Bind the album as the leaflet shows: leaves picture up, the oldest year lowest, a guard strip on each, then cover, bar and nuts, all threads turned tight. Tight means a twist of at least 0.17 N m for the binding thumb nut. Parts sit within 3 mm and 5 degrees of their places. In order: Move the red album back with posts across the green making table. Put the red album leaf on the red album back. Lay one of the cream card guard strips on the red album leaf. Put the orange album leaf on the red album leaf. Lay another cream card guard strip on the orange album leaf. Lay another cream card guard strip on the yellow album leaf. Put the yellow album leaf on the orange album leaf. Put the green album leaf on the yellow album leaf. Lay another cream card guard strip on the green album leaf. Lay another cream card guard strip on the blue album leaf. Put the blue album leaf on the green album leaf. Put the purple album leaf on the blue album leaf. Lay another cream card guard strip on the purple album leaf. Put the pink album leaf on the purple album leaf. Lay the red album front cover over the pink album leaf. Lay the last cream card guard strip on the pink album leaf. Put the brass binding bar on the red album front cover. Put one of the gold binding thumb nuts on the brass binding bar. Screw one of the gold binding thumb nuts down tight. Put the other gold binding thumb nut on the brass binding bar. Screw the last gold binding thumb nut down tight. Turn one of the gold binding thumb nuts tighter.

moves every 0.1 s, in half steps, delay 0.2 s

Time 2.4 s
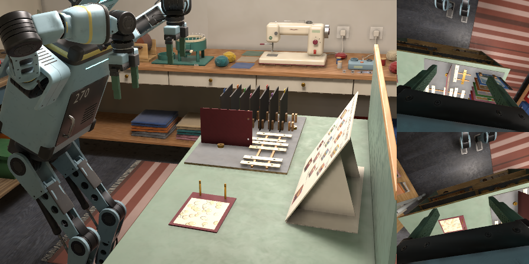C522 R442613631500600499535501594110e382557583 L478609718500600500535500594110e476567794

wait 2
L503500497499500498500
L509502492495500497500
L515504487493500495500
L523506483489500494500
L529506478487500490500
L534506476484500487500e500504506
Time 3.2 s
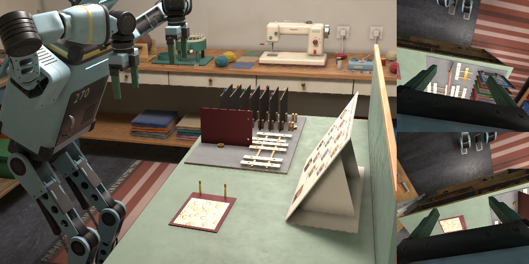C522 R442613631500600499535501594110e382557583 L482610715503600495535504593110e477568795

L540504473481500487500e499506508
L548502470478500484500e501508510
L554502464476502481500e502512509
L558498463475502477500e503516510
L561494463475504474500e502514511
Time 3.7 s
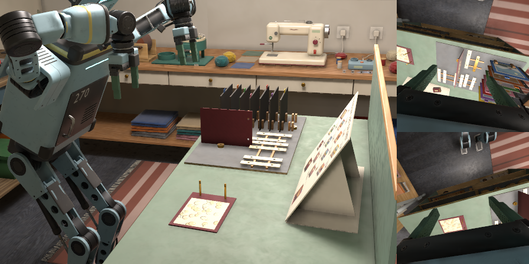C522 R442613631500600499535501594110e382557583 L493611707516596476537516591110e477570796

L565488462472506471500e500512513
L570484461473508468500e502516514
L571478463472510464500e502518511
L569472464472514461500e500516513
L567464464473518457500e502518511
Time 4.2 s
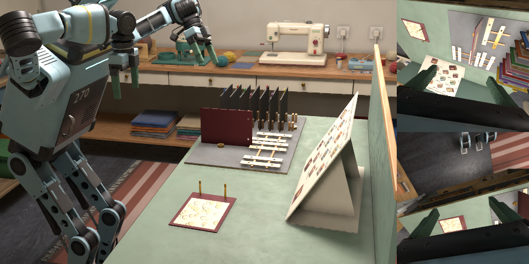C522 R442613631500600499535501594110e382557583 L512608697539579452549526583110e478574799

L561456463477520451500e504518507
L550454463480524449500e504518507
L540450460483528443500e502512506
L527448458486532438500e503510503
L509448455492536433500e505508496
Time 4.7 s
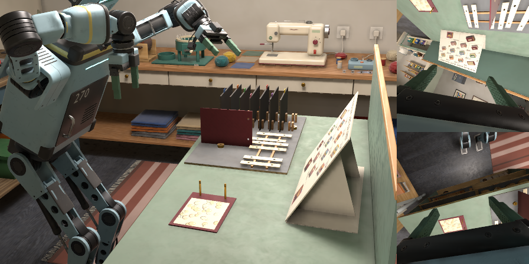C522 R442613631500600499535501594110e382557583 L527596686554544428575513565110e479578801

L491452453497540429500e506508492
L474458448503544426500e507502486
L459472446507548423500e508502482
L442484445510550420500e509498477
L427502446515552419500
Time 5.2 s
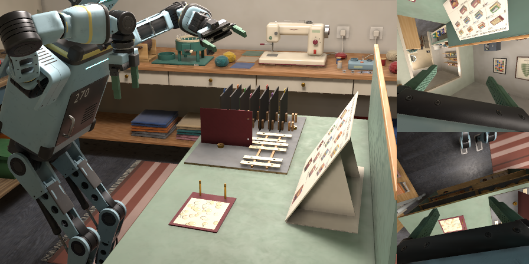C522 R442613631500600499535501594110e382557583 L523584673538510408585456530110e480579798

L419518451518554416500
L414536458521558414500
L413554467524560414500
L414570476525562415500
L420586490529564417500
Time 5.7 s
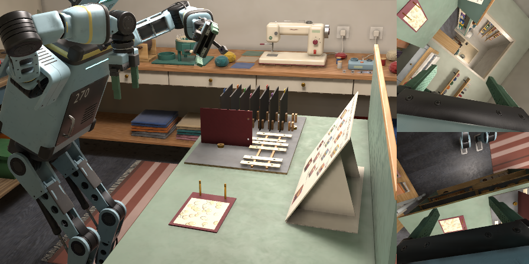C522 R442613631500600499535501594110e382557583 L501591660493515401528405483110e483577789

L434596504530566419500
L449600517530568421500
L465604530534568426500
L484600540537568429500
L502590551540568434500e494480450
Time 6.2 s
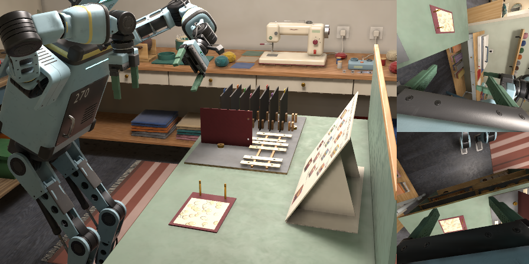C522 R442613631500600499535501594110e382557583 L484618663463559428440426470110e483571775

L518580561543564439500e494484453
L533568566542562445500
L546552569545558451500
L554534569547552457500e490486458
L560520570548546461500e491490465
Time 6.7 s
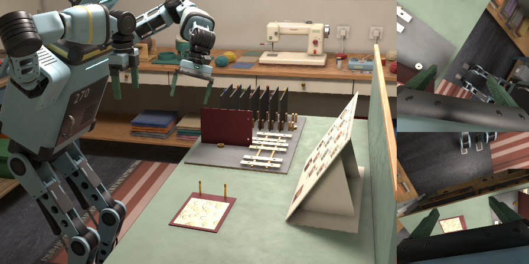C522 R442613631500600499535501594110e382557583 L491638680478595480402478504110e481566763

L560508567547540465500e490488467
L559496563545536469500e490488469
L557486557542530472500e491490474
L553480552542524475500e492494475
L548474546539520477500e493496477
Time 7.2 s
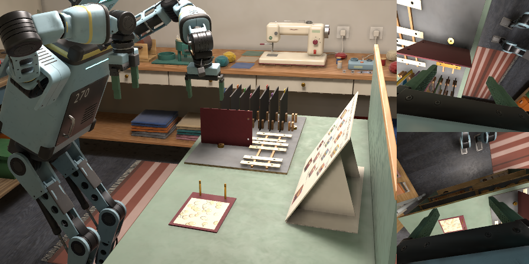C522 R442613631500600499535501594110e382557583 L507640698511596525407500537110e479563754

L543470537536516480500e492494478
L536470532531514484500e494496484
L529472528528512487500e495496488
L525474523524508488500e495498488
L521476519519506489500e497498490
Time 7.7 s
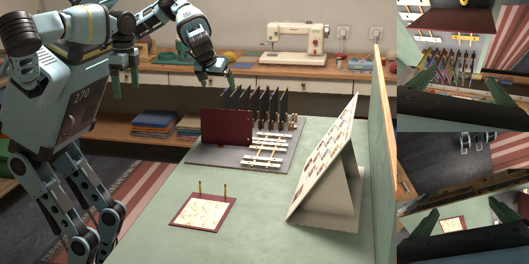C522 R442613631500600499535501594110e382557583 L518632708532580550415501552110e477562750

L515480514515504493500e496498493
L509484508510502494500e498498494
L504494505507502496500
L501498502
hold
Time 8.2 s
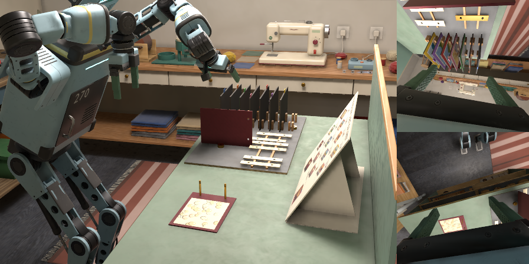C522 R442613631500600499535501594110e382557583 L522627711539571559417500556110e476562748

hold
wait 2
R498500501503502500500
R497500503506506500500
R494500502506508500500e489496499
R493498504508512501500
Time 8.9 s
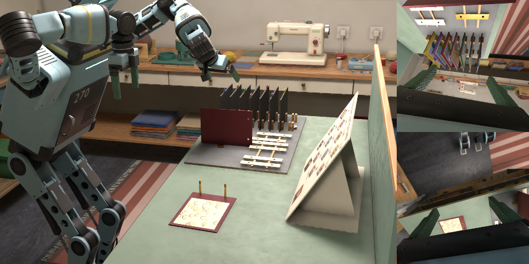C522 R442613632500600502537499593110e382557582 L522627711539571559417500556110e476562748

R491496505513516502500e480496499
R491498505515518503500e475494498
R491496508520522501500e472496498
R491492511523526502500e468498496
R492490512525528502500e465498496
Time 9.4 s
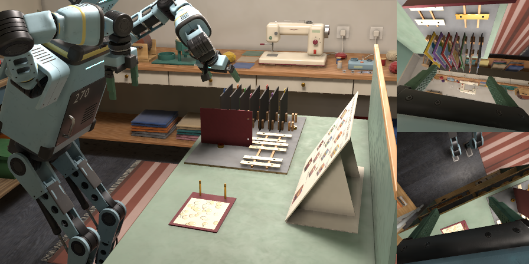C522 R440612633499599514551488585110e376556582 L522627711539571559417500556110e476562748

R493488514527532501500e462500496
R496484514531536502500e458502494
R498478513534540503500e455506494
R502474511537542503500e454506495
R506470510542544503500e452510494
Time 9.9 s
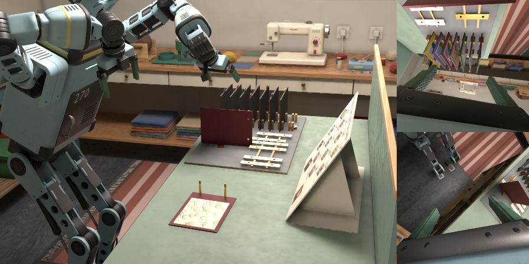C522 R438608637507591540575469558110e365556581 L522627711539571559417500556110e476562748

R512462508546546505500e451514492
R515456505549548505500e451518492
R520452499552552505500e448522492
R523446490556552507500e448526492
R527444479562552507500e451530492
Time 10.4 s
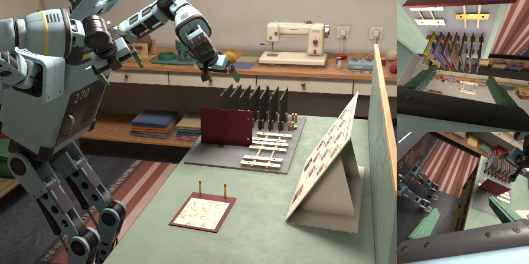C522 R441597638529567568591459501110e351560579 L522627711539571559417500556110e476562748

R529442470566552509500e452536491
R530442458569552512500e455540491
R529446448571550515500e461544491
R530452440574548515500e465546490
R529462430577546519500e470548489
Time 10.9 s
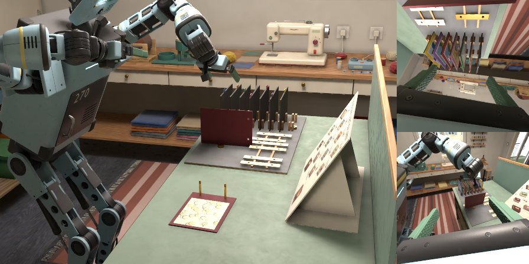C522 R449581628562524575578489439110e339570577 L522627711539571559417500556110e476562748

R529474423579544522500e475550490
R529490420582540525500e481552490
R529506420583536526500e488554489
R529522420584534530500e495556488
R533542422582532535500
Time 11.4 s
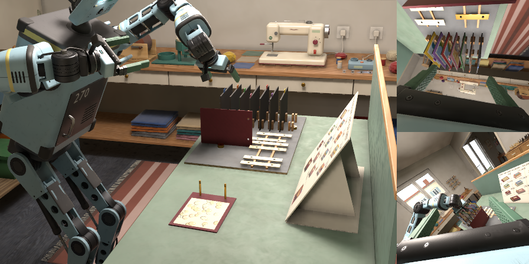C522 R457576607587491549545558432110e333584574 L522627711539571559417500556110e476562748

R534564423581534539500
R532586427578534544500
R529600438570534548500
R521606448560534548500e519538489
R510608457552532548500e521532490
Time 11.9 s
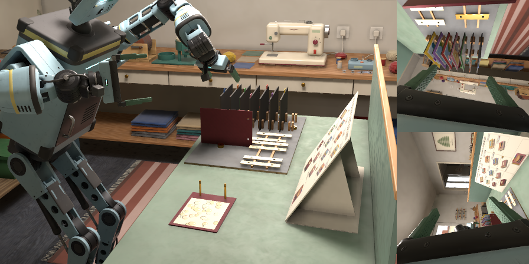C522 R466596587599503515498599488110e335597571 L522627711539571559417500556110e476562748

R500608466545530549500e521524490
R492606475537528550500e520522493
R483602483533526548500
R475598490528524547500
R468588493525522547500
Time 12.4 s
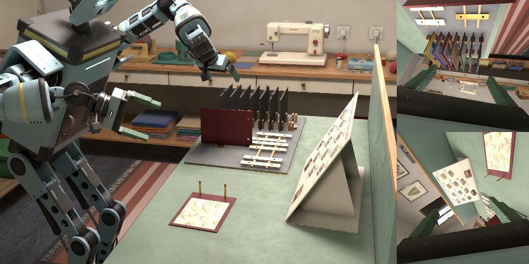C522 R466625578589545498458584536110e340604568 L522627711539571559417500556110e476562748

R463582500522522547500e522510495 Le499500498
R459574504519520544500e522504495
R451572508518520548500e525506495
R453562509515518545500e526504493
R453550509512514542500
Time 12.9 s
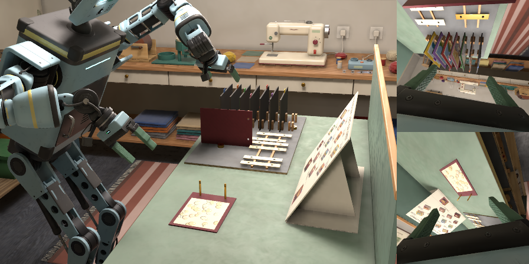C522 R455647579561579496439551560110e346607567 L522627711539571559417500556110e476562748

R453540509509512538500
R452536512507512536500
R455528509506512534500
R458520507505510530500e516498497
R461516507502508527500e514496498
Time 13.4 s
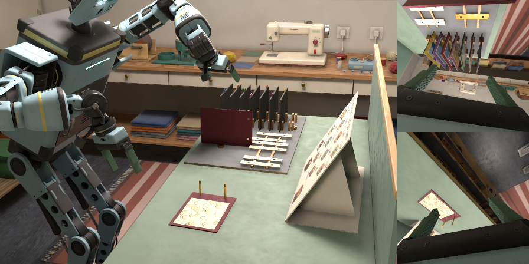C522 R442658582529596499434521572110e351608566 L522627711539571559417500556110e476562748

R464510507501506526500e514500498
R468508506501504523500e514498498
R474506504503504519500
R479504503500504516500
R481502503500504513500
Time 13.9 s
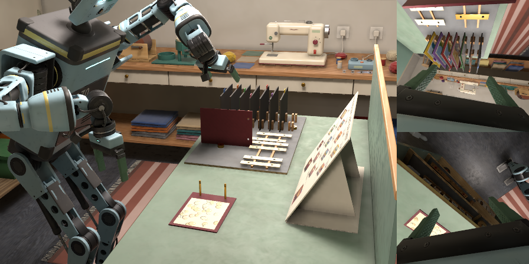C522 R433661583508600500435505576110e354607566 L522627711539571559417500556110e476562748

R487502503499502508500
R493500501500500506500
R497500500500500503500
hold
hold
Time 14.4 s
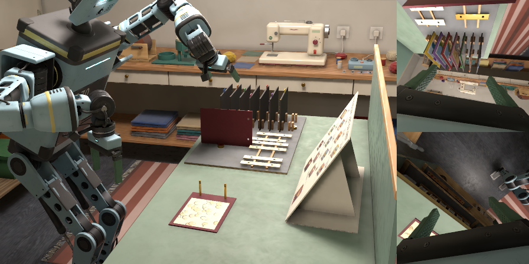C522 R430662584500600500436500577110e355608566 L522627711539571559417500556110e476562748

B501500502
B510500511
L503500500 B525499527
B540499544
L513508497 B550499555
B554500560
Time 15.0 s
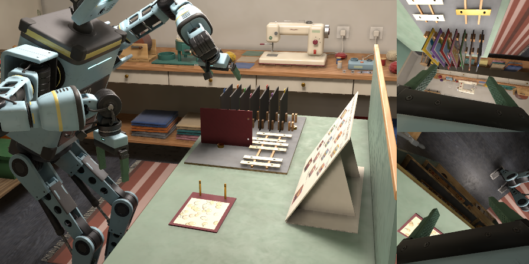C522 R443661585501600500432501574110e376608561 L527626718537570561414501551110e482562752

B551500556
B542500547
B528499532
B512499514
hold
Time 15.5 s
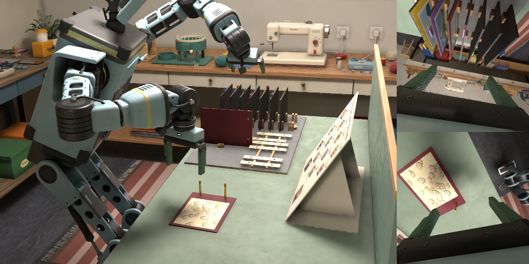C522 R494662594499600500419500558110e428608557 L551628741523571567405500533110e496562765

hold
hold
hold
hold
hold
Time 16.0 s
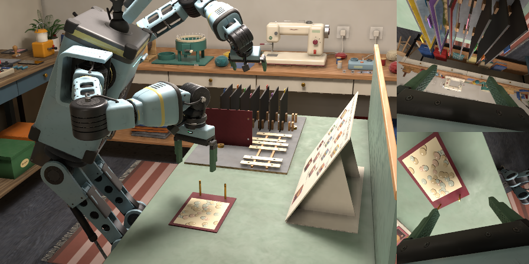C522 R495662595500600500418500558110e428608557 L550627742522571567405500532110e496562765

hold
hold
hold
R500514500500500500460
R497526500500500500460
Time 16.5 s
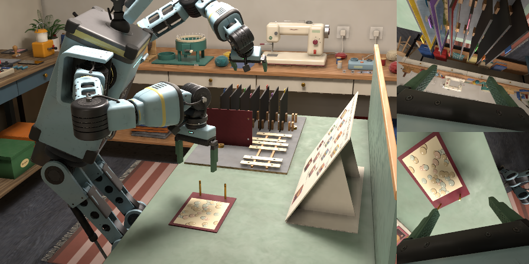C522 R496662595500600500418500557110e429608557 L550627742522571567405500532110e496562765

R497530500500502500460
R498524501500502500460
R498514501500500500465
hold
R500500500
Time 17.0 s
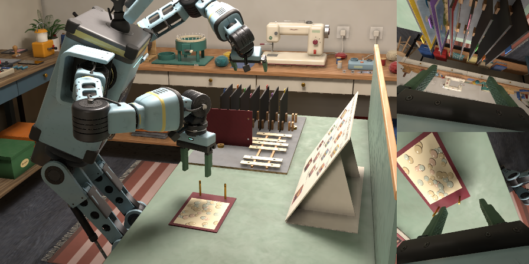C522 R495668595500600500419500558057e429609557 L550627742522571567405500532110e496562765

hold
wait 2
R510516497500500500482
R519532492
R515542495
R506544498
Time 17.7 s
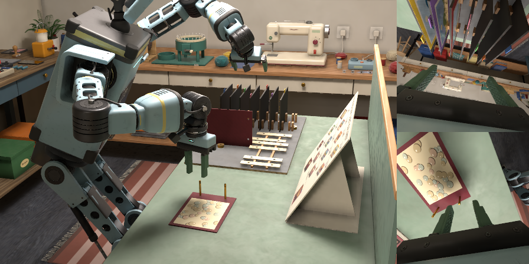C522 R497671594500600500419500558029e430610558 L550627742522571567405500532110e496562765

R500542500
R500536500
R500520500
R500506500500500500474
hold
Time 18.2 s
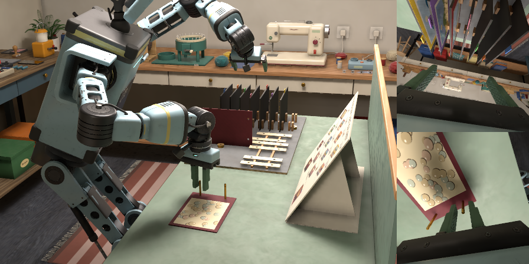C522 R498681594500600500419500558025e432613558 L550627742522571567405500532110e496562765

hold
hold
hold
hold
R500496500
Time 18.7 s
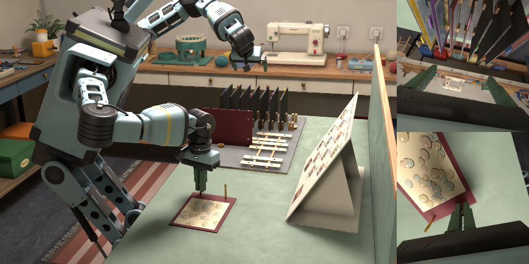C522 R498681594500600500419500558005e432613558 L550627742522571567405500532110e496562765

R500480500
R500462497500502500500
R500452494500510500500
R503454492500520500500
R507470484498534501500
R507490478498544501500
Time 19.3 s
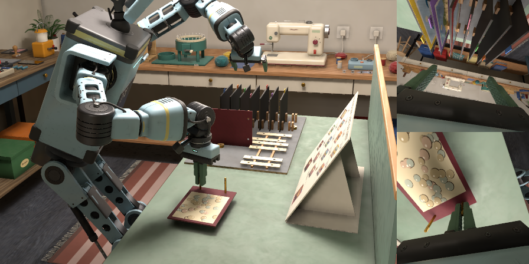C522 R498673593500600501422500562005e430610558 L550627742522571567405500532110e496562765

R509500477498548501500
R509500477498550501500
R509500477497550500500
R509500477497550500500
R509500477498550501500e503494500
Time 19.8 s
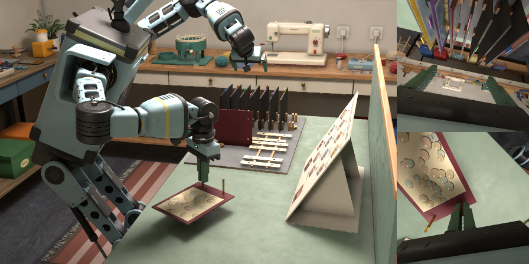C522 R501671587499600501456499590005e430611558 L550627742522571567405500532110e496562765

R509500477498548501500e506492500
R510498475497548500500
R509498477498550501500
R509498477498550501500
R509500479498546501500
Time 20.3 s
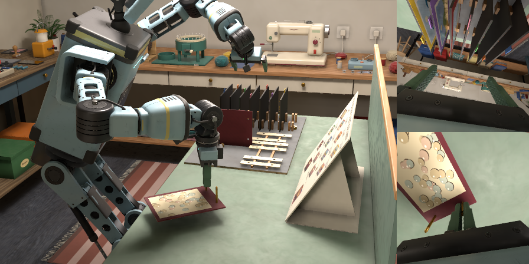C522 R503671580499600501502499600005e431610558 L551627742522571567405500532110e496562765

R507500486498528501500
hold
hold
hold
R503498492498522501500
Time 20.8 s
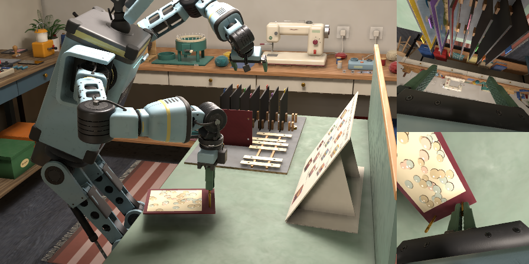C522 R505671577498600501529500596005e431610558 L550627742522571567405500532110e496562765

R510498481498544501500
R512500477498550501500
R510500475498550501500
R510500475497550500500
R510500475496548501500
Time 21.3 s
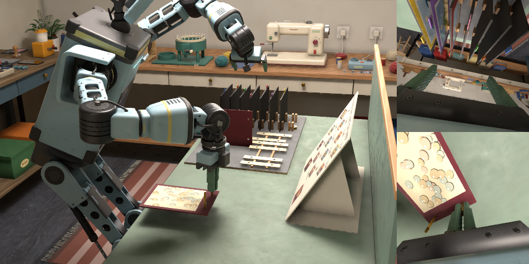C522 R507671572497600502561500579005e433611558 L551627742522571567405500532110e496562765

R512500477497548503500
R512500477498550501500
R510502478497550500500
R509500477497550500500e507494502
R512500477498550501500
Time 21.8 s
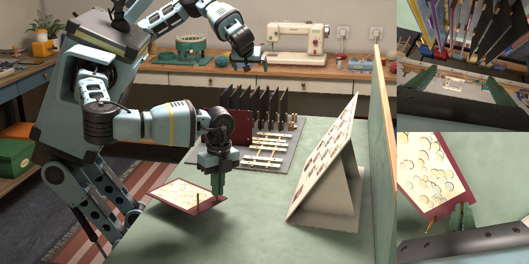C522 R510671565497600501591502542005e435611559 L551627742522571567405500532110e496562765

R513500475500550500500
R512504477498548501500
R512500477497548500500
R512500477497550500500
R512502474497550500500
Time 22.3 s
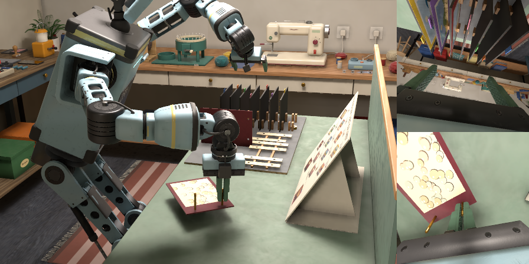C522 R513672559498600501600502495005e438611560 L551627742522571567405500532110e497562765

R512502474497550500500
R513502475499550498500
R513500475499550498500
R513500475499548498500
R513500475499548498500e517494504
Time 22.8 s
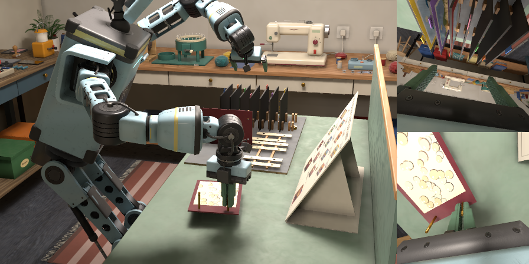C522 R517672551499600501586501448005e441613561 L550627742522571567405500532110e497562765

R512504477497546500500
R508516482498534501500
R505530490500518500500
R503534497502508499500
R500530500
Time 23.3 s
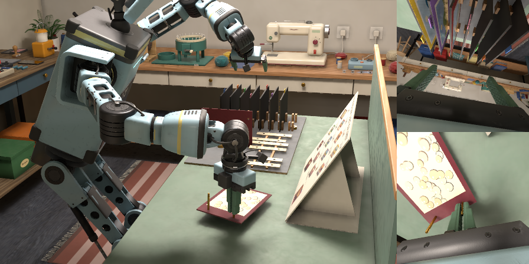C522 R520676546499600500562500422005e445613563 L550627742522571567405500532110e496562765

R498518501
hold
hold
hold
R500506500
R500510500498500501500
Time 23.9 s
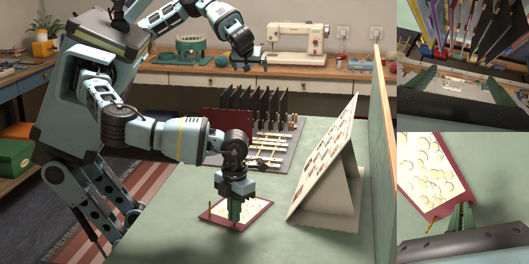C522 R519680546500600500561500421005e445615563 L550627742522571567405500532110e496562765

R500512500
R498512501
R500500500
hold
hold
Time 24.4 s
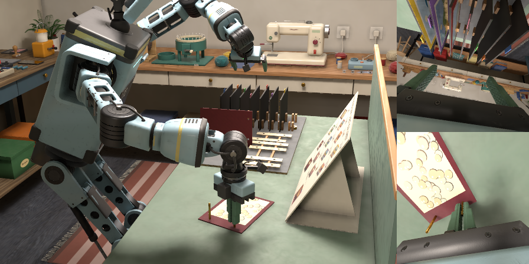C522 R519681546501600500561500421005e445615563 L550627742522571567405500532110e496562765

R500500503500500500500
hold
R500500500
R500500500501500502523 L505506496500500500460
L514522485500500500460
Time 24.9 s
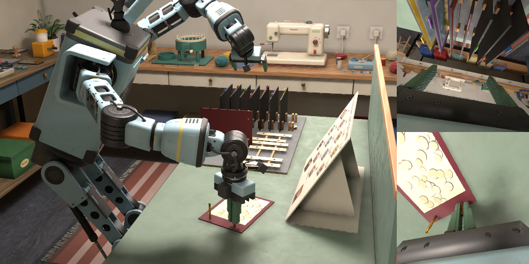C522 R520681546500600500561500421005e445615563 L550627742522571567405500532110e496562765

R500500500500500500500 L523544472500500500460
L534564460500500500460
R500496497 L539568456500500500460
R502484499 L530554464500500500460
R500468500 L517532477500502500472
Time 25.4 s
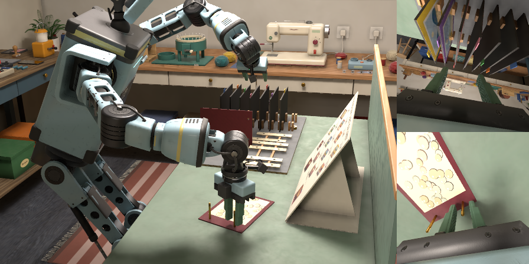C522 R519681546500600500561500421028e445615563 L557640734522571567405500531050e501573755

R498454501 L508514491
R500452500
R500464500
R500476500
hold
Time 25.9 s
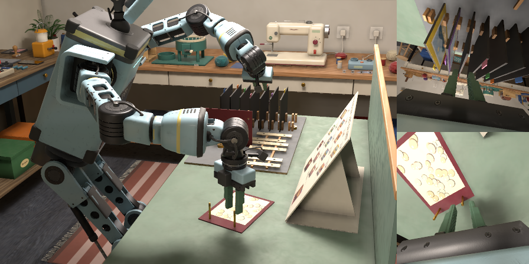C522 R519670546500600500561500421028e444612562 L560644731522571567405500532022e503578751

hold
hold
R505500512498486501516 L501520502
R508498525498468501500 L501542502
R515498545500446500500 L501552502
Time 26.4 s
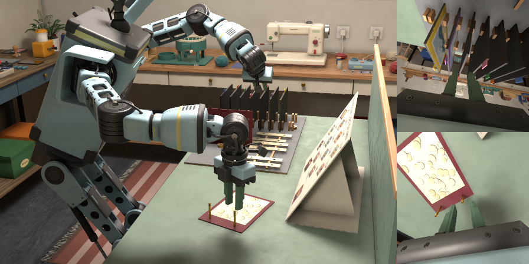C522 R520669547500600500565500424028e444612562 L560646731522571567405500532022e503579751

R520496560500428500500 L502550499
R522496571498414501500e519496507 L502548499e510540499
R523496575500406503500e523494509 L500538500e507538505
R525494578500402503500 L498522501e506518500
R525492578500402500500 L500508500500500500478
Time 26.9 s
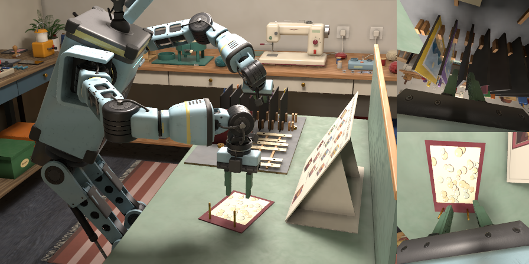C522 R525668564500600498599500484044e448612564 L560659731522571567405499532022e505588751

R525490578500404500500
R525492578500404500500
R527492580500404500500
R525492578499404498500e531494518
R527492580500402497500
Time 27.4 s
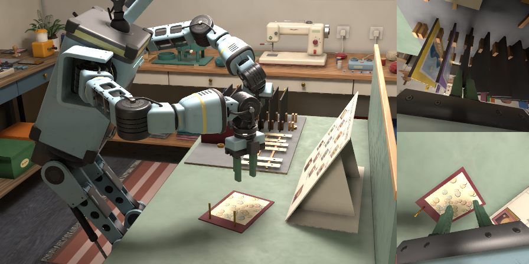C522 R532666586502600497572500569044e456612568 L560660731522571567405499532004e505588750

R527492580502404499500 L500496500
R527492580502404499500 L500478500
R524494580502404499500 L500456503
R524496580503404497500e541498533 L500428503
R525498581504402499500e541496536 L501408504
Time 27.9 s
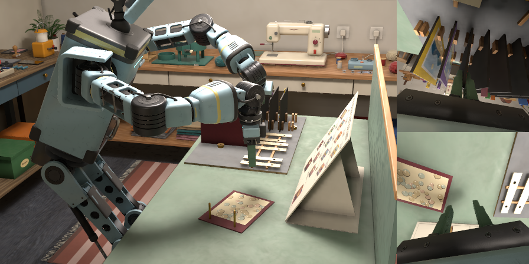C522 R540664608506600501488500599044e467612575 L560655731522571567405499532004e505585751

R525498581503402497500e542500540 L506400516
R522500581503404497500e543502544 L509404532
R522504581503404500500e543504550 L513408539
R522508581503402500500e547502557 L511414538
R522512581504402499500 L510432531
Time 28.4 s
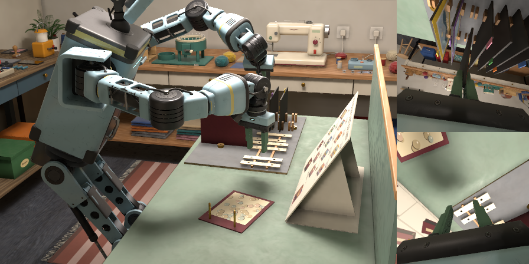C522 R546663631504600508413499550044e478612587 L562629737522571567405499532004e501571758

R522510578504404499500 L507456520
R522514578504404502500 L502480509
R524516580504402502500 L501494502
R521520580504402502500
R520524578504404502500 L500500500
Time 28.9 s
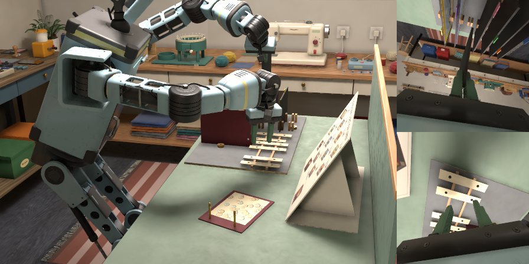C522 R553667653494599510408499460044e490614607 L564619742522571567405499532004e499567761

R519524571504412502500e527498598
R518520561503424500500
R515512545503444500500
R508510528501464502500
R505504512502482499500
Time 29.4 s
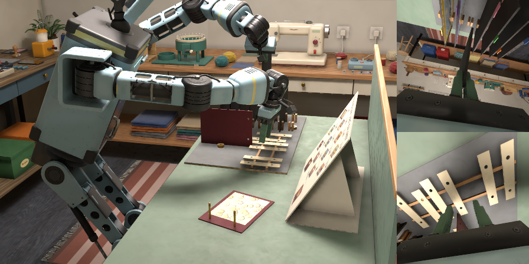C522 R557673671486599505461500408044e496615633 L564619742522571567405499532004e499567761

hold
hold
hold
R504516499500500500492 L500486500
R509532498499500498500 L500472500
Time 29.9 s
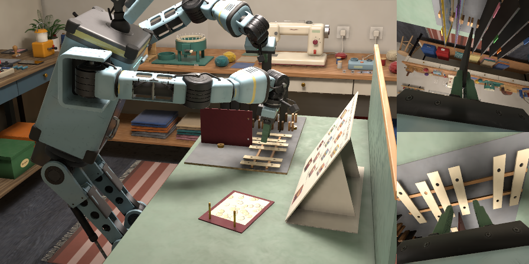C522 R558673672487599505468500405044e496615635 L564619742522571567405499532004e499567761

R509534498 L500470500
R507528499 L500476500
R502526499 L500486500
R500522500 L500494500
R500514500502502499500
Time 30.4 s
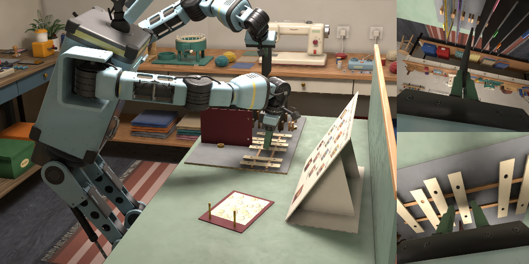C522 R560681672487599504468500405036e496619640 L564612742522571567405499532004e498565760

hold
R500500500500500500500
R500500500500500500464
R500500500500500500500
R500500500
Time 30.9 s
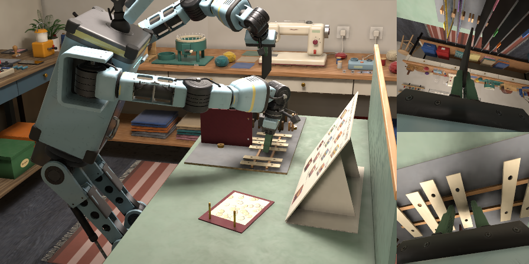C522 R560683672488599505468500405029e496620640 L564612742522571567405499532004e498564760

hold
R500496500
R501482492
R500468482
R495458470
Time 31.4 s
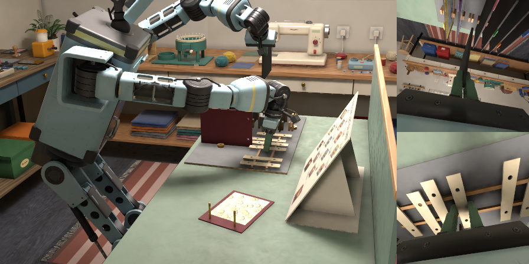C522 R560681671487599505468500405023e496619639 L564612742522571567405499532004e498564760

R486458462500504500500
R471472451499508498500e490486411
R453486443499512498500e480492394
R444492435499514498500
R437494427497516497500
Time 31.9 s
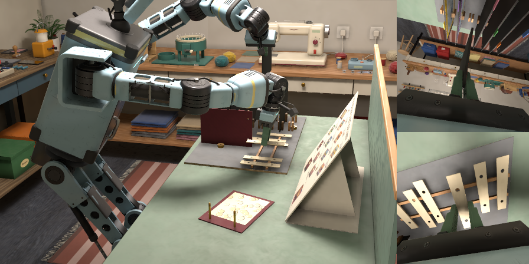C522 R554673660489599504462500407023e494615618 L564612742522571567405499532004e498564760

R435492424497518497500
R433492423497518497500
R433494423497518500500
R433494423497518500500e438490419
R435492424497518497500
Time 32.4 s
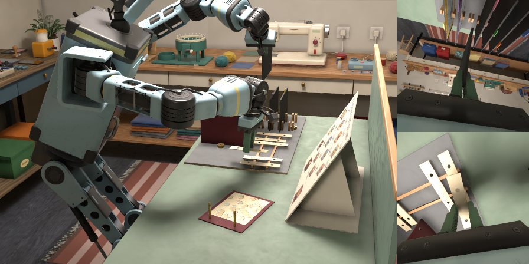C522 R536671639493600503448499415023e480616589 L564612742522571567405499532004e498564760

R435492424497518497500
R432494424499516498500
R435492424499516498500
R435492424496518498500
R435492424496518498500
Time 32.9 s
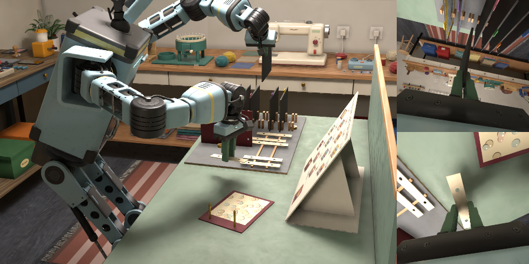C522 R518669618497600503435500424023e459613570 L564612742522571567405499532004e498564760

R436492426497516497500
R437492427497516497500
R448494439499514498500
R463496458500510500500
R480498477
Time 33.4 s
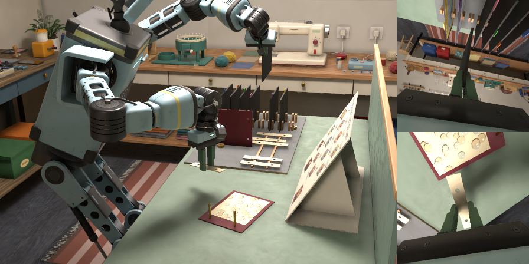C522 R501667599500600500424500436023e435610559 L564612742522571567405499532004e498564760

R493500492498502501500
L500500500
hold
hold
B500499500
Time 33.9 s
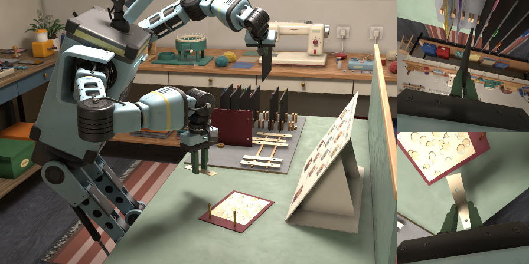C522 R498667596499600500422499437023e432609558 L564612742522571567405499532004e498564760

B499496502
B497492504
B495488506
B494484508
B493481510
B493477511
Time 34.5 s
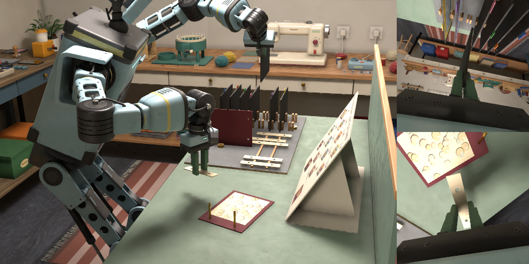C522 R498667593499600500423499436023e432609554 L561612740521571567405499530004e495564757

B492474513
B490472515
B489469516
B489467516
B488465517
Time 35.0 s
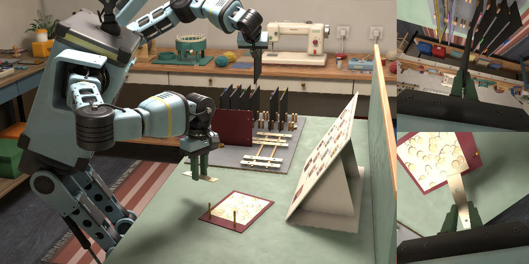C522 R497667583499600500427499432023e434609541 L552612734517571568403499525004e486564747

B488464519
B488463519
B487462519
B487462519
B487462519
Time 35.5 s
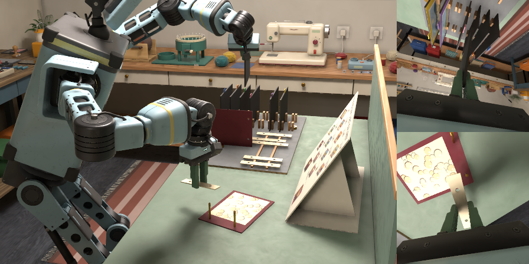C522 R497667571499600500432499427023e437609524 L542612724513571569402499518004e474564733

B488463519
B488464519
B488465518
B489467516
B490470515
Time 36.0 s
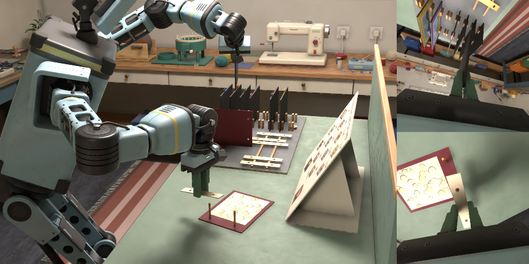C522 R499667558499600500437499422023e442609507 L532612715507571570401499511004e464564719

B491473514
B492475513
B492478511
B493482509
B495485507
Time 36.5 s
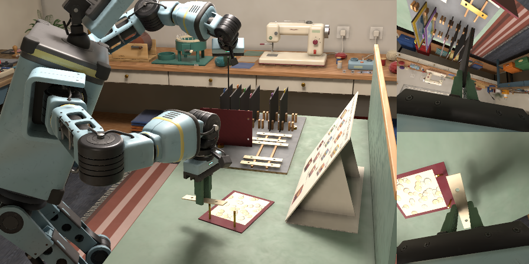C522 R500667548499600500441499419023e446609495 L525612707504571571400499506004e457564707

B496489506
B498493504
hold
hold
hold
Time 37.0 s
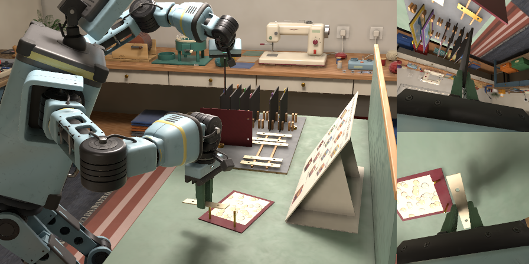C522 R501667545499600500443499418023e447609490 L523612704502571571400499504004e454564703

hold
hold
L480500486491492502500
L457504474481482506500
L437504464472472508500
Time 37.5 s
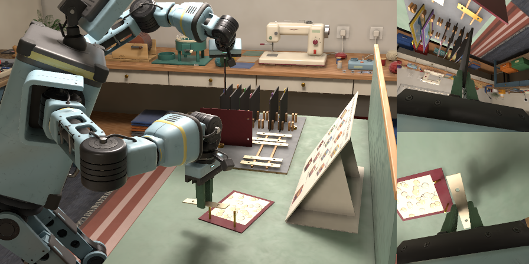C522 R501667545499600500443499418023e447609491 L521612703500573569400499502004e454564704

L427506455467466510500
L423504450465466512500
L423504450465466512500
L427504449465464512500e483498541
L432506445464464513500e484502540
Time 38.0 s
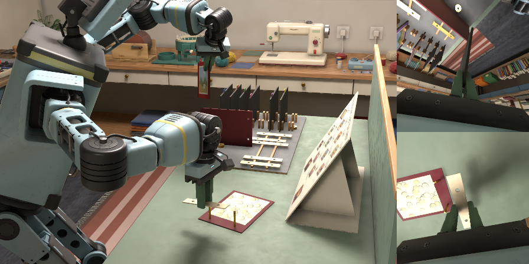C522 R501667545499600500443499418023e447609491 L502614691477588541404487475004e451563713

L451512440462464511500e492510533
L471522433464464510500
L496534425465466512500
L516544420464466513500
L528546416464464510500
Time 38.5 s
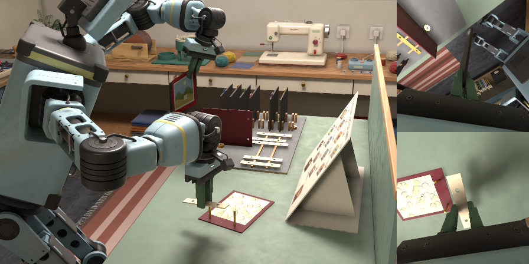C522 R501667545499600500443499418023e447609491 L491618673461592500419465453004e450567720

L533546416464464510500
L535548415464464510500
L536548413464464510500e522556492
L538546415464464510500e518556493
L539546416464464510500e518564493
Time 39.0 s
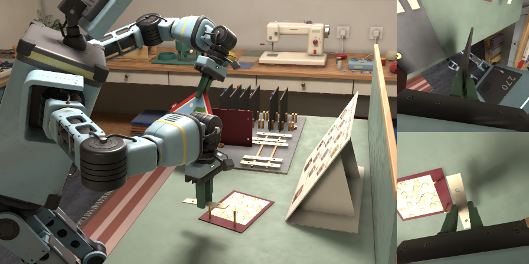C522 R501667545499600500443499418023e447609491 L499631650459580456442440445004e458583717

L539546416464464510500e516568491
L540544418462464509500
L542546419464464507500
L542546419464464510500
L542542419464464510500
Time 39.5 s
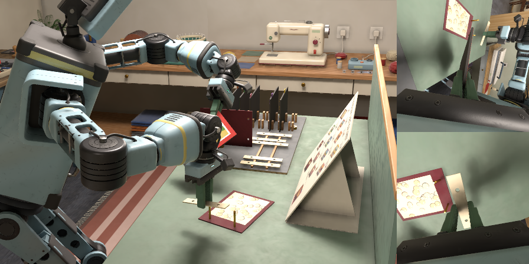C522 R501667545499600500443499418023e447609491 L510643628473556422466418453004e462601715

L543544421464464510500
L543544421464464510500
L543544424465464509500
L542544427465464509500
L539544429467466507500
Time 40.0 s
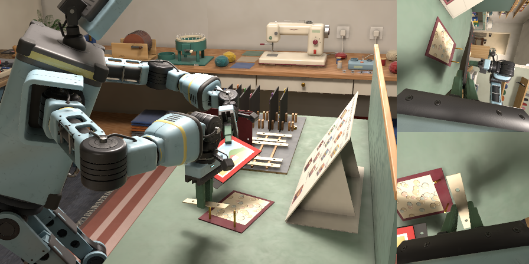C522 R501667545499600500443499418023e447609491 L521654606499525403487404476004e462625705

L523542441477476507500
L505536456485486505500
L494530468493492501500
L488526476
L491512487
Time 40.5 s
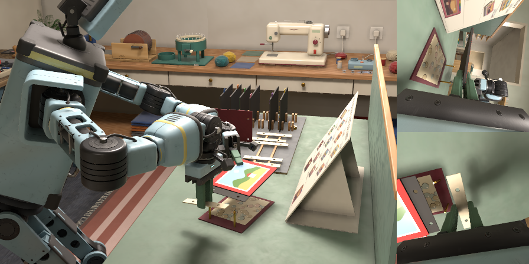C522 R501667545499600500443499418023e447609491 L526664592517506402495400493004e457641692

hold
hold
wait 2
L496504495
L492508488502500499500
L491510484
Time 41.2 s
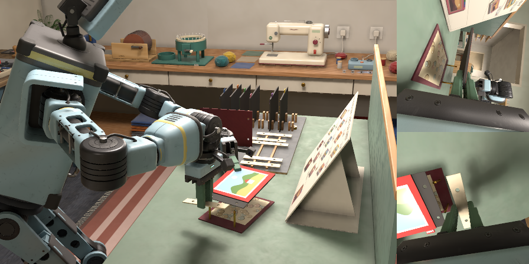C522 R501667545499600500443499418023e447609491 L525666590517506402495400493004e457643690

L494508487
L496510493
L499512498
L500512500
L500510500
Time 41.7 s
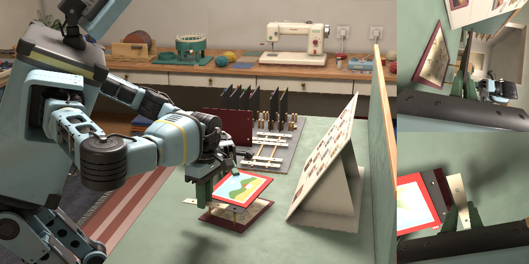C522 R501667545499600500443499418023e447609491 L523669587517507402494400492004e456644688

hold
hold
L500500500
hold
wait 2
L500502500500500497500
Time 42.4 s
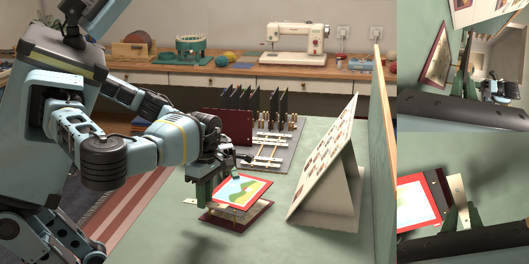C522 R501667545499600500443499418023e447609491 L523671587517507402494400492004e456645687

L499508498505500496500
L499516498506500495500
L497518497513500491500
L497510497516500488540
L499504498512500492540
L500502500503500497540
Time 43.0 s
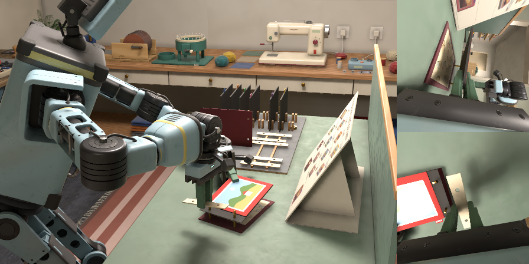C522 R501667545499600500443499418023e447609491 L523673586517513402489402485004e456643688

L500500500500500500540
L500500500500500500540
L501500502500500500540
L500500500500500500538
hold
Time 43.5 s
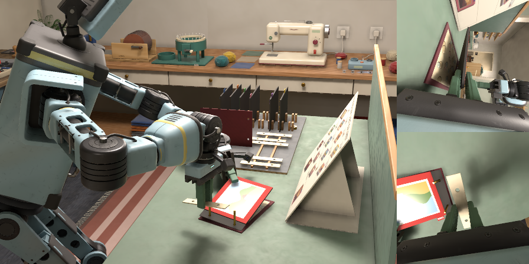C522 R501667545499600500443499418023e447609491 L522674586518516403486403482026e457643688

hold
hold
R503500503 L500500506
R516504513504500505500 L497496521
R531510524508502509500 L494492539e502494548
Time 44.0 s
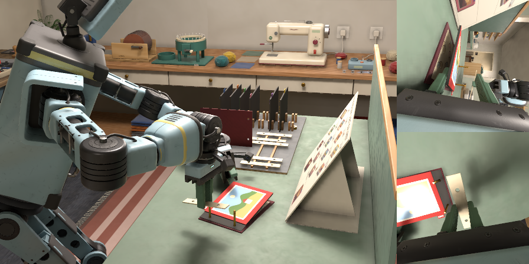C522 R501667546499600500443499418023e448609491 L522674587518516403487403482056e457643689

R543514534509502513500 L492486552e501490562
R547514536509502513500 L492474552e499484564
R535518525507500508500 L499444527e509466545
R519524513505500503500 L506416500500502500500e520444523
R505522503 L504404499506508498500
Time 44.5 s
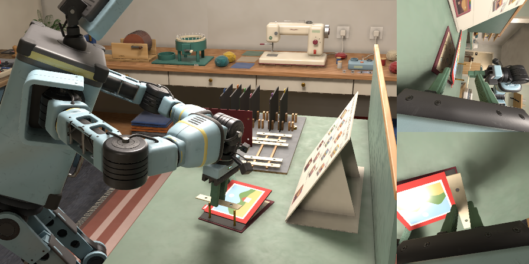C522 R511670553489599507442499419023e459612499 L521667598518516403487403482056e457639703

R500514500 L499408520513516494465
R500510503 L490434556523524490500
R501510502 L480458584531532490500
L477470596535536488500
L477472596536538487500
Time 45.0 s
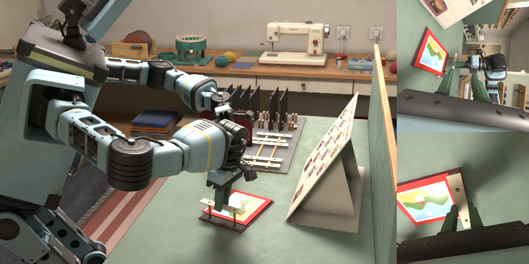C522 R512675554489599509442500419023e460614499 L519647608503531405476408469022e462615712

L477472599536538487500
L477472599536538487500
L477472602536538487500e492432509
L477472602536538487500
L480472602536536487500
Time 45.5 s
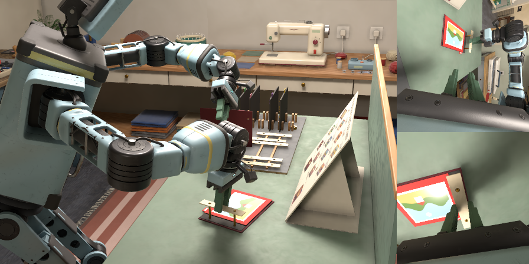C522 R512675554489599509442500419023e460614499 L513639635479562424452426453021e460596718

L481472604535536488500
L482472605536538490500
L485474602538538489500
L494484600536538487500e491456492
L502494601536538487500
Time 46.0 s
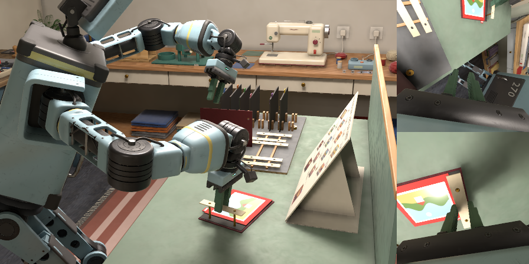C522 R512675554489599509442500419023e460614499 L508631663467585459428449453021e457582720

L513508597536538487500
L523518594536538487500
L529522591536538487500
L531524592538538489500
L531524592536538487500
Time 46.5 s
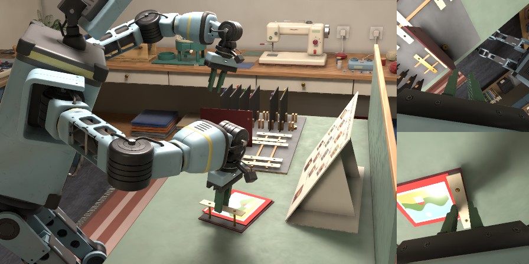C522 R512675554489599508442500419023e460614499 L512633690472596500409473469021e456577718

L533522590536538487500
L534522592536538487500
L536522591538536486500e492492509
L534520589536536487500e491502521
L535518586536538487500e487514535
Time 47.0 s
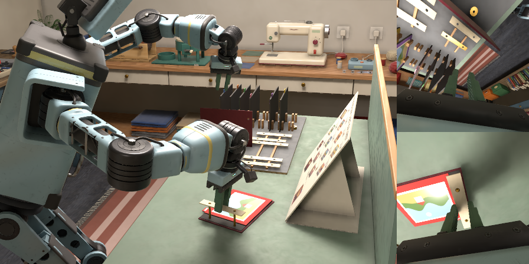C522 R512675554489599509442500419023e460614499 L521638715490591540400491496021e455576719

L536518588535538486500e488520542
L535518583534536487500e486518539
L530512566528530489500e489516530
R497502500 L521514546520520493500e489522528
L512502524512510495500e492514518
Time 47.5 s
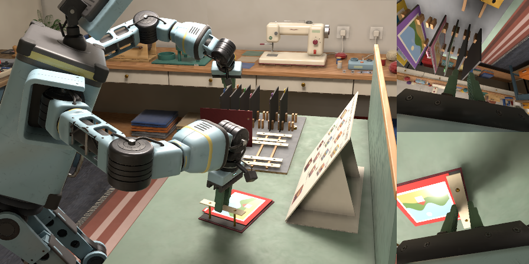C522 R512675554489599508442500419023e460614499 L530643737517574564404499527021e451581729

L502506509504504499500
L500502500
hold
hold
R500502500
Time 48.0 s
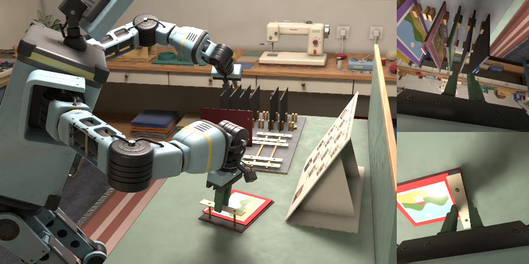C522 R512675554489599509442500419023e460614499 L532643740522571567405499532021e451582731

R501504502498500501500
R501508502
R500510500
R500512500
R500512500
R500512500
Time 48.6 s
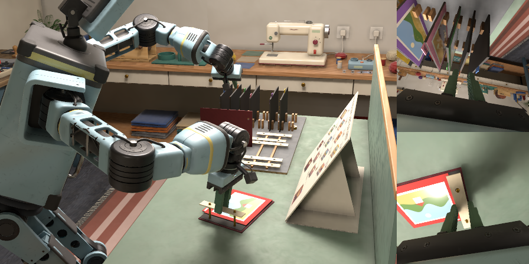C522 R512676554488599508442500419023e460615500 L532644740522571567405499532021e451582731

R500510500
R500510500
R500510500
R500512500
R500512500
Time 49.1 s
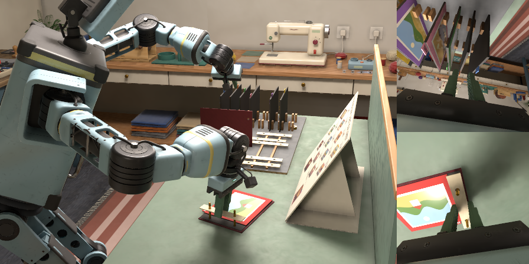C522 R512680554488599508442500419023e460616500 L532644740522571567405499532021e451582731

R500512500
R500510500
R500510500
R500510500
hold
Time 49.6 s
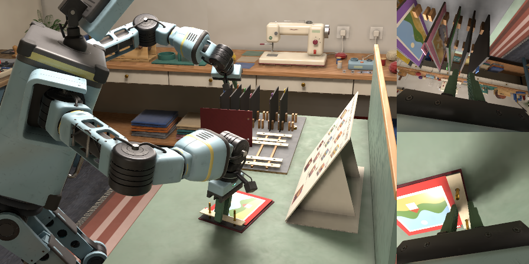C522 R512683554488599508442499419023e460617500 L532644740522571567405499532021e451582731

hold
R500500500500500500510 L500514500
L502530499
L502540499
L502542499
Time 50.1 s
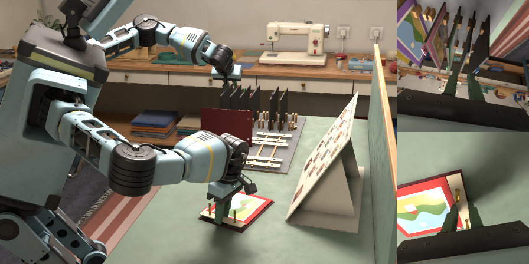C522 R512684554488599508442500419029e460618500 L532646740522571567405499532021e451584731

L500544500
R500496500 L500540500
R500478500 L500534500
R503454503500498500511 L500526500
R508432519499498498500e511474506 L498516501e501514504
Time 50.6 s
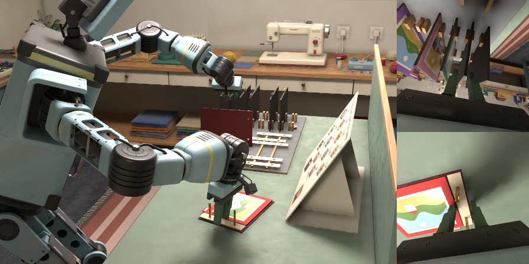C522 R512683554488599508442499419033e460617500 L532657740522571567405499532021e453590730

R517424538499496496500 L500504500500500500478
R528440566498494494500
R536468588495492494500
R542486598495490491500 L500502500
R542496601497490490500
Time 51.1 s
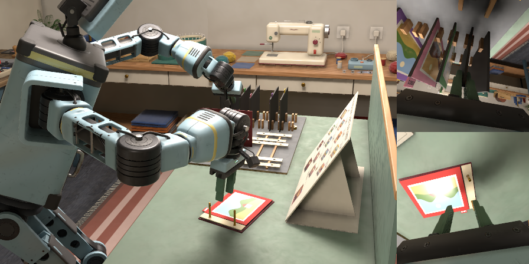C522 R516667565491599506445500417044e470613509 L532659740522571567405499532005e453592730

R539500601495490491500e556498584
R542502601495490491500e551496590 L500498500
R543500603497490490500e545500596 L500482500
R541500602498490491500e538498596 L500460500
R541500600498490491500e533498603 L500432500
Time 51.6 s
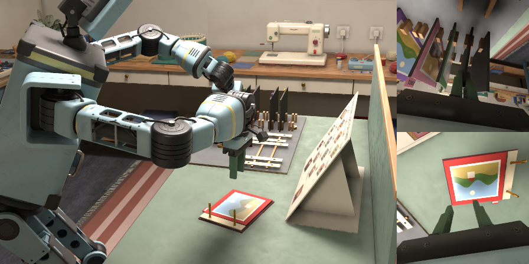C522 R528666593499600501453500412044e484613533 L532659740522571567405499532004e453591731

R542500601497490490500e525494605 L500410500
R541500602497490490500 L500402500
R542504601497488490500 L498402501
R541516597497490490500 L500402500
R536526588498492491500 L500410500
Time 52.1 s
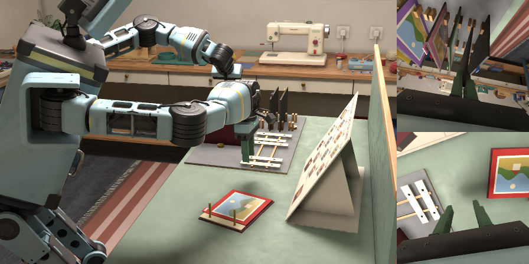C522 R539666621507600497462500407044e490612564 L532638740522571567405499532004e449579731

R526530567498492494500 L499432498
R518528542 L500454500
R510518518500498497500 L500478500
hold
R502502499
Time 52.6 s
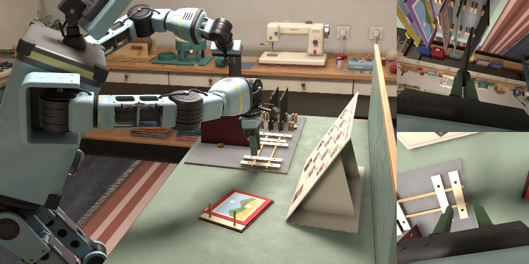C522 R547672639512599495468499405044e487614586 L532619740522571567405499532004e447573730

L500498500
hold
hold
R507516499500500500492
R510534499
R508538501
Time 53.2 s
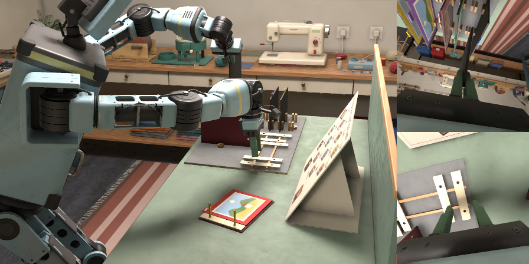C522 R547672639513599496468500405043e487615586 L532619740522571567405499532004e447573730

R507532502502500499500
R503528500
R500522500
R500512500
R500506500500500500464 L502500496499500498500
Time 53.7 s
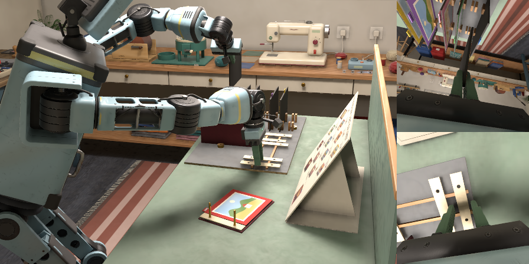C522 R549682639513599496468501405036e485619589 L532619740522571567405499532004e447573730

L507496478493500495500
L516492454485500492500
L527488427477502486500
L534486408470502481500
L535484396466502482500
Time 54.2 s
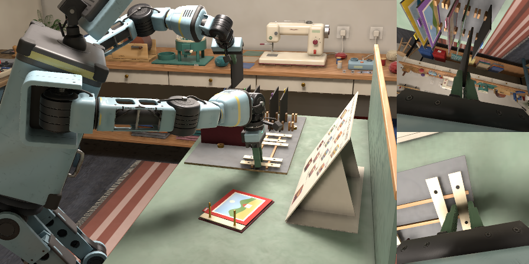C522 R549683639513599496468501405023e485619590 L534617733526575561405506532004e449573728

R500496500 L534484392463502482500
R500478500 L530484390462502483500
R499460496 L527486390459500486500
R490456479500502500500e518476450 L521488387458500488500
R481462456500504500500e522480418 L517492385458500491500e513504473
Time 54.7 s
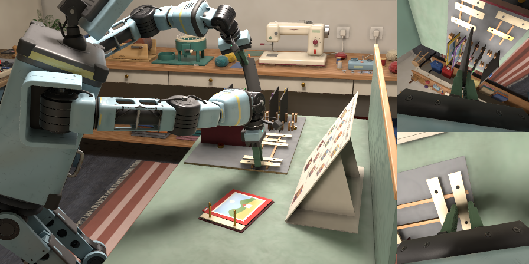C522 R549680639514599496468501405023e486617588 L543613704540586532409532526004e453573720

R464476428501506504500e520492388 L512494385455498494500
R456486409501508504500e511498372 L506496384453498498500
R449494401501508504500 L498504391456500501500
R449492401502508506500 L492506396459500504500
R449494401501510507500 L484516395458498510500
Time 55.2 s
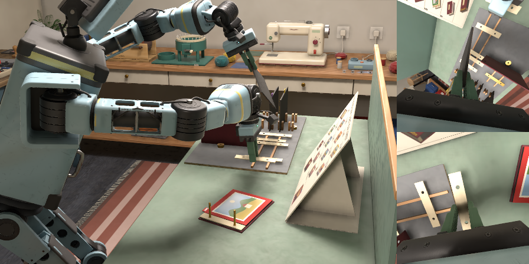C522 R541672623513599496464501407023e490615558 L547612672544590496411544507004e457577713

R451494403501510507500 L480522391455498512500
R451494403501508504500 L474528393455498518500
R453496409501508504500e464492407 L470530404459500520500
R472498443501506504500 L479520442474500512500
R490498479
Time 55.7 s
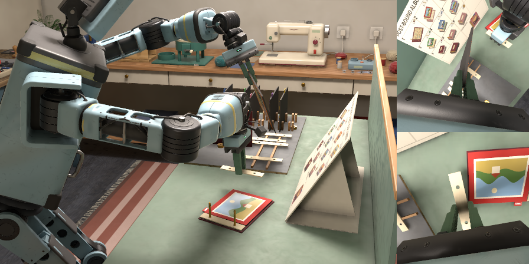C522 R527670596508600497456501410023e483615529 L541617643533585460406532489004e461586709

hold
L503500503500500500500
hold
L499500498
hold
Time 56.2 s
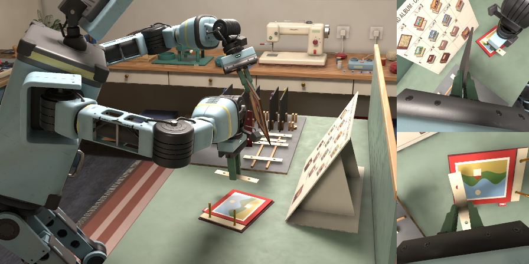C522 R525670591507600498455501411023e482614527 L539619638531583453405528487004e462588709

R496500495 L498502494497500503500
R479498460501504502500 L483516462482498513500
R461494420501508504500 L469532427467496523500
R452492401501508504500 L461538415461496528500
R452492404501508504500 L461536420461494531500e508550491
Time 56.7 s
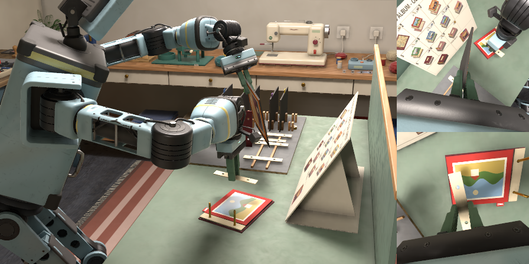C522 R521670585506600498453501412023e477614518 L537622633526580446403520483004e463593708

R450494406501508504500 L464538431463492534500
R450494406501508504500 L466536436465492536500
R450494406502508506500 L470536441466490537500
R456492412501508504500 L473532447469488537500
R465494432501506504500 L476532454470488539500
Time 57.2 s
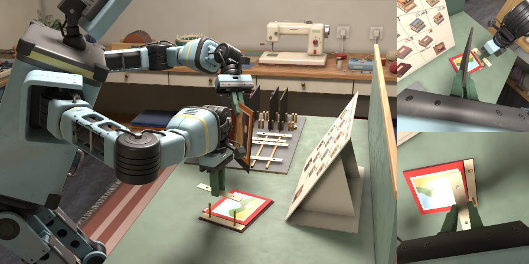C522 R508668559503600499446501416023e457611497 L527632612507562422405481476004e464608705

R476496454500504503500 L482532458471488540500
R489498478 L489530462471486540500
L493532467474484541500
L498532473476484539500
L502532477476484539500
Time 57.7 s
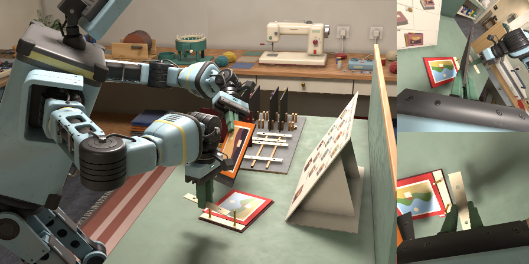C522 R501667545500600500443500418023e447609490 L522640600499539408423441475004e463623700

L506534482477482541500
L508536485478482542500
L515540493480480541500
L520542499480480541500
L521544503480480541500
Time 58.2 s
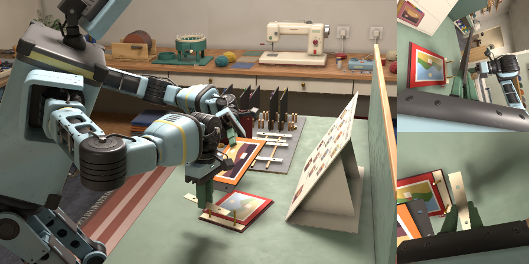C522 R501667545500600500443500418023e447609490 L523650595503519402457412481004e459637695

L521544503481480540500
L510542494486484530500
L498540486491490521500
L492534481496494511500
L489526481
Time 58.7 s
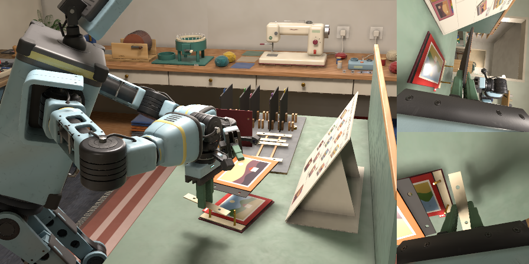C522 R501667545500600500443500418023e447609490 L527662594516507401492401492004e455646690

L491512487
hold
hold
hold
hold
L495504494
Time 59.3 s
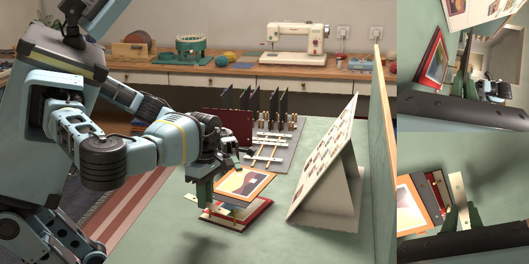C522 R501667545500600500443500418023e447609490 L526666591517506402495400493004e454648688

L488506489500502497500
L485506486
L490506488
L493510492
L497512497
L499514498
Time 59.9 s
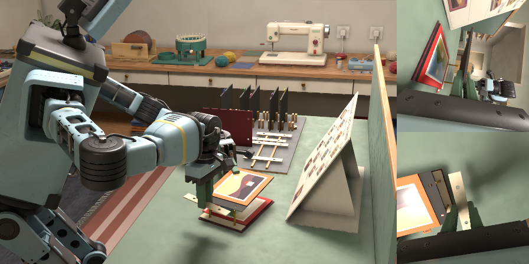C522 R501667545500600500443500418023e447609490 L523668588517506402494400492004e453650687

L500512500
L500508500502500499500
hold
hold
L500488500
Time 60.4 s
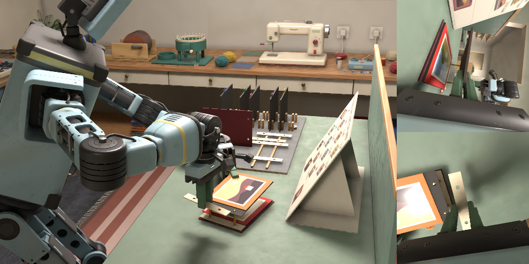C522 R501667545500600500443500418023e447609490 L523671588517507402494401492004e452651686

L501480502
L506482510
L512488516
L514492520
L516498518
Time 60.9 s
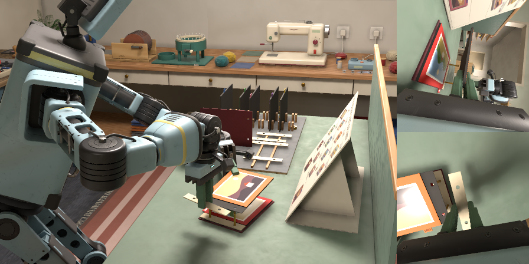C522 R501667545500600500443500418023e447609490 L524667589517507402494401492004e453649688

L510500512
hold
hold
hold
L492502491
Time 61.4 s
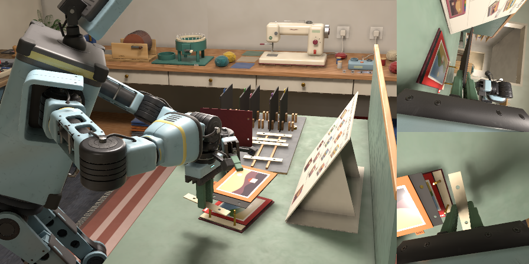C522 R501667545500600500443500418023e447609490 L526667592517507402493401492004e454648688

L484504482
L485504479
L487504482501500502500
L491508489
L497512497
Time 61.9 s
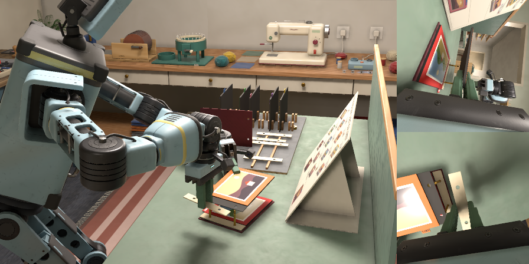C522 R501667545500600500443500418023e447609490 L523668588517507402494401492004e453649687

L500512500
L500510500
L500506500
L500502500
hold
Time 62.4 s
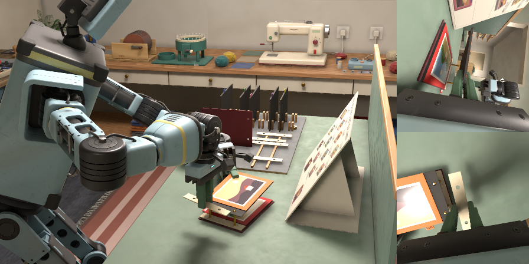C522 R501667545500600500443500418023e447609490 L523670588517508402494401491004e452650686

hold
L500490500
L501480502
L505480509
L512486516
L515492521
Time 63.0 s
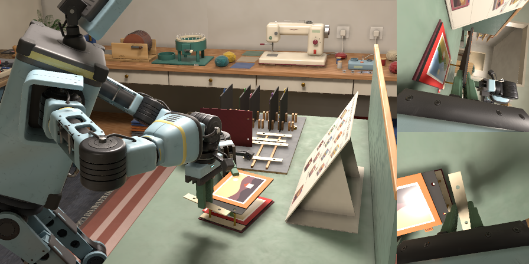C522 R501667545500600500443500418023e447609490 L523667588517508402494401491004e453649688

L514496520499500498500
L508500512
hold
hold
hold
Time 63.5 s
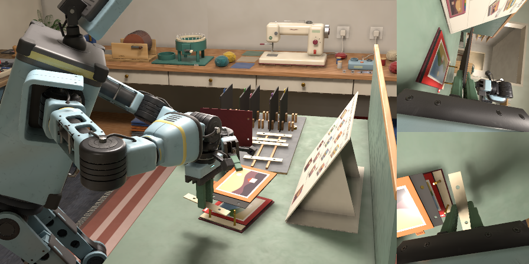C522 R501667545500600500443500418023e447609490 L526667592517507402494401492004e454648688

L495502491
L487504482498500501500
L485506479
L487506482
L492508488
L496512495
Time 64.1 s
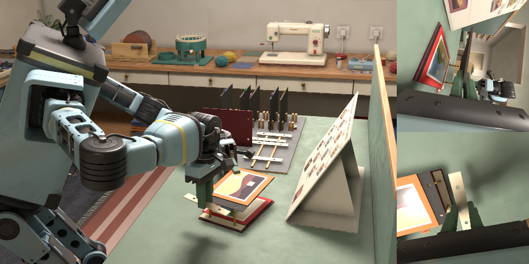C522 R501667545500600500443500418023e447609490 L523668588517507402494400492004e453650687

L500512500
L500510500
L500506500
hold
hold
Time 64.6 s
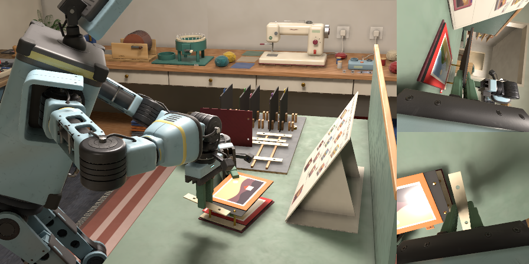C522 R501667545500600500443500418023e447609490 L523671588517507402494400492004e452651685

L500490500
L501480502
L508480509
L512486516
L514494522
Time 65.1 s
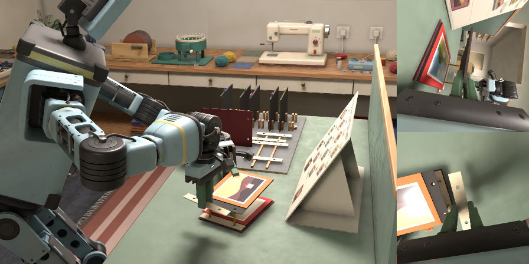C522 R501667545500600500443500418023e447609490 L524667588517507402494400492004e453649687

L515496521499500498500
L509498513
hold
hold
hold
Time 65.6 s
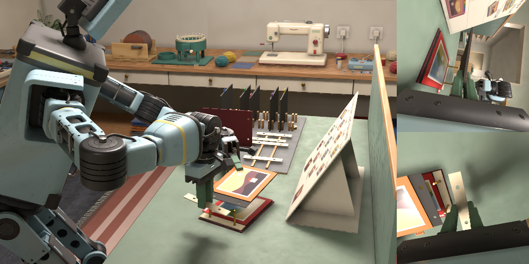C522 R501667545500600500443500418023e447609490 L526666592517506402494400492004e454648688

L492504488
L486506480
L483506477
L486504480
L491508487
L497512497
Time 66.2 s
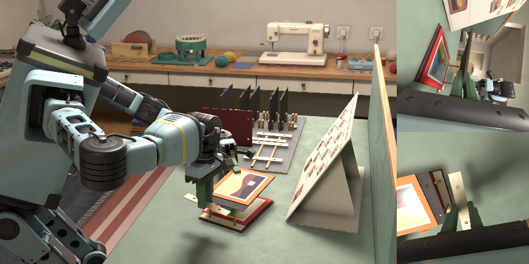C522 R501667545500600500443500418023e447609490 L523668588517506402494401492004e453650687

L500512500
L500510500
hold
hold
hold
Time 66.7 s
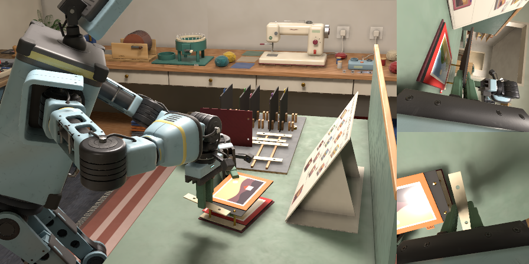C522 R501667545500600500443500418023e447609490 L523671587517506402494400492004e452651685

hold
L501502502
L501508502503500500500
L499514498507500496500
L497516497513500491500
L497516497518500487540
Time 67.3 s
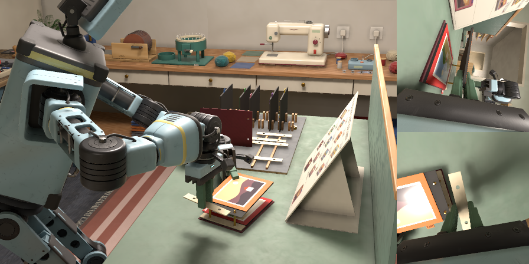C522 R501667545500600500443500418023e447609490 L523671588517507402494401492004e452651685

L499504498511500491540
L499502498503500497538
hold
hold
hold
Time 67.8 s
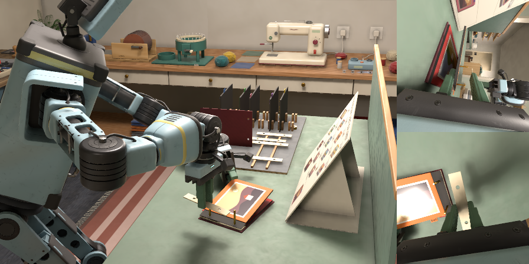C522 R501667545500600500443500418023e447609490 L522674587518515403487402483047e453650686

R503502503 L500500503
R516504513497502497500 L496496520
R531508526494502490500 L493494541
R543510537491500487500 L493488553
R544514539491500487500e547510533 L493476553
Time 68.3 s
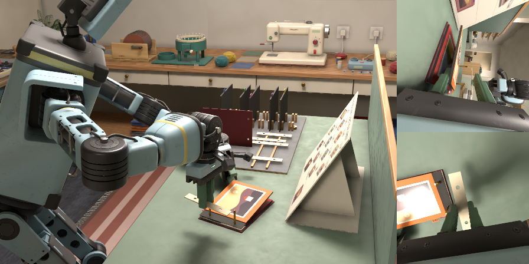C522 R503667547502600498442500419023e451610493 L522673590518515403487402483049e452650692

R532518528494502490500e534504524 L499446527e515468551
R517522514496500493500 L507418499502502499500e528448529
R505520503 L515408487508502493500
R500514500500500500500 L523414490512504487500
R500512500 L531444505519508476500
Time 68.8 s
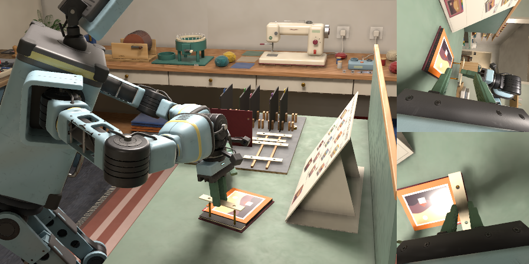C522 R512672554511599492442500419023e458612498 L522659597517516403486403482049e457640703

R501510502 L537474518527510467473
L538488526531512463500
L536488530533512461500
L532488534534512463500
L530490538534514466500
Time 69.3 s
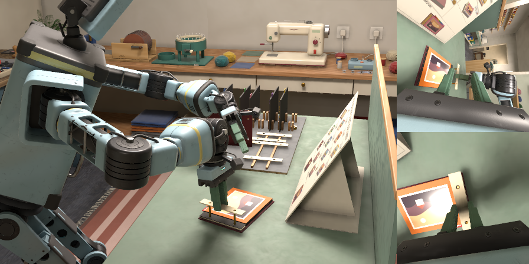C522 R512674554511599492442500419023e459612498 L531648601516533407458417463024e463625700

L529490543534516466500
L528490547535516467500
L527488553538514470500
L528486557539514472500
L529486565539514472500
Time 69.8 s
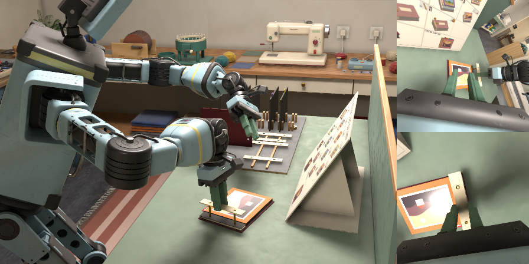C522 R512674554511599492442500419023e459612498 L539646612518556419429450450022e465612700

L529484567540514473500
L530482575543514476500
L528480579544514478500
L525478584547512481500
L523478591547512484500
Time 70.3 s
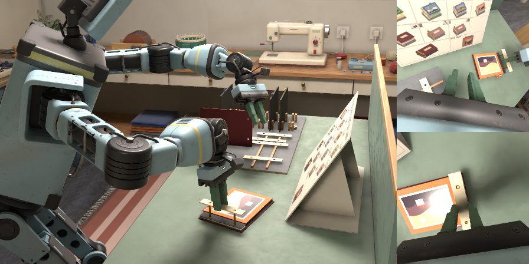C522 R512674554511599492442500419023e459612498 L547641631526578443414491449022e465599700

L520478594546512486500
L517478596546510489500
L511478602547510494500
L505480607548510498500
L498482608551510501500
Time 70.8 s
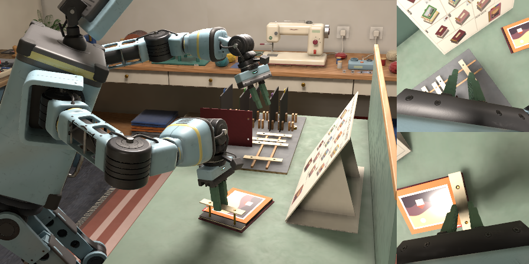C522 R512674554511599492442500419023e459612498 L553635657533592477410523463022e464589701

L490486608551512504500
L483490609549512508500
L479490608547510512500
L473490607547510515500
L465492604547512518500e487476525
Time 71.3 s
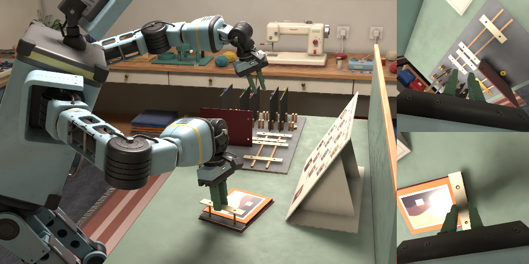C522 R512674554511599492442500419023e459612498 L551631687529594518406532487022e462583704

L460492603545512519500
L456490599545512522500
R500500500 L452490597544512523500
L454488590539512524500
L462490569531508521500
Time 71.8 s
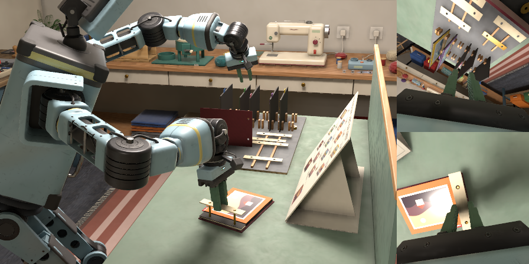C522 R512674554511599492442500419023e459613498 L540629716518582554402515510022e457577714

L474492546522506513500
L487496522511502506500
hold
hold
L500502500500500500500
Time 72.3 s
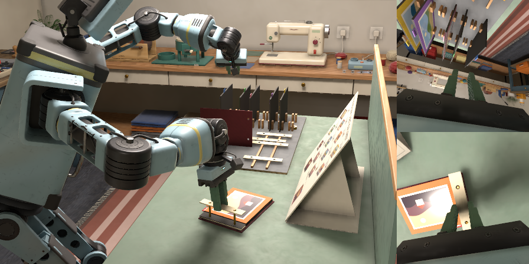C522 R512674554511599492442500419023e459613498 L533627730512571569402499517022e455575718

R499502498
R499504498
R499506498
R500510500
R500512500
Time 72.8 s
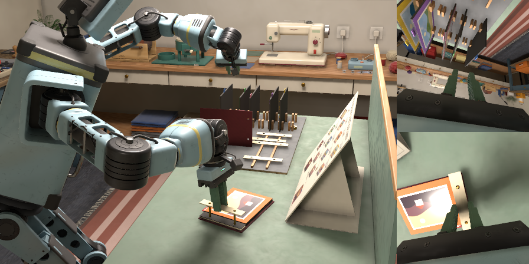C522 R512675554511599492442500419023e458613498 L533627730512571570401499517022e455575718

R500512500
R498514501
R498518501
R498520501 L502500499
R498520501
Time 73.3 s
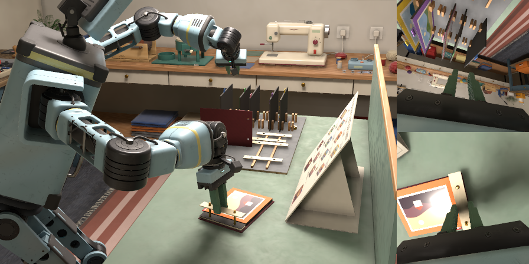C522 R512677554513599491442500419023e459614498 L533627730512571569401499517022e455575718

R500512500
R499510498
R500510500
R500512500
R500510500
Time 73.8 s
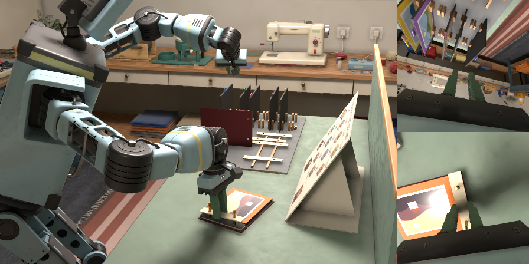C522 R512681554511599492442500419023e459615499 L533627730512571570401499517022e455575718

hold
hold
R500498500500500500510 L500502497
L503506485
R500500500 L507510468
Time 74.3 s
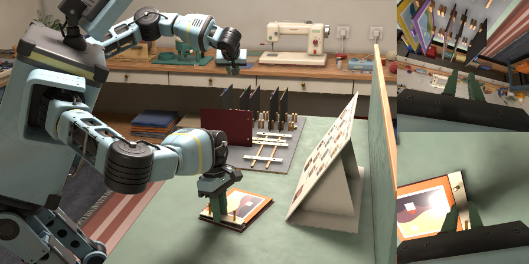C522 R512683554511599492442500419023e459615499 L533627730512571570401499517022e455575718

L511514451
L512518440
L511516448
R500496500 L508512464
R500480500 L504506483
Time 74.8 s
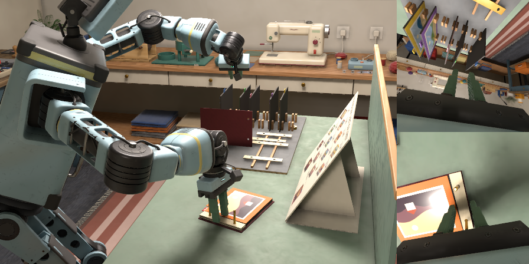C522 R512683554511599492442500419033e459615499 L535630718512571570402499517022e459578709

R503458503499498498511
R507438518499496498500
R514430535499496498500
R524444559499492498500 L500500500
R532464580499488498500e558494555
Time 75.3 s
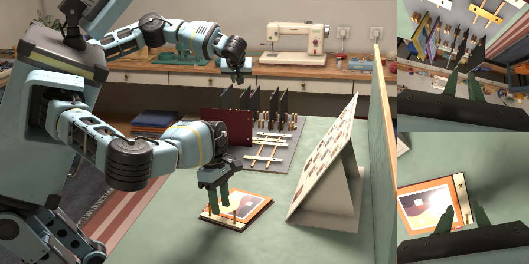C522 R513672557512599492443500418044e461612500 L536631715511571570401499517022e460579708

R537482592500488497500e563496567
R540494595499488496500e561500574
R537502595499486496500
R537500595499486496500
R537500595499486496500
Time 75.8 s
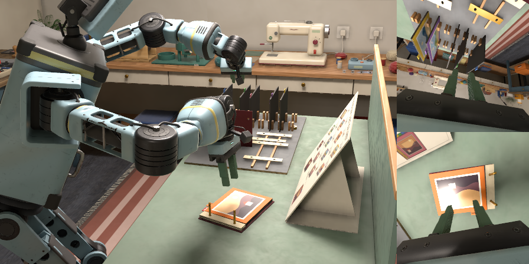C522 R522665580515598492453500412044e478612519 L536631715511571570401499517022e460578707

R538500596499486496500
R538500596499486496500
R538500596499486496500
R537500595499486496500e524492593
R537500595499486496500
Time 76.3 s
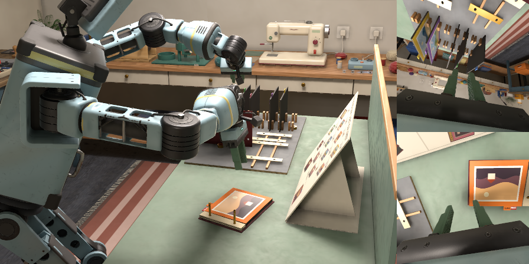C522 R532665606519598493465500406044e488613544 L536631715511571570401499517022e460578707

R537500595499486496500
R538502594499486496500
R537518589499488496500
R532532580500490497500
R522534560500492497500
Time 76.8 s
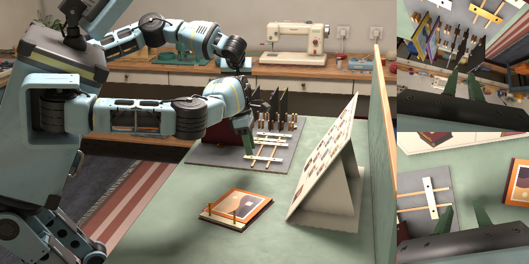C522 R543666632523597494477499403044e490613573 L536631715512571570401499517022e460579708

R516524537500494497500
R507514515
hold
hold
hold
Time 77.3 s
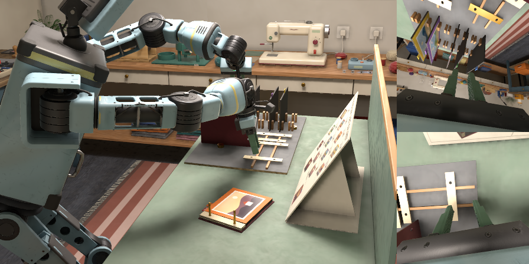C522 R547672644525597495483499402044e488615585 L536631715512571570401499517022e460579708

hold
B502503499
B505508497
B509513495
B513518493
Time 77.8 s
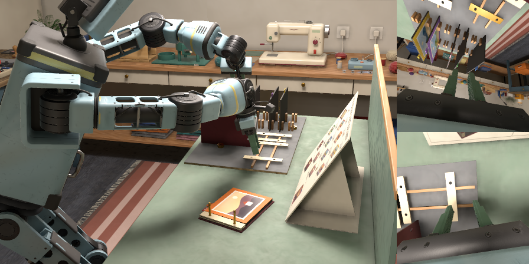C522 R548672644525597495482500402044e488615586 L537631715512571570402499518022e461579709

B516522491
B518526489
R501500502 B521530488
B523532487
B524534486
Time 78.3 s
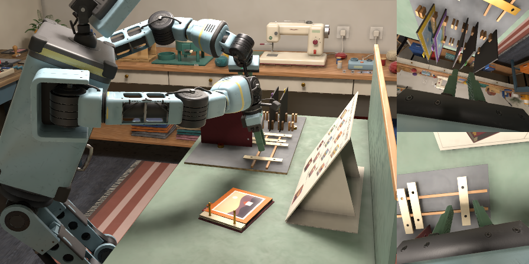C522 R555672653525597494479500402044e493615596 L546631724514571569402499521022e470579720

B525535485
B525536485
B525535486
B524534486
B522532487
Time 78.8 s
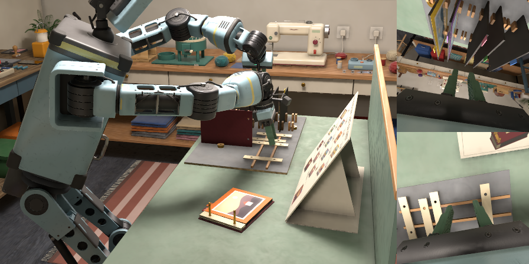C522 R567672665525597493473500404044e502615612 L562631737518571568404499526022e485579737

B520529488
B518525489
B516522491
B512517493
B508512495
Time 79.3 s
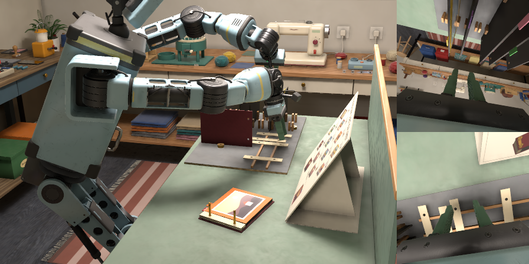C522 R576672674524597492469500405044e509615623 L575631746521571567405499531022e498579749

B505507497
hold
hold
hold
hold
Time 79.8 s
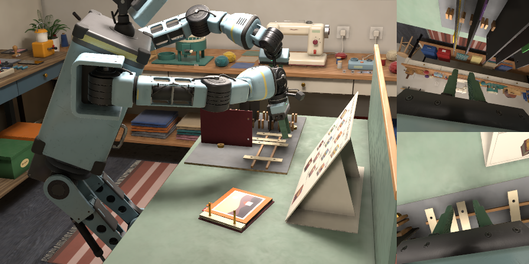C522 R578672676524597491468500405044e510615626 L578631747522571567405499532022e501579752

hold
L500502518
L499504538
L498506559
L500508571
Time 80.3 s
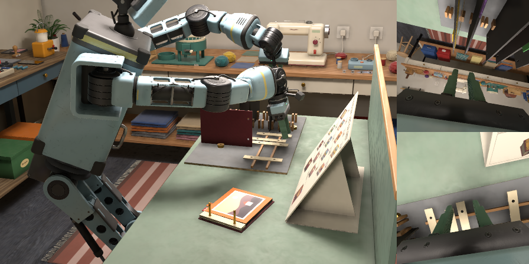C522 R578672675524597491468500405044e510615626 L577632751522571567405499532022e501578755

L500506561
L498504541
L499502520
hold
hold
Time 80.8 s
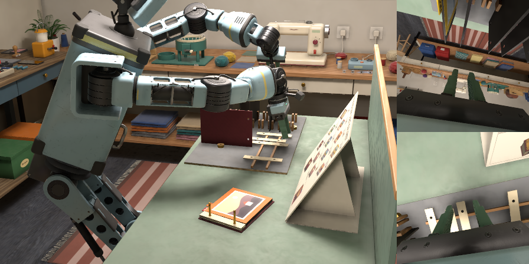C522 R578672676524597491468500405044e510615626 L577633765522571567405499532022e499578764

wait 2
R504518499
R507536499
R507540499
R507534499
R504530499
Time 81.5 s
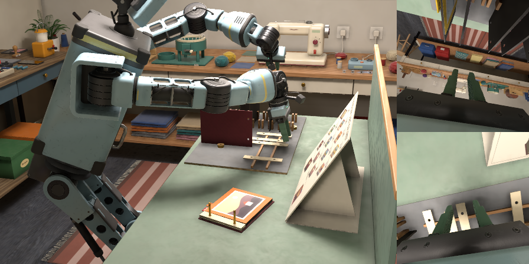C522 R579677675524597491468499405044e510618628 L577633765522571567405499532022e499578764

R502522499
R498512494
R495504485
R494500481
R494500484
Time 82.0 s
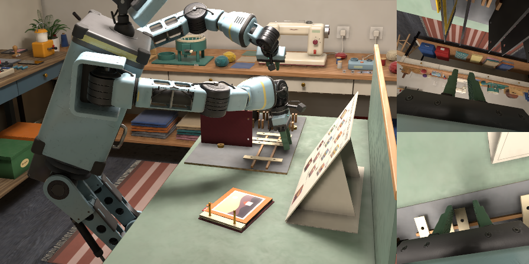C522 R580683674524597491468499405044e509621627 L577633765522571567405499532022e499578764

R495500485
R497498487
R498484494
R498468501501500502500
R488466510505506509500
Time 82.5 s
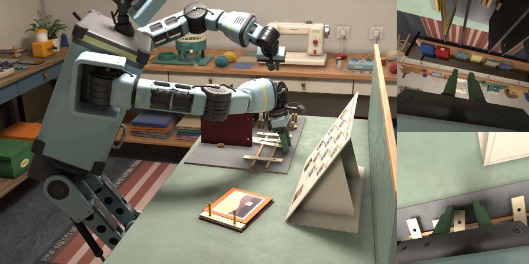C522 R578682670524597491468499405044e510620622 L577633765522571567405499532022e499578764

R474474519508512519500
R468480525511514525500
R465486527512516526500
R463488527511516528500
R464488526511516528500
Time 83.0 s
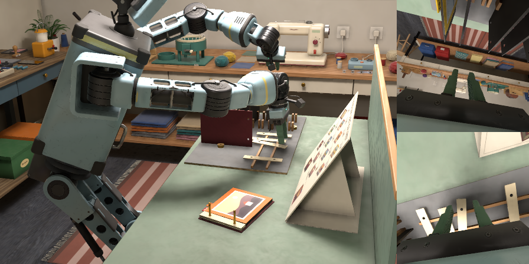C522 R573675675510599497460501408044e510618626 L577633765522571567405499532022e499578764

R469488522510514523500
R475492517508512519500
R487496509
hold
hold
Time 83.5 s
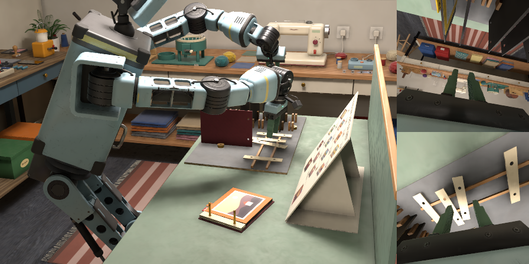C522 R565672681488599507448500415044e509618630 L577633765522571567405499532022e499578764

hold
R500518500501502502487
R498534501501504502500
R498538501
R500532503
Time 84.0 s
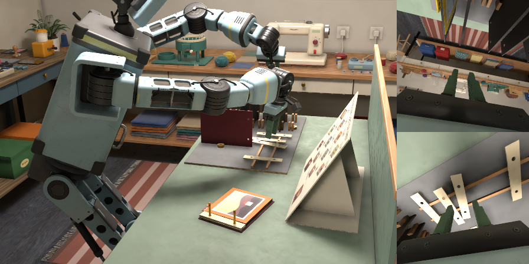C522 R564676681488599508447500415031e509619631 L577633765522571567405499532022e499578764

R500528503
R500524500
R499514498
R500504500502502499500
hold
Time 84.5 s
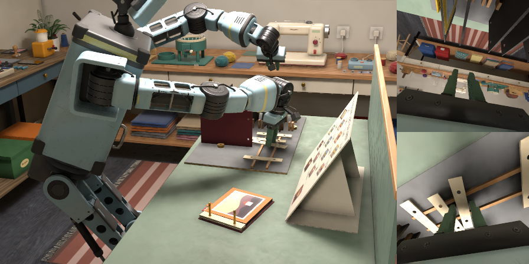C522 R564683681488599507447500415031e508623633 L577633765522571567405499532022e499578764

R502500499500500500469
R500500500
hold
hold
R500496500
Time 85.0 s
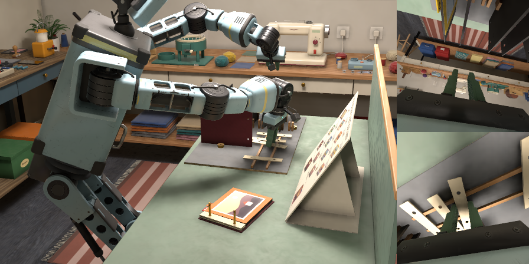C522 R564683681488599508446500416023e508623632 L577633765522571567405499532022e499578764

R500480500e505484493
R502460499
R502442499
R499430498
R499414498
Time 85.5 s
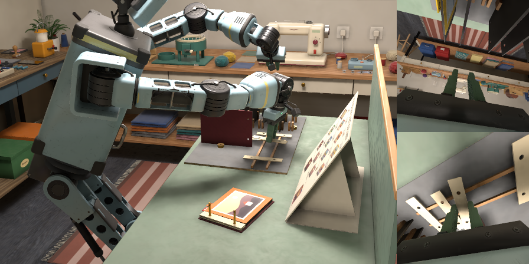C522 R564675681488599508446500416023e509618630 L577633765522571567405499532022e499578764

R500402497 L500500497
R498396494497500500500 L501506480
R493400485 L502512459
R483412462499502498500e506460445 L502520435
R472430437499504498500e504472412 L504526415
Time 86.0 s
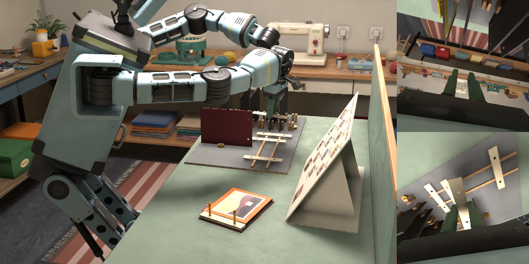C522 R563649680489599507446500416023e511606627 L577634760522571567405499532022e500579761

R462458416499504498500e498484391 L504528404
R457480407499504498500e489486380 L505528401
R453496403497506500500e479484381 L504530407
R453500403497506500500e470488386 L505524414
R453502403497504500500e464500394 L502518432
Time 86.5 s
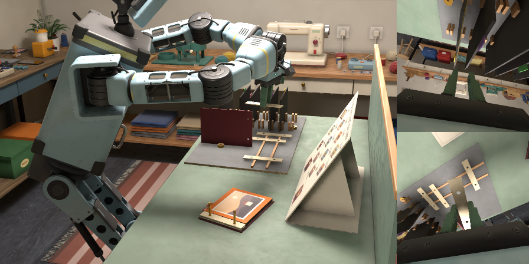C522 R553637658492599506443500418023e509600598 L579642735522571567405499532022e504587741

R453504406499504498500e460506405 L501514455
R453500406497506497500 L501504480
R455504404496506498500 L500504494
R455512404497506500500
R455516404499504498500
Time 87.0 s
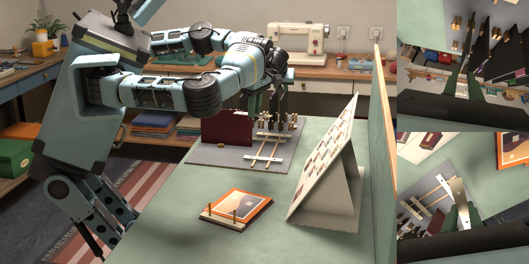C522 R540638632495600504439500421023e497601571 L579645725522571567405499532022e504592730

R456524406499504498500
R456532409497504500500e426508429
R457538413497504500500
R458542415497506497500
R458546415
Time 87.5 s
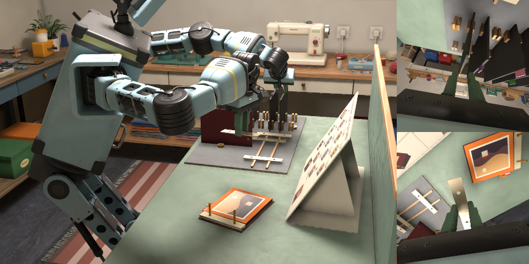C522 R528645606497600503435500424023e478604550 L579645725522571567405499532022e504592730

R458544415499504498500
R460544416497504497500
R463542423497504497500
R470532441
R480522462498502501500
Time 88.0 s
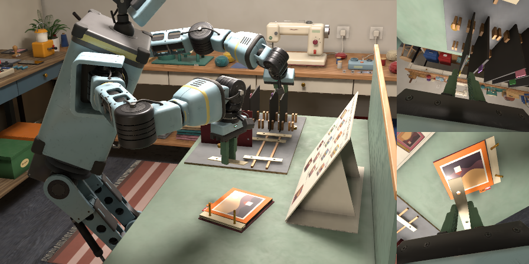C522 R517657583500600501432500427023e455606538 L579645725522571567405499532022e504592730

R492510481
hold
R500500500
hold
L500504500
L500520500
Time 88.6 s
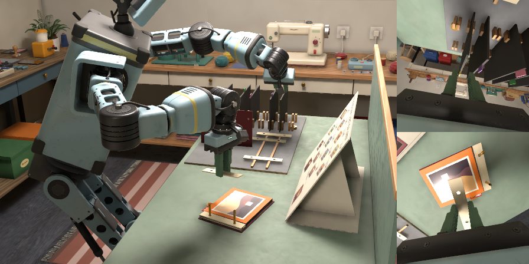C522 R515660578499600500431499427023e450606537 L579645725522571567405499532022e504592730

L500538500
L501548502502500499500
L503548500
L502544499
L500536500
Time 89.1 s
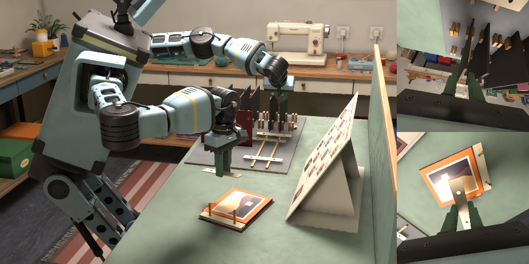C522 R515660578499600500431499427023e450606537 L579655725522570567405500532022e504598729

L500520500
hold
L500500500
L500500500500500500478
hold
hold
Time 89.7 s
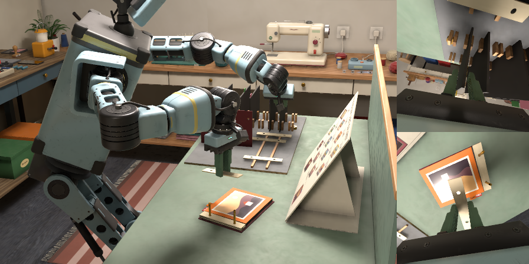C522 R515660578499600500431500427023e450606537 L579660725522570567405500532022e504601729

hold
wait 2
L500496500
L500476500
L500450500
L498422501
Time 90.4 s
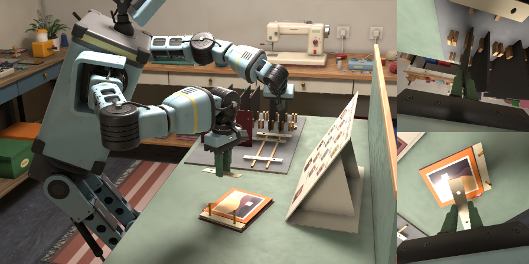C522 R515660578499600500431499427023e450606537 L579658725522571567405500532004e504600729

L498400501
L500388500
L499390498
L499392498500500500500
L500396500
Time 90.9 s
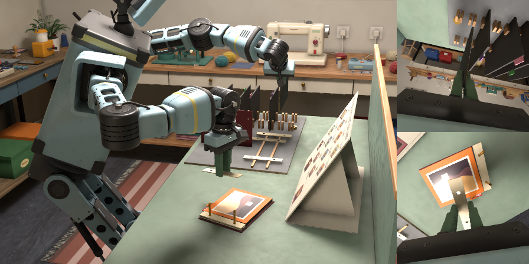C522 R515660578499600500431499427023e450606537 L579631725522571567405500532004e503585730

L498418501
L498448501
L500474500
hold
hold
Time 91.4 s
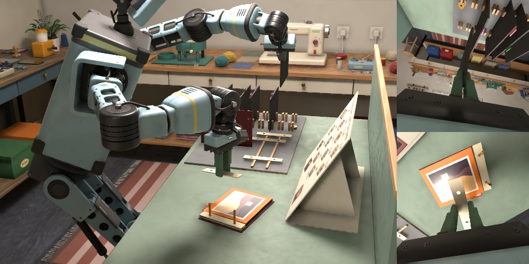C522 R515660578499600500431499427023e450606537 L579612725522571567405500532004e500579727

hold
B499498501
B496494503
B492489505
B487483507
B483477510
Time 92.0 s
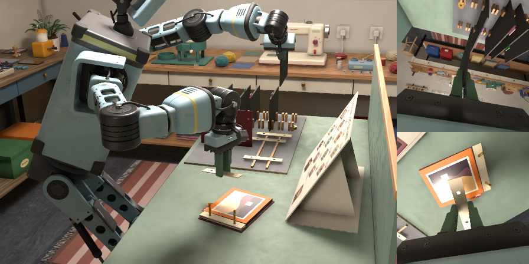C522 R514660576499600500432499427023e450606534 L577613724521571567405500531004e498579725

B480473513
R500500497502500499500 B478470514
B476467515
B475465516
B475465516
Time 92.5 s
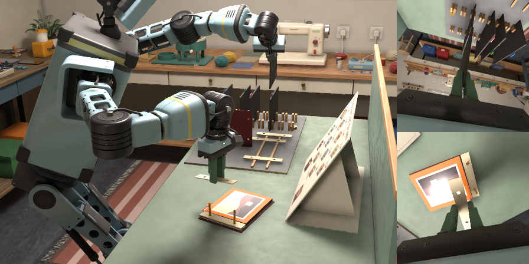C522 R509660565500600500436500423023e446606521 L564613716518571568404500526004e485579713

B475465516
B476467516
B478469515
B480473512
B483477510
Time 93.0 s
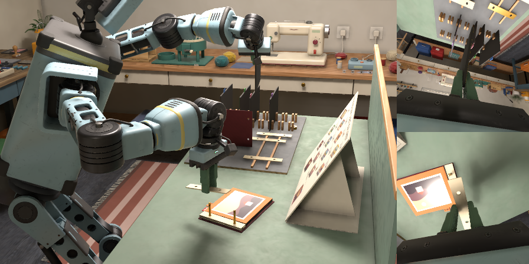C522 R503660552500600500440500420023e443606504 L549612705514571569402500520004e471579698

B487482509
B491487507
B495493503
hold
R500500503
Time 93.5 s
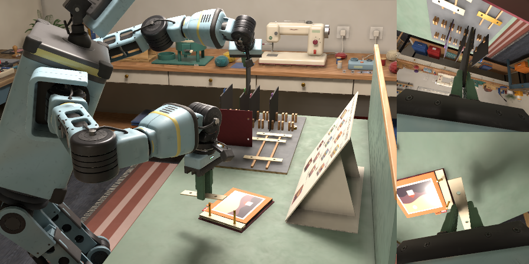C522 R501660545500600501443500418023e442606495 L543612700512571570402500518004e464579690

hold
hold
hold
hold
hold
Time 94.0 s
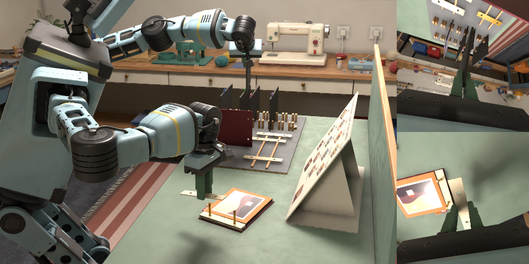C522 R500660545500600500443500418023e442606495 L543612700512571570402500518004e464579691

R493512501 L506496479488500492500
R487526500500502500500 L515492456474498485500
R486530499 L519486439465498480500
R487524498500502500500 L521486426458498476500
R492514499 L519484421454498477500
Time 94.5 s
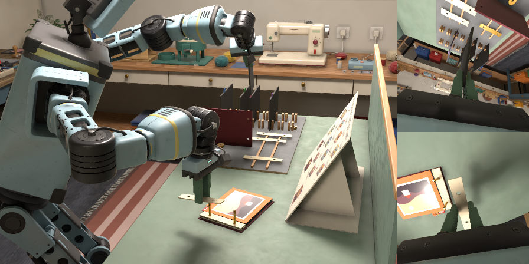C522 R498665545500600500442500419023e441607495 L545611692519580557402512516004e464578689

L514488415452500481500
L510490407452500484500
L505492401450502488500
L495498396449504493500
L485506397451506498500
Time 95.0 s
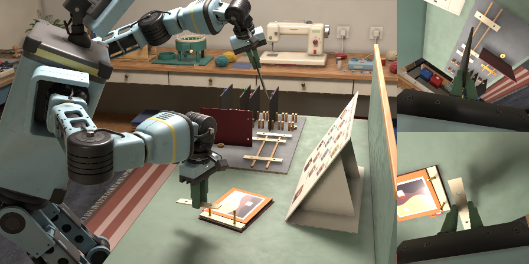C522 R497667545500600500442500419023e440607494 L549608667533593517406533504004e463574691

L474516396450506501500
L465522398450506506500
L455532402451506513500
L446542404452506518500
L443548409453506522500
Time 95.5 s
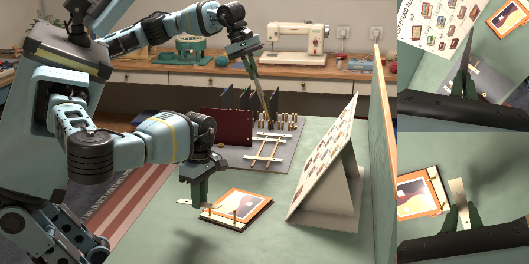C522 R497667545500600500442500419023e440607494 L541612639530591471405529493004e464578700

L440548415456504525500
L439548423457500529500
L440548430459496532500e507562520
L447546438462494535500
L452542444463492537500
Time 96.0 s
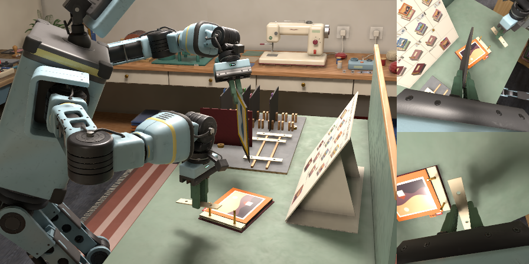C522 R497667545500600500442500419023e440607494 L525625616509576436401500486004e467594707

L461538452466490537500
L468538459469488537500
L476536466470486539500
L482534470471484540500
L491532474471482540500
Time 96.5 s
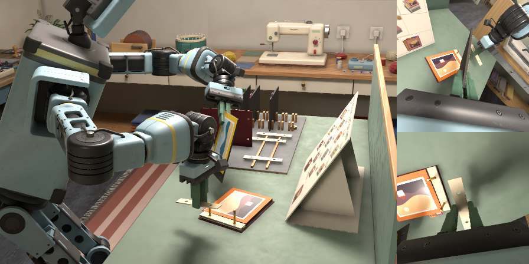C522 R497667545500600500442500419023e440607494 L515635603494552415410460482004e467613708

L498532476474482541500
L504532480477480541500
L510530484477480541500
L515534487478480542500
L521538490480478541500
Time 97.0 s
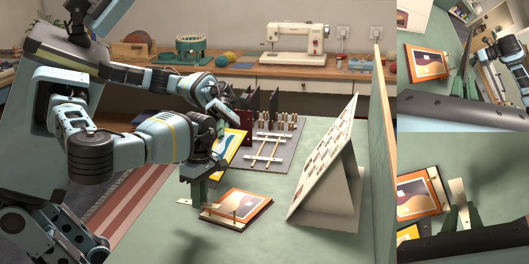C522 R497667545500600500442500419023e440607494 L514644597495528404437425482004e464630706

L525542495481478543500
L529546496481478543500
L531546497484476543500
L529548496486476541500
L518544493488482532500
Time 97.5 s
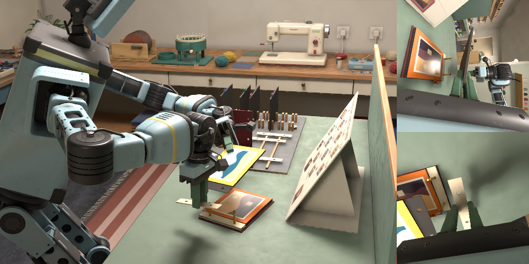C522 R497667545500600500442500419023e440607494 L522655596508511401476404488004e459642700

L505542485491488521500
L494534481496494511500
L487526479
L491514487
L496504495
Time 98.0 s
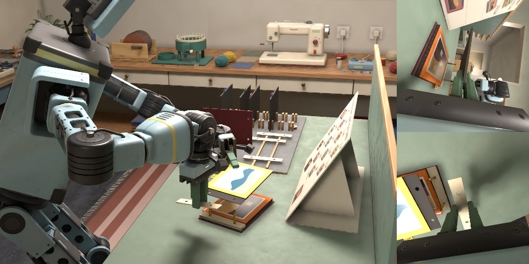C522 R497667545500600500442500419023e440607494 L523666592516507401495400493004e455649695

hold
hold
L502502493499500498500
L504506486
L501506483
L502506487
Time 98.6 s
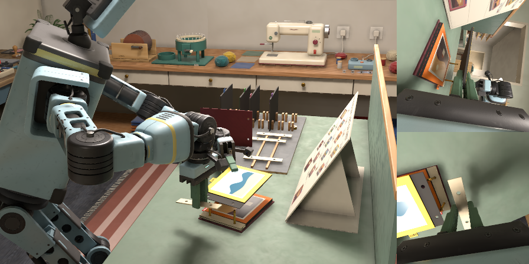C522 R497667545500600500442500419023e440607494 L523667590516506401494400493004e455649692

L502508493500500497500
L502512499
L500512500500500500500
L500512500
L500508500
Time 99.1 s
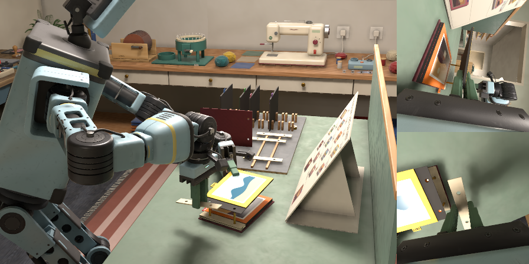C522 R497667545500600500442500419023e440607494 L523669588516506401493400493004e454650688

hold
hold
hold
L500500500
L500502500
L500510500504498499500
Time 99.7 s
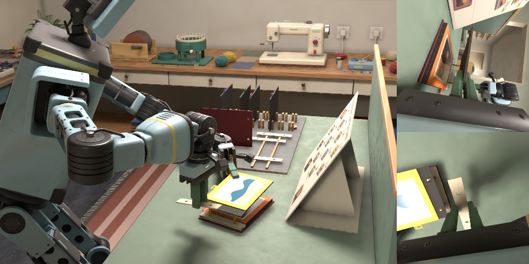C522 R497667545500600500442500419023e440607494 L523670588516506401493400492004e454650688

L499518498509498495500
L499518498513500491500
L497512497515500490529
L499506498509500492500
hold
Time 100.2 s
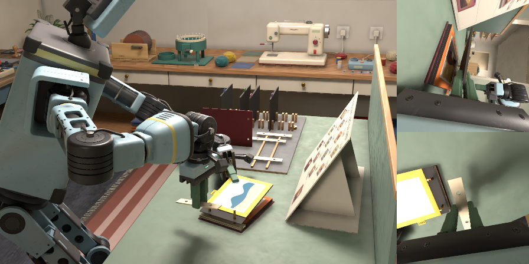C522 R497667545500600500442500419023e440607494 L523674587517514403488402483007e455649689

hold
R501500502 L500500503
R515502508501500502500 L496498520
R531506515504500505500 L493492538
R542508522505500509500 L493486553
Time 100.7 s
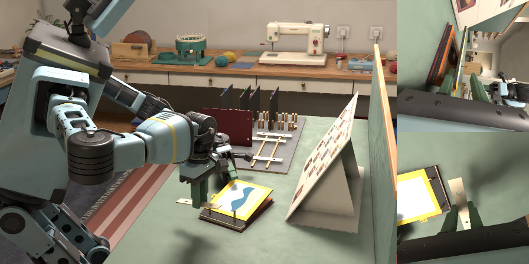C522 R499667546499600501442500419023e442607495 L522674589517515403487402482033e455649691

R549508524506502510500 L493474553
R551510525508500509500 L499446527
R546510523508500509500 L507414499
R531516515 L508398488502504493500
R515522508501500502500 L505402490507506484489
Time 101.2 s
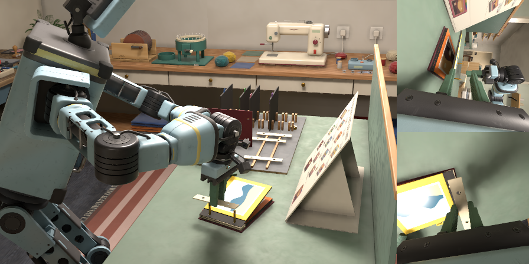C522 R511669552490599507441500419023e455611503 L522662597517515403487402482033e458644705

R504518502 L500414503512512471500
R500514500 L494428518516516460500e519438526
R500512500 L494440526517516456500e513442528
R500508500 L495446525517518456500e510448523
R500504500 L499454530520518456500
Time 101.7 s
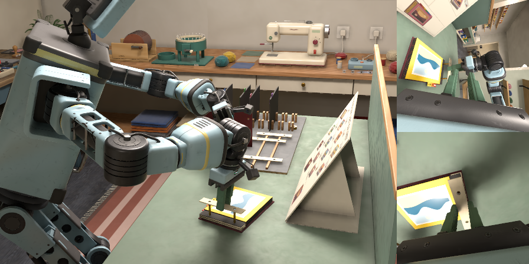C522 R513674553489599508441500419023e457613504 L521640600512523403457414474022e464627711

L505466533523516456500
L509474538526514457500
L512484542529512460500
L516490547530512461500
L518494545530512464500
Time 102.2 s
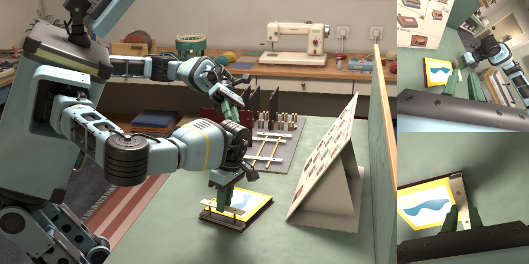C522 R513674553489599508441500419023e457613504 L523631609511540409423446467022e465614717

L513496528519508479500
L506498510506502492500
hold
hold
L511502525514504485500
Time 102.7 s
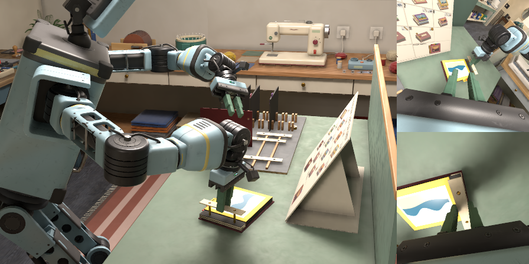C522 R513674553489599508441500419023e457613504 L526630616514550415413466465022e465608719

L523502551531508471500
L529502565537510466500
L532506570538510467500
L534506576541510470500
L534506579543510473500
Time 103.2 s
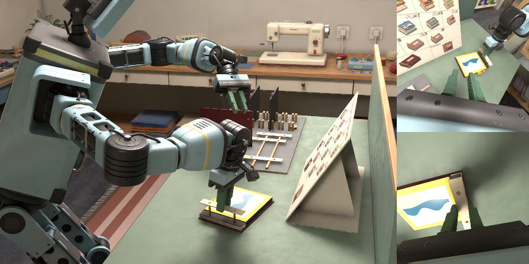C522 R513674553489599508441500419023e457613504 L532631629523566428406496467022e464600723

L533508585544510475500
L532508589546508476500
L531508597547508478500
L529508601548508482500
L528508606549506487500e490464506
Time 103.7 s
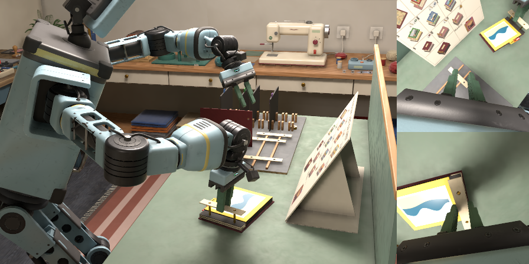C522 R513674553489599508441500419023e457613504 L541633653535583457406530482022e462591726

L525506605551506488500
L519506608552506493500
L514506612551506495500
L510504616551504498500
L506504614552504503500
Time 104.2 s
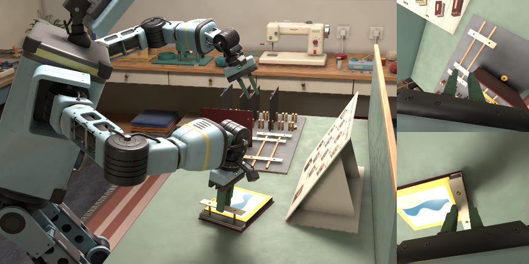C522 R513674553489599508441500419023e457613504 L547636683542591497410542506022e459583728

L500504611551504507500
L495506605548502509500
L488514605547502512500e499490498
L484522604548502516500
L478526600547500521500
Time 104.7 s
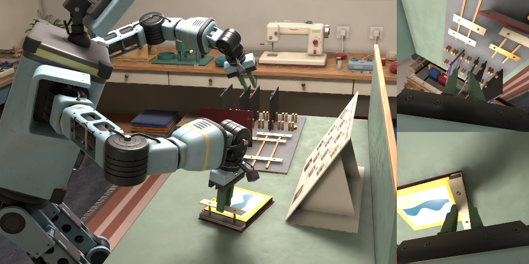C522 R513674553489599508441500419023e457613504 L546638714537585538408528527022e458580729

L473532592544500523500
R500500500501500502500 L479526571534500518500
L485518547523498512500
L491510523512498508500
hold
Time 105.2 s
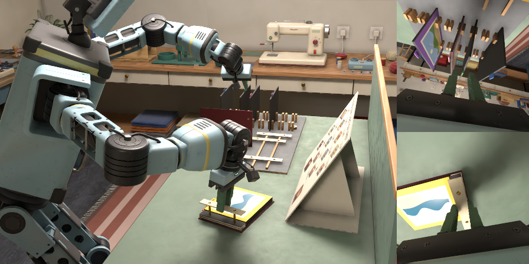C522 R513674553489599508441500419023e457613504 L541644736524572565406501533022e459583728

hold
hold
R500502500
R500504500
R500508500
R500510500
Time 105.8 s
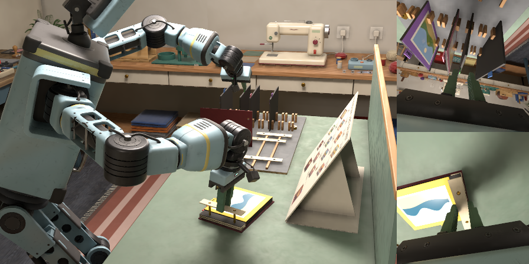C522 R513675553489599508441500419023e457613504 L540645736522571567405499532022e459583728

R500510500
R500510500
R500512500
R500512500
R500512500
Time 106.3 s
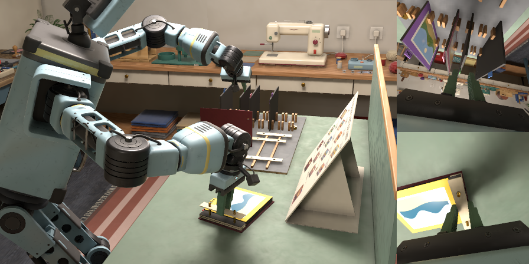C522 R513678553489599508441500419023e457614505 L540645736522571567405499532022e459583728

R500510500
R500510500
R500512500
R500510500
hold
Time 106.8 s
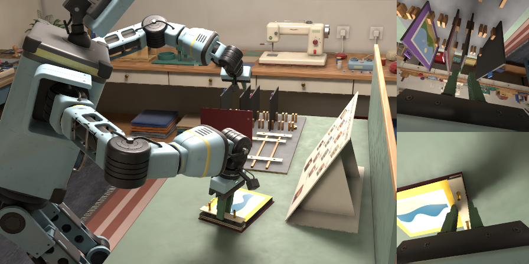C522 R513681553489599508441500419023e457615505 L540645736522571567405499532022e459583728

R500500500
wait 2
R500500500500500500510 L503520503
L507540505
L505552503500498500500
L501552502
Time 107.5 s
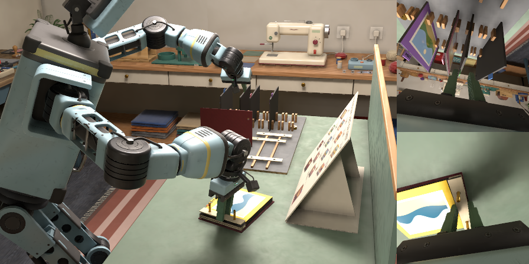C522 R513681553489599508441500419033e457615505 L541649737522571567405499532022e460586727

L500546500
R500496500 L500538500e501528504
R502478499e500486497 L500522500e501524507
R503458503499498498511 L498508501500500500478
R510440523497498497500 L500498500
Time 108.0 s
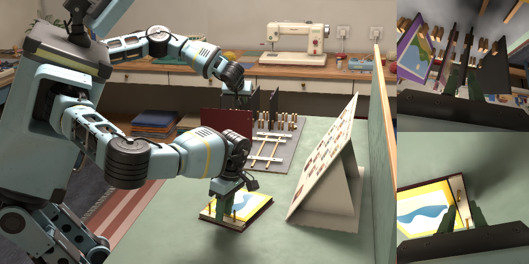C522 R513679553489599508441500419033e457614505 L541660737522571567405499532022e462594727

R518434548496496495500
R529450573496494493500
R537472589495492491500
R538488596494492490500
R539496598495492488500e562500568 L500498503
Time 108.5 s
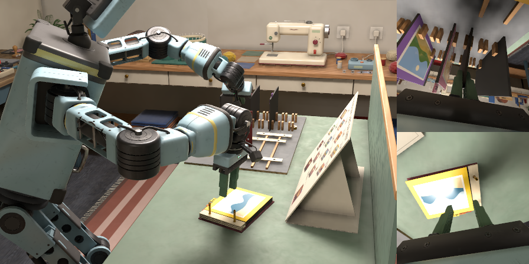C522 R519666568494600504445500416044e467612512 L541660737522571567405499532004e462594727

R539500598495492488500 L498482501
R541500600495492488500 L500458500
R538500599495492488500 L500432500
R538500599495492488500 L500412500
R538500599495490488500 L499402498
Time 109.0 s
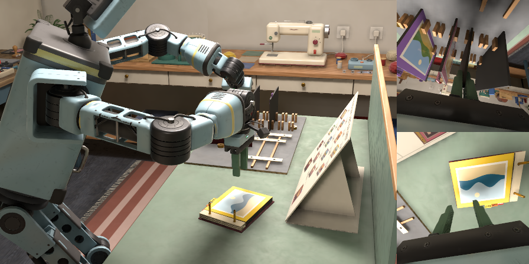C522 R530665596504600499452501412044e483613534 L541651737522571567405499532004e460589728

R539500598495490488500 L499400498
R539500598495492488500e528490600 L498404501
R538500599495492488500 L498410501
R539500601495492488500 L500430500
R539504598495492488500 L500456500
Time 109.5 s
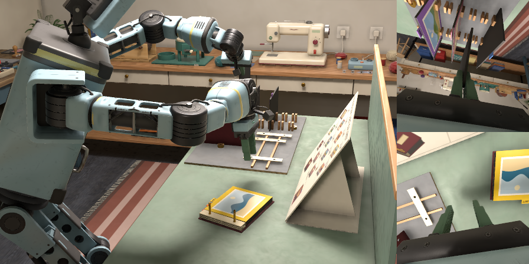C522 R541665623514599495460501409044e491612561 L541625737522571567405500532004e457577728

R538518594497492490500 L501478502502500499500
R535530586497492490500
R526532564496494493500
R517524541498496494500
R509514516 L500500497
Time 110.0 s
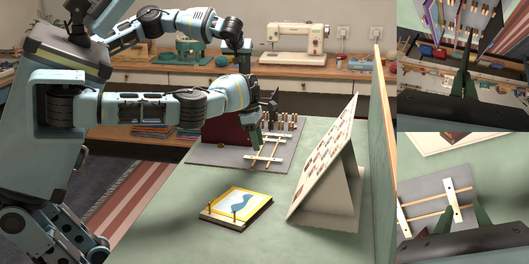C522 R550670647523597491466500406044e490614591 L541619737522571567405500532004e456574727

R503506503
hold
hold
R507518502500498500492
R512534505
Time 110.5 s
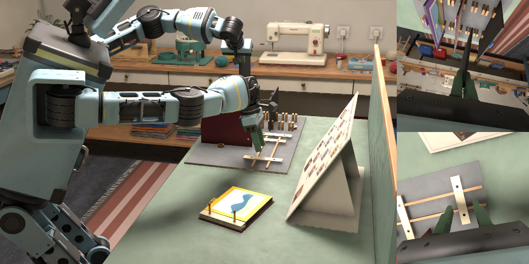C522 R551672649525597491467500406044e489614595 L541619737522571567405500532004e456574727

R510538505500498500500
R505532503502498499500
R503528500
R502522499
R501514502
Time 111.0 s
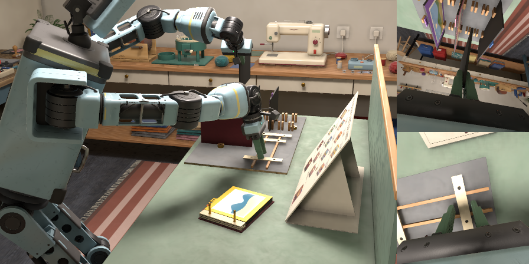C522 R553681650525597492468500405036e487619599 L541619737522571567405500532004e456574727

R500506503500500500464
hold
hold
hold
R500496500 L500498497499500498500
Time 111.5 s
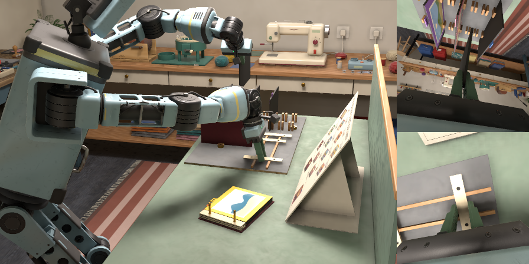C522 R554683650525596492468500405023e486620600 L541619737522571567405500532004e456574727

R500478500 L506496476489500496500
R499460496 L512494450479500494500
R489454478501502502500e519472452 L520490419467498489500
R479458454501504504500 L525488397457498487500
R468468430502506506500 L523486388450498488500
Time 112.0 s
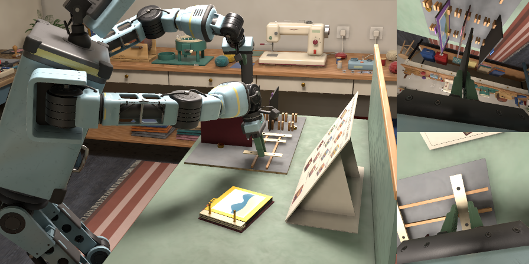C522 R552676648525597492468501405023e488616595 L544618727525579555405509530004e458574724

R457478410502506506500 L518490389447496490500
R452482401502508506500 L514492393448496492500
R449484401502508509500 L508494396449494496500
R449484401502508509500e487492387 L504494397449494499500
R452484401504508507500e481488392 L499492395448494500500
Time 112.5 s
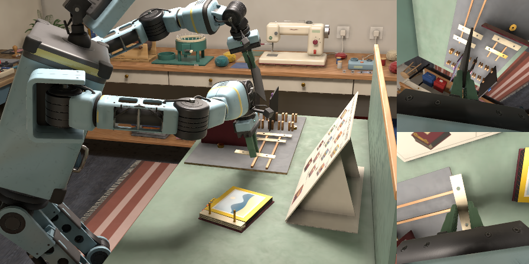C522 R541669625520598493462501407023e491614563 L548615696531594513406529516004e460576718

R452482401502508509500 L492492396447494503500
R451484403502508509500 L487490395448496507500
R451484403504508507500 L484490395448496510500
R452486401502508509500 L482488397449494512500
R452486401502508509500 L476488399451494516500e507520496
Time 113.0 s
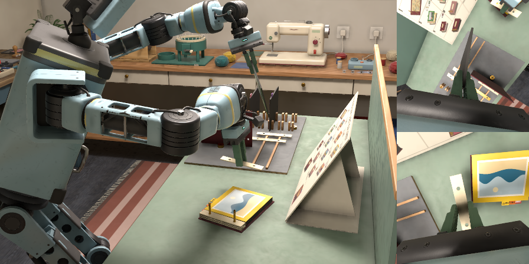C522 R528664599513599495455502411023e483612534 L546613667526591468404527496004e463581716

R454490410502508506500 L476490410455494518500
R470494444501506504500 L486494446472496511500
R492498481500502503500 L496498483
R500500500 L500500500498500501500
hold
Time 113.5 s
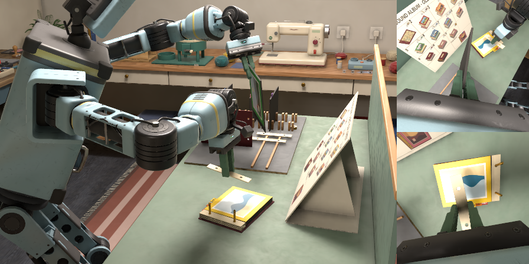C522 R519662581509600497451501413023e473611518 L541610649519579442402513486004e464586715

R496500493 L498498494497500503500
R479502457501504502500 L485496461481498511500
R461504420502506506500 L470494428463496521500
R452508404504506507500 L465492414458494528500
R452512404504508507500 L468490417458492531500
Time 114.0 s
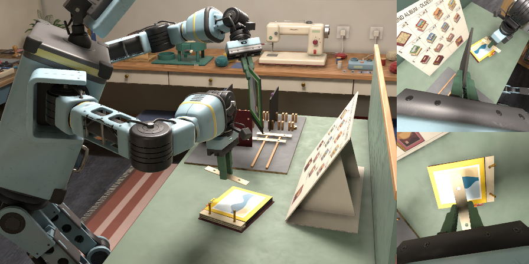C522 R514662572506600497449501414023e466611511 L538610641513572431401502483004e465589714

R453514409504508507500 L470492423459492532500
R456516412501506507500 L474496433461490534500
R465514432501506504500 L476498439463490537500
R476510457501504504500 L480498443466490540500
R489504478 L483502446469490540500
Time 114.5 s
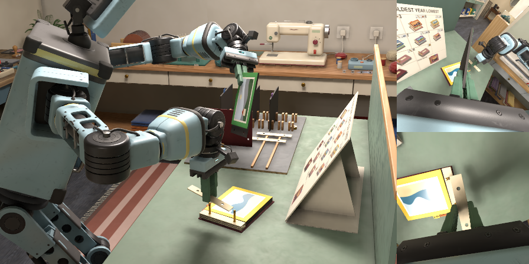C522 R502666548501600500443500418023e445608497 L530608621502544410409463481004e467601712

L488506449469488540500
L491514453470488542500
L496520456474488543500
L500526460477488544500
L504534462478486545500
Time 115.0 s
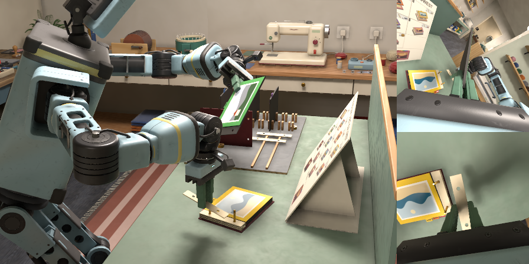C522 R501667545500600500443500418023e443608496 L527610607500517401434426487004e467614708

L504554462481486545500
L503572463483488544500
L502584469489490539500
L500594476495490531500
L500602484498490525500
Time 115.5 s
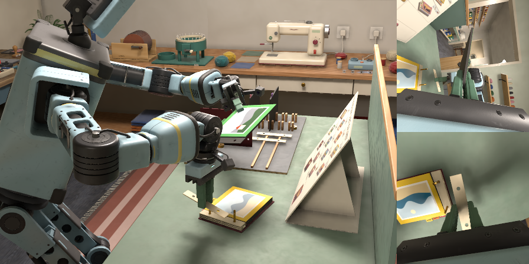C522 R501667545500600500443500418023e443608496 L528627597508502400471404496004e464629701

L500608494500492524500
L503610503501492520500
L501604504503492516500
L495584497503494510500
L488560489502496506500
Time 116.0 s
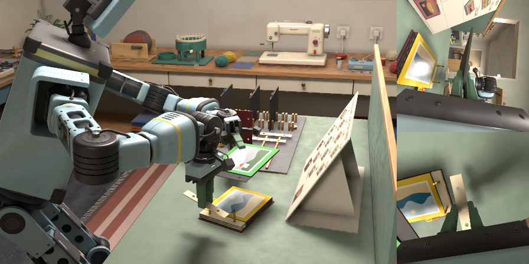C522 R501667545500600500443500418023e443608496 L528655595516505401492400494004e459643696

L484540482
L486528480
L491514487
hold
hold
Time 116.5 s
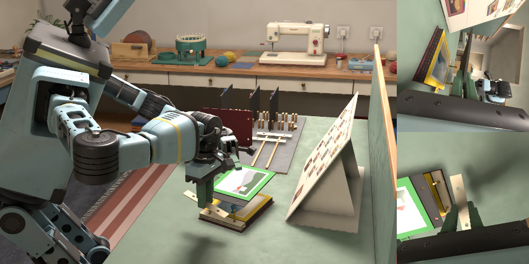C522 R501667545500600500443500418023e443608496 L525666591517506402495400493004e456648692

hold
L496502493
L493506485500502500500
L490506482
L491506487
L495508494
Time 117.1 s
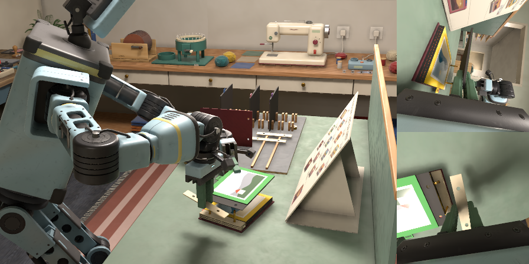C522 R501667545500600500443500418023e443608496 L524667589516506402495400493004e456648690

L499510498
L500512500
L500510500
L500508500502500499500
hold
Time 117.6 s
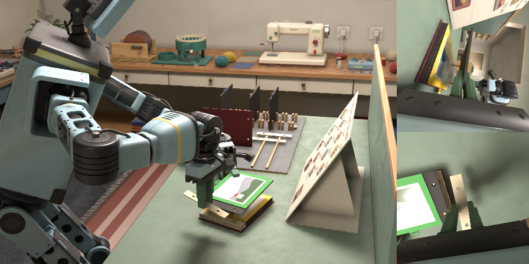C522 R501667545500600500443500418023e443608496 L523670588517506402495400493004e455649689

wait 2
L500500500
L499502498
L499510498503498497500
L499516498506498495500
L499514498510500494500
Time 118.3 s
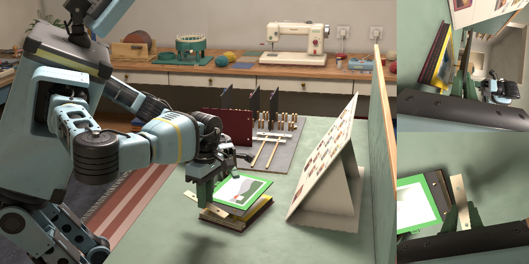C522 R501667545500600500443500418023e443608496 L523671588517507402494401492004e455650688

L499510498513500491525
L499504498
L500500500503500497500
L500500500
R501500502499500498500 L500500503
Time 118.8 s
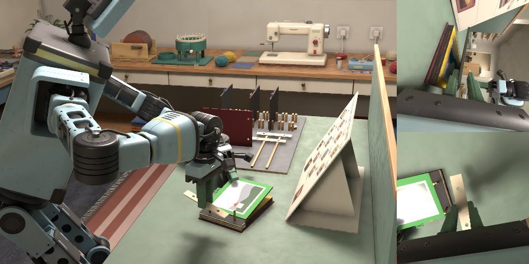C522 R501667545500600500443500418023e443608496 L523674587518514403488402484029e456648690

R516504513494500490500 L496498520e504496526
R534508524489500481500 L491494539
R546510535483502475500e542506522 L493486553
R548512538482502473500 L493476553
R536516527487500479500 L499446527
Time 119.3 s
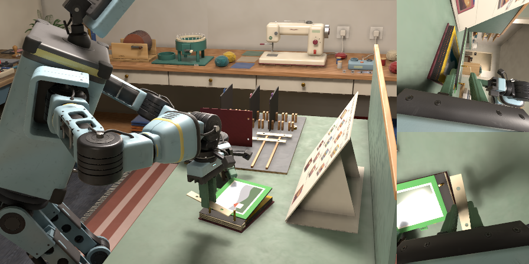C522 R506668549509599494442500418023e448609498 L521673593518515403488402483029e456648699

R516522513494500490500 L506420498
R505518503 L510412481505504493500
R501514502 L511428480512510487500
R500512500 L511464482522514476500
R500510500 L508502488529518470493
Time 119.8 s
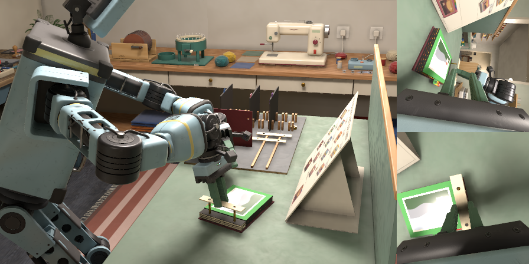C522 R512672554521597485442501419023e454611502 L523655596517517403484403481029e462635705

L502518496532522467500
L497518500532524467500
R500500500 L495516504529524467500
L492514509529526470500
L490510513532526470500
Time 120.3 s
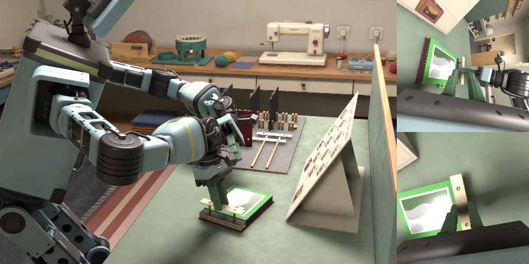C522 R512674554521597485442500419023e454612502 L523656594506539408452421463022e466624698

L490508516531528468500
L490508522531528471500
L491506526532528473500
L494502529532528473500
L496502532532528473500
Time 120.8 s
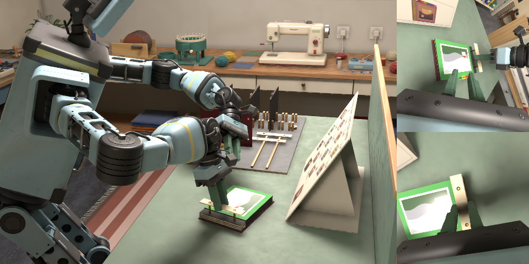C522 R512674554521597485442500419023e454612502 L521659599499563423423451460022e468613696

L499500538533528474500
L501498544534528476500
L504496547536528477500
L505492549536528477500
L506490553536528477500
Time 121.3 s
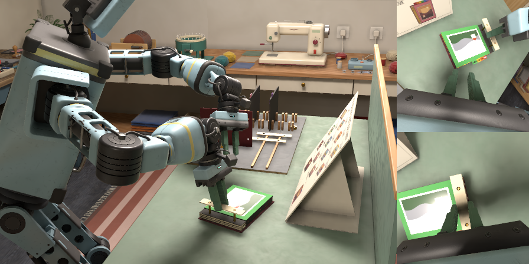C522 R512674554521597485442500419023e454612502 L521659609500584446405484474022e468602695

L507490557537526479500
L507488560540526482500
L508486562542526482500
L507486563541524483500
L505484564542524485500e490454495
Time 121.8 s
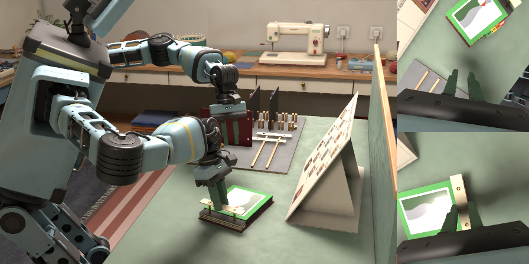C522 R512674554521597485442500419023e454612502 L522656625509597478400509499022e467590695

L505484567544524486500e488454495
L502482567543524489500
L502478567543524489500
L499478567545522491500
L495472565545522491500
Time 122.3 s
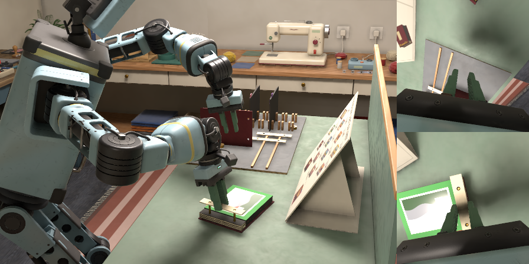C522 R512674554521597485442500419023e454612502 L524652643521597514405517528022e465579694

L493468562546522492500
L491462560546522492500
L489460557543522492500
L489464546536518496500
L492472533529514496500
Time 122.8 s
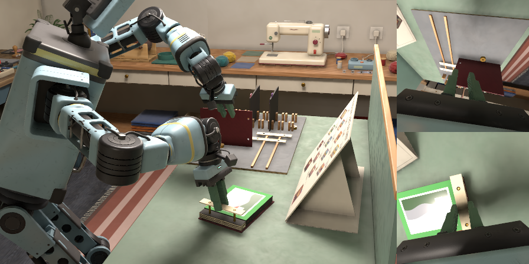C522 R512674554521597485442500419023e454612502 L522643661536581547416507553022e460568694

L496486517
hold
hold
L500500500
hold
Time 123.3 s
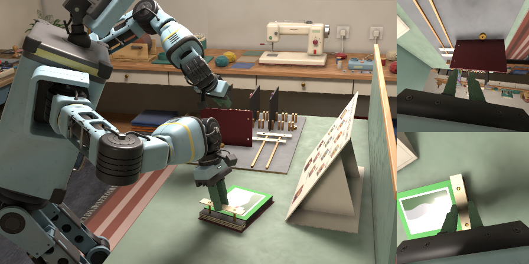C522 R512674554521597485442500419023e454612502 L521638667542571556421500561022e459564694

R499502498
R499504498498498501500
R499506498
R500510500
R500512500
R500512500
R500510500
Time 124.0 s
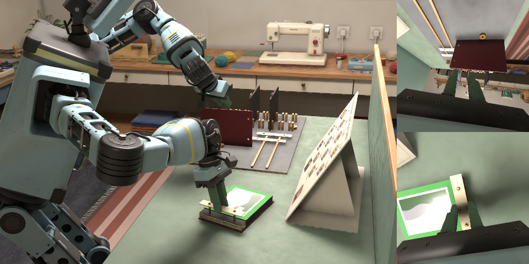C522 R512676554521597485442499418023e454612502 L521638667542571556421500561022e459564694

R500510500
R500512500
R500512500
R498508501
hold
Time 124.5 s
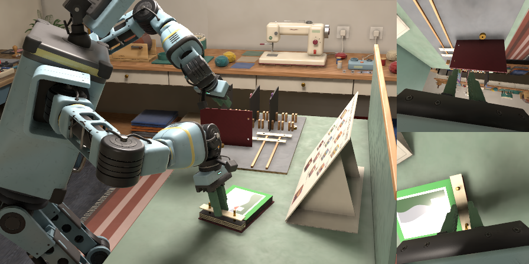C522 R512679553521597485442499418023e454613502 L521638667542571556421500561022e459564694

hold
hold
R500500500500500500510
hold
hold
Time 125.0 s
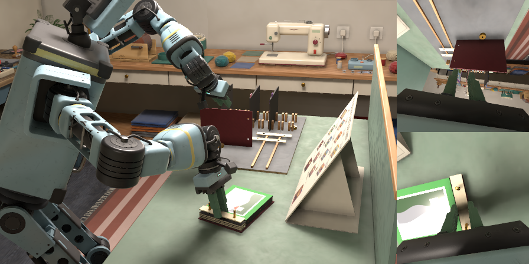C522 R512680554521597485442499418031e454613502 L521638667542571556421500561022e459564694

hold
R500488500
R502468499
R512448514501500502511
R527436537504502505500
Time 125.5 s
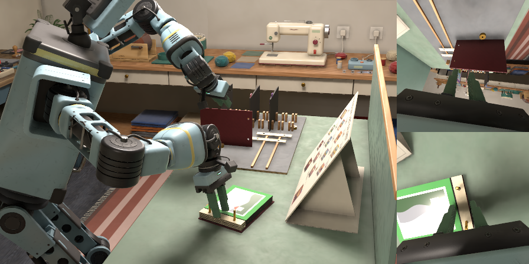C522 R512677554521597485442500418033e454613502 L521638667542571556421500561022e459564694

R542448561506502510500e561490543
R554474578509502513500
R559492587509502513500
R561500590509502513500
R561500590512502514500
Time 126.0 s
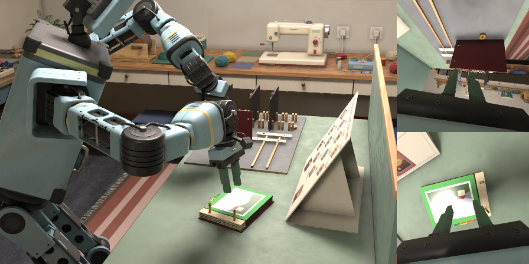C522 R524666571512599491441500419044e470612515 L521638667542571556421500561022e459565694

R561500590512502514500
R561502590510502512500
R561502590510502512500
R557500585510502512500
R554500581509502511500e534490610
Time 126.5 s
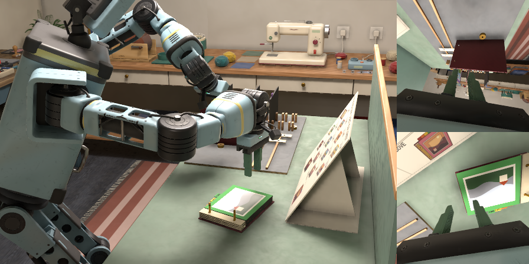C522 R541666596498600501440500420044e486614542 L521638667542571556421500561022e459565694

R550500570508502509500
R540500555507502508500
R526502536504500505500
R513500515503500500500
hold
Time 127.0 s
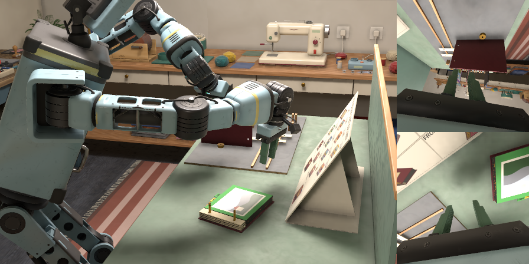C522 R552666613489599508439499421044e492612569 L521638667542571556421500561022e459565694

hold
hold
B501501502
B507506510
B516513524
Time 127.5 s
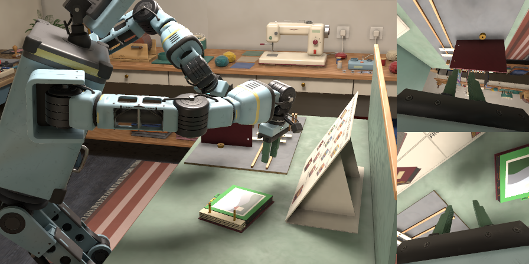C522 R553666613489599509439500421044e492612570 L521638667542571556420500561022e459565694

L505502506500500500500 B525521538
B533528549
L502504506 B537532555
B538533558
B536532556
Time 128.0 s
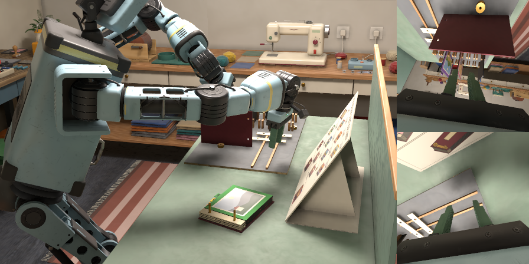C522 R565666654488599507451500413044e511612602 L525638703533571562412500548022e459564720

B532528550
B526522540
B518515527
B508507513
hold
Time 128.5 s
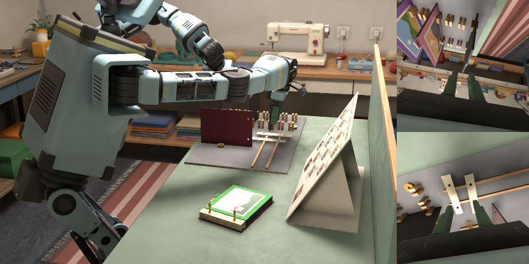C522 R571666703487599504467500406044e527612642 L523639744522571566405500532022e456565749

hold
hold
hold
hold
hold
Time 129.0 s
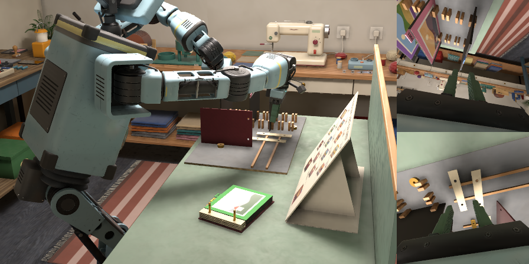C522 R571666703487599505467500406044e527612643 L523638744522571567405500532022e455565749

hold
hold
hold
R503518503500500500492 L500520500
R504536505 L499540498e512528508
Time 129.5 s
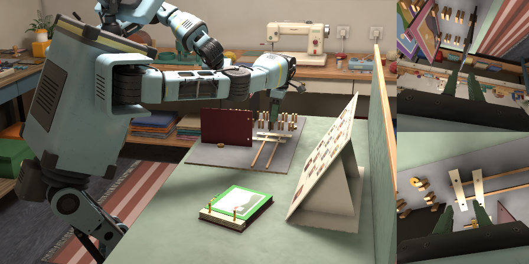C522 R571666704487599505467500405044e527612643 L523638744522571567405500532022e455565749

R505552506 L497554497e517544514
R505554506500498500500 L499558498e518544508
R504546505 L498556501
R503534503 L500550500
R501526502 L499544498e512536505
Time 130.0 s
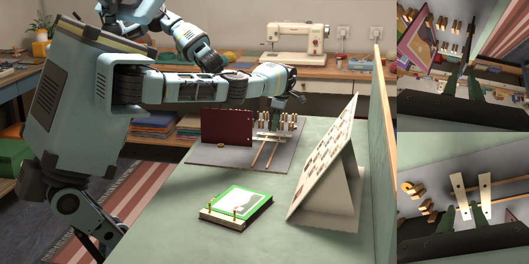C522 R572678705487599505468500405036e525618648 L522652744522571567405500532022e459574751

R500524500 L499536498e510540512
R500514500 L501520502e506528510
L500508500
hold
R500500500500500500464 L497500500500500500478
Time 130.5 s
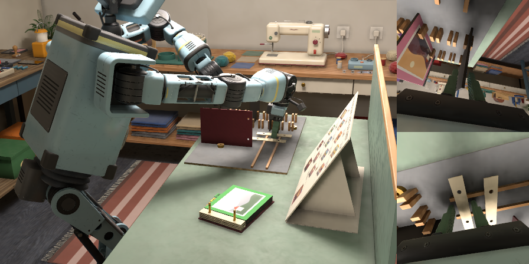C522 R572683705487599505468500405036e523620650 L522659744522571567405500532022e461581753

hold
hold
hold
R500496500 L500496500
R500480500 L500478500
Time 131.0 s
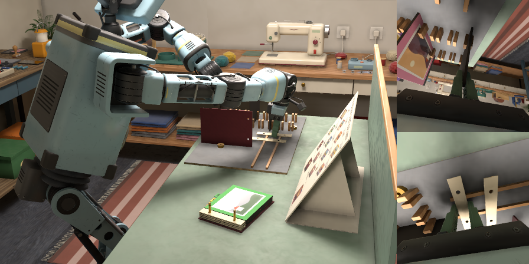C522 R572683705487599505468500405023e523620650 L522660744522571567405500532004e461581753

R500462494 L500452500
R502452477 L500420500
R501456455499500498500 L499398498
R504468425499498496500 L500390497
R503478402499498496500e523492383 L500390500
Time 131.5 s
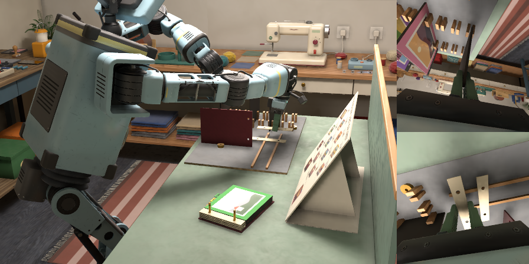C522 R572674700488599504468500405023e527616641 L522643744522571566405500532004e457572755

R501484394500498497500 L500390500
R498482393499498496500 L500396500
R489482396497498497500 L498420501
R479482396497498497500 L500446500
R465484401497498497500 L500472500
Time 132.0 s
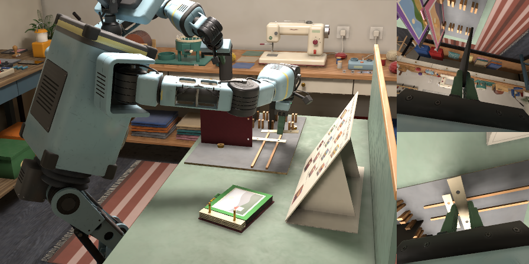C522 R572668672493600503470501405023e530615609 L522616744522571567405500532004e451560754

R453482409499498496500e472484394
R443482415498498494500
R435482419497498497500
R432484421497496497500
R435484427
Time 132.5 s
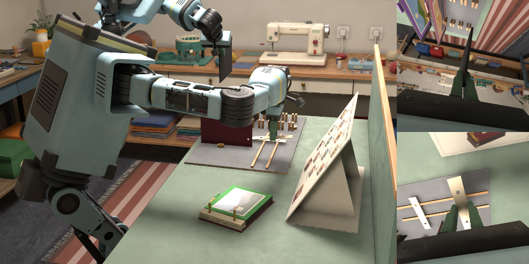C522 R558663647498600501472501404023e521611580 L522612744522571567405500532004e450558754

R449488444499498498500
R466492463
R486498483
R496500495
hold
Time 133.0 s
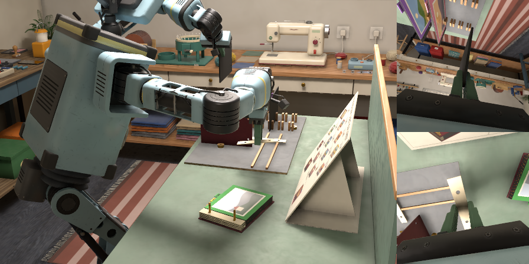C522 R546661634500600500474500404023e512609565 L522612744522571567405500532004e450558754

hold
B499499499
B495496494
B486490484
B476484472
B468478462
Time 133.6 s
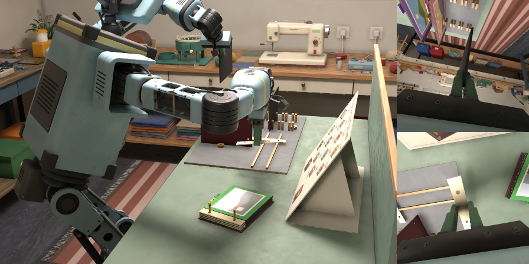C522 R545661631500600500472500404023e509609560 L523613741523571566406500533004e450558750

B461473455
B457470450
B456469448
L499498498502500499500 B457471449
B459473452
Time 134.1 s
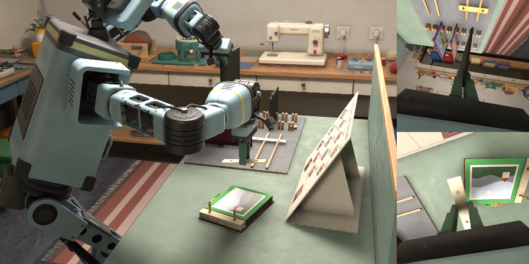C522 R527661587500600500457500410023e477609520 L522612699533571562412499548004e452558717

B465476458
B473481467
L504502505 B482487478
B491494490
R504500505
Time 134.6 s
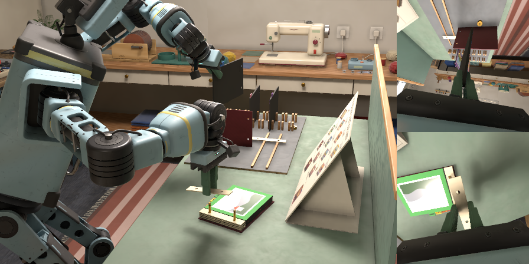C522 R501661547500600501443501418023e445609493 L514612658543570556421500561004e449558691

hold
hold
hold
hold
hold
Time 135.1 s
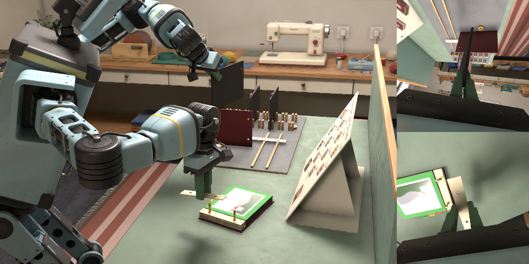C522 R500661546500600500443500418023e445609492 L514612657543571556421500562004e449558691

hold
hold
hold
hold
Le508512506
Le515524514
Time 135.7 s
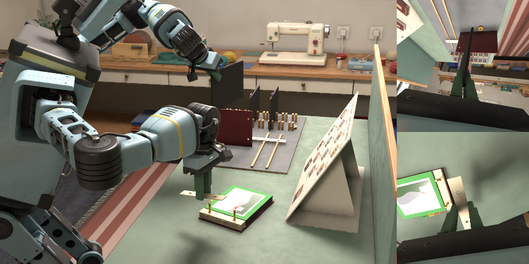C522 R500661545500600500443500418023e444609492 L514612657543571556421500562004e449558690

R501502502 L500500500e515526511
R506512500 L493496482e509516495
R511522498 L486492462500498500500e503504473
R514528498 L478490450494490505500
R513526500 L477494449484482512500e498498454
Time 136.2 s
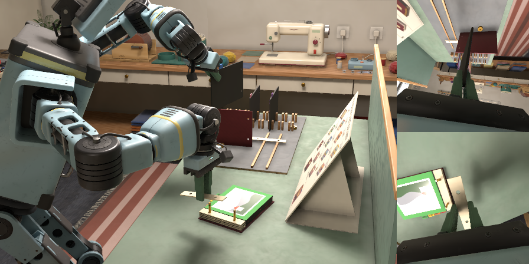C522 R501662546500600500443500418023e445610493 L513612654543571556421500562004e452563690

R507516499 L479498460476474515500e496496459
R503504500499498498500 L482498473473468518500e501506473
L485500479470464518500e508516482
L486502480469464519500e515528490
L486502478470464520500e519540492
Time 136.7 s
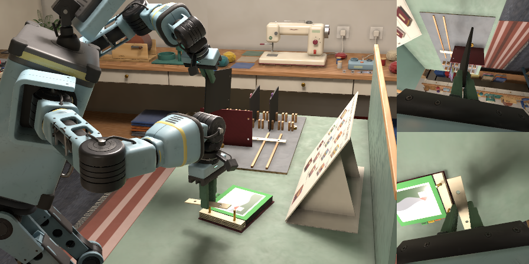C522 R503667545500600500443500418023e446611493 L507610643521585548409499542004e452564681

L486500478470464520500e520544493
L486500478472466519500e515534495
L489502478472466519500e509522495
R500500500 L492506475472464519500e506516495
L496516471470464520500e506512495
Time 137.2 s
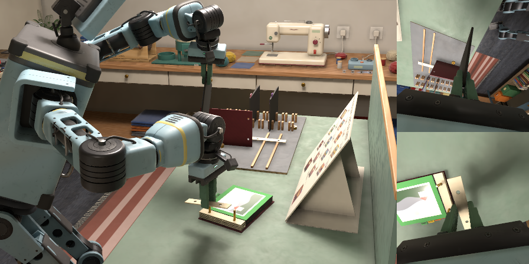C522 R503667545500600500443500418023e446611493 L503611637491597523401488511004e457574679

L505528469470464520500e507520496
L513534465470464518500e511532498
L515544466469466519500e515544503
L518546466470466520500
L521544466472464519500
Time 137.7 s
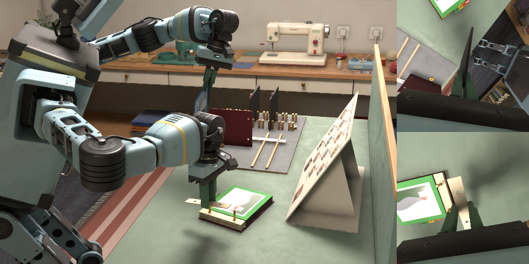C522 R503667545500600500443500418023e446611493 L504617628470595489407468483004e459581678

L521544466470464518500
L522544468469464519500
L524544466470464520500
L524542466470464520500
L524542466469464519500
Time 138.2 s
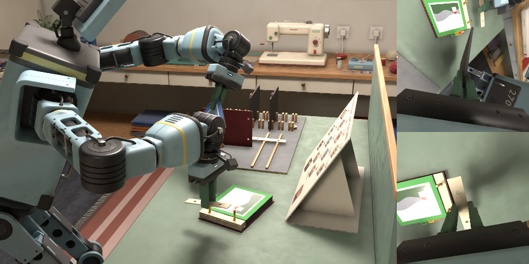C522 R503667545500600500443500418023e446611493 L510630619463579451424444466004e462596682

L524542466470464518500
L525542468472464519500
L526542469470466520500
L526542469469466519500
L528542471469464519500
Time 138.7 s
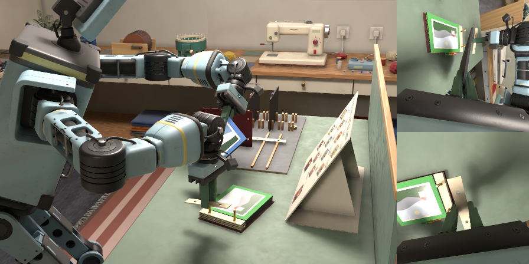C522 R503667545500600500443500418023e446611493 L517641610473555421450422463004e463612688

L529540472469464519500
L528542471470464518500
L528542471472464519500
L529542472470464520500
L529540472470464518500
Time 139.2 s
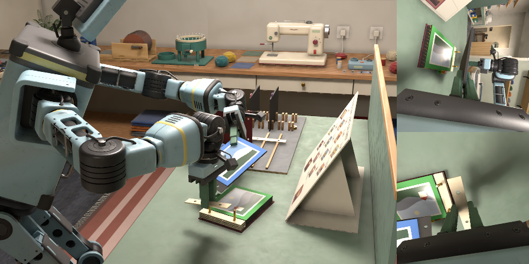C522 R503667545500600500443500418023e446611493 L524653601495526404477406475004e459631690

L516540473478472514500
L502538472485482510500
L493532474e484522472
L489524478497498500500e489510475
L491512487
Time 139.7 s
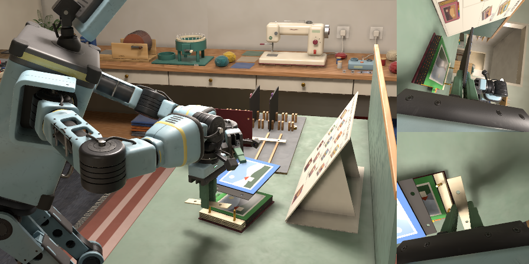C522 R503667545500600500443500418023e446611493 L529664594518507402496400492004e453643684

L495508494
hold
hold
L491502492
L481506484
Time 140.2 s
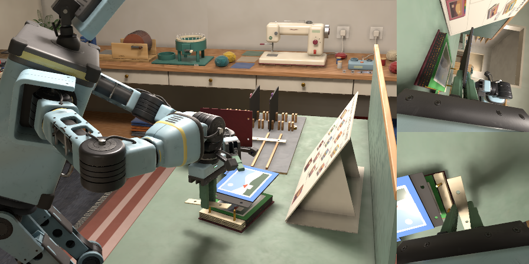C522 R503667545500600500443500418023e446611494 L527666592518506402495400493004e452644683

L477508483
L478508484502502499500
L488510492
L497510497
L500512500
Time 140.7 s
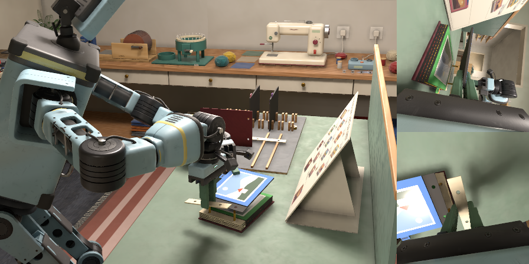C522 R503667545500600500443500418023e446611494 L523668588518507402494401492004e451647684

L500512500
hold
hold
hold
L500502500
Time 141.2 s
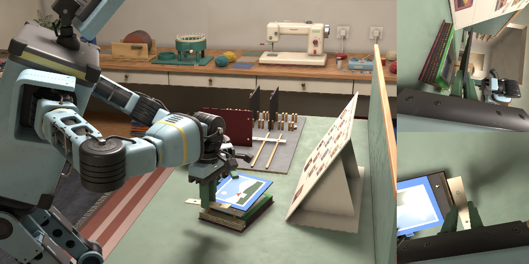C522 R503667545500600500443500418023e446611494 L523671588517507402494401492004e450647683

L500504500499500498500
L499508498500500497500
L499514498503500497500
L499512498508500493500
L499506498512500492517
hold
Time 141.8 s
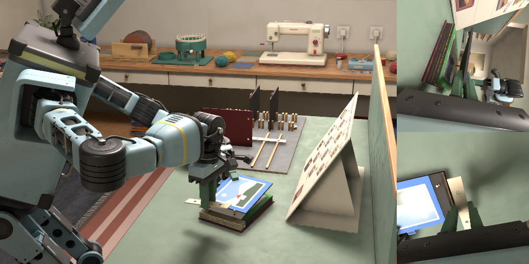C522 R503667545500600500443500418023e446611494 L523673587518509402492401490004e450648682

L498500501502500499500
hold
R503500503501500502500 L500500503
R515504514504502505500 L497498518
R528510523506502510500 L493494538
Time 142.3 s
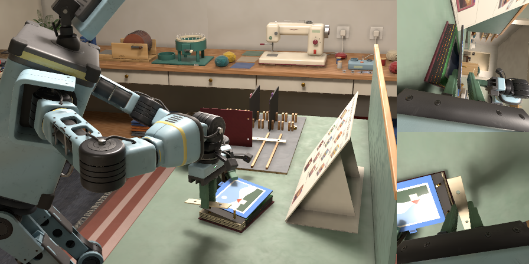C522 R503667545500600500443500418023e446611494 L522673587518512402489402486021e450647683

R539514533509502513500 L492490552
R541514536510502515500 L492480552
R529520525506502510500 L499450530
R515524514504502505500 L504420502502500499500
R504520505 L507404484503502497500
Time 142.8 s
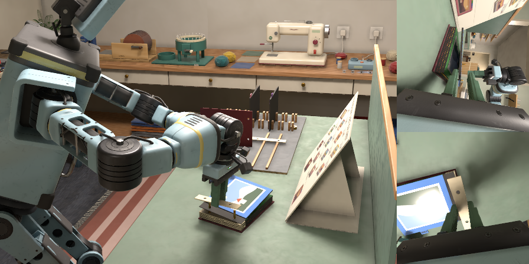C522 R512670553489599507442500419023e457615502 L521670598518512403489402485021e450647698

R500514500 L506408482506504495500
R500510500 L496436493518510484500
R500510500 L490468503529514475500
L491490511533518471500
L494502511534520468500
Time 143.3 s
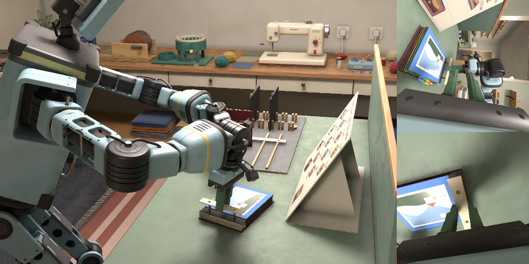C522 R513674554488599508441500419023e458616503 L521649596515521403480405476021e457630702

L495508512532522467500
L493512514529524467500
L494516518528526468500
L495518522529526470500
L499516527531526471500
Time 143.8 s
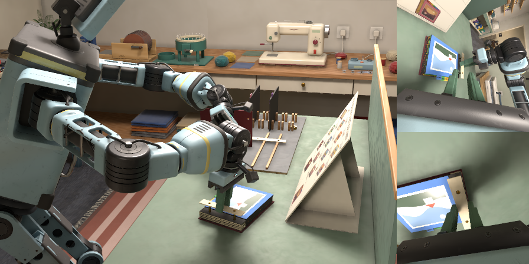C522 R513675554488599508441500419023e458616503 L519650599506546411446427458021e460619702

L502518530532526473500
L505520533533526471500
L504520536533526471500
L507518539533526474500
L510516542534526476500
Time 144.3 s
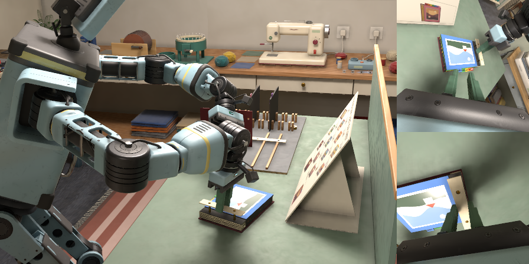C522 R513675554488599508441500419023e458616503 L519656608502569428419459459021e462610700

L514512546536526477500
L515510551537526479500
L517508557538526480500
L519504562540526482500
L522500563541524483500e498462483
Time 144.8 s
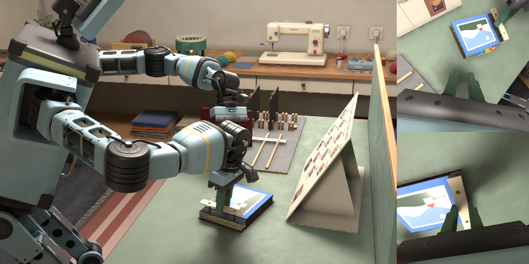C522 R513675554488599508441500419023e458616503 L523659620505588454404491473021e462602697

L522498563541524483500
L521494564542522485500
L522488571545520488500
L523480573545520491500
L521474574546518492500
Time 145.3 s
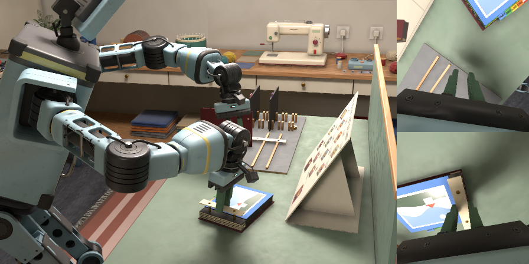C522 R513675554488599508441500419023e458617503 L529659638513599489401512497021e462593692

L521470577547516494500
L521466577549516495500
L517462575548514498500
L514460575550510499500
L510456573551508501500
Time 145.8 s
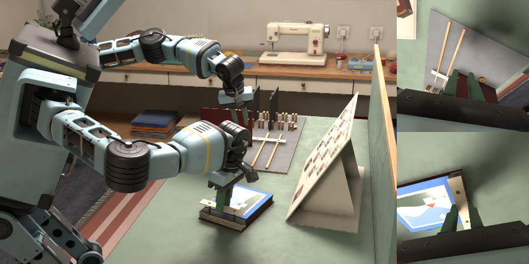C522 R513675554488599508441500419023e458617503 L535651659520593529403515520021e461587687

L506454569548506504500
L504460557541504504500
L502470543531502502500e501504492
L501484523517500501500
L501496507506500500500
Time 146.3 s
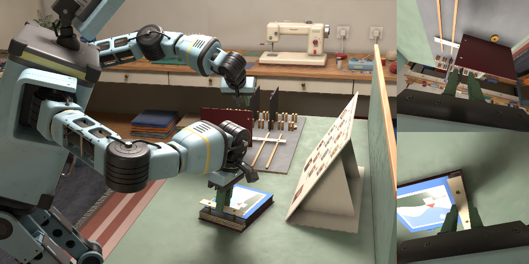C522 R513675554488599508441500419023e458617503 L537640677521574564405501530021e460585682

hold
hold
hold
hold
hold
R502502499
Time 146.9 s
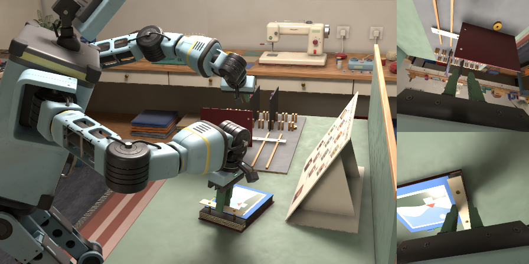C522 R513675554488599508441500419023e458617503 L537639679521571567405500530021e461586682

R502506499
R500510500
R500512500
R500512500
R500510500
R500510500
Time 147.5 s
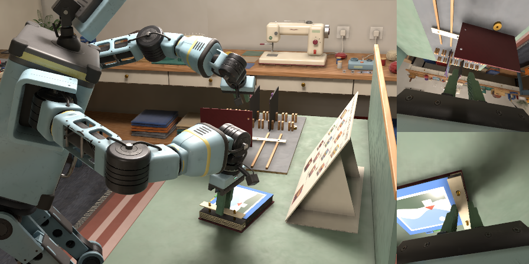C522 R513677553488599508441500419023e458618503 L537639679521571567405500530021e461586682

R500508500
hold
hold
R500500500500500500510
Re500492500
hold
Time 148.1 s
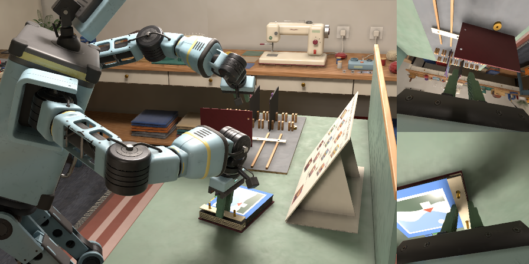C522 R513679553488599508441500419023e458618503 L537639679521571567405500530021e461586682

hold
R500494500
R500476500 L500498500
R501456507499498498511
R506440529499496498500
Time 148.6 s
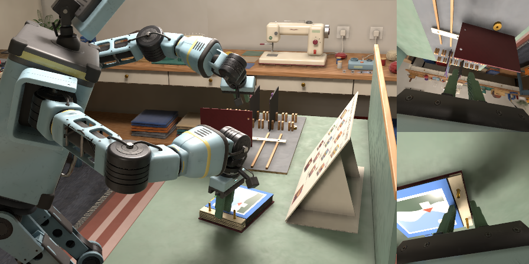C522 R513678553488599508441500419033e458617503 L537639679521571567405499530021e461586682

R513440552499494498500
R517466575497492497500
R520488591499490496500
R521498595499490496500e550500565
R523500594498490494500
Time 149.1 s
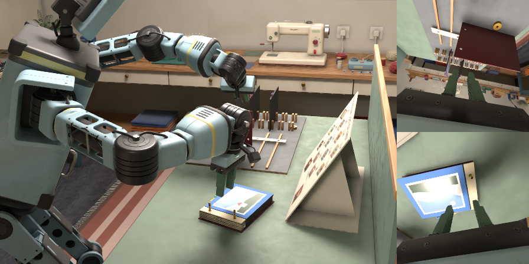C522 R516666567490599506446500416044e467615513 L537638679521571567405500530021e461586682

R521500595498490494500
R521506592499490496500
R521518585499490496500
R516528571499492496500
R508530546
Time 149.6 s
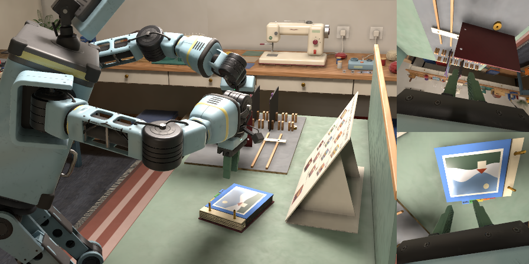C522 R522666593494600504454501411044e478616533 L537638679521571567405500530021e460586682

R504524523499498498500
R502514509
hold
hold
hold
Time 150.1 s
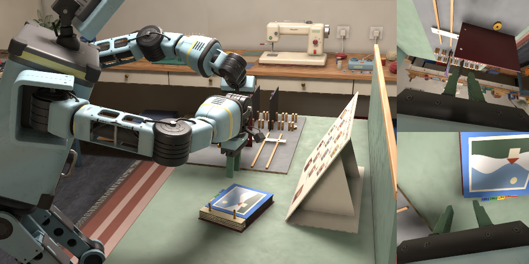C522 R524672602495600502457500410044e480619539 L537638679521571567405500530021e461586682

B501501500
B504505500
B510510500
B516516500
B521522500
B525526500
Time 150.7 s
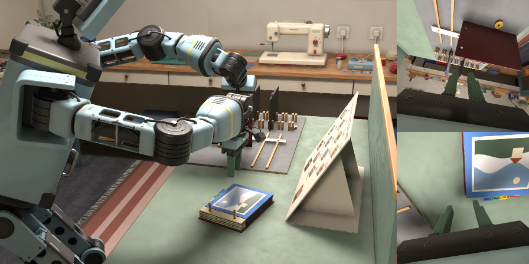C522 R526672605495600503457500410044e483619544 L539638682521571567405500530021e464585687

B528530500
B531532500
B533534500
L501502502 B533534500
B532534499
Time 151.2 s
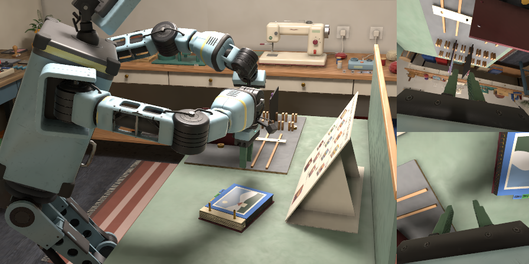C522 R538672623495600502457500410044e496619563 L551638701521571567405500530021e476585706

B531533499
B529531500
B526527500
B521522500
B516517500
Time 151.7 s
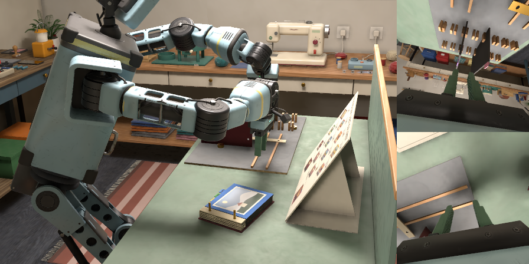C522 R552672644495600502457500410044e509619583 L565639722521571567405500530021e490585726

B511511500
B506506500
hold
hold
hold
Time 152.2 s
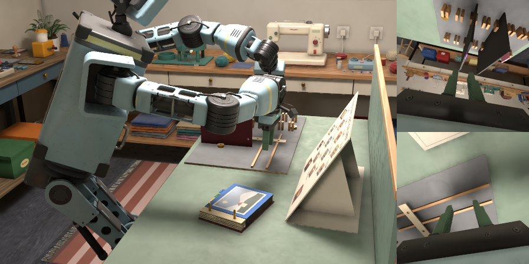C522 R557672652495600502457500410044e513619590 L571639730521571567405499530021e494585733

hold
hold
L499520498
L498540494500502500500
L498552494e507532505
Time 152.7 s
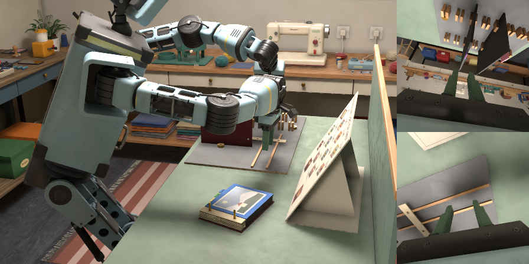C522 R557672652495600502457500410044e513619589 L570639729521571567405500530021e494586732

L498556494e507540505
L497558497
L499552498
L500542500
L500536500
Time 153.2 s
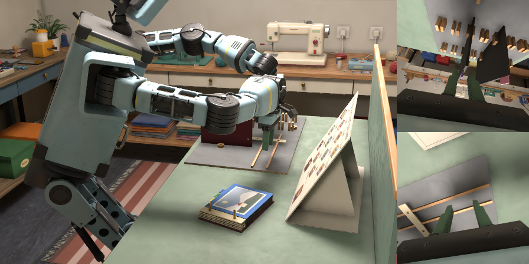C522 R557672652495600502457500410044e513619589 L570654728522571567405499531021e496595733

L500520500
L500508500
hold
L500500500500502500479
hold
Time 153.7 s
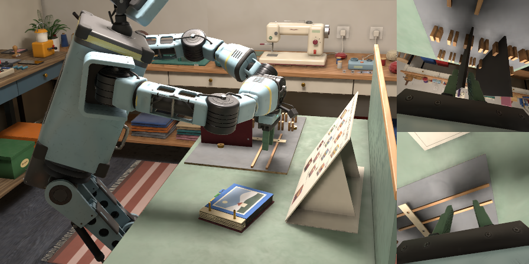C522 R557672652495600502457500410044e513619589 L570660728522571567405500531021e496599732

hold
hold
L500496500
L500478500
L500454500
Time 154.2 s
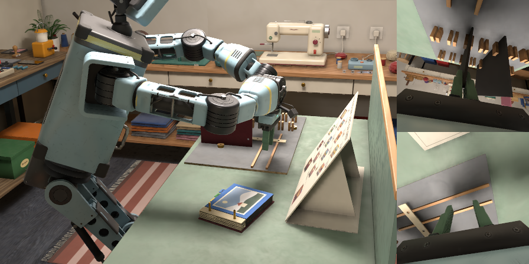C522 R557672652495600502457500410044e513619589 L570660728522571567405500532004e496598733

L500428500
L499406498
L499396498
R500500503 L498396501
R506496519500498500500 L497398505
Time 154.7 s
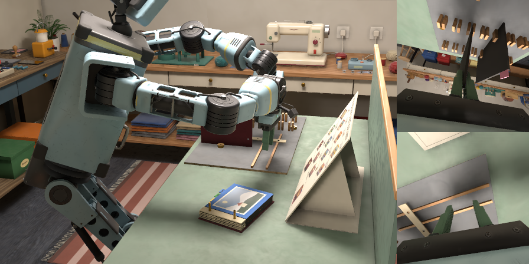C522 R557672652495600502457500410044e513619589 L570642728523571567405500532004e494586734

R510490539499496498500 L491402511
R514486559499494498500 L469434529
R519484574499494496500 L448470547
R521482585499494496500 L436488560
R523484594499492496500 L430492566
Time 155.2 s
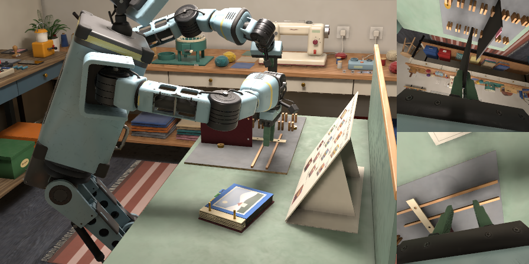C522 R560670662496600502460500408044e516617602 L565619732523571567405500532004e490572744

R521498595499492496500 L438496556
R520516591499492496500 L456500541
R519526574500492497500 L477502522
R515526551 L491500508
R509516526499498498500
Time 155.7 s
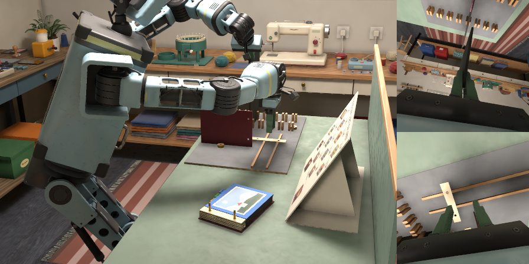C522 R565670687499600500467500406044e516616630 L550617746523571567405500532004e482564763

R502506509
hold
hold
R500504500502500499492 L500498500
R500518500502502499500 L500486500
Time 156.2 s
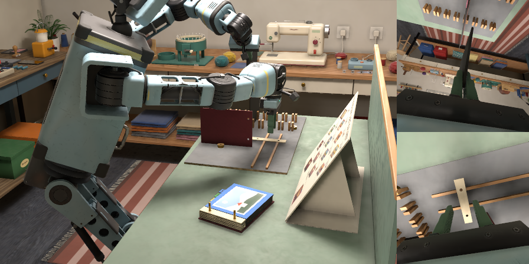C522 R567673692500600499468499405044e515616636 L549617747522571567405500532004e482564763

R499534498 L500474500
R499536498 L500472500
R499532498500502500500 L500474500
R500528500e498506501 L500484500e495488494
R500524500
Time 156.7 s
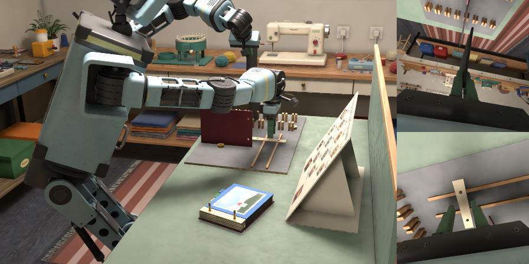C522 R567679691500600500467500405036e514620635 L549612747522571567405499532004e481562763

R500512500
hold
hold
R500500500500500500464
hold
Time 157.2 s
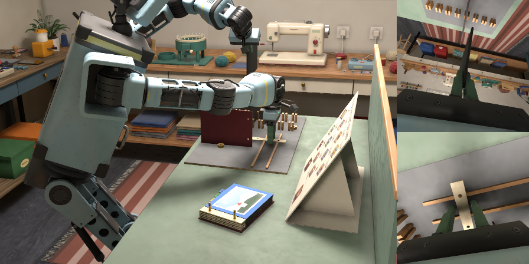C522 R567683691500600500467500406036e514621636 L549611747522571567405500532004e480561762

hold
hold
R500498500
R500480500
R502460499
R513448484
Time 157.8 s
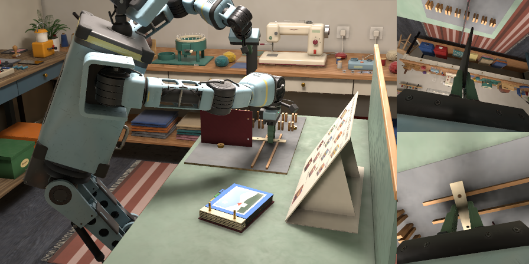C522 R567683691500600500467500406023e514620635 L549611747522571567405500532004e480561762

R524448466500502500500
R537454442500504500500
R540462421500504500500
R521474405500506500500
R495486399500508500500e507498388
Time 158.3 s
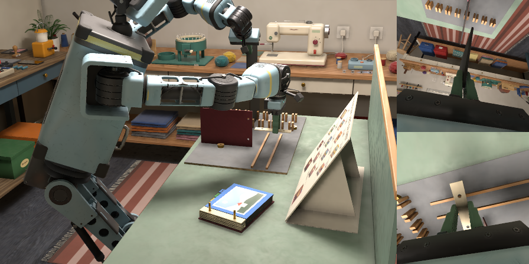C522 R573670682501600500465500406023e517614627 L549611747522571567405500532004e480561762

R477496396500510500500e499504379
R465498398498510501500e488504379
R461500399500508503500
R461500399500508503500
R461500399498510501500
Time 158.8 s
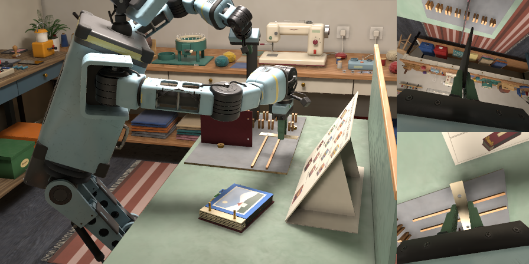C522 R569667654501600500458500409023e515615595 L549611747522571567405499532004e480561762

R461500399500510500500
R462500398501508502500
R462502398500508503500e450492414
R462500401498508501500
R461500402500508500500
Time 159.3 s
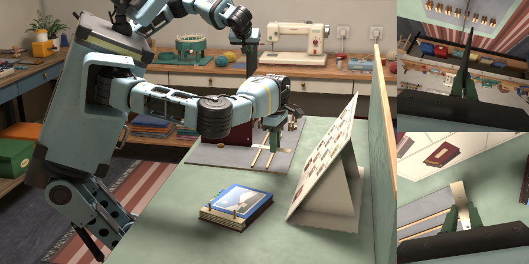C522 R558667626501600500450501413023e504615568 L549611747522571567405500532004e480561762

R453502406501508502500
R441500413498508501500
R425498435498508501500
R416500454
R428500472500504500500
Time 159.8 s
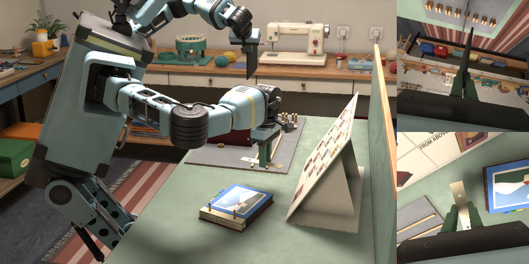C522 R544667601501600500444500417023e485612548 L549611747522571567405500532004e480561762

R450500485
R476500494
hold
hold
hold
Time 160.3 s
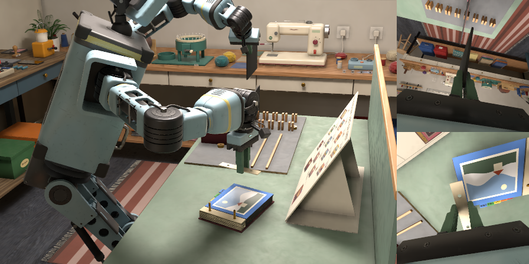C522 R530667595501600500442500419023e475611541 L549611747522571567405500532004e480561762

B499499500
B497497500
B493492500
B489486501
B484480501
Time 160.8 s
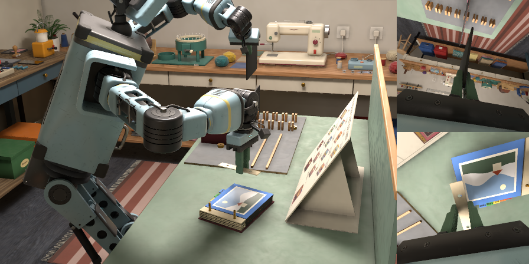C522 R530667594500600500442500419023e474611540 L548611746522571567405499532004e479561760

B480475501
B477471501
B475469502
B473467502
B472465502
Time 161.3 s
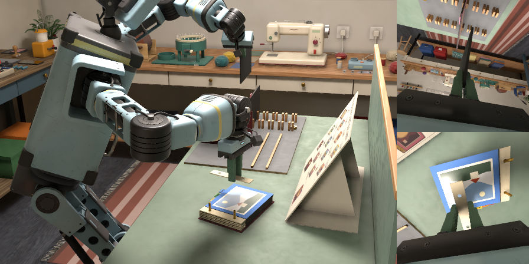C522 R521667578500600500442500419023e467611524 L539611730522571567405500532004e470561745

B472465501
B472466501
B474468502
B476470502
B479474501
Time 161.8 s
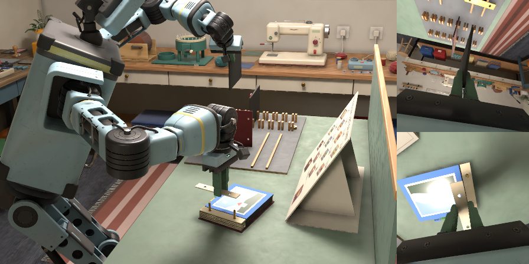C522 R510667558501600500443500418023e456611503 L527611709522571567405500531004e458561724

B483479501
B487484501
B491489501
B496494500
hold
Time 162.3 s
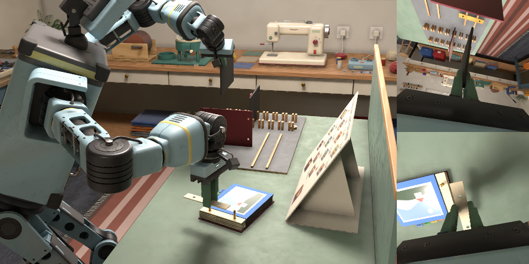C522 R504667546501600500443500418023e450611491 L520611697521571567405500531004e451561712

hold
hold
hold
hold
hold
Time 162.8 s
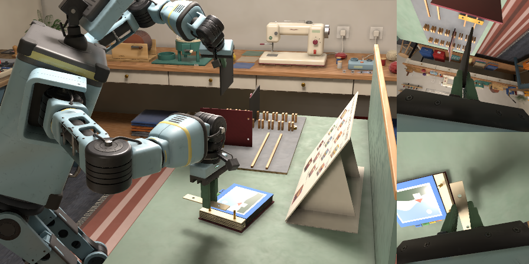C522 R504667546500600500443500418023e450611491 L520611697521571567405500531004e451561711

hold
R492498491 L511486488493498495500
R487498482 L526468472484494490500
R490500485 L540450455473490484500
L553442442466488479500
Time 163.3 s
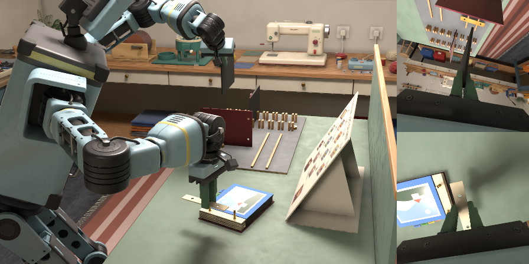C522 R503666544501600500443500418023e447610490 L523608694522574563404505528004e452561709

R500500500 L555444432459488480500
L548456424456490483500
L539470419453490485500
L532484414453492488500
L527500411451494492500
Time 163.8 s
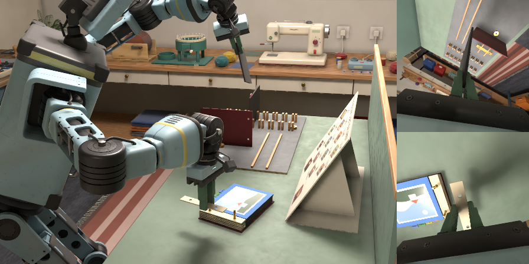C522 R502667543500600500443500418023e447610489 L536595675530589533405528510004e456562697

L520514406449494496500
L513522405449494499500
L507530404449496502500
L500538405450496506500
L494544405451496510500
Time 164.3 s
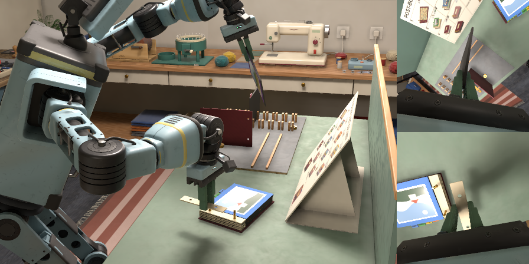C522 R502667543500600500443500418023e447610489 L541599649531594490405530489004e460569692

L489546407452496515500
L485544412452494518500
L481542419453492522500
L479542423454492524500
L478542429456490525500e512552511
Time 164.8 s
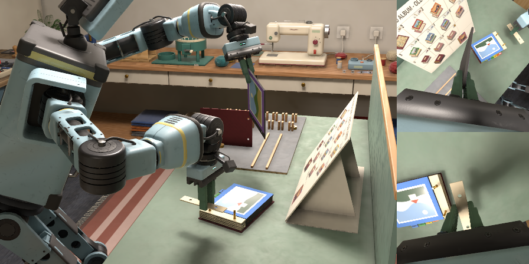C522 R502667543500600500443500418023e447610489 L537611624519585450404507474004e464583693

L479540436458488528500e511554506
L480536443461488531500
L483536446461488531500
L485536452464486531500
L486534456465484533500
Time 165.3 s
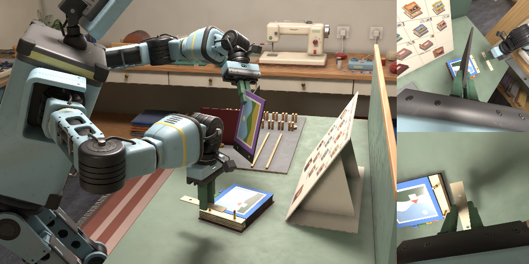C522 R502667543501600500443500418023e447610489 L532621607506562422410469468004e467599695

L489534462466484534500
L493538467468484536500
L496538471469484537500
L499540477470484539500
L500548482473482539500
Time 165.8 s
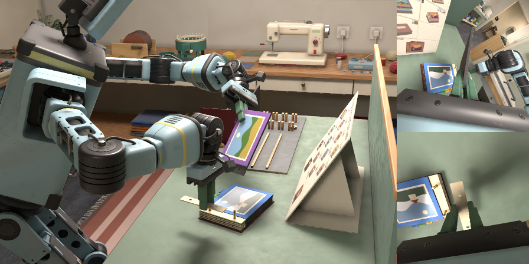C522 R502667543500600500443500418023e447610489 L530631596503537407432432471004e466616694

L501554486474482541500
L499564490476482542500
L499574496477482541500
L499580498480482541500
L499580498481482540500
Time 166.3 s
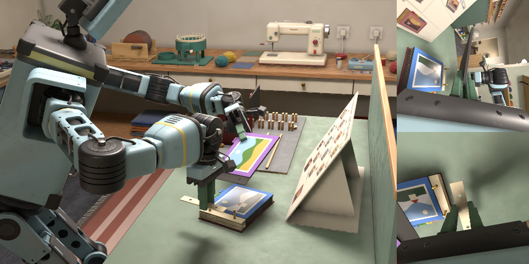C522 R502667543500600500443500418023e447610489 L530647593509516402469407482004e461634692

L493568492486486530500
L488552486492492518500
L486536480495496507500
L486526480
L491514487500500500500
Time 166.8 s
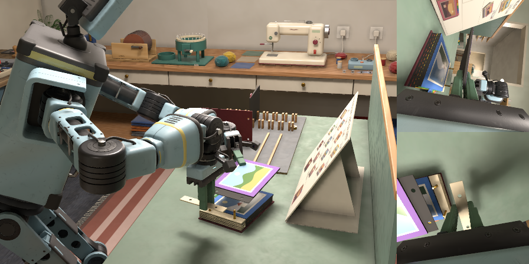C522 R502667543500600500443500418023e447610489 L527664590517508402494401491004e455647688

hold
hold
hold
L493504498
L486508496497502500500
L483510496
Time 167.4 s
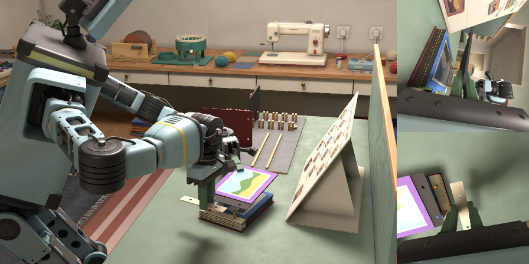C522 R502667543500600500443500418023e447610489 L526666588517508402494401491004e455648687

L488508495
L492510497
L496512498
L500512500
L500510500
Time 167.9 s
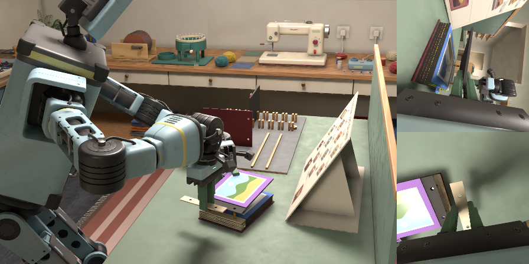C522 R502667543500600500443500418023e447610489 L523669587517507402494401492004e453651687

L500506500
hold
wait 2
L500498500502500499500
L500504500503500497500
L500512500503500497500
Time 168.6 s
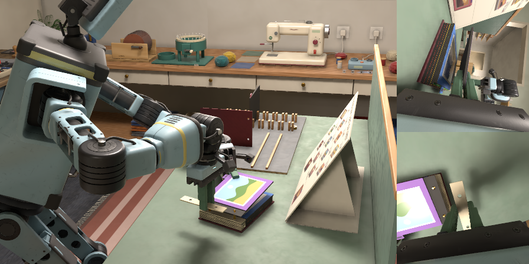C522 R502667543500600500443500418023e447610489 L523670587517507402494401492004e453651686

L499512498506500498500
L499512498510500494513
hold
hold
L500500500502500499500
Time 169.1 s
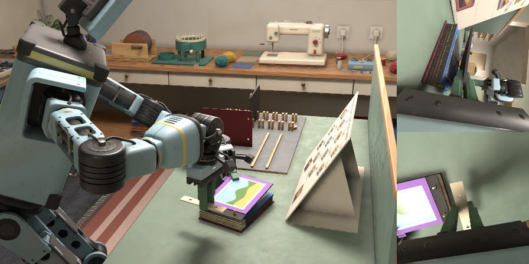C522 R502667543500600500443500418023e447610489 L523673587517511402491401488013e453650686

R501500502 L500500503
R512502508 L496496520
R526506518498502501500 L494494539
R535508525 L493488553
R542510530500502500500 L493476553
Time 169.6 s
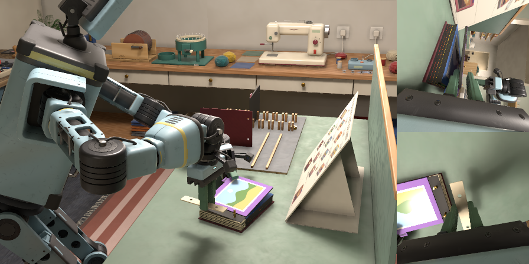C522 R504667544500600500443500418023e450611491 L522672590517511402490401487017e453651692

R542512530 L499446527
R538514528 L506416498
R524516516 L511402488503502492500
R510520505 L512406492508504482505e533432517
R501518502 L508426506515508471500
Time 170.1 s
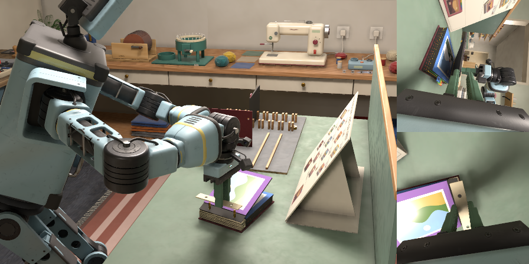C522 R514670552500600500442499419023e460615498 L522658597517512402489402486017e456643702

R500514500 L504448520519512460500
R500510500 L505460527520514456500
R500510500 L510468531523514456500
L516478537526512457500
L521488543529510457500
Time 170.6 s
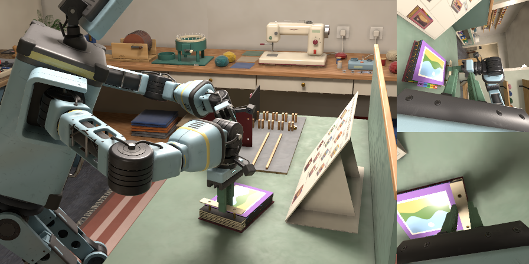C522 R515674552500600500442500419023e460616499 L525641601513522403456414474022e461628708

L527496550531508460500
L534504558533508461500
L539510564534508463500
L539510564534506468500
L524506540521504482500
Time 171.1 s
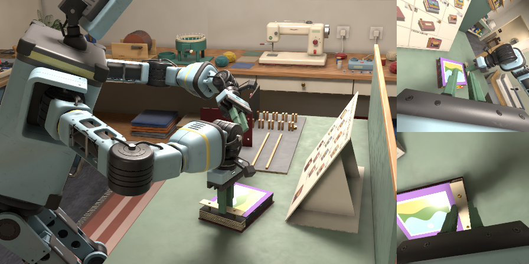C522 R515675552500600500442500419023e460616499 L532640615518543412425448459022e462618712

L508502512508500493500
L500502500
L500498500500500500500
L500500500
hold
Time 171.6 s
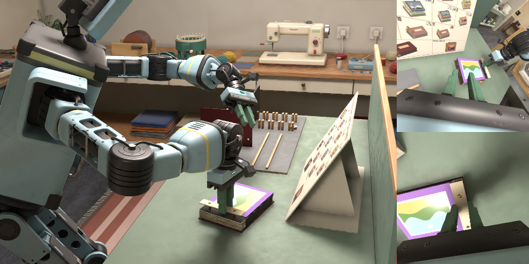C522 R515675552500600500442500419023e460616499 L536641622522552418419463455022e462615714

hold
hold
L520506536517502486500
L541510573535504473500
L551506590542504472500
L551506593543504473500
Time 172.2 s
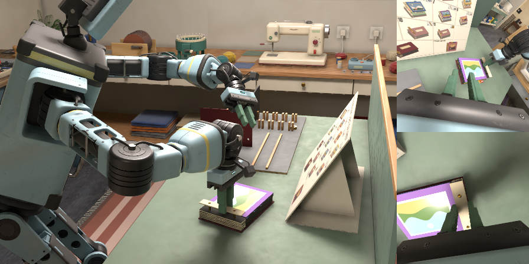C522 R515675552500600500442500419023e460616499 L539642627525557422416474453022e462612715

L551504599544504475500
R500500500501500502500 L550500604547504478500
L546496608548504480500
L541494609549504484500
L538494612551502488500
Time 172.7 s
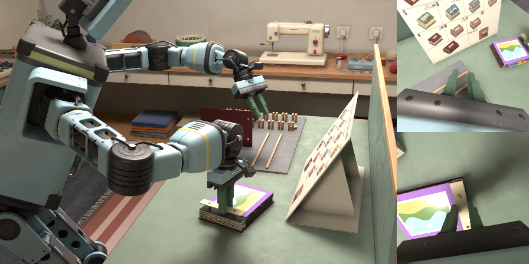C522 R515675552499600500442500419023e460616499 L553643654538577450412514455022e462602715

L533492612550502491500
L526490610550504494500
L519486608550504497500
L511486602551506501500
L503486595551508504500
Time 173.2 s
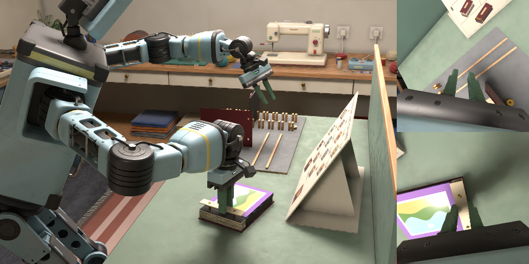C522 R515675552499600500442500419023e460616499 L562641685545588487413541472022e463594712

L495490586551510507500
L490490580550510509500
L486494573549512514500
L484496567547514518500
L480504562545514522500
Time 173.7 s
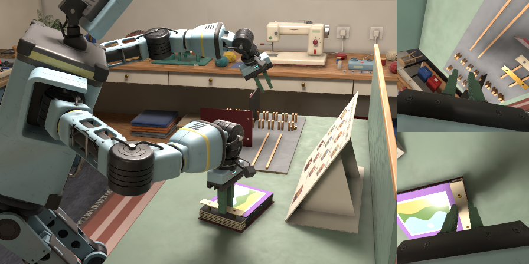C522 R515675552499600500442500419023e460616499 L562638710541588526409542501022e463591709

L474512559545514525500
L470524554543512526500
L471530552539510527500
L476528542532510525500
L482520531524508519500
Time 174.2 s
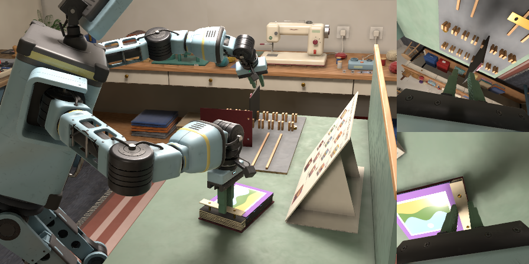C522 R515675552499600500442500419023e460616499 L555641727528577557405515526022e464593708

L489512518513504510500
hold
hold
hold
hold
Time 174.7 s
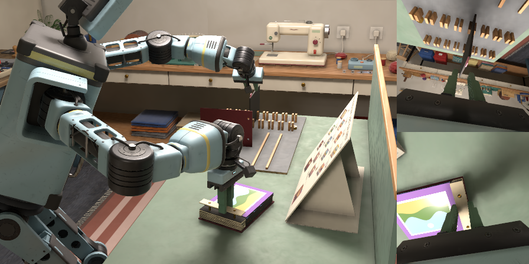C522 R515675552499600500442500419023e460616499 L552645732522571567405500532022e464594709

R500502500
R498504501500500497500
R498506501
R500508500
R500512500
R500512500
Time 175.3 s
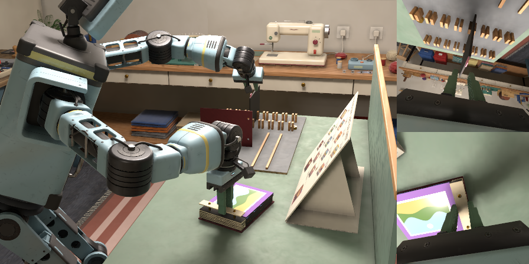C522 R515676552500600500442500419023e459616498 L552645732522571567405500532022e464594709

R500508500
hold
hold
R500500500500500500510 L500502500
L498518504e500500500
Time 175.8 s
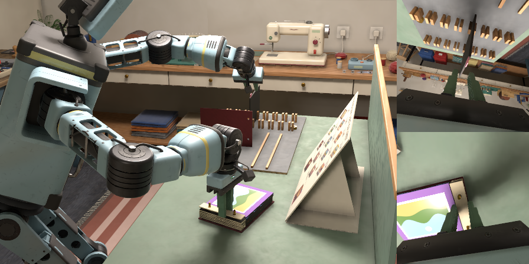C522 R515678552500600500442500419023e459617499 L552645732522571567405500532022e464594709

L495538510
L497548508
L498552504
L500546500
R500498500 L502538499
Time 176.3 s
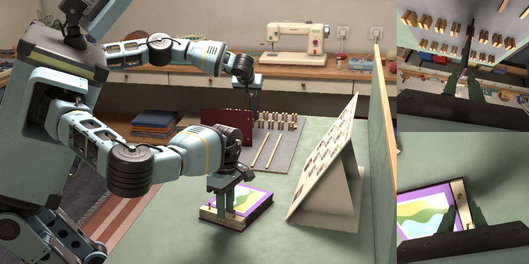C522 R515678552500600500442500419033e459617499 L551655734522571567405500532022e464598709

R500486500 L502522499
R497470497 L500508500500500500478
R480456489
R462450480
R448462471
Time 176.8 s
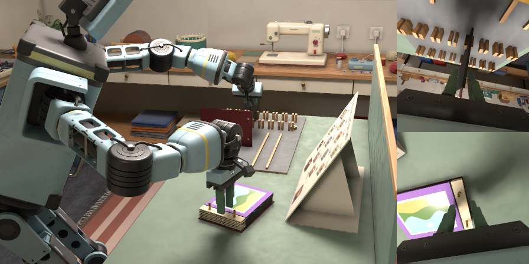C522 R513672551501600500442500419033e458615497 L551660734522571567405500532007e465602708

R441482469
R452494475500498503500
R470500484 L500496500
R486500493 L500476500
R496500498 L500452500
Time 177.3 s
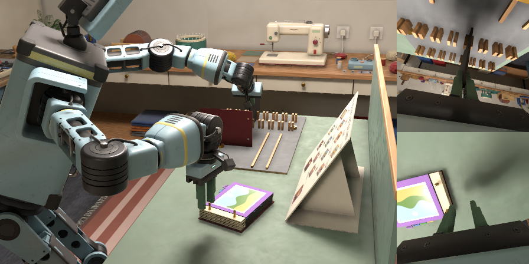C522 R500667544500600500442500418033e447611489 L551660734522571567405500532004e464602708

L502422499
L502406490497500497500
L512416458487498490500
L521440424474498485500
L527462400467500481500
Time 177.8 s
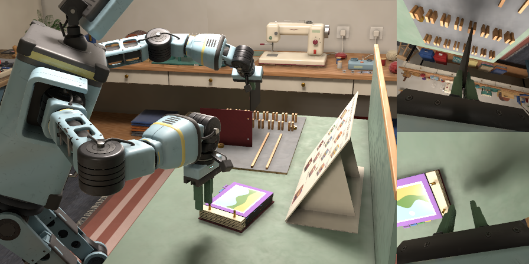C522 R500666544500600500442500418033e446610489 L552640730524574563405504531004e463590709

R500500500 L528472391462500477500
L524484387459498477500
L520488385457496481500
L515496382454496487500
L509502382454494489500
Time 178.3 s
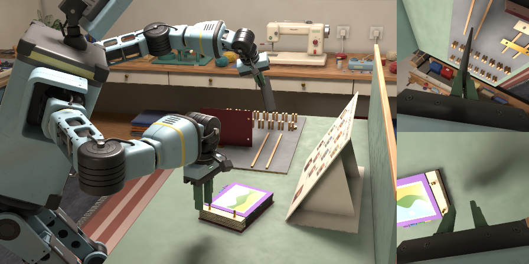C522 R500667544500600500442500418033e446610489 L559633700538586535408532522004e464586704

L502506380451494492500
L497506386454494495500
L498504433472496498500
hold
L500500500
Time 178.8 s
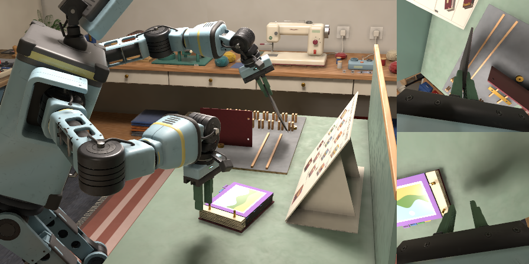C522 R500667544500600500442500418033e446610489 L559634671543590502410543502004e465588701

hold
L498500494497500500500
L493504456480498501500
L488506415463494503500
L481506392456492507500
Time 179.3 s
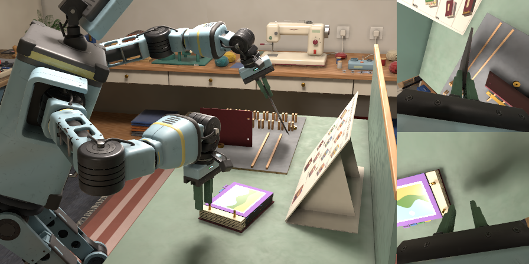C522 R500666544500600500442500418033e446610489 L559634667542590496409542498004e465589701

L477506388451492510500
L473506392449492512500
L469504397449490515500
R500500500 L466504402452490518500e503526500
L464504407453492522500e503528495
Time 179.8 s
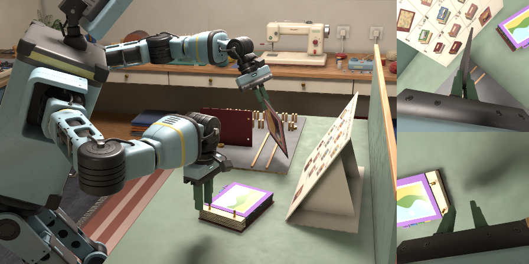C522 R500667544500600500442500418033e446610489 L552636638535584459407526474004e466596700

L464502415456492525500
L463502421457490527500
L464504428458490528500
L464504433458490531500
L465504441459490532500
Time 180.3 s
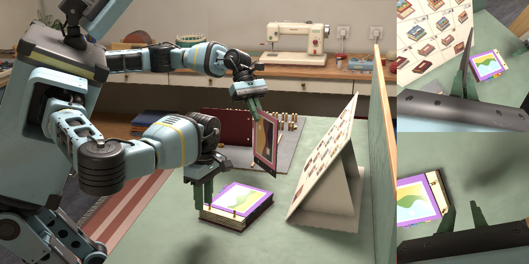C522 R500667544500600500442500418033e446610489 L542637614522567429408489461004e467605698

L467506446462490533500
L470510452465488536500
L472512458464488538500
L474514464467490539500
L478518471469490540500
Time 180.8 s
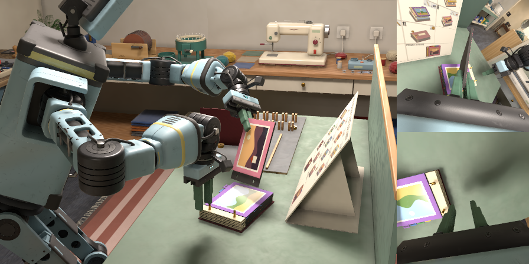C522 R500667544500600500442500418033e446610489 L533639600512544411424447463004e465618697

L482524479469488540500
L487532485471486540500
L492542491474484543500
L495550497477486544500
L497556503477486544500
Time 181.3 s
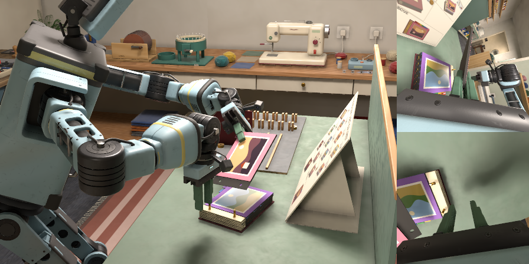C522 R500667544500600500442500418033e446610489 L529646595511522403456414475004e462633695

L500558503478484542500
L496554495485488534500
L488546486490492522500
L486536480494496511500
L486528480
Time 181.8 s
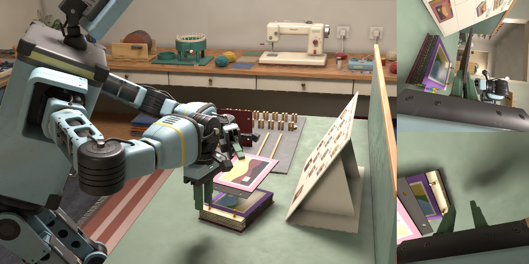C522 R500667544500600500442500418033e446610489 L527661594517510402491401488004e456645693

L491514489
L496504495
hold
hold
L495504494
L490508485
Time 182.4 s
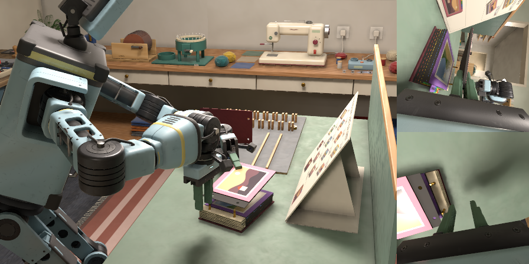C522 R500667544500600500442500418033e446610489 L525664591517510402492401489004e455648691

L488510484
L490508485499502498500
L495510491
L499512498
L500512500
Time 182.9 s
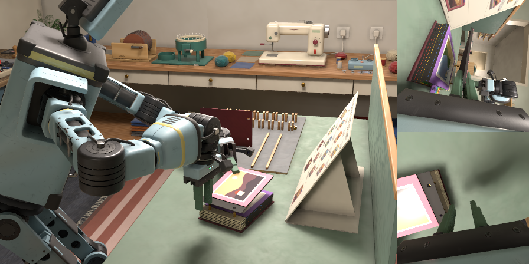C522 R500667544500600500442500418033e446610489 L523667587516509402491401489004e454650688

L500510500
L500506500
hold
hold
L500500500
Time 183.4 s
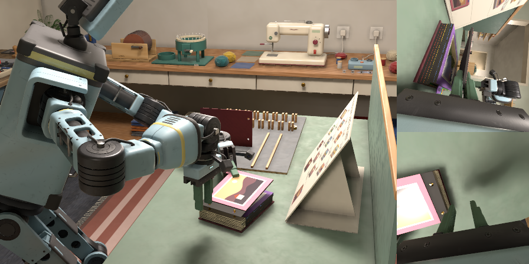C522 R500667544500600500442500418033e446610489 L523669587516509402491401489004e453650687

L500502500
L500508500500498500500
L500512500502498499500
L500506500505500496500
L499498498506500495516
L499498498505500496500
hold
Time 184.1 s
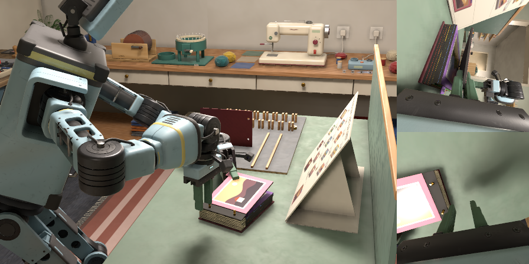C522 R500667544500600500442500418033e446610489 L523671587517511402490401487007e453650687

L500500500
L498498504
L496496520
L493494541
L492486555
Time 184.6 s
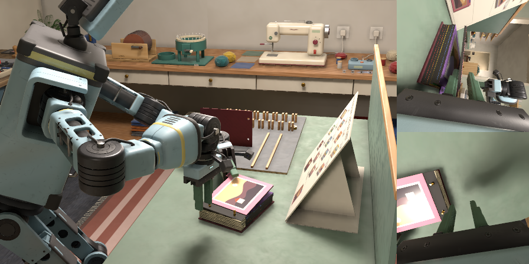C522 R500667544500600500442500418033e446610489 L523670588517512402488402486020e453650690

L493474553
L501442526
L507414496500500497500
L508404482505504485500
L507414486511508472509
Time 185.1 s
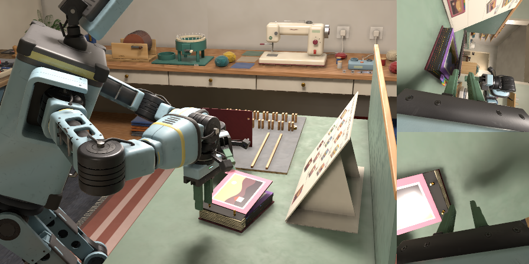C522 R500667544500600500442500418033e446610489 L522661598518512402488402486020e455645702

L502438493517510456500
L496466501523514444500
L497482505526516438500
L499490508527516440500
L501498510527516440500
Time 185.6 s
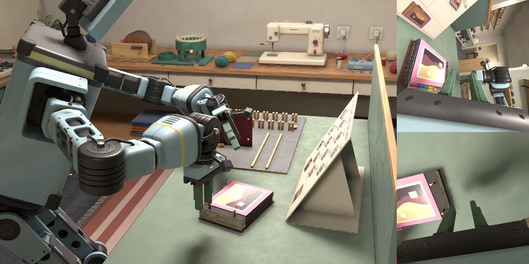C522 R500667544500600500442500418033e446610489 L522644596515521403451417474029e460633704

L502504511530516440500e508468509
L503506516530518440500e508466512
L503506521529520441500
L498506528530522443500
L495500534530522443500
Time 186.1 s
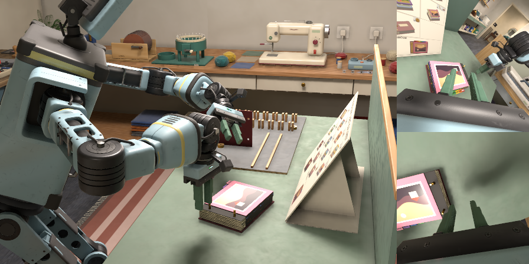C522 R500667544500600500442500418033e446610489 L523644599517538409411467470029e462625708

L493498541530524443500
L489494546530526446500
L486490551530526446500
L483488557530526446500
L483484563531526444500
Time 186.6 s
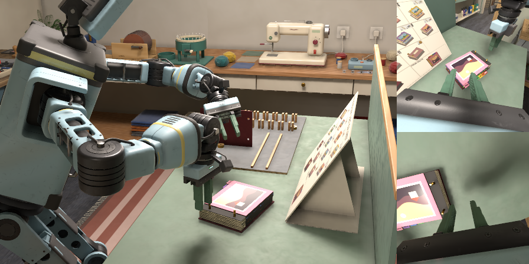C522 R500667544500600500442500418033e446610489 L521644610522552417404526491029e460618718

L485482566532528446500
L485482568534528447500
L485482574534526447500e470462554
L487480580535524449500
L490478583538524449500
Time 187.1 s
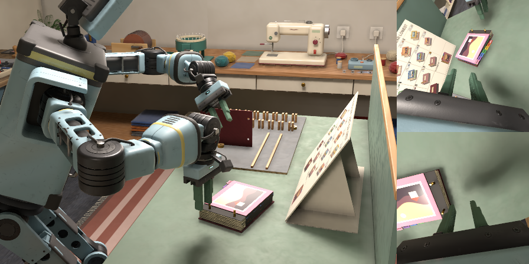C522 R500667544500600500442500418033e446610489 L516639629532561428432568528029e453609733

L489482586542524451500
L489480589543522452500
L490482590546522455500
L491486594547522457500e448470544
L491490597550522460500e443474547
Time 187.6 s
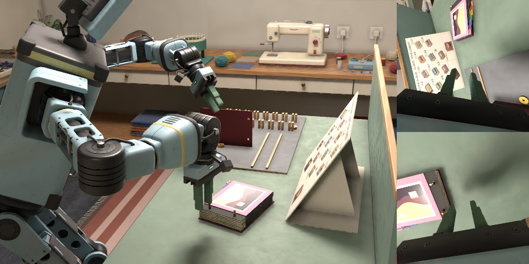C522 R500667544500600500442500418033e446610489 L513634652549567444479572566029e440601748

L488494597552522463500e443478541
L486508597556522467500
L484520595557522472500
L481538588555522479500
L481544577551520485500
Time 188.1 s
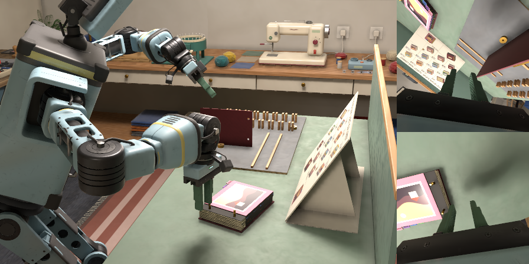C522 R500666544500600500442500418033e446610489 L510633679564569466517531593029e424597759

L489546546532512491500
L497542515513504497500
L501526502
hold
hold
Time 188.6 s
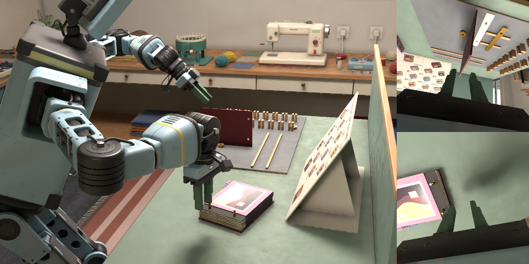C522 R500667544500600500442500418033e446610489 L507644693568571479530499595029e419600762

hold
R504502520499498498511 L503516503498500501500
R508504546499496498500 L507532505497500503500e503508500
R513506573499492496500e556512534 L507544505e503510497
R519506592499488496500 L503544503
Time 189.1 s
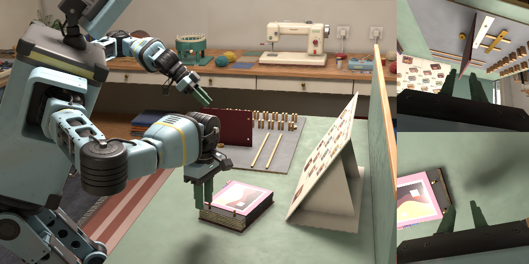C522 R501667549500600500444500417044e450612491 L508648693567571478530501595029e419601762

R521504601499486496500 L500540500500500500500
R519510602497488497500 L498538501
R521506604499488496500 L500518500
R519508605499486496500 L500506500500500500470
R518508603499486496500e560510583
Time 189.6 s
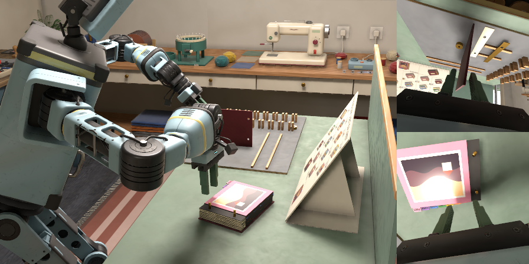C522 R506669576504600498454500411044e470618508 L508658693567571478530501595029e420605762

R518506603499488496500
R518506603499488496500
R518508603499486496500
R521508604500486494500
R521506604500488494500 L500496500
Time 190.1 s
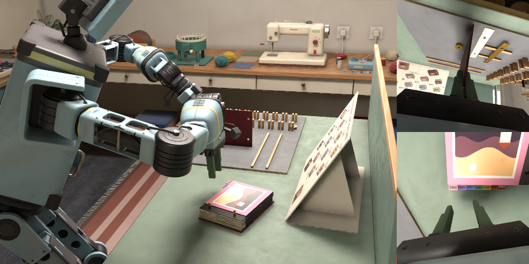C522 R511671605508600497465500406044e484621533 L508658693567571478530501595003e420605762

R518506603499488496500 L500478500
R518508603499486496500 L500454500
R518508603499488496500e509492600 L500426500
R517506596499488496500 L500412500
R514504575500490497500 L499424498
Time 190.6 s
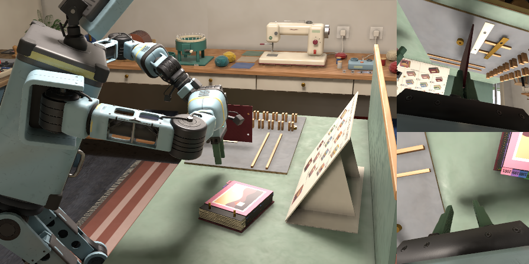C522 R516673634512599497477499403044e489621561 L508649693566572478530501595003e419601762

R509504547500494497500 L499450498
R505502522 L502474499
hold
hold
hold
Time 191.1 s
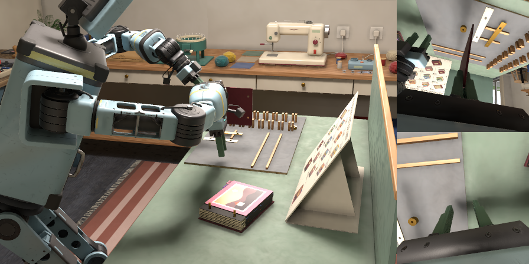C522 R518674645514599497482499402044e489620573 L508637693566572478530501595003e419596762

hold
B500502499
B501506498
B501511497
B502515496
B502519495
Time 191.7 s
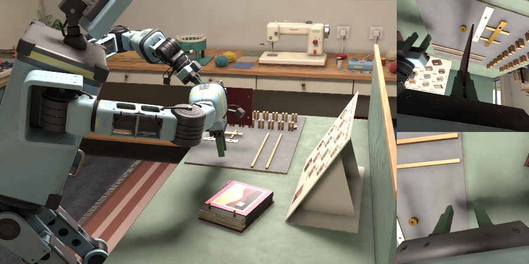C522 R518674646514599497481500402044e489620575 L508636694566572478531501595003e419596764

B503523494
B503526493
B504528492
B504531491
B504534491
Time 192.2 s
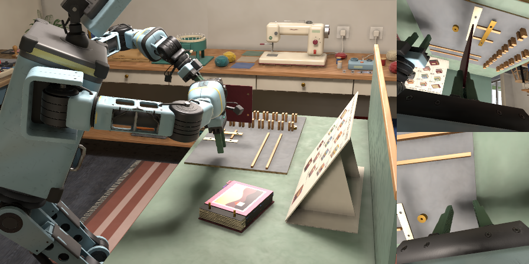C522 R518674655514599497479500402044e487620585 L509637704566572477533501594003e422596776

B504535491
B505536490
B505537489
B505537490
B504537490
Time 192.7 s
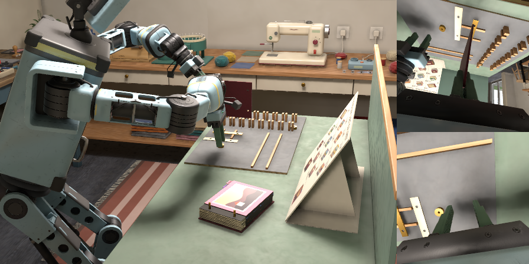C522 R518674669514599496476500403044e484620601 L511637718565571474536501593003e427596794

B504536490
B504535490
B504533491
B504530492
B504527493
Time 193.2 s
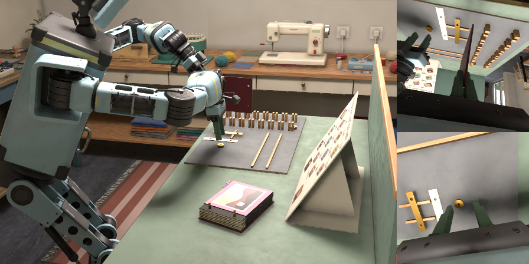C522 R519674684514599496472500404044e482620617 L513637733564571472540501592003e432596812

L499498498 B503524493
B502521494
B502517495
B502513496
B501509497
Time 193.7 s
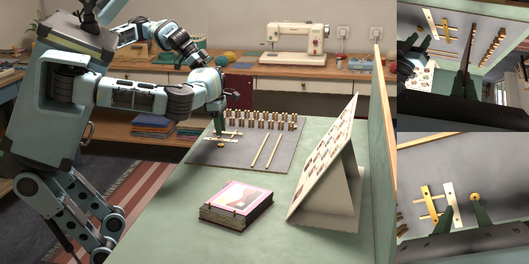C522 R519674695513599495469500405044e481620627 L515637744563571470542501591003e436596824

B500505499
hold
hold
hold
hold
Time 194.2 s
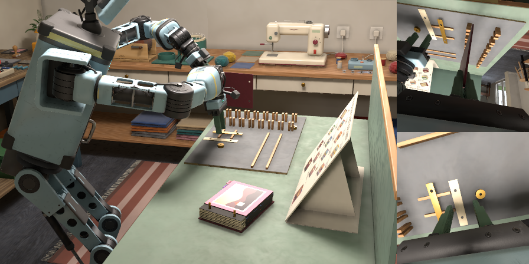C522 R520674697513599495469500405044e481620629 L516636746563571470543501590003e436596826

hold
hold
hold
R507518508503500510492
R512534516507500520500
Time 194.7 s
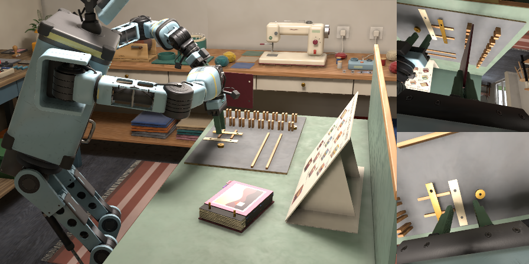C522 R520674697513599495469500405044e481620629 L516636746563571470543501590003e436596826

R509538516506500519500
R506534510505500512500
R502532506502500506500
R501526502
R500514500
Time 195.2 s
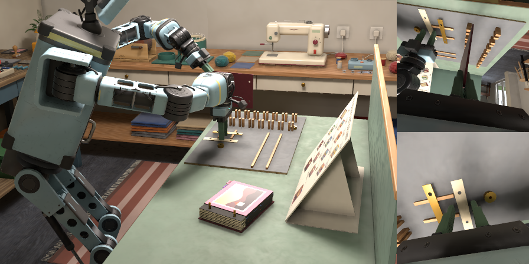C522 R522683700500600500469500405036e479625636 L516637746563572470543501590003e436596826

hold
R500504500500500500464
hold
hold
hold
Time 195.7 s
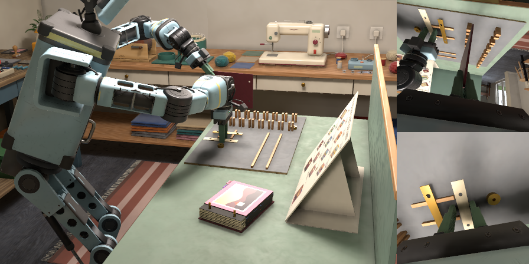C522 R522685700500600500469500405023e479626636 L516636746563571470543501590003e436596826

R500492497
R500472497
R500458487
R498456464500502500500
R498468433500504500500
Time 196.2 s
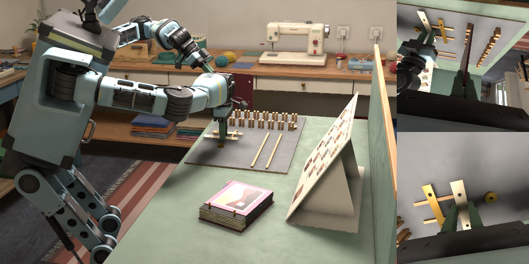C522 R522679699500600500469500405023e480624634 L516637746563571470543501590003e436596826

R497482408501506502500e497492410
R495492393500508503500e489496401
R495494390498508501500e482498402
R494496392498508501500e476498405
R494494392500506500500
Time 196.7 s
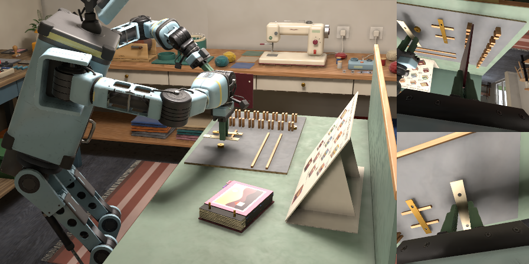C522 R521674674500600500463500407023e478622611 L516637746563571470543501590003e436596826

R494494392500506500500
R494494392498508501500
R495492393498508501500
R497494392500506500500
R497494392500506500500e454484431
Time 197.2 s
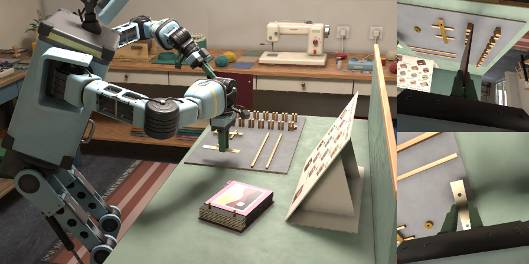C522 R519672644500600500457500410023e468621587 L516636746563571470543501590003e436596826

R494494392498508501500
R494492392498508501500
R494494392501508502500
R497494392500508500500
R497494392500508500500
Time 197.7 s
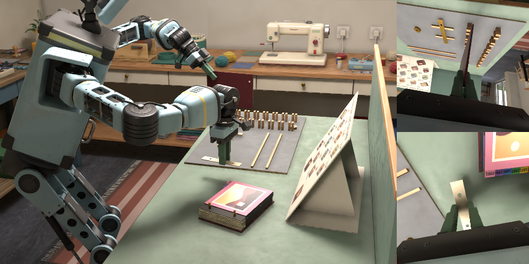C522 R518671614500600500451500413023e455617570 L516637746563571470543501590003e436596826

R495494393500506500500
R494494392498506501500e460482469
R495494393498508501500
R497494395500508500500
R497496410500506500500
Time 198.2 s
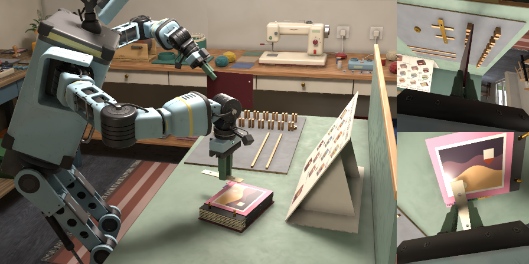C522 R517669584500600500445500417023e444614560 L516636746563571470543501590003e436596826

R496494434
R497496463499502498500
R500500484
hold
hold
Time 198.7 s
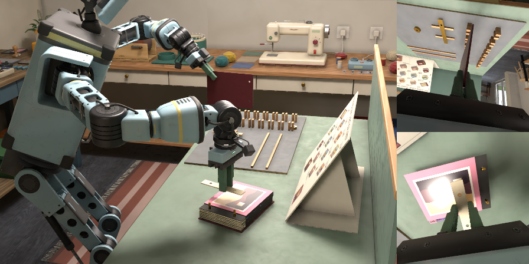C522 R516668569500600500442500419023e439613558 L516637746563571470543501590003e436596826

hold
R498500486
R497502469
R495504454501500502500
R494504447
R496504446500498500500
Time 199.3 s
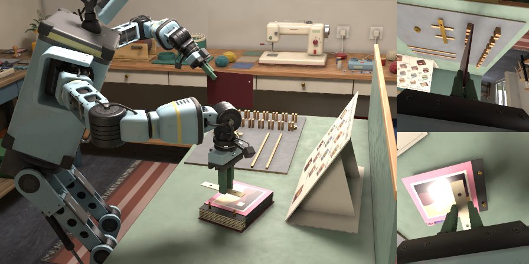C522 R515668564500600500442500419023e439613557 L516636746563571470543501590003e436596826

R497504450
R497512469
R498518486
R499518496
R500514500
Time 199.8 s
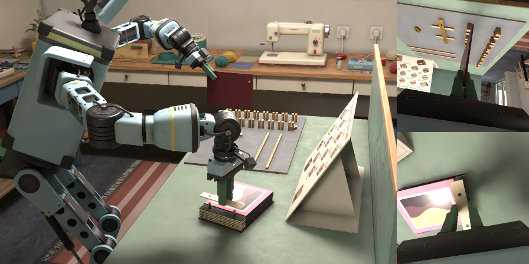C522 R514671552500600500443500418023e438613557 L516636746563571470543501590003e436596826

R500512500
R500510500
hold
hold
hold
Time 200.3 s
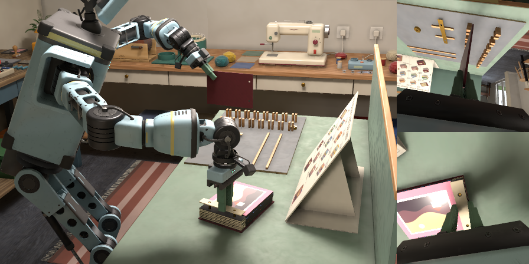C522 R514674552500600500443500418023e438614557 L516637746563571470543501590003e436596826

hold
R500502500
R500504500
R500508500
R500510500
R500512500
R500512500
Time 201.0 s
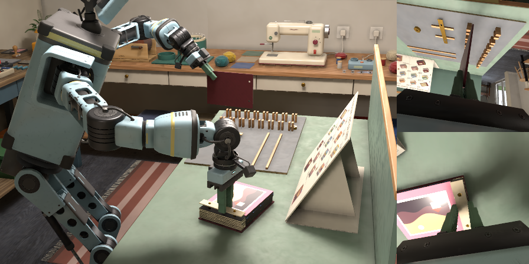C522 R514675552500600500443500418023e438614557 L516636746563571470543501590003e436596826

hold
R500502500
hold
R500502500
hold
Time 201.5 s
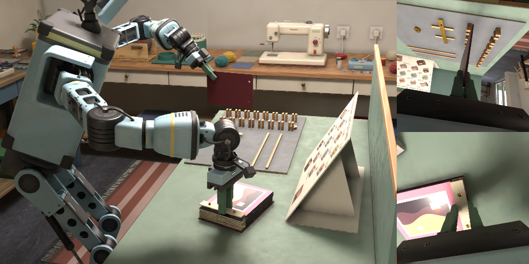C522 R514675552500600500443500418023e438615557 L516637746563571470543501590003e436596826

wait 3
R500500497
R500502497
R499506498
R500510500
R500508500
hold
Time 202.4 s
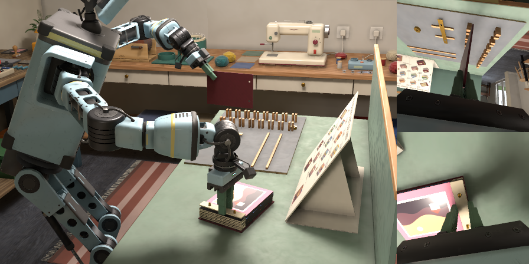C522 R514676551500600500443500418023e438615557 L516637746563571470543501590003e436596826

hold
R500502500501500502510
hold
hold
hold
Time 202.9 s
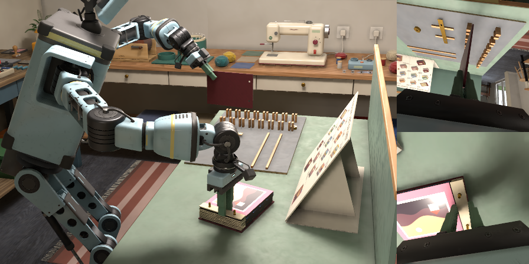C522 R514677551500600501442500418032e438615557 L516636746563571470543501590003e436596826

R501494502500498500512
R501474502
R501454510
R500446534499500498500
R505454561499498498500
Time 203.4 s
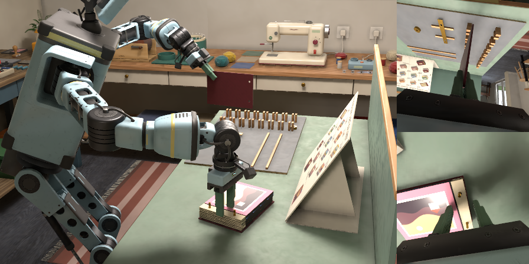C522 R514673552500600501443501418044e437614557 L516637746563572470543501590003e436596826

R508474586499496498500
R508494601499494498500
R508500604499494498500
R508500604499494498500e527504516
R506500605499494498500e534502521
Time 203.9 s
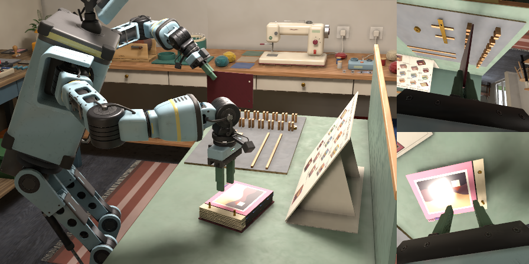C522 R516665573502600499446500416044e440614558 L516637746563571470543501590003e436596826

R506500605500494497500
R508500604500496497500
R508500604499496498500
R508500604499494498500
R508500604500494497500
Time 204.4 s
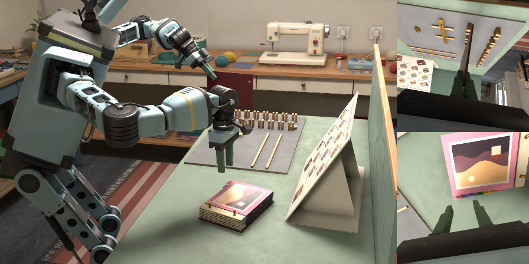C522 R518665602504600498450500413044e451616566 L516636746563571470543501590003e436596826

R508500604500494497500e546508547
R508500604500494497500e548504553
R509500606499494496500e549506560
R509502606e548506565
R508502604499496498500
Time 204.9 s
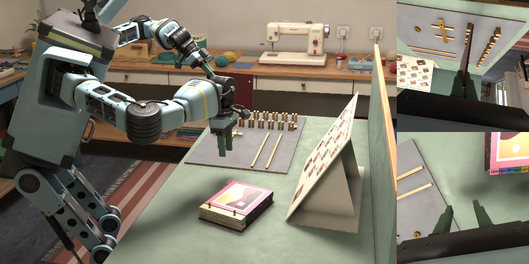C522 R520665631506600498455501411044e464618580 L516636746563571470543501590003e436596826

R508504604499494498500
R508506604500494497500
R506506605500494497500
R508508604499494496500
R509510606499494496500
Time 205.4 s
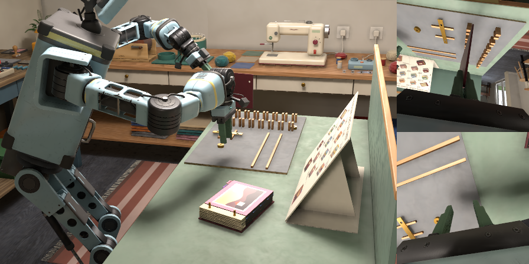C522 R522666660508600497460500409044e475620601 L516637746563572470543501590003e436596826

R506512605500494497500
R506512605500494497500
R508510604500496497500e511492599
R508510604500496497500e505488601
R506510603499494496500
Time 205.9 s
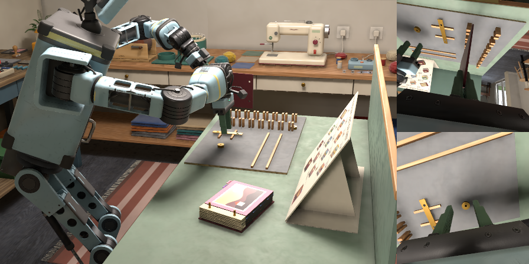C522 R524669689510599496465500406044e480620628 L516636746563572470543501590003e436596826

R506510590
R505506567500496497500
R504504541
R502502517
hold
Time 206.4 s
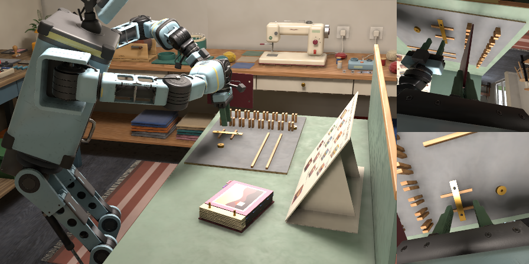C522 R526671713513599496468500405044e478619650 L516637746563571470543501590003e436596826

R502500499
hold
hold
R501518502500500500486
R503536500501500502500
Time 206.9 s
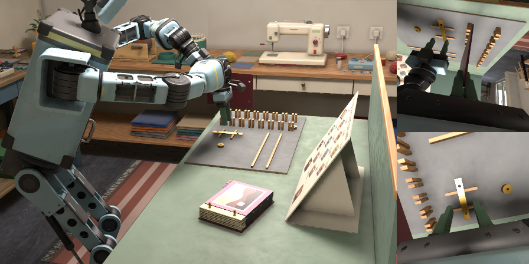C522 R526672714513599496468500405044e478619651 L516637746563571470543501590003e436596826

R500540500
R502534499
R500530500
R500524500
R500514500
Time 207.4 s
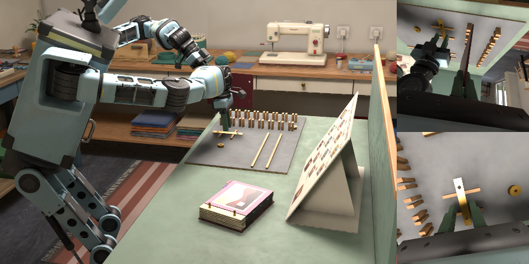C522 R527680714512599496468501405030e477623652 L516637746563571470543501590003e436596826

R500504500500498500470
hold
R498500501500500500500
R498500501
R500496500
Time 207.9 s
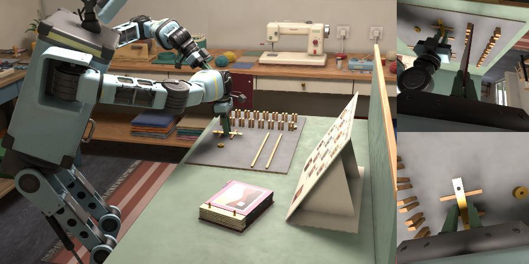C522 R527683714513599496469501405017e477624652 L516636746563571470543501590003e436596826

R500480500
R499462496 L500498497498500501500
R495454478500502500500 L506496479489494509500
R491456455501506502500 L514494461482488518500
R484470426503508503500e517494412 L520494443474484525500
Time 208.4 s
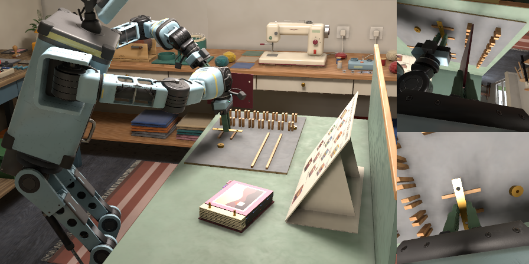C522 R526677713513599496469501405017e478622649 L516636745562572469542503591003e438596825

R479484405501510504500 L522492434469480529500
R475488395501512504500 L516494433468480533500
R474488396501512504500 L511498436469480535500
R474488396501510504500 L505502438470480536500
R475490395501510504500 L500506439472478538500
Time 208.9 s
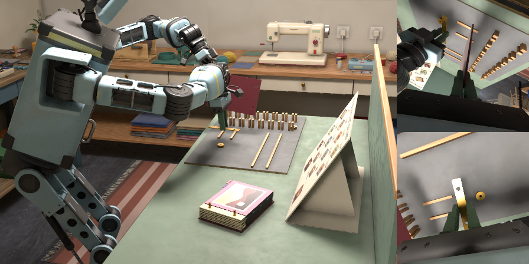C522 R521670690510599497460502408017e480622621 L521635729547578459521536591003e451595814

R477490396501512504500 L497506442473478536500e531502463
R475490397500512506500 L494508444474480538500
R477488396501512504500e464490409 L494506447474480538500
R475488397501510504500e459488409 L493508446477478538500
R475488397501510504500e453488414 L493504446479478540500
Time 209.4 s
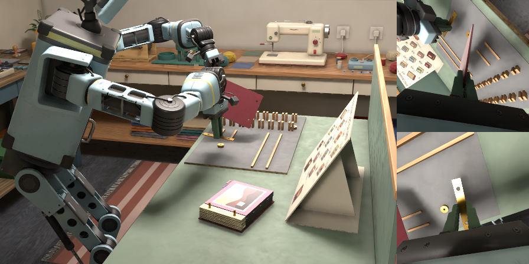C522 R514667662507600498451501413017e472622594 L520637713528579446485559579003e460598804

R474488396501512504500 L493504446480478541500
R477488396501512504500 L493504448480478541500
R477490403501510504500 L492504451480478538500
R485492442500506503500 L496502471488486523500
hold
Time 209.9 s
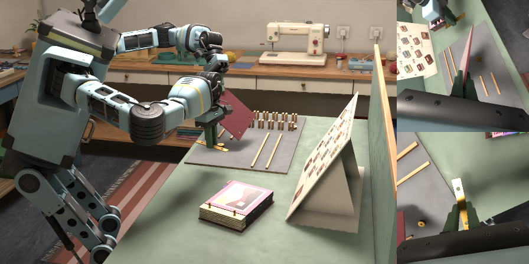C522 R507664633503600499442501419017e457619572 L518638698510575435446559560003e466602794

R501500502
hold
hold
hold
R489494457501504502500 L497500479492490518500
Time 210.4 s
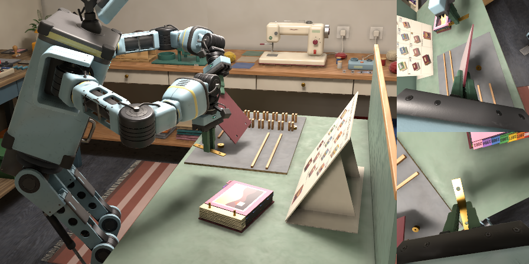C522 R506663629502600499441500420017e456619571 L518638696508574433440557556003e466603794

R478488413501510502500 L496500456484480537500
R475488395503512503500 L496500446484478543500
R476490402501510504500 L495500449484478543500
R483492428500508503500 L498502454484478543500
R488494455 L500502457484476543500e511514470
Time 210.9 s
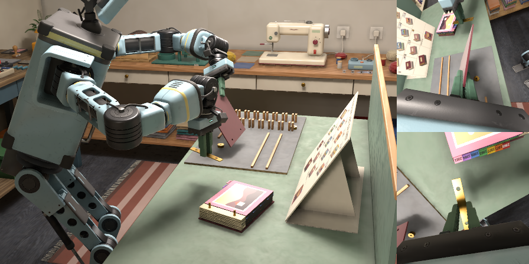C522 R502661611501600500435501424017e442615560 L517638686499568427420543541003e469607786

R495496478500502500500 L502500456485476544500
R499498493 L503500455487478543500
L503502455487478543500
R500500500 L506502458487478543500
L507502459487478543500
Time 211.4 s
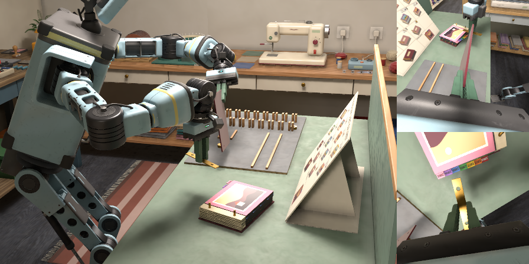C522 R500660602500600500433500426017e438614557 L517639674490555417402509518003e472611777

L509502461488478544500
L510504462488478544500
L513506463488478544500
L514508464488478544500
L514510464488480544500
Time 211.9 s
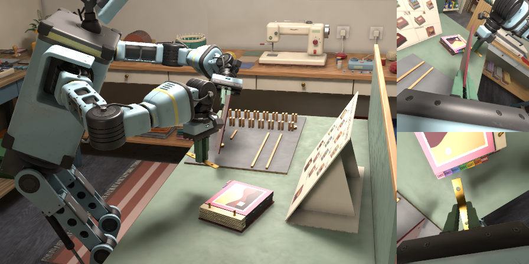C522 R500660602500600500433500426017e438614557 L520640663488540409406467498003e473618768

L517512467488480544500
L518514469489480546500
L516518470489480546500
L516524470489480546500
L515530474491480545500
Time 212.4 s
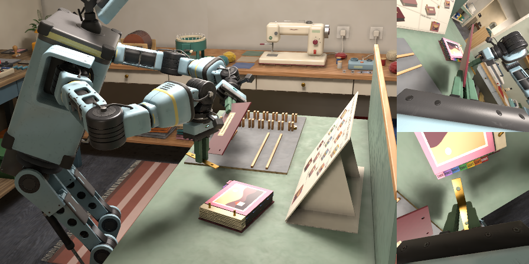C522 R500660602500600500433500426017e438614557 L524643654491526404430430487003e472624759

L512534477491480545500
L512540477489480546500
L513542481491482545500
L510534484493486538500
L508524488494488529500
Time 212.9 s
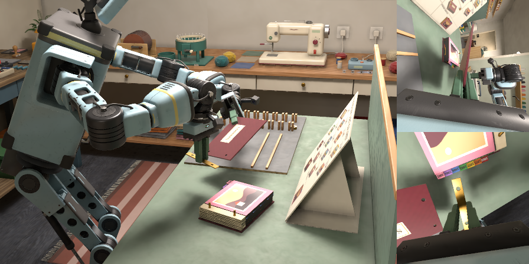C522 R500660602500600500433500426017e438614557 L528652647501515401470406485003e470633750

L503514495
L499506498498498504500
hold
L500498500
hold
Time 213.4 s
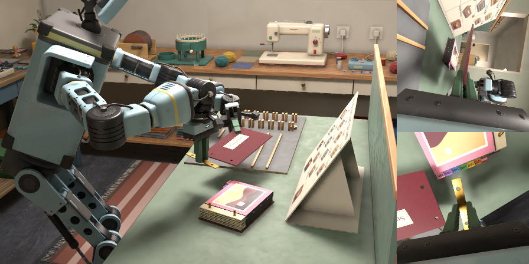C522 R500660602500600500433500426017e438614557 L529657644505512401489401487003e468635748

B499498501
B498494502
B498489502
B497485503
B495481505
B494478506
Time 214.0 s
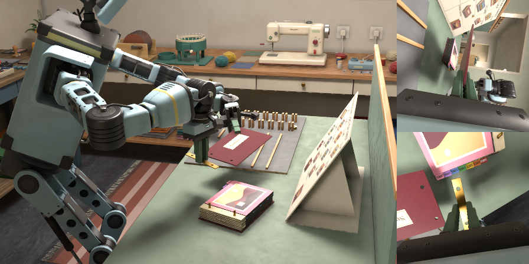C522 R500660599500600500433500426017e438614553 L529657642506512401488401487003e467635744

B493475507
B493471508
B492468508
B491467508
B491465509
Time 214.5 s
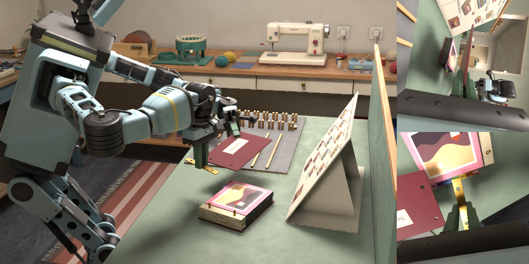C522 R499660589500600500435500424017e439614540 L527657632508512401489401487003e463635732

B491464510
B491463510
B491462510
B491463510
B491464510
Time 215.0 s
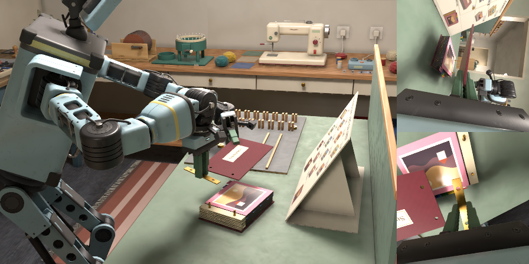C522 R499660573500600500438500422017e441614522 L526657617512512401489401487003e458635715

B491465509
B491466509
B492468508
B493471507
B493475507
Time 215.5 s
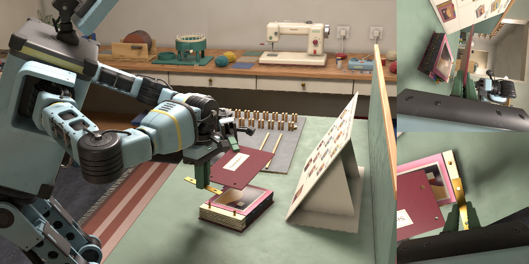C522 R500660557500600500441500419017e443614504 L525657602516512402490402486003e453635698

B494478506
B495481505
B496485504
B497490503
B499494502
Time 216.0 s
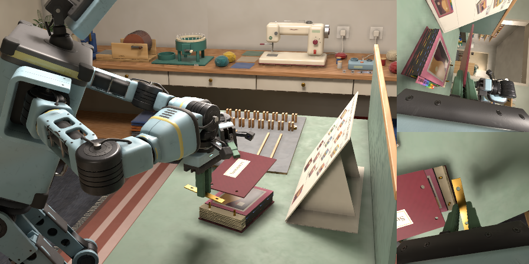C522 R500660547500600500443500418017e445614494 L524657593518512402490402486003e451635688

hold
hold
hold
hold
hold
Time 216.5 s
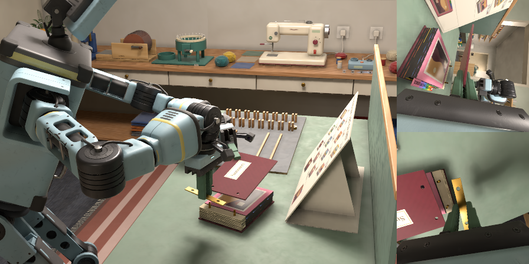C522 R501660545500600500443500418017e445614493 L525657592518512402490401486003e451635686

R500502500 L501500502
R500514500 L508504512
R499526498 L514508520
R499528498 L508518509
R499524498 L496526493
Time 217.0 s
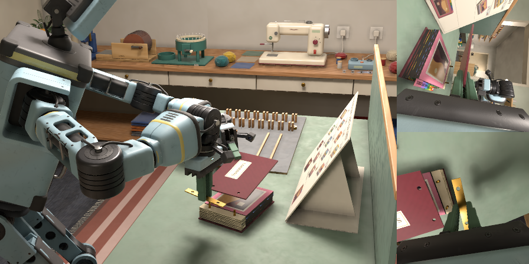C522 R501663545500600500443500418017e445614493 L526658594518512402490402486003e451635686

R499514498 L490524485
L490518485
L492510491
hold
hold
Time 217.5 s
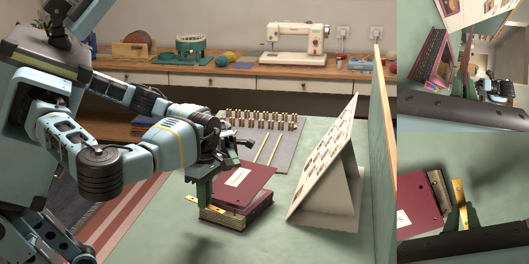C522 R501667545500600500443500418017e444615492 L524663591518512402490401486003e449638683

hold
L496504493
L491510487500502500500
L490512485
L492510488
L496510493
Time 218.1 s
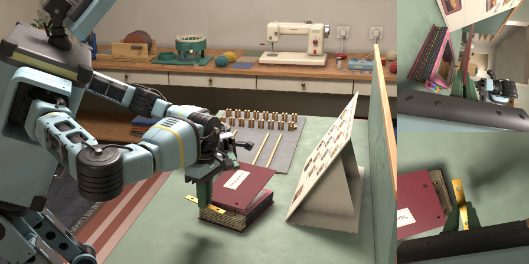C522 R501667545500600500443500418017e444615492 L523665589517512402490402486003e449639681

L497512497
L499512498
L500510500
hold
L500502503500500503500
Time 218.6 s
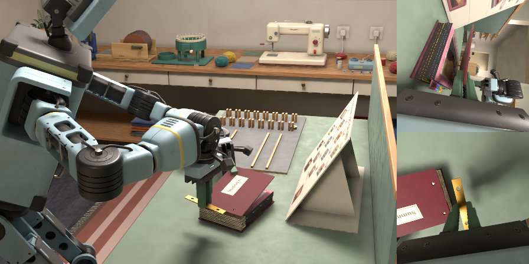C522 R501667545500600500443500418017e444615492 L522668588517512402490402486003e448640679

L500500500
L500500500500500500500
hold
hold
L500502500499500498500
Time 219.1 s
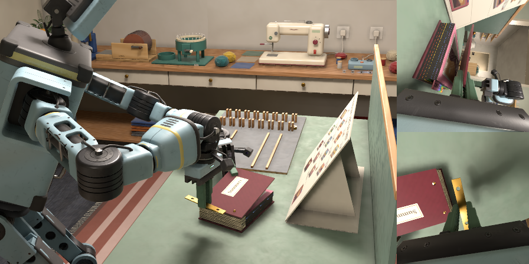C522 R501667545500600500443500418017e444615492 L522668588517513402491401486003e448640679

L500508500
L499514498500500500514
hold
hold
hold
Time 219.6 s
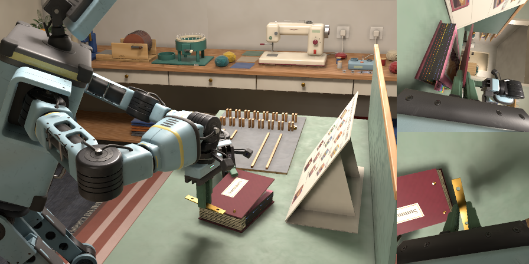C522 R501667545500600500443500418017e444615492 L522670588517512402490401486017e448641677

R503500503 L501500504
R517504514496502495500 L497498521
R533506527492502491500 L494494539
R544508536490502488500 L492492555
R548510538490502485500 L490484559
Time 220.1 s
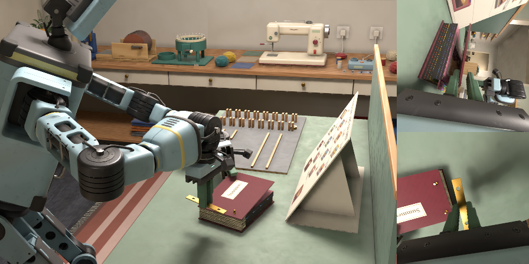C522 R503667547502600498442500418017e448617495 L521670591517513402490402486017e448642683

R536516527494502490500 L489462557
R519522513498500494500 L489440552
R507520505 L491444539
R501514502499500498500 L495462525
R500510500 L498480513
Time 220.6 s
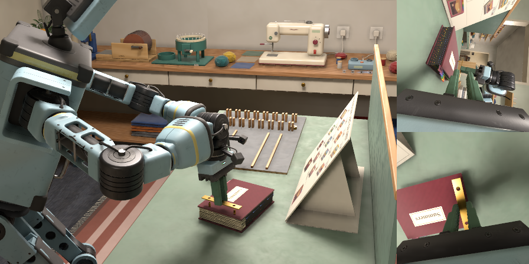C522 R512672554511599492442500419017e454620502 L519660606518513402490402486017e447638704

R498510501
hold
hold
hold
hold
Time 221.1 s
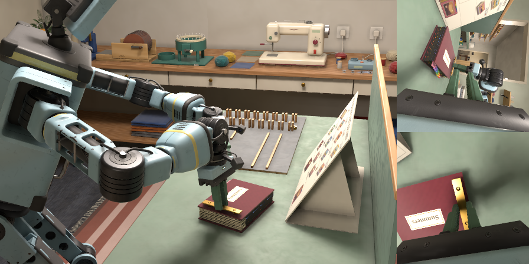C522 R512674554511599491442500419017e454621502 L518656608517513402490402486017e447637706

R502500499
R500504497502500499500
R500508497
R500508500
R501506502
hold
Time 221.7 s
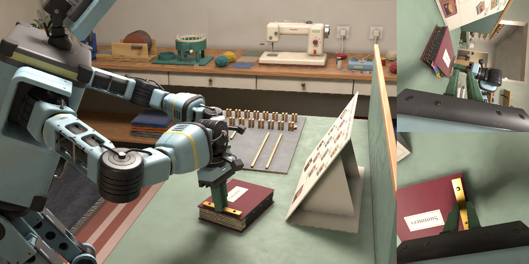C522 R512675554512599492442500419017e454622501 L518656608517512402490402486017e447637706

hold
hold
R500502500500500500510
hold
hold
hold
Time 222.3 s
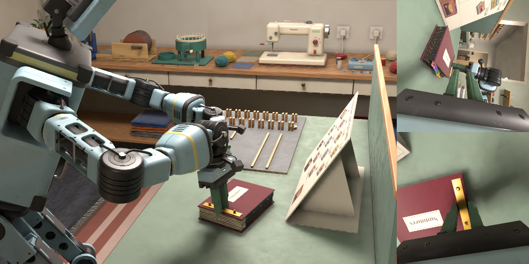C522 R512675554512599492441500419027e454622502 L518656608517512402490402486017e447637706

R501494502500502500517
R503474503501504502500
R515458511501518502500
R536458530503546500500
R555466545506570500500e554494559
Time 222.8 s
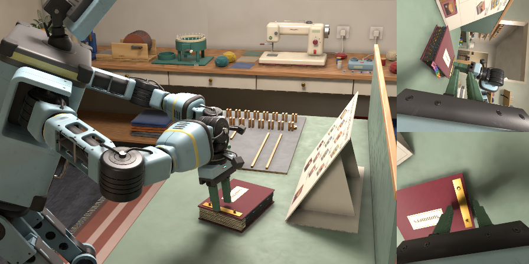C522 R514670555510599492437501423043e455621503 L518656608517513402490402486017e447637706

R561476550506578500500
R563488552506580500500
R561502553507580499500
R561510553507582499500
R563516554507582499500
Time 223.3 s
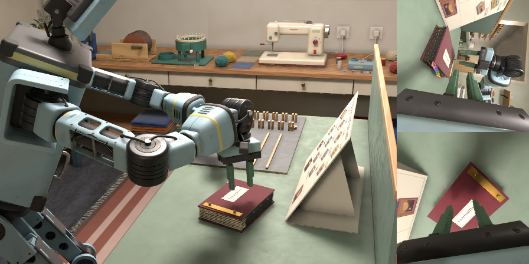C522 R530665568504600493401502484043e470621523 L518656608517513402490402486017e447637706

R563516554507580499500
R563516552506576498500
R555514545504568499500
R539510533504548499500
R524506519502528499500
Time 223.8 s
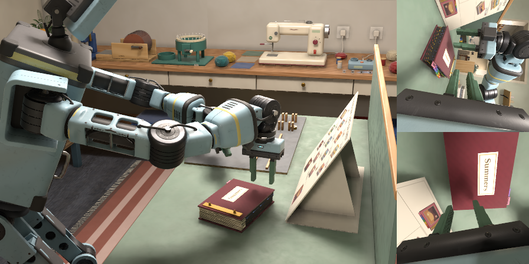C522 R546669582499600499416500554043e478621548 L518656608517513402490402486017e447637706

R511502506502514499500
hold
hold
hold
B501501501
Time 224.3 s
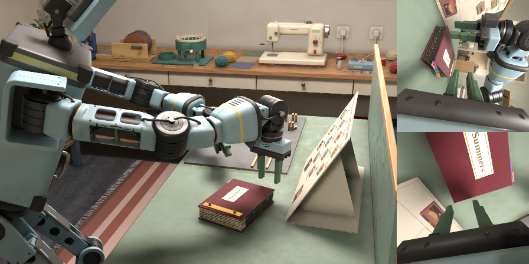C522 R549670585499600500424499565043e479619554 L518656608517513402490402486017e447637706

B505504504
B512509509
B519515515
B525521521
B530525526
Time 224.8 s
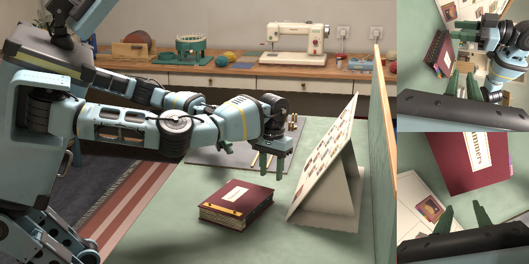C522 R554670593500600501423499563043e484619561 L522656616520513403491402485017e448637712

B535529529
B538532532
B541535535
B543536537
B544537537
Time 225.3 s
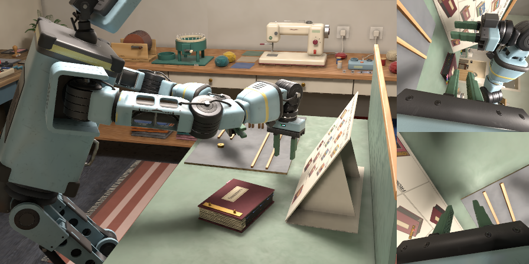C522 R571670635499600500416499554043e506619595 L537657654531513406492402484017e452637741

B544537537
B543536536
R500500500 B541534534
B537531532
B533528528
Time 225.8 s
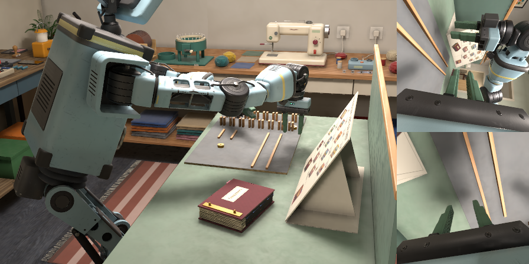C522 R586670688499600500409499542043e527619639 L550657702544512411495402484017e454637776

B528524524
B523519519
B517513514
B510508508
hold
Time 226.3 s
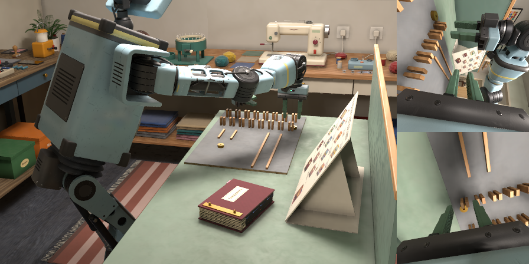C522 R591670722499600500406500534043e536619667 L554657732551512415496401483017e452637797

hold
hold
R500500500
hold
hold
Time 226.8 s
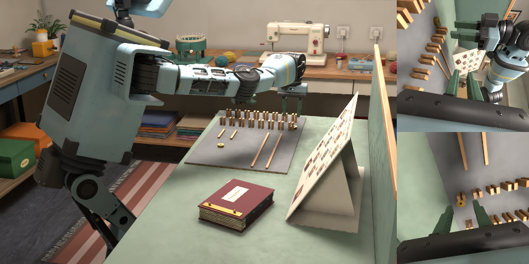C522 R591670723500600500406499533043e537619668 L554656733552513415496402483017e451637798

hold
R500500500500502500488
R503504503500510500500
R508508506500520500500
R513510510499530498500
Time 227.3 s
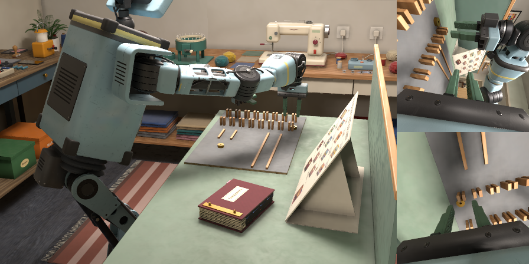C522 R591670723499600500407499536031e536619669 L554656734552513415496402483017e451637799

R515512511499536498500
R511510509500532500500
R508510506500522500500
R504520502499510498500
R503532500
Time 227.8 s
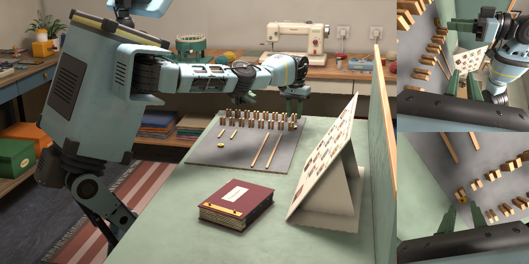C522 R594673726499600500420499560031e534617678 L554656734552512415496402483017e451637799

R500540500
R500538500
R500532500
R500524503
R500512500
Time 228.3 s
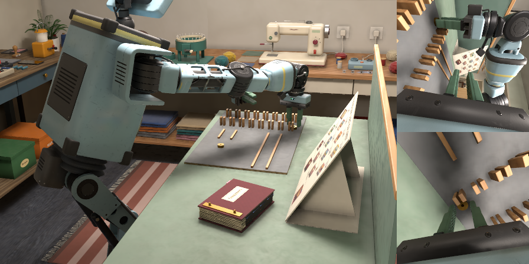C522 R594683725500600499421500561031e531619682 L554657734552513415496402483017e451637799

R500502500502500499468
hold
R500502500
hold
R500498500
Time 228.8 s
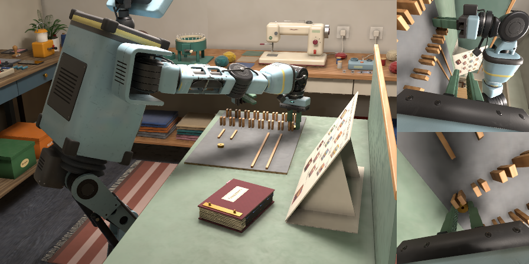C522 R594684726500600500421500561023e531621681 L554656734552513415496402483017e451637799

R500480500
R502460499
R498444494500494500500
R493442485498484501500
R484454469500466503500
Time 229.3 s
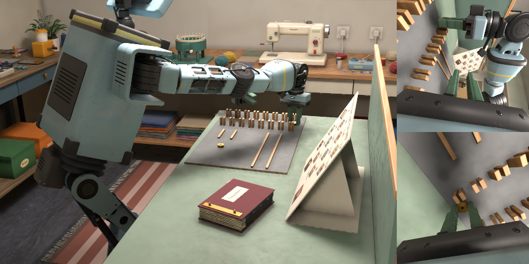C522 R594677725501600500420501560023e534619677 L554656734552512415496402483017e451637799

R476470457501450502500e524512411
R471476448501440502500
R465472441500430503500
R460476435500422503500
R460482435500420503500
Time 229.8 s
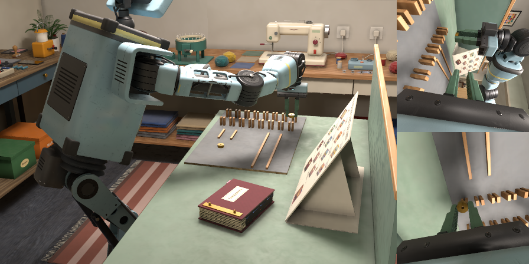C522 R587667713500600500401500515023e539622654 L554656734552512415496402483017e451637799

R461492433500418503500
R461496433500418503500
R461500433500420503500
R461500433501420502500e488490418
R461502433500418503500
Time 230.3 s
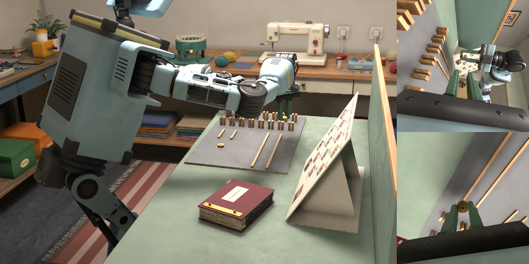C522 R577664695500600500418500442023e538623630 L554656734552512415496402483017e451637799

R461500433500418503500
R462500435500420503500
R461500433501420502500
R461500433501420502500
R461500436500420503500
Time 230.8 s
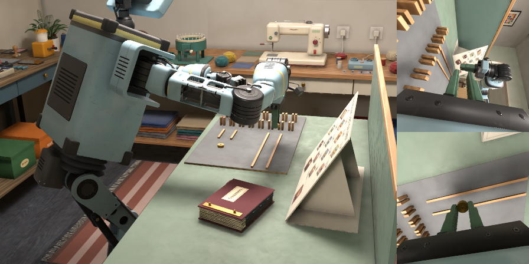C522 R566664677500600500482500402023e532620608 L554656734552512415496402483017e451637799

R462500435498422501500
R463500439498424501500
R469498445500434503500
R477498461501452502500
R486500478500470500500
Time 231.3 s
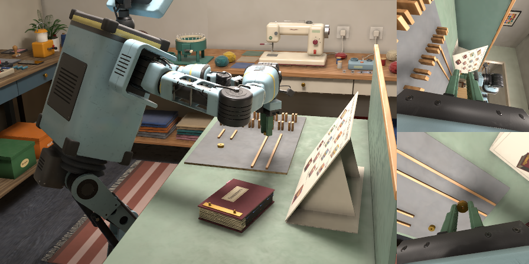C522 R556664660500600500551500414023e522614591 L554656734552512415496402483017e451637799

R494502490
hold
hold
hold
B498498494
B494493482
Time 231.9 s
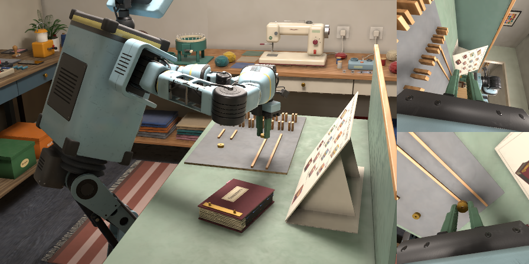C522 R554664657500600500562500421023e519612588 L554657734552512415496402483017e451637799

B489488467
B484483453
B480479442
B477476435
B476475430
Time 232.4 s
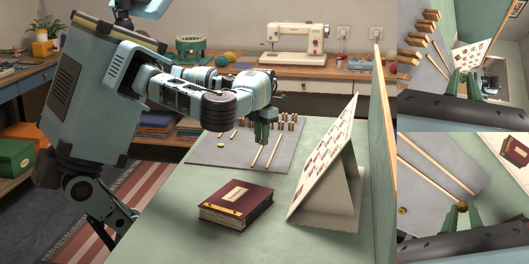C522 R548664633500600500552500415023e502612565 L556657709541512410494401484017e464637782

B475475429
B476476431
B478478437
B481481445
B486485457
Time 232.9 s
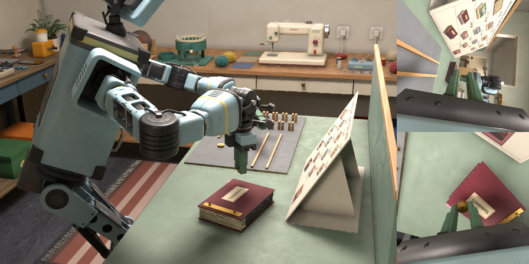C522 R522664581500600500528500404023e460612528 L551656652516513402490402486017e481637748

B491489470
B495494485
hold
hold
hold
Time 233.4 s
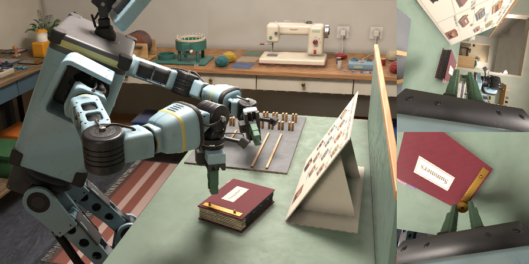C522 R506664560500600500516500401023e443612517 L543656627504513401488402487017e485637734

hold
hold
hold
hold
hold
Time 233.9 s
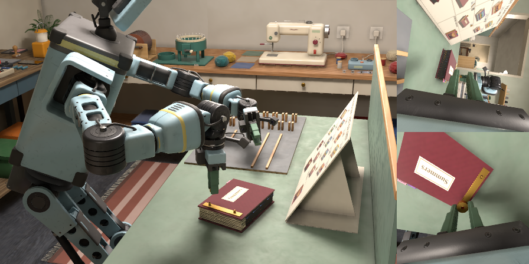C522 R507664560500600500516500401023e443612517 L543656628505513401489402487017e485637734

R490500498
R480500496
hold
R494500500
R500500500
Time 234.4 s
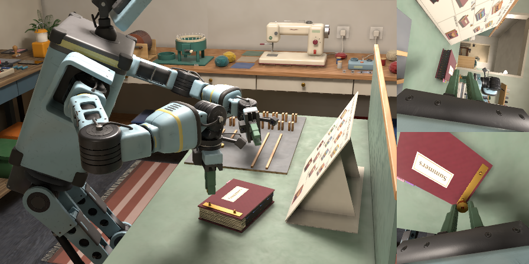C522 R504664560500600500516500401023e441611516 L543656628505512401488402487017e485637734

hold
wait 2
R500502500
R499508498
R499512498501502502500
R499510498
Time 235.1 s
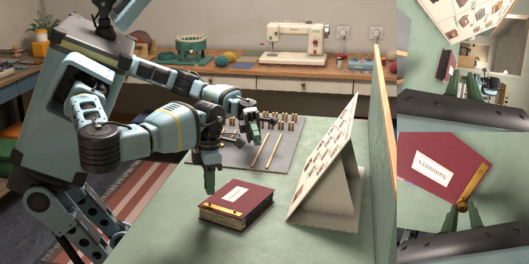C522 R504665560500600500516500401023e441611516 L543656628505512401489402487017e485637734

R497510500
R497510500
R500512500
R500512500
R500510500
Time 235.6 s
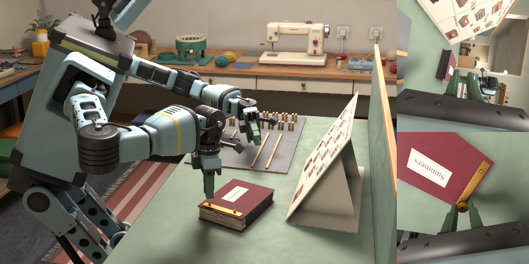C522 R504668559500600500515500401023e440611516 L543656628505512401489402487017e485637734

R500510500
R500512500
R500512500
R500510500
R500510500
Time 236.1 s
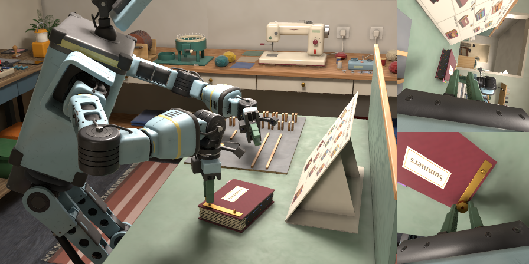C522 R504671559500600500515500401023e440612516 L543656628505513401489402487017e485637734

R500510500
R500512500
R500512500
R500508500
hold
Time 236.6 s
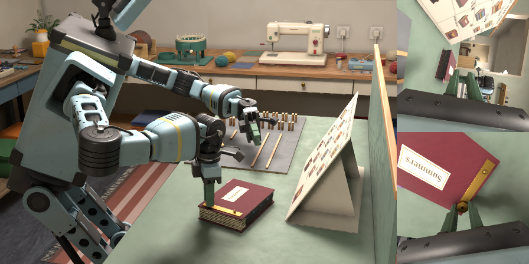C522 R504674559499600500515500401023e440613516 L543656628505513401489402487017e485637734

hold
R501504502500542500500
R501504502499586498500
R501504502499604498500
R502504499499604498500
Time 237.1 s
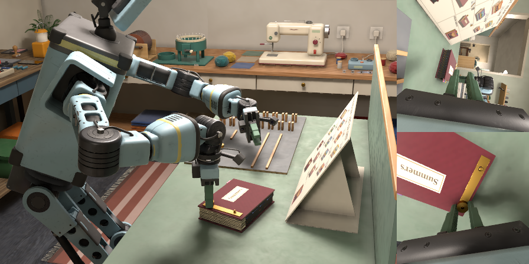C522 R504674559500600500484500401023e440613516 L543656628505512401489402487017e485637734

R502504499499604498500
R502504499497604500500
R500502497497604500500
R500502497497606500500
R499502496497606500500e499494498
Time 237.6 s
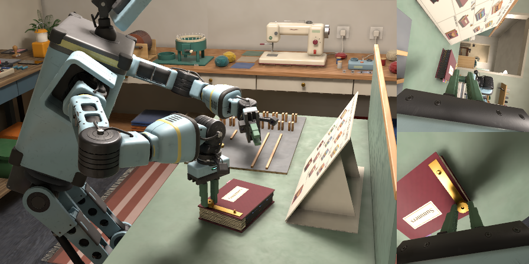C522 R504674560500600501409501458023e440614516 L543656628505512401489402487017e485637734

R499502496497606500500
R497502497498606501500
R497502497498604501500
R496502495498604501500
R495502497498606501500
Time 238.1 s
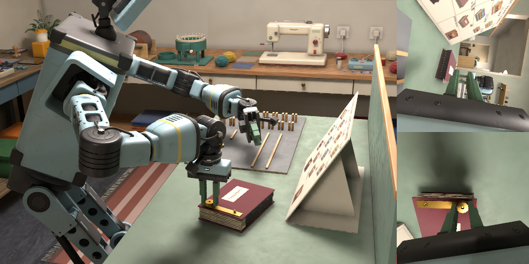C522 R504674560500600501415500552023e441614516 L544657628505512401489402487017e485637734

R495502497498606501500
R495502497498604501500
R494502500498604501500
R494502500497604503500
R494502500497604503500e503496500
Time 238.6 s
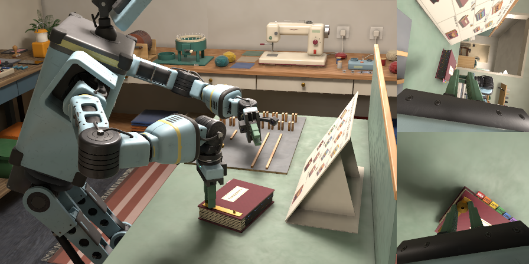C522 R504674559501600501496499600023e440614516 L544657628505512401489402487017e485637734

R496502501498604501500
R496500501498604501500
R496500501498606501500
R497500503498606501500
R498500501498604501500
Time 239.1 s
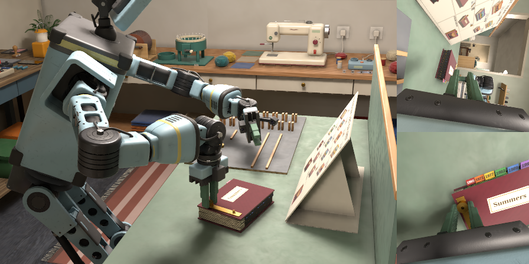C522 R504674559500600501581499558023e440614516 L543657628505513401489402487017e485637734

R500500503497604500500
R500500503497604500500
R500500503500604500500
R501500502500598500500
R503500503500562500500
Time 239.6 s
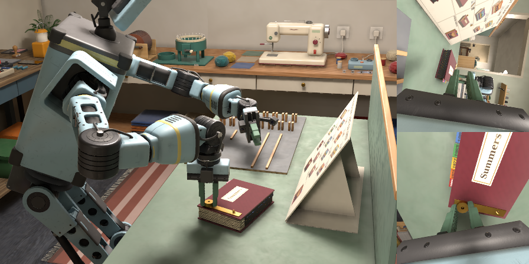C522 R503674559500600500594500465023e440614516 L543656628505513401489402487017e485637734

hold
hold
hold
R500500500
hold
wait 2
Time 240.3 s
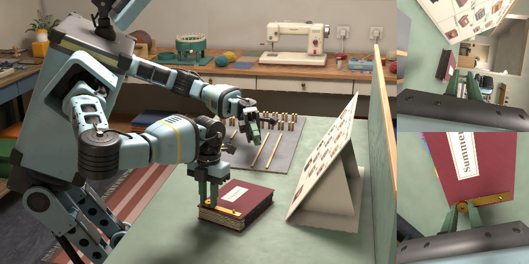C522 R503675559499600500581501441023e440615516 L543656628505512401489402487017e485637734

R504500502502454499510
R504500502502410499506
R501498502500394500500
R500498500501392502500
R500500500501392502500
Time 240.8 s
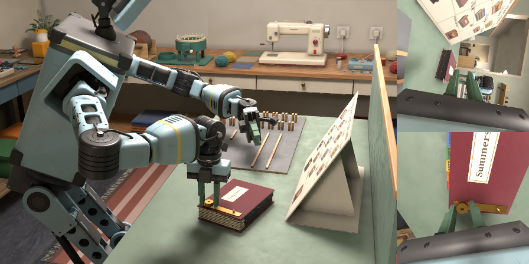C522 R504674559500600500600500491029e440615516 L544656628505512401489402487017e485637734

R500500500503392500500
R500498500503392500500
R500500500500392500500
R500500500500392500500
R500500500501392502500
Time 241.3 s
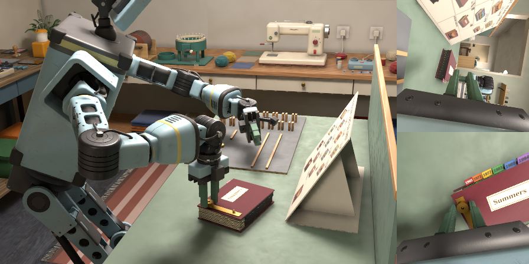C522 R504674559500600500559500581029e440615516 L543656628505512401489402487017e485637734

R500500500501392502500e503494500
R500502500501392502500
R500500500500392500500
R500500500500392500500
R500500500501392502500
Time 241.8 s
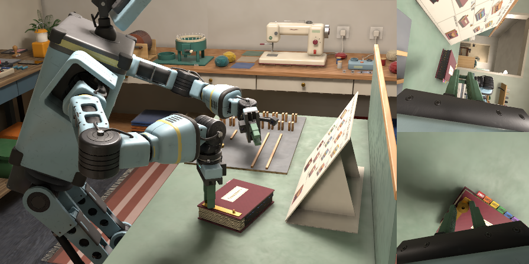C522 R504674560500600500461500592029e440614516 L544656628505512401489402487017e485637734

R500500500501394502500
R500500500503392500500
R500500500503392500500
R500500500500392500500
R500500500500392500500
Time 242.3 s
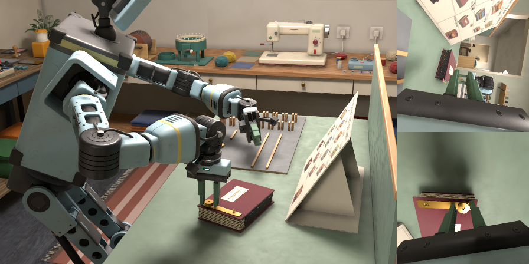C522 R504674559500600501401500514029e440614516 L543656628505512401489402487017e485637734

R500500500501392502500
R500500500501394502500e502492499
R500500500502392499500
R500498500502392499500
R500500500501392502500
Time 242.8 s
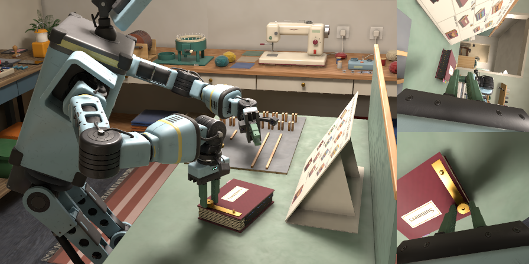C522 R504674560500600500437500423029e440614516 L543657628505512401489401487017e485637734

R500500500501392502500
R500500500501392502500
R500500500500400500500
R500500500502438499500
R500500500500478500500
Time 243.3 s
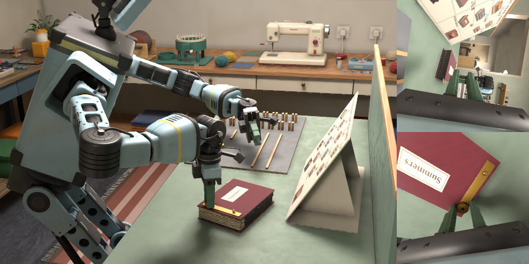C522 R504674560500600500531500405029e441614516 L543656628505512401489402487017e485637734

R500500500500496500500
hold
hold
R496500498500498500500
R496502498500496500471
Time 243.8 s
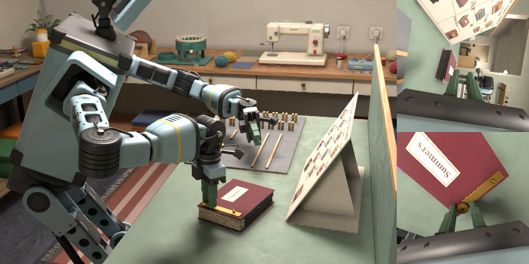C522 R504674560500600500541500409029e440614516 L543656628505512401489402487017e485637734

R497502500
hold
hold
R499500498500508500500
R499500498500546500500
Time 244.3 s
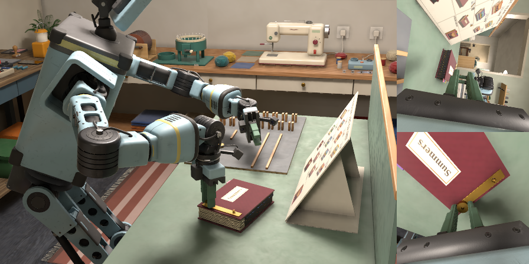C522 R503674559500600500542500409023e440613516 L544656628505512401489402487017e485637734

R499500498500586500500
R499500498497604500500
R499500498497610500500
R500500497497610500500
R500500497497610500500e499496498
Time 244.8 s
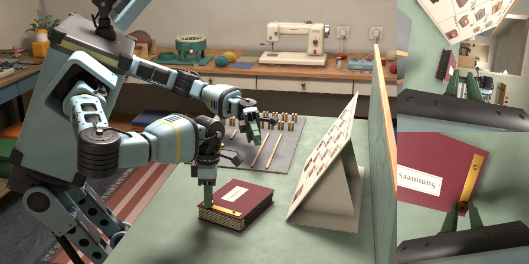C522 R503674560500600501469501405023e440614516 L544657628505512401489402487017e485637734

R500500497497610500500
R499500496497608500500
R499500496497608500500
R497500497498610501500
R497500497498610501500
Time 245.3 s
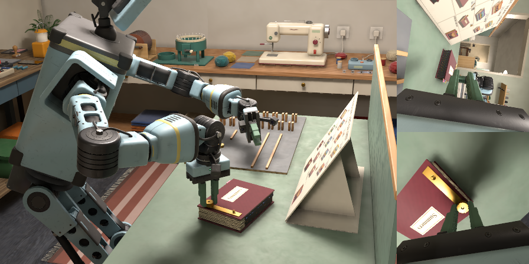C522 R504674560501600501403501477023e440614516 L544657628505512401489401487017e485637734

R497500497498610501500
R497500497497608503500
R497500497497610503500
R496500498498610501500e503492500
R496500498497608500500
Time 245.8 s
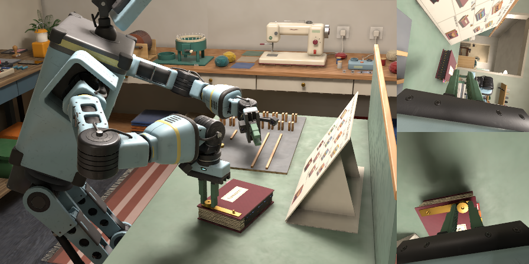C522 R504674560500600501431500572023e440615516 L544657628505512401489401487017e485637734

R496500498497608500500
R497500500498610501500
R497500500498610501500
R497500500498608501500
R497500500497608500500
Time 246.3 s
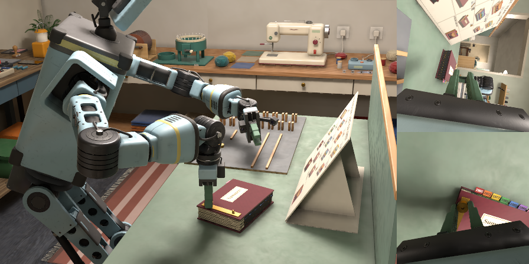C522 R504674559500600501527499596023e440614516 L544656628505513401489402487017e485637734

R497500500497608500500
R498500501498608501500
R498500501498610501500
R498500501498610501500
R498500501498608501500
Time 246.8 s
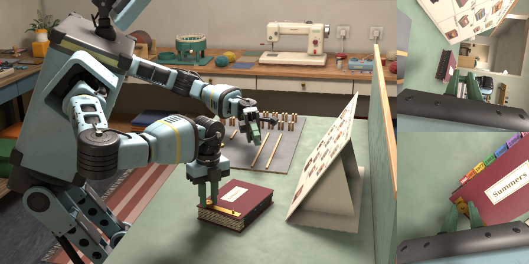C522 R503674559500600500597500526023e439615516 L543656628505513401489402487017e485637734

R500500503499608498500
R500500503499600498500e504496502
R501500502500562500500
R501500502500522500500
hold
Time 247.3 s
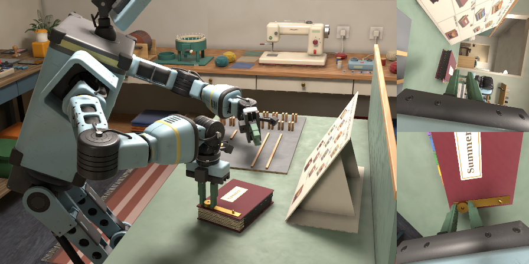C522 R503674559500600500581500442023e440614516 L543656628505513401488402487017e485637734

hold
R501500502500454500510
R501500502502408499506
R500500500503392500500
R500500500501392502500
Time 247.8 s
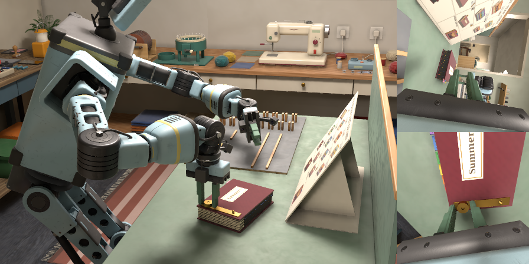C522 R503675559500600500596500470029e440614516 L544657628505512401489402487017e485637734

R500500500500392500500
R500500500500392500500
R502500499501392502500
R500500500501392502500
R500500500501392502500
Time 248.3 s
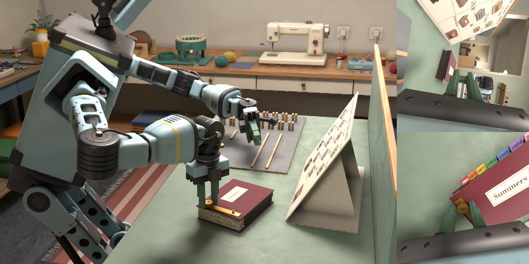C522 R503674559500600500575500567029e440615516 L543656628505512401489402487017e485637734

R500500500501392502500e502492499
R500500500501392502500
R500498500502392499500
R500500500502392499500
R500500500501392502500
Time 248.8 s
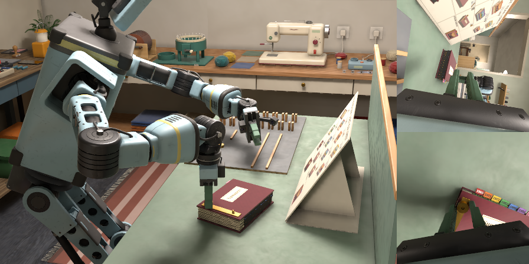C522 R503674559500600500481500598029e440614516 L544656628505512401489402487017e485637734

R500500500501392502500
R500500500500392500500
R500500500500392500500
R500500500501392502500
R500500500501392502500
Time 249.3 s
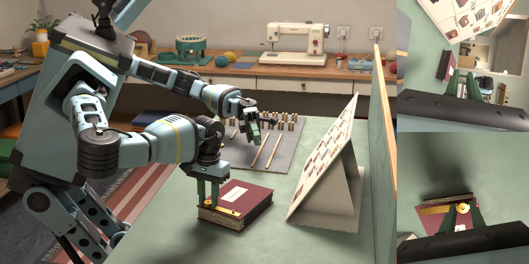C522 R503674559500600500406500535029e440614516 L543656628505512401489402487017e485637734

R500500500501392502500
R500500500502394499500
R500500500502392499500
R499500498501392502500
R500500500501392502500e503494500
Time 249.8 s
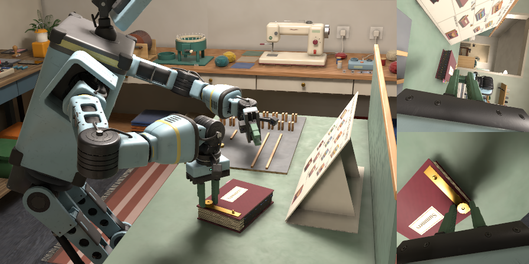C522 R503674559500600500422500438029e440614516 L543656628505512401489402487017e485637734

R500500500501392502500
R500500500502392499500
R500500500502392499500
R500500500501400502500
R500500500501438502500
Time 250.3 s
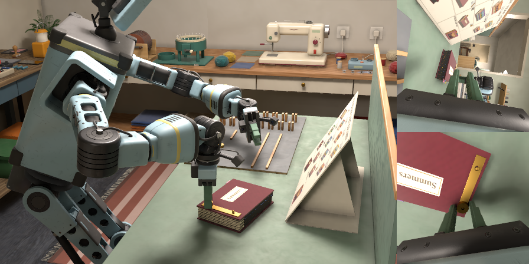C522 R503674559500600500513500401029e440613516 L543656628505512401489402487017e485637734

R500500500500478500500
hold
hold
R500500500500496500500
R498500501500490500471
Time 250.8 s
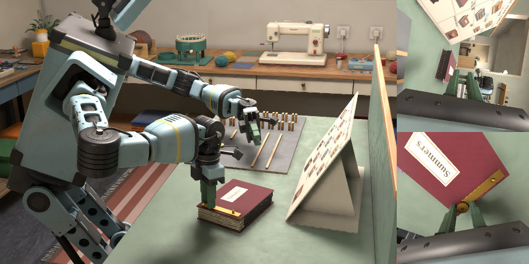C522 R503674559500600500540500408029e440613516 L543656628505512401489402487017e485637734

hold
hold
hold
R500500500500508500500
R500500500500546500500
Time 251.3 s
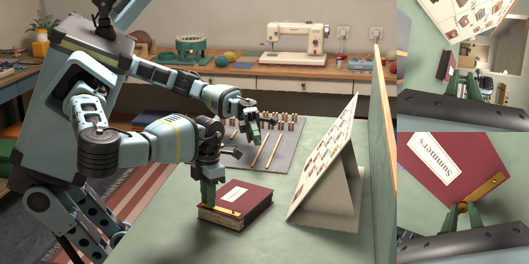C522 R503674559500600500544500410023e440613516 L544656628505512401489402487017e485637734

R499500498500586500500
R499500498499604498500
R499500498499608498500
R499500498497610500500
R499500498497610500500e503496500
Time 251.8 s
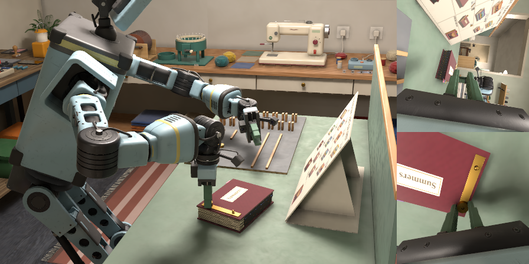C522 R503674559500600501471501404023e439614516 L544657628505512401489402487017e485637734

R499500498497610500500
R499500498498610501500
R499500498498608501500
R499500498497608500500
R499500498497610500500
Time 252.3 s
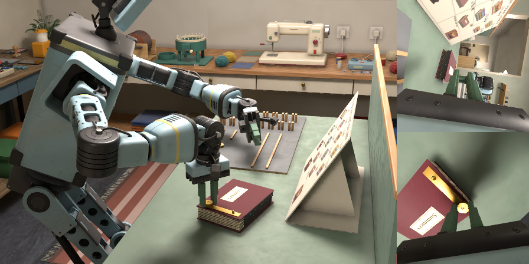C522 R503674560500600501403501477023e439613516 L544656628505512401489402487017e485637734

R499500498498610501500
R497500497498608501500
R497500497498608501500
R497500497498610501500
R496500498498610501500e500496500
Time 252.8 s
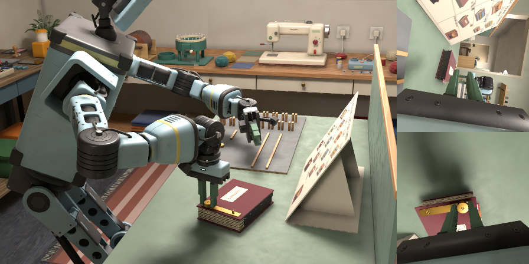C522 R503674559500600501430500572023e439614516 L544657628505512401489402487017e485637734

R497500500498608501500
R497502500497608500500
R499500498497608500500
R499500498498610501500
R497500500498610501500
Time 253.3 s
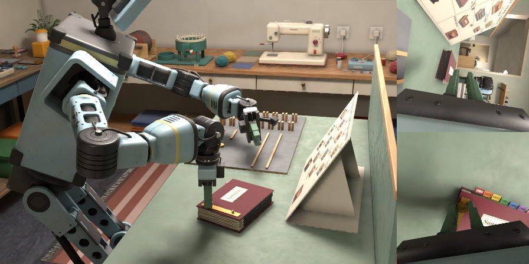C522 R503675559501600501526499596023e439614516 L544657628505512401489402487017e485637734

R497500500498610501500
R497500500498608501500
R498500501498608501500e503496500
R500500500498608501500
R500500500498610501500
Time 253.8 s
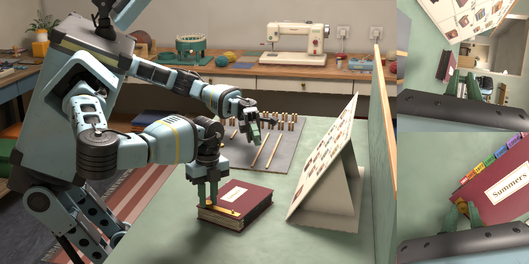C522 R503675559500600501596499526023e439614516 L544656628505513401489402487017e485637734

R500500500498610501500
R500500500497602500500
R500500500497562500500
R500500500500522500500
hold
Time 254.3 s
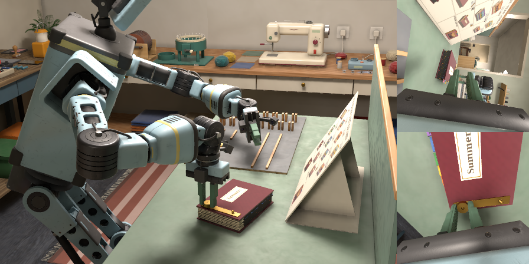C522 R503675559500600500581500442023e439615516 L543656628505513401489402487017e485637734

hold
R500500500500452500510
R500500500500406500506
R500500500501392502500
R500500500501390502500
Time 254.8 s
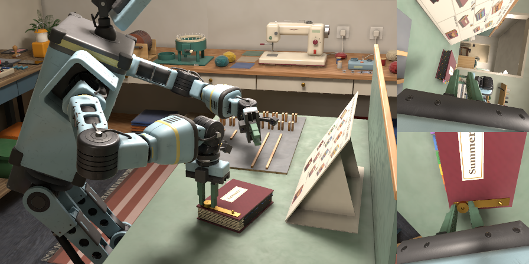C522 R503675559500600500596500471033e439615516 L543656628505512401489402487017e485637734

R500500500503390500500
R500500500503390500500
R500500500501390502500e502494499
R500500500500390500500
R500500500500390500500
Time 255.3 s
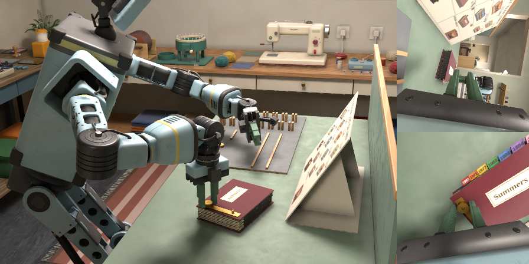C522 R503675559500600501573500569029e439614516 L543656628505512401489402487017e485637734

R500500500501390502500
R500500500501390502500
R500500500501390502500
R500500500501390502500
R500500500501390502500
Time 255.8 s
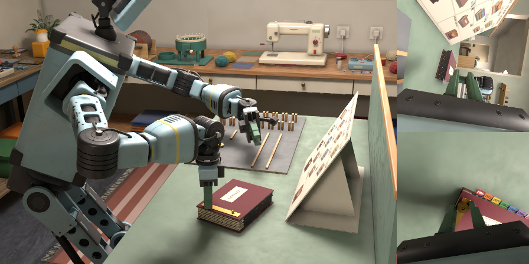C522 R503675559500600500477500597029e440614516 L544656628505513401489402487017e485637734

R500500500502390499500
R500500500502392499500
R500500500501392502500
R500500500501390502500e503494500
R500500500500388500500
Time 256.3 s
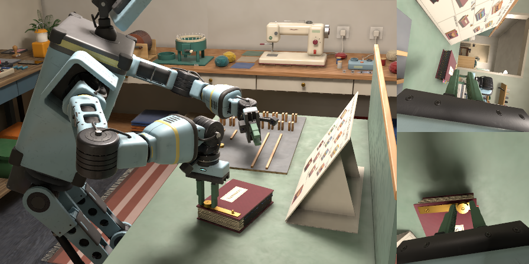C522 R503675559500600500404500530029e439614516 L543656628505512401489402487017e485637734

R500500500500398500500
R498502501501438502500
R500500500500478500500
hold
hold
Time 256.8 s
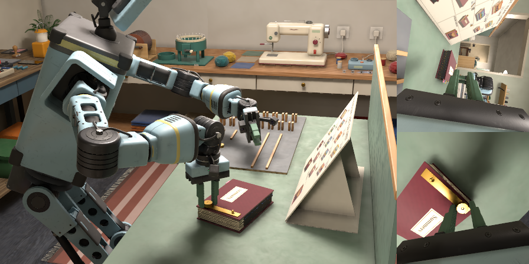C522 R503675559500600500408500460029e440614516 L543657628505512401489402487017e485637734

R501500502500486500500
R501500502501474502471
R501500502500482500500
R501500502500494500500
hold
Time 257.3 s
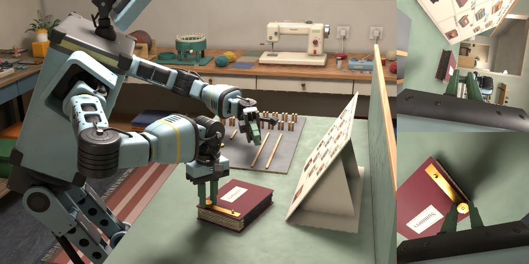C522 R503675559500600500414500449023e440614516 L543656628505512401489402487017e485637734

R501500502502506499500
R501500502500544500500
R501500502499586498500
R501500502499604498500
R500500500499608498500
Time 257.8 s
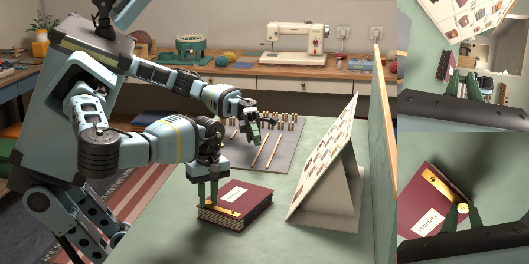C522 R503675559500600500402500479023e440614516 L543656628505513401489402487017e485637734

R500500500499608498500
R500500500499606498500
R500500500499606498500
R500500500499606498500e500496500
R500500500499606498500
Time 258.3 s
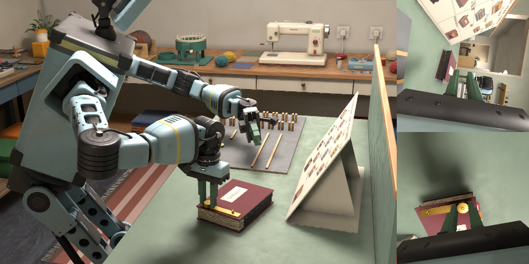C522 R503675559500600501431499572023e440615516 L544656628505513401489402487017e485637734

R500500500497608500500
R498500501497608500500
R498500501499606498500
R498500501499606498500
R498500501500606500500
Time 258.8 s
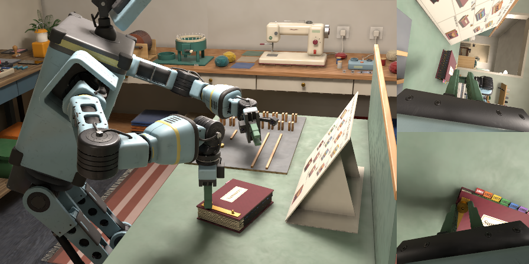C522 R503675559500600500525500597023e439614516 L544657628505513401489402487017e485637734

R500500503498606501500e502496499
R500500503498608501500
R501500502499608498500
R500500500499606498500
R501500502499606498500
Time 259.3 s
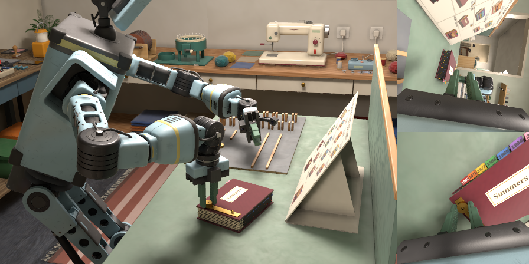C522 R503675559500600500595500530023e440614516 L543656628505513401488402487017e485637734

R501500502500600500500
R501500502500562500500
R501500502500522500500
hold
hold
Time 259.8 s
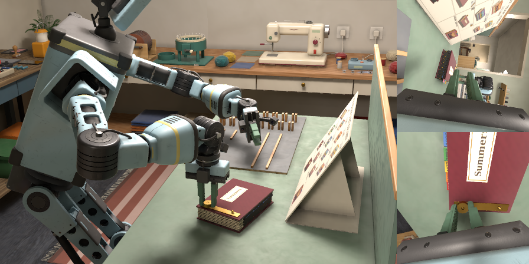C522 R503675559500600501593500464023e439615516 L543656628505513401489402487017e485637734

R501500502500500500511 L500500521501496502483
L501498544503492503500
L504498573504488505500
L502496591504484505500
L502496601505482506500
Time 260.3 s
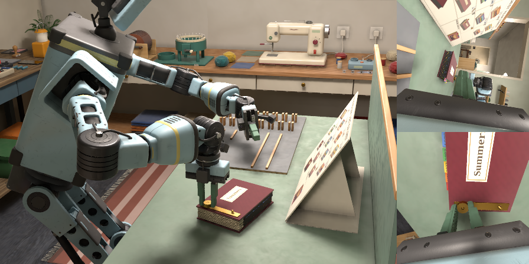C522 R503675559500600500593500463023e440615516 L544656637510515402491402485000e483636744

R500496500 L501496602505482506500
R500478497 L501496602505484506500
R501462504500496500510 L501496602505484506500
R501464538500472500500 L502496604507482505500
R500476574500446500500 L502498604508482506500
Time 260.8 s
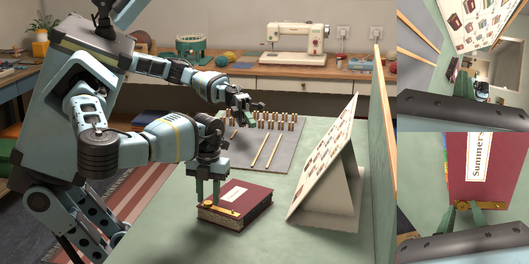C522 R503670560500600501593500464044e440614516 L544655665526521406500402479000e473630768

R501490594501432502500e562536529 L502498604505482506500
R504498602501426502500e572538538 L502498604505482506500
R503500605503422500500 L501498602505484506500
R503500605503420500500 L501494602505484506500
R504500602501422502500 L501496599505482506500
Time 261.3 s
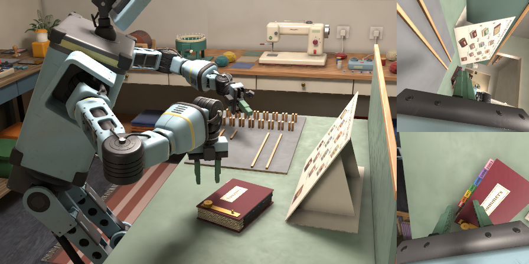C522 R504667585499600501596501527044e456623525 L544655694540528413510404474000e460623785

R504500602501422502500e576524567 L501498594505484506500
R504502602501422502500e576504567 L500500574505488506500
R505504604501420502500e576488570 L501498547503492503500
R506506603503422503500e570484575 L500498521501496502500
R506506603503422503500e562494581 L501500507
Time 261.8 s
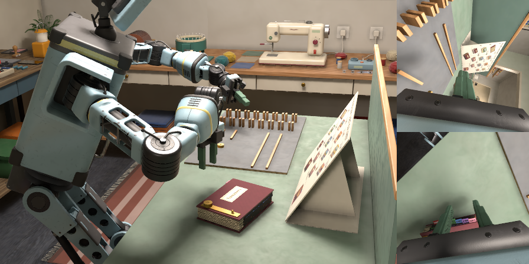C522 R504668614497600500551501586044e478628544 L545654715549534420518406471000e450617793

R505510604503424500500e554504591
R505512604503424500500
R508512604501426502500
R509514603501428502500
R512516603503430500500
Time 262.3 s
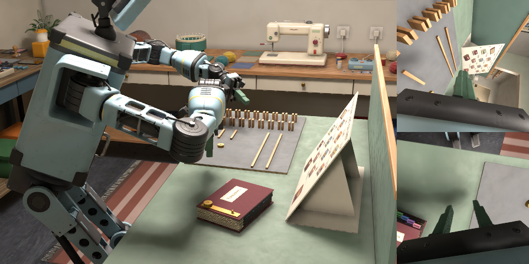C522 R506671643496600499481500598044e492628569 L545654716550534420518406471000e450617793

R514516602503430500500
R516516602504430499500
R519516602504430499500
R521516595503430497500
R524514583505434496500
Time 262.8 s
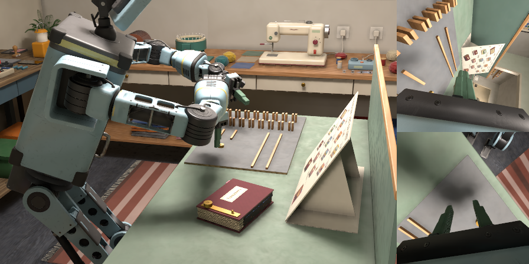C522 R510675671496600498423498564044e497627597 L545654716550534420518406471000e450617793

R520510560505448496500e499486554
R514506535503466497500e499488533
R507502515503484497500
R504500505
hold
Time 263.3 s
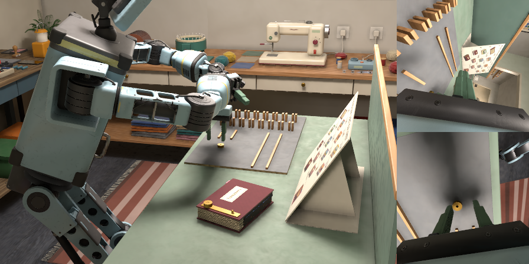C522 R515677685500600500404500528044e497624611 L545654716550534420518406471000e450617793

hold
R507508499500488500492
R517514498500474500500
R518520500500472500500
R517522501500476500500
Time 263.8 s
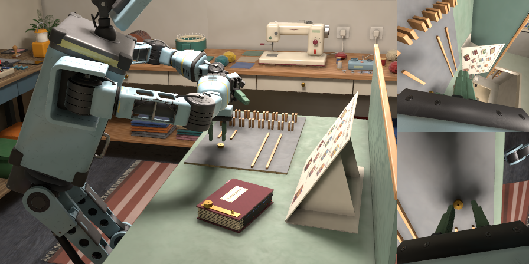C522 R517679685500600500402500518036e496624611 L545654716550534420518406471000e450617793

R508524501500486500500
R503522500
R500514500
R500504500500500500464
hold
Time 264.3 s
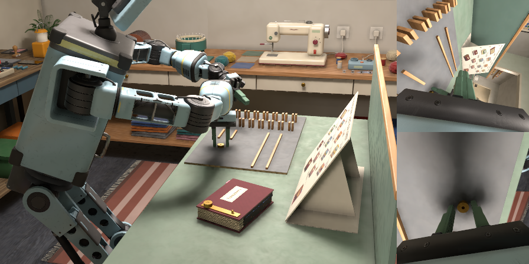C522 R519685685500600500400500507036e496626612 L545654716550534420518406471000e450617793

hold
hold
R500498500
R500480500
R502460496500498500500
R508454475500484500500
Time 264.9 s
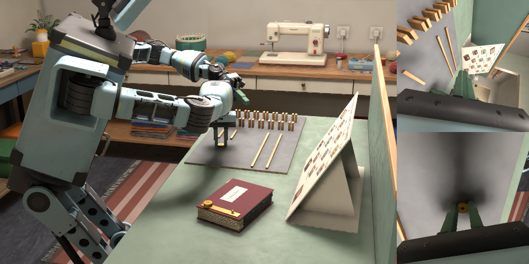C522 R519683685500600500400500507023e496626612 L545654716550534420518406471000e450617793

R515460450500466500500
R526470423498446501500e512474429
R530482403498432501500e509476413
R532486396500428503500
R532486396500426503500
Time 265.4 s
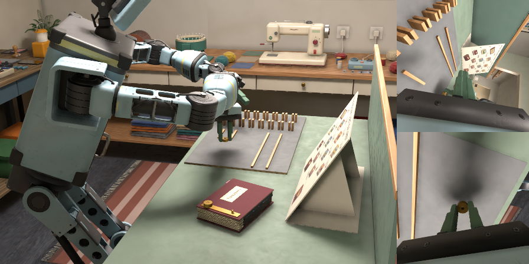C522 R524673669501600500405500469023e499619596 L545654716550534420518406471000e450617793

R533484398500426500500
R532486396500426500500
R533486395498426501500
R533486395498426501500
R532486396501426502500e478478429
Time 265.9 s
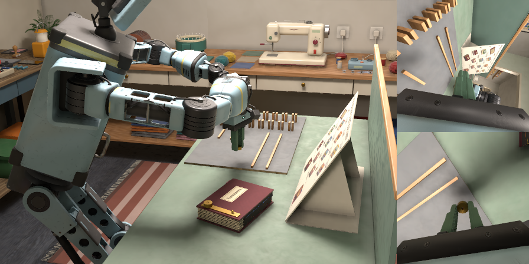C522 R533669640500600500448500415023e496616573 L545654716550534420518406471000e450617793

R533486398501426502500
R533486398498426501500
R530486403498430501500
R523490425500446500500
R515494450500464500500
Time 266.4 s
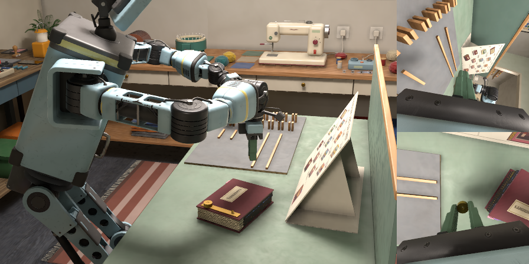C522 R542665612500600500514500401023e490611556 L545654716550534420518406471000e450617793

R509496477500482500500
R503498495500494500500
R500500500
hold
B500500499
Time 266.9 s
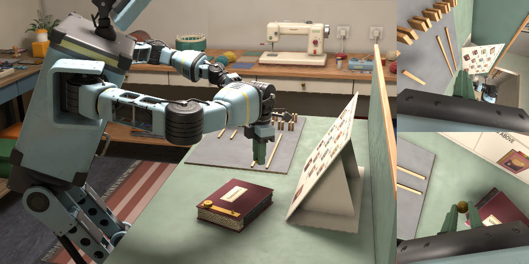C522 R544665605500600500531500405023e488611552 L545654716550534420518406471000e450617793

B500496490
B499490474
B498484457
B497480444
B496477438
B496477438
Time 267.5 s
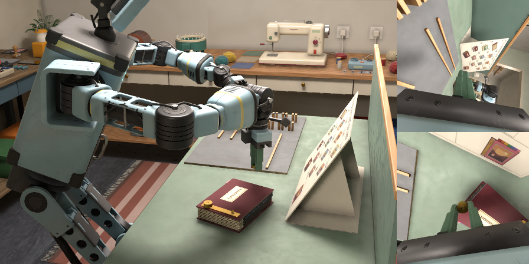C522 R538665587500600500522500402023e474611536 L549654697542534416516406470000e465617780

B497480445
B498485457
B499490474
hold
hold
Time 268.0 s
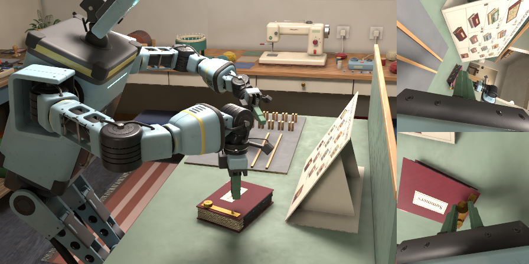C522 R519665549500600500501500400023e449611514 L552654655524534409509406467000e485617756

hold
hold
hold
hold
hold
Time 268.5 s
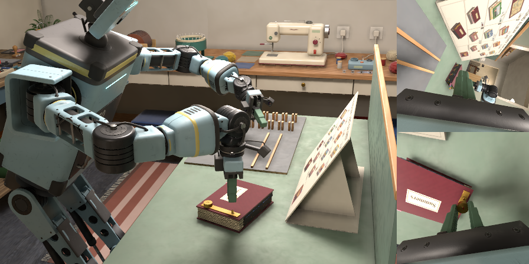C522 R519665548500600500501500400023e449611515 L552654654524534409509406467000e485617756

hold
hold
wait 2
R498502501
R499506498
R500510497
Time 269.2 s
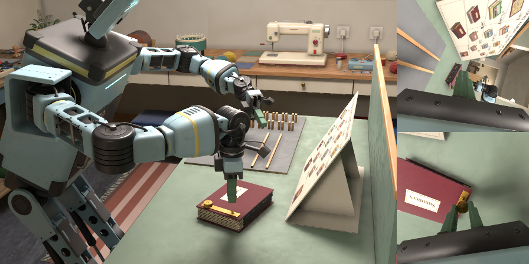C522 R519665548500600500501500400023e449611514 L552654654524534409509406467000e485617756

R500512497
R500510497
R500510497
R502510499
R500512500
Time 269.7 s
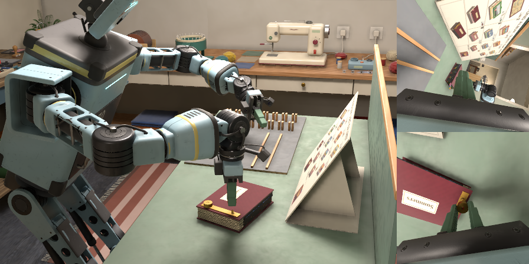C522 R518667548500600500501500400023e449612514 L552654654524534409509406467000e485617756

R500512500
R500512500
R500510500
R500510500
R500510500
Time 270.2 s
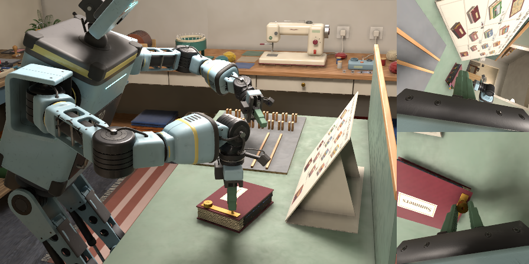C522 R519671547500600500501500400023e449614515 L552654654524534409509406467000e485617756

R500512500
R500512500
R500512500
R500510500
R498508501
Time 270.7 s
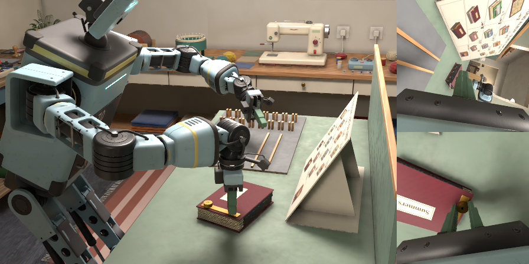C522 R519674547500600500501500400023e449615515 L552654654524534409509406467000e485617756

hold
hold
R500506500500544500500
R500506500500588500500
R500506500498602501500e501502502
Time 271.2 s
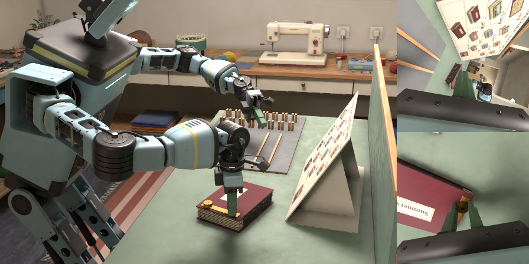C522 R519674548500600500488500401023e449616515 L552654654524534409509406467000e485617756

R500506500497604500500
R499506498497604500500
R499506498497604500500
R499504498497606500500e497504500
R499504498498606501500
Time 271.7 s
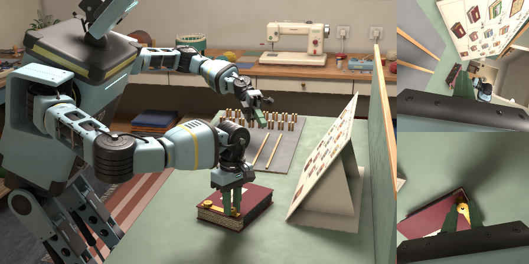C522 R519674548500600500411500454023e449617515 L552654654524534409509406467000e485617756

R497504497498606501500
R497504497497604500500e496504498
R497504497497604500500
R496504498498604501500
R496502498498606501500
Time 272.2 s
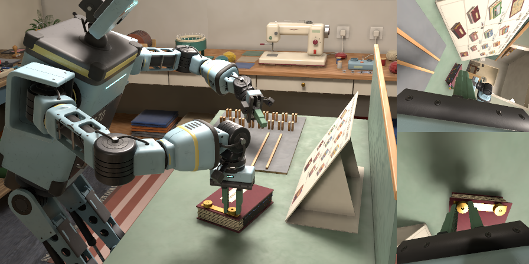C522 R519674548500600500413500549023e449618516 L553654654524534409509406467000e485617756

R496502498497606500500e496504498
R496502498497604500500
R496502498498604501500
R496502498498604501500
R497502500497606500500e500504500
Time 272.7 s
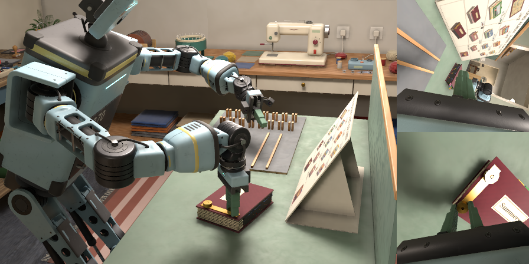C522 R519675548500600500492500600023e449621516 L552654654524534409509406467000e485617756

R496500501497604500500
R496500501497604500500
R498500501498604501500
R498500501500604500500e500504503
R498500501499606498500
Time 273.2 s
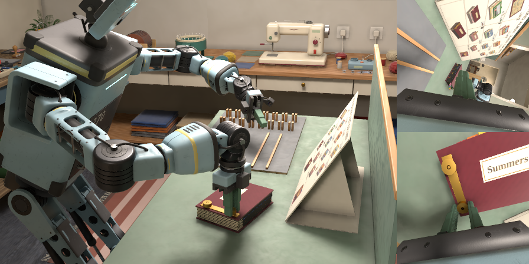C522 R519675547500600500579500562023e448623516 L552654654524534409509406467000e485617756

R500500503497604500500
R500498503499604498500
R500498503499604498500e501506502
R501498502499604498500
R501498502499596498500
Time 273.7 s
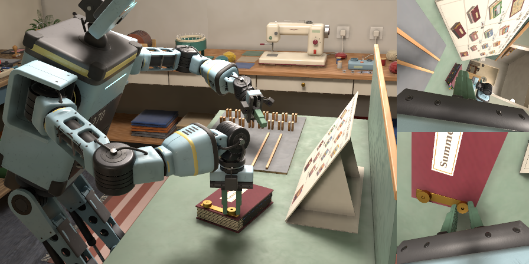C522 R518675547500600500595500468023e448625517 L552654654524534409509406467000e485617756

R503498503499560498500
hold
hold
R503498500500500497500
hold
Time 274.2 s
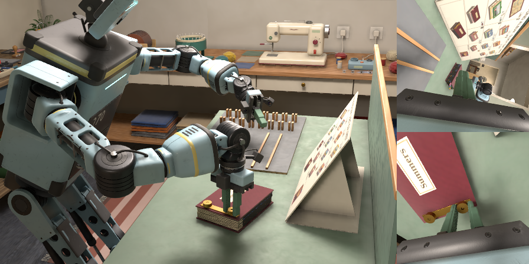C522 R518675547499600500570500429023e448627517 L552654654524534409509406467000e485617756

R501498502502492499510
R501498502500454500506e500488497
R503498500500412500500
R502498499500394500500
R499500498501392502500
R498498501501392502500
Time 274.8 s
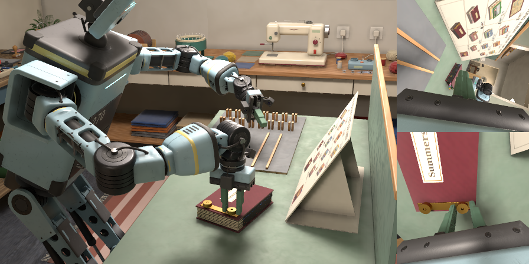C522 R519674548500600499597500476029e448624517 L552654654524534409509406467000e485617756

R500498500503392500500e500486494
R500498500503392500500
R499500498501392502500
R500500500501392502500
R500500500501394502500e502488499
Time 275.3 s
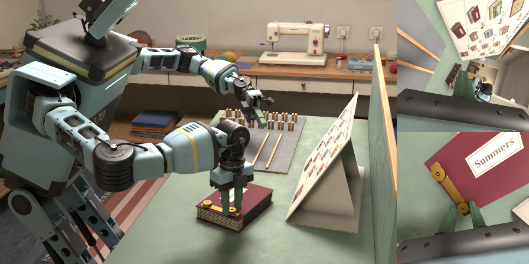C522 R518674548500600500571500571029e448622516 L552654654524534409509406467000e485617756

R500500500501392502500
R500500500501392502500
R500502500501392502500
R500500500500392500500e500490497
R500500500500392500500
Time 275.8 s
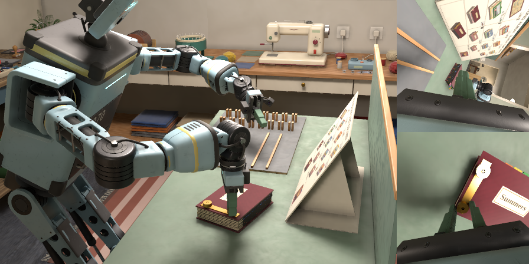C522 R519674548499600500476500597029e449620516 L552654654524534409509406467000e485617756

R500498500503392500500
R500500500501392502500
R500500500501392502500e502490499
R500500500501392502500
R500500500501392502500
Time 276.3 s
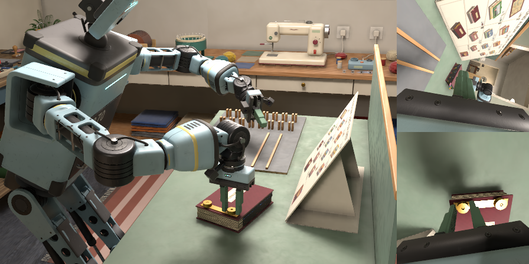C522 R518674548500600500404500530029e449618515 L552654654524534409509406467000e485617756

R500500500501392502500
R500500500503392500500e502490499
R500500500503392500500
R500500500500392500500
R500500500500392500500
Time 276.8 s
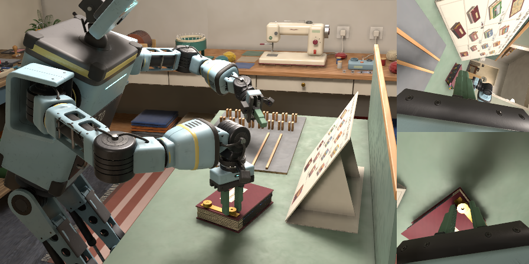C522 R519674547500600500425500434029e449616515 L552654654524534409509406467000e485617756

R500500500501392502500
R500500500501392502500e503490500
R500500500503400500500
R500500500503438500500
R500500500500478500500
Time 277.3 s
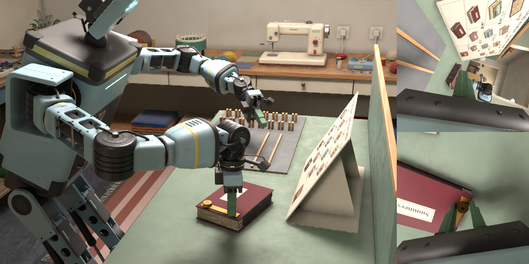C522 R519674547500600500516500401029e449615515 L552654654524534409509406467000e485617756

hold
hold
R500500500500502500471
hold
hold
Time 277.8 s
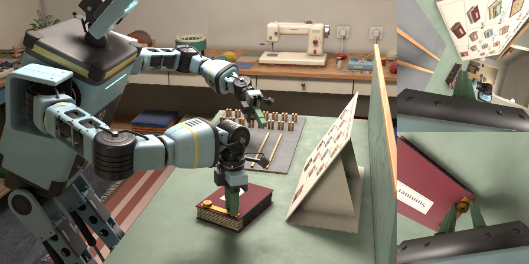C522 R519674547500600500525500403026e449615515 L552654654524534409509406467000e485617756

hold
R500500500500508500500
R500500500500546500500
R500500500500586500500
R500500500499604498500e500500500
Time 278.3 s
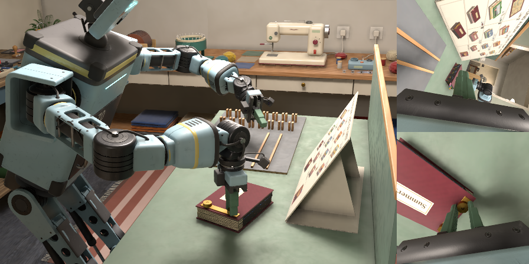C522 R519674548500600500510500401023e449615515 L552654654524534409509406467000e485617756

R500500500499606498500
R500500500497608500500
R500500500497608500500
R500500500497608500500e501502502
R500500500497608500500
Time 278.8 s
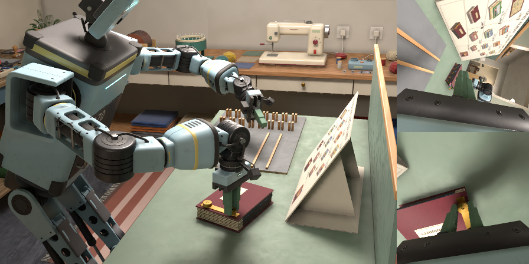C522 R519674548500600500421500438023e449617515 L552654654524534409509406467000e485617756

R500500500497608500500
R500500500497608500500e497504500
R500500500499608498500
R500500500499608498500
R500500500499608498500e500504500
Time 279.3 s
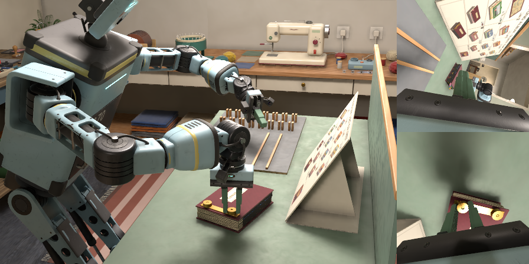C522 R519674548500600500407500536023e449618515 L552654654524534409509406467000e485617756

R500500500499608498500
R499500498499608498500
R499500498497608500500
R500500500497608500500e501502502
R500500500497608500500
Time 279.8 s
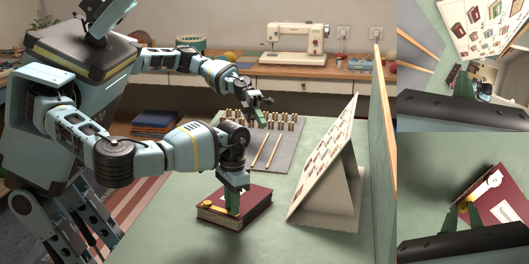C522 R519674548500600500482500598023e449620516 L553654654524534409509406467000e485617756

R500500500499608498500
R500500500497608500500
R500500500497608500500e500504503
R500500500499608498500
R500500500499608498500
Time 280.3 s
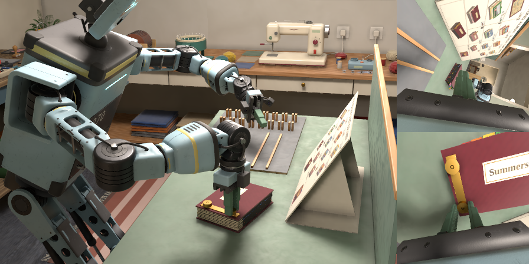C522 R519674548500600500575500566023e449622516 L552654654524534409509406467000e485617756

R500500500497608500500
R500500500497608500500e501504502
R500500500499608498500
R500500500499608498500
R500500500499600498500
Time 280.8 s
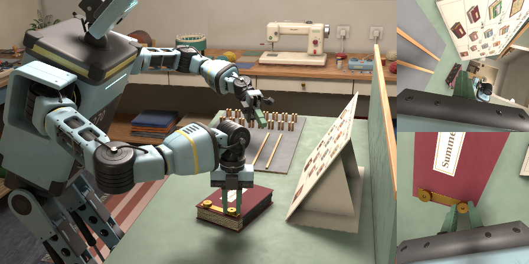C522 R518674548499600500595501470023e448624517 L552654654524534409509406467000e485617756

R500500500499564498500
hold
hold
hold
R500500500500454500510e503488497
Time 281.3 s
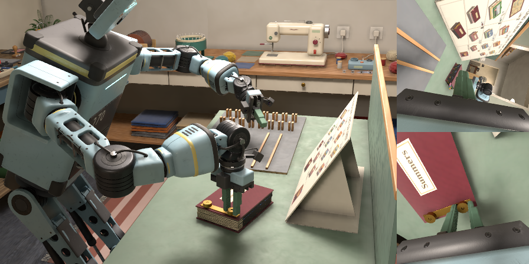C522 R518674548500600501570501429023e448626517 L552654654524534409509406467000e485617756

R500500500500408500506
R500500500500392500500
R500500500500392500500
R500500500501394502500e500486497
R500500500501394502500
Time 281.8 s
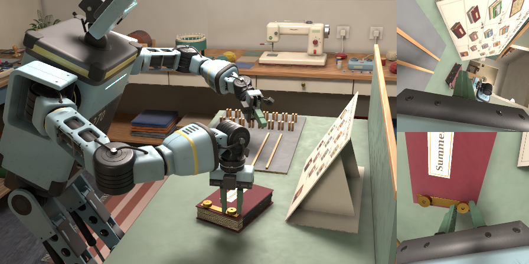C522 R518674548500600500600500496029e448624517 L552654654524534409509406467000e485617756

R502500499501392502500
R500500500501392502500
R500500500501392502500
R500500500501392502500e500488497
R500500500503392500500
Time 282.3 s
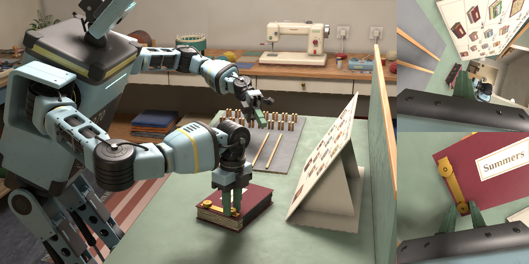C522 R519674548500600500555500583029e449622516 L552654654524534409509406467000e485617756

R500498500503392500500
R500500500501392502500
R500500500500392500500e500490497
R500500500500392500500
R500500500501392502500
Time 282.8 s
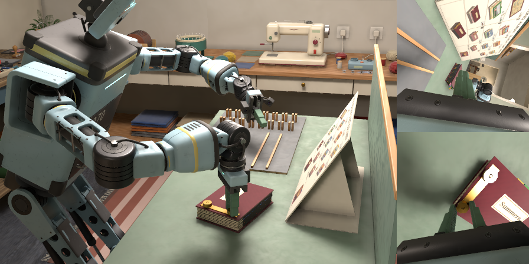C522 R519674548500600500457500590029e449619516 L552654654524534409509406467000e485617756

R500500500501392502500
R500500500501392502500e502488499
R500500500501394502500
R500500500501392502500
R498500501503392500500
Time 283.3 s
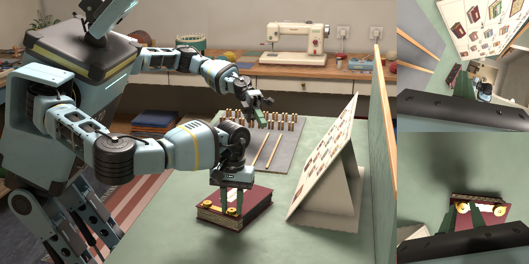C522 R519674547500600500401500510029e449617515 L552654654524534409509406467000e485617756

R500500500503392500500e500492497
R500500500500392500500
R500500500500392500500
R500498500503392500500
R500500500501392502500e500492500
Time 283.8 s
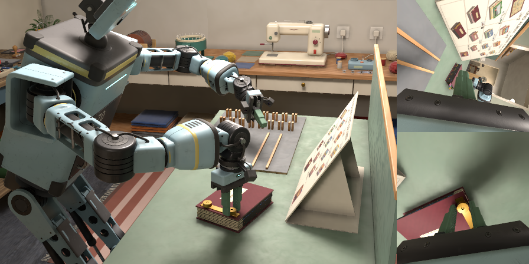C522 R519674548500600500440500420029e449616515 L552654654524534409509406467000e485617756

R500500500501394502500
R500500500501400502500
R500502500501436502500
hold
R500500500
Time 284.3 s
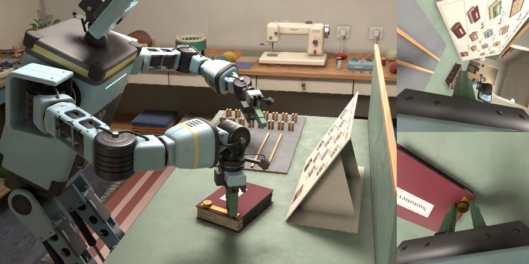C522 R518674548499600500524500403029e449615515 L552654654524534409509406467000e485617756

hold
R500500500500500500471
hold
hold
hold
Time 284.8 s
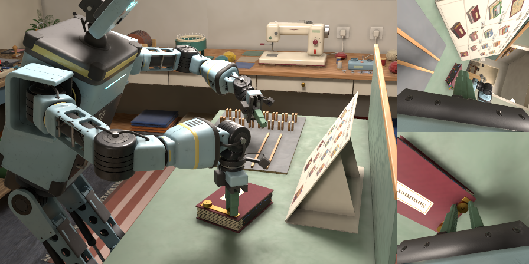C522 R519674548499600500525500403023e449615515 L552654654524534409509406467000e485617756

R500500500500508500500
R500500500499546498500
R500500500499586498500e499498498
R500500500499604498500
R500500500499608498500
R500500500497608500500
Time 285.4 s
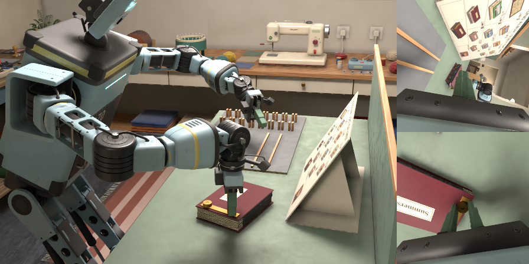C522 R519674548500600500482500402023e449615515 L552654654524534409509406467000e485617756

R500500500497608500500e501502502
R500500500497608500500
R500500500497608500500
R500500500497608500500e501502502
R500500500499608498500
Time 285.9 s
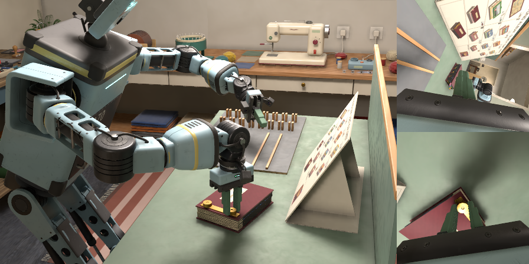C522 R519674548500600500406500465023e449617515 L552654654524534409509406467000e485617756

R500500500499608498500
R500500500499608498500
R500500500499608498500e500502500
R500500500499608498500
R500500500499608498500
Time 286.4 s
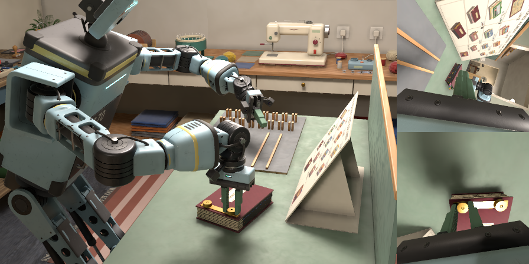C522 R519674548500600500422500562023e449619515 L552654654524534409509406467000e485617756

R500500500497608500500
R500500500497608500500e498504501
R500500500499608498500
R500500500499608498500
R500500500497610500500e498506501
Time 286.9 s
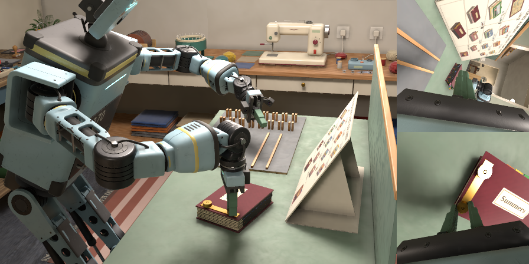C522 R519674548500600500513500599023e449621516 L552654654524534409509406467000e485617756

R500500500497608500500
R500500500497608500500
R500500500499608498500e500506500
R500500500499608498500
R500500500499608498500
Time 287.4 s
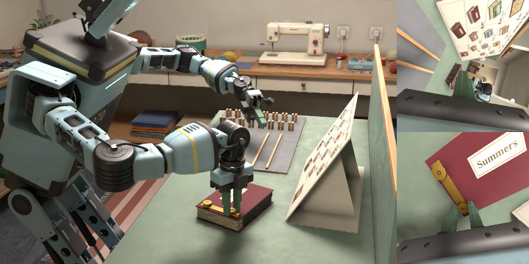C522 R519674548500600500592500540023e448623516 L552654654524534409509406467000e485617756

R500500500499608498500
R500500500499608498500e500506503
R500500500499600498500
R500500500499562498500
R500500500499522498500
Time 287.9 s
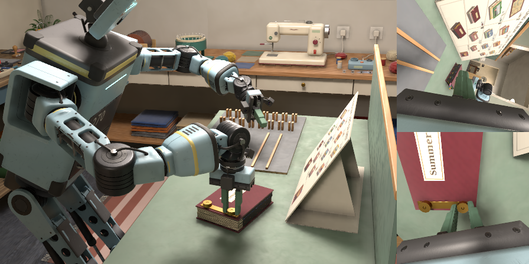C522 R518674548500600500582501443023e448625517 L552654654524534409509406467000e485617756

hold
hold
R500500500500456500510
R500500500500410500506
R502500499500396500500e502484496
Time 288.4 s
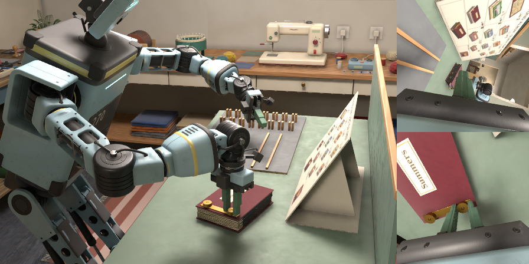C522 R518674548500600500573500432023e448626517 L552654654524534409509406467000e485617756

R500498500501394502500
R500498500501394502500
R500500500501394502500
R500500500501394502500
R500500500501394502500e500488497
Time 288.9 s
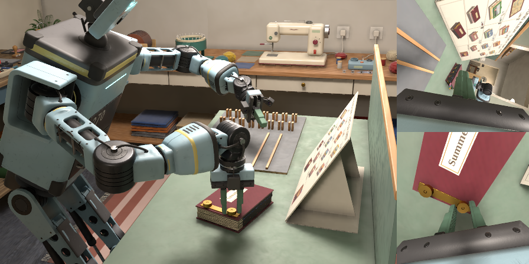C522 R518674548500600500597500524029e448623516 L552654654524534409509406467000e485617756

R500500500501394502500
R500500500503394500500
R500502500503394500500
R500500500500396500500e500488497
R500500500500394500500
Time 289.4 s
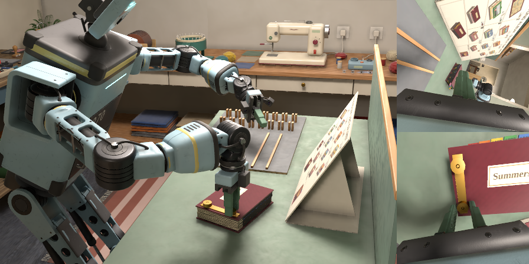C522 R519674548500600500531500595029e448621516 L552654654524534409509406467000e485617756

R500500500501394502500
R500500500501394502500
R500498500501394502500
R500500500501396502500e502488499
R500500500501396502500
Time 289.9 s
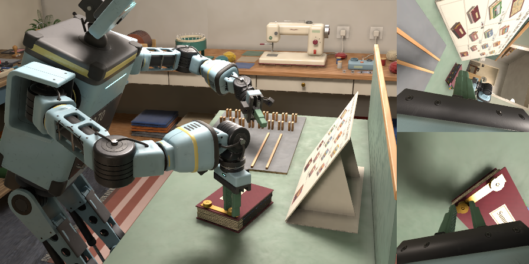C522 R519674548500600500436500577029e449619516 L552654654524534409509406467000e485617756

R500500500501394502500
R500500500503394500500
R500500500503394500500
R500500500500394500500e500490497
R500500500500394500500
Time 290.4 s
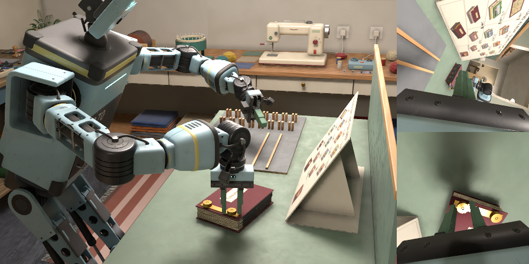C522 R519674547499600500401500488029e449618515 L552654654524534409509406467000e485617756

R500500500501394502500
R500500500503394500500
R500500500503402500500e503492500
R500500500500440500500
R501500502500480500500
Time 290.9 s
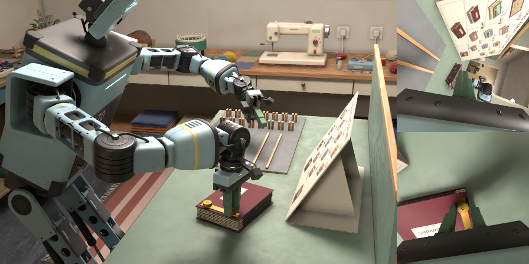C522 R518674548500600500457500410029e449616515 L552654654524534409509406467000e485617756

hold
R500500500
R499500498500498500500
R499500498500488500500
R500500500500480500500
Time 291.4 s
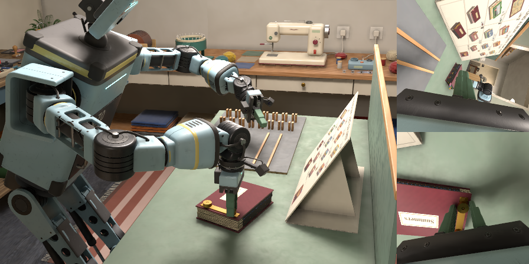C522 R519674548500600500474500404029e449615515 L552654654524534409509406467000e485617756

R498500501500484500500
hold
hold
R502500499500500500471
hold
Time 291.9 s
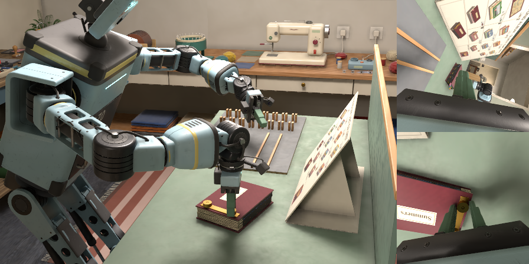C522 R518674548500600500484500401029e449615515 L552654654524534409509406467000e485617756

hold
hold
R500500500500508500500
R500500500500544500500
R500500500499582498500
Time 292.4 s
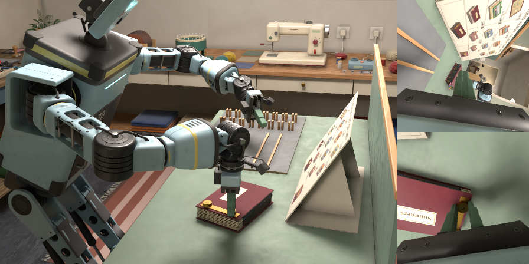C522 R518674548500600500484500401023e449615515 L552654654524534409509406467000e485617756

R500500500499600498500e500500500
R500500500497604500500
R499500498497604500500
R499500498497602500500
R499500498497602500500e500502500
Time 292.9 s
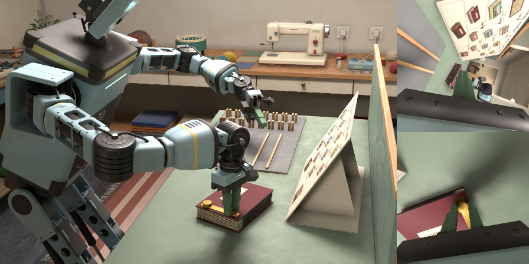C522 R518674548500600500417500444023e449617515 L552654654524534409509406467000e485617756

R499500498497604500500
R499500498497604500500
R499500498500604500500
R499500498499602498500e499500498
R499498498497602500500
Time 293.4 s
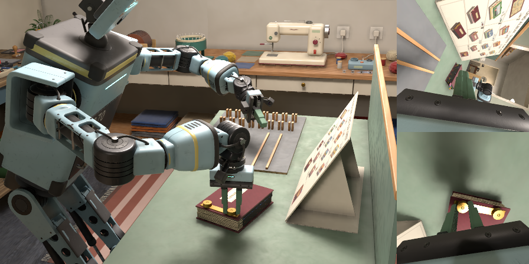C522 R519675548500600500407500538023e449619515 L553654654524534409509406467000e485617756

R499498498498602501500
R499498498499604498500
R497498500499604498500e497504500
R499498498497604500500
R500498500497604500500
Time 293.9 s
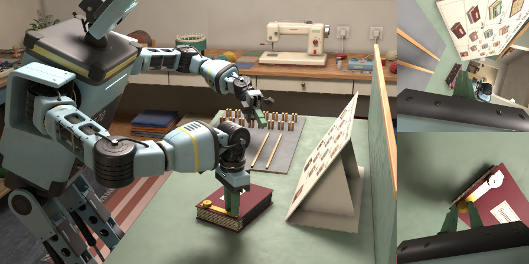C522 R518675548500600500480500598023e448620515 L553654654524534409509406467000e485617756

R500498500499604498500e500504500
R500498500499602498500
R500498500497602500500
R501498502497604500500
R501498502499604498500e501504502
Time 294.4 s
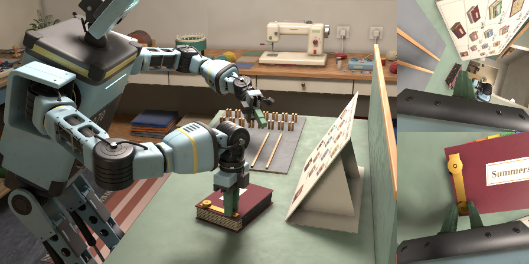C522 R518675547500600500570500571023e448622516 L552654654524534409509406467000e485617756

R501498502499604498500
R501498502499604498500
R501498502499604498500
R501498502499596498500e498506501
R501498502499560498500
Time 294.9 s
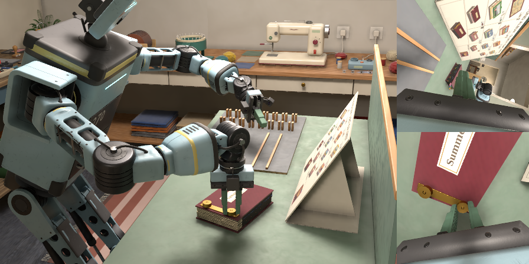C522 R518675547499600500598501481023e448625517 L552654654524534409509406467000e485617756

hold
hold
hold
hold
L501500492499500498500
L500500476496498498500
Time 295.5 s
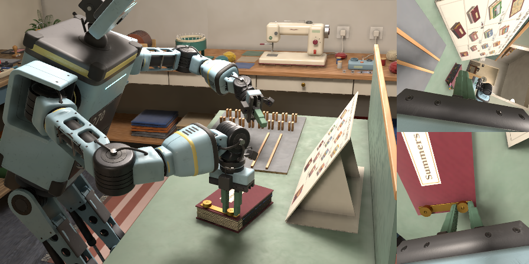C522 R518675547499600500585501447023e448625517 L552654654524534409509406467000e485617756

L500498457495498497500
L499496443492496494500
L497496429489494494500
L495498417489494494500e529516457
L491498407489492494500
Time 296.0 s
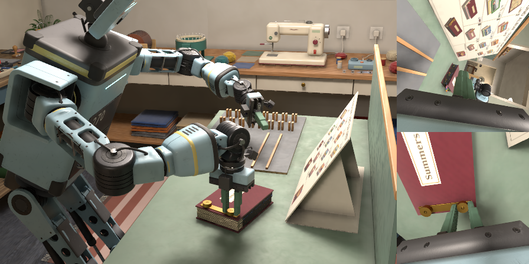C522 R518675547499600500585500447023e448625517 L552653643527529408506404472000e489621750

L485498400488490495500
L477500396489488496500
L470500394490486498500
L460502395492484499500e523536425
L452508399494484500500e514544422
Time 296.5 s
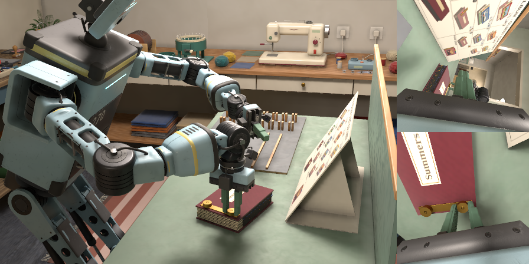C522 R518675547499600500585500448023e448625517 L548653616536518408504402483000e497627733

L445510402497484503500e512540419
L440508409500484506500e508536417
L432512418502484506500e501534418
L430510428505486506500e497530420
L425512438509488508500e493528424
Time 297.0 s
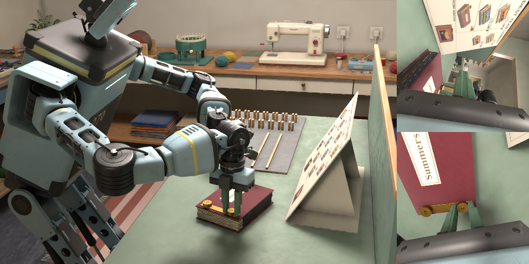C522 R518675547500600500585500448023e448625517 L534655589549516414509401487000e500638711

L426512448511490506500e488526428
L431508457511492506500e488520434
L435510464511492506500e486518441
L441506471510494505500e487514448
L451504479510496505500e489510459
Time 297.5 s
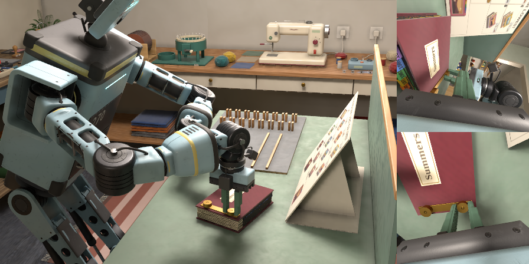C522 R518675547500600500585500448023e448625517 L514658574556527421517404479000e497645692

L461504486508498503500e490510469
L474502491505498503500
L486500496
hold
L498500501
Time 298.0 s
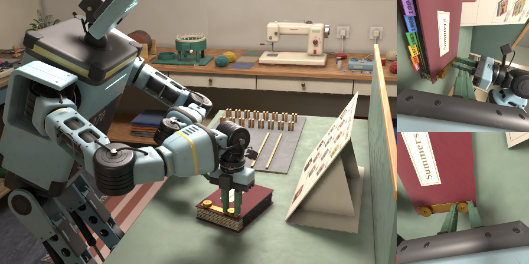C522 R518675547500600500585500448023e448625517 L503659569557534425521406473000e495647684

hold
L500500500
L503502497
L508514491
L515526484
L522536476500502500500
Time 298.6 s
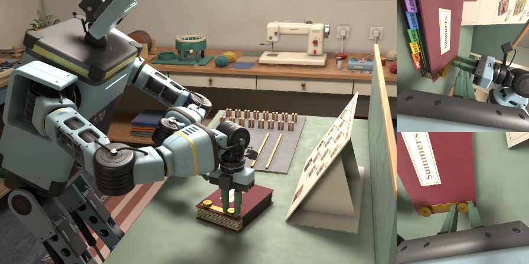C522 R518675547500600500585500448023e448625517 L503660569557534426521406473000e494647684

L523542472
L522538473
L519530476
L514522480
L513518484
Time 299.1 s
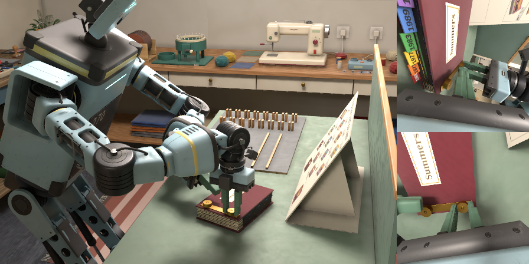C522 R518675547500600500585500448023e448625517 L509669562557534425521406473000e491650679

hold
L502502499
hold
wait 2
L501506502
L501512502
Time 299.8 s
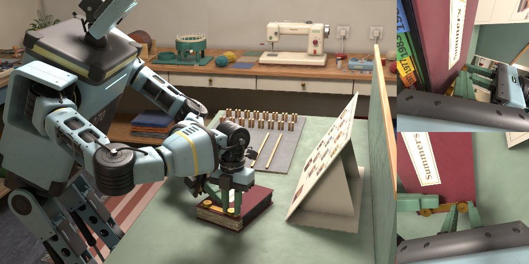C522 R518675547500600500585500448023e448625517 L511673559557534425521406473000e490650677

L498514501
L497514500
L499516498500500500500
L499522498
L500528500
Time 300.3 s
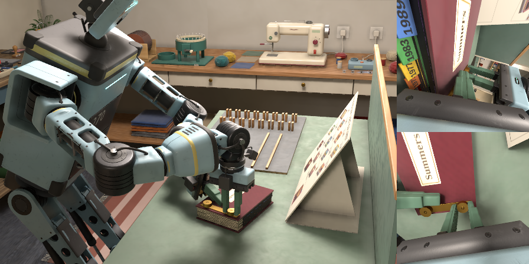C522 R518675547500600500585500448023e448625517 L511674559557533425520406474000e489652677

L500534500
L500538500
L500542500
L500546500
L500548500
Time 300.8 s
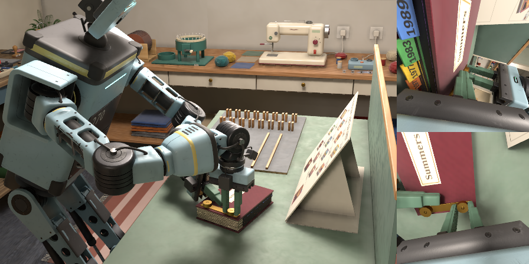C522 R518675547500600499585500448023e448625517 L511674559558530424518404476000e488653678

hold
hold
L500550500
hold
hold
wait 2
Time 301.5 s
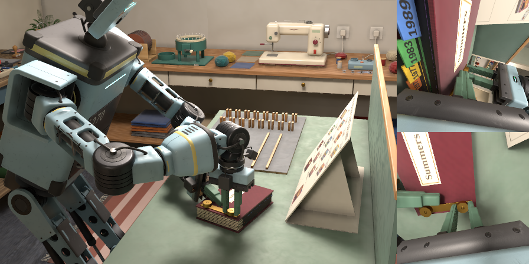C522 R518675547500600499585500447023e448625517 L511674559558528424517404478000e488654678

R503502497
hold
hold
hold
R503504497
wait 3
R502502499501458502510
R501500502501414502506
R503498500503398500500
R503500497503396500500e502486496
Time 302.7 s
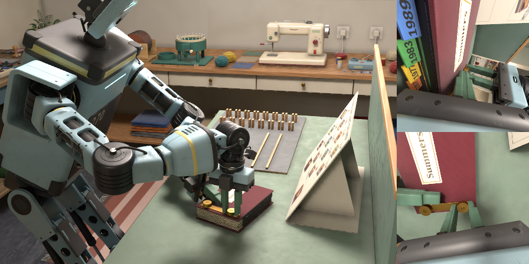C522 R518675548500600499595500468033e448625517 L511674559558528424517404478000e488654678

R503502495501396502500
R503502495501398502500
R502504496501398502500 L500552500
R502504496501398502500
R505504496501398502500e500488497
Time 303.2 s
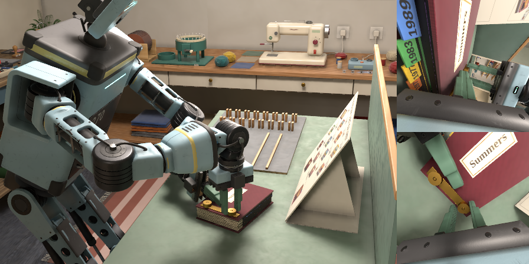C522 R518674548500600500580500561029e448622516 L511674559558528424517404478000e488654678

R505504496501396502500
R505502496501396502500
R503502497501396502500
R503504497501398502500e502488499
R503504497501398502500
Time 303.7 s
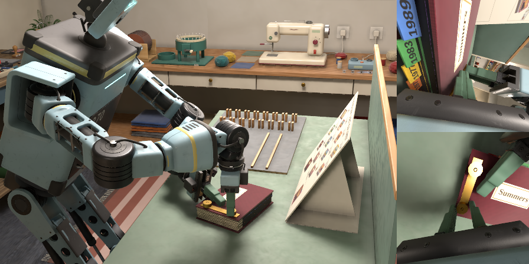C522 R518674548500600500493500600029e448620516 L511674559558528424517404478000e488654678

R503504497501396502500
R503504497501404502500
R503504497501440502500
hold
hold
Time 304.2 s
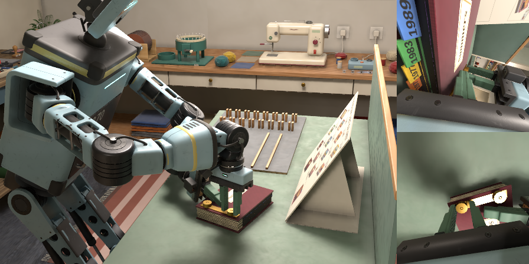C522 R518674548500600500417500556029e449619515 L511674559558528424517404478000e488654678

hold
R506504498500508500500
R509506495500514500471
R509506495501510502500
hold
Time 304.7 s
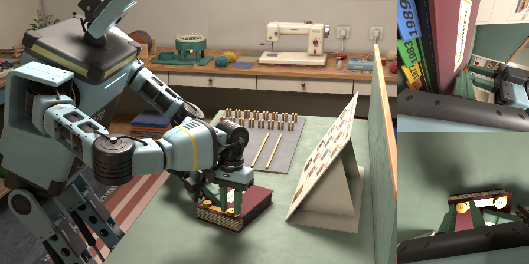C522 R518674548500600499417501556028e449619516 L511674559558528424517404478000e488654678

hold
R503506497500508500500
R503506497500542500500
R503506497500576500500e499500498
R503506497499592498500
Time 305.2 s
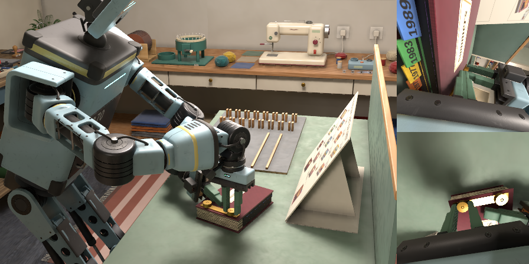C522 R519674548500600500423500564023e449619516 L511674559558528424517404478000e488654678

R503504497499598498500
R503504497500598500500
R503504497500596500500e500504500
R502504499500596500500
R503504500499598498500
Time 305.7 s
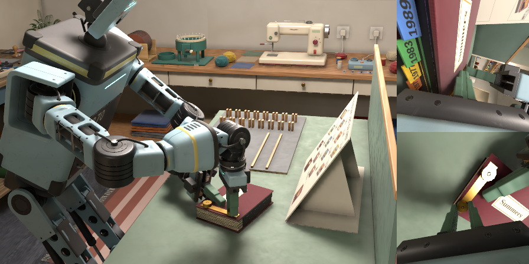C522 R519674547500600500499500600023e449621516 L511674559558528424517404478000e488654678

R503504500499598498500
R503504500500596500500e500504503
R503504500500596500500
R504504502500598500500
R504504502500598500500
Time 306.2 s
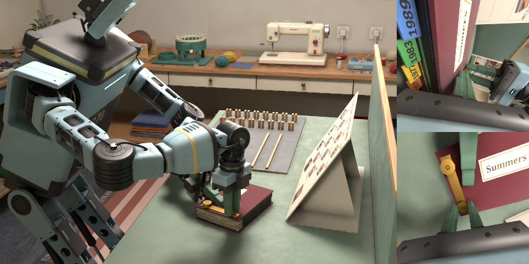C522 R519674547500600500579500561023e449622516 L511674559558528424517404478000e488654678

R504504502500596500500e501506502
R504504502500596500500
R507504502500592497500
R507504502500568497500
R507504502502540499500
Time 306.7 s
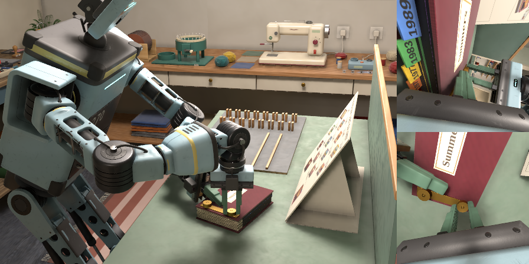C522 R518675547499600499597501475023e448625517 L511675559558528424517404478000e488654678

R507504502502524499500
R507504502502516499500
R507504502502508499500
hold
hold
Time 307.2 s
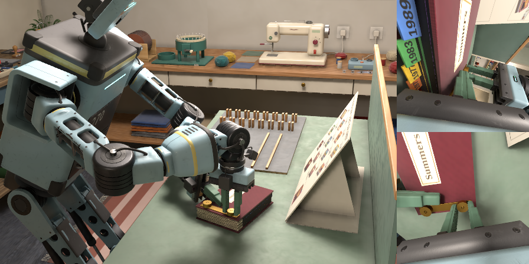C522 R518675547499600500584500446023e448626517 L511675559558528424517404478000e488654678

hold
R507504502502502499500
R507504502502504499500
hold
hold
R507504502502504499500
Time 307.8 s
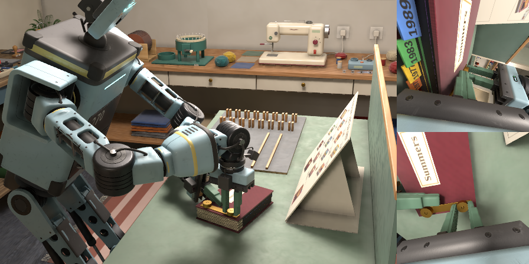C522 R518675547499600500583500444023e448626517 L511675559558528424517404478000e488654678

R507504502502506499500
hold
hold
R507504502502502499500e503494500
R507504502502504499500
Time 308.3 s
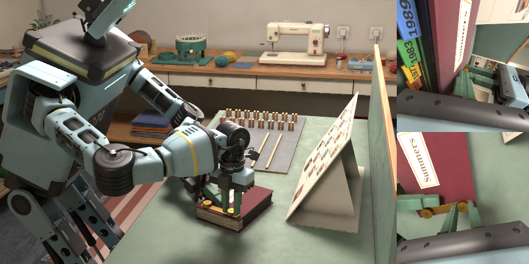C522 R518675547499600500581500441023e448626517 L511675559558528424517404478000e488654678

hold
hold
R507504502502504499500
R507504502502508499500
R507504502502510499500
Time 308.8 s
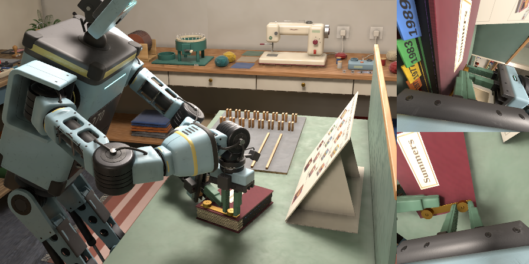C522 R518675547499600500579500439023e448625517 L511675559558528424517404478000e488654678

R508504501502508499500
R508504501500508497500
R508504501500510497500
R508504501502510499500
R508504501502508499500
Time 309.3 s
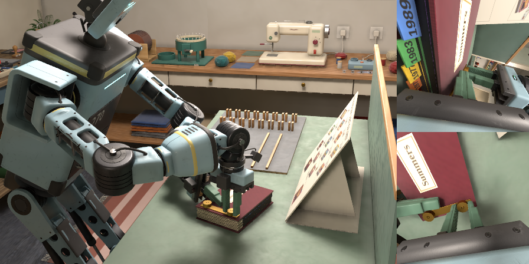C522 R518675547500600500573500432023e448626517 L511675559558528424517404478000e488654678

R508504501502508499500
R508504501502508499500
R508504501502506499500
hold
hold
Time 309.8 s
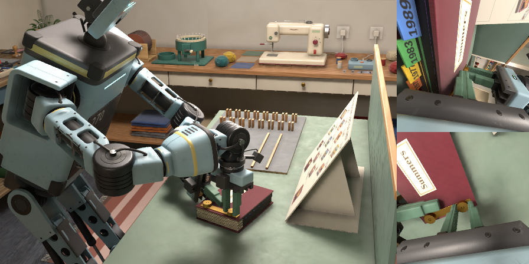C522 R518675547499600500568500427023e448626517 L511675559558528424517404478000e488654678

R508504501502502499500
R508504501502504499500
hold
hold
R503504497500500500500
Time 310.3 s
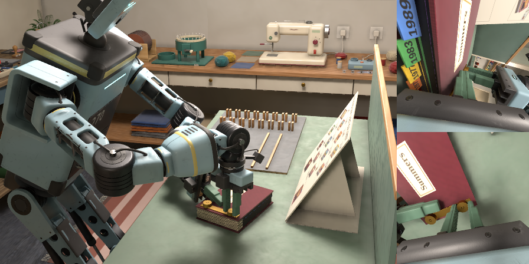C522 R518675547499600500566500425023e448626517 L511675559558528424517404478000e488654678

hold
hold
hold
R507504499502462499510
R508504501502422499506
R506504500501408502500
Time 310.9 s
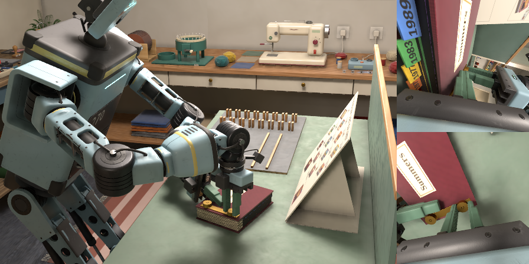C522 R518675547500600500574500433025e448626517 L511675559558528424517404478000e488654678

R504504499501408502500
R505502496501410502500e502486496
R503502495501408502500
R503504497501408502500
R503504497501408502500
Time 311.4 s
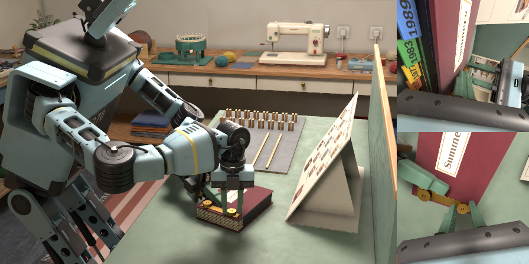C522 R519675548500600500599500514029e449624517 L511675559558528424517404478000e488654677

R503504497501410502500
R502504496501410502500e500488497
R503504497501408502500
R505502496501408502500
R503504497501408502500
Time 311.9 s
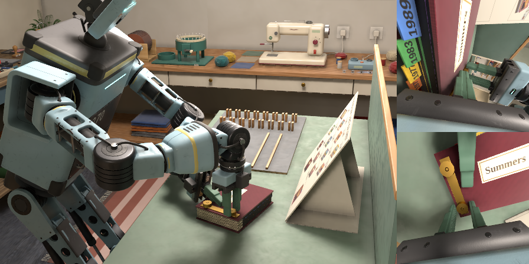C522 R519674548500600499553500585029e449622516 L511675559558528424517404478000e488654677

R503504497501410502500 L500554503
R502504496501410502500e500490497
R503504495501408502500
R505504496503408503500
R503504497501416502500
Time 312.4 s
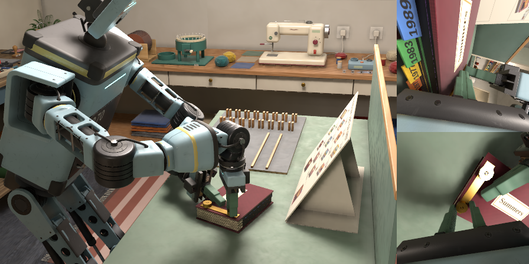C522 R519675548500600499469501595029e449620516 L511675559558528424517404478000e488654678

R503504497500448500500
R505504496500482500500
hold
R503502497501500502500
hold
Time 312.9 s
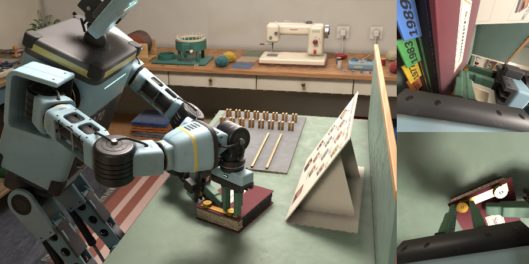C522 R519675548500600499434501575029e449620516 L511675559558528423517404478000e487654678

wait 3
R505506496
R506508495
R506508495
hold
hold
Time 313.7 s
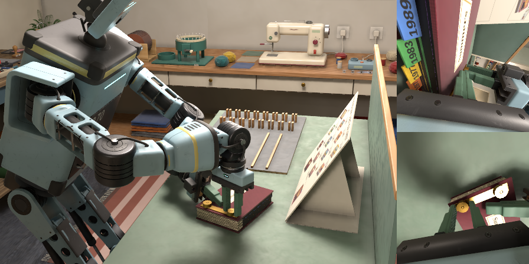C522 R519675547500600500434500575029e449620516 L511675559558527423517404478000e487654678

R502502496500490500500
R500500494500482500471
R500500494500488500500
hold
hold
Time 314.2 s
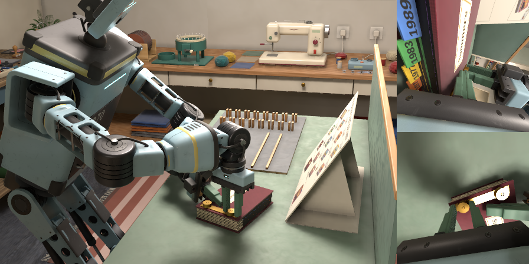C522 R519675547500600500428500569023e449620516 L511675559558527423517404478000e487654677

hold
R505502496500506500500
R505502496500512500500
R505502496500514500500e502494499
R503502495500514500500
R503502495500514500500
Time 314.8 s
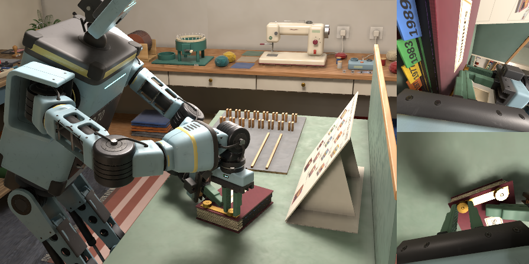C522 R519675547500600500431500573023e449619516 L511675559558527423517404478000e488654677

R505502496500514500500
R505502496500514500500
R505502496500514500500
R505502496500514500500
R505502496500514500500
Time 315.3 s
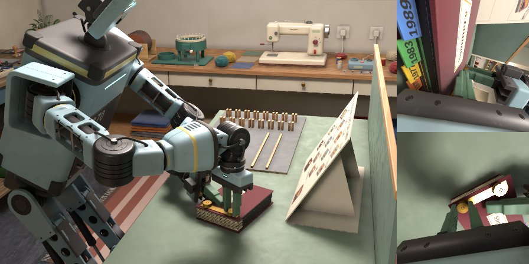C522 R519675547500600500441500581023e449620516 L511675559558527423517404478000e488654677

R505502496500514500500
R505502496500516500500
R505502496500516500500
R505502496500514500500
R505502496500514500500
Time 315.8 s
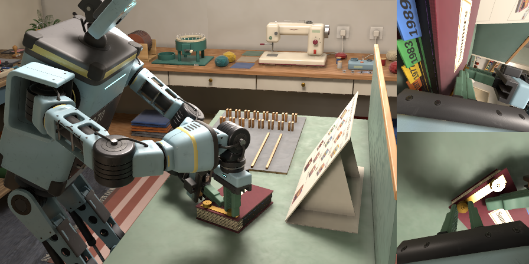C522 R519675547500600500452500588023e449620516 L511675559558528423517404478000e488654677

R505502496500516500500
R505502496500516500500
R505502496500516500500
R503502495500516500500
R503502495500516500500
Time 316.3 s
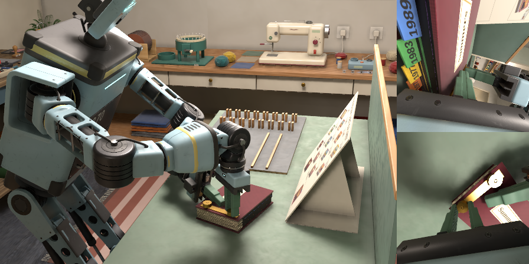C522 R519675547500600500464500593023e449620516 L511675559558527423517404478000e488654677

R505502496500516500500
R505502496500516500500
R505504496500514500500
R503504495500514500500
R503504495498516501500e500494500
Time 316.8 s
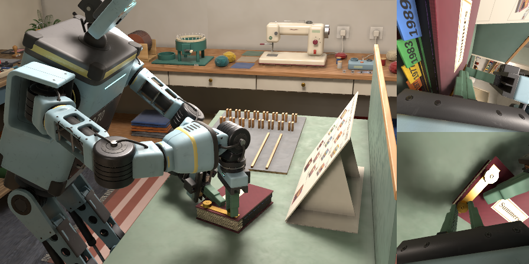C522 R519675547500600500477500597023e449621516 L511675559558527423517404478000e488654677

R503504495498516501500
R505504496500514500500
R505504496500514500500
R502504496500514500500
R502504496500514500500
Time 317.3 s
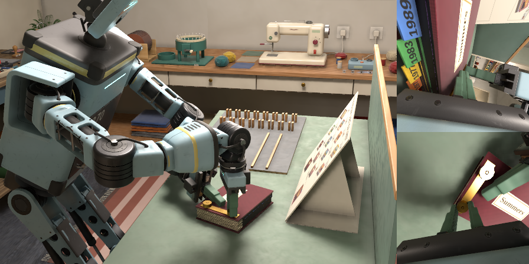C522 R519675547500600500490500599023e449620516 L511675559558527423517404478000e487654677

R502504496500514500500
R503504497500514500500
R505504496498514501500
R505504496498516501500
R505504496500516500500
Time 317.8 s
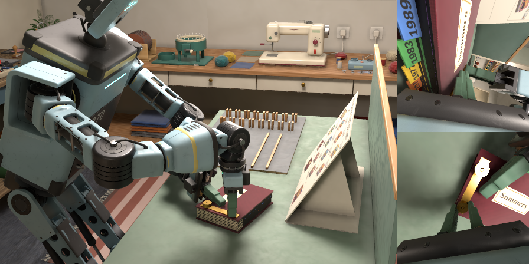C522 R519675547500600500502500600023e449621516 L511675559558527423517404478000e487654677

R503504497500516500500
R503504497500516500500
R503504497500516500500
R503504497500516500500
R503504497500516500500
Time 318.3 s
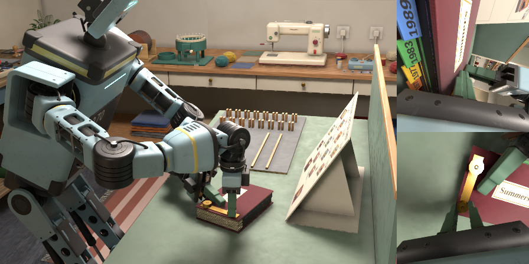C522 R519675547500600500515500599023e449621516 L511675559558527423517404478000e487654677

R503504497501514502500
R503504497501514502500
R503504497500516500500
R503504497500514500500
R503504497500508500500
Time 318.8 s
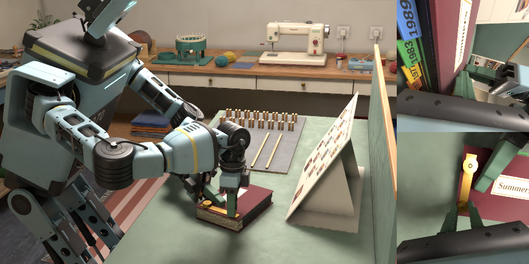C522 R519675547500600500528500596023e449622516 L511675559558527423517404478000e487654678

hold
hold
R505504496500522500510e502494499
R505504496500540500506
R503502497500530500500
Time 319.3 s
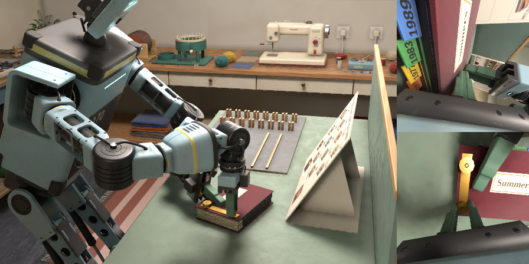C522 R519675547500600500535500594023e449621516 L511675559558527423517404478000e488654678

hold
hold
hold
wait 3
R502506496501498502471
hold
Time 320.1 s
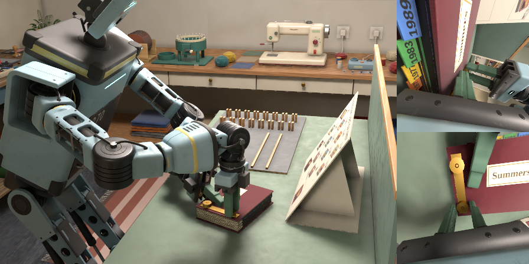C522 R519675547500600500551500586029e449621516 L511675559558527423517404478000e488654677

hold
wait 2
R505504496500502500500
R505504496500506500500
hold
hold
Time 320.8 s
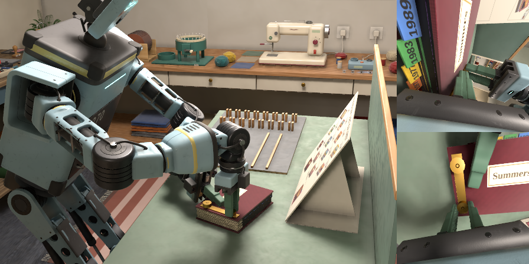C522 R519675547500600500551500586023e448622516 L511675559558527423517404478000e488654677

hold
R503504497500504500500
hold
hold
R505504496500502500510 L501542504
R505504496500502500506 L501530504
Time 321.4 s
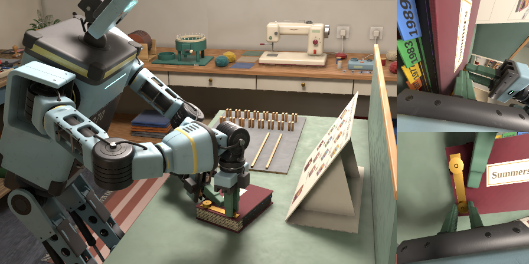C522 R519675547500600500552500585023e448622516 L511675559558528423517404478000e488654677

L501516504
R502498499 L501504504
R500478500 L501494504
R498460501498498501500 L500486506
R491458508498488501500 L496488514
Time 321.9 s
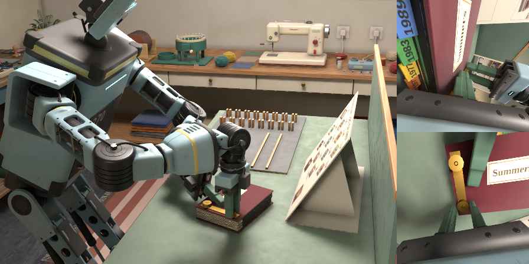C522 R519673546500600500553500585029e448621515 L511674559557533425520406474000e489652677

R483466514501478502500 L492500525
R476482518501470502500 L489504530
R470496520501466502500 L489504533
R469504522500464500500 L487504535
R471504522500462500500 L491504532
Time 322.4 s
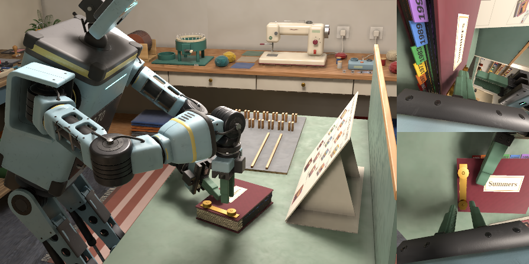C522 R514665550500600500533500594029e447618514 L509672566557534425521406473000e491652684

R471502522501462502500 L500506516
R471502522501462502500e491494492 L509508498
R470502520500462500500 L508506493
R472506519500466500500
R479526515501476502500
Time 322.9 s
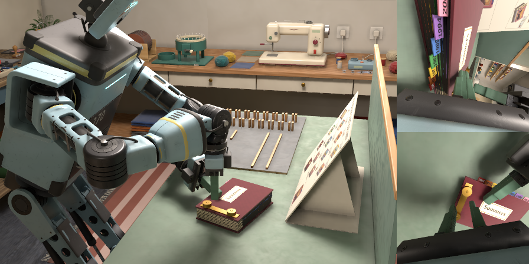C522 R506665556501600500497500600029e444617511 L509673569557534425520406473000e491653687

R489544509501488502500
R497544503
R498534501500498500500
R500518500
hold
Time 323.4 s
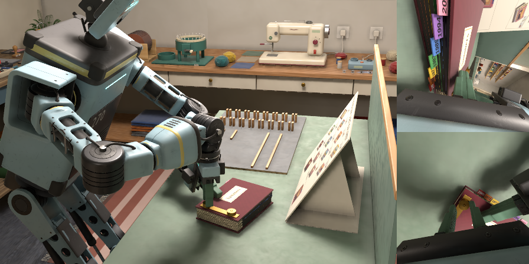C522 R503673559500600500485500599029e442621511 L509673569557534425521406473000e491653687

hold
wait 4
L503502497
hold
hold
hold
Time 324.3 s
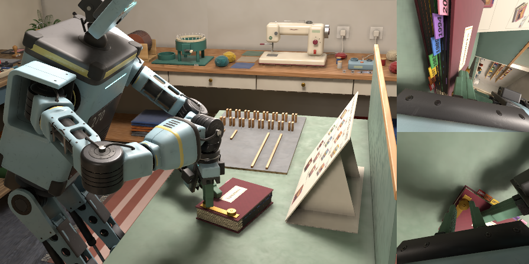C522 R503673559501600500485500599028e442621511 L509674569557534425521406473000e491653687

R500508500498500501505
R500500500
hold
R500496500500494500500
R500498500500458500500
R500500500500418500500
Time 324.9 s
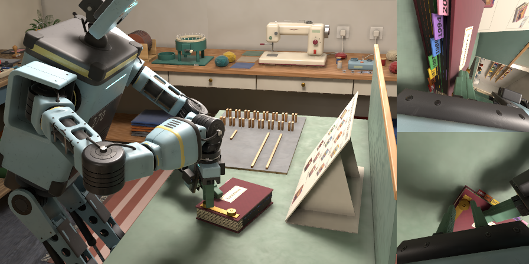C522 R503673559500600500484500599033e443621511 L510674569557534425521406473000e491653687

R500500500501400502500e500488497
R500500500501398502500
R502500499500398500500
R499502498501398502500
R500500500501396502500e500490497
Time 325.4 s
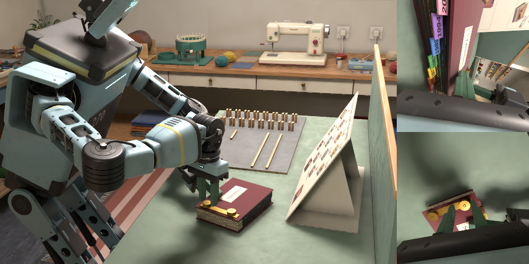C522 R503673559500600500418500557033e443619511 L510674569557534425521406473000e491653687

R500500500500396500500
R500500500500398500500
R500502500501398502500
R500500500501396502500e502490499
R500500500501396502500
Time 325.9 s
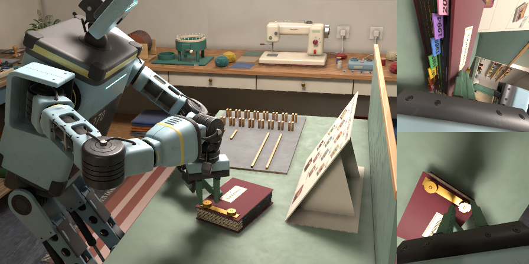C522 R503673559500600500407500464033e443618511 L510674569557534425521406473000e491653687

R500500500501398502500
R500500500501398502500
R500500500502398499500
R500502500502404499500e497492497
R500502500501440502500
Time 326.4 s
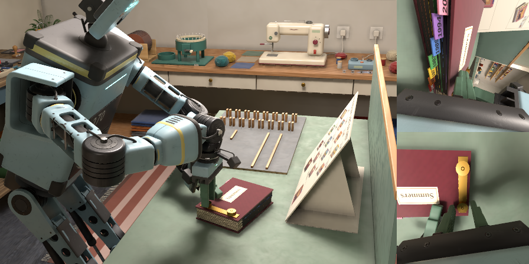C522 R503673559500600500479500402033e443616510 L510674569557534425521406473000e491653687

hold
R500500500500498500500
hold
hold
L500506500
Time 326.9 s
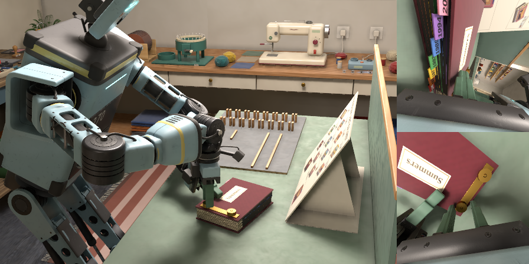C522 R503673559500600500515500401033e443615510 L510674569557534425521406473000e491653687

L500512500
L498514501
L498520501
L498524501
L500530500
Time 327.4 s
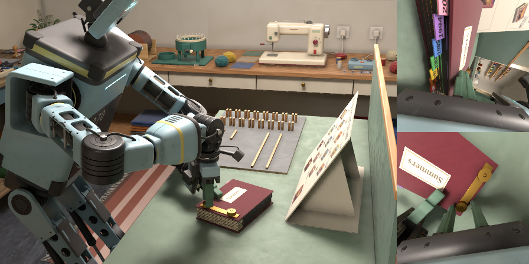C522 R503673559500600500515500401033e443615510 L510674569557532425520405474000e490654687

L500536500
L500542500
L500544500
L500548500
hold
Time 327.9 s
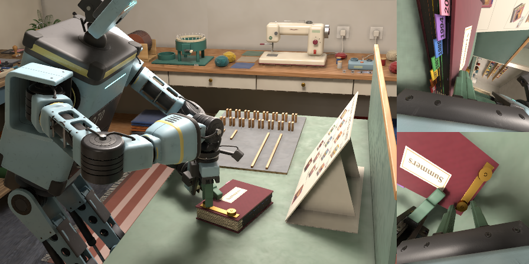C522 R503673559500600500515500401033e443615510 L510674569558529424518404477000e489656687

L500550500
hold
L500552500
hold
hold
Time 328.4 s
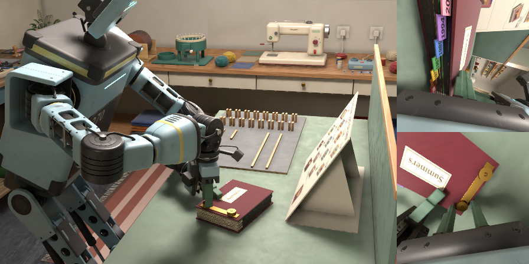C522 R503673559500600500515500401033e443615510 L510675569558528424517404478000e488657687

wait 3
R502510499500498500500
R500516500500498500496
hold
R503506497
R503504497500500500470
hold
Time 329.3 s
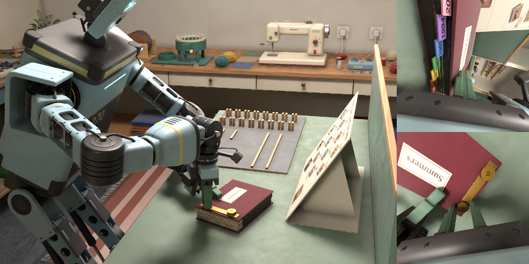C522 R502674559500600500515500401029e443616510 L510675569558528424517404478000e488657687

R503502497
hold
R503502497501506502500
R503502497500544500500
R503502497500586500500
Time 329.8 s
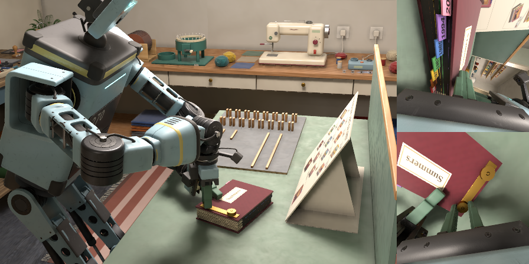C522 R502675559500600500514500401023e443616510 L510675569558528424517404478000e488657687

R503502497500604500500e500502500
R503502497500606500500
R503502497499608498500
R503502497499608498500
R503502497500606500500e500504500
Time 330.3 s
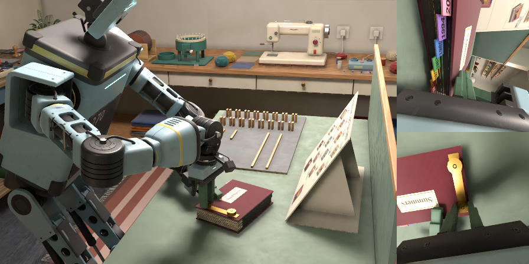C522 R502675559500600500429500430023e443618511 L510675569558528424517404478000e488657687

R503502497500606500500
R503502497500608500500
R502502496499608498500
R502502496499606498500e498504501
R502502496500606500500
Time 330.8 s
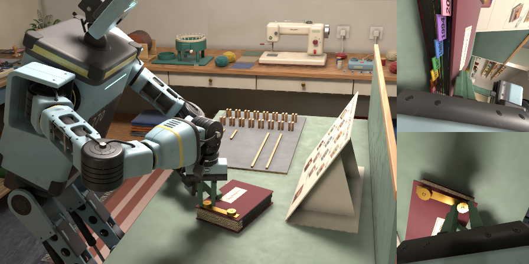C522 R502675559500600500403500524023e443620511 L510675569558528424517404478000e488657687

R502502496500608500500
R502502496500608500500e500506500
R502502496500606500500
R502502496499606498500
R502502496497608500500
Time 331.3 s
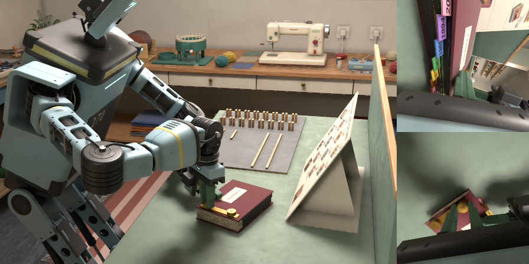C522 R502675559500600501469500595023e442622511 L509675569558528424517404478000e488657687

R502502499498608501500e500506503
R502502499500608500500
R502502499500602500500
R502502499500574500500
R502502499500542500500
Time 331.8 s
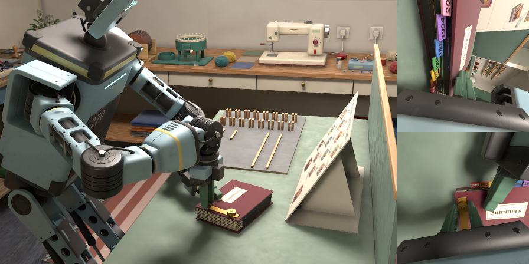C522 R502675559500600500564500577023e442625512 L509675569558528424517404478000e488657687

R502502499500524500500
R502502499500514500500
R502502499500506500500
hold
hold
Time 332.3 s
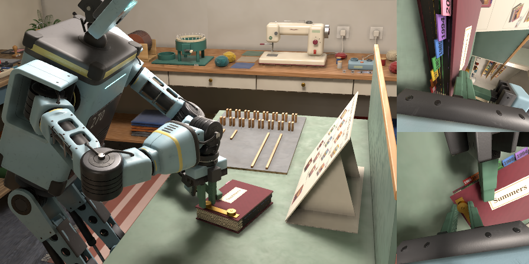C522 R502675559501600500580500560023e442626512 L509675569558528424517404478000e488657687

hold
R502502499501502502500
R502502499501504502500
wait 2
R503502497501502502500
R503502497500504500500
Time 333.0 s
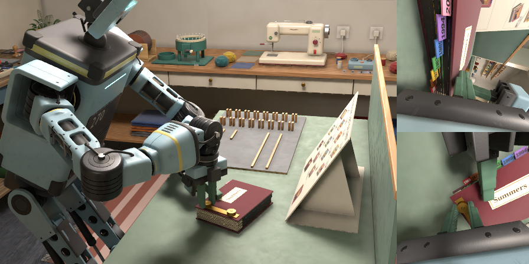C522 R502675559500600500581500558023e442626512 L509675569558528424517404478000e488657687

hold
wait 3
R503500497
Re503494500
hold
hold
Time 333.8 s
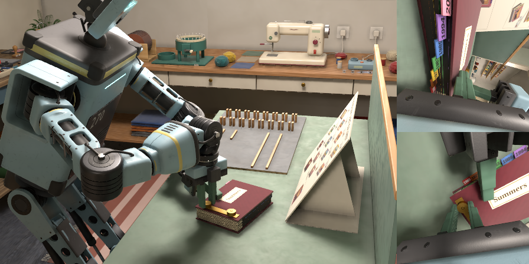C522 R502675559501600500582500557023e442626512 L509675569558528424517404478000e488657687

R504500499501506502500
R504500499501510502500
hold
hold
R504500499500502500511
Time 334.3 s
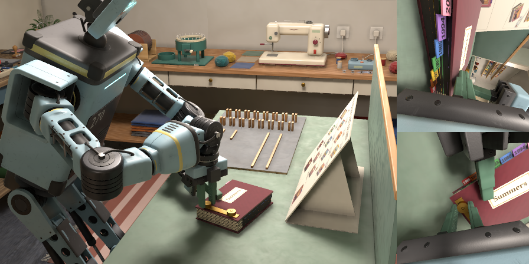C522 R502675559500600500584500554023e442626512 L509675569558528424517404478000e488657687

hold
hold
R502504496
R502502496 L501550502
R502486496 L501536502
R503466495500500500516 L501520502
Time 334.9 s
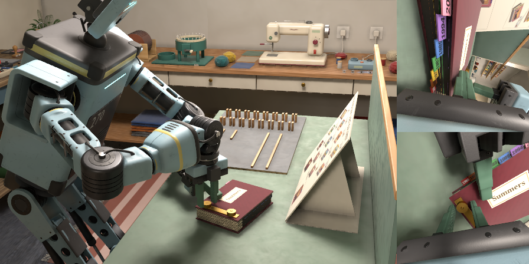C522 R502674559500600500584500554034e442626512 L509675569558528423517404478000e488657687

R500444484 L500502503
R495428473 L497484505
R489426459e485456479 L486464520
R487436451 L475452535503500500530
R489454457 L464450547
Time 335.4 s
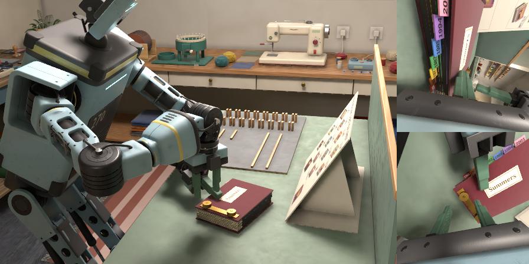C522 R502660555501600500584499554050e440618509 L509672570557533425520406474000e491653688

R494472471 L462450548e512484532
R497488487 L470460539e511486525
L480476525
L489490512
L498496504
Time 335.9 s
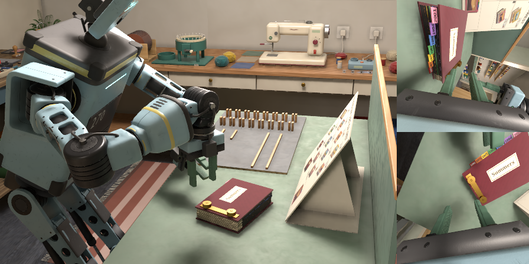C522 R500651547501600500584499554050e437614506 L500659581557534425520406472030e494650695

hold
hold
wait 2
R498502501
R497502503
hold
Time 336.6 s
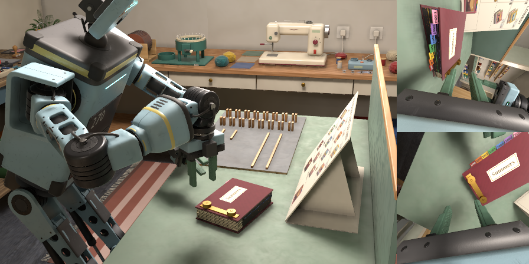C522 R500651547500600500584500554050e437614506 L500658582557534425520406472030e494650696

hold
hold
hold
hold
hold
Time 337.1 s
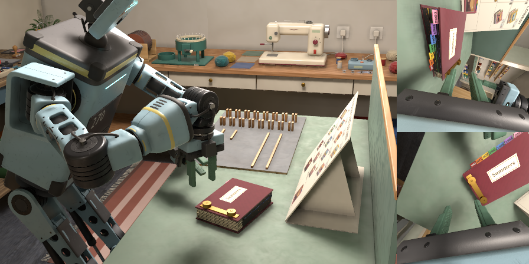C522 R499651547500600500584500554050e437614506 L500658582557534425520406472030e494650696

hold
hold
hold
hold
hold
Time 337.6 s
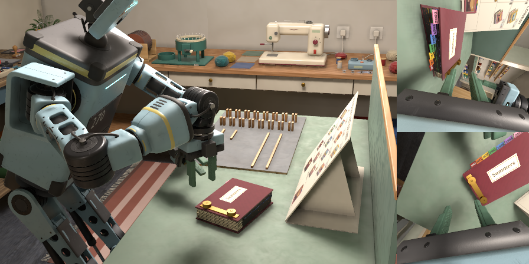C522 R499651547500600500584500554050e437614506 L499658582557534425520406472030e494650696

done
